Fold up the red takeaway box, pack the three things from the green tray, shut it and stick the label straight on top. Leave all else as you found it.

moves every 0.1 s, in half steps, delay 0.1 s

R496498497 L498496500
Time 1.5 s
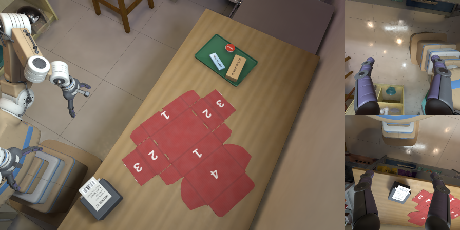C568 R372720288500600500534500594126t500426646i500574647e330674247 L397751368500600500466500406126t500575646i500426647e356676407

hold
L496498497
L496498497
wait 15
R496494499 L498492500
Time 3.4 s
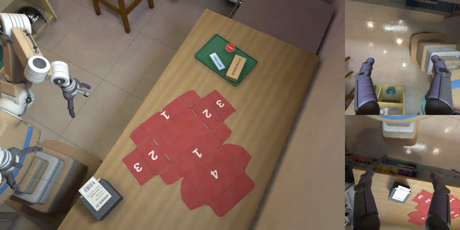C568 R372720288500600500534500594126t500426646i500574647e330674246 L397751368500600500466500406126t500575646i500426647e356676407

R496484499e512496500 L496482499e495482495
R496470499e512482502 L496470499e493464493
R496458499500500498500e506468503 L496458497500500498500e493452493
R496450497e504464503 L496450499e491448491
R496444497e504464501 L498444500e489446488
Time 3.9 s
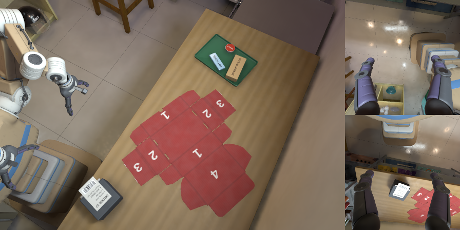C568 R372713288500600500534500594126t500426646i500574647e331670246 L397744368501600500466500406126t500575646i500426647e353670406

R496450499e502462500 L498448500e493448489
R496458499e501464504 L498456498e499454494
R498460498e502464502 L498458498e501456496
R498458498e502462502 L498456500e499454496
R496458499e502462502 L496458499e499454496
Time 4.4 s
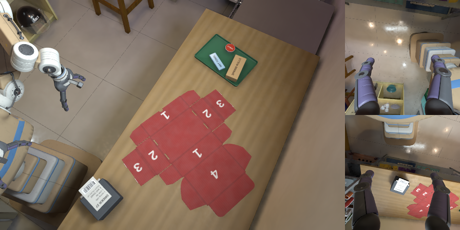C568 R372700288500600500534500594126t500426646i500574647e331659246 L397731368501600500466500406126t500575646i500426647e351656403

R496454499e502462502 L496454497e499454494
R498458498e502464502 L496456497e501456494
R498458498e500462502 L498458498e501456494
R496460497e497460504 L498458500e501456494
R496460497e495458503 L498458500e499456494
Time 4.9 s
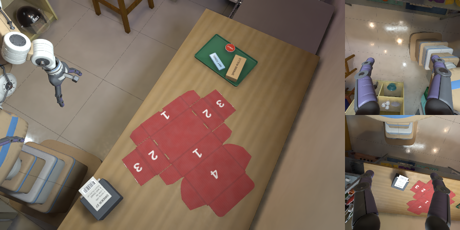C568 R372689288500600500534500594126t500426646i500574647e330648247 L397720368501600500466500406126t500575646i500426647e350643402

R496462497500500500500e495458503 L498462498500500500500e503456494
R498472498e497464506 L498472498e506462497
Re501482504 Le504478499
L496494499
R496498499
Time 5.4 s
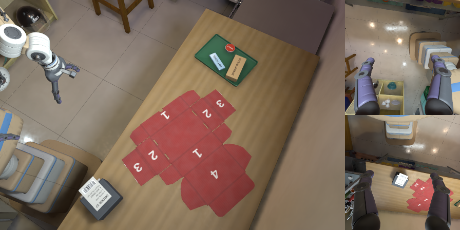C568 R372682288500600500534500594126t500426646i500574647e329638248 L397714368500600500466500406126t500575646i500426647e350633401

hold
hold
hold
B501503500
B503508499
B506515497
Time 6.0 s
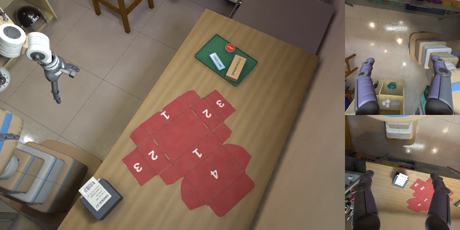C568 R372682288500600500534500594126t500426646i500574647e329638248 L397713368500600500466500406126t500575646i500426647e350633402

B508522496
B511529495
B513535494
B515541492
L498498500 B517546491
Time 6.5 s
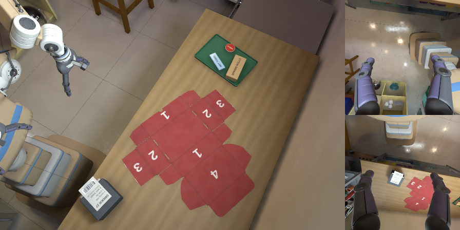C568 R381682298500600500536500593126t500426646i500574647e338638258 L408713377500600500464500407126t500575646i500426647e361633412

B520552491
B521556490
B522559490
B524563489
B524564489
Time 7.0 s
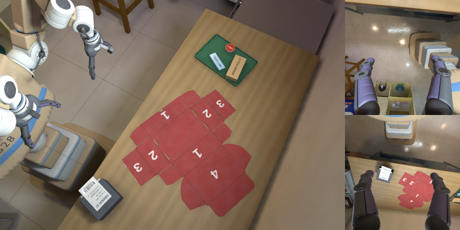C568 R401682318500600500539500592126t500426646i500574647e356638280 L431713397500600500461500408126t500575646i500426647e385633433

B525566488
B526567488
B525566488
B525566488
B525565489
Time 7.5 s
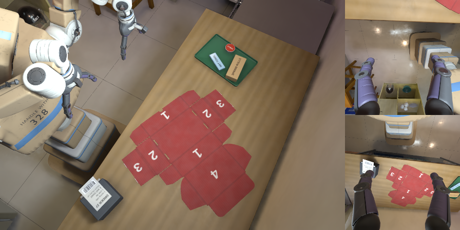C568 R428682343500600500543500590126t500426646i500574647e381638307 L460713420500600500457500410126t500575646i500426647e416633457

B524564489
B522559489
B522557490
B520552491
B518548491
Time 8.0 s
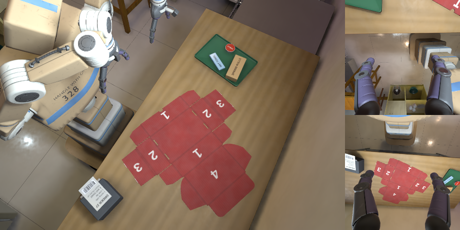C568 R453682364500600500547500588126t500426646i500574647e404638330 L489713440500600500453500412126t500575646i500426647e446633480

B516543492
B514537493
B511530495
B509525496
B507518497
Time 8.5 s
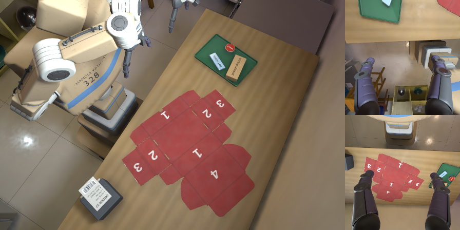C568 R470682378500600500549500587126t500426646i500574647e420638345 L508713453500600500451500413126t500575646i500426647e466633493

B504510498
hold
hold
hold
hold
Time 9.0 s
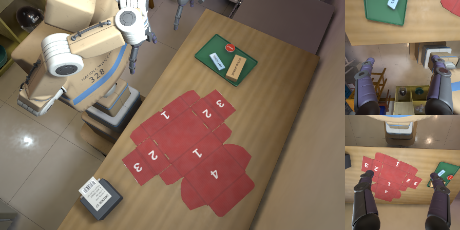C568 R474682381500600500550500587126t500426646i500574647e424638348 L512713455500600500450500413126t500575646i500426647e471633496

hold
hold
hold
R496498497502504500500t500501500i500499500 L498498498498498500500t500499500i500501500
R498502498510520503500t500512500i500488500e512508486 L510500497490488497500t500488500i500512500e521522527
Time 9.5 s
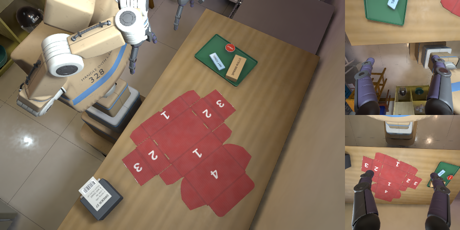C568 R474682381500600500550500587126t500426646i500574647e425638349 L512713455500600500450500413126t500575646i500426647e471633496

R500508498519538509500 L525504497480476495500i500512500e533546553
R502512498528556516500t500510499i500490499 L539508497471464494500t500489500i500511500e531560565
R505514497533570521500t500507499i500490499 L547512498464456495500t500493500i500511500
R507516495533574523500t500506500i500489500 L548512501464454497500t500494500i500511500
R509516491533576527500t500506500i500488500 L548512503462452501500t500495500i500511500
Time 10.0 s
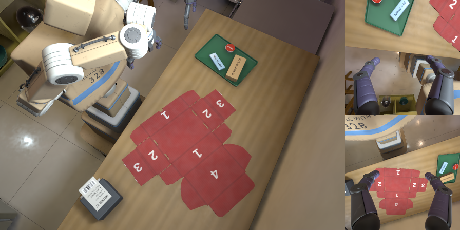C568 R475685381493598521580493559102t500440646i500559647e425639341 L521716454506598480473482405103t500560646i500441647e477645510

R512516489530574530500t500506500i500488498 L546512504463454503500t500494500i500511500
R514518490528576532500t500507500i500488494 L548512505465454505500t500493499i500511495
R516518488528574534500t500508500i500487488 L548512505467456508500t500492500i500511491
R518518486527572536500t500508499i500487486e492510442 L546512504466458510500t500492500i500513485
R521518483525572538500t500508496i500489490e489514432 L546514504466458511500t500492496i500511488
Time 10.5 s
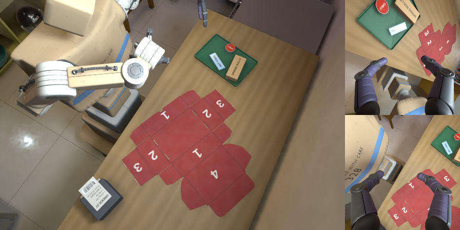C568 R480690380493585552599513492072t500450646i500539641e423639328 L535719455516586452515450415073t500550646i500460643e481667523

R521520481525572540500t500508492i500490495e489520430 L544514502468460514500t500492493i500510493
R521520477525570542500t500509490i500490499e495526437 L543514498469462518500t500492490i500510497
R524522475524572544500t500512488i500495499e495528445 L541514496471464520500t500488487i500506499
R524522473522570543500t500510492i500496500 L540516491473466521500t500490491i500505500
R524522471522566543500t500508496 L536514487473466522500t500492495i500503500
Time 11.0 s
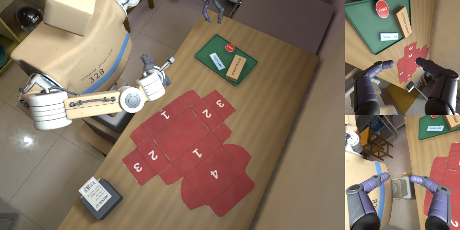C568 R487696375505569572561555443041t500466635i500523631e420644310 L548724454524572435551434445043t500535635i500476631e484684527

R524522469524566546500t500505499e495536449 L535514483472468524500t500495499
R525524465524566546500t500505499e493536451 L535516479474470525500t500495500
R523524463524566546500t500505500e490532458 L534516470476472525500t500494500
R523524463524566546500t500506499i500496499 L531514464478474527500
R522526461522562545500t500502500i500499500 L526514459480476528500
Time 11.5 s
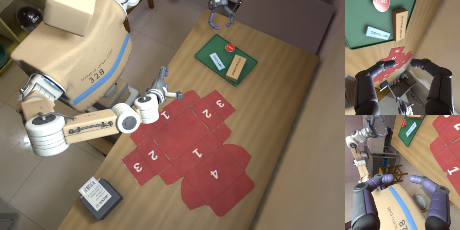C568 R495703367526558577491581442029t500476630i500521631e418653297 L559729449528562426578440480029t500524630i500479631e489690525

R520526458524564546500t500501499i500496498 L524516455480478528500
R518528454524564544500t500499500i500502500 L521518448482480530500
R516528454523562541500 L518514442484482530500
R514528454523562541500 L515516437488482529500
R513530451525564540500 L513518433490484529500
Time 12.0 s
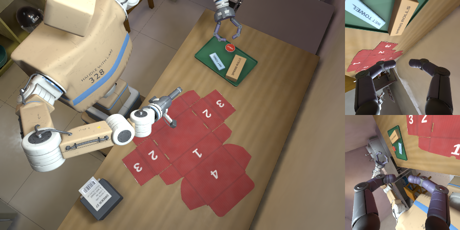C568 R502711355546556569434573483025t500478630i500520630e414659289 L566734436527556421593464506026t500521630i500479631e499703517

R509530451523562537500e491506491 L510516429490486527500
R507532448523562537500e495502495 L506516424492486527500
R503532448521562535500 L502518424494488527500
R501534448520560531500 L501518421496490526500
R499534447520560529500 L497518419499490524500
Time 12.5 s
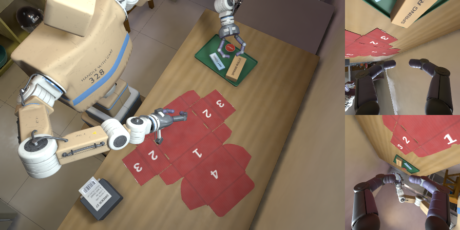C568 R505720341560562550420543543026t500478630i500521630e411661286 L570740416522556420598491520026t500521630i500479631e510712501

R495536445520562529500 L493518416501490522500
R493536447519560525500 L493518420503490521500
R491536446517560523500e507498505 L491518420503490519500
R489538446515560520500 L489520418506492517500
R487538448514560518500 L489520420506492515500
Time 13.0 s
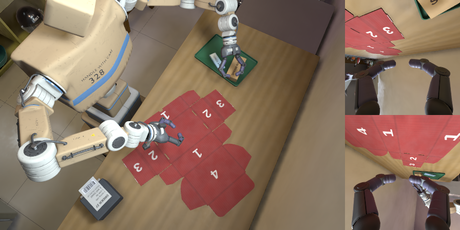C568 R505731325565571526451513586026t500478630i500521630e410663285 L569746393516561422595512529026t500521630i500479631e517714482

R483542445512560516500 L487520419508490513500
R483540447510558514500 L486518425509490511500
R481540447511558510500 L486518427509490507500
R479542447509556507500e523510509 L486522427509490505500
R479542449505554505500 L487522430510490503500
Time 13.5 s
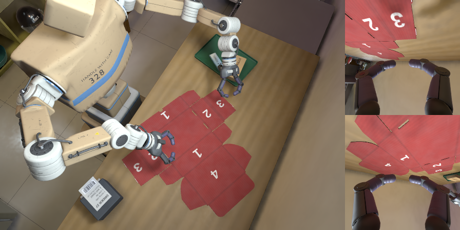C568 R501743309562578499504498600026t500478630i500521630e413665285 L566753372514568428590521538026t500521630i500479631e520713461

R479544449504554503500 L489520432510490501500
R477546450504552499500e524536499 L489522436510488497500
R474544452503550496500e525542497 L490520438511488495500
R474544452501548494500 L492522440509488493500
R476544454499544492500 L494520443507488491500
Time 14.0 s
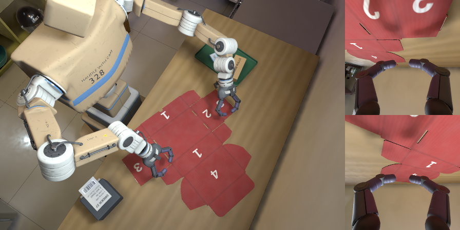C568 R495756294555579474550493586026t500478630i500521630e418671286 L564760354520575437586518548026t500521630i500479631e517710441

R481536463497536494500 L494518457505488491500
R485524474497526494500 L494512471503490490500
R491510489499514496500 L496506487
hold
hold
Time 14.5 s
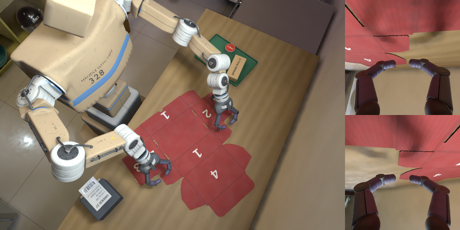C568 R491765285550576458572490568026t500478630i500521630e423678287 L563765343530576443582509556026t500521630i500479631e512710430

hold
L497496504
hold
R497496504
hold
R497494504
hold
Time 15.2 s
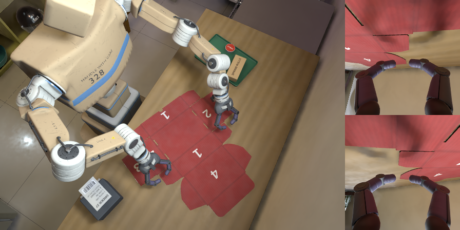C568 R491764285550576458572490568026t500478630i500521630e423678287 L564764343530576443582509556026t500521630i500479631e512710429

hold
hold
R499526504e505530497 L495524505
R499550506e509556493 L495550507
R497546504e509548495 L497548506
R498530502e506528499 L497528504
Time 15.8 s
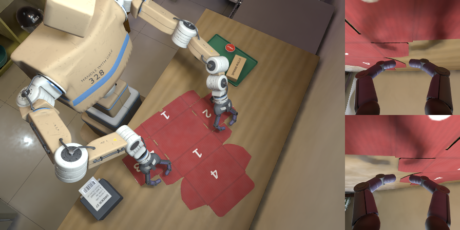C568 R491770286549576458573490568026t500478630i500521630e424683286 L563770343530576443582509556026t500521630i500479631e511713429

R498520502e506520499 L495518503
R497512504e502512502 L495512503
R497506504 L495508505
R497506504t500500501
Lt500501501
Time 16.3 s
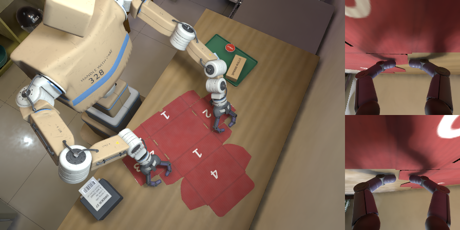C568 R491775286550576458572491568026t500479629i500521630e425687286 L564775343531576442582509556026t500521630i500479631e510714428

Rt500500502
R499506504i500499501 L493506505
R507504509 L490504503
R512502514t500499502 L486500498t500501501
R514502516 L484500496
R512502514t500500502i500501501 L485500494
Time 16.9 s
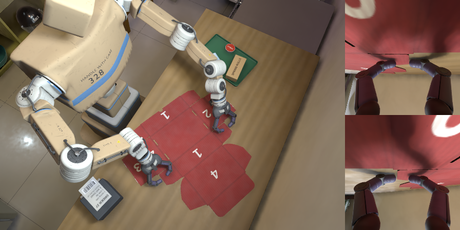C568 R492775286549576457573491568025t500478629i500520630e426687287 L563775343531576443582509556027t500522630i500479630e510715428

R509502511 L486500496
R507502509 L486498496
R505496507t500504501i500501500 L490494497500502502500t500496500
R505490507t500505501 L492488499t500495499
R511486508500494498500t500507500 L488482511500496502500t500493499
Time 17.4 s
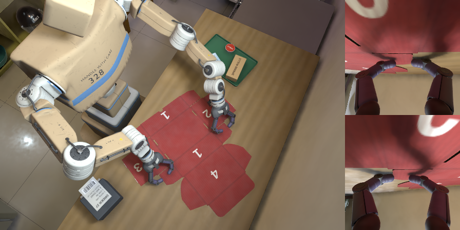C568 R494774288549576457573491568030t500474632i500521631e427687288 L562774342531576443582509556031t500526631i500479631e510715428

R517482510500488498500t500508498 L482480528498490500500t500492498
R524482517500482498500 L475484547498484500500t500491497
R530486520502478498500t500509495 L470488558500480502500t500491496
R533488523502476498500t500510495 L468490560500476502500t500490495
R535490525500474498500t500511494e502496502 L468492560498476500500t500489494
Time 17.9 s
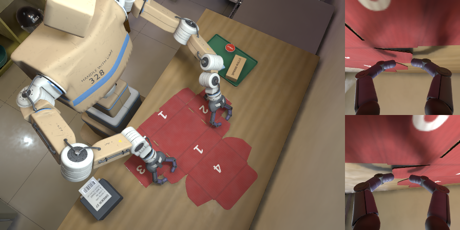C568 R498772289553576463564491576031t500474634i500521631e426686287 L559771352537576447575509566031t500526633i500479631e514721441

R538490529502472498500t500511494 L466492560498476500500t500489494
R536488531502474498500t500509494 L466494558500476502500t500493496
R526492520500480498500t500497500 L475494551500480502500t500503501
R516494514500486500500t500494502 L483492538500486500500t500506503
R507494509500492500500t500495503 L489494521502492500500
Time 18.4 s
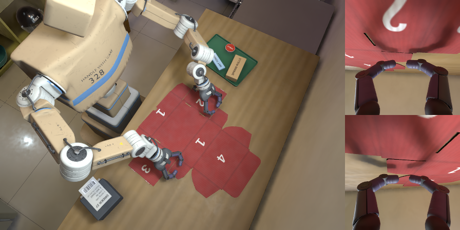C568 R508770296561576476546491588021t500484627i500521631e426685287 L552770367547576455559510580021t500516628i500479631e513728452

R501494504
Rt500499501
hold
L498496502
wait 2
L495494503
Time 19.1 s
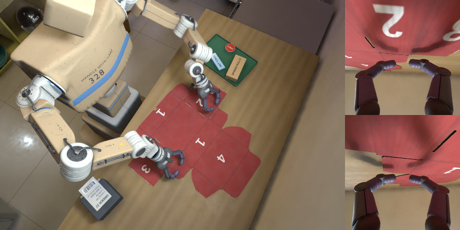C568 R509770297561576479543491590026t500478630i500521631e426685287 L551770369549576458557509582026t500521630i500479631e513728453

hold
hold
hold
R492498497503504505500 L506496497503504505500
R485498490507508509500 L516496490507508509500
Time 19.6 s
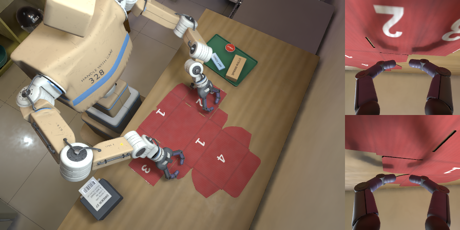C568 R508770297561576479543490590026t500478630i500521631e426685287 L551769370548577458557509582026t500521630i500479631e513728453

R482498485507510511500 L524496485507510511500
R476500483509510511500 L529498482507510511500
R476504483508510513500 L529502482507510511500
R482512485506510513500 L526508483509510511500
R491514493507508511500 L517514492509510511500
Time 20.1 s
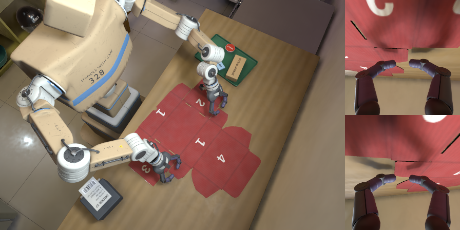C568 R503771292550584479552489584026t500478630i500521631e425684286 L558770365536584459563510577026t500521630i500479631e515720445

R496512499507508511500 L504514499507508511500
R498504502505506507500 L498506502503504506500
hold
R498498502
hold
L498500502
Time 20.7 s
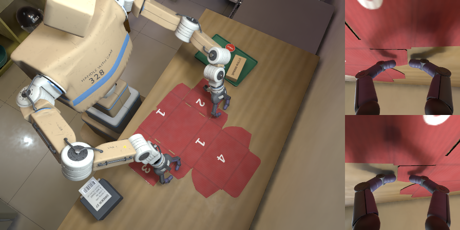C568 R502774292544588481557489581026t500478630i500521631e427685288 L560773364529588461566511574026t500521630i500479631e515715439

R498502502 L500506500
R498506502 L500510498
R501504506 L495506495
R505504511 L489502492
R508504513 L487502490
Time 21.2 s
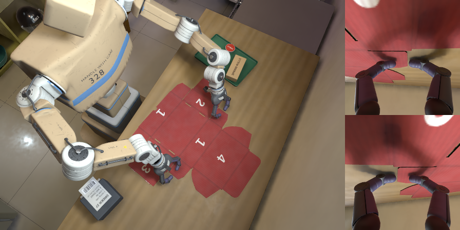C568 R503775292544588481557489581026t500479630i500521631e427686288 L560775363529588461566511574026t500521630i500479631e514716438

R508502513e516502514 L489502490
R506502513 L489500490
R505500511 L491500493
R503496508t500504500 L493494495t500496500
R503488508t500505500 L493486495t500495500
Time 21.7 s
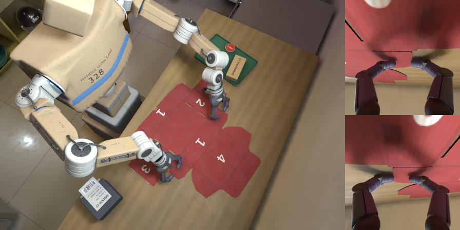C568 R504775293544588480558490581030t500475630i500521631e429685290 L559775362529588462566510575030t500525630i500479631e513715436

R505474509500500500500t500506499 L493474493500500500500t500494499
R506462513498502502500t500508498 L489462490503500496500t500492498
R511454520491506507500t500509497 L482454483509494491500t500491497
R515454522489508509500t500510496 L480454481511492491500t500490496
R505468511502500498500t500511496 L490466497498502502500t500489495
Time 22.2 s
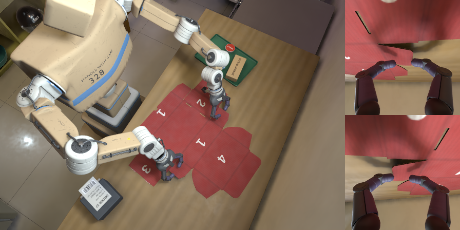C568 R505768294540588476560495580031t500473633i500521631e432681294 L558768360533588466564505576032t500527633i500479631e513711433

R487490492518488486500t500511495 L504488517484512514500t500488494
R476520481525482479500t500509496 L512520528475516519500t500491495
R474540480525484479500t500504497 L513538526475516519500t500497498
R484528488516490488500t500496501 L507528519484510512500t500504502
R493508495505496495500t500494503 Lt500506503
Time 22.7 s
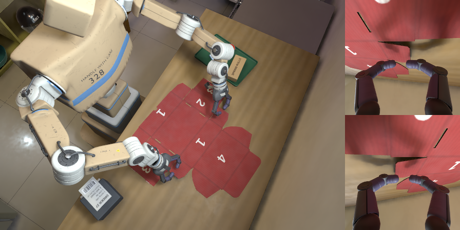C568 R503769292551586491551478583020t500485628i500521631e420684283 L559769363520586453569521569020t500515627i500479631e516713440

Lt500505502
Rt500497501 L497498504t500503501
R498500502 L498500502498500500500
R501510504505498497500e502510500 L496510501495504503500
R503520506507496495500e500518498 L496520499493506505500
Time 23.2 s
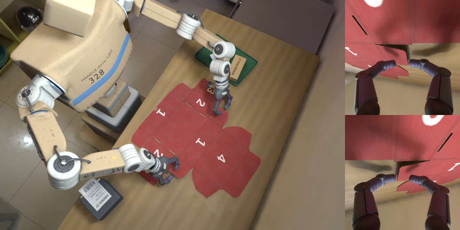C568 R502771292553585494549475583026t500479630i500521631e418686281 L560770364518585450570525567026t500521630i500479631e516715442

R507514511507496495500e504516501 L491516493493504505500
R510502516505496497500t500501500i500499500e511508506 L486502488495502503500t500499500
R512496518t500504499i500495498e517504510 L482494485t500496499i500505498
R513492520498502502500t500508497i500490495e526498518 L482490483503498496500t500492497i500510496
R510484514486510510500t500512494i500483490e540486532 L487484488514490490500t500488494i500517491
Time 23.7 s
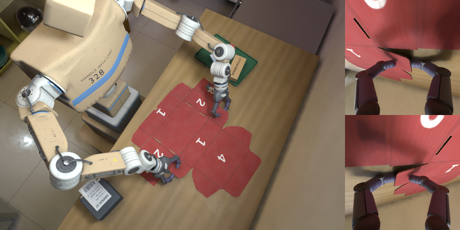C568 R505773295555583499546470584025t500479630i500520631e419688281 L558773361513583446571530564025t500521630i500480630e515716441

R509476511477514517500t500517490i500476485e558474550 L493476493523484483500t500489494i500517491
R509472511473518521500t500516491i500480489e573470571 L493470493527482479500t500488493i500516490
R510470514473518522500t500516491i500485495e577472585 L491470491527482479500t500489494i500514493
R516464518475516519500t500517490i500489501 L486464482523484481500t500486493i500517492
R521460527480512511500t500517490i500492504 L477462475516490486500t500487494i500515494
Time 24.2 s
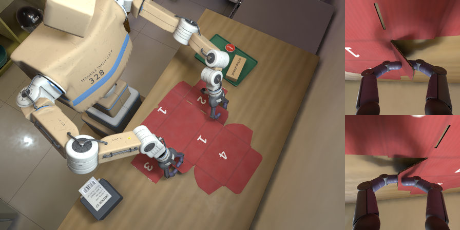C568 R507768297541588478559493580002t500486629i500505619e433681295 L556768358531588466564507576003t500511626i500492624e512711431

R528464544498500500500t500514490i500496506 L463466463500502500500t500490497i500512496
R537472558516488486500t500509493i500498504 L452472449482512512500t500494498i500508497
R540490562525482479500t500503497i500499500 L445486442473518521500t500498498i500503497
R538512560527480479500t500499501i500499498 L447502444471520522500t500498498i500504495
R535528551529480478500t500496503i500498495 L454518451471520522500t500500498i500502495
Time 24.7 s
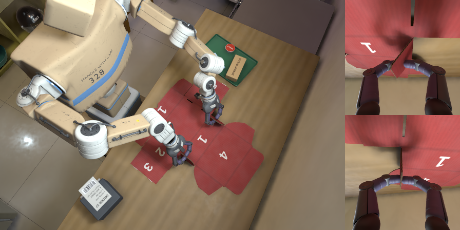C568 R516760308545587481557488581002t500489628i500507626e438679302 L548761347529588461566511574004t500511628i500490631e509707424

R527530540527482478500t500495501i500501496 L463528463473518522500t500503499i500499496
R512530528525484479500t500492501i500508503 L474530480475516521500t500506500i500495499
R504530515521486483500t500494500i500510507 L485528494478514515500t500508502i500492502
R499522506512492489500t500498499i500510507e486530482 L494524501487508508500t500506503i500492504
R498514502t500500499i500507505e498514498 L498516502
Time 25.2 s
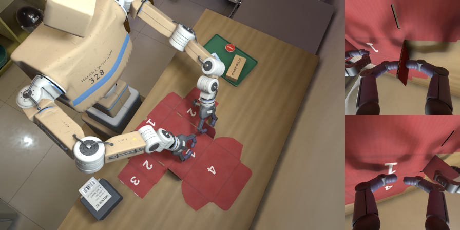C568 R523769318560579509539461583014t500480631i500511625e433691293 L539769337505579439572539557012t500516627i500488627e509716427

Rt500501500e502506502 Li500496502
Ri500503502 L495498503i500498501
hold
hold
hold
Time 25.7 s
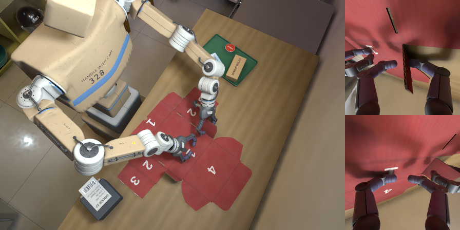C568 R523771319562578511538459583022t500480630i500519630e433692293 L539771337503578438572541556021t500519630i500482630e509717427

hold
L495498503
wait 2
R498498502
L495496503
hold
R496480497498502502500t500498500i500502500 L499480508502498498500t500502501i500497501
R491450493493506505500 L503450510507494493500t500503501
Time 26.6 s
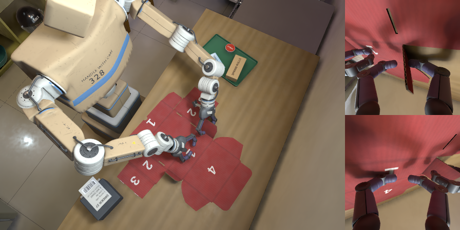C568 R523771318561578510538459583022t500480630i500519630e432692293 L539771337503578438572541556022t500520630i500482630e509717428

R480424483491506507500 L511424524509494493500t500502500
R466416469 L522416543505498497500i500499500
R444428466497502506500 L518428563504498501500
R420452481499502510500e451454471 L497452582510498501500e528474546
R400474496498504516500e453460475 L480472598516496500500e535466569
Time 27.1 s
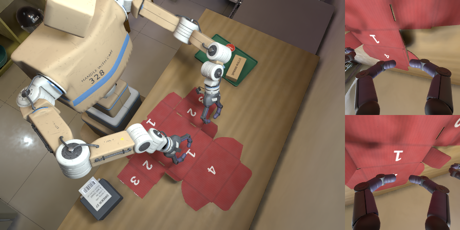C568 R514753312558582504543465583025t500479630i500521630e426680289 L543753348509581443571535561027t500522630i500479631e513710432

R392492507498504518500e460470480 L465490604518496502500e535458584
R393508518499504520500 L455510605520496505500e527460582
R398522524499504520500 L448526598520498505500e517474567
R401536531497504520500 L445540591520498505500e510482556
R406544536497504520500 L442546583520496505500e507478551
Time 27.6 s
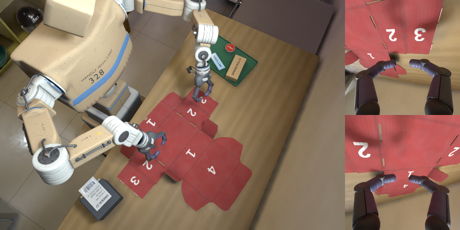C568 R486755315544590501551474582026t500479630i500521630e415672283 L533755375510590457568525568027t500522630i500479631e521702454

R410548536497504520500 L441548579520496505500e504474543
R410550538497506520500 L440550581520496505500e502478533
R421542534500506518500 L448544570520496505500e501478522
R438534526500504518500 L458536555520496505500e500478500
R459522517498502516500 L471520534516498504500e499484490
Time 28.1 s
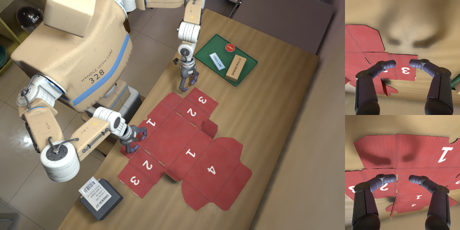C568 R463768324529596498558484580026t500479630i500521630e419674285 L519768395510596473565515575027t500522630i500479631e522696465

R483506508 L486506514e499494490
Le501500496
hold
hold
hold
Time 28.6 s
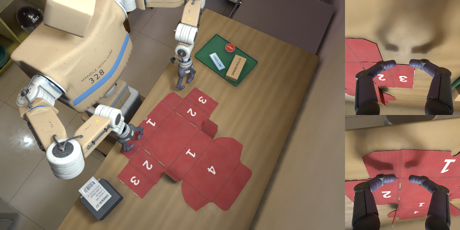C568 R459770326524597496559488580026t500479630i500521630e422674287 L517770398508597478564512576027t500522630i500479631e522694464

hold
L498498500
L498498498
L498498498
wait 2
R507482493499500496500t500503499i500497499 L509480493494500499500t500498500i500503499e501484504
R518464484499500490500t500509496i500488495 L521462483488502498500t500492497i500512495e500466514
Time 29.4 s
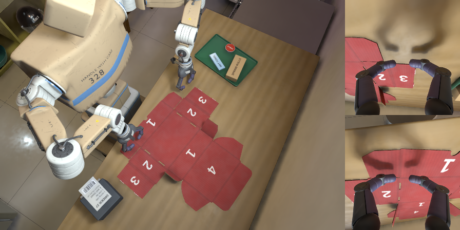C568 R459770326524597497559488580026t500479630i500521630e422674287 L517770398508597478564512576027t500522630i500479631e522694464

R530452472497498490500t500504499i500496499 L531452468486502498500t500497499i500504498e495454505
R538452459497498490500t500508496i500488494 L537452451486502496500t500491496i500513494e496462485
R543462449497498490500t500499501i500499501 L539466437488504496500t500501501i500501501
R550470442498498488500t500504499i500491497 L539476425486504498500t500495498i500509497
R549484440497500490500t500496503i500506504 L535490424486504498500t500503503i500494504
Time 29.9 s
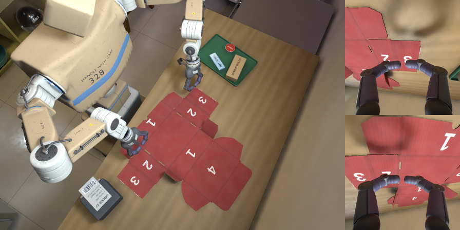C568 R469759317533594495557484581006t500487627i500510626e414670284 L526759387510594467566519573007t500514627i500490626e521685462

R549484438498500488500 L535490424486504496500
R549484438496498487500 L535490424486502496500
R549484438496498487500t500499501 L535490422484502496500
R549486440498498488500e495508495 L535492424484502496500
R552490443498500488500 L533498422486502496500
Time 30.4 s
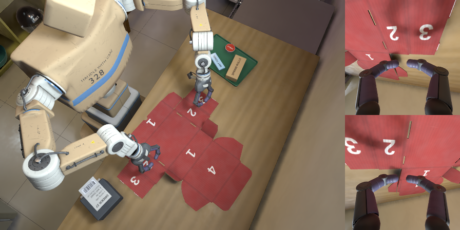C568 R483755300542590494554481582015t500483630i500515630e409673279 L536757365510589455569526568015t500517630i500485630e520687450

R553512455497500492500 L526516425490502497500
R551532467497500494500 L518532430492502499500
R541538483 L509536449
R527532496 L503532466
R512518504 L498520486
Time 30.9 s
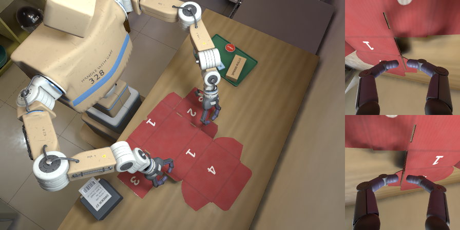C568 R497760288548587493553478582015t500484630i500515630e413679280 L543762346510585448570531564016t500517630i500485630e515693433

L496504499498498498500
L497498504
hold
hold
hold
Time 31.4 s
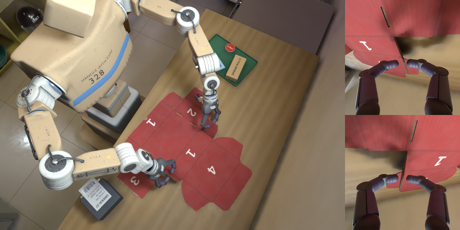C568 R498763288548587492552478582015t500484630i500515630e415681281 L543764343511585448570531564016t500517630i500485630e514695430

hold
L497498506
hold
L497498506
hold
L497496504
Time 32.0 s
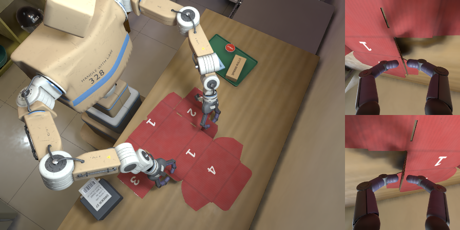C568 R498763288548587492552478582015t500484630i500515630e415681281 L543765344511585448570531564016t500517630i500485630e514695430

hold
R501498506t500502500i500499500 L498498502t500498500i500501500
R505498511t500504498i500496498 L496500499t500496498i500504498
R507498511t500506500i500496501 L496500499500502500500t500494500i500504501
Ri500496501 Li500504501
Ri500496501 Lt500497501i500504501
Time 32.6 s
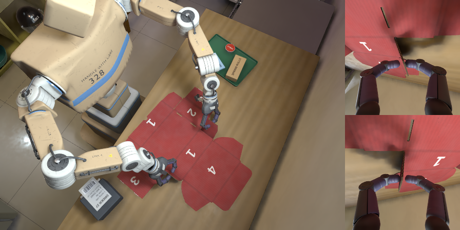C568 R500763289548587492553478582008t500488629i500512630e416681281 L543765343510585448571531564008t500512630i500488630e514695430

R497496504t500503500i500495500 Lt500497500i500505500
Rt500503500i500495500 Lt500497500i500505500
Rt500504500i500495500 Lt500496500i500505500
R503496506t500500499i500498499 L497496506502496498500t500500499i500502498
R510496516496500501500t500502497i500495496 L496494512507492495500t500498497i500506496
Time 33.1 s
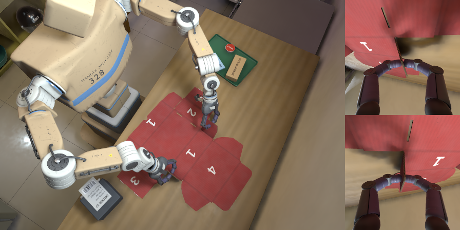C568 R500763289548587492553478582000t500492631i500508631e416681281 L543765343511585448571530564001t500509631i500491632e514695430

R521496527491498505500t500504496i500492494 L493492519511488491500t500495495i500509493
R529496538489498509500 L494488525518482486500
R534494547486500510500t500505498i500492496 L494488529522478485500t500495497i500508495
R536494549484500510500e569490570 L494490529523476483500t500496498i500508496
R537496552487498508500e566492576 L496494532520478487500
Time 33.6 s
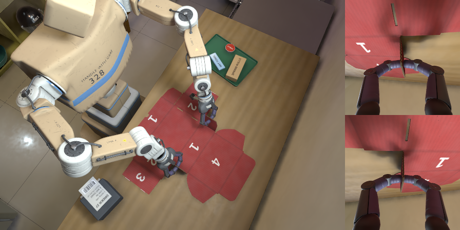C568 R507763298543589485553489584000t500492629i500507630e427680290 L543763349527589464562513577000t500508629i500493629e512691427

R537498554489496507500t500505497e560502575 L497496534514482490500
R532498549491496505500 L500498530509486493500
R523498539494496503500 L501498524506488497500
R515498524496498501500 L498498514504492499500
R505496511
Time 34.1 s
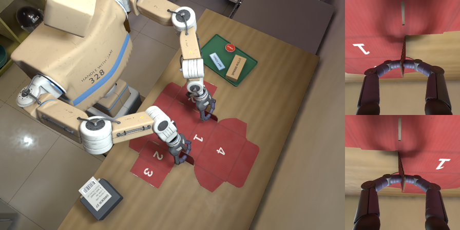C568 R516763309538590478550500586000t500491630i500507631e441679307 L543763356538590477550501586000t500509629i500493630e510689424

L496496501
R498496502
hold
R501500508 L493500495
R509504521 L484506482
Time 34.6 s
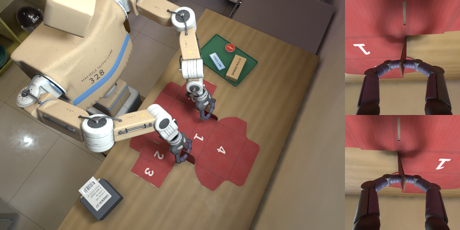C568 R516763310538590478550500586000t500491630i500507631e442679309 L543763357538590478550500587000t500509629i500493630e509688423

R514510528 L481510473
R512514528 L481514473
R509512523504496499500t500503499i500494496 L485512480496502501500t500497499i500506496
R507506521511494495500t500501500i500498498 L484506484491506505500t500499500i500502498
R507500521517492490500t500498501i500500498 L484500484483508510500t500502501i500500498e519504523
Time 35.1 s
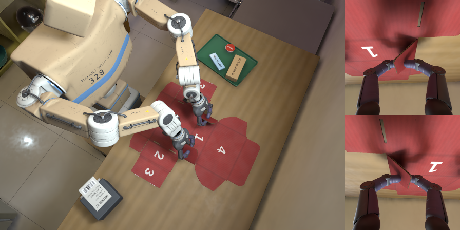C568 R519766315539590480549499587006t500489630i500511634e445682313 L540766351537590477551501586005t500511629i500489634e506691418

R507498523524488485500t500496500i500501497 L482500481476512515500t500503500i500499497
R507502525528484484500t500499501i500498496 L480502481472516516500t500501501i500502496
R508506527531484482500t500498502i500500496 L479504479469516518500t500502502i500500496
R510508532533484480500t500492504i500508494 L479506477467516520500t500508504i500492494
R509510536533482480500t500492506i500509493 L475510474467518518500t500508506i500491493
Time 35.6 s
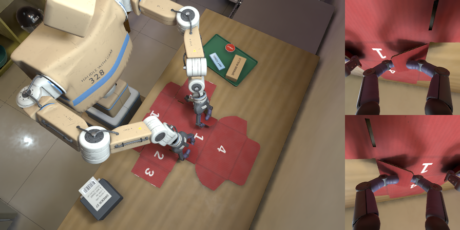C568 R521768318550587502538476589012t500484625i500513636e438685301 L538768348523587456558524578012t500516624i500488635e514694430

R510508534526486483500t500492508i500510492 L475508474470514514500t500508509i500490493
R508508529520490487500t500493511i500511493 L479506477476510511500i500489494
R506508529516492490500t500494513i500511493 L477508479484508510500t500506513i500488493
Rt500490517i500511493 Lt500509517i500488493
Rt500488519i500511493 Lt500512519i500489493
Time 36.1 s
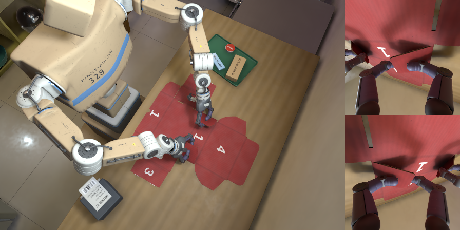C568 R521770319556581517528462588015t500484618i500516632e432692292 L538770348513582444561538569015t500516618i500484632e518700440

Rt500487521 Lt500513520i500490493
Ri500509493 Lt500513521i500490493
R505488535506496497500t500485519i500511492 L473486478492502503500t500515519i500488492
R502458533502498500500t500483519 L474458484498498500500
R495430520500500498500t500483518i500511492e497456504 L482430500498498500500t500516518i500489492
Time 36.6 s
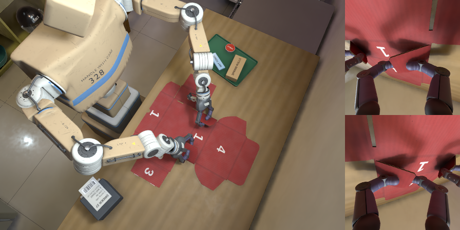C568 R521769319554582516529463588019t500484623i500520631e432691293 L537768348514582445561537570024t500518626i500478630e518699440

R474420468t500495505i500503499e470446480 L512420544t500507506i500500501
R447426456500502502500t500508494i500498504 L509426568502498502500t500499499i500506505
R420450467499502510500t500499493i500500506e473478478 L488452585510496503500t500494493i500507505e512460558
R404474479496502514500t500505494i500494504e450468469 L465474592514496504500t500492492i500505503
R395494488496504514500t500505496i500501501 L453492594516496504500
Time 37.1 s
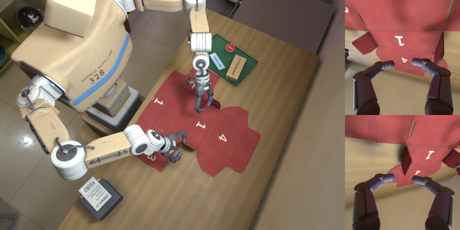C568 R509752314551585513532467589037t500474632i500527629e424678287 L535752362515585449559534573033t500526634i500477630e520688449

R391508499496504516500t500505499i500497501 L445508593518496504500t500497498
R396524508494504517500t500498500i500499500 L440524587518496504500
R397536514493504519500t500499500i500494499 L437536580518496504500
R401544519493504519500t500498500i500499500e491502495 L433544574520496505500e501496510
R404550521494504517500t500502499i500496499e498504498 L430550571520496505500e500490500
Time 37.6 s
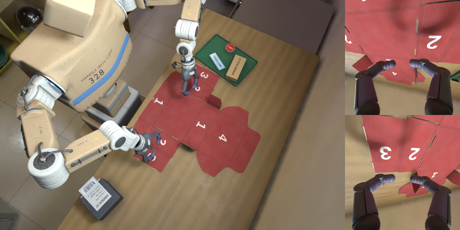C568 R481757316540591507540476589029t500477630i500522630e412674281 L520757384514591462555525580027t500522630i500478630e522686462

R404550521494504517500t500499501i500501501e504508499 L430550571520496505500e499496494
R414544521496504518500t500502499i500497499e512510504 L437544562518496504500e498492484
R435532517496504518500t500499501i500501501 L451532548518496504500e497488475
R460520511496504514500t500502499i500497499 L470520530514498504500
R483508504t500500501i500500501 L488506514508500501500
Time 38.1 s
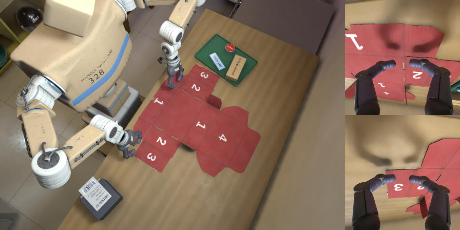C568 R459769320526597501546486588027t500478630i500521630e413675281 L504769400512597477551514585027t500522630i500478630e521684459

Rt500501500 L495500505
R498496502
hold
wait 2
L498498498
hold
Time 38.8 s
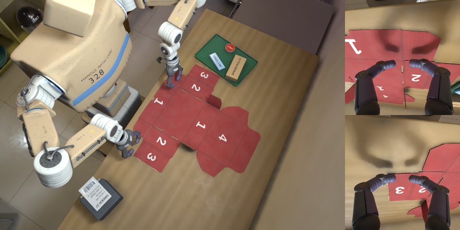C568 R458770321524597501547487588026t500479630i500521631e414676282 L504770401512597479551512585027t500522630i500478630e521683457

hold
hold
R502498516 L504498515
R504498533 L510496532
R507496549498502500500 L514496546500502500500
R508496560 L517498553
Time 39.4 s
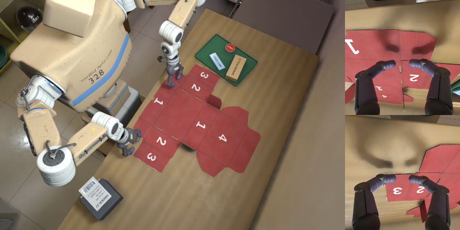C568 R459770324524597501546487588026t500479630i500521631e417675284 L505770404512597479551512585027t500522630i500478630e521684461

R508502562500502500500 L517504555500502500500
R507512553 L516512549500502500500
R504520531500504500500 L510520528500502500500
R500524512 L503522510500502500500
R498518502 L498516502
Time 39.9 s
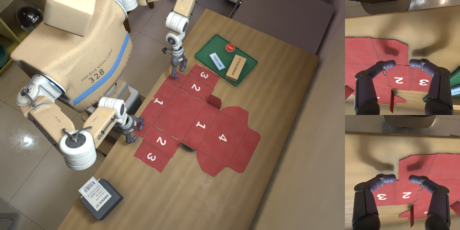C568 R461772337524597499549489587026t500479630i500521631e431676294 L509773416511597479553512584027t500522630i500478630e521687476

R498508500 L496510497
R499504504 L493504493
R505502511 L489502488
R506500513 L488502484
R504500513t500499501 L490500484
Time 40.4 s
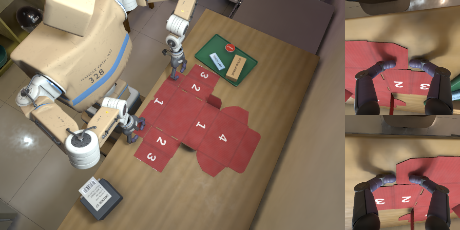C568 R462775338524597499549489586025t500479629i500521630e433679296 L509775415511597479553512584027t500521629i500478630e521689475

R505500511 L492500487
R503498508t500502501 L493500491t500497501
R503494506t500504501 L493494493t500495501
R501486506t500505501 L495486493t500494500e499488496
R501474506t500507500 L493474491500500500500t500493499e499474492
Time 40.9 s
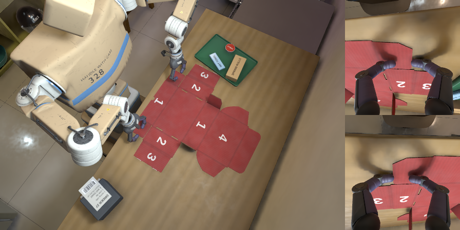C568 R463775340524597499549489586030t500474631i500521631e434678297 L508775414512597480553511584031t500526631i500478630e521689472

R505464511498500502500t500508498e502464518 L489464488504500499500t500492497
R509456519489502507500t500509496 L485456480511498493500t500491497e495448435
R513454524485504508500t500510495 L485454476514496490500t500490496e489432420
R501466508502500498500t500512495 L495466493498500500500t500488495e490464497
R488488486522496487500t500513494 L506488515480504513500t500488494
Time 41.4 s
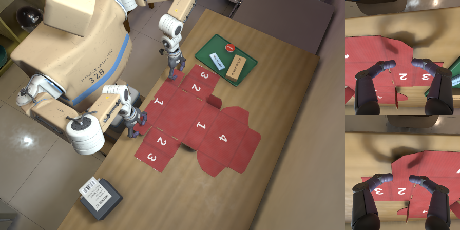C568 R464766342519598491551498586032t500473633i500521631e436669306 L507766412516598487552503585032t500527633i500478630e520677462

R481518475531492482500t500510495 L511518524469508520500t500491495
R479540475531492482500t500502499 L513538526470508516500t500499499
R486530484520496489500t500495502 L508530517481504509500t500505502
R493510493t500494503 L501510506t500506503
Rt500495502
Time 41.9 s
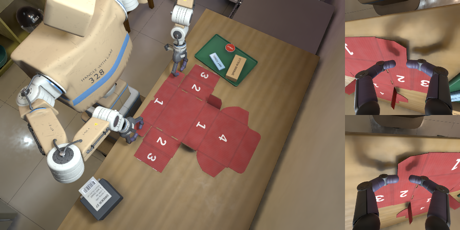C568 R461770338531594513545473585021t500483628i500521631e420680284 L509770416503594467555527579022t500517628i500479630e517688489

Lt500502501
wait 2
R496498499
R496498497
hold
R498498500
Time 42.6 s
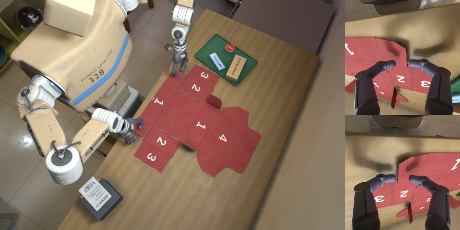C568 R461770337531594514545473585025t500479630i500521631e420680284 L509771416503594466555527579026t500521630i500479630e517688490

hold
hold
R498512502502500498500 L498512500498500502500
R499524504505500495500 L498524498494502503500
R505518509507498495500 L493516491494502503500
R508504515t500502500i500499500 L490502486496500501500
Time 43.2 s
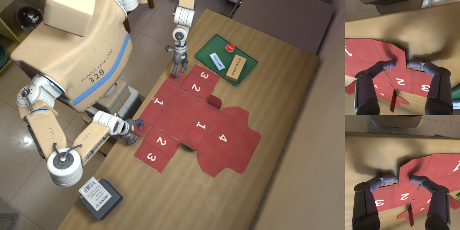C568 R462774338533593516544470585025t500479630i500521631e419684283 L509774416501593464555530578026t500521630i500479630e517691491

R509496519t500504499i500496499 L487496480498500502500t500497499i500503499
R511492522500500500500t500506498i500493497 L485492478500500500500t500495498i500506497
R510484516489504507500t500506497i500492496 L488484484511498493500t500494498i500508497
R505476511476506515500t500505498 L491476491524494485500t500497499i500504498
R505472511467508518500t500505499i500495499 L493472491533492480500t500497499i500504499
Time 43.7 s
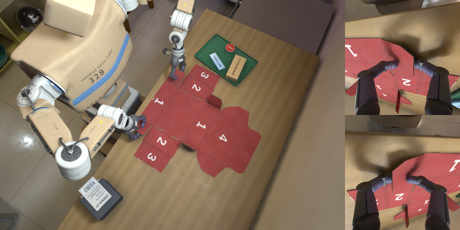C568 R464772342530595511546475585015t500483628i500514628e425682287 L507772411504595468555525580016t500517628i500485628e519689484

R507468511467508518500 L492468485533492480500t500499500i500500501e501436363
R511466520476506513500t500505499 L487464478522494485500t500499500i500502500e485432389
R514466528485504508500t500505498i500496500 L482464471514496490500t500501500i500499501e476438412
R516474532t500504499i500496499 L478474469t500499499i500501499e478460436
R516484530t500504499i500495499 L478484467t500498499i500501499
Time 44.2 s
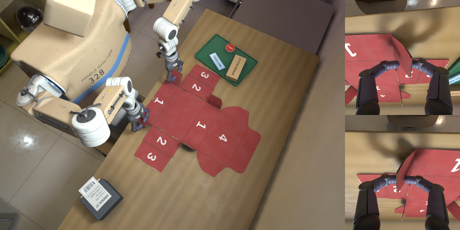C568 R467764347518598490552499586004t500489627i500510627e439669310 L504764406518598489552501585015t500517629i500486628e518673455

R510494516t500503500i500497500 L482492467t500493498i500506498
R505496497t500503500i500497500 L485496466502500500500t500494499i500505499
R497498475t500503499i500497499 L482498455502498500500t500495499i500505499
R493498463500498500500t500504499i500496498 L479498445t500496499i500504500
R490498456i500495498e479496465 L478496442498498500500t500496499e477494448
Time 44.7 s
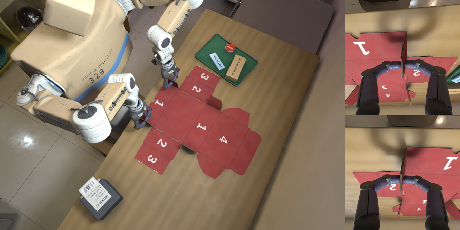C568 R470763346518598489551500586000t500491628i500508628e440668312 L500763396517598490551500586003t500511628i500492626e514670442

R492498458500498500500t500504499 L478498442t500496499i500503500e469482447
R492498469i500494498 L482498455t500495498i500504499e473486458
R495498479t500504499i500494497 L488498472t500495498i500505498
R497498490t500504498i500493496 L494496487
Rt500505498 Lt500494498i500506498
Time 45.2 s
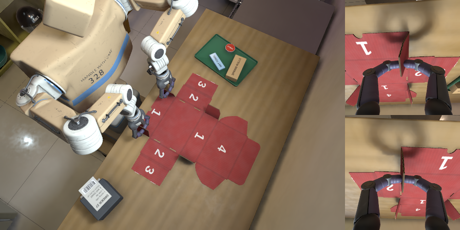C568 R468763337518598490550500586000t500492629i500507629e435668304 L495763384518598490550500586002t500510629i500492628e508668430

Li500506497
L498498502500498500500
L498498500
L498498500500500500500
hold
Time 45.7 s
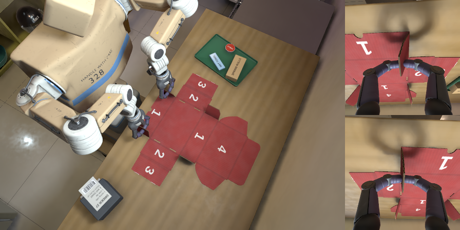C568 R468763337518598490550500586000t500492629i500507629e435668304 L495763384518598490550500587001t500510630i500492629e507668430

R499500504 L498498500
R508504517 L493502489
R514508530 L487508478
R514514530504498499500 L485512476496500501500
R513518526509498495500t500503499i500493496 L485514478491502505500t500496498i500507496
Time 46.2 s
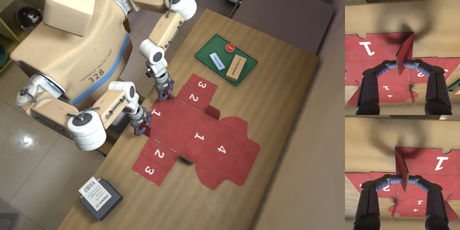C568 R470764341518598490550500586002t500492629i500510631e437669307 L494765381518598490550500586004t500510630i500489631e506669427

R507512519511498493500t500501500i500496498 L487508480487504506500t500498499i500504497
R506502517516496490500t500498501i500498498 L486500482483504510500t500501501i500501498
R507498519522494487500t500497501i500500497 L484498482478504513500t500503501i500500497
R507500523526494483500t500500501i500497496 L484500482474506515500t500501501i500502496
R507504523531494482500t500498502i500498495 L484504484470506516500t500502502i500501496
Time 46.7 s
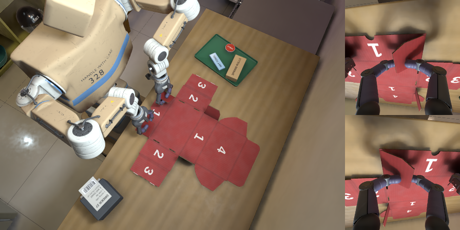C568 R473767345525597503546485587009t500489626i500515635e436673302 L491767376510597477553515584012t500513628i500485634e510673431

R507508521533494482500t500492504i500503495 L484508484467506518500t500507503i500496495
R507512519531494482500t500491506i500504494 L486512484469506518500t500507505i500496494
R506514517526494483500t500491509i500506493e456550450 L489514488472506516500t500507507i500495493
R504516513518496488500t500491511 L491516491480502511500t500507510i500494493
R504516515i500507493 L489518490t500507512
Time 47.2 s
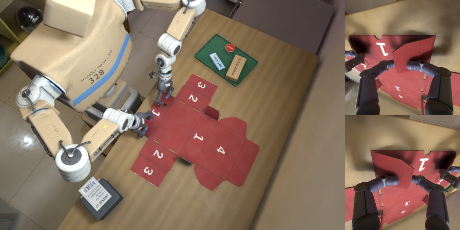C568 R473770347536589526538460584013t500486620i500516633e424684286 L490770375496590456554540575016t500516621i500483634e519684447

R504514515t500490515i500506493 L489516490t500509514i500496492
Rt500488516i500505492 Lt500510516
Rt500485518 Lt500513517i500498491
Rt500484519 Lt500515519i500499492
R503506519509500495500t500477520i500507492 L486506488t500522519i500496491
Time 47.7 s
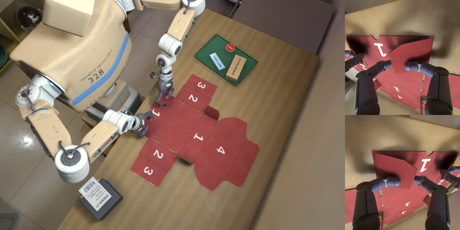C568 R473771347536590525538461584014t500489618i500520632e424686286 L491771376496590456554539575017t500512619i500478633e520686448

R502496518t500476520i500508492 L486496488491502505500t500523519
R501486520509502495500t500474520i500510492 L484488488t500525518i500495490e501498506
R503490525t500473519i500511493 L482490485t500526518i500493491
R504504517t500475513i500506494 L489500490494500503500t500518507i500497499
R503512519t500479510i500504496 L493512493t500511504i500500506
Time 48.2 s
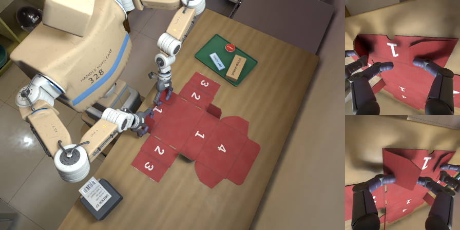C568 R474769348537589526539459583034t500476628i500527628e424684286 L489769373495589454554541574041t500531634i500474623e519683447

R503516519t500494505i500500501 L495520495t500507503
R504516517t500499504i500499503 Lt500504503i500502504
Rt500498504i500503502 Lt500502504
Rt500500504i500498499 Lt500501504i500501501
Rt500503504i500493496 L494516497t500500505
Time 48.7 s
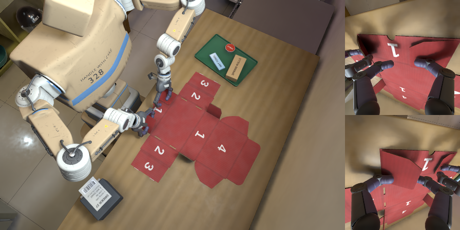C568 R474771349537589526539459583038t500475625i500529632e425686287 L489769373495589455554540574041t500532631i500475630e519684446

Rt500504504i500490495 Lt500499504
Lt500498504
Rt500504504 Lt500498504
R498500512 L493512495t500500502
R498478512498506502500 L498512502495504503500t500497499i500504499
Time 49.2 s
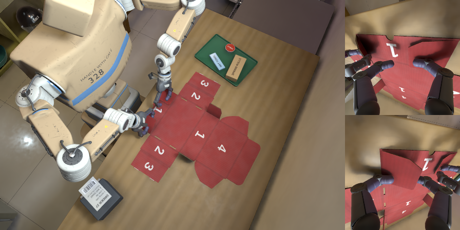C568 R474771349537589526538459583036t500475624i500527632e425686286 L489770373495589455554540574038t500529631i500475630e519684446

R500458512491510505500 L503512508495508503500t500496498i500507498
R502450512491508505500t500505501i500494497 L505510511494506503500t500494498i500509497
R504454513494504503500t500506500i500496499 L505508509491504505500i500506498
R506478515500502500500t500504500i500498500 L503508505491502505500t500496500i500507498
R511502520505500497500t500502501i500501502 L502508502493502505500t500497501i500506499
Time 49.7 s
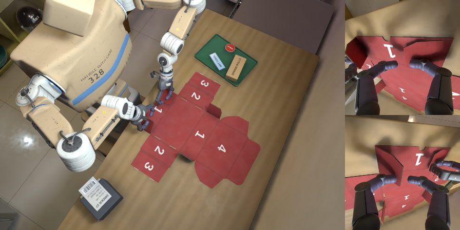C568 R475761351535592519544466583020t500481628i500517627e429676292 L490770375492588453556543571022t500521627i500483628e520686450

R511520520509498495500t500496502i500504503e508524501 L500508502t500497501
R510528517511498493500t500495503 Lt500501503i500493503
R506530513511496491500 Lt500503504
R503530508511496491500t500497502i500501501 Lt500504504
R499526504 Lt500504504
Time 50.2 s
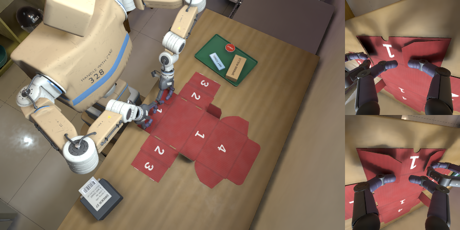C568 R478768356540588528540457581026t500478631i500521630e430683292 L490771376491587452556545570021t500519629i500481630e521687453

R498518502 Lt500504504
R498510502
Rt500499500
hold
Rt500499501 Lt500503502
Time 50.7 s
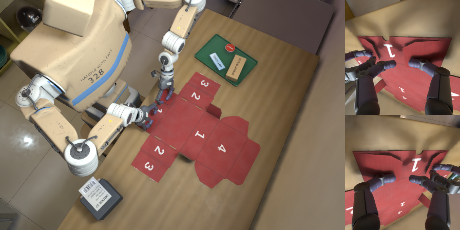C568 R478770356541587528539455580026t500478630i500521631e430687290 L490770376491587452556544570024t500520631i500480630e521687453

R498506502 L498508498
R495506495 L495508493496500501500t500504501
R491504489504498499500 L490506486496498501500
R489502480504494499500t500497502 L485506478497496504500
R485502474 L481508473497496504500
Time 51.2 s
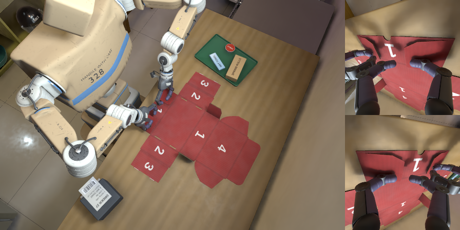C568 R478770355540587529538455581024t500480629i500521631e429688289 L490770375493587452555544571028t500524630i500480630e521686451

R487502476502496498500t500496502 L481508475t500499501
R490496483500496500500 L482510481495498503500t500497502
R488470482494500503500 Lt500496502
R487442478489502507500 L487512492t500495502
R483426465e472432496 Lt500495501
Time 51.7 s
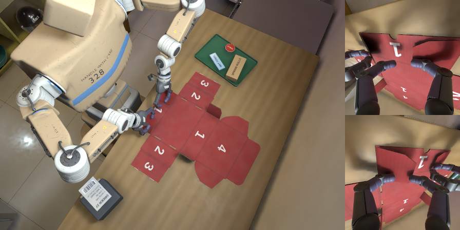C568 R475767349538588528537457583028t500476631i500521631e424686285 L488770371494588453553543573029t500525630i500480630e519686446

R484424453496502501500t500502499 Lt500495501
R504438440494502499500 Lt500495501
R527456433490502497500 L489512492t500495500
R551480436491502495500t500501499 Lt500495500
R565498438489502494500 Lt500495500
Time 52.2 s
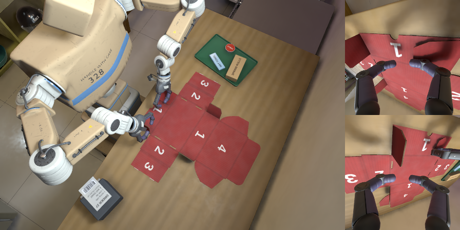C568 R478751335539589521538463585026t500478631i500521631e414673282 L488770371494588453553543573026t500522631i500480630e519686446

R569504439487502494500e522502513
R571504437487504494500e526502516
R567506439487504492500e526506516
R569506439487502492500 Lt500497500
R571504439487502492500
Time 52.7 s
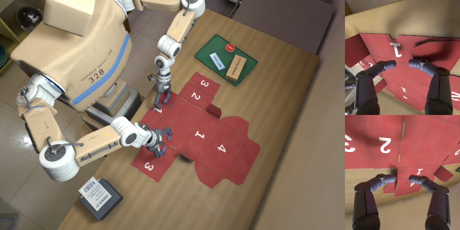C568 R497753318544589511539471587026t500479630i500521631e419674285 L488770371494588452553543573024t500520630i500480630e519686446

R567506441487504492500
R553504453487504492500 Lt500498500
R539502467489504492500
R519500482493502495500 Lt500499501
R503500494
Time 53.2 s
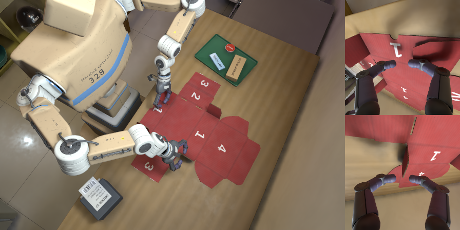C568 R512754305549587501539478589026t500479630i500521631e427677290 L488770371494588452553543573024t500520630i500480630e519686446

hold
Lt500499501
R497502504i500499500 L490510497495502503500
R505522523498506500500t500502499i500496498 L495510503495506503500t500500501
R512540546498510502500t500503499i500494498 L500510512495510505500
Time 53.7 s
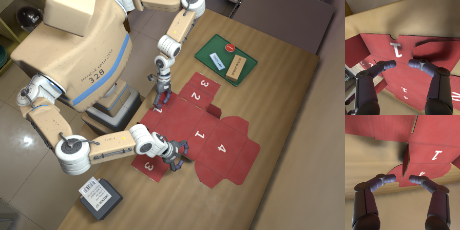C568 R512755305549587499540478589025t500479630i500520631e427677290 L488770371494588452554543572024t500520630i500480630e519686446

R520528557500506500500t500502499i500497498e539516538 L507510521
R529504556505500497500t500499500i500501500e532506535 L511508526t500503502
R529498554509496493500t500498501i500504502 L509506523t500506503
R527506550514492490500t500498501i500504502 L508506517t500507503
R522518543516490488500t500499501 L504504513t500507503
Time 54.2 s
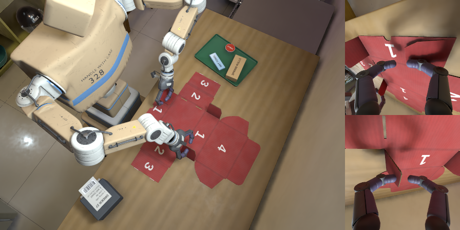C568 R519761320551586502541473587023t500479630i500519630e435681298 L490770375490587451556546569021t500517629i500480630e521687453

R519526535518490488500 Lt500508502
R513532526517490490500 L497504504
R506532517514492490500 Lt500507502
R501528508507496493500
R499522504t500499500 Lt500507502
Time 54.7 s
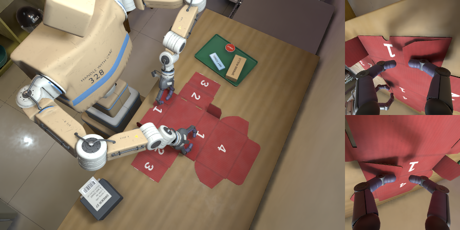C568 R524769327558580518531458586025t500478630i500521631e435691296 L490770376490587451556546569024t500520629i500480630e521688454

R498510502
Lt500506503
hold
hold
R491474491495502503500t500486502i500512501
R486444482491506507500t500479510i500524516e497448504
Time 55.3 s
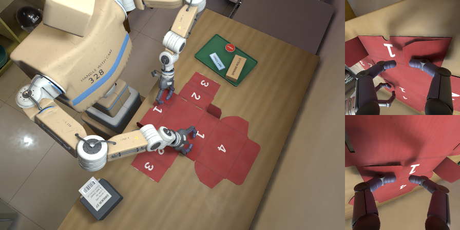C568 R524770327558579518530458586025t500479629i500521631e435693296 L490770376490587451556546569025t500521630i500480630e521688454

R483434477493506507500t500457514i500532515
R479442479497502508500t500461510i500523510
R476444483496502512500t500478505i500515503
R475448494495504520500t500502502
R470454512493504523500t500509501
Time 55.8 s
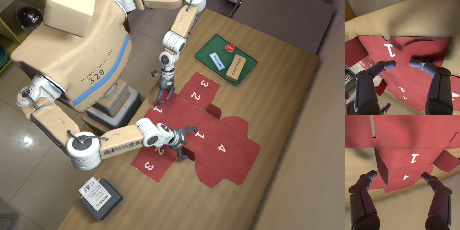C568 R519756322553584512536466587106t500431645i500554646e433680295 L490770376490587451556545569026t500522630i500480630e521688454

R465466532493504523500t500508500
R464480543493506521500
R465490550493506521500
R466492554493504523500
R469492552495504524500 Lt500504503
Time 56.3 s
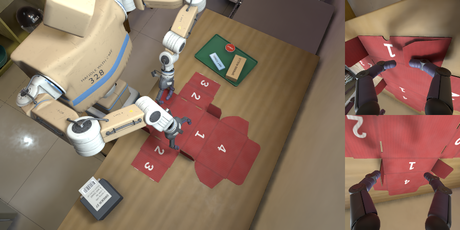C568 R510749329535593504546479586100t500442646i500558647e437671305 L490770376490587451556545569026t500522630i500480630e521688454

R469496550495504522500
R469502550493504521500
R470516544493504523500
R475532535493504521500
R485544522496504516500 Lt500505502
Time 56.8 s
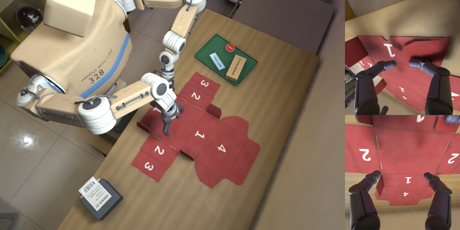C568 R502750343515599498552494585100t500442646i500558647e444669321 L490770376490587451556545569025t500521631i500480630e521687454

R492550511499502508500e517528525
R496560501
R496564499500500500500
R498556500
R498540500
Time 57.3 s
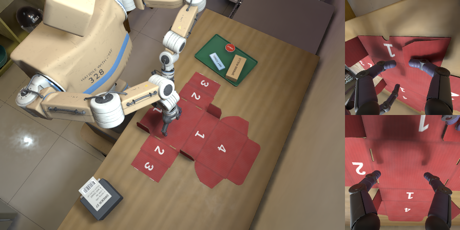C568 R500765346507600496554500584100t500442646i500558647e448678326 L490770376490587451556545569025t500521631i500480630e521687454

R498528500
R496520499 L499504504500500500500t500506501
R496514497 L499486506504500499500
L503466508509498495500
R496514497t500500501 L508454517516494490500e485434480
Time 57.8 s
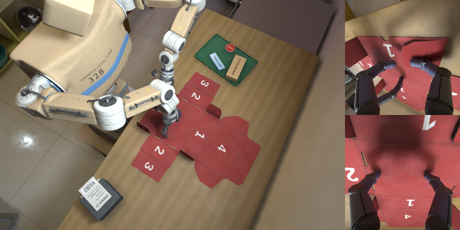C568 R500771346508600496553499584100t500441645i500558646e449682326 L491769377491587452556544570029t500525632i500480630e521686454

L514458532524492485500t500499500
L518472547529494482500t500496499
L519488555531494480500t500492498i500504500
Ri500501501 L504514557534492485500
L493530552534492487500i500505500
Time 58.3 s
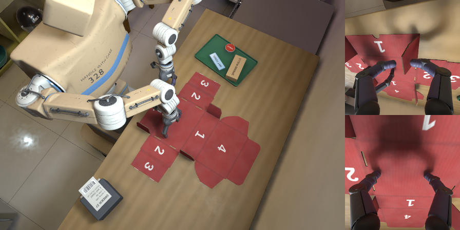C568 R500771346508600496554499584099t500441646i500558646e449682326 L495761387506596472556520580026t500523631i500480630e516670448

L492528529521496493500t500497500
L495520509508498497500
L498510502t500502500
Ri500501501 Lt500499499i500504499
Lt500498500i500500501
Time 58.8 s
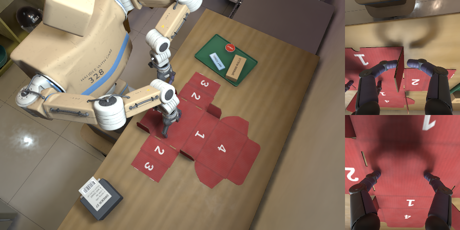C568 R500771346508600496554499584099t500442646i500558646e449682326 L494768395513598488554504584016t500518630i500485630e513671439

Rt500499501 Lt500497499i500502499
Lt500498500i500498500
Lt500496500i500505500
L498498500t500496501i500504501
Rt500499500 L498498500500502500500t500496501
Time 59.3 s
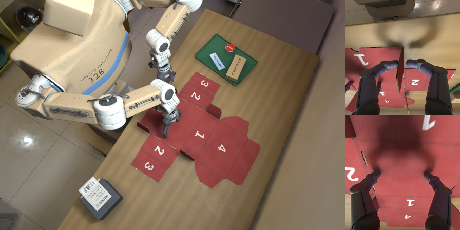C568 R500771346508600496554500584099t500442647i500558647e449682326 L494768395513598488554504584012t500515630i500487630e513671439

Ri500502501 Lt500496500i500505500
Lt500496500i500505500
Lt500496500i500505500
Lt500500499i500501499
Ri500502500 L500496500t500498498i500504497
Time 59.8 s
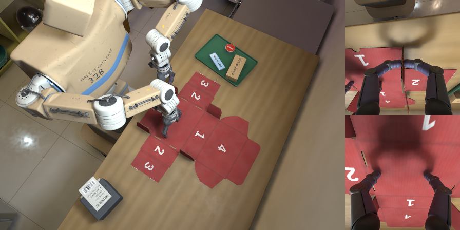C568 R500771346508600496553499584099t500442646i500558647e449682326 L494768395512598488555504584000t500509631i500493631e513671439

L505490497t500496496i500508494
L509482491t500495496
Ri500503500 L518474486t500495497i500509496
L527468479t500495497i500508496
L538470473
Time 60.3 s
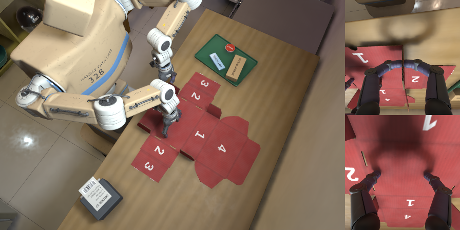C568 R500771346508600496554499584099t500442646i500558647e449682326 L497765393512598488555504584000t500509629i500494630e513669440

Rt500498500 L547474468t500494497i500508495
L553484465e497496495
L553494465e496500487
L549504466
L544512472
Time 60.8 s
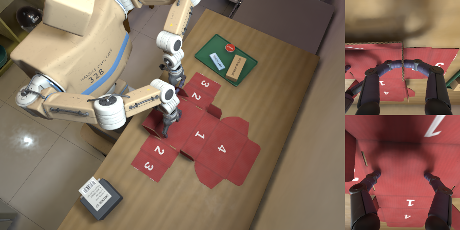C568 R500771346508600496554500584100t500442646i500558646e449682326 L508760386512599488555504584000t500509630i500494630e512667440

L536516477
Ri500502501 L527518481
Rt500498499 L516510488
hold
hold
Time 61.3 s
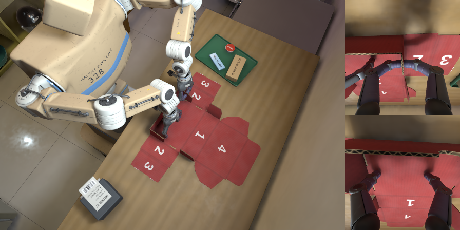C568 R500771346508600496554499584100t500441646i500559647e449682326 L516764381512599488555504584000t500509629i500494630e513671437

hold
L498496500t500497499i500504498
Rt500498501 L490492503t500500501i500501500
Ri500501501 L478484511t500502500i500498500
Rt500499501 L471476518t500504500i500496500
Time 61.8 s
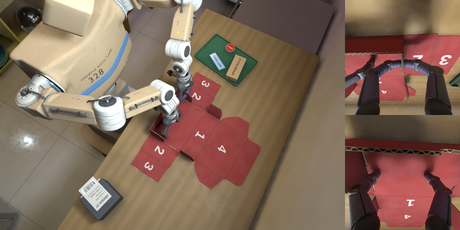C568 R500771346508600496554499584101t500441645i500559647e449682326 L516763381512598488555504584000t500509630i500493630e513671438

Ri500501500 L478454515t500511500i500488500
L494434511498500500500t500513501i500486500
L517432526t500508500i500490500
L536446547498500502500e503470567
Ri500500501 L548474563e509486580
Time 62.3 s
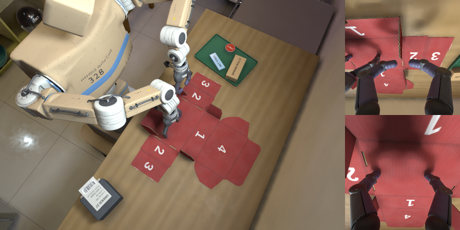C568 R500771346508600496554499584101t500441646i500559646e449682326 L514750386513598486555505584025t500522631i500480630e512663446

L556496574496502501500
L558506577
L556510574498500500500
L553524570498500500500
L546542561498500500500
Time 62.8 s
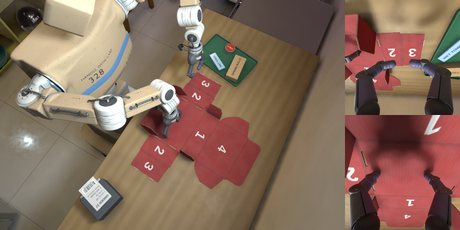C568 R500771346508600496554499584101t500441646i500558647e449682326 L529749405511598482555508583027t500522630i500479630e515664468

Rt500500501 L531566539498500500500e511542534
Ri500500501 L512580518496500499500e513542512
L501570504e514542504
L498552502496500499500e510536501
L498528500
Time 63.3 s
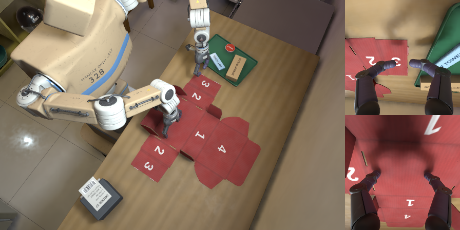C568 R500771346508600496554499584101t500441646i500558647e449682326 L536766415511597480555511582027t500522630i500479630e518675477

hold
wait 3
Rt500501500
Ri500499500 L498496498
hold
Rt500501500
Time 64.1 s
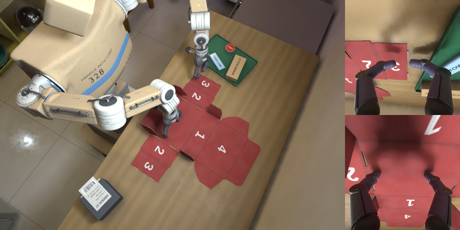C568 R500771346508600496554499584101t500441646i500559646e449682326 L537770414511597478555512582027t500522630i500479630e519677477

hold
hold
L521508483500502500500
Ri500498502 L540520471
L531524478
L509518491
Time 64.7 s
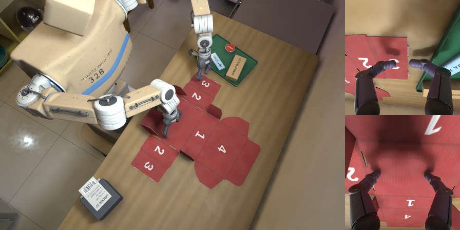C568 R500771346508600496554500584101t500441646i500559646e449682326 L541772411510597478556512582027t500522630i500479630e520679473

L495510493
L489506488
Ri500498501 L490502486
Ri500497501 L489502488
L491500491t500499501
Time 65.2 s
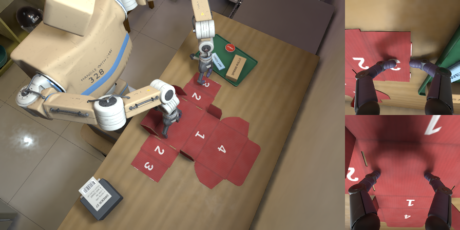C568 R500771346508600496554499584101t500441646i500559647e449682326 L542775409511597479556512582027t500522629i500479630e521681470

Rt500502501 L491498491
L493494493t500496500
L495486493t500495500
L493474493t500494499
L491462489500500500500t500493498
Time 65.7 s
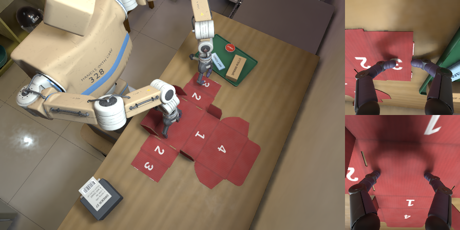C568 R500771346508600496554499584101t500441646i500558646e449682326 L541774408511597479556512582030t500525632i500479630e520680469

Rt500503501 L487456480507500495500t500492497
L481452473516498490500t500491496
L480458467520496487500t500490496
L478470467520496487500t500489495e484466423
L483482474511496491500t500488495
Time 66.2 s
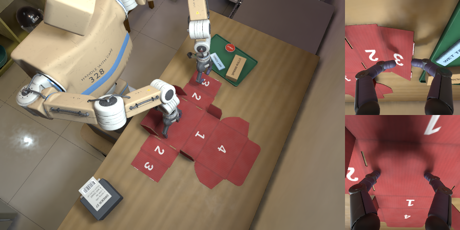C568 R500771346508600496554499584101t500441646i500558646e449682326 L539764405517598489555500584031t500526632i500479630e519673460

Rt500503501 Lt500488495
Rt500503501 Lt500489496
Lt500490497
hold
hold
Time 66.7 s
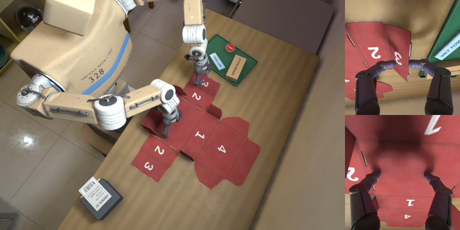C568 R500771346508600496554499584101t500441646i500559646e449682326 L538761403522597495553492585025t500520627i500479630e517669454

Lt500494500
Ri500496502 Lt500495502
Lt500496503
Lt500497503
Lt500497503
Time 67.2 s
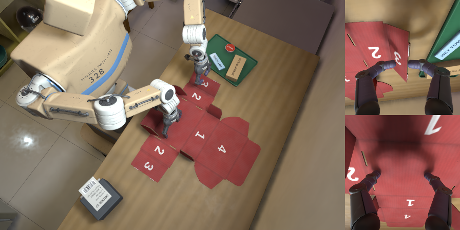C568 R500771346508600496554499584101t500441646i500559647e449682326 L538761403522597495553493585023t500519627i500479630e517669454

hold
Rt500504501i500496501 Lt500496502
hold
hold
Lt500493498
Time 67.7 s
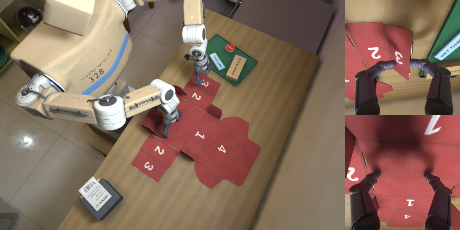C568 R500771346508600496554499584101t500441646i500558647e449682326 L538761403522598495553492585028t500523632i500479630e517669454

Lt500492497
Lt500491497
Ri500495501 L490498486491504507500t500491497
L483490477480506513500t500491497
L478490471471508518500t500491497
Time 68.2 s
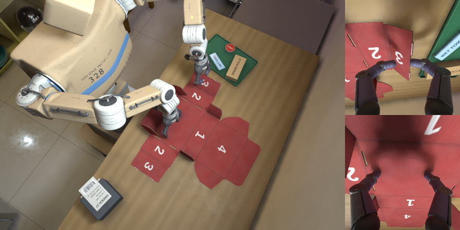C568 R500771346508600496554499584101t500441646i500559647e449682326 L538761403520598494553494584028t500523631i500479630e517669455

L472494466469508520500t500496499i500502500
L469504461480506513500t500504503i500505501
L467516459493502505500t500508505
L479524477504498499500i500505500
Rt500504500 L499528506511498495500i500505500
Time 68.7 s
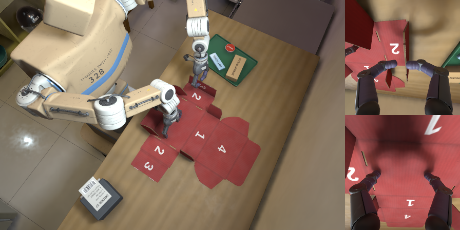C568 R500771346508600495554500584101t500441646i500559646e449682326 L532758393508596475557516580016t500515623i500483631e518672461

L508514513507498495500t500500501i500503498
Ri500493502 Lt500494498i500507496
Rt500504501 Lt500490496i500511493
Lt500491496i500512493
Lt500491497i500511495
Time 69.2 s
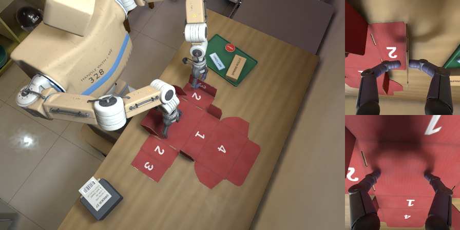C568 R500771346508600496554499584101t500441646i500559646e449682326 L532762395511597480556510582010t500517628i500491627e519673458

Lt500493499i500507498
Li500504500
Lt500495499i500503500
Lt500496499i500502500
Ri500493502 L498498498t500498499i500501500
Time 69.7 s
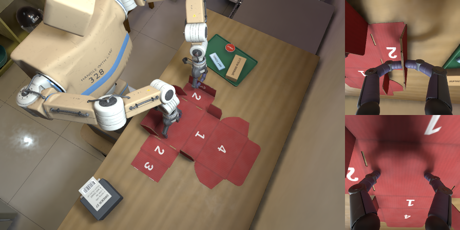C568 R500771346508600496554499584101t500441646i500558646e449682326 L532762395511597480556510582000t500512628i500496627e519673458

Lt500499500i500500501
Rt500505502
Lt500496498i500505497
Lt500492496i500510494
Lt500492495i500510493
Rt500505501 Lt500490495i500512493
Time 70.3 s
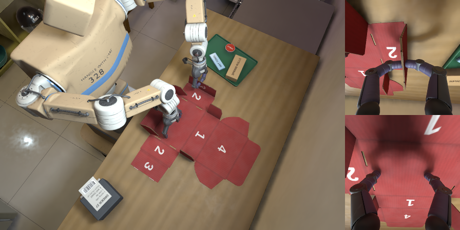C568 R500771346508600496554500584101t500441647i500558647e449682326 L533762395511597480556510582000t500512629i500496627e519673458

L495488493503500496500
L491478489507498495500
L486464482507498495500
Rt500506500 L479456473507498495500i500512492e481466461
L473450462507498495500
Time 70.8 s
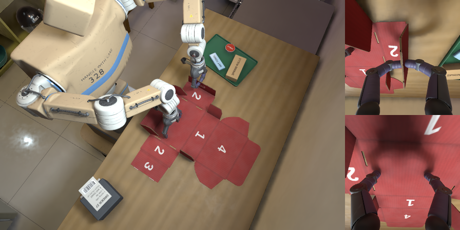C568 R500771346508600496554500584101t500441647i500558647e449682326 L531757393515598484556505583000t500512630i500496629e517670454

L468450451509498495500
Ri500492501 L462458442506498497500i500514489
L458468436507498495500
L458480438507498495500
L463490444507498495500
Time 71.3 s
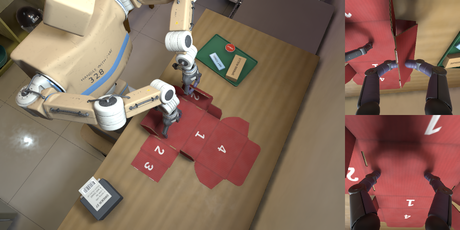C568 R500771346508600496554499584101t500441646i500559646e449682326 L522747379520598492555495584004t500513629i500493631e509662437

L470498457505498497500
L476502466502498498500t500490496i500518486e469496459
Ri500491502 L485504480
L493502493498498500500
Rt500505502 L496502499t500491497i500519484
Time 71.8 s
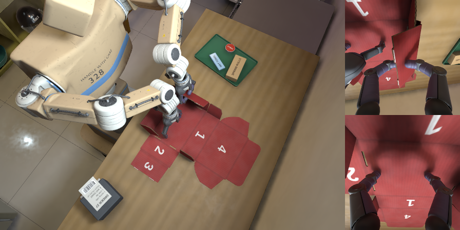C568 R500771346508600496554499584101t500442646i500559646e449682326 L517746371522597497554491584005t500512628i500491632e500661424

hold
Ri500490502 L499500504t500493498i500516487
L513494524491500507500t500497499i500507496
L528488546484502512500t500501500i500499500
Rt500505501 L538486564482504512500t500503500i500497500
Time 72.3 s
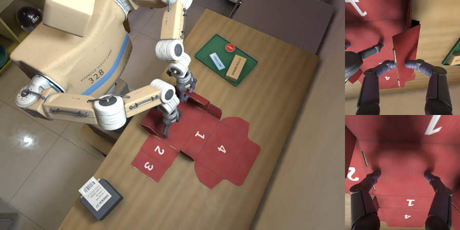C568 R500771346508600495554500584101t500442647i500559646e449682327 L519745374520598493554495584005t500513628i500491632e502660428

L543488568483504510500t500505500i500494500
Ri500490502 L541486566483504510500t500514502i500485500
L539482556484502510500t500505501i500494500
L549466523488500498500t500504501i500493499e503492549
Rt500506500i500490502 L563452480490500483500t500498500i500498499
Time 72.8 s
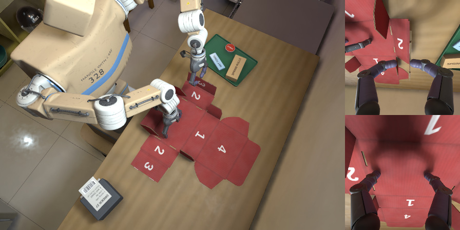C568 R500771346508600495554500584101t500441646i500558646e449682326 L531741390511597477556513582025t500523630i500481632e514662456

L570466447491498477500
L572494429491496475500
L573512423491496475500
L567524422489498474500
L547546426490498472500
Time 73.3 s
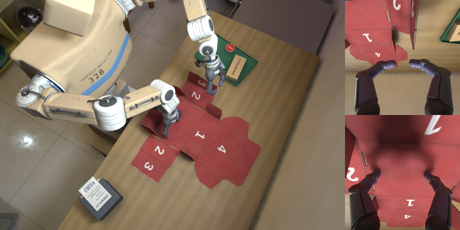C568 R500771346508600496554499584101t500441646i500559647e449682326 L551738374531590470557508582026t500521630i500479631e512662447

L524570429488496472500e502554442
Ri500489502 L506570444488496472500
Rt500506502 L497556461489498474500
L493530479492500483500
hold
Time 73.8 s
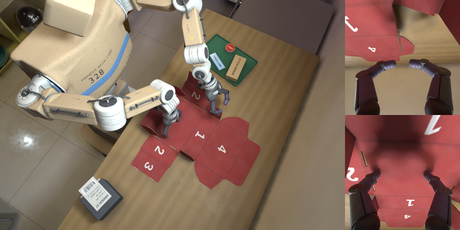C568 R500771346508600496554499584101t500441646i500558647e449682326 L557753359551578463557502582026t500521630i500479631e513674435

L496500497
hold
Rt500507501 L496502499
L496524497
L497550495t500495500i500505500
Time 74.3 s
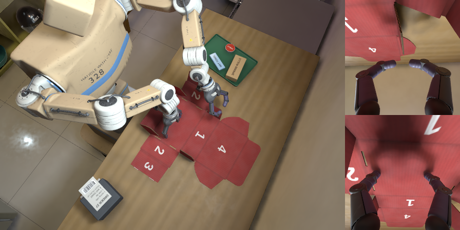C568 R500771346508600496554499584101t500441646i500558647e449682326 L556754359552577462557503582026t500521630i500479631e513676434

L493556491
L490548486i500505500
L490532486t500501500i500501499
L491516491t500499499i500504498
L495504495t500501500i500501500
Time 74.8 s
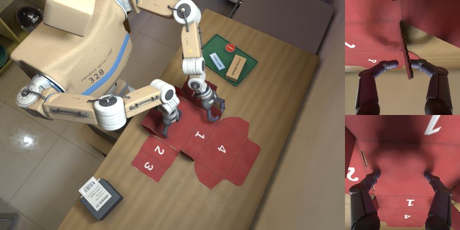C568 R500771346508600496554499584101t500441646i500558647e449682326 L555767356552577462557502582017t500518630i500484630e513684430

Lt500498499i500505499
Lt500496498i500508497
Lt500495498
Lt500495498i500507497
Rt500507500 Lt500495499i500505498
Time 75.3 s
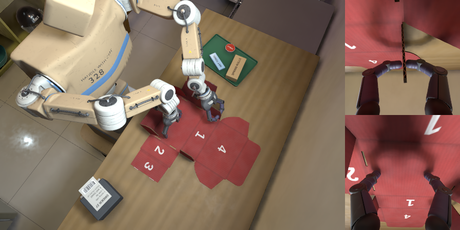C568 R500771346508600496554499584101t500441646i500558647e449682326 L555767355552577462557502582005t500513628i500492627e513685429

Lt500496499i500505499
Lt500496499
Rt500507501 Lt500495499i500505499
Ri500488501 Li500506498
Lt500495498
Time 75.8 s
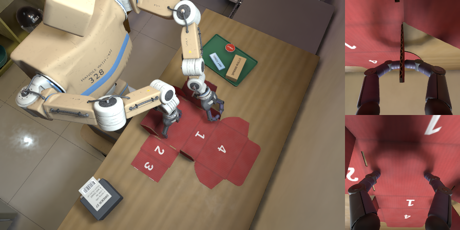C568 R500771346508600496554499584101t500441645i500558647e449682326 L555767355552577462557502582000t500510628i500495628e513685429

Lt500495498i500507497
Ri500488502
Rt500508502 L496494501
L491488505e498488498
L484478510505500507500t500494497i500508496
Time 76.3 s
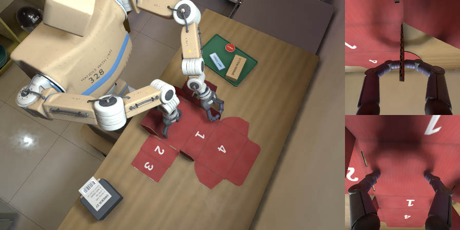C568 R500771346508600496554499584101t500441646i500558646e449682326 L554767356552577462557503582000t500510629i500495629e513685430

L476472513510500516500
L469472518513500520500
L463474521515500522500t500493496i500509494
L454478528517500526500
L447484531519500527500
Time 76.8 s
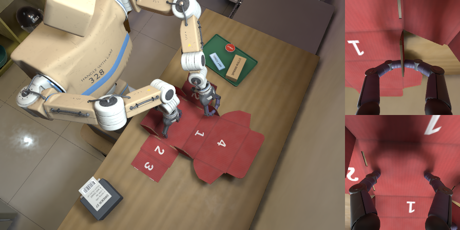C568 R500771346508600496554500584101t500441646i500558646e449682326 L548761360539587470556503583000t500510630i500495629e512678430

L447494533515500520500
L447504531508500513500
L453514530500500500500
L460518525493500489500e511502522
L469518518492500487500e508504515
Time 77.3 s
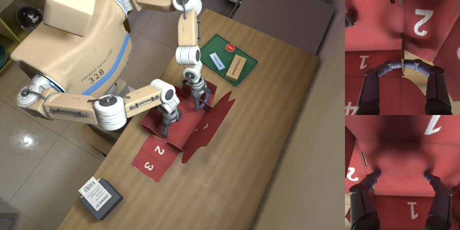C568 R500771346508600496554500584101t500441646i500559646e449682326 L536761368531592476556503583000t500509629i500495629e512674434

Ri500487502 L476516513493502489500e507506511
Ri500487503 L485512506497502494500e504508503
Rt500508501 L492506503498500498500e502506500
Le500504498
hold
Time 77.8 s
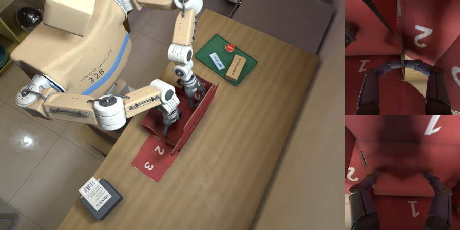C568 R500771346508600496554499584100t500441646i500558647e449682326 L532763370538588471556503583000t500509629i500495629e514675437

hold
R496508499
R496500499 L496500499
R494488499i500487501
R494474497t500506500i500491500
R496466499510508499500t500507499i500492498
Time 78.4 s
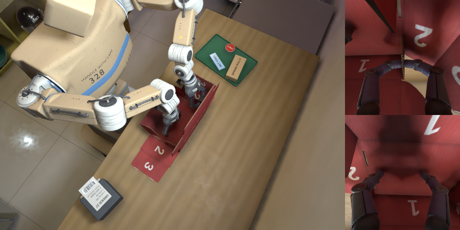C568 R500770345507600496554500584083t500449647i500548648e449681326 L533763370537588471556503583000t500509629i500495629e513674437

R496464499524516501500i500492492
R497464495532520502500t500506497i500491489
R497466495532522500500t500507493i500489485
R495468495532522500500t500508490i500490489
R495468495534522501500t500512487i500490494
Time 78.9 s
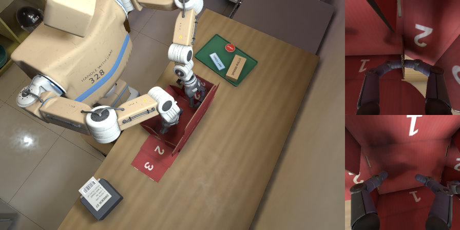C568 R500761346508598518567481572057t500460642i500533634e445679315 L532763370537588471556503583000t500509629i500495629e513674437

R496468497532520500500t500510490i500490498
R496468497532520500500i500487499
R496468499534522503500t500503498i500487499
R496468499534522503500t500504500i500489500
R496468497532520500500t500506500i500495500e471520458
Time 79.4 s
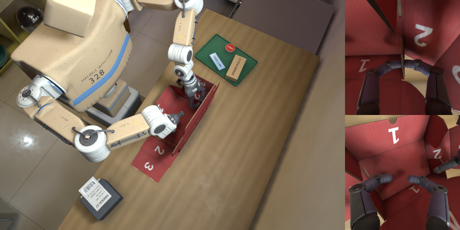C568 R500752345514588545579463549028t500472630i500516630e438683301 L532763370538588471556503583000t500509629i500495629e513674437

R494468497532520500500t500514500i500496500e470524457
R494470499532520500500i500498500e467526461
R494470501534522501500t500510500e465534459
R492468501534522501500t500498499i500496498
R490470501532520500500t500501500i500499500 Lt500494497i500511493
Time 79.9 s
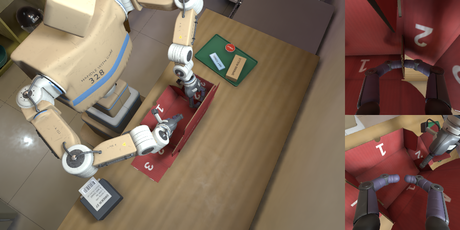C568 R499743345525571566586453519008t500487630i500511631e428690289 L532763370538588471556503583000t500509629i500495629e514674437

R488472502532520500500t500500499i500498499
R485472504534520501500t500504498i500496498
R479476505532520500500t500501500i500501500
R475482509532520502500t500502501i500502501
R471490508534522501500i500503502
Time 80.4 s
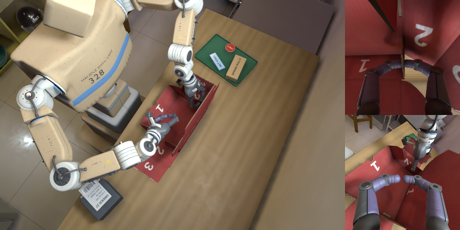C568 R496736346538550578587453487005t500487629i500508629e415702279 L532763370538588471556503583000t500509630i500495629e514674437

R467496508534522501500i500502501
R467506506534520501500
R469514504534520501500
R474522500532522500500
R478524499532522500500
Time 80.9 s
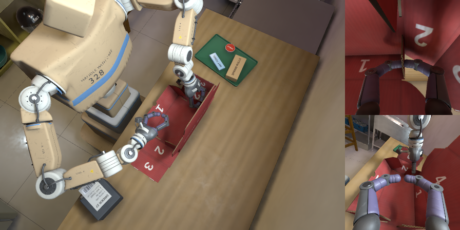C568 R488737347554526580582463456006t500488630i500511630e397718275 L532763370538588471556503583000t500509630i500495629e514674437

R482526496532520500500
R487530494532520500500
R489528494534522501500
R490522497532522500500
R494512499520514499500
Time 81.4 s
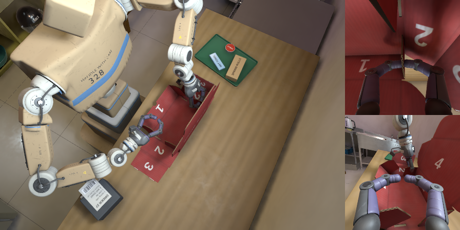C568 R485744345569503572571481432006t500488630i500511630e382731279 L532763370538588471556503583000t500509630i500495629e514674437

hold
hold
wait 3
R499496504
R501496506
hold
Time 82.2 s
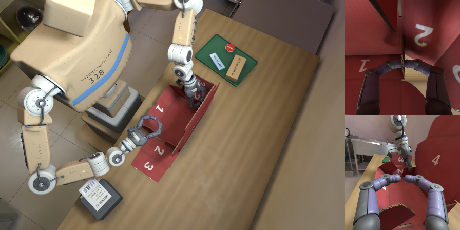C568 R485745345572498569568485428006t500488630i500511630e379735281 L532763370538588471556503583000t500509630i500495629e514674437

hold
hold
R500520502e506502501
R502536498
R511526491
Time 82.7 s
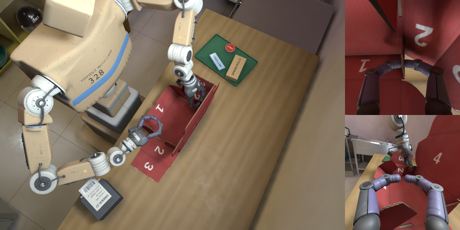C568 R485748345572498569568485428006t500488630i500511630e380735281 L532763370538588471556503583000t500509630i500495629e514674437

R522510487
R528498484
R531496482
R533500482500498502500
R533504482501494504500
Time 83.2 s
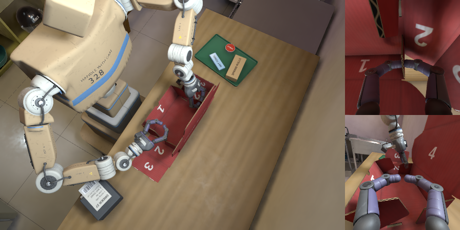C568 R492750340572498569568485429006t500488630i500511630e385736282 L532763370538588471556503583000t500509630i500495629e513674437

R532510486501490506500
R529514492501484506500
R527518494503482508500
R521520497503482506500
R510512499501488504500
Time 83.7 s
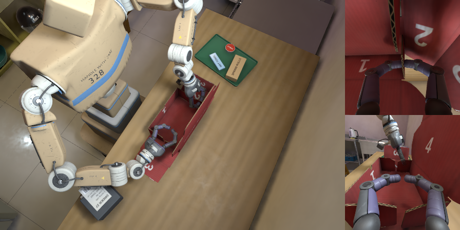C568 R500754337563501578577492437006t500488630i500511630e397734283 L532763370538588471556503583000t500509630i500495629e513674437

R502506502 Lt500495498
R498502502
hold
R498502502502500498500 Lt500493496i500514490
R497510504506500503500 Lt500487493i500521484
R495518505507500509500 Lt500484489i500525478
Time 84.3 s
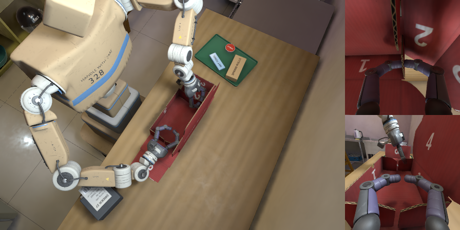C568 R501755337560502580580494440006t500489630i500511630e402733284 L532763370538588471556503583000t500509630i500495629e513674437

R495518505505500507500 Lt500483489
R495516503 Lt500487492i500520484
L498498500t500496497i500508495
L498494500t500501500i500499500
L500486500t500503500i500497500
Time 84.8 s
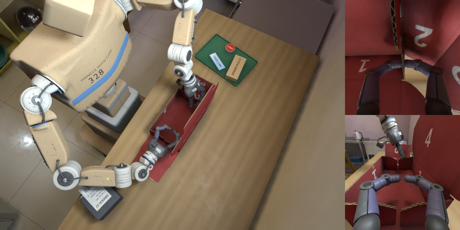C568 R501756337560504580580499440005t500489630i500511630e402733284 L532763370538588471556503583000t500509630i500495629e514674437

L498476502t500505500i500495500
Rt500500501 L495458503t500513500i500484500
L493442507t500512500i500486501
L488424511498502502500t500506500i500490501
L488408516495502505500
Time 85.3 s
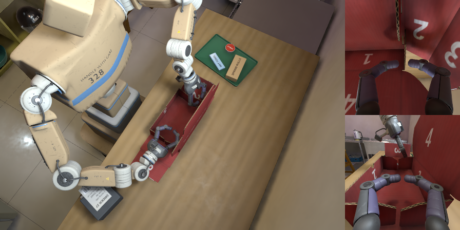C568 R501756337560505580580499440006t500489631i500511630e402733284 L531755371537588471556503583023t500522630i500482630e513669439

Rt500499500 L495408534488506514500t500504501i500493500e503458581
L507418551481510524500t500505501e514478621
Rt500499499 L522448572478514529500t500504500i500495500e519514642
Rt500500499 L536476590476514529500e516542650
L543500597476514529500e507558640
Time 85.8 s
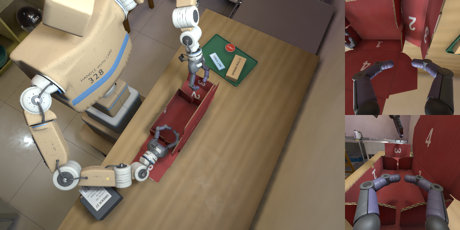C568 R501756337560505580580499440006t500488631i500511630e402733284 L532734381521588458560522577037t500527631i500474630e514662464

Ri500501501 L542514591476512529500
L537538580476512529500
L531562565476512527500
L519582539476512527500
L504592513476512527500
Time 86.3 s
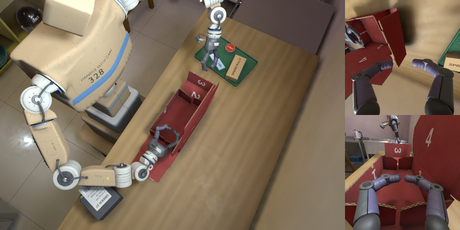C568 R501756337560505580580499440006t500488630i500511631e402733284 L542741403493578438558554561038t500528630i500473630e514679493

L483578477478512527500
Ri500500499 L464556451478512525500
L461530446481510522500
L466512457486506516500
L481500475491504509500
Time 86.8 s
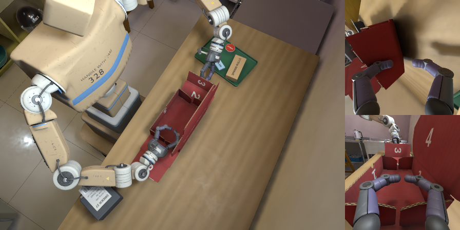C568 R501756337560505580580498440006t500488630i500511630e402733284 L537759397468559426547578541038t500528630i500473630e518696487

L491498491
L496496497
Rt500501500
L495496495
L481492473
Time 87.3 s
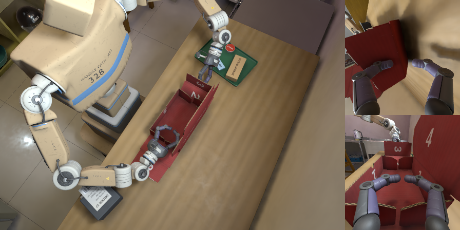C568 R501756337560505580580498440006t500488630i500511630e402733284 L534760394464554424545581537038t500528630i500473630e519698486

Rt500500501 L466486451e505494480
L460480440
Ri500500501 L460474440
L463476446i500500501
L468480455502498498500
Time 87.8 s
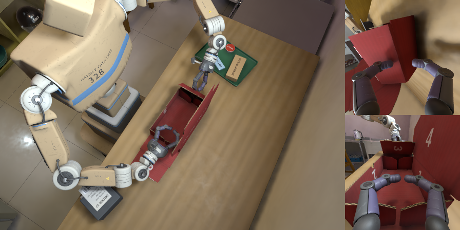C568 R501756337560505580580498440006t500489631i500511630e402733284 L527756382464555424545581537038t500528630i500473630e520697481

L476490466511496491500i500499501
L485496478519494482500
Rt500499499 L491500489524492475500
L493504493526492473500i500499501
Ri500500499 L495506495526490473500
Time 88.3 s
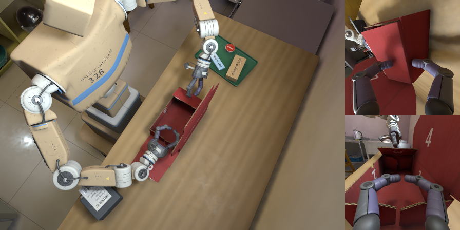C568 R501756337560505580580499440006t500489631i500511631e402733284 L522754374474567430552570548038t500528630i500473630e521692475

L495508495524490473500e499456460
L497510495524490471500e497460447
L497512495524490473500
L496506497514492484500
L498502498
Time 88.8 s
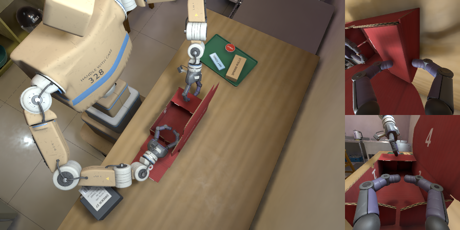C568 R501756337560505580580499440006t500488630i500510630e402733284 L522757374499584446561543566039t500528630i500473631e521682464

hold
hold
Rt500500501i500501501
L498500500503500496500t500495499
L498508500508494487500t500496498i500506498
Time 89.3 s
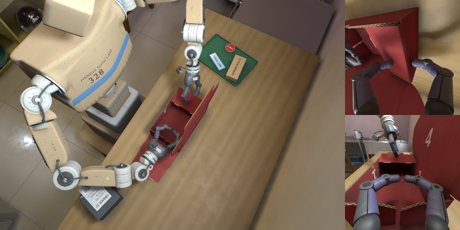C568 R501756337560505580580499440006t500488630i500511630e402733284 L522758373502585448561540568039t500528630i500472631e521681462

Rt500501500i500501500 L498516500515490476500
L500518498518488470500
L503520496518486470500t500499500
L503522496516486472500
L502520498514486474500t500499500i500503500
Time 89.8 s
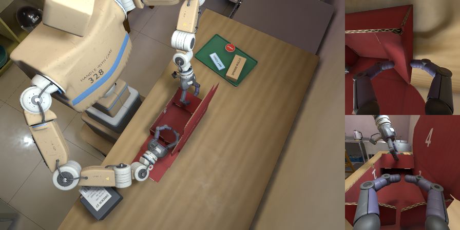C568 R501756337560505580580499440006t500489630i500511631e402733284 L523762373524588460561519577031t500524628i500476629e518677449

Rt500500499 L502520498511488477500t500498500i500503500
L502522498509490479500t500498500i500504500
L502526498504492484500t500497500i500505499
R495514503506500499500t500499500 L500526498501496492500t500496500i500505499
R495514503 L500524498t500496500i500505499
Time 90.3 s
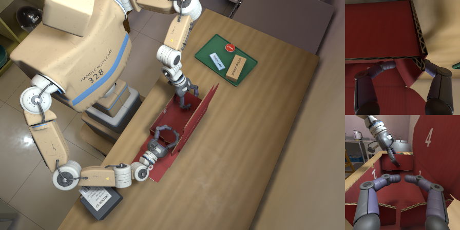C568 R501756337560505580580499440006t500489630i500511631e402733284 L524767373545585471554500584027t500522628i500479628e513679433

L500520500t500495500i500506499
L500516502e500506498
L500514502i500507499
L499512504t500495500
Ri500499500 L499512504i500508498
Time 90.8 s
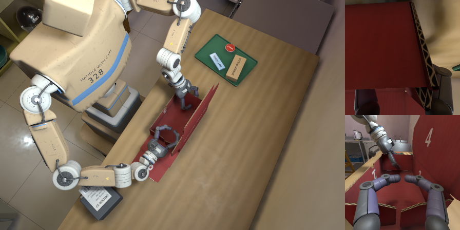C568 R501756337560505580580499440007t500488630i500511631e402733284 L525770373546584471554499584024t500521627i500481627e513680432

Rt500500501 L501512506t500494500i500510497
L501512506
L501514506500500500500t500493500i500511497
Li500512496
L499514504
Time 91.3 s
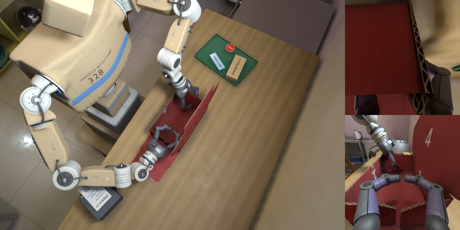C568 R501756337560505580580499440006t500488631i500511631e402733284 L525770373546584471554500584021t500518626i500481627e513680433

L499514504t500494499i500514495
Ri500501500 Lt500493498
hold
Rt500500499 Lt500492498i500515494
Lt500494499i500512496
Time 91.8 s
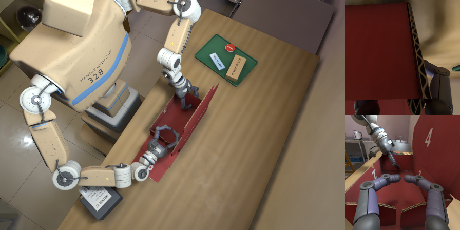C568 R501756337560505580580499440006t500488631i500511631e402733284 L525770373546584471554500584020t500518626i500481627e513681433

L494508497t500498500i500504499
L491504493t500501500i500500501
L491504493i500499500
hold
hold
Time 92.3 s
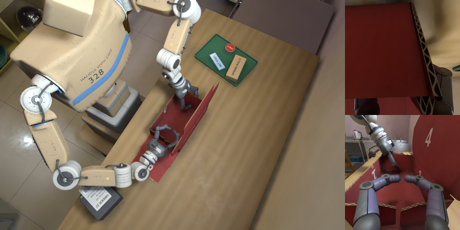C568 R501756337560505579580499439006t500488630i500511631e402733284 L525770373546584471554499584024t500521626i500481627e513680432

L494504497t500497500i500501500
Lt500499503i500500502
Lt500494501i500507499
L496506499t500490498i500514494
Rt500500501i500499500 Lt500488496i500517491
Lt500489497i500515493
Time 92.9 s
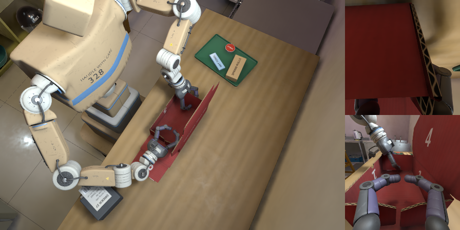C568 R501756337560505579580499439006t500488630i500511631e402733284 L525770373546584471554499584022t500520627i500482628e513681432

Lt500491499i500511495
Lt500493500i500507497
hold
Ri500501500 L494506497t500493499i500508496
L496506497
Lt500494499
Rt500501499
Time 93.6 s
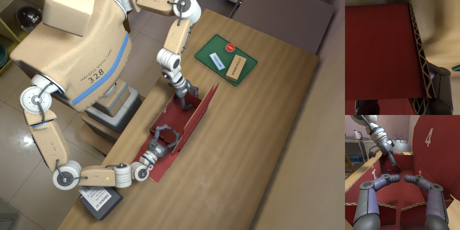C568 R501756337560505580580499440006t500488631i500511631e402733284 L525770373546584471554499584018t500518627i500484629e513681432

L496506497i500507497
Lt500495500
Lt500493499i500509495
L496508499t500488496i500516490
L498508500t500487495i500518488
Rt500499500 Lt500485495i500520488
Lt500487496
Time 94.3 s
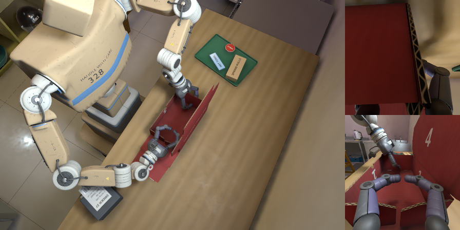C568 R501756337560505580580499440005t500489630i500511631e402733284 L526771374546584471554499584016t500517626i500485628e513681432

L494506497i500518489
Lt500489497
Lt500488496i500519488
L496508497t500486494i500522485
L496508499t500485494
hold
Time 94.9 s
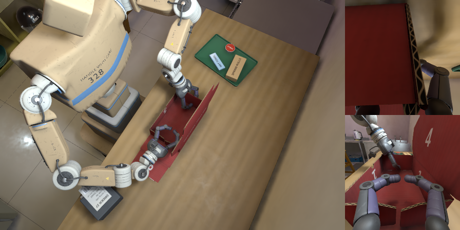C568 R501756337560505580580499440006t500488630i500511631e402733284 L526771374546584471554499584014t500516626i500485629e513681432

Lt500486495
hold
Ri500500499
hold
L496508499
L498508500i500522484
Rt500500501i500500501
hold
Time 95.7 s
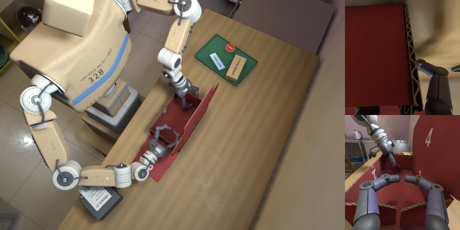C568 R501756337560505580580499440006t500488630i500511630e402733284 L526771374546584471554499584013t500514626i500485629e514681433

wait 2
L495504495t500490496i500518488
L491502493t500497499i500507497
Rt500501499 L491500491t500501500i500499500
L491500491t500502500i500497500
Lt500503500i500495500
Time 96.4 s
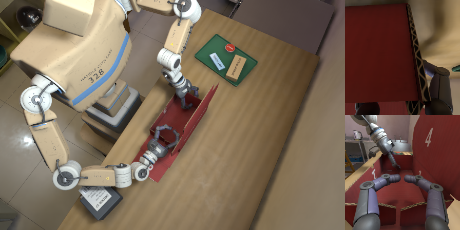C568 R501756337560505580580499440006t500489630i500511631e402733284 L525770373546584471554499584016t500517627i500485629e513681432

hold
hold
Ri500501500 L496502497t500499500i500499500
Lt500498500
Lt500499501i500498500
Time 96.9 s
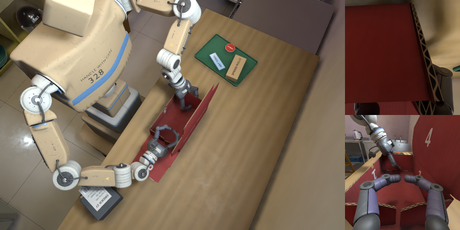C568 R501756337561505579580499439005t500489630i500511631e402733284 L525771373546584471554499584025t500521626i500480629e513681432

Lt500501503i500497501
Rt500499500 Lt500502504i500497502
Lt500502504
Lt500502503i500498501
Li500499501
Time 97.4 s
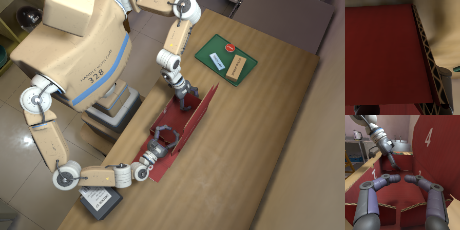C568 R501756337560505579580499439006t500488630i500511631e402733284 L525771373546584471554499584031t500523630i500476631e513681431

hold
hold
Li500501500
Li500502500
L499500504
Rt500500501 Lt500499499i500502499
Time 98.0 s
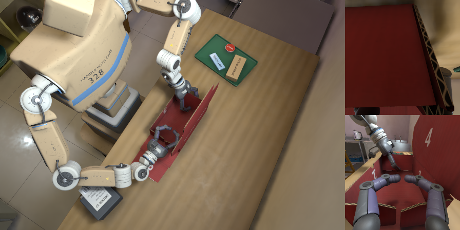C568 R501756337560505579580499439006t500488630i500511631e402733284 L525771372546584471554500584033t500525631i500475632e513681431

Li500502499
L500498502i500502499
Ri500500501 Li500502499
Lt500498498i500506497
Rt500501499 Lt500491496i500515493
Lt500486492i500523487
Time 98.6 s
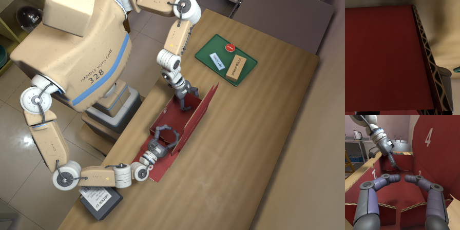C568 R501756337561505579580499439006t500488631i500511631e402733284 L525771373546584471554500584031t500524630i500477631e513681432

Lt500486493
Ri500500499 Lt500488495i500512495
Lt500492498i500505500
Lt500495499i500502501
Lt500497498i500499501
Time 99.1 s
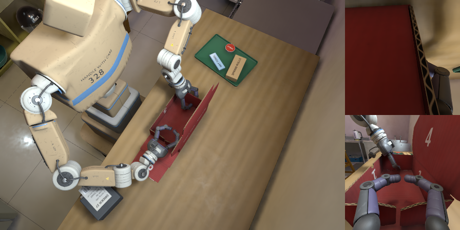C568 R501756337561505579580499439005t500489630i500511631e402733284 L525771373546584471554499584015t500518629i500487627e513681432

Lt500498498i500498501
Lt500499499i500497502
Rt500499500 Li500497502
L498498500t500499499i500499500
L500500502t500499500i500502499
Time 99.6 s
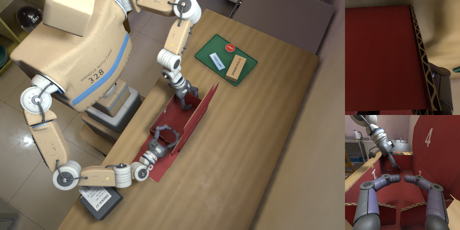C568 R501756337560505579580499439005t500489630i500511630e402733284 L525771373546584471554500584020t500520630i500484630e513681432

Lt500499500i500502499
Lt500499500
Lt500500499
hold
Lt500499500i500499501
L500498502t500494499i500506498
L501500504t500489495i500514493
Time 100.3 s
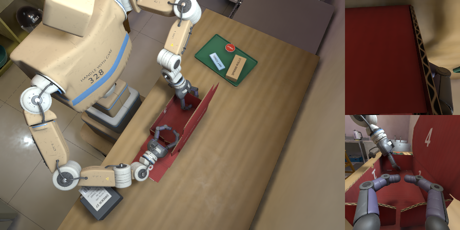C568 R501756337560505579580499439006t500488630i500511630e402733284 L525771373546584471554500584021t500520630i500483630e513681432

Rt500501500 L501500504t500486493i500519489
Lt500489494i500516490
Lt500491496i500514492
Rt500500501 Lt500493498i500510495
Lt500496499i500507497
L498498502t500494498i500509495
Ri500501501 L500500502t500495498
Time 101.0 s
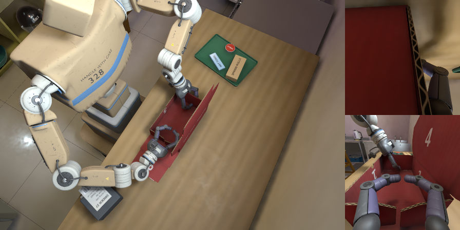C568 R501756337561505579580499439005t500489631i500511630e402733284 L525772374546584471554500584012t500516629i500487629e514681433

Li500508496
Rt500500499 Li500507496
Ri500501500 Lt500496498
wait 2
L499502504t500492496i500513492
Lt500487493i500519487
Ri500500499 L499502504
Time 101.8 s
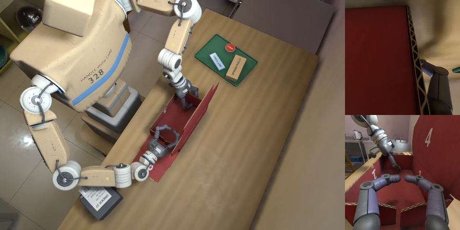C568 R501756337560505579580499439006t500489630i500512631e402733284 L526772374546584471554500584012t500516629i500487629e514682433

Lt500486494i500520487
Lt500488494
L498502502t500489495i500518488
Lt500490496i500516490
Rt500499500 L498506502t500492497i500513492
Ri500500501 L499512504t500493497i500512492
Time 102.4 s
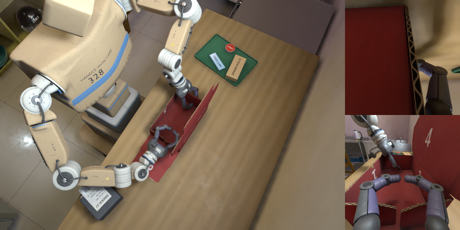C568 R501756337561505579580499439006t500489630i500511630e402733284 L526772374546584471554499584008t500514629i500489629e514682433

L499516504t500493498i500511493
L499518504t500494498
L497520504t500493497i500510495
hold
L499520504t500496499i500505498
L499522504t500500501i500500501
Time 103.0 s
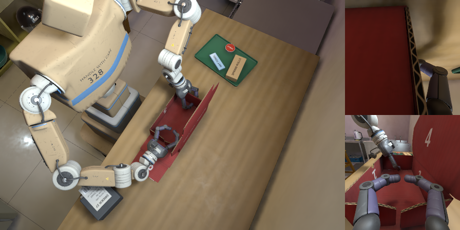C568 R501756337560504580580499440006t500488630i500511631e402733284 L526772374546584472553499585008t500514628i500489629e514682433

L497524504t500502500i500498500
Rt500501501 L499524504
L499526504
L501526504
L501526504t500499501
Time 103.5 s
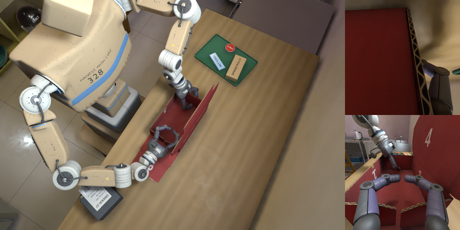C568 R501756337560504580580499440006t500489631i500511631e402733284 L525773374545585473554499584013t500517628i500487628e514683433

L501526504
L503526505
Rt500499499
Ri500501500
hold
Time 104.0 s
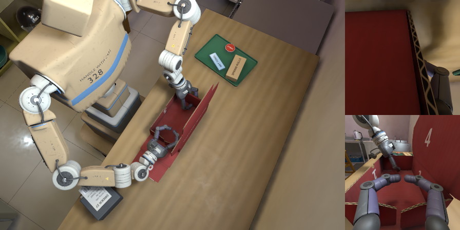C568 R501756337560504580580499440006t500488630i500511631e402733284 L525773374544586473553499585013t500517628i500487629e514683432

hold
L503526505i500501501
L503530505t500498501
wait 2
L503528505t500499500i500499500
Ri500500499 L503518505t500505502i500492501
R497512504 L503504505t500506502i500490501
R495502503 L503492505t500507502i500492501e503492510
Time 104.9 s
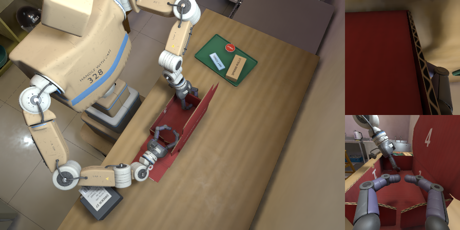C568 R501756337560504580580499440006t500488630i500511631e402733285 L525774374544586474553498585016t500518629i500486629e514683432

R495490503t500493501i500507500 L503478505t500502500i500497500e499482506
R494478503t500488502i500513500 L501460504i500500501
R493468505t500487502i500513500 L497442504496502499500t500498500i500502500
R491458505499498496500t500492500i500507501 L495426507498504514500t500499500
R492452503492494497500t500500499i500501501 L493416507500504528500
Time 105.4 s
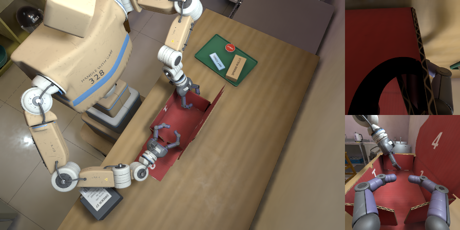C568 R501752337560503580580500440027t500477632i500521630e400733283 L526766374545585471554500584030t500523630i500477631e513677435

R488450496482488496500t500503498i500498500 L488414498501506536500t500498499i500503499
R484454486473484492500i500498500 L478422485502508541500
R477462477469482492500t500502500 L465454463502508541500i500504498
R474472470469480492500t500501500i500499500 L455492443501506536500t500497498i500507496e488510454
R470482468467480491500 L451516433502506533500t500496498i500509495
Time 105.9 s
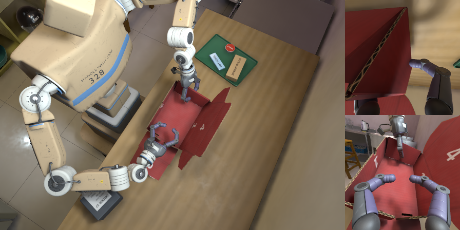C568 R497741334552515584585486450027t500478630i500522631e401721278 L520747371515595471556516581028t500522630i500477632e514668443

R468492465467480493500 L456532439501506524500t500497499i500507496
R468498465469480494500e511432491 L473554464498502514500i500506498
R470498466467480491500e513432494 L489578490t500498500i500504499
R470500468467480491500 L497586504t500499500i500502499
R468502467467480493500 L499580506i500501500
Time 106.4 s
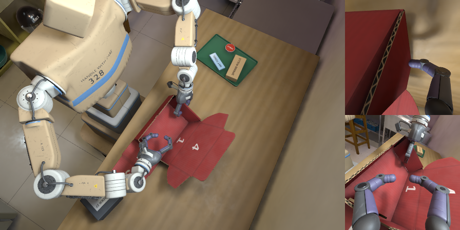C568 R489739324539537584590467473026t500478630i500521630e402703274 L511759358496596472555525580024t500521630i500481630e512677431

R468500467467482493500 L499558504t500501500i500499500
R468500467467480493500 L499540504500500500500
R470500470469480494500 L499526504
R470500468467480493500 L499522504
R470502468467482493500 L499512504i500500501
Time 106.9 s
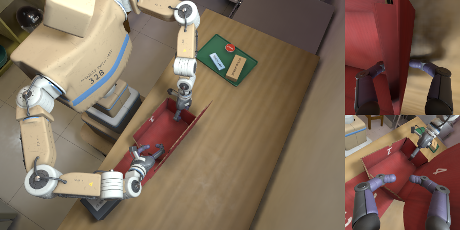C568 R480741314528559576590456501026t500478630i500521630e403690274 L511774358495596472555526579025t500522629i500480629e513687429

R470504468467482493500
R472506468469482494500 L499510504
R474510468467480493500
R478518471467480493500
R481526475467482493500
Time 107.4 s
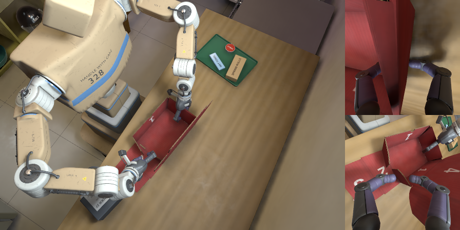C568 R472743304521578559584455530026t500478630i500521630e401680275 L511775358497596473555524580025t500521628i500479630e512687429

R487532480469482494500
R490536483469482494500
R498540488467480491500
R501542492467480491500
R503544494467482491500e513496506
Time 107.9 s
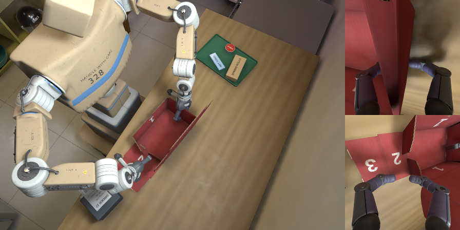C568 R469753297519591537573462557026t500478630i500521630e401678275 L511775359497596473555524580025t500521628i500479630e512687429

R503544494467482491500e515498506
R505542495467482491500
R503544496467482491500
R502534498469482492500
R502522500471484494500
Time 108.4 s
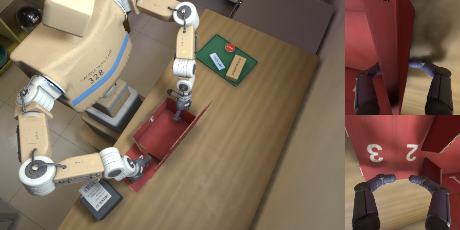C568 R470766294521597511559478578026t500478630i500521630e405679276 L511775359497596473555524580025t500520628i500479630e512687428

R500510502480490495500
R500502502
hold
hold
L502496502507504491500i500502500
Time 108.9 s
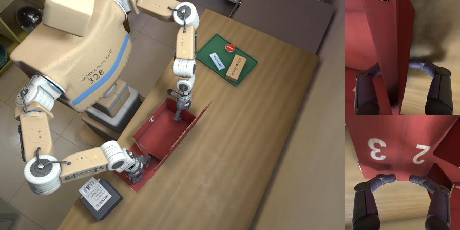C568 R470770293524597499552488585026t500478630i500521630e407679277 L511775359497596473555524580025t500520628i500479630e512687428

L506484503517508480500t500498501i500506498
L510472501521508477500t500495498i500510496
L508468503521508477500t500494497
L504478503514506484500t500494497
L499490504
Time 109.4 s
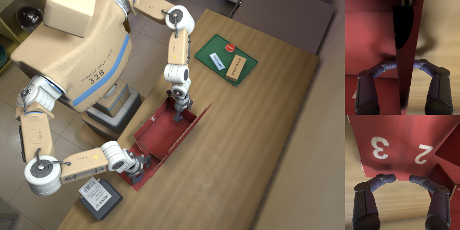C568 R470770293524597499552488585026t500478630i500521630e407679277 L513771359511599487562503578018t500519628i500484628e504681418

Li500505498
hold
Lt500494499i500508498
Li500508498
Lt500493498i500509497
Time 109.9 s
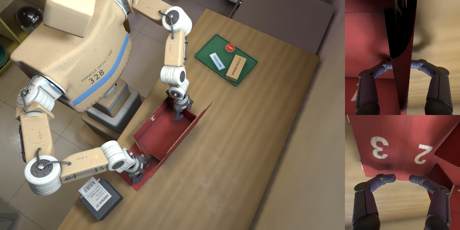C568 R470770293524597499552488585026t500478630i500521630e407679277 L514770359513599490563500578013t500516628i500486628e503680417

Lt500494498i500509497
Lt500494498
Lt500494497i500509496
Lt500493497i500509496
Li500509496
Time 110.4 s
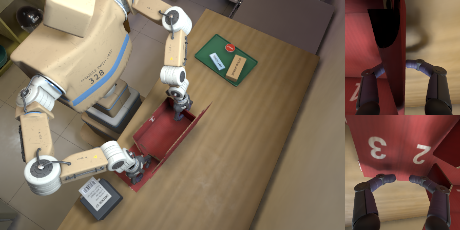C568 R470770293524597499552488585026t500478630i500521630e407679277 L514770359513599490563500578007t500513628i500489629e503680417

Li500509496
L497496504
Lt500493497i500510495
L499496504
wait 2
L504500513495496495500e507496509
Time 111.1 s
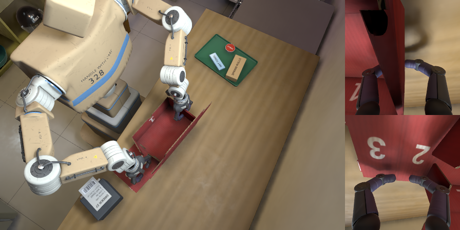C568 R470770293524597499552488585026t500478630i500521630e407679277 L513770359513599490563500578005t500511629i500490630e503680417

L509502519491494489500
L513502526490494486500
L516502530490494486500
L518504531491494489500
L518506531491494489500t500496498i500508496
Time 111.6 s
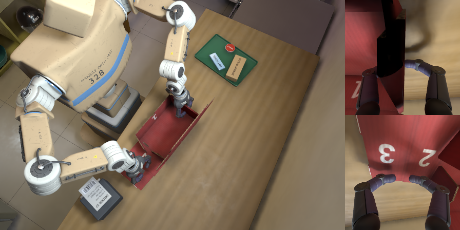C568 R470770293524597499552488585026t500478630i500521630e407679277 L517771363523596484559499581005t500511629i500490630e507679423

L518506533492494487500t500495497i500509495
L518506533492494487500t500494497i500510495
L518506531492494487500
L518506531490494486500t500495498i500508496
L515504526492494487500t500498499i500505498
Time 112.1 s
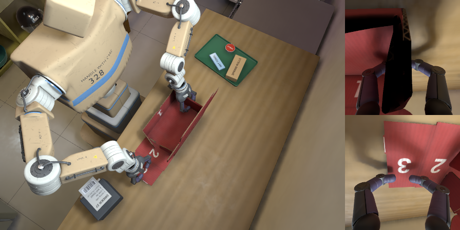C568 R470770293524597499552488585026t500478630i500521630e407679277 L522773371535591478555499584005t500511629i500490630e512680430

L509504519494494487500
L504504513495496491500t500497498i500507497
L501504506497500495500t500496498i500508496
Lt500495497i500509495
L499504504t500494496i500510494
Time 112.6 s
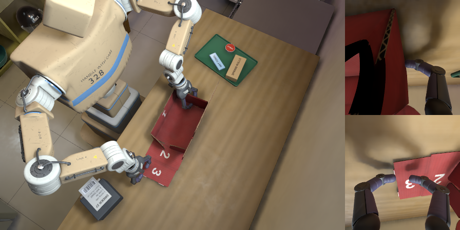C568 R470770293524597499552488585026t500478630i500521630e407679277 L525773374542587475551500586005t500511629i500490630e513681432

Lt500493496i500512493
L499508504497496494500t500492496i500513493
L499512504495492491500t500492495i500513492
L499514504493496489500
L497516504494498487500
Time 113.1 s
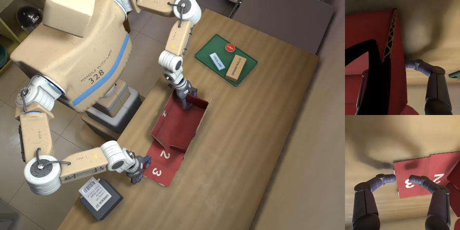C568 R470770293524597499552488585026t500478630i500521630e407679277 L525773375543587476548501588005t500511629i500490630e513681432

L499520504
L499524504
L499526504498500488500
L497526504
L497526504
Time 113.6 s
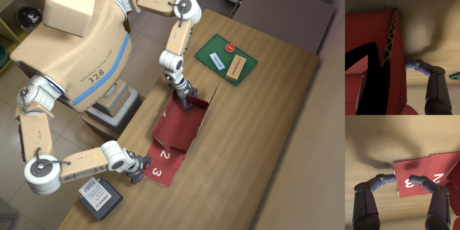C568 R470770293524597499552488585026t500478630i500521630e407679277 L525774375542587475548502588005t500511629i500490630e514682432

L497526504
Le489518474
L497526506
hold
hold
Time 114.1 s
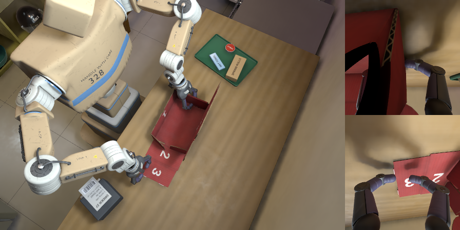C568 R470770293524597499552488585026t500478630i500521630e407679277 L525774374541588475548502588004t500511629i500490630e513681432

R503472510500498500500 L499520506
R507444521502494502500 L499514506
R515422536502492502500 L499508506
R523414552502494502500e524448530 L499504506
R531432571502494502500e541454538 L499504504
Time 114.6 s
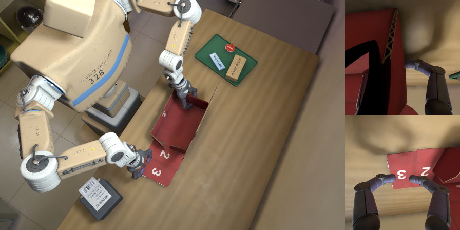C568 R473758299524597501548487587026t500478630i500521630e408674279 L525773375543587475548502588004t500511629i500490630e513681432

R539456586502494502500e556468546 L499504504
R544474595502494502500
R544490593502494500500
R531520569502494500500
R516546543502494500500t500504500i500495500
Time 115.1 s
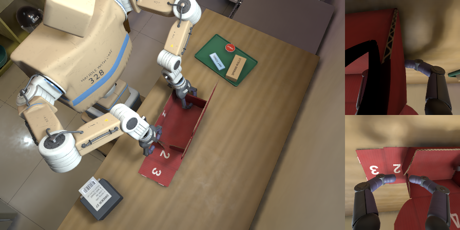C568 R484750321522597504544486589026t500478630i500521630e422666291 L525773375545586474548501588004t500510629i500490630e513681431

R506554517
R501548506500498498500t500504500i500495500
R498532502t500503500
R498518502t500500499i500497499
R498506500t500504497i500491495
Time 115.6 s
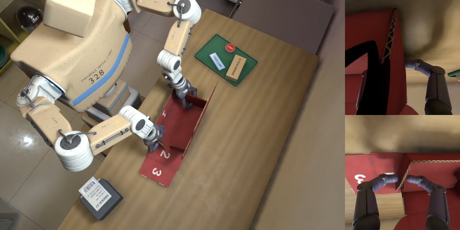C568 R485762325522597505542486590016t500483630i500516630e428674293 L525773375545586474548501588004t500510629i500490630e513680431

Rt500501500i500497499
Rt500504498i500493497
Rt500499502i500505503
Rt500503502i500501503
Rt500500501i500500501
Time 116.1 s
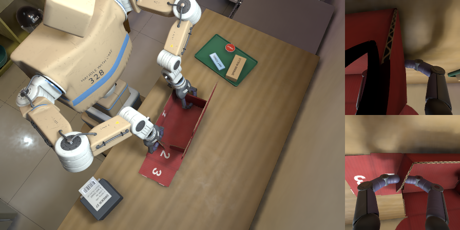C568 R485763324522597505541486590009t500486629i500511629e428674293 L525773375545586474548501588004t500510629i500490630e513680431

Rt500503501i500499501
Rt500503498i500495498
Rt500504500i500496501
Rt500504500i500496500
Rt500499501i500501501
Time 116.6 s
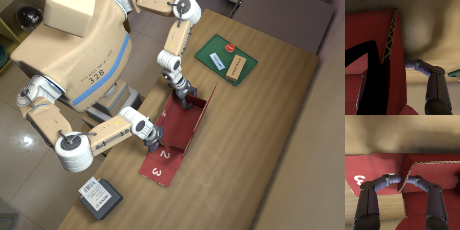C568 R485763324522597505542486590002t500490629i500508630e428674293 L525773375545586474548501588004t500510629i500490630e513680431

Rt500501498i500495497
Rt500505496i500490493
Rt500507495i500488492
R499498504
R499500510505502497500t500508496i500488493 L500506502
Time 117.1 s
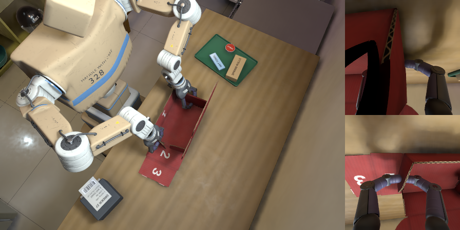C568 R485763324522597505542486590001t500490629i500507630e428674293 L525773375545586474548501588004t500510629i500490630e513680431

R498500516509502493500 L499506504499502492500
R497502520509502493500i500488493
R499504524509504491500 L499506504499502492500
R499504524509504491500e495512491
R497504522509502493500e491508489 L501506506499502494500
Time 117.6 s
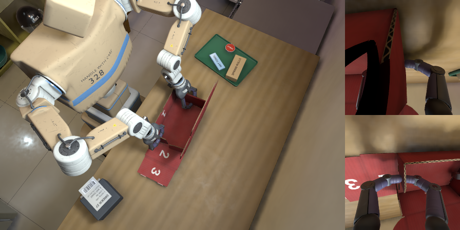C568 R486763328529595511543477587000t500491629i500508630e427676290 L525772375545585474549501587005t500510629i500489630e513680431

R496504516507502495500 L501510506
L499514506
R495504507502500500500 L499518504
L499522504
L499524506
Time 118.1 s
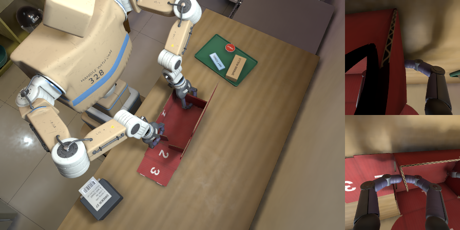C568 R486763330532594513543473586001t500491629i500509630e425677289 L525773375544586474550501587004t500510629i500489630e513681432

L499526506
L499528506498500488500
R497502506 L499528508
hold
Ri500486491
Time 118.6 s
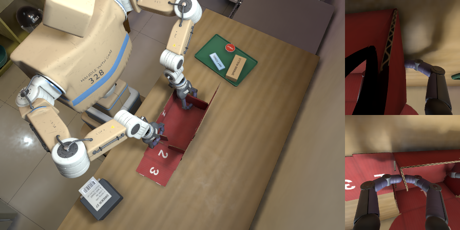C568 R486763330532594513543473586001t500491629i500508630e425677289 L525774374541587474551502586004t500510629i500489630e514681433

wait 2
L499528508t500488492i500520487
L499530508t500489493i500519488
Lt500496498i500507497
Lt500501500i500499500
Lt500502500i500498500
Lt500502500
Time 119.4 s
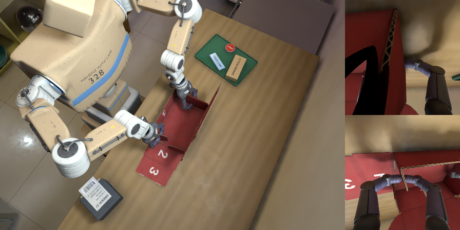C568 R486764330531594514543473586001t500491629i500508630e425677289 L525774374540588474551502586005t500510629i500489630e514682433

hold
Lt500504500i500497500
Li500497500
Li500497500
Li500498500
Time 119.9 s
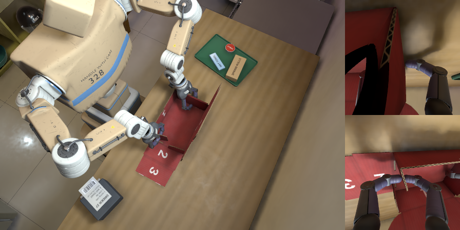C568 R486764330531594514543473586001t500491629i500508630e425677289 L525774374541588474550502586014t500515629i500485630e514682433

hold
hold
hold
L497516508t500503500i500498500
L497502508t500505501i500495500
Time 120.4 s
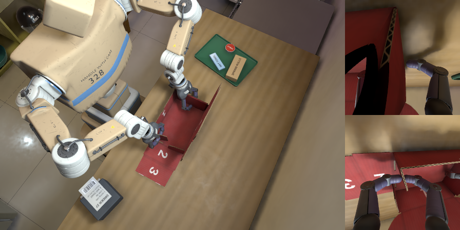C568 R486764330531594514543473586001t500491629i500508630e425677289 L525774374541588475550502586017t500516629i500482630e514682433

L497490506t500505501i500495500
Rt500507497i500485490 L497482506
R497500504 L498484502
hold
hold
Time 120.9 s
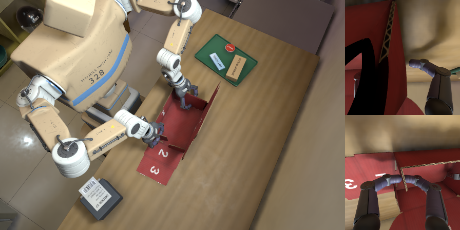C568 R486763330531594514543473586001t500491629i500508630e425677289 L525771375546585473550500586029t500521630i500476631e513680432

Li500502499
Li500503499
hold
Li500504499
L498498500
hold
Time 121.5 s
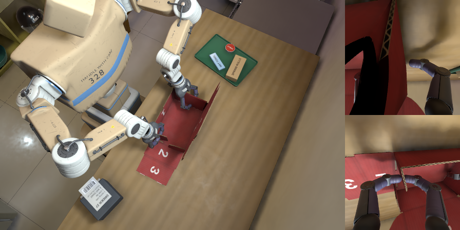C568 R486763330531594514543473586001t500491629i500508630e425677289 L525771375547584472550500586028t500521630i500477631e513680432

Li500503500
Li500503500
hold
R498500502t500512493i500479484 Li500503499
R496502497t500515490i500475479 Lt500497498i500505497
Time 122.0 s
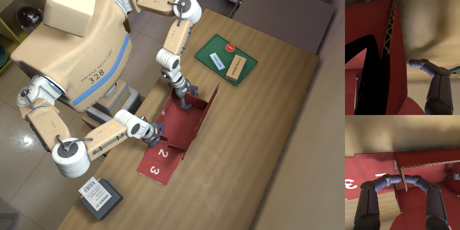C568 R486763330531594514543473586001t500491629i500508630e425677289 L525771375547584472551500586026t500521630i500479631e513680432

R494502497t500508496i500486491 Lt500494497i500511495
Rt500500501i500500501 L500500502t500490495i500517491
Rt500497500i500503500 Lt500491495i500517490
Rt500495500i500505500 Lt500503503i500496503
Rt500495500 Li500490505
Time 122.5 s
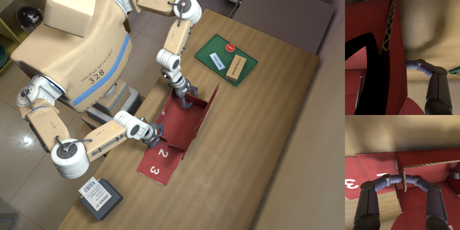C568 R486764330531594514543473586002t500490629i500509631e425677288 L525772375547584472550500586006t500513626i500490626e513680432

Rt500498500i500504500 Lt500507505i500489505
Ri500503500 Lt500503502
Rt500500501 L498498502t500501500
R500490502t500497501i500504500 Lt500495499i500503499
R500480502 Lt500492497i500509496
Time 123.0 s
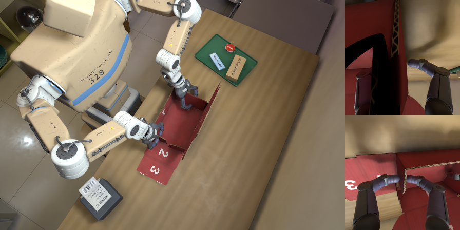C568 R485764330531594514543473586011t500486629i500514630e425678288 L525771375547584473550500586024t500519631i500479632e513680431

R498474502 Lt500489495i500515492
R498476502 Lt500491495i500516492
R498480502506502503500 Lt500494497i500511495
R500480500513508506500 Lt500497499i500506498
R500480500523512509500 Lt500498500i500503499
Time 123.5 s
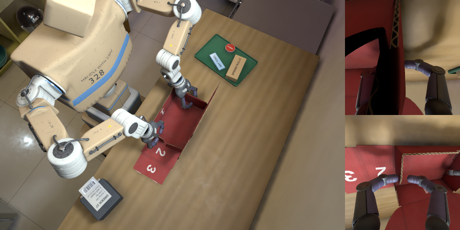C568 R485759330531594515544472585018t500483630i500517630e423675288 L525772375547584473550500587005t500510627i500489628e513680431

R500482500529514512500 Lt500499501i500502500
R500482498531516512500 Lt500500501i500501500
R500482500531518512500 L498498502i500500499
R500482500530518514500 Li500500499
R502482500530516514500 Lt500501500
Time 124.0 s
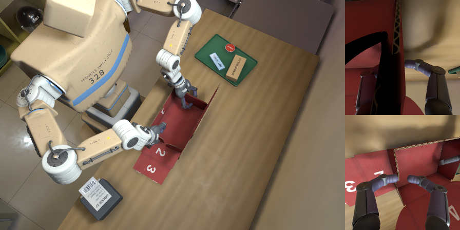C568 R486754330525590535559458569018t500483630i500517630e419678284 L525772375547584473550500586008t500511629i500487630e513680431

R504482503531516512500 Li500501500
R506484503531516512500 Li500501500
R506486503531516512500t500505500i500495500 Li500499500
R508486503531516512500 Lt500500501
R510486503531516512500i500495500
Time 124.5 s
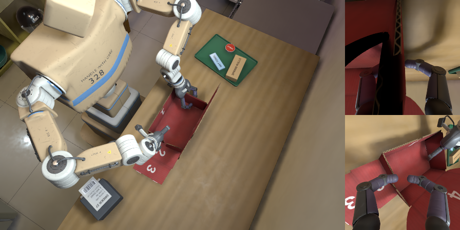C568 R487750330521580556573449545016t500484630i500516630e417684281 L525772375547584473550500586011t500512629i500485631e513680431

R510488503530518514500t500501499i500498499 Li500501500
R511490506531518512500t500505496i500492495
R511492506531516512500t500500499i500497499
R511494506533516513500t500503498i500492496
R513496508531516512500t500499501i500500501
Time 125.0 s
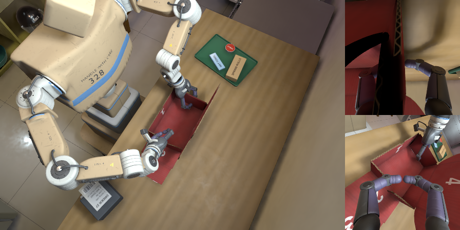C568 R491747331523564574585450517001t500490628i500508628e417692280 L525772375547584473550500586012t500512630i500484631e513680431

R513498508531518512500t500499502i500503503
R513498508531518512500
R513498508531516512500
R513500508531516512500i500502501
R513502508531518512500 L500498502
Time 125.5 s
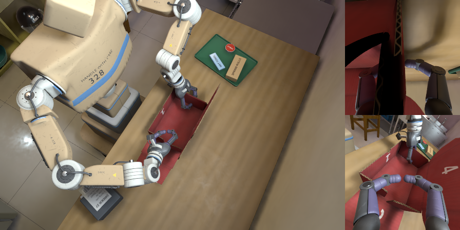C568 R495747332528544585591460490004t500489630i500510630e416702280 L525772375547584473550500586012t500512630i500484631e513680431

R513502508531518512500
R513502508531518512500
R513502508531516512500
R513502508531516512500
R513502510531518512500
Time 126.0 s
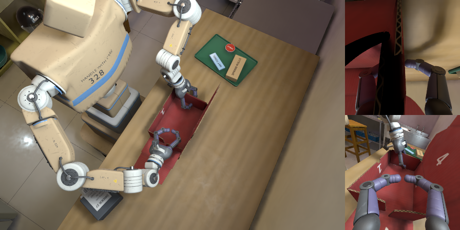C568 R499747334538522590591477466006t500489630i500511631e414715282 L525772375547584473550500586012t500512630i500484631e513680431

R511502510531518512500
R509502507531516512500
R507500505525514509500e486534510
R501498504
hold
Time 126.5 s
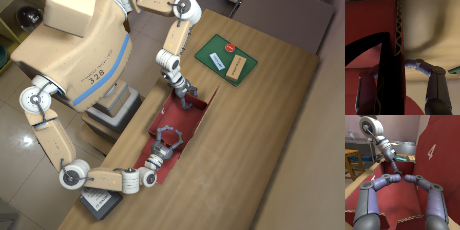C568 R503748335550503586587499450006t500489630i500511631e410728285 L525772375547584473550500586012t500512630i500484631e513680431

hold
R500498502500500500500
hold
hold
R491514507500506500500
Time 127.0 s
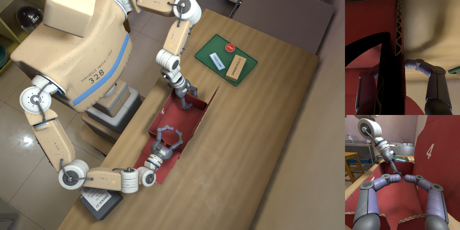C568 R503748335551502586586500449006t500489630i500511631e409728285 L525772375547584473550500586012t500512630i500484631e513680431

R484530510500510500500
R487532508500508500500
R495526503
R500524502
R498524502
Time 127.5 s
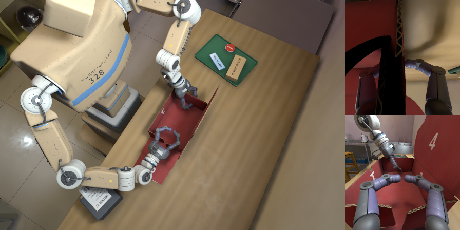C568 R501754336555502583583500445005t500489630i500511631e405733286 L525772375547584473550500586012t500512630i500484631e513680431

R495522503
hold
R495520503t500499501
Rt500498501
Ri500501500
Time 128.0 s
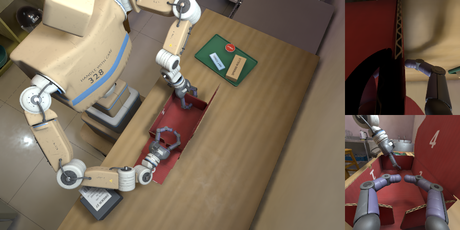C568 R502755336555505583583499445005t500489630i500510631e406732285 L525772375547584473550500587012t500512630i500484631e513681431

L494496499500498500500t500503500i500500499
L488494496t500507500i500496499
L490496497500498500500t500509500i500494500
Lt500507500i500495500
Lt500504500i500497500
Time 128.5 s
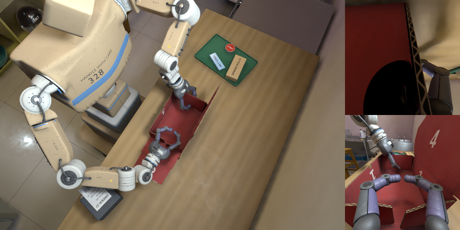C568 R502755336555506583583498444005t500489630i500510630e406732285 L523771374547584474549500587025t500520630i500479631e512680430

Rt500499500i500502500 Li500498500
hold
hold
hold
R491502505t500492500i500508500
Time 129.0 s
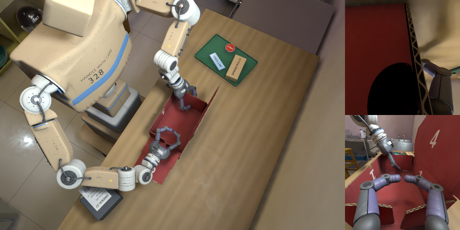C568 R502755336555506583583498445006t500489630i500511630e406732285 L523771374548584474549500587030t500523630i500477631e512680429

R489486507t500479500i500522500 Li500501500
R493486505t500472499i500528499
R495492505t500476498
R497504506t500494500i500506500 Li500501500
R497514504t500505501i500497501
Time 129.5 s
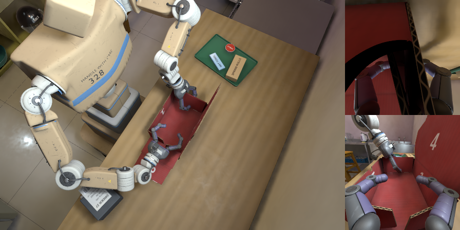C568 R500754336555503583583500445062t500459629i500537630e404733285 L524771374548584474549500587030t500523630i500477631e512680429

R498516502t500509501i500494501 Li500502500
R498516502t500509500i500491500
L500498502i500502499
Rt500503500 Li500502499
Ri500495500
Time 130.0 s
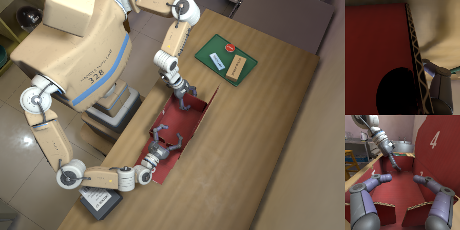C568 R501755336555504583583499445042t500471630i500529631e405733286 L523771374548584474549500587029t500523630i500478631e512680429

Rt500508500i500495500
R495512505t500506500i500495500
Ri500495500
Rt500502500i500495500
Ri500495500 Li500502499
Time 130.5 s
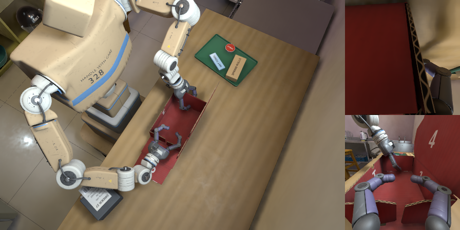C568 R501755336555504583583499445030t500477630i500524631e405733285 L523771374548584474549500587029t500523630i500478631e512680429

Rt500502500i500495500
Rt500503500i500495500
Rt500504500i500495500
Ri500495500
Rt500503500i500495500
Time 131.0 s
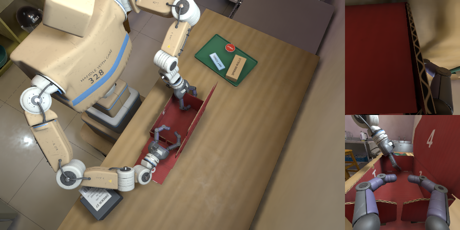C568 R501755336555504583583499445020t500481630i500518631e405733286 L523771374548584474549500587029t500523630i500478630e512680429

Rt500504500i500495500
Ri500495500
Rt500504500i500495500
Rt500504500
Rt500504499
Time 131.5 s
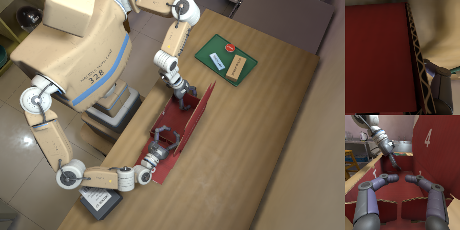C568 R501755336555504583583499445010t500485631i500512631e405733286 L523771374548584474549500587029t500523630i500478630e512680429

Rt500503498i500494497 Li500502500
Rt500508494i500485491
Rt500512492i500479486
Rt500509495i500486491
Rt500505499i500493497
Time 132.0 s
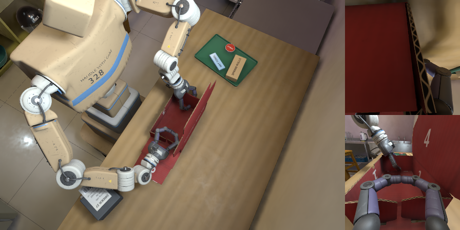C568 R501755336555504583583500445000t500491628i500504627e405733286 L523771374548584474549500587028t500523630i500478631e512680429

Rt500503500i500497499
Rt500501501i500499500
Ri500500501
Rt500500501i500501501 Li500502499
Rt500499501i500502501 L496498499t500497499i500505498
L496498497t500494497i500510496
Ri500501501 Lt500489494i500517491
L499500504t500486492i500522486
L499500504i500516490
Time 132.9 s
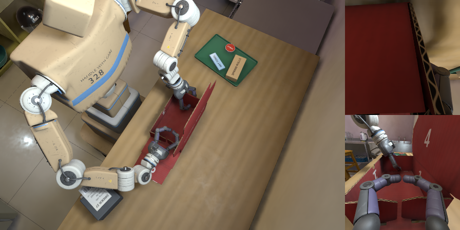C568 R501755336555504583583500445002t500490629i500508629e405733286 L523771374548584474549499587017t500519629i500486628e511680429

L497500504t500485493i500513495
Lt500487494i500511496
Rt500500501i500500501 L497500504t500485493i500514495
L500504502t500487493i500513495
L500506502t500487493i500512495
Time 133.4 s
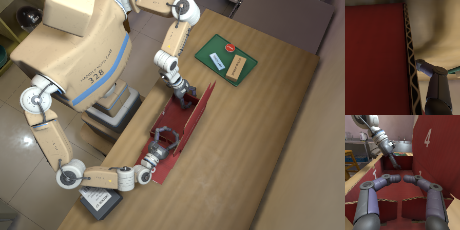C568 R501755336555504583583500445003t500489630i500509630e405733286 L524771374548584474549500587005t500514628i500492626e512681430

Lt500490495i500510497
Ri500500499 Lt500491496i500508498
Lt500493497i500506499
Lt500494497i500504500
Rt500501499i500498499 L500506502t500495498i500502501
Rt500502499i500496499 L500510502i500501501
Rt500503498i500496498 L500516502t500496499
Ri500496498 L500518502e499510494
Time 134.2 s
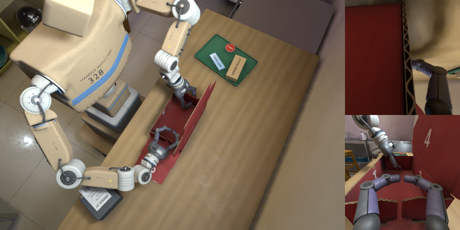C568 R501755336555504583583500445003t500489630i500509630e405733286 L524772375548584473549500587005t500513628i500491628e512681430

Ri500498499 L498522502i500505499e499512494
Rt500501500i500499500 L498524502t500496500i500506498e501516496
L498526502e501520494
Rt500500501 L498528502e501522494
Rt500499500i500500501 L498530502t500495499i500507498e501520496
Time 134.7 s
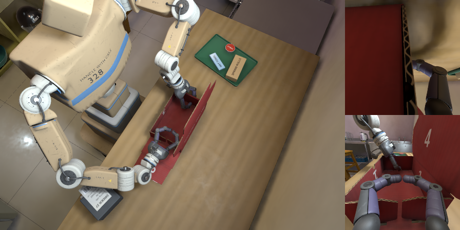C568 R500755336555504583583500445001t500490629i500508629e406733286 L524773375547584474549500587005t500513627i500491627e512681430

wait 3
Li500506498
Lt500496500i500505499
L500530502i500504499
hold
L500532502
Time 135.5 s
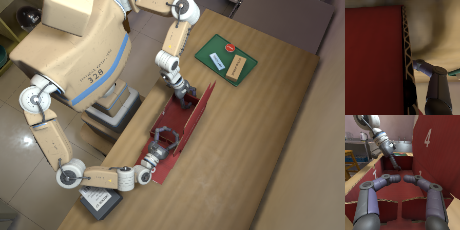C568 R500755336555504583583500445004t500489629i500509630e406733286 L524773375546585474549500587005t500513627i500491627e512681430

hold
Lt500497500
L500532502
Li500503500
hold
Lt500497500i500502500
Lt500499500i500501500
Lt500501500i500499500
Lt500503500i500498500
Lt500502500i500498500
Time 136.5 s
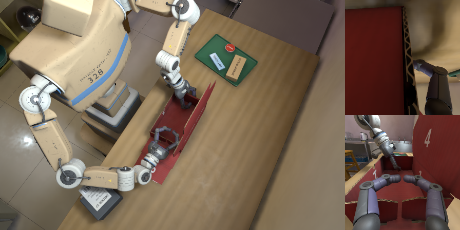C568 R500755336555504583583500445004t500489629i500509630e406733286 L524773375545585474549500587006t500514627i500491627e512681430

hold
Li500499500
L504530503
hold
hold
L504532503
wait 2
L504520503t500502500i500498500
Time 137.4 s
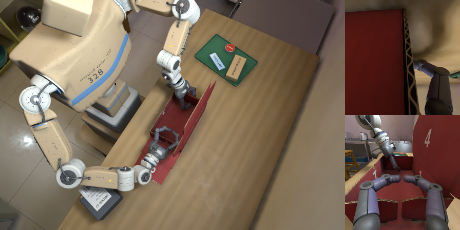C568 R500755336555504583583500445004t500489629i500509630e406733286 L523773375543587474550501587011t500516627i500489627e513681431

L504506503
L504492503t500501501i500497501
L504482503t500500502i500496502
Rt500501500 L502484502t500500502i500496502
hold
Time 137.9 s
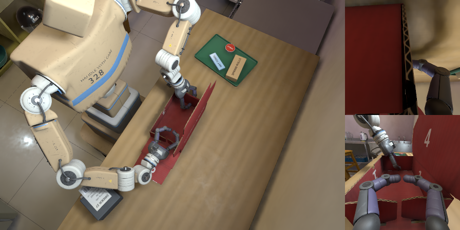C568 R501755336555504583583500445004t500489629i500509630e405733286 L524771375546585474549500587017t500518629i500484629e512680431

hold
hold
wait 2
L501498504
Li500502499
hold
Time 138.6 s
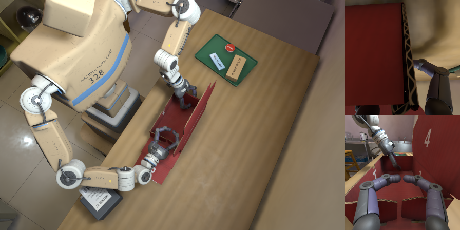C568 R501755336555504583583500445004t500489630i500509630e405733286 L524771375548584474549500587020t500518629i500482630e512680430

hold
L500508502i500503499
L498520502i500501500
L498520502t500497499i500504499
L498516502t500494497i500508496
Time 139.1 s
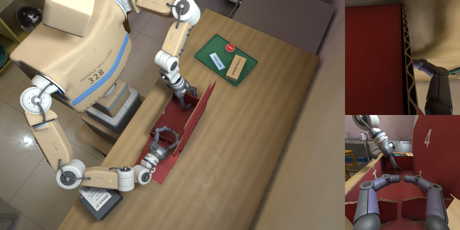C568 R501755336555504583583500445004t500489630i500509630e405733286 L524772375548584474549500587018t500518629i500483630e512681430

Ri500500499 Lt500489495i500516492
L501512504t500490495i500516491
Lt500487492i500521486
Rt500501499i500498499 L501512504
Rt500503499i500496499 Lt500484491i500521486
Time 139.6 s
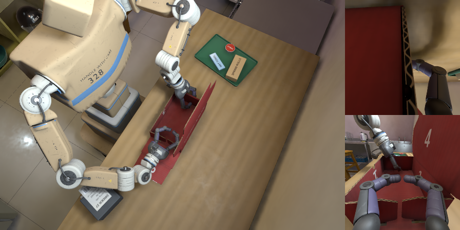C568 R500755336555504583583500445004t500489629i500510630e405733286 L524773375546585475549500587005t500512628i500491628e512681430

Ri500495498
Lt500484491i500522485
Ri500498499 Lt500484490
Rt500500501i500499500
Ri500500501
Rt500499500i500501501
hold
L499514504
L501518504497502495500
L501522504495502493500
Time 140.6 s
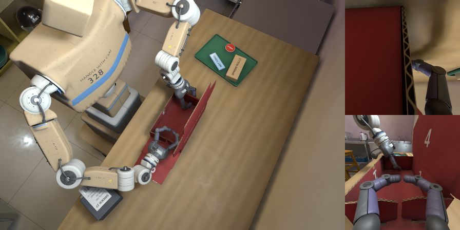C568 R500755336555504583583500445003t500489629i500509630e406733286 L524773375547585475548499588005t500511628i500490628e512681430

L501526504
L501528504495502493500
L501530504
hold
R502498502500500500500 L502498502500500500500
hold
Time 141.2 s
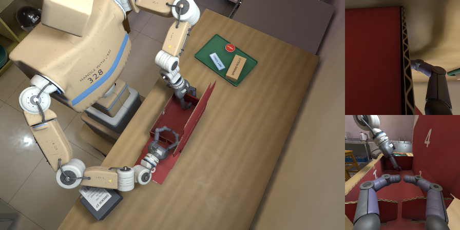C568 R500755336555504583583500445003t500489629i500509630e406733286 L524773375547584474548500587005t500511628i500490628e513682430

hold
L494500503
hold
hold
R495506503504500499500 L496510501497502495500
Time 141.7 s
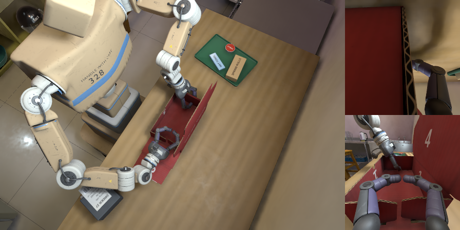C568 R501755336555504583583500444003t500489629i500508630e405733285 L525773375546585475548500587004t500511629i500490629e513681431

R495512505506502497500 L494518501495504493500
R495512505 L494522501
Rt500499501i500500501 L494524501t500488492i500518488
L494526501497502495500t500496498i500507497
Lt500501500i500499500
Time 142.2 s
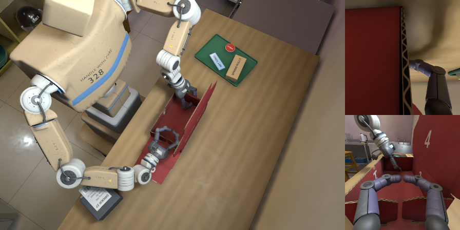C568 R501755336556502583583499444003t500490629i500509630e405734286 L525773375547584473549500587005t500511628i500490629e513682431

L496526501t500503500i500497500
R495512503 Lt500503500i500496500
Ri500500499 L498526502
L498528502
L498530502
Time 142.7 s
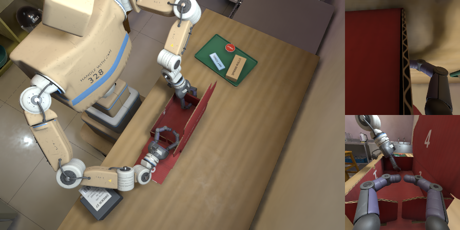C568 R501755336556502583583499444004t500489630i500510631e405733286 L524773375544585473551501586011t500515628i500487629e514682432

Ri500499500
R500498502500500500500t500501500 L500498502500500500500
Lt500500501
hold
R495500503 Lt500499500
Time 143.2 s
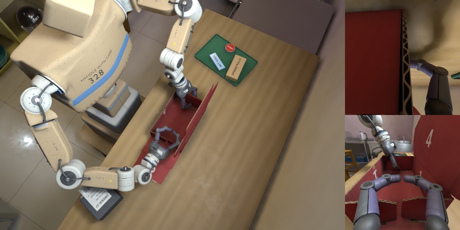C568 R501755336556504583583500444003t500490630i500509630e405733286 L524773375541587474551502586013t500515629i500486629e514682433

Li500501501
hold
hold
Rt500499500 L496504501497500490500t500496499i500505498
L495506503496500485500t500492496i500511494
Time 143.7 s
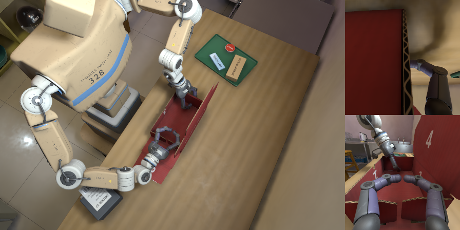C568 R501755336556503583583499444003t500490630i500509630e405733286 L524773375543586473551501586012t500515629i500486630e514682433

L494508503496500487500t500487493i500518488
Lt500486491i500520486
Li500519487
L494508503t500486492i500518489
Lt500488494i500515491
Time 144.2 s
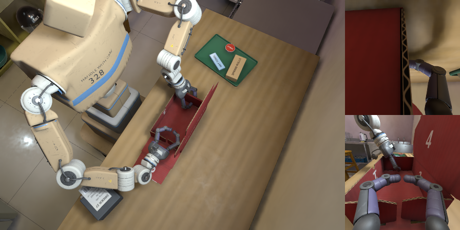C568 R501755336556503583583499444004t500489630i500509630e405733286 L525773375546585473551500586005t500512629i500491628e513682432

Lt500489494i500513492
Lt500491495i500511494
Lt500493496i500509495
Lt500494497i500507496
L494510503t500495497i500506497
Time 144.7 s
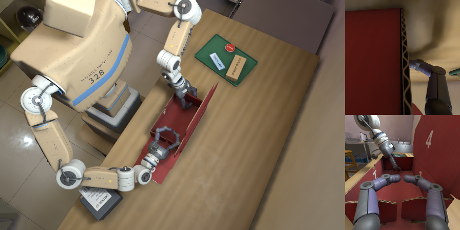C568 R501755336556503583583499444004t500489630i500509630e405733286 L525773375546585473551500586005t500512629i500491629e513682432

L494514503t500495498i500505498
L494518503t500496498i500504498
L494520503t500499500i500501500
L494522503t500501500i500499500
Lt500503500i500497500
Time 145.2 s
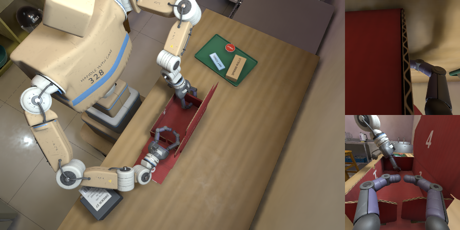C568 R501755336556503583583499444004t500489630i500509630e405733286 L525773375546585473550500586006t500512629i500490629e513682431

L495524503t500503500i500496500
L495524503i500497500
L495524503
L497524506t500501501
L497526506
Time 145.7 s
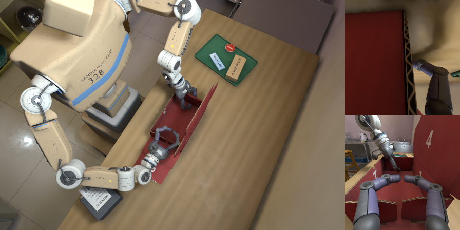C568 R501755336556503583583499444004t500489630i500509630e405733286 L524774374544585473551500586013t500516629i500487629e513682432

hold
hold
hold
L499526506
L499528506
hold
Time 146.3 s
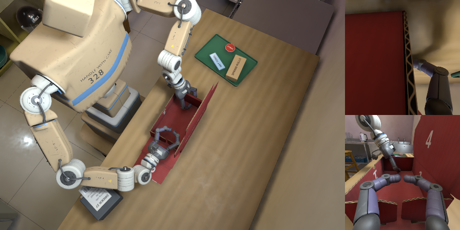C568 R501755336556503583583499444004t500489630i500509630e405733286 L524774374544586473551501586014t500517630i500487629e514683432

L499526506t500502500i500497501
L499516506
L499504506i500496501
L499490504
L497480504
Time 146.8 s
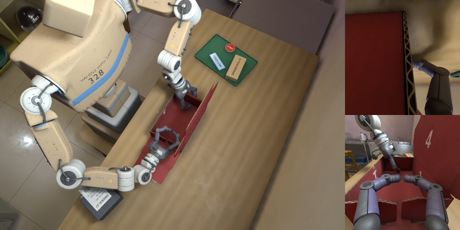C568 R501755336556503583583499444004t500489630i500509630e405733286 L524774375544586474551500586018t500518630i500484630e513682432

L498482502
L498488502
hold
hold
hold
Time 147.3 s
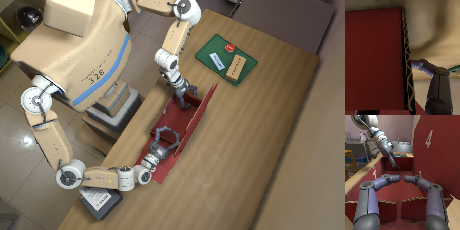C568 R501755336556503583583499444004t500489630i500509630e405733286 L524771375549583472551500586020t500518630i500482630e513681431

hold
hold
L498498502
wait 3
R497488504 L500492500t500503501i500497501
R497476504 L502482500
R497468504t500498500i500503500 L502468502
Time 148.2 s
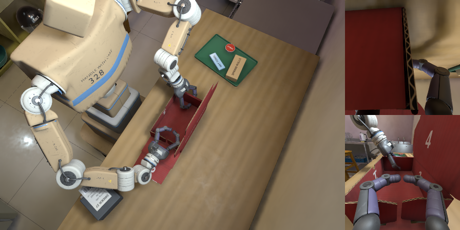C568 R501754336556503583583500444004t500489630i500509630e405733286 L524770375549582472551500586021t500519630i500482630e513681431

R495466503t500493500i500508500 L499456504500500502500t500501500e496466512
R494458501496498497500t500490500i500511500 L497436506500502516500i500499500
R492452499490494497500i500509500 L493420505502504531500
R491450495480488495500 L486418498501506538500
R486454488473484492500 L476426483501508540500
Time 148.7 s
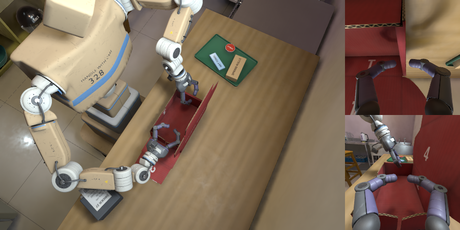C568 R500745336555505584584497445022t500480630i500518630e403730283 L524757375539587472552505586026t500521630i500479631e513671439

R479464477469482492500 L465458461501508538500
R474476470469480492500 L458494442501508536500
R470486466469480492500 L456518435500506532500
R470494466469480492500 L460532440499504524500
R470498466469480490500 L473556464500502514500e494540457
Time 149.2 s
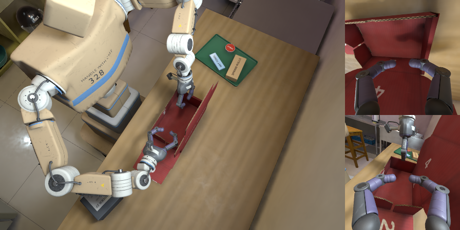C568 R494738329542525587590477463026t500478630i500521630e406712277 L514749363505596471553522582026t500521630i500479631e512671437

R470500466469482492500 L491576491e503544478
R470502466467482491500 L500582502
R472502466467480491500 L499578504
R472502466467480491500 L497560504
R470502468469480492500 L499538504
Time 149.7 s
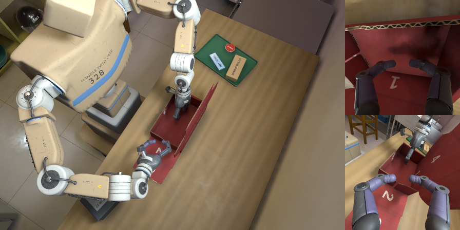C568 R486739318530547583592462489026t500478630i500521630e408696276 L510769358499596471552525582026t500521630i500479631e512683430

R468504469469480492500 L499524504
R470504468467480491500 L499518504
R472504468467482493500 L497518504
R472506466467482493500
R474510468469480492500 Lt500503503
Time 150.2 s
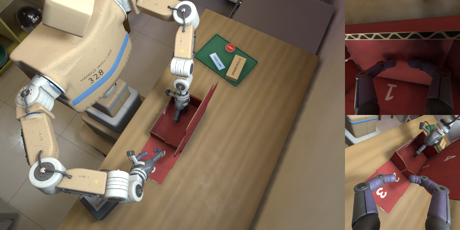C568 R478741308521568571588455517026t500478630i500521630e409683277 L511774358501596472552524582024t500520628i500479631e512686429

R476514468469480492500e493464505
R480520471469482492500e493472505
R483526474467482491500 Lt500504504
R489532478467482491500
R492536483467482491500
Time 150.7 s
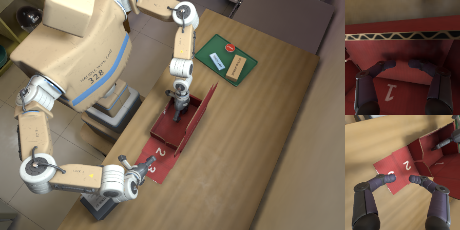C568 R472747298516584552579457545026t500478630i500521630e406676277 L511774358501596473552523582024t500520628i500479631e512686428

R497540490469482492500 Lt500505504
R501542492469480492500
R503544494469480490500 Lt500505505
R505544495467482489500
R505544495467482489500 Lt500506505
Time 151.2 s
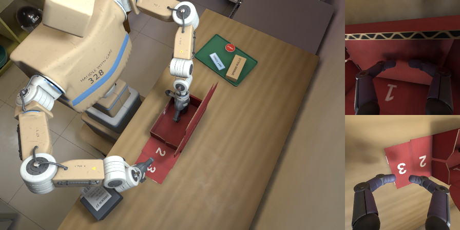C568 R471759294517595528565468569026t500478630i500521630e406676277 L511774358501596473552523582025t500520629i500479631e512686428

R503542496467482491500
R502532498469482492500
R502522500471484490500 Lt500507506
R500512500481490493500
R500502502
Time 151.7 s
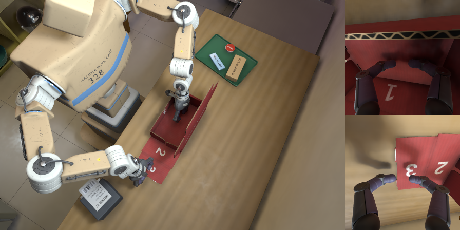C568 R473770291523597503550486586026t500478630i500521630e409678278 L511774358501596473552523582025t500520629i500479631e512686428

Lt500508506
hold
R500498502
R500508502
R502518502 Lt500509506
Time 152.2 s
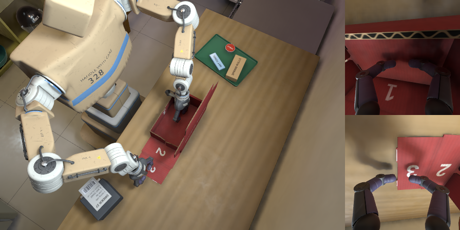C568 R473771291523597500548488587026t500478630i500521630e409678278 L511774358501596473552523582025t500520629i500479631e512686428

R502520502
R502516502
R503512508 Lt500509506
R506506513
R506502515 Lt500509506
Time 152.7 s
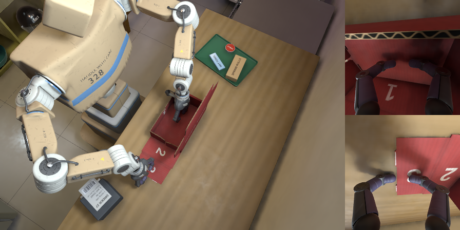C568 R473775292523597500549488587025t500479629i500521630e411681278 L510774358501596472552523582025t500521629i500479631e512686428

R506502515e513496508
R506500515 Lt500510507
R504498513t500502501
R503494510t500504500
R503486508t500505500
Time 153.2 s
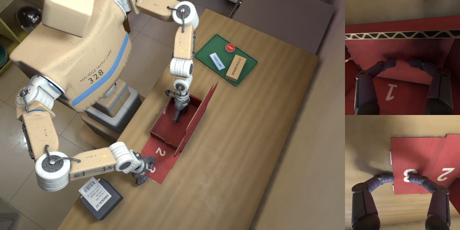C568 R474775294523597500549489587030t500474631i500521630e413680280 L510774358501596472552523582026t500521630i500479631e512686428

R505474511t500507499
R506462513500500500500t500508498
R511454520494500503500t500509497
R516452528485502508500t500510496
R519458535480504511500t500511495
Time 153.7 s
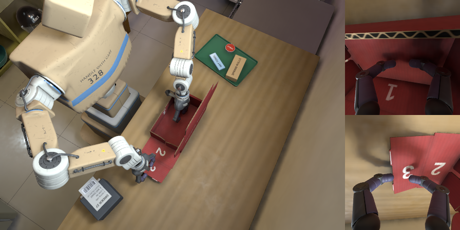C568 R475767295521598496549493587030t500474633i500521630e414676281 L510774358501596472552523582026t500521630i500479631e512686428

R521468535480504511500t500512495
R516484528487504506500t500512494
R508496515t500511495
Rt500509497
hold
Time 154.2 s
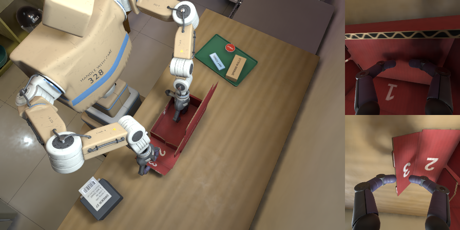C568 R478761299514598483553507585023t500481627i500521630e424670291 L510774358501596472552523582026t500521630i500479631e512686428

R503504508500498500500t500506500
Rt500504501
Rt500503503
Rt500502503
Rt500501503
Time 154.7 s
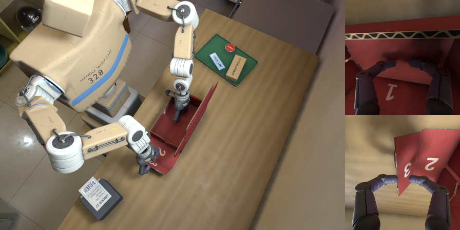C568 R478761299514598483552508585022t500482627i500521630e425670291 L510774358501596472552523582026t500521630i500479631e512686428

Rt500501503 Lt500510507
Rt500501503
R503504508
Lt500511507
hold
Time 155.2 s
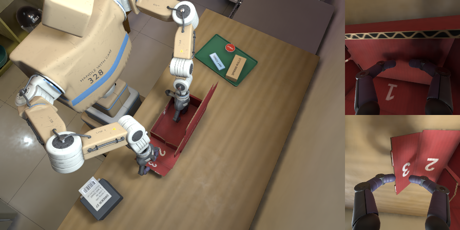C568 R478761299514598483552508585027t500477632i500521630e425670291 L510774358501596472552523582026t500521630i500479631e512686428

hold
R508496517513496494500t500505499
R513488526526494487500
R517488535531492482500t500506498
R521494541531492482500t500503499i500495500
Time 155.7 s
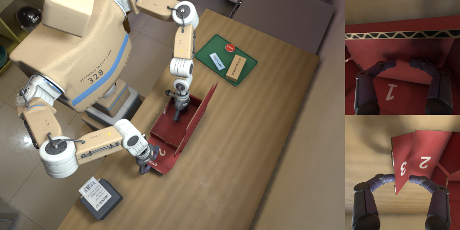C568 R479759301520598494550495586026t500478630i500521630e421670288 L510774358501596472552523582026t500521630i500479631e512686428

R524506546t500501500i500497499
R523512541502500500500t500501500i500495498e532504520
R509514519492502503500t500503499i500495497
R495514493489502505500t500504499i500495498 Lt500511507
R492508487t500504499i500495498
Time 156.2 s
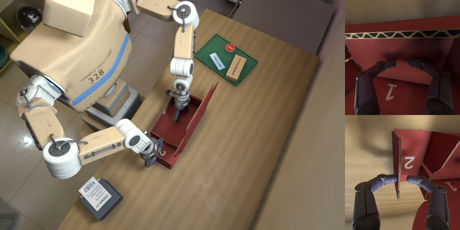C568 R484762309524597501548488587016t500482628i500515628e421672288 L510774358500596472552524582026t500521630i500479631e512686428

Rt500504500i500495499
Rt500504500i500495499 Lt500512507
Rt500505500i500495499
Rt500505499i500494499
Rt500506498i500494498
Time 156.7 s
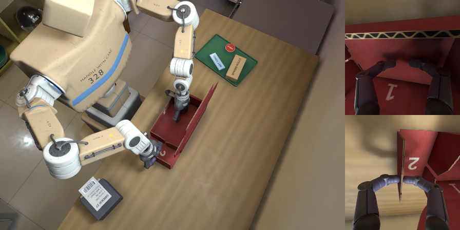C568 R483762307523597499548489587003t500488628i500507626e422673288 L510774358500596472552523582026t500521630i500479631e512686428

Rt500506498i500494498
Rt500499502i500503503
Rt500502500i500497500
Rt500506497i500491496
R500500502t500508496i500488493
R499498504498500500500t500509495i500488493
R503488508496502501500t500509496
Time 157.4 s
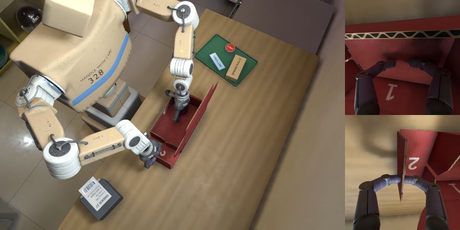C568 R483762307523597499548489587000t500489628i500505627e422673288 L510774358500596472552523582026t500522630i500479631e512686428

R506478515494502503500
R511464522493502505500
R516456530493502505500t500510495
R523450541491502505500
R529452552491502505500
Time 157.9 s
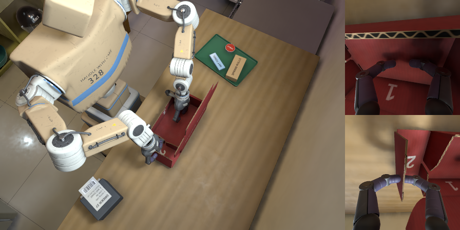C568 R484756311519598494550496587000t500488629i500506629e426668294 L510774358500596472552523582026t500522630i500479631e512686428

R534460561494502503500t500510494i500487490
R537468566494502503500
R536480563492502503500i500484488e543488583 Lt500511508
R532490559492502503500e537490582
R526498546495502503500t500509497i500482487e527494568
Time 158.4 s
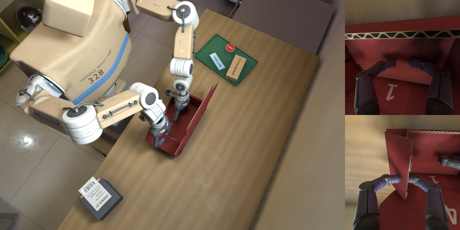C568 R493746325515598485551505586004t500489628i500509631e437662312 L510774358500596472552523582026t500522630i500479631e512686428

R519502535498502502500e517500551
R511504520 Lt500512507
R503502506500502498500
Rt500508498i500481485 Lt500513507
hold
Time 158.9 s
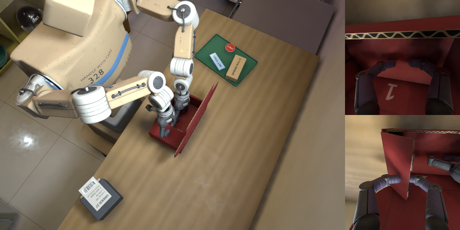C568 R497746332512598482551509585005t500489628i500510632e441661324 L510774358500596472552524582026t500521630i500479631e512686428

R499500496t500506499i500485489
R485494474509500495500t500502500i500494497
R471486450517498490500t500499500i500501500
R461486432520496489500t500497500i500503500
R457488428518496488500t500495500i500506500
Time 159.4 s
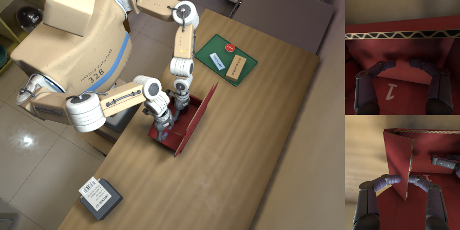C568 R494745327516598487551503586005t500488629i500510632e436660314 L510774358500596472552524582026t500521630i500479631e512686428

R459486434517496490500t500486502i500514499
R462484440517496490500t500494501i500506499
R462478440522496489500t500488502i500511499e414510424
R460476438528494486500t500495501e401520424
R458490436531492482500e397538427
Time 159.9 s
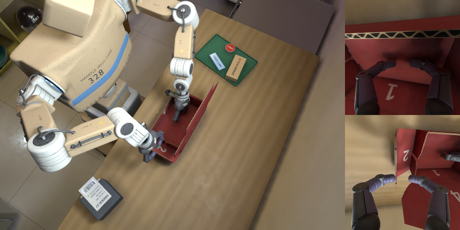C568 R484741310526596506547482587028t500477630i500521631e415661289 L510774358500596472552524582026t500522630i500479631e512686428

R462514440531492482500t500500499
R470540453530492484500
R482560469530492484500
R493570491531492482500 Lt500512507
R503568510531494480500
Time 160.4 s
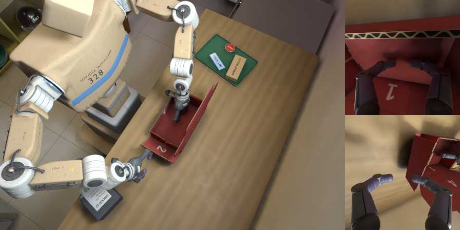C568 R475747296540585535534451580038t500473630i500527631e392676273 L510774358500596472552524582026t500522630i500479631e512686428

R515550534531494482500
R525532552531494482500
R525518552531492480500 Lt500512506
R521506541531494482500
R511500524520496489500
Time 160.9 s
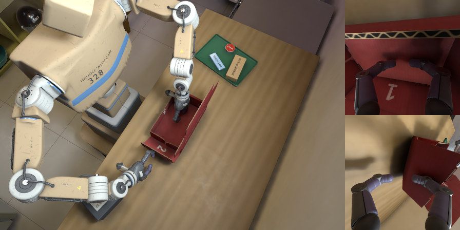C568 R480760305549563560518425563038t500473630i500527631e391693270 L510774358500596472552524582027t500522630i500479631e512686428

R503498510
hold
Lt500511507
R503496506
R514492528i500500499e514496504
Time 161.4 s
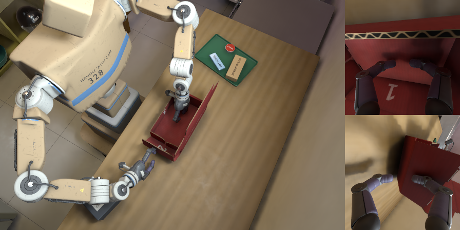C568 R481760307551555566513419557038t500473630i500527631e391697270 L510774358500596472552523582027t500522630i500479631e512686428

R525488552e525492506
R532480563 Lt500510507
R534474561500502500500
R531476555
R527480550498502502500i500501501
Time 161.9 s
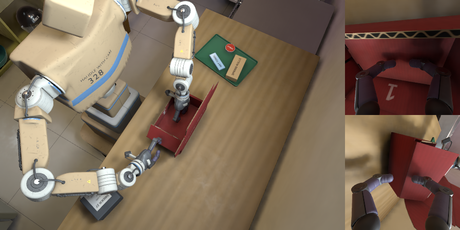C568 R488756319552555566514419557037t500473630i500526630e397695272 L510774358500596472552523582026t500522630i500479631e512686428

R519490537487502504500
R513498524475506509500i500502501
R506502515468508512500
R503504510464508511500i500501501
R503506508464510511500
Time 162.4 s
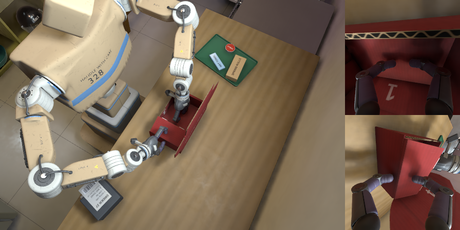C568 R493754327550567554521429568038t500473630i500527630e405689275 L510774358501596472552523582026t500522630i500479631e512686428

R503506506464510511500
R503510506462510509500i500501502e550454535
R503512506465510507500
R501508504477508505500
hold
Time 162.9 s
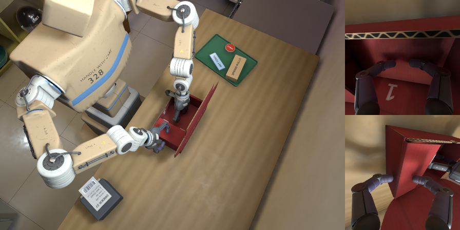C568 R493757328548584525533457584038t500473630i500528631e417678282 L510774358500596472552523582026t500522630i500479631e512686428

Ri500500501
hold
R502502502498500502500t500505500i500499500
R504508501484504502500t500504499i500493497
R504514501471508502500
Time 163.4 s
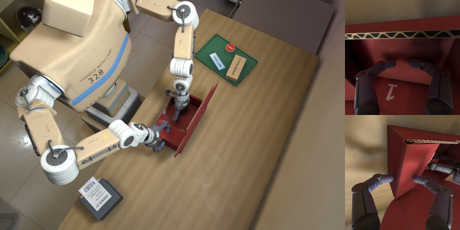C568 R493758328547586521534461585038t500474630i500528631e419677284 L510774358501596472552523582026t500522630i500479631e512686428

R506518501465512503500
R506520501465514503500i500496500 Lt500510506
R504522501467514502500t500501500i500498501
R504522501472514500500t500502500
R504522501474512498500t500502500i500498500
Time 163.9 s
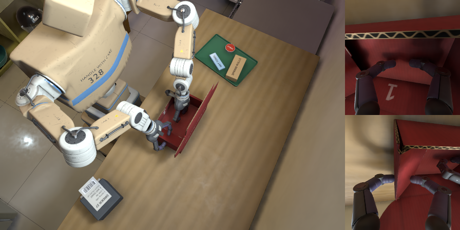C568 R495763326546589491544487589030t500477629i500523629e432674297 L510774358500596472552523582026t500521630i500479631e512686428

R504524501478510497500t500503500i500496500
R504526503486506498500t500503500i500495499
R502524502492504497500t500504500i500495499
R500522500t500504500i500494499
R500522502t500504500
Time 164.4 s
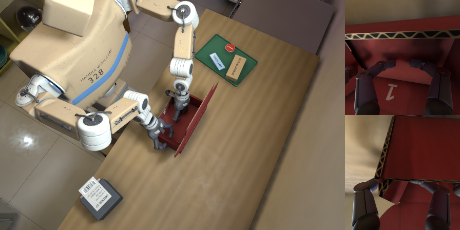C568 R496768325547584473550500586025t500479627i500521629e441676309 L510774358501596472552523582026t500522630i500479631e512686428

R500518502t500505500i500493499
R498514500i500493498
R496514499t500505500i500492498
R496512499t500506500i500491498e500506498
R496512497i500490497e500506498
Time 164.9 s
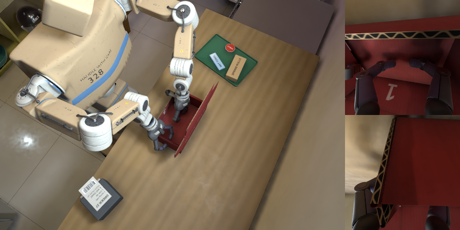C568 R496770325547584472550500586022t500481627i500520628e441678308 L510774358501596472552523582026t500522630i500479631e512686428

R496512497t500506500i500489497e500506498
R496514497t500506499i500488496e501510496
R496514497i500487495e501510496
R496514499e500506498
R496514499t500506499i500486495
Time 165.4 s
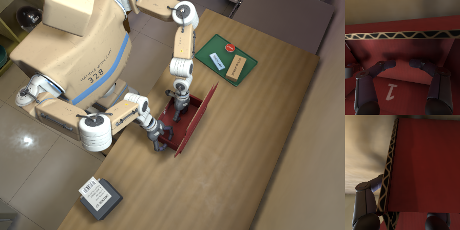C568 R496770324547584473550500586019t500483626i500519628e441678308 L510774358501596472552523582026t500521630i500479631e512686428

hold
Rt500507499i500485494 Lt500510506
R496512501t500505499i500488496
R499508506t500502500i500496499 Lt500510505
R503504510t500499500i500500501
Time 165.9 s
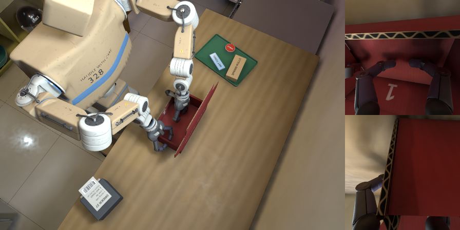C568 R496770324547584472551500586018t500484626i500519628e441678308 L510774358501596472552523582026t500521630i500479631e512686428

R503504510i500501500
Rt500501500i500501500
Ri500499500
Lt500509506
Rt500501503i500499501
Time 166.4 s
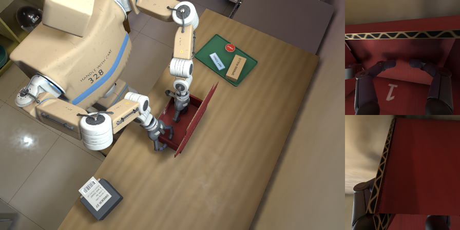C568 R496770325547584472551501586022t500481626i500520628e442678309 L510774358501596472552523582027t500522629i500479631e512686428

R499506506t500505501i500492498
R497506504t500510498i500485493
Rt500512496i500482491 Lt500508506
Ri500485492
Rt500509498i500488494
Rt500507499i500492496
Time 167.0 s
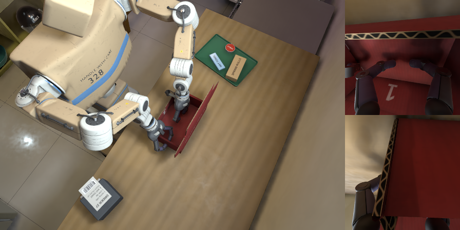C568 R496771324547584472551501586016t500483627i500516629e442678309 L510774358501596472552523582026t500522629i500479631e512686428

hold
R499506506t500508498i500489494
R499508504
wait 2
R499508504t500508498i500487493
R497508504t500513494i500479487
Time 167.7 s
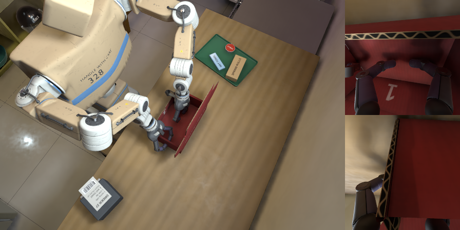C568 R495771324547584472550501586015t500484626i500516629e442678309 L510774358501596472552523582026t500522629i500479631e512686428

Rt500514494i500479486 Lt500508507
Rt500515494i500477485
R499506506i500478486
Rt500513495i500479487
Rt500512495i500480487 Lt500509506
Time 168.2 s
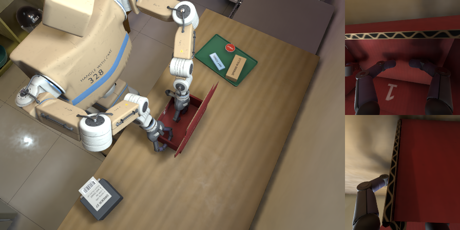C568 R495771324547584472550501586012t500486626i500515629e441678308 L511774358501596472552523582026t500521630i500479631e512686428

Ri500479486
R499508504t500514494i500478485
Ri500477484
R499508504
R499508504
Lt500510506
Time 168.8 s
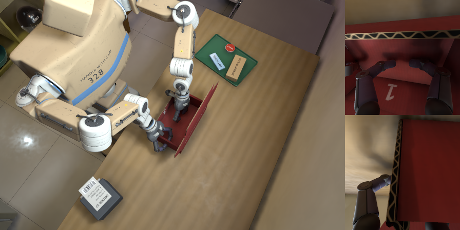C568 R495771324547584472550501586011t500487626i500515629e441678308 L511774358501596472552523582026t500521630i500479631e512686428

hold
Rt500510496i500482489
R503504508t500503499i500493497
R504502513t500499500i500501500
R504500515t500497500i500503500
R504500513t500496501i500506500
Ri500504500
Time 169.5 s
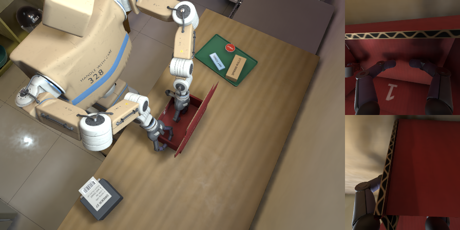C568 R496771325547584472550501586018t500482627i500517629e442678309 L510774358501596472552523582026t500521630i500479631e512686428

Ri500503500
Rt500501500
Rt500502499
hold
Rt500500501i500501500
Rt500499502i500502501
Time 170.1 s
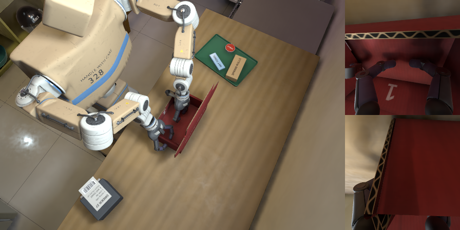C568 R496771325547584472550501586025t500480626i500521629e442678309 L510774358501596472552523582026t500521630i500479631e512686428

Rt500498503
Rt500497504i500502502
hold
Rt500498502
Rt500499501
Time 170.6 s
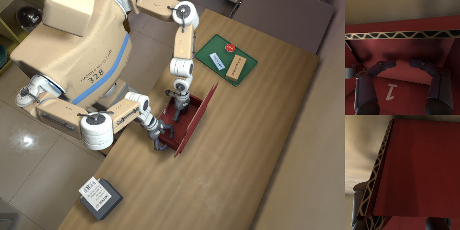C568 R496771325547584472550500586031t500476630i500524631e442678309 L510774358501596472552523582026t500521630i500479631e512686428

Rt500500499
hold
Rt500501499i500499500
R498500500
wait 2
Ri500498499
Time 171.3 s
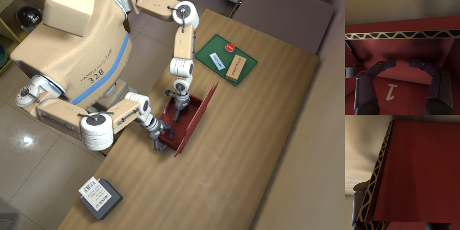C568 R496771325546584473551500586031t500476630i500524631e442678309 L510774358501596472552523582026t500521630i500479631e512686428

hold
Rt500501499i500496498
Rt500506497i500489495
Rt500512494i500481490
Rt500510495
Rt500509497i500490497
Rt500507498i500495500
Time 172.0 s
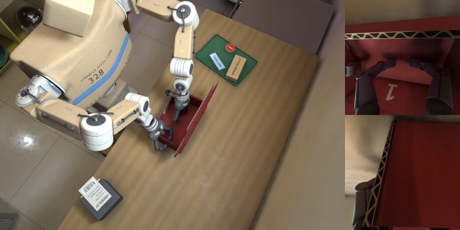C568 R496771325546584473551500586015t500481628i500513626e442678309 L510774358501596472552523582026t500521630i500479631e512686428

Rt500505499i500497501
Rt500504498i500500501
Rt500502499i500502502
R502500502t500501499i500501500
R500500502t500501500i500499499
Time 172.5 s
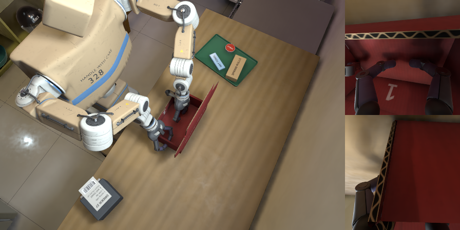C568 R496771325546584473551500586016t500482629i500514628e442678309 L510774358501596472552523582026t500521630i500479631e512686428

Rt500499500i500499499
R500500502
hold
Rt500501500 Lt500509505
hold
R498500500t500505499i500497500
R496500497t500508497i500492497
Rt500511496i500486494
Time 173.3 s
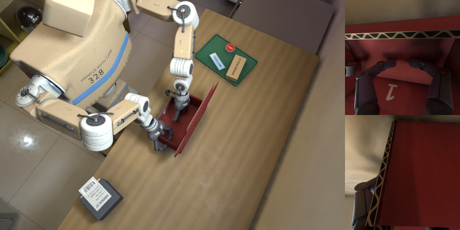C568 R496771325546584473551500586017t500481629i500515628e442678309 L510774358501596472552523582026t500522629i500479631e512686428

Rt500508497i500488494
Ri500489495
R500498502t500504499i500493497 Lt500509506
Rt500503499i500496498
Ri500494497
R500500500
R498502500
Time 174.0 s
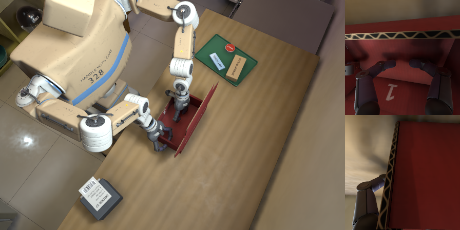C568 R495772324546584473550500586011t500484629i500512629e441678308 L510774358501596472552523582026t500522629i500479631e512686428

hold
Rt500505499i500493497
hold
hold
hold
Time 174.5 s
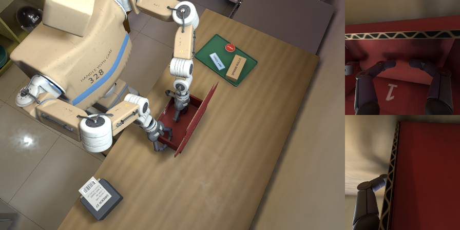C568 R495772324547584473550500586010t500485629i500512629e441678308 L510774358501596472552523582026t500522629i500479631e512686428

R498502500t500507498i500488494
R498504500t500511495i500482489
hold
Ri500483489
Rt500509496i500485491
Rt500508497i500486492
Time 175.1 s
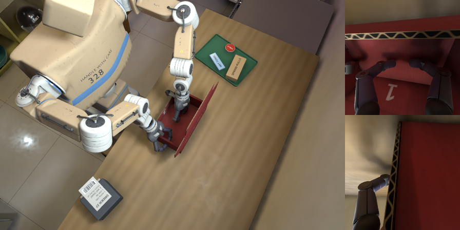C568 R495772324546584472551500586007t500487628i500510629e441679308 L510774358501596472552523582026t500522629i500479631e512686428

Rt500506498i500490494 Lt500509507
R498506502t500502499i500496498
R498510502t500499500i500501500
R498512502
R496512501t500501501i500499501
Rt500507498i500490496
R498512500t500513494i500482490
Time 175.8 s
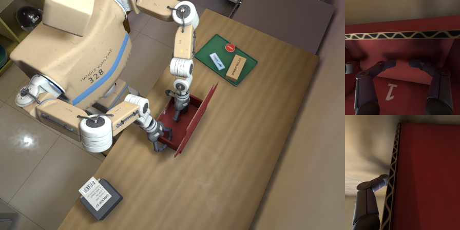C568 R495772324546584473551500586009t500485628i500511628e441679308 L511774358501596472552523582026t500521630i500479631e512686428

Rt500515492i500479486
Rt500513493i500482488 Lt500510506
Rt500511494i500484490
Rt500510495i500486491
Rt500509496i500488493
Rt500508497i500489494
R498512502t500507497i500491495
R498516502
R498522502t500505498i500494497
R498524502t500502499i500498499
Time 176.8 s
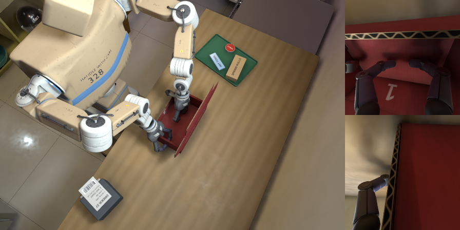C568 R495773324545585472551501586005t500487628i500508628e441679308 L510774358501596472552523582026t500521630i500479631e512686428

R498524502t500499500i500501500 Lt500511506
R498526502t500497500i500503500
R498526500i500504501
hold
R498522498
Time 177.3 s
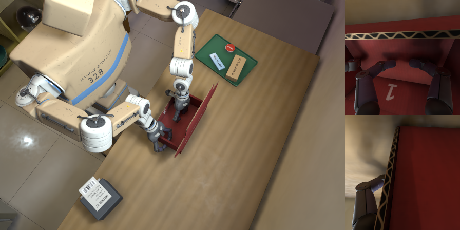C568 R495774324544586474551500586010t500484627i500510628e442680308 L510774358501596472552524582026t500521630i500479631e512686428

Rt500500501
R499522496
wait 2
R499522496
Rt500497501i500505501
R499514496t500495501i500506501
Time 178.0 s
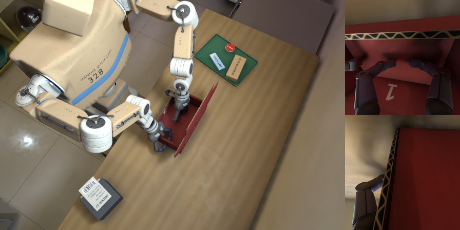C568 R495774324544586474551500586012t500483628i500512629e441680307 L510774358501596472552524582026t500521630i500479631e512686428

R499502496t500493502i500507501
R501486496t500497501i500505501
R501476496t500500501
R498478498i500502501
R498488502t500501500
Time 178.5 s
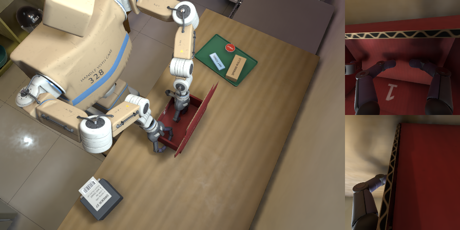C568 R495772324545585473551500586025t500478630i500520630e441679307 L510774358500596472552523582026t500522630i500479631e512686428

hold
hold
R500492500 L499494504
R500482500e496482501 L499466504
R498466500 L499434504t500507504
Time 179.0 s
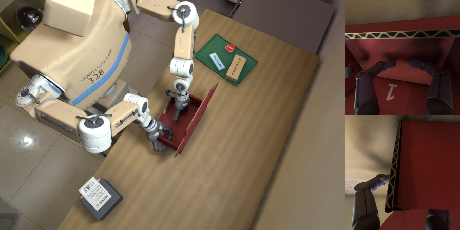C568 R495770324546584473551500586025t500478630i500521631e441678307 L510773358500596472552523582029t500524632i500479631e512686428

R495452503 L495410503t500495498
R496430501 L495400503499500496500t500491495
R496412499 L497404508501498492500t500492495e481434505
R487404492501500504500 L500410526506496489500
R472410484505500509500 L504424547506498487500
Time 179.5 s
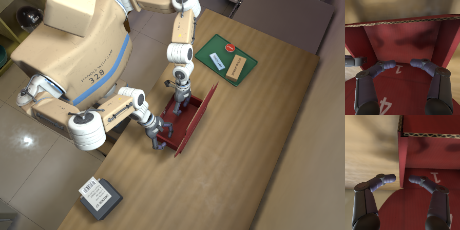C568 R495755323547584473550500586025t500479630i500521631e436666307 L511751359503596471552523582028t500523631i500479631e510672432

R451428471507500509500 L509444568506498487500
R435452459507500511500e434468453 L511466582506496487500
R426470451507500511500e428478448 L512478590506496485500
R420478449507500511500 L514484593506496485500e497464564
R417482446506500513500 L514484593506496485500e491464563
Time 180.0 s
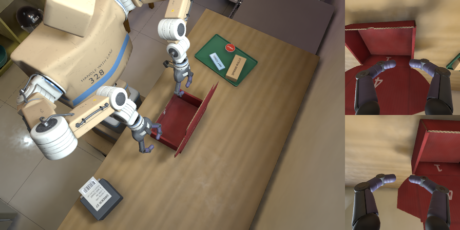C568 R481738315540589478550499587025t500479630i500521631e419655296 L514738377516596476552513585027t500522630i500479631e511660446

R420484449504500513500e420488463 L510484590508498485500e490468561
R433486459504500513500e433488477 L510486576508498485500e484468544
R453490471507500511500e456498484 L507490553506496487500e485476524
R476496485505502509500e483504492 L502496527e493490505
L501498508
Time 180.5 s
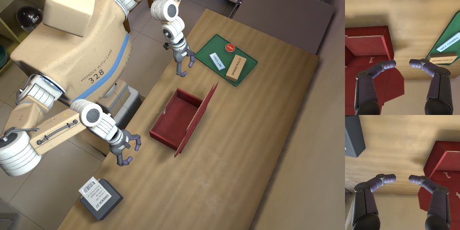C568 R462734303531594483550499587025t500479630i500521631e399653286 L517734398531593481550501586027t500522630i500479631e507651461

hold
hold
L498498502500500498500
hold
R498496502
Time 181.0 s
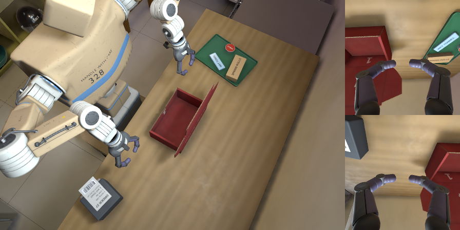C568 R462734302529594483550500586025t500479630i500521631e398653286 L518734399532593482550500587027t500522630i500479631e507650461

hold
hold
hold
B500504500
B500514500
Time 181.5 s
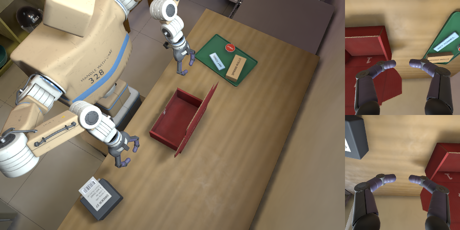C568 R462734302529594483550500586025t500479630i500521631e398653286 L518734399532593482550500587027t500522630i500479631e507650461

B501528500
B501541499
B501552499
R499496506498500500500 B502557499
R496498499 B502559499
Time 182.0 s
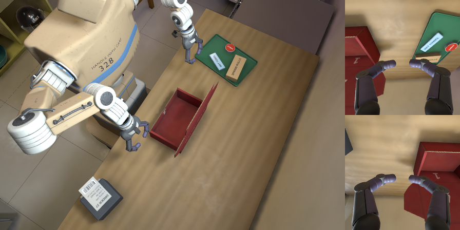C568 R472734320529594483551500586025t500479630i500521631e407653301 L528734417532593482550500587027t500522630i500479631e516651476

B502557499
B501550500
B501538500
B500523500
B500510500
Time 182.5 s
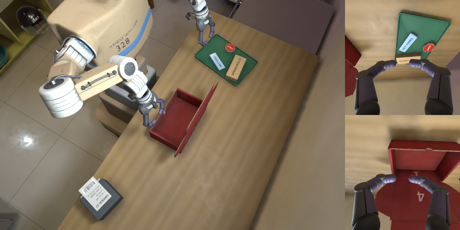C568 R486734342529594482551501586025t500479630i500521631e421653324 L542734439532593481550500586027t500522630i500479631e530650498

hold
hold
hold
hold
hold
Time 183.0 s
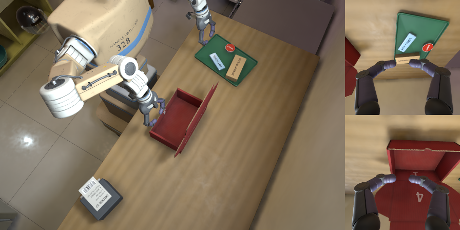C568 R486734342529594483551500586025t500479630i500521631e422653326 L542734439532593482550500586027t500522630i500479631e532650500

hold
hold
Lt500502503i500497503
Lt500514512i500485512
Lt500531517i500466517
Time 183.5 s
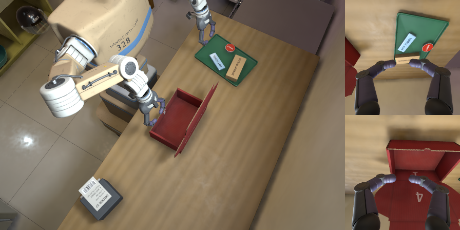C568 R486734342529594483551500586025t500479630i500521631e422653326 L542734439532593482550500586030t500523632i500477633e532650500

Lt500542512i500457512
Lt500533505i500463504
Lt500523498i500478498
Li500491498
hold
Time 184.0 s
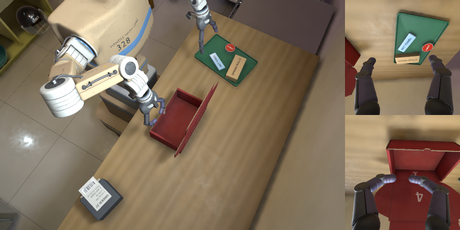C568 R486734342529594483551500586025t500479630i500521631e422653326 L542734439532593482550500586126t500572647i500428647e532650500

Lt500501500i500501500
L504500501498510500500t500486501i500512500
L512502498496524499500t500486500
L523506495494532497500t500489499i500511499
L531508492494536497500t500494499i500510499
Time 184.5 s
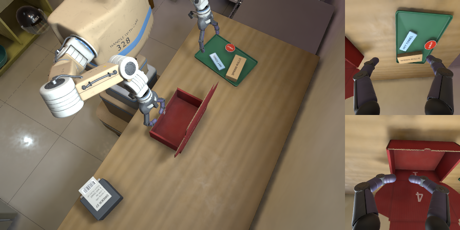C568 R486734342529594483551500586025t500479630i500521631e422653326 L544735438530593477560501580108t500562646i500438647e533652503

L534508490494536499500t500495500i500511500
L534508490494536499500t500495500i500511500
L534508490494536497500t500494500i500506500
L532508490492536497500t500493500i500504500
L532508490492536497500t500500501i500507500
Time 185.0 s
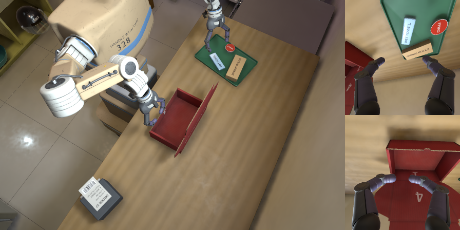C568 R486734342529594483551500586025t500479630i500521631e422653326 L554738435520591463583503555086t500553646i500451646e538661512

L534508490494536497500t500489500i500523498
L534508489494536497500t500498500i500499500e508518503
L534508487494536497500t500497499i500499500
L534508489492536497500t500502500i500488501
L534508490492536497500
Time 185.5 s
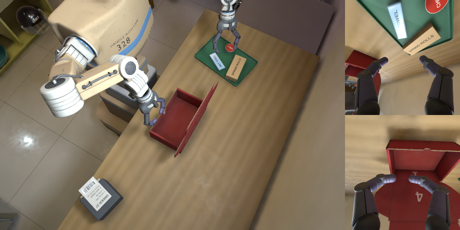C568 R486734342529594483551500586025t500479630i500521631e422653326 L563741431508588454597504524073t500547646i500458646e540667515

L536508489494536497500
L534508487494536497500
L534510489494536497500
L534510489494534499500
L534508487494536499500
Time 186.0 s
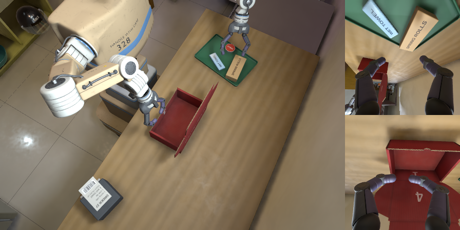C568 R486734342529594483551500586025t500479630i500521631e422653326 L573744428492586449599503490079t500548646i500453647e543671510

L534508487494536497500
L530506490492534497500
L521504493492534497500
L513502496496526497500
L502498498498512498500
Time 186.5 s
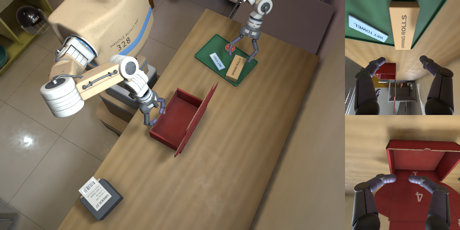C568 R486734342529594483551500586025t500479630i500521631e422653326 L581746425476583449591501458079t500548646i500453647e544677493

hold
hold
hold
L498498502
L498504502t500499500
L496528501t500495500i500506500
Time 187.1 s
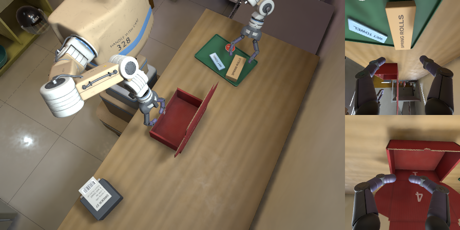C568 R486734342529594483551500586025t500479630i500521631e422653326 L581746424475583450590500456079t500548646i500453647e543678490

L496554501t500500499i500500499
L498572502t500497500i500505500
L498574502t500501500i500499500
L496562501
L496546501t500496500i500505500
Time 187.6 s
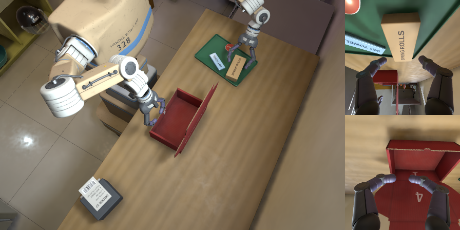C568 R486734342529594483551500586025t500479630i500521631e422653326 L581761424475583450590500456073t500545646i500456647e545687489

L496526501i500505500
L496512501t500495500
Li500504500
Lt500494499i500509499
L498496502t500498500i500504500
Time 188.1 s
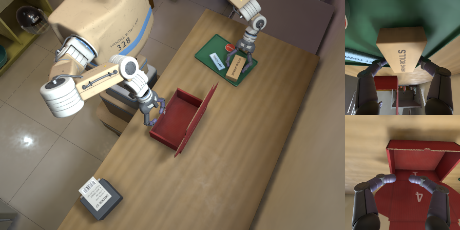C568 R486734342529594483551500586025t500479630i500521631e422653326 L581769424475583450590500456064t500540646i500460647e545692488

Lt500494499i500508499
Lt500493499i500509498
Lt500492499i500510498
Lt500492499i500510498
Li500510499
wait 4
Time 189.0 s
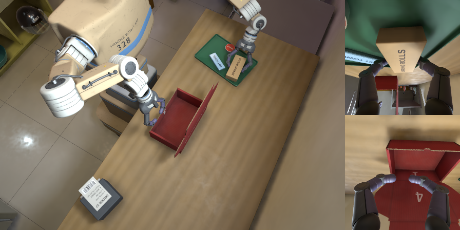C568 R486734342529594483551500586025t500479630i500521631e422653326 L581769424475583450590500456056t500537646i500464646e545692488

L494496501
hold
hold
L497492504
L497478504
L496460501
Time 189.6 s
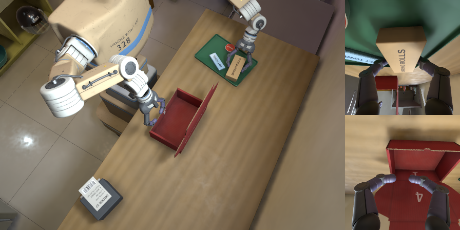C568 R486734342529594483551500586025t500479630i500521631e422653326 L581769424475583450590500456056t500537646i500464647e545691489

L496432501
L494408501500502500500
L483400494
L468410483500504500500
L446436470
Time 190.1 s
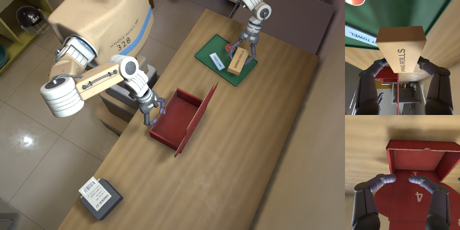C568 R486734342529594483551500586025t500479630i500521631e422653326 L579750424475583450589500455056t500537646i500464647e544679491

L425464459
L415484454500502500500
L412494452500504500500
L412498452e496494487
L412498452500502502500e495494481
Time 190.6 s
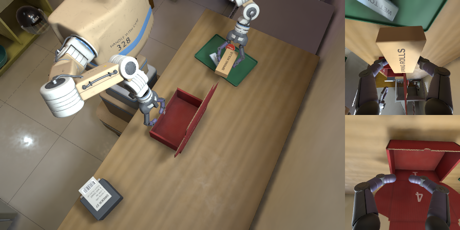C568 R486734342529594483551500586025t500479630i500521631e422653326 L560742413474583451588499453056t500537646i500464647e542672494

L410498451500504502500
L416498452
L430498462
L449498473498502500500
L473496488
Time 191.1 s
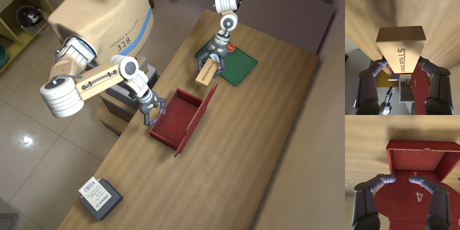C568 R486734342529594483551500586025t500479630i500521631e422653326 L538742400473583452587500452056t500537646i500464647e541671488

L492496499
hold
hold
hold
hold
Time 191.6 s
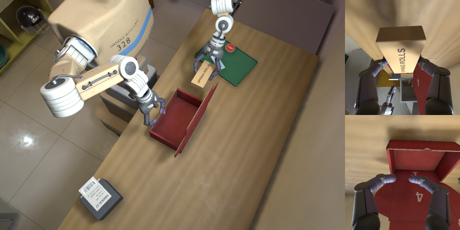C568 R486734342529594483551500586025t500479630i500521631e422653326 L535742398473583451587500451056t500537646i500464647e541671487

L502498502
hold
hold
hold
L497496504 B499497500
B496489500
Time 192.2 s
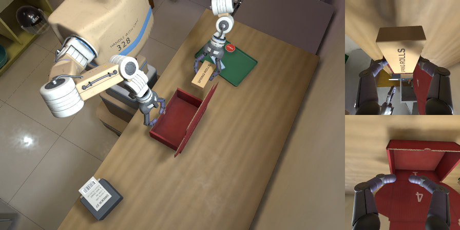C568 R486734342529594483551500586025t500479630i500521631e422653326 L536742398473583451587500451056t500537646i500464647e541671487

B492477500
B489465499
B486456499
B484451499
B483448499
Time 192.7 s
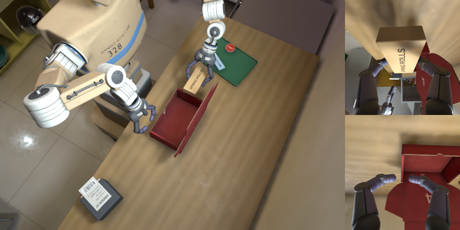C568 R474734332529594483551500586025t500479630i500521631e410653316 L524742388473583451587500451056t500537646i500464647e530671477

B483450499
B484453499
B487460499
B491470499
B494482499
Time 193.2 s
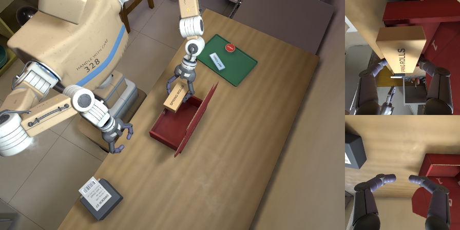C568 R453734313529594483551500586025t500479630i500521631e390653298 L503742369473583451587500450056t500537646i500464647e510671459

hold
hold
hold
hold
hold
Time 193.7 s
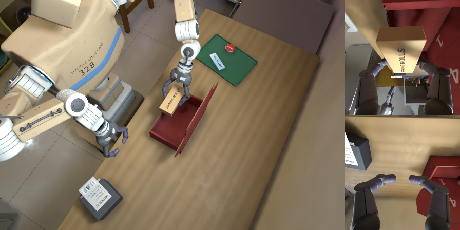C568 R450734311529594482551500586025t500479630i500521631e387653296 L501743367472583451587500450056t500537646i500464647e506671456

hold
hold
hold
L519504491
L541512479
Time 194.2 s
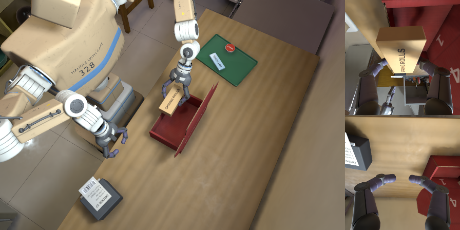C568 R450734311529594483551500586025t500479630i500521631e386653295 L500742366472583451587500450056t500537646i500464647e506671456

L552516473500502500500
L552520473
L530532484
L509548495
L500562502
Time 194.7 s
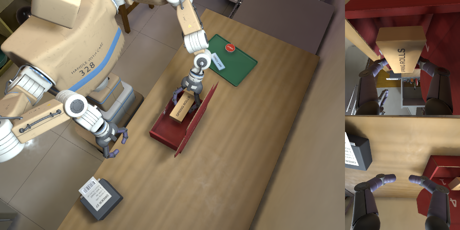C568 R450734310529594483551500586025t500479630i500521631e386653295 L512749360471583452586500449056t500537646i500464647e504677445

L499570506
L499564504
L497550504
L496532501
L498518502t500495500i500508499
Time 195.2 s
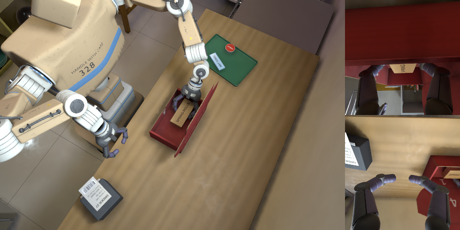C568 R450734311529594483551500586025t500479630i500521631e386653295 L512766360472583452586500449056t500537646i500464647e506688443

Lt500498500i500503500
L497500504t500501500i500499500
Lt500503500i500497500
Lt500505500i500495500
Lt500505500i500494500
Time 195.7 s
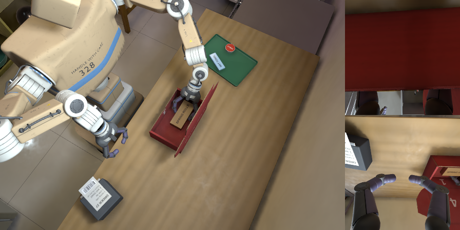C568 R450734311529594483551500586025t500479630i500521631e386653295 L512769360472583452586500449060t500539646i500463647e506689443

Lt500503500i500496500
Lt500501500
hold
hold
L498478502
L498456502
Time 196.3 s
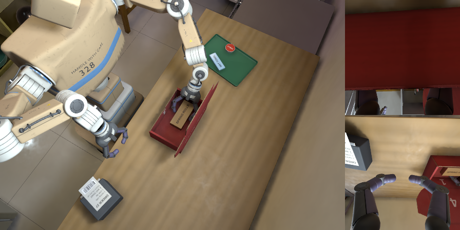C568 R450734311529594483551500586025t500479630i500521631e386653295 L512769360472583452586500449069t500543646i500458647e506689443

L499432504
L497416504
L489410509
L478414513
L467436522
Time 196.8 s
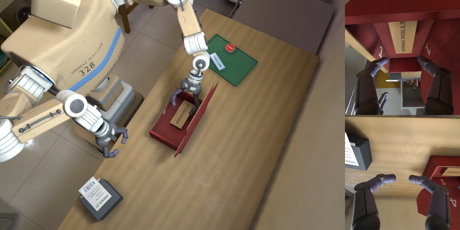C568 R450734311529594483551500586025t500479630i500521631e386653295 L511749360472583451586499450069t500543646i500458647e505678446

L460460527e500470528
L471480518
hold
hold
L498498502
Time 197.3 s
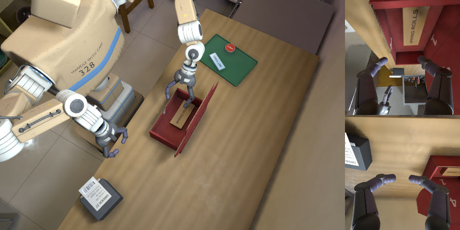C568 R450734311529594483551500586025t500479630i500521631e386653295 L505741364472583451586500450069t500543646i500458647e505671453

hold
B501507507
B504519518
B506533530
B507544540
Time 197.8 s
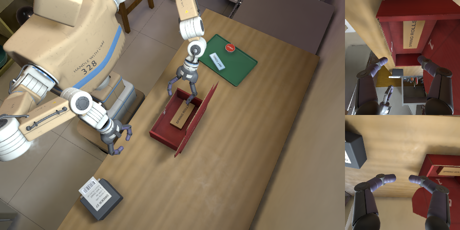C568 R457734316530594484548500588025t500479630i500521631e392653298 L509741371474583451588500453069t500543646i500458647e507671458

B508552548
B509559555
B510560556
B509558555
B508553550
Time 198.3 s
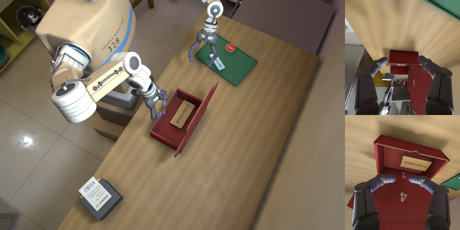C568 R493734355532594490531500595025t500479630i500521631e431653322 L535741419484583446595500470069t500543646i500458647e515671501

B508546543
B506537534
B504523522
hold
hold
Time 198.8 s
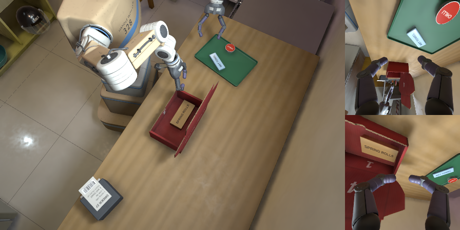C568 R513734383533594493518501598025t500479630i500521631e458653345 L545741453491583444599500483069t500543646i500458647e515671534

hold
hold
hold
hold
hold
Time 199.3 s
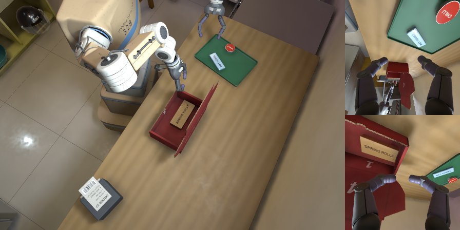C568 R512734382533594494518500598025t500479630i500521631e458653346 L545741452490583445598500483069t500543646i500458647e515671535

hold
L510500503500484500500t500502500i500498500
L525504508500468500500
L539506509500462500500
L547508510500462500500
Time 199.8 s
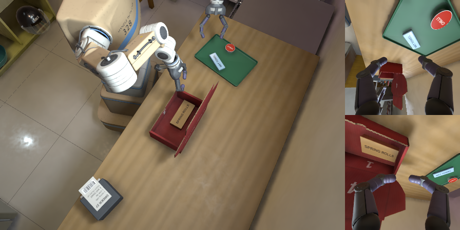C568 R512734382533594494518500598025t500479630i500521631e458653346 L549742452499583444600500498072t500545646i500456647e515672536

L551508509500462500500
L551510509500460498500
L551508509500462498500
L551508511500462500500
L551508509500462500500
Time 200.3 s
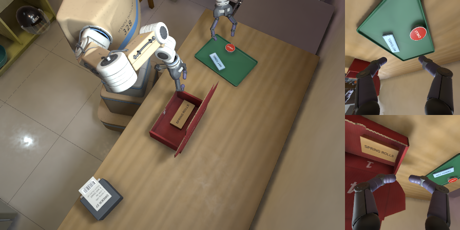C568 R512734382533594494518500598025t500479630i500521631e458653346 L564745454518583447594500533073t500545646i500456647e516676535

L549508509500462498500
L537506507500462498500
L526504504500464498500
L514500504500478498500
L502498502500492500500
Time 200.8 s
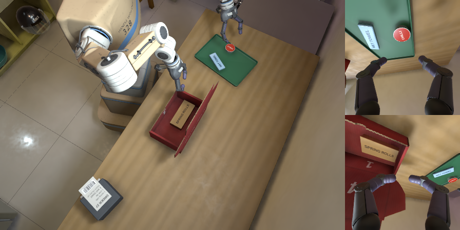C568 R512734382533594494518500598025t500479630i500521631e458653346 L576748456535583457578500563073t500545646i500456647e517678530

hold
hold
L498500502500516498500t500495500i500505500
L498504502501530496500
L499508504500534498500t500499500i500501500
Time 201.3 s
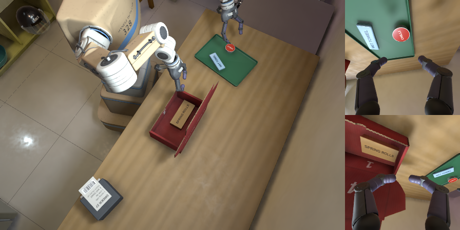C568 R512734382533594494518500598025t500479630i500521631e458653346 L576748456533583455582499558068t500543646i500458647e517679529

L497508504500536498500t500492499i500512498
L498510502500536498500t500499500i500501500
L498510502500536498500t500493499i500510499
L498510502500534498500t500502500i500496500
L498510502501534496500i500496500
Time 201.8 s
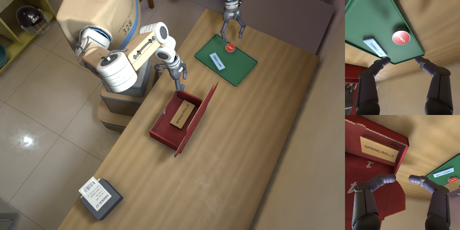C568 R512734382533594494518500598025t500479630i500521631e458653346 L576752456517583447596497527054t500536646i500466646e518682528

L498510500501534496500
L498512502500536498500
L498508502500534498500
L498504502500532498500
L496500501500520498500
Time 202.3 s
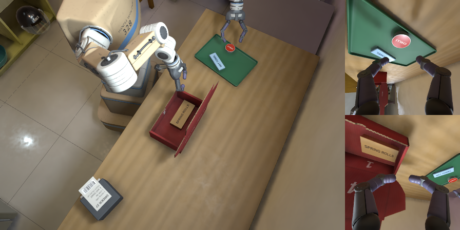C568 R512734382533594494518500598025t500479630i500521631e458653346 L576755456501583444600495495062t500539646i500461646e518687518

L494498501
hold
hold
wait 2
L493496505
L491496505
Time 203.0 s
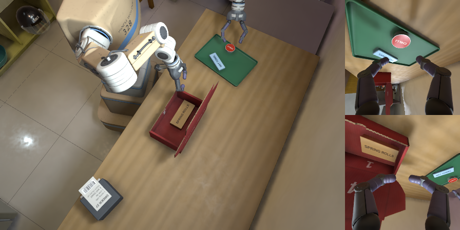C568 R512734382533594494518500598025t500479630i500521631e458653346 L576755455498583444599495489062t500539646i500461646e517689514

hold
hold
hold
L496516501
L496536501
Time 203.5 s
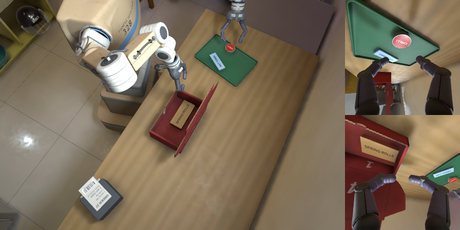C568 R512734382533594494518500598025t500479630i500521631e458653346 L576755456499583444599494489062t500539646i500461646e517689515

L496548501
L495550503
L495542503
L495530503i500501500
L494518503t500496500i500506500
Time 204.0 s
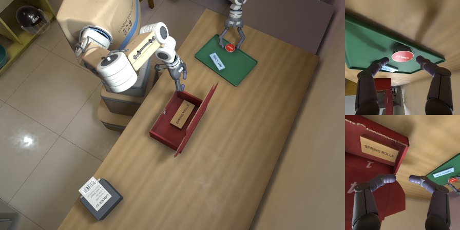C568 R512734382533594494518500598025t500479630i500521631e458653346 L576768456498583444599495489062t500539646i500461646e517698512

L494508503t500497500i500503500
Lt500496500i500505500
Lt500499500i500500501
Lt500495500i500505500
Lt500498500i500501500
Lt500496500i500507499
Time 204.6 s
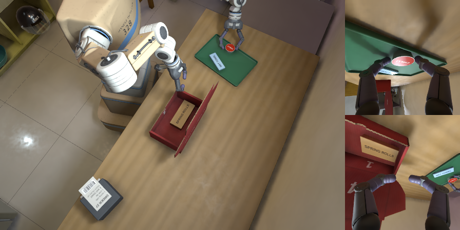C568 R512734382533594494518500598025t500479630i500521631e458653346 L576770456498583444599495489053t500535646i500465647e516701511

Lt500496499i500507499
Li500507499
Lt500496499i500506499
Lt500496500
hold
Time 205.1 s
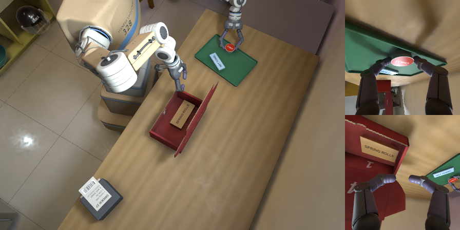C568 R512734382533594494518500598025t500479630i500521631e458653346 L576770456498583444599495489046t500531645i500469646e516701511

hold
L495480503500498500500i500507499
L495458503500494500500
L494426503500488500500
L488400500500484500500
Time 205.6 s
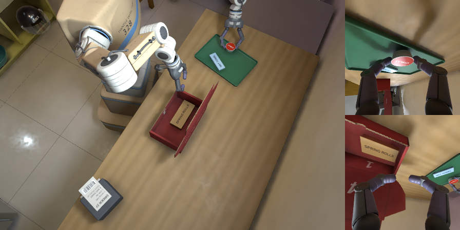C568 R512734382533594494518500598025t500479630i500521631e458653346 L576766456499583444599495491045t500531646i500470646e517697513

L475396489500482500500
L459410472500482500500
L440444451500482500500e491452519
L426472435500482502500e493470507
L419490428500482502500e495486491
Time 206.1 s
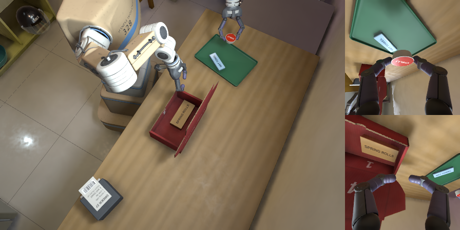C568 R512734382533594494518500598025t500479630i500521631e458653346 L569744449510583445599494508045t500531646i500470646e516677524

L415498426500482502500e495492477
L417500428500482500500
L421500431498482500500
L435498445498482500500
L451498459500484500500
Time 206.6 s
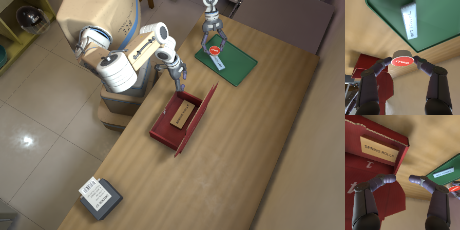C568 R512734382533594494518500598025t500479630i500521631e458653346 L548743430519583447597494526045t500531646i500470646e515674518

L473498478500490500500
hold
hold
hold
hold
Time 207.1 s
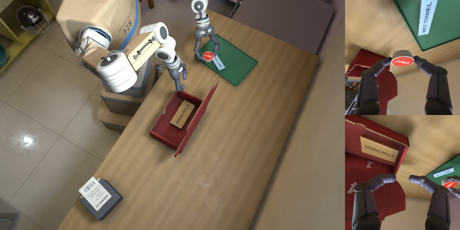C568 R512734382533594494518500598025t500479630i500521631e458653346 L541744424523583449594494533045t500531646i500470646e513673512

hold
L500498502
hold
L500498502500498500500
hold
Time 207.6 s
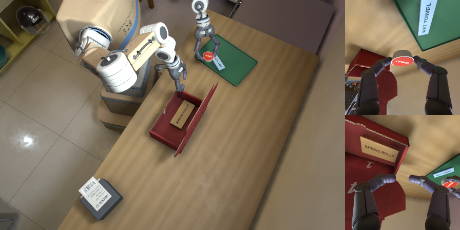C568 R512734382533594494518500598025t500479630i500521631e458653346 L542744424523583449594494533045t500531646i500470646e513673512

L498496502500500500500
hold
B499497498
B498490490
B495479480
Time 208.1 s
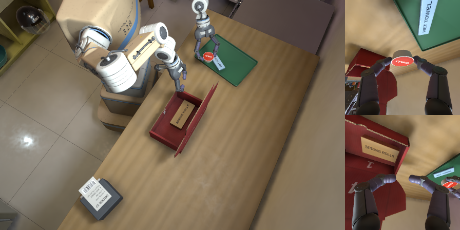C568 R512734381533594493519500598025t500479630i500521631e458653345 L541744422523583449594495533045t500531646i500470646e513673511

B492467469
B489458461
B487451454
B486447450
B486445448
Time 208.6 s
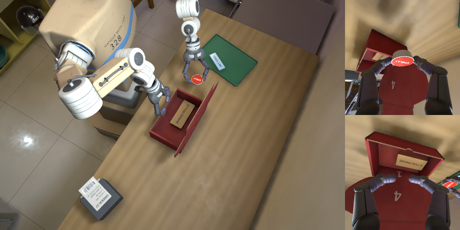C568 R490734351532594489532500595025t500479630i500521631e435653325 L525744387515583446598495520045t500531646i500470646e510673483

B486446450
B486449452
B488455458
B491464466
B493474475
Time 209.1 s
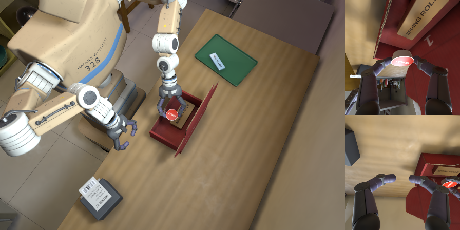C568 R456734316530594484548500588025t500479630i500521631e397653301 L497744346506583445600494502045t500531646i500470646e499673442

B496485486
hold
hold
hold
hold
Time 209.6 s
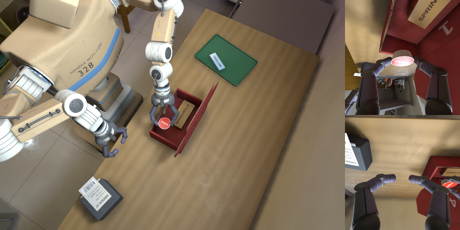C568 R450734311529594483551500586025t500479630i500521631e386653296 L492744340504583444600495499045t500531646i500470646e495673432

hold
L498496502
hold
hold
hold
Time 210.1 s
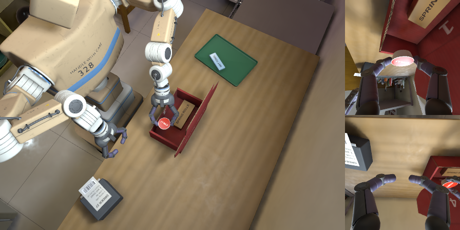C568 R449734311529594483551500586025t500479630i500521631e386653295 L491744339504583444600494499045t500531646i500470646e495673432

hold
L515504492
L535512479
L546518472500498500500
L544520474
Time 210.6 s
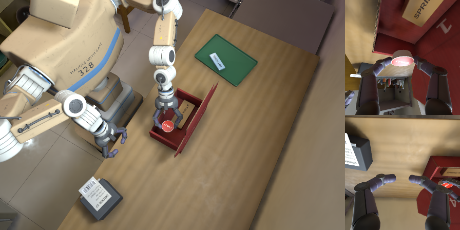C568 R449734311529594483551500586025t500479630i500521631e386653295 L496746336504583444600495499045t500531646i500470646e494675430

L526532485
L508548497
L499562504
L497570504
L497564504
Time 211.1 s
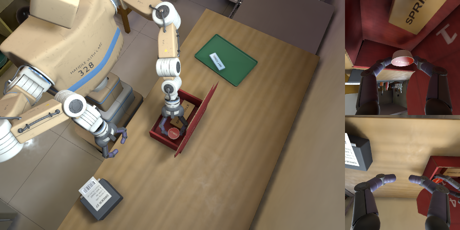C568 R449734311529594483551500586025t500479630i500521631e386653295 L501759333504583444600495500045t500531646i500470646e493684426

L499550504
L497534504
L499518504i500504500
Lt500499500i500501500
Lt500501500i500499500
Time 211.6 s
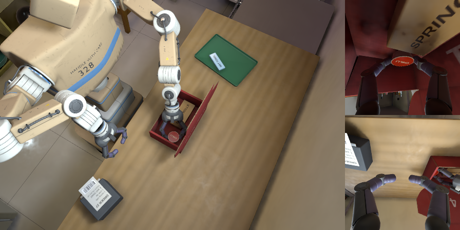C568 R449734311529594483551500586025t500479630i500521631e386653295 L501770333504583444600495500045t500531646i500469646e493693424

Lt500504500i500497500
Lt500505500i500495500
Lt500508500i500492500
Lt500506500
Li500496500
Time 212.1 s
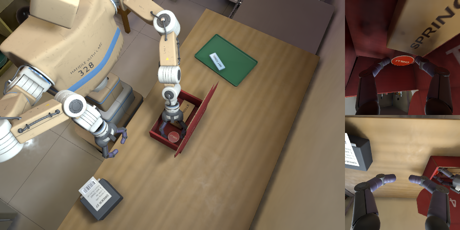C568 R449734311529594483551500586025t500479630i500521631e386653295 L501770333504583444600494500059t500538646i500463647e493693425

Lt500501500
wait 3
L497470504
L497440504t500495500i500505500
L500412502t500492499i500511499e495444503
L499398504500498500500t500496500i500504500e491434505
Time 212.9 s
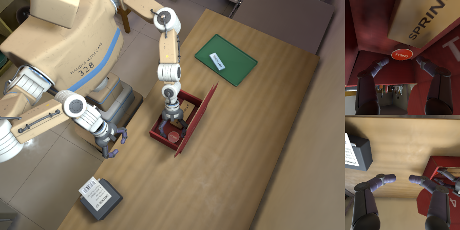C568 R449734311529594483551500586025t500479630i500521631e386653295 L501764333505583444600494500062t500539646i500461647e494689425

L506392517504494503500t500489498i500515497
L515404534506492503500t500501500i500498500
L532434561506490503500i500496501
L543470585508488503500t500505501
L549494596507488505500
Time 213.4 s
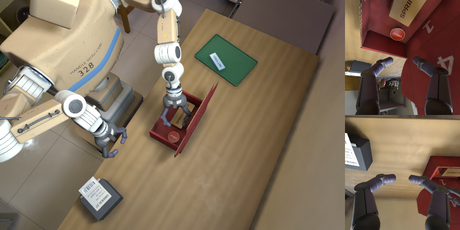C568 R449734310529594483551500586025t500479630i500521631e386653295 L505740340507584447600496506048t500533645i500469646e495672432

L551502600507488505500
L549506598508490503500
L549508596508490503500e523494568
L549508598508488503500
L549508598508488503500
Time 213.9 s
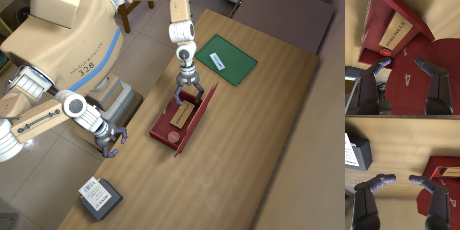C568 R449734311529594483551500586025t500479630i500521631e386653295 L519741365509588453599498516053t500535646i500466647e504670452

L549508596508490503500
L551506598508488503500
L549506596508488503500
L549506596508490503500
L547508595508490503500e499500548
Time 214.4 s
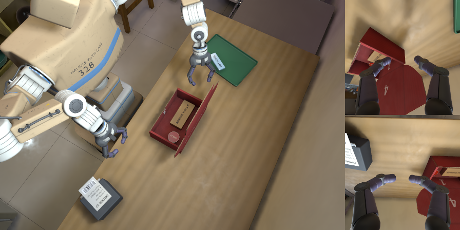C568 R449734311529594483551500586025t500479630i500521631e386653295 L533743392512591460596500527053t500535646i500466647e507671471

L549506596508488503500
L550506594508488503500
L549508596508488503500
L549506596508488501500
L546504591508488501500
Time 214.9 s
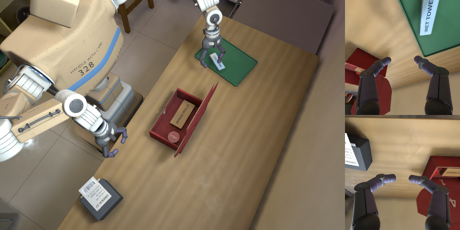C568 R449734311529594483551500586025t500479630i500521631e386653295 L548746418512594467593501537053t500535646i500466647e507672485

L538504576508488501500
L527502554508488503500
L512500528
L501498506
hold
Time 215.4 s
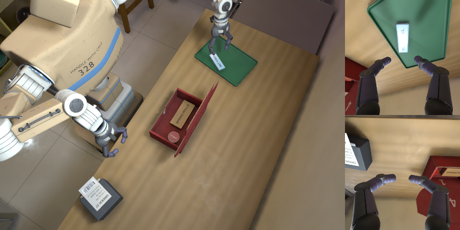C568 R449734311529594483551500586025t500479630i500521631e386653295 L557748435513596474589501546053t500535646i500466647e506673489

hold
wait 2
L496496497
L495496495
hold
hold
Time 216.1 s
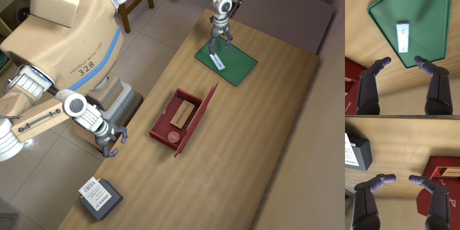C568 R449734311529594483551500586025t500479630i500521631e386653295 L557748435513596474589500546053t500535646i500466647e506673489

hold
L498526500
L500554500
L500570500500502500500e509530493
L500576500
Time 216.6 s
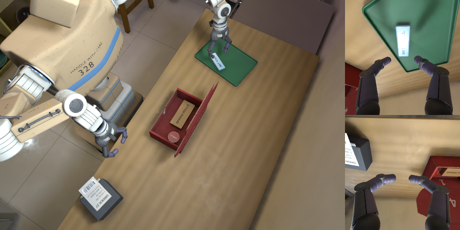C568 R449734311529594483551500586025t500479630i500521631e386653295 L557756435513596474589500545053t500535646i500466647e507676488

L498562500
L498546500t500495500i500505500
L496528499
L496514499t500499500i500501500
Lt500498499i500504499
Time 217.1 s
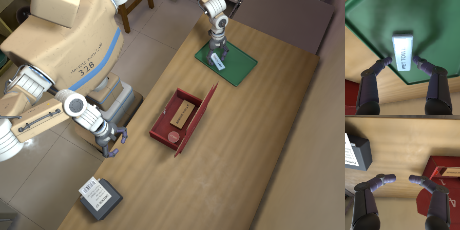C568 R449734311529594483551500586025t500479630i500521631e386653295 L557770435513596474589501545045t500531646i500469647e509684487

L498498502t500499500i500501500
Lt500498500i500503500
Li500502500
Lt500498500i500503500
hold
Lt500498500i500502500
Li500502500
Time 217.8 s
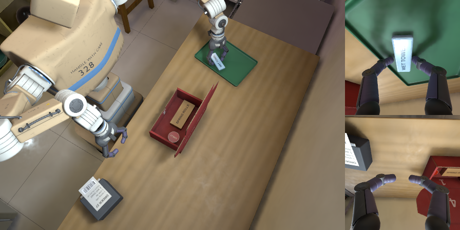C568 R449734311529594483551500586025t500479630i500521631e386653295 L557770435513596474589501545040t500529646i500472647e509684488

Lt500498500i500502500
Li500502500
Li500502500
L496494499t500499500i500503500
L496480499t500498500
L498460500500502498500
L498430500500510498500t500498500
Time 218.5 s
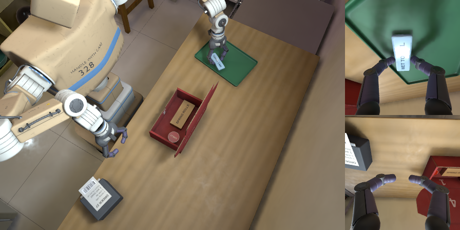C568 R449734311529594483551500586025t500479630i500521631e386653295 L557768435513596474589500545034t500526646i500476647e509683488

L496406497500520500500t500498500i500503500
L488402484500524502500i500503499
L478408467500526500500
L463440442500526500500t500498499
L452472423502526500500t500498500
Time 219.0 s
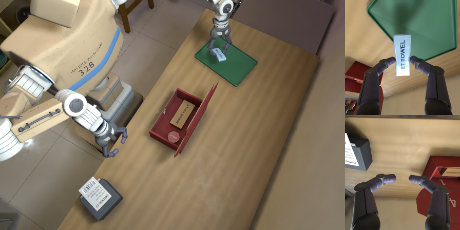C568 R449734311529594483551500586025t500479630i500521631e386653295 L555745429508595471596500526032t500525646i500477646e506672486

L445490414502526500500i500501500e502486442
L445500412500526500500e500488441
L445502412498526500500e501496437
L445502412498526502500
L445500412500526502500
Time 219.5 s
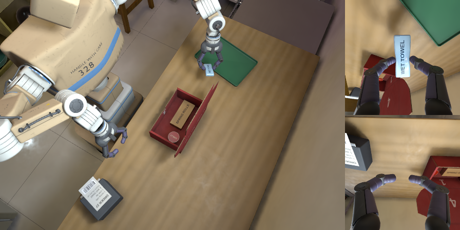C568 R449734311529594483551500586025t500479630i500521631e386653295 L540744406501596471600500502031t500524646i500477646e506668472

L445500414500526500500
L443502413498526500500
L445502414498526500500
L447502414498526500500
L447500414500526500500
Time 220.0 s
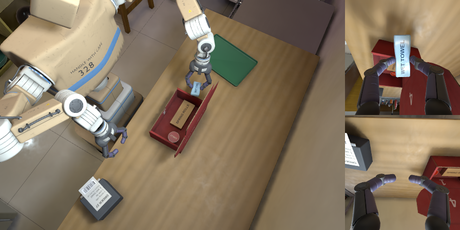C568 R449734311529594483551500586025t500479630i500521631e386653295 L526745381493596472597500477031t500524646i500477646e503669452

L447502414500526500500
L447502416498526500500
L459500434498526500500
L470500453498524500500
L485498478498514500500
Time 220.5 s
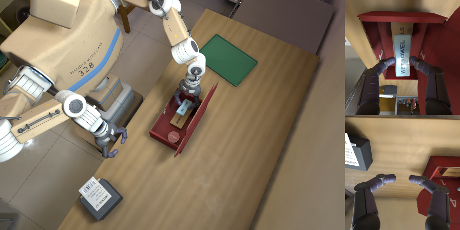C568 R449734310529594483551500586025t500479630i500521631e386653295 L513746360486596475589501454031t500524646i500477646e492672428

L494498497
hold
hold
hold
hold
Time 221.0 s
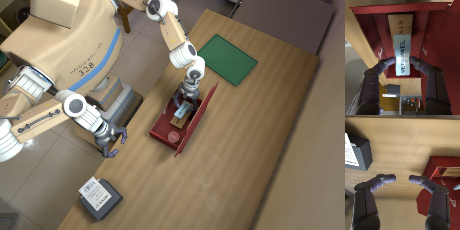C568 R449734311529594483551500586025t500479630i500521631e386653295 L512746358485596475587500450031t500524646i500477646e489673425

L497498508
L499498510
hold
hold
hold
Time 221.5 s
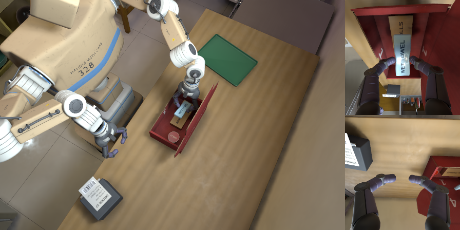C568 R449734311529594483551500586025t500479630i500521631e386653295 L512746358485596475587500450031t500524646i500477646e489673425

hold
L497500506
L497514506500502500500
L497532504
L497546504
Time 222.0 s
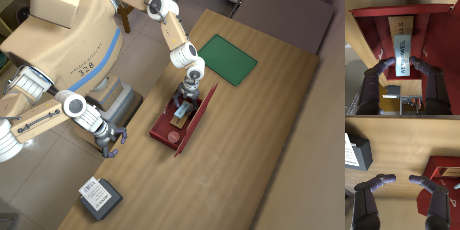C568 R449734311529594483551500586025t500479630i500521631e386653295 L512749358485596475586500450031t500524646i500477646e490674425

L497552504
L497548504
L497536504
L497524504
L497512504
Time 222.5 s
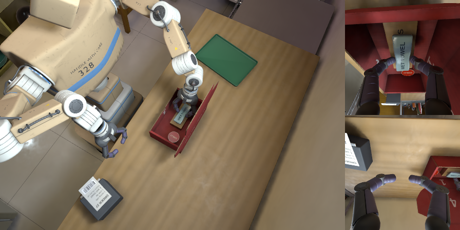C568 R449734311529594483551500586025t500479630i500521631e386653295 L512761358485596475586501450031t500524646i500477646e492681425

L497504506t500502500i500499500
L497500506t500506500i500495500
Lt500508500i500492500
Li500493500
hold
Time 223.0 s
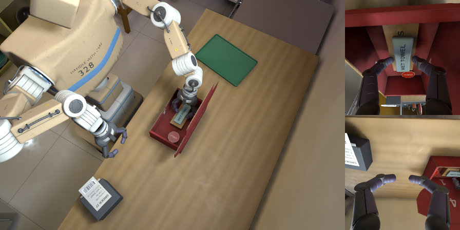C568 R449734311529594483551500586025t500479630i500521631e386653295 L512763358485596475586501450043t500531646i500471647e492683425

hold
Li500499500
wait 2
Rt500498502i500502502
Rt500488511i500513511
Rt500469517i500533517
Rt500456513i500541513
Rt500462504i500535505
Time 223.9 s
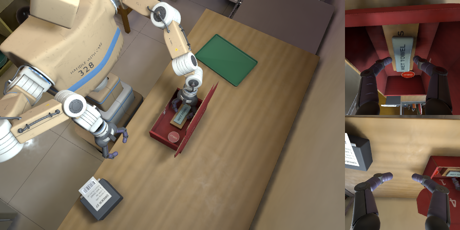C568 R449734311529594483551500586053t500465642i500534642e386653295 L512763358485596475586500450048t500533646i500468647e492683425

Rt500477499i500524499
hold
hold
hold
R505498505501486492500t500512500i500488500 L497478504
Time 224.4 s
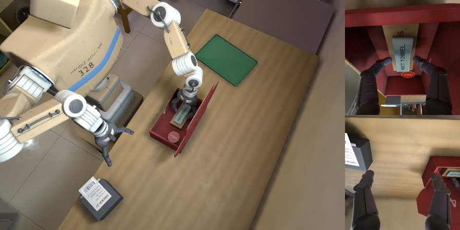C568 R449734311529594483551500586126t500425646i500574647e386653295 L512763358485596475586500450048t500533646i500468647e492683425

R513500506504472484500 L497456504
R517500506505468480500t500510499i500489499 L497440504496500499500
R523500507505468480500t500507499i500490499 L497430506494498501500
R527500510505468480500t500506500i500489500 L499426508483492504500
R527500508505468480500t500506500i500488500 L499428508473486506500
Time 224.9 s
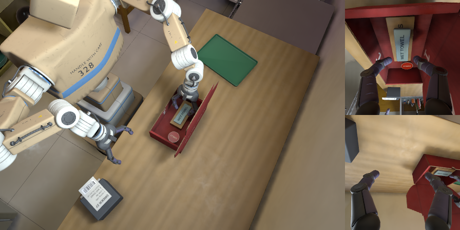C568 R454735312543590494530492595103t500439646i500559646e379660289 L512751358485595472587499450048t500533646i500468647e492675428

R527502510505466480500t500506500i500487500 L501424508469484506500
R525502508505466480500t500507500i500488500 L501424506467486506500
R525500506505466480500t500508500i500488500 L502422502467486506500e530494579
R527500508505468480500t500508500i500488500 L504426503467484508500e523498570
R527502510505468480500t500508500i500495500 L506426503467484508500
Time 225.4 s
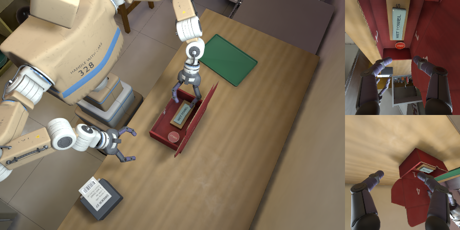C568 R462736314557581514497485599074t500450646i500541646e371671283 L512731358487583445593491464048t500533646i500468647e503670451

R527502508505468480500t500508500i500495500 L505426505467486508500
R527502508505466480500t500508500 L506428503469486506500
R527502508505466480500t500500499i500498500e511520495 L506428503469484506500
R527502508505466480500t500508499i500486498e517518496 L506426501467484508500
R527504510505468480500t500505500i500499500e525520497 L508428499467486508500
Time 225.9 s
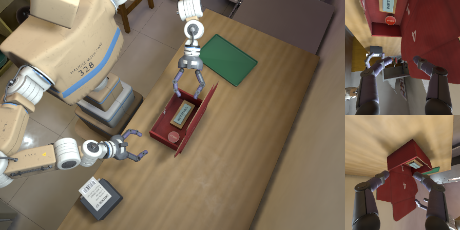C568 R470737316563569536464484592055t500461646i500533647e371679281 L514711358493562422598489482048t500533646i500468647e507672468

R527506510507468481500 L517432494467486506500
R527506510507468481500t500502501 L526440485467484506500
R527508510505466480500 L540456475465484505500
R527510510505468480500t500501500 L553474467467484506500
R525512511505468480500 L558492463467486506500
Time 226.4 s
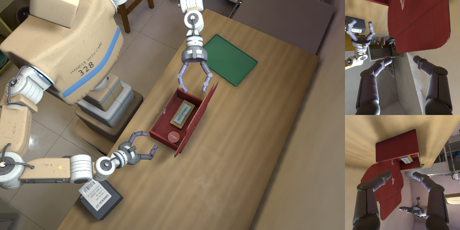C568 R478739318559555559435489575048t500467646i500531646e379684281 L521694353503535406600492500048t500533646i500468647e509678474

R523514511505468480500 L556500463465484505500
R520516513505470480500 L544506472467484506500
R520516515504472482500 L531506480469484504500
R518518515503484490500 L515502492479490503500
R514518516 L502500500492496501500
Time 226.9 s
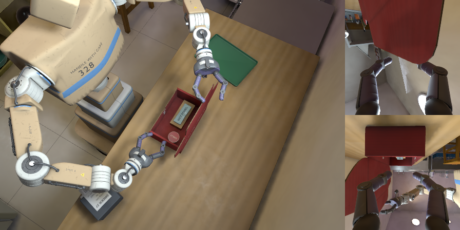C568 R484743321547543577415499552048t500467646i500532646e393692284 L535693344515507401599499515048t500533646i500468647e511693469

R508514513
R505510509
R503506506500500500500
hold
hold
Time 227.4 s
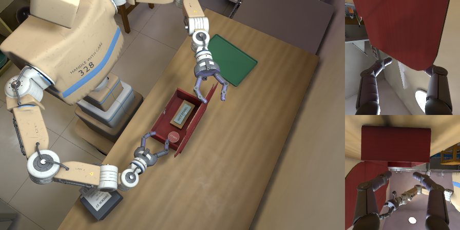C568 R487747324546542578414500550048t500467646i500532646e397695285 L536693344517504401599500517048t500533646i500468647e511695469

L498496502
R498500502 L498498502
R501516506 L500512502
R503532510 L498526502
R503532508 L489522507e499512504
R501522506 L478512513e500504512
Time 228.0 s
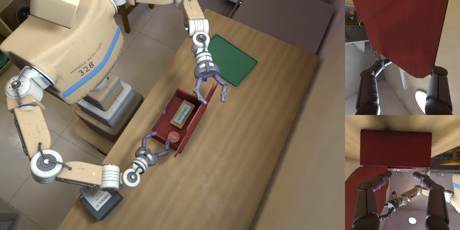C568 R487751325546542578414500550048t500467646i500532646e399698286 L536696344517504401599500517048t500533646i500468647e511697468

R498512502 L469508520
L465512521500500498500
L465520521495500489500
L467528520491500481500
L469540520488500472500
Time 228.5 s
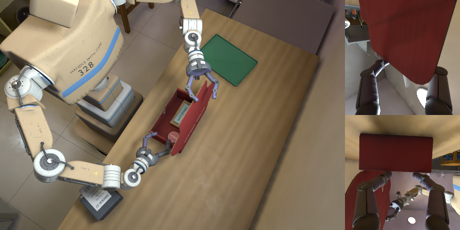C568 R488753325546541579414501550048t500467646i500532646e400700287 L528698348517500401599498517048t500533646i500468647e511700474

Ri500501501 L474552517486500468500
L482566512487498464500
L491558507483498463500
R496510501 L489546507481498463500
L489544507481498463500
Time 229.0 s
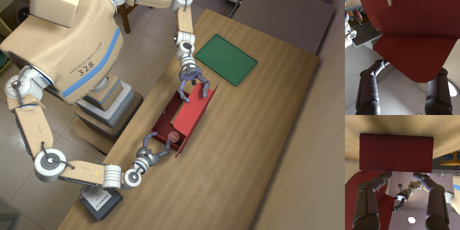C568 R488753325546541579413501550048t500468646i500533647e400700287 L521708352514481403595475519049t500533646i500467647e509715476

L495542503483498465500e484544472
L500540502482500467500
L504534499482500467500i500501500
Rt500499500 L506530497484498472500
L504518499490498483500
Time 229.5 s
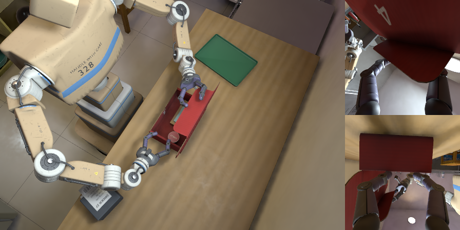C568 R488753325546541579414501550047t500468646i500532647e400699287 L520718353506461408583451526049t500533646i500468647e504727469

hold
L500500502498500498500
Rt500498501
hold
L499494504502500500500i500499500
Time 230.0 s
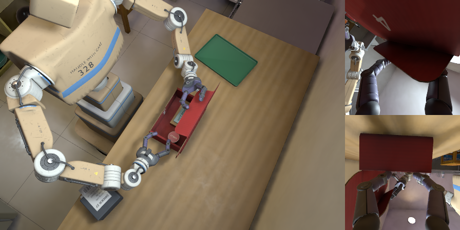C568 R488753325546541579413501550048t500468646i500532647e400699287 L521720352503457410579446528048t500533646i500468647e502730465

L502468518509500511500
R496508501i500501500 L508440533513500522500
R496496501 L524422546515500526500
R494480497t500505500i500494500 L539422554517500526500t500493500i500507500
R489468480500506500500t500513500i500488500 L543450567525504524500t500487500i500513500
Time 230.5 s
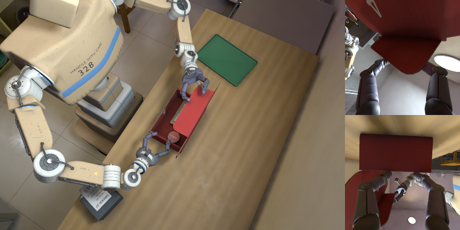C568 R488753325546542579414500550048t500467646i500532647e399699286 L524710358508465407586456525050t500533646i500466647e507721477

R479464463500514500500i500488500 L540478576530508518500t500487500i500513500e503420583
R477462450498516500500t500502499i500498499 L539492580532510517500t500494500i500512500e494428572
R480460443500516500500t500513495i500481493 L543496581534510519500t500496500i500506500
R492458442500516500500t500504500i500495500 L544502577534510519500t500496499i500505499
R504456444500516500500t500509497i500488496 L545512569534510519500t500498500i500502500
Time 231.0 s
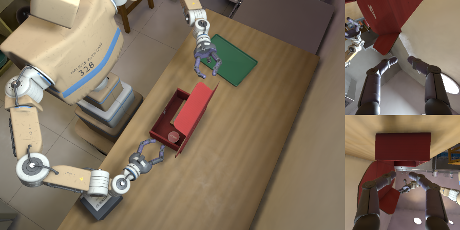C568 R484744314554542573420500560023t500480645i500519645e389694282 L536705378507493401595469509022t500519646i500481647e506701499

R520456446500518500500t500497502i500504503 L546534551534510519500i500501500
R533456452500518500500 L542554532534510519500t500501500
R540460457500516500500 L533566509532510517500
R544460462500516500500 L527570492532510517500
R536468473500518500500 L520560487534510519500
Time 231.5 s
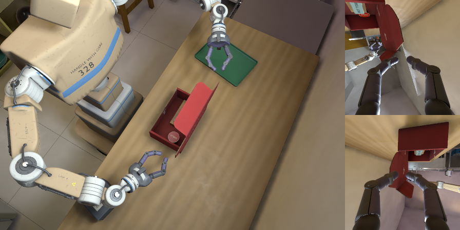C568 R491733300565542563430500572016t500483646i500516646e390690282 L548717389496523403599486493018t500518646i500483647e507694499

R525476481500518500500 L514542490532508517500
R509484491 L505520495521504509500
R500492498 L498504498
hold
hold
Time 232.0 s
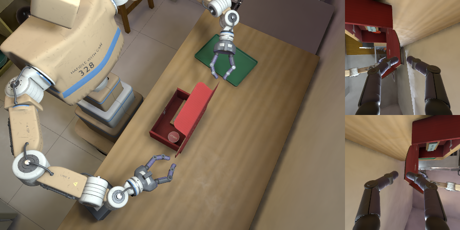C568 R497728294571542556439499579017t500482646i500516646e392688283 L551728387487542410599500485018t500518646i500483647e510690486

hold
hold
L496496499
L496496497
hold
hold
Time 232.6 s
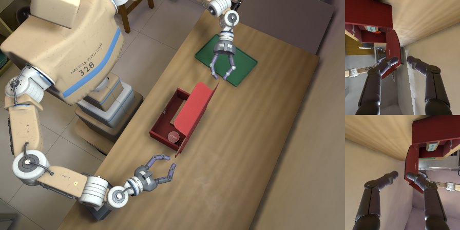C568 R497728294571542556438500579017t500482646i500516646e392688283 L551728386487542410599499486018t500518646i500483647e510690485

hold
R513498526t500501500i500498500 L500498498
R528498548t500505499i500493498 L501498490t500496500i500504500
R526498546498500500500t500505500i500495500 L488498472t500497499i500506498
R516496530t500504500 L472498454500498500500t500496500i500505500
R504496513t500501500i500499500e513496508 L470496457t500498500i500504499
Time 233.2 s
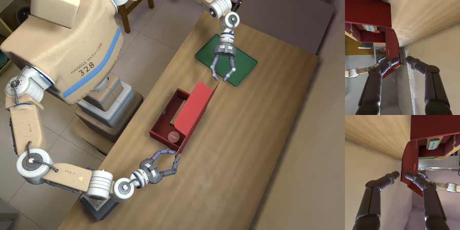C568 R502728302571543556438500579009t500486645i500512646e395689285 L551728383487542410599499485013t500515646i500486647e510690483

Rt500505498i500492497e509498505 L478496473t500495498i500507497
Rt500501499i500497499 L487498488500500500500t500499499i500502499
Rt500504499i500494498 Lt500496499i500506498
Rt500507497i500491496 L498496502t500494498i500509497
Rt500508497i500490496 Lt500493497i500510496
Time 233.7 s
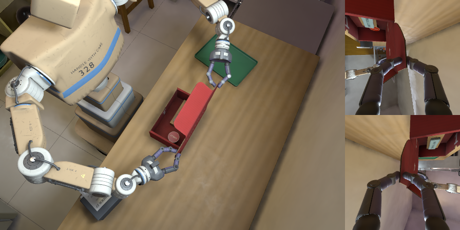C568 R503728303571543556438500579001t500489645i500507645e396688285 L546728377488542410599500486002t500511645i500493644e511691481

Ri500490496 Lt500493497i500510496
R495496503 L496496501500498500500
R489498509500508500500t500507497 L485496508500492500500
R479498517500516500500 L470498514500484500500
R470498526500524500500 L460498515500476500500e493504552
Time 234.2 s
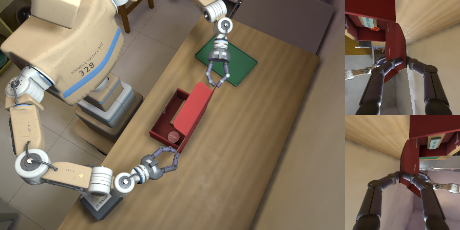C568 R502728304574543553442500581000t500490645i500506645e394688284 L545728377491543410600500490000t500510644i500494644e510691483

R471498532500530500500 L456498510500472500500e492502545
R476496541502534498500 L451496501498468500500e491502535
R479498548502536500500 L448498493498464500500
R486496555500536500500 L448496483500464500500
R495496554500536500500 L451496477500464500500
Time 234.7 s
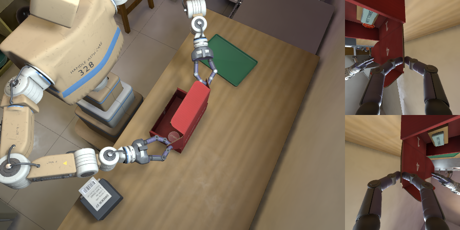C568 R495728312586543528469500595000t500490644i500505644e381687280 L534728379519542411598500521000t500510644i500495644e508692496

R499498552500534498500e541486512 L453500473500466500500
R501502553500532498500 L455502474498468500500
R495510552500526498500 L453510477498474500500
R491514547501520496500 L454514484496480497500
R492510529 L469510492
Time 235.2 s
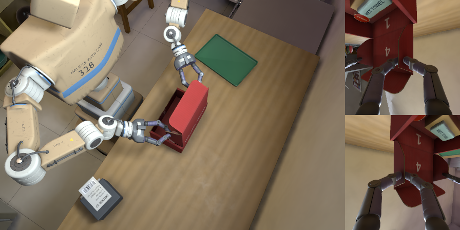C568 R495730325591541503497500600000t500491644i500507645e390685283 L523729374544541420588500548000t500510644i500493646e510691485

Rt500506498i500489494 L483504494500498500500t500494498i500512494
R499500504500500500500
hold
hold
R484520516500494498500 L475520507498502500500e497518504
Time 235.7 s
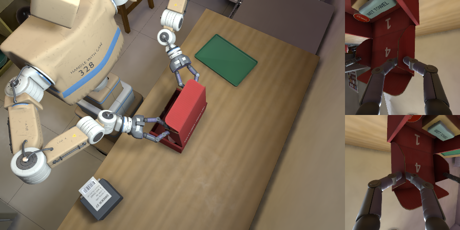C568 R494731327592540500500500600000t500491644i500507646e393685284 L521730373547540421586499551001t500510644i500493646e511691481

R466542528501490494500 L453540516494504497500e498548518
R460556527501484492500 L451554519494510497500
R467560520501480492500 L459558517494518497500
R476556513501478492500t500505499i500486493 L472556512494522497500
R484550510501478492500 L481550509492524497500
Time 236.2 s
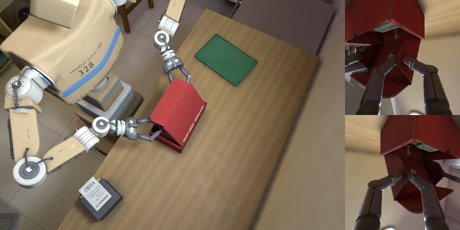C568 R486743332593535510489500599001t500492644i500509647e386699281 L512742378542535417589500545002t500510644i500492647e509704488

R491530507501484496500 L487530504494518497500
Lt500495499i500514492
hold
R499502506500496500500t500505499i500484491 L495502495
hold
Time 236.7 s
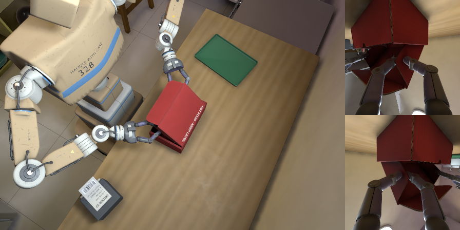C568 R484747332593532517482500598002t500491644i500510647e381706281 L511746379536532412593500538003t500510644i500491647e506712494

hold
L496502501t500496499i500512493
L499502508t500499500i500504498
L499500510502508500500t500501500i500498500
L496500512502512500500t500503500i500496500
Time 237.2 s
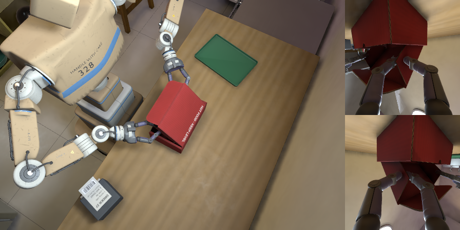C568 R484748332593532517482500598002t500491644i500510647e381706281 L511747380535532412593500537003t500511644i500492647e506712495

L490500517502522500500t500505500i500494500
L481500522504532501500t500517501i500482500
Rt500504499i500484491 L484496530504538503500t500518501i500485500
L491488535506538501500t500516500i500490500e489456535
L511462526508538497500t500502501e495448520
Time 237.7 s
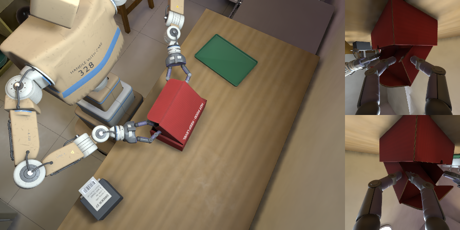C568 R484748332593532518481500598000t500491644i500508646e381706281 L507747386512535407599500513037t500529646i500476647e503706504

L527434510513536494500t500495501e504444501
L536418501515536492500t500493500e511438481
L533412494515536492500
L512428471515534494500
Rt500503499i500488494 L486450444515534494500
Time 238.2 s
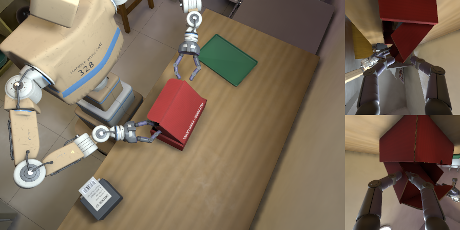C568 R484748333593532518481500598000t500491645i500508646e381706281 L514729387484546412598494479035t500526646i500474647e504691504

R497496495t500501500i500496498 L468476427515536492500
R494494487t500499500i500501500 L456494421513532492500
R492494487500494500500t500496500i500503500 L448504420509522493500
R486496488500490500500t500494500i500504499 L448510426505512497500
R476496495500480502500t500482501i500517499 L452512439e501496437
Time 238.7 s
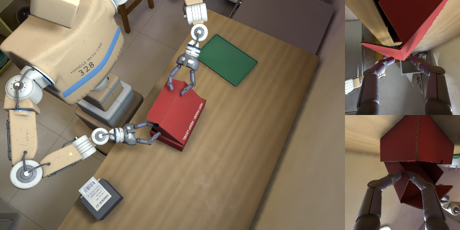C568 R483747331592532521478500597007t500489644i500512647e379705280 L504726367465557426588493453035t500526646i500474647e510682477

R471496504499468504500t500481502i500524499 L462512456e500504458
R465494501497462504500t500485501i500524499 L477508479
R469494490497462504500i500510500 L493502495
R493498475497462506500t500497500i500500501e504476499
R517502466497460506500i500496501e538476501
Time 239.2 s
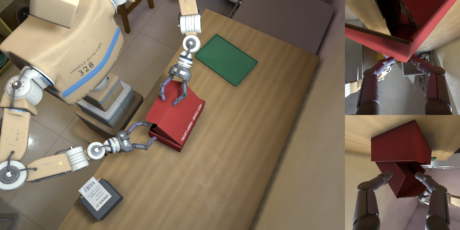C568 R476747329581535546450500587051t500468646i500536646e370700279 L497728359464557426588493452036t500526646i500474647e510682468

R534504470497460504500 Li500501500
R539506483497462504500i500498500
R533508494495462503500
R528512500495462503500
R524514501495464503500
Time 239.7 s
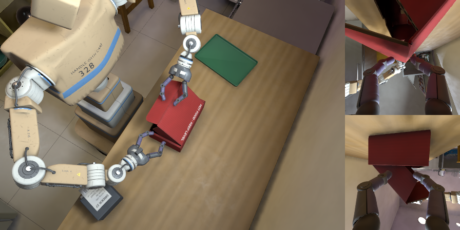C568 R484750323558540571423500563048t500468646i500532647e386697281 L497728359464557426588493452036t500526646i500474647e510682468

R522514501496468501500
R514514502498482500500 Li500501499
R503516505
R497514504 Li500502499
Li500501500
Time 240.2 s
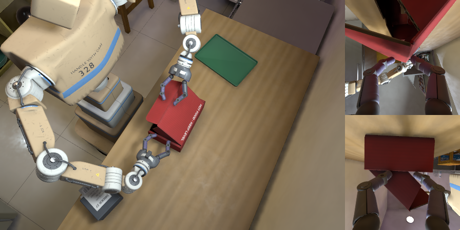C568 R488753324543541580412500547048t500468646i500532646e401699287 L497728359464557426588493452035t500526646i500475646e510682468

Li500500501
hold
hold
Ri500499501
Li500499500
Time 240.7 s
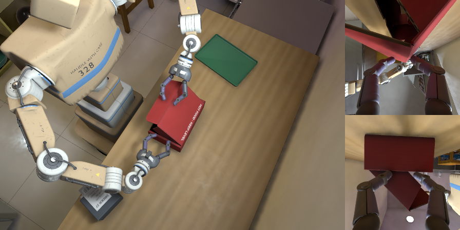C568 R488753324543541580412500547048t500468646i500533646e402700287 L497728359464557426588493452035t500526646i500475647e510682468

Rt500499501 L495500503497500492500
L489500509491498481500
Ri500498501 L484502510487498476500
L489504509487498478500
Rt500498500 L493506505489500480500t500499500
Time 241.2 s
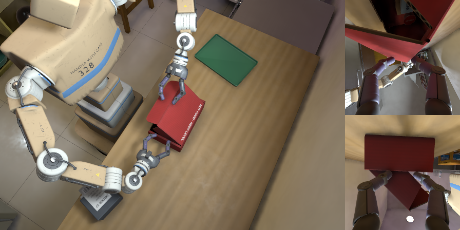C568 R488753324543541581412500547048t500468646i500533647e402700287 L496729360473556422586478454036t500527646i500475647e510683471

L493506505491500481500t500498500
L493508505489500478500e501500510
L495510503486500472500t500497500e501506508
L498514502484500470500
L500518500484500470500t500497499
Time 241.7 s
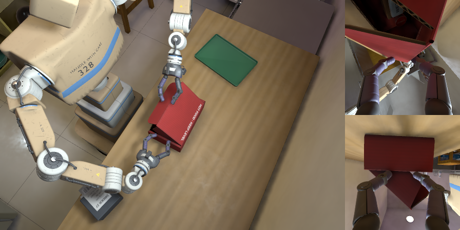C568 R488753324543541581412500547048t500467646i500532647e402699288 L495731361485551415579455458036t500527647i500474647e510684475

L504518499485500474500t500497499
L506518497489500478500
L508518497490500483500
L504520499492500485500i500501500
L502518500495500489500
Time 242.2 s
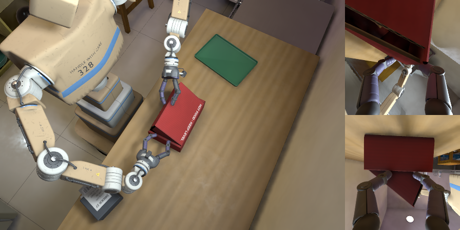C568 R488753324543541581412500547048t500467646i500532647e402700288 L496736360494543410567435464035t500525646i500474647e511690477

Ri500499500 L502510500497498494500t500500501
hold
Li500501500
hold
L500508502497500494500t500500499
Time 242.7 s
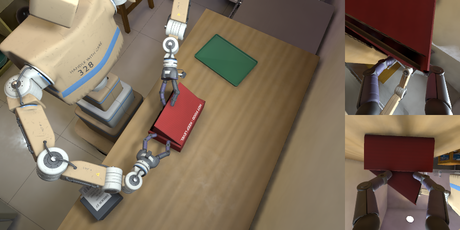C568 R488753324543541581412500547048t500468646i500532646e402700288 L496738360496541409564431466035t500525647i500474647e511693477

L493524505490500483500i500502500
L487534506487500474500t500500499
L489536507487498474500
L491528507494498487500
Ri500498501 L493510505505500511500e501492496
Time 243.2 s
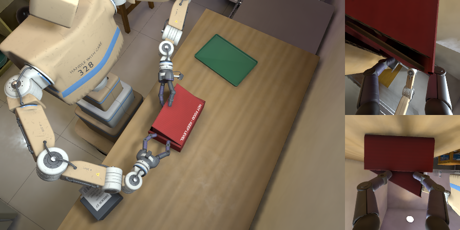C568 R488753324543541581412500547048t500468646i500532646e402700288 L493744362503534406552419472036t500527646i500474647e511702478

L494500503514500528500t500498500
L494496503518500533500
L493498505516500528500i500505499
L493500505513500524500i500499500
L494502503511500522500
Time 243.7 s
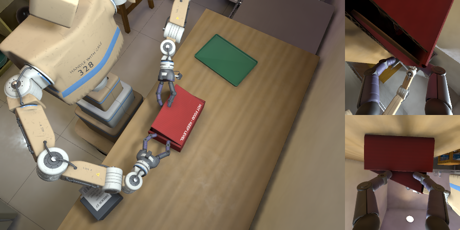C568 R488753324543541581412500547048t500468646i500532647e402699288 L491745363494544410569437464036t500529646i500477646e511697477

L494502503511500520500t500496499i500498500
L495502503508500513500t500495499
Lt500494499
hold
Lt500493499
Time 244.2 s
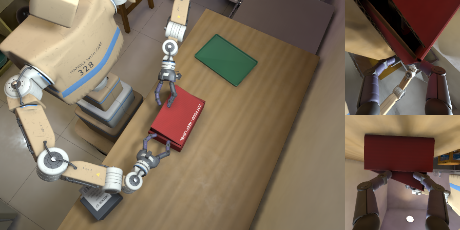C568 R488753324543541581412500547048t500468646i500532647e402699288 L491745363489549413576448461037t500529646i500475646e511694476

hold
Rt500498501 L495504503503502506500
L491512505510502517500t500493498
L491518505513502524500
Ri500497500 L491520505515502526500
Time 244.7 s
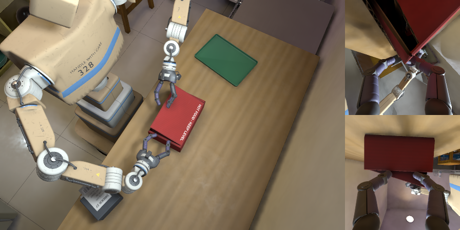C568 R488753324543541581412500547048t500468646i500532647e402699288 L490747363484551416579456458036t500527646i500475646e511694476

L491522507513500526500
L491526507511500522500
R498508502 L493524505
R498496502497500504500t500498500 L496520501502500500500t500495499
R495486495 L498512502499500496500
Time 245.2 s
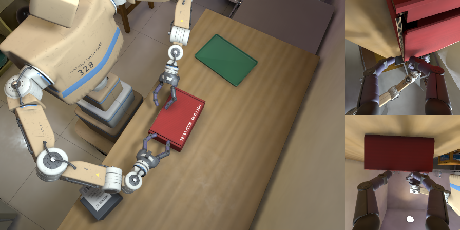C568 R488753324543541580412500547048t500467646i500532647e402699287 L488754364475555420585473455032t500524645i500475646e511697474

R486480482498500500500i500500499 Lt500498500
R485478474490504497500t500501500i500502500 L495494503t500496500i500504500
R495480475479510493500 L498480502e501484496
R504482474469516488500 L502464502t500496500i500504500e500474498
R507484477467516487500 L505454505500496500500t500497501i500504500
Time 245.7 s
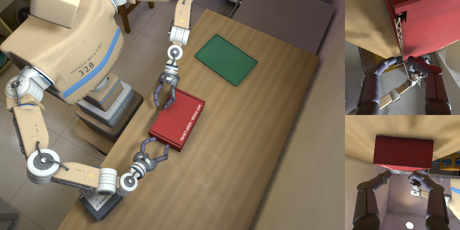C568 R487749318548548573414508551048t500467646i500531647e398693285 L488752364476555420585472455025t500519645i500478646e511696474

R507486477467516489500 L515452510502486502500t500497501i500504500
R507486477467518489500 L522456515507474507500t500496500i500504500
R507486477467518487500t500513500i500488500e476480495 L530464518509466509500t500495500i500504500
R507486477465516487500t500504499i500495499 L535470521509464509500t500495500i500504500
R507486477465516489500t500504500i500496500 L537476523511464510500t500495500i500504500
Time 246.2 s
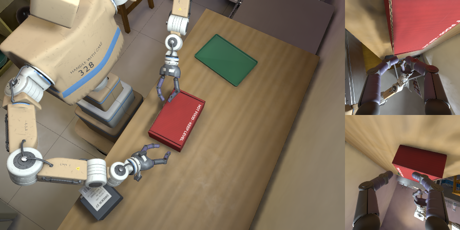C568 R489746310564560547426534558037t500473647i500527647e390683283 L495742368489558419594478472013t500513646i500483646e511688478

R507486477467516489500t500503500i500498500e488490498 L539482524511464510500t500495500i500504500
R507488479467516487500t500507499i500493499e494496499 L541484524509464509500t500495500i500504500
R509488477465518487500t500505500i500495500e500492502 L541484524509464509500t500495500i500505500
R509486477465518487500t500503499i500496499e502492502 L541484524511464510500i500505500
R507486477467516489500t500506498i500491497e511490506 L539486524511464510500i500505500
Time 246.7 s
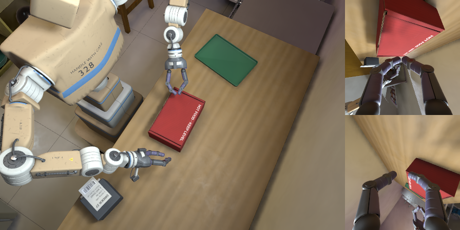C568 R492743302576563516439559553025t500479646i500521646e386679283 L507738374510565425599489504000t500506646i500489646e510681480

R509486477467518487500t500502500i500498500 L541486524511462510500i500505500
R509488477467518487500t500504499i500494499 L541486524511464510500i500501499
R507490477465518487500t500497501i500504502e518512502 L538486519511464510500t500496498i500506497e491466475
R507488477465518487500t500497501e522518503 L528488516511462510500e489462462
R509488477467516489500 L515492510509470505500
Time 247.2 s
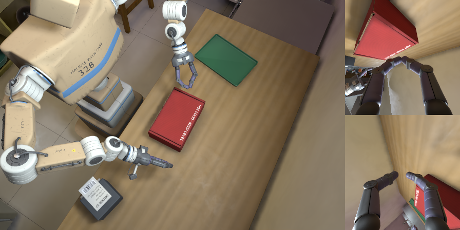C568 R495740295583554485455580539018t500482645i500517646e389678284 L518735380527574438593496536000t500505646i500492646e508673477

R509488475467516489500
R509490479467518487500 L500498502
R506494487465518487500
R503494494473514490500
R500496498487506494500 Li500505498
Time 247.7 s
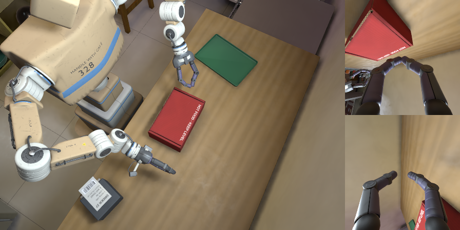C568 R498738288583537458468593519023t500480646i500520647e396681286 L520734381532576443589496545000t500505646i500492646e506669473

R498496500496502497500
hold
hold
B498502497
Lt500497498 B493508488
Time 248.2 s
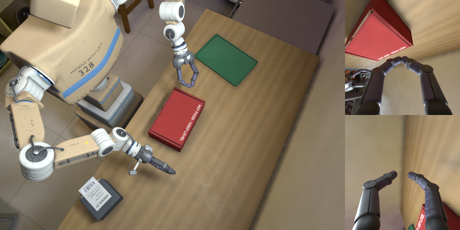C568 R498738288583534456470594516023t500480646i500520647e398682287 L520734381532576443589496545000t500505646i500492646e506669473

Li500504498 B487518474
B480527461
Lt500498499 B474535450
B469542441
B467546435
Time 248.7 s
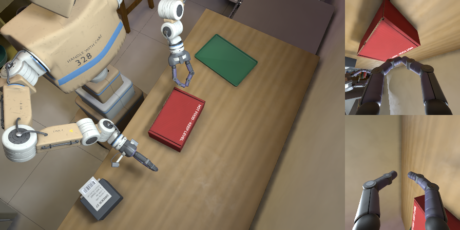C568 R478737292576534445472594520023t500480646i500520647e383682302 L512734381524576440594496533000t500505645i500492646e511669474

B465549430
B465548431
B466547433
B468544438
B473537448
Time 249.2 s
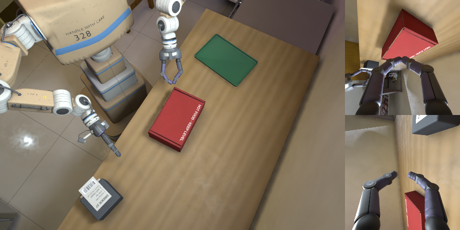C568 R443738308560534428478594526023t500480646i500520647e353682341 L499734385508576435600496507000t500505646i500492646e521669475

B478529458
B483522468
B491512483
hold
hold
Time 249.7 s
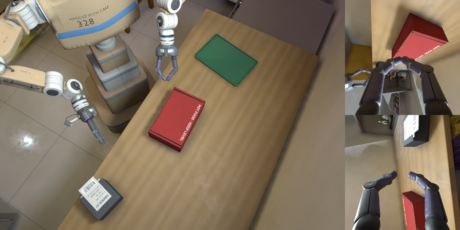C568 R429737318551534421481594529023t500480646i500520647e342682365 L494734388500576435600496495000t500505646i500492646e527669474

Li500503499
hold
hold
Lt500498499
hold
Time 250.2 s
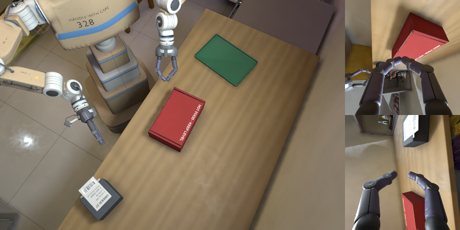C568 R429738318551534421482594529023t500480646i500520647e342682365 L493734388500576435600496495000t500505646i500492646e527669474

hold
hold
R478500485500494500500e464514501
R454504465500488500500e427528504
R432506450500486500500e406542511
R420506438500486500500e407548517
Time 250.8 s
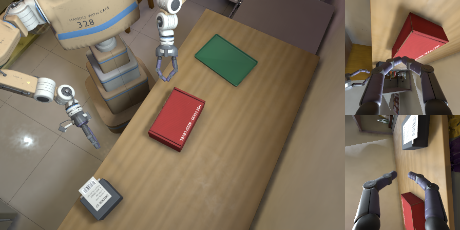C568 R423739312555535424480594528023t500480646i500520647e334684366 L493734388500576435600496495000t500505646i500492646e527669474

R414508434498486498500e414544523
R414512432498486498500e438532522 Le499506496
R431524430500486500500
R451536429500486500500
R483542447500486500500
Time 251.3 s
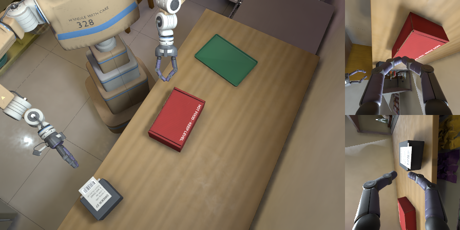C568 R402744293564535431477594525023t500480646i500520647e315694371 L493734388500576435600496496000t500505646i500492646e527669474

R508536469500488500500
R512520487500492500500
R506504501
hold
hold
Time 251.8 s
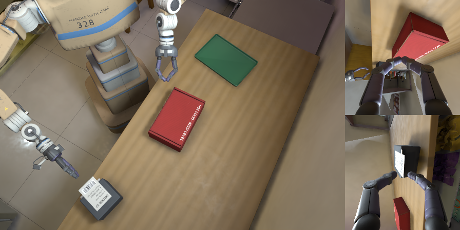C568 R403751287569535437475594524023t500480646i500520647e320699369 L493734387500576435600496496000t500505646i500492646e527669474

hold
hold
R501494504
R503494505
hold
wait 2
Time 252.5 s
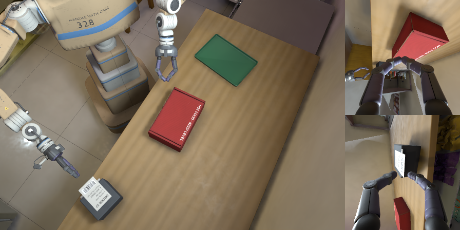C568 R403751287569535437475594524023t500480646i500520647e321699368 L493734387500576435600496496000t500505646i500492646e527669474

R518516488
R534534472
R539526469498502500500
R534508474
R525498481
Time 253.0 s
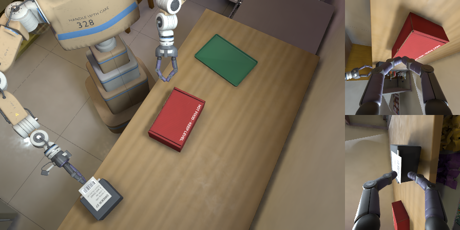C568 R410756281569534436475594523023t500480646i500520647e330704366 L493734387500576435600496496000t500505646i500492646e527669474

R516496490
hold
hold
hold
Rt500505500i500495500
hold
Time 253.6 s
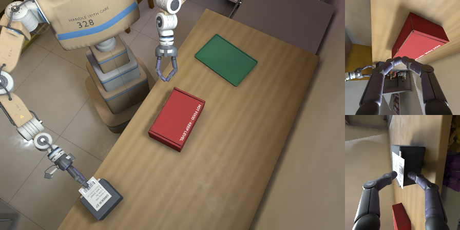C568 R412756279569534436475594523023t500480646i500520647e335706365 L493734387500576435600496496000t500505646i500492646e527669474

Rt500505500i500495500
Rt500505500i500495500
Rt500505500i500495500
Rt500505500i500495500
Rt500505500i500495500
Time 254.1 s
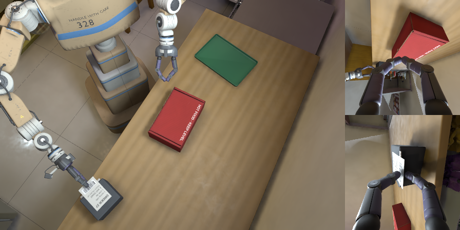C568 R412756279569534436475594523007t500489646i500512647e335706365 L493734387500576435600496496000t500505646i500492646e527669474

Rt500505500i500495500
Rt500503500i500495500
Rt500501499i500499499
hold
hold
Li500504499
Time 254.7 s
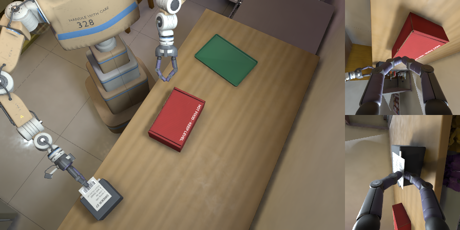C568 R412756278569534436475594523000t500492646i500508647e335706365 L493734387500576435600496496000t500505646i500492646e527669474

hold
hold
R495492507 L506496501500496500500
R488488513 L510498499500492500500
R477478523 L514498498500490500500
R465466534i500497499 L517496496500490500500
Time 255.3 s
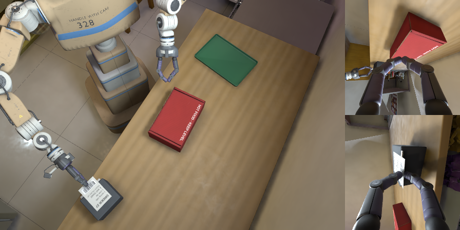C568 R412755279569534436475594523000t500492646i500509647e334705365 L495734387502576435600496499000t500505646i500492646e527669474

R469446532500496500500t500501500 L519496497498490500500
R480434528500494500500 L521498495498490500500
R497424536500494500500e466454510 L523500493500490500500
R517424551500494500500 L521500495500490500500
R544446563500494500500 L521498497500490500500
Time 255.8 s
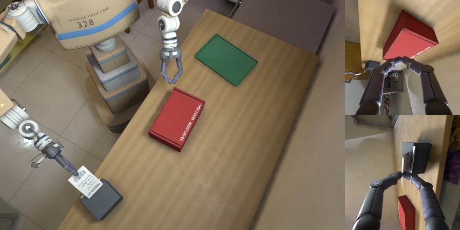C568 R406740289571534438474594522000t500492646i500508647e320694369 L501734385508576436600497509000t500505646i500492646e526669473

R570474566500494500500 L519498497500490500500
R584492566500492500500 L519498495500490500500
R586498564500492500500 L521498495500490500500
R584500564500494500500e557494484 L521496495500490500500
R586500566500494500500e563490484 L519496495498490500500
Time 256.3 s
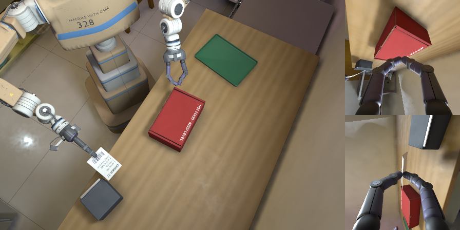C568 R426735305574534442473594521000t500492646i500508647e324690368 L506735383514576437598497518000t500505646i500492646e525670471

R586498566500494500500 L519496495498490500500
R586498566500494500500 L519498495500490500500
R584500564500494500500 L521498495500490500500
R582500564500494500500 L519498495500490500500
R586500566500494500500 L519496495500490500500
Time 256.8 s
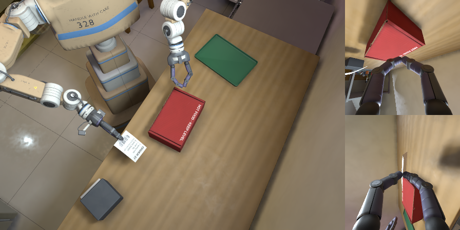C568 R450736323577534447472594519000t500492646i500508647e340689364 L512735380520576438596497527000t500505646i500492646e524670470

R584500566500494500500e582500503 L519496495500490500500
R584500566500494500500 L519498495500490500500
R586498566500494500500 L519498495498490500500
R584500564500494500500 L519498495498490498500
R580500563500494500500 L519498495500490498500
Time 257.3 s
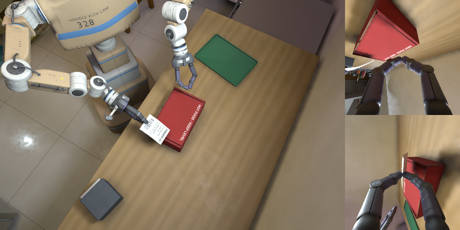C568 R473737340580534451471594518000t500492646i500508647e361690366 L518735378525576440593497536000t500505646i500492646e523670468

R582498564500494500500 L517498494500490500500
R580498562500494500500 L517496494500490500500e489496488
R566500551500494500500i500498499 L515496496500490500500
R543498536 L508496497500492500500
R519498521500496498500 L500496498500494500500
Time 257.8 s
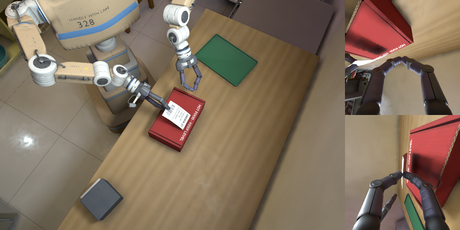C568 R494737355582535455469594516000t500492646i500507647e381693373 L523735376531576443590497544000t500505646i500492646e521669465

R503496506
L496496501
hold
hold
Ri500499499
Li500503499
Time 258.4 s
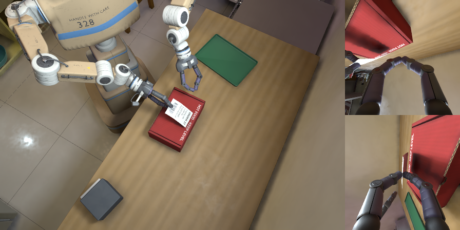C568 R496737356583534457470594516000t500492646i500507647e384694374 L523735376532576444589497546000t500505646i500492646e520669465

R492498499
hold
Li500503498
hold
hold
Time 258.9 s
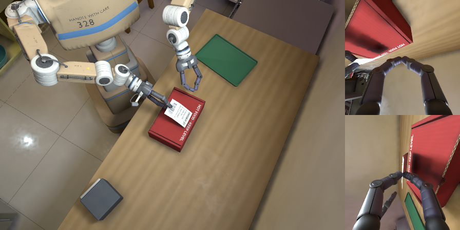C568 R495737356583534457470594516000t500493646i500508646e383694374 L523735376532576444589497546000t500505646i500492646e520669465

R493520505 L490506468
R489540507e506520503 L481518435i500503499
R487540504501500504500 L463526414
R489528505503500508500 L454530411
R491518507506500515500 L451538417
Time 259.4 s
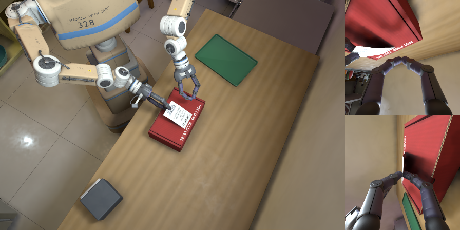C568 R494744357583535457469594517000t500493646i500508646e383696374 L520739365531577444589497546000t500505646i500492646e512673455

R491514505509500519500 L457544430
R495506503508500513500 L472544454
L487538480
L494530497
R499496504500500502500 L495520503
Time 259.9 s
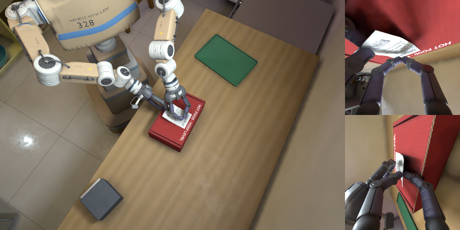C568 R493748357579546459459589522000t500493646i500508646e385695375 L511750349532577444589497546000t500505646i500492646e496684441

L497510504
Lt500488494i500518491
R498498502 Lt500477486i500532479
Lt500472481i500539471
Ri500499500 Lt500473482i500538472
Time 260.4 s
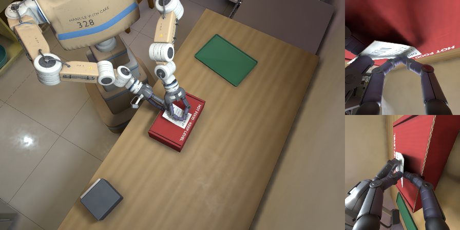C568 R493748357578547459458588522000t500493646i500508646e385695375 L511752348532576443589497546000t500504645i500493645e496686441

hold
Rt500499500i500501500
Rt500496500i500504500 Lt500473482i500538472
Rt500494500i500506500
Rt500494500i500507500
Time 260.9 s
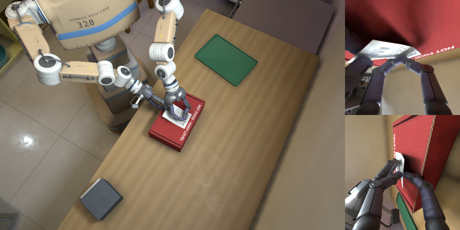C568 R493748357578547459458588522001t500491646i500509647e385695375 L512752349532576443589497546000t500503644i500494645e496686441

Ri500506500
hold
hold
R495496503
R494494503
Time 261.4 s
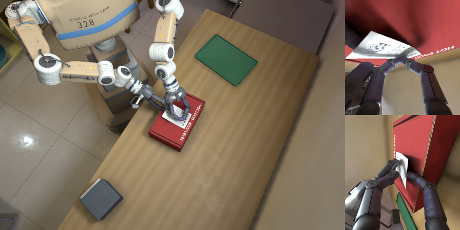C568 R493748357578547459458588522014t500485646i500516647e385695375 L512752349532576443589497546000t500503644i500494645e496686441

R491494505
R489494507i500500499 Lt500473483
R487496506i500498498
R485496506
R481496509i500497498
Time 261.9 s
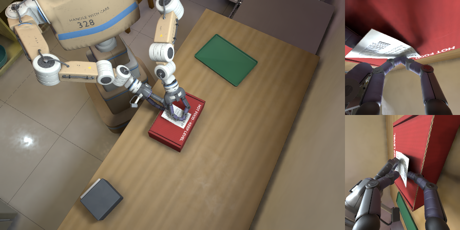C568 R492748358578547459458588522016t500485646i500518648e384695374 L511752349532576443589497546000t500503644i500493645e496686441

R481494509i500498500
R478494511
R476492513
R484494510
hold
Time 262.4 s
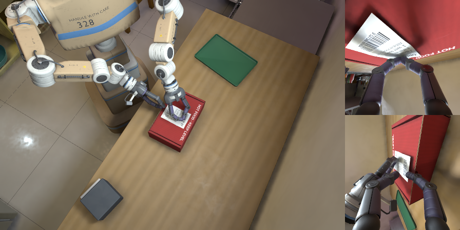C568 R486747361578547459458588522013t500485646i500515646e380694372 L511752349532576443589497546000t500503644i500493645e496686441

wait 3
R500498502
hold
R500498502
hold
R500498502
hold
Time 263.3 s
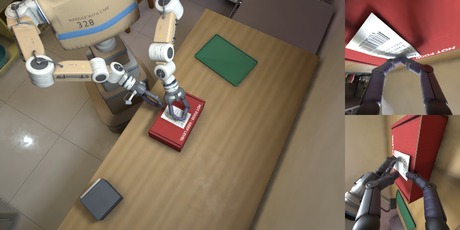C568 R486747361578547459458588522012t500485646i500514646e380693372 L511752348532576443589497546000t500503644i500493645e496686441

R498490502t500487500i500513500 L497498504
R495478503t500486500i500514500 L497482506
R494464499 L482476512i500539472
R489454490 L458482525t500473482e501478504
R487452478 L456500528
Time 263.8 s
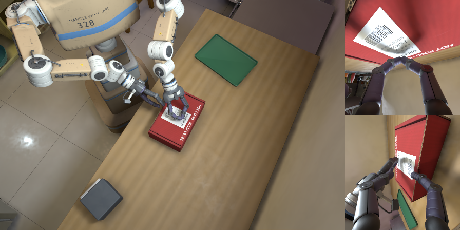C568 R485742361578547459458588522039t500472646i500527646e379691372 L508749350532576444589497546000t500503644i500493645e496684442

R484460468 L475518517
R485470460t500497501 L489524507
R484476453 L497512504
R484478451 L497494506t500475485i500537475
R484482453 L495480505t500475483i500538473
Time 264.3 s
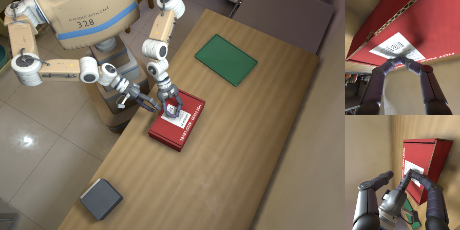C568 R481734350578547459458588522040t500471646i500528646e373686369 L504752352532576443589497546000t500503644i500493645e497683442

R484482451 L480474513t500473482i500539471
R484482453 L456484526
R482484453 L454502528
R482484453 L471520518
R486484458 L489524509
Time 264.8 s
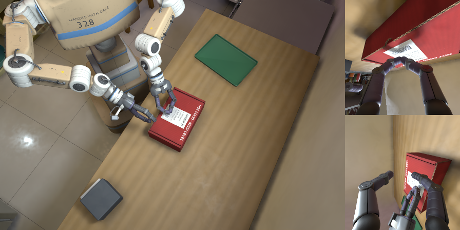C568 R477730336578547459458588522041t500471646i500528646e367685368 L496750356532576443589497546000t500502645i500493646e497681442

R490486468 L497514504
R494490483
hold
hold
hold
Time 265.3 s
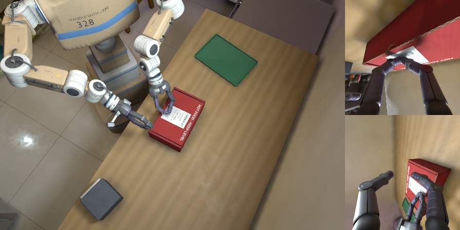C568 R475728330578547459458588522041t500471646i500528646e365684367 L495752357532576443589497546000t500502645i500493645e497682442

L501476504
L505448509t500474483i500539472
L515422524t500485490i500527483
L527414542t500508499i500501497e532444535
L542426560t500520501i500482501e548448547
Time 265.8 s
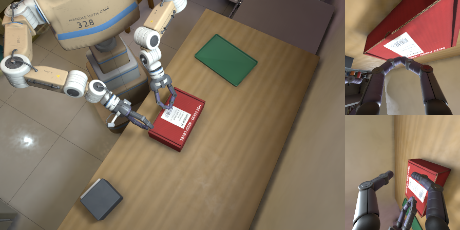C568 R475728330578547459458588522041t500471646i500528646e365684367 L497741360532576443589497546000t500504645i500493645e499677445

L554442574t500522502i500478502e563462559
L560452579t500518502e568472566
L558458579e559470571
L547464567e540468562
L534474549e526478546
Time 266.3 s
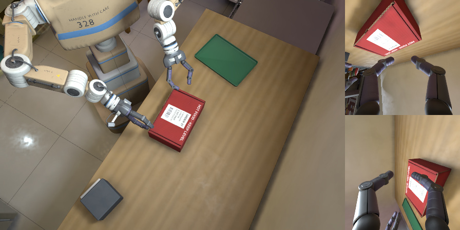C568 R475728330578547459458588522041t500471646i500528646e365684367 L512727379532576443589497546039t500528646i500473647e515665461

L517486525
L505494509
hold
hold
hold
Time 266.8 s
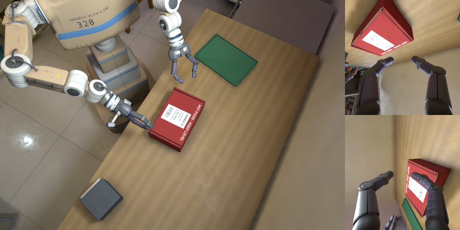C568 R475728330578547459458588522041t500471646i500528646e365684367 L515725383532576444589497546040t500529646i500472647e519662468

hold
hold
hold
hold
hold
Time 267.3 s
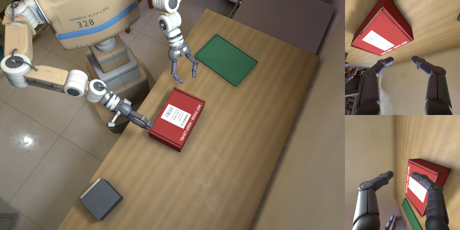C568 R475728330578547459458588522041t500471646i500528646e365684367 L515725383532576444589497546040t500529646i500472647e519662468

hold
hold
hold
hold
hold
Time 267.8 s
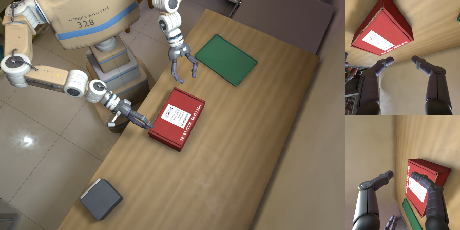C568 R475728330578547459458588522041t500471646i500528646e365684367 L515725383532576444589497546040t500529646i500472647e519662468

done
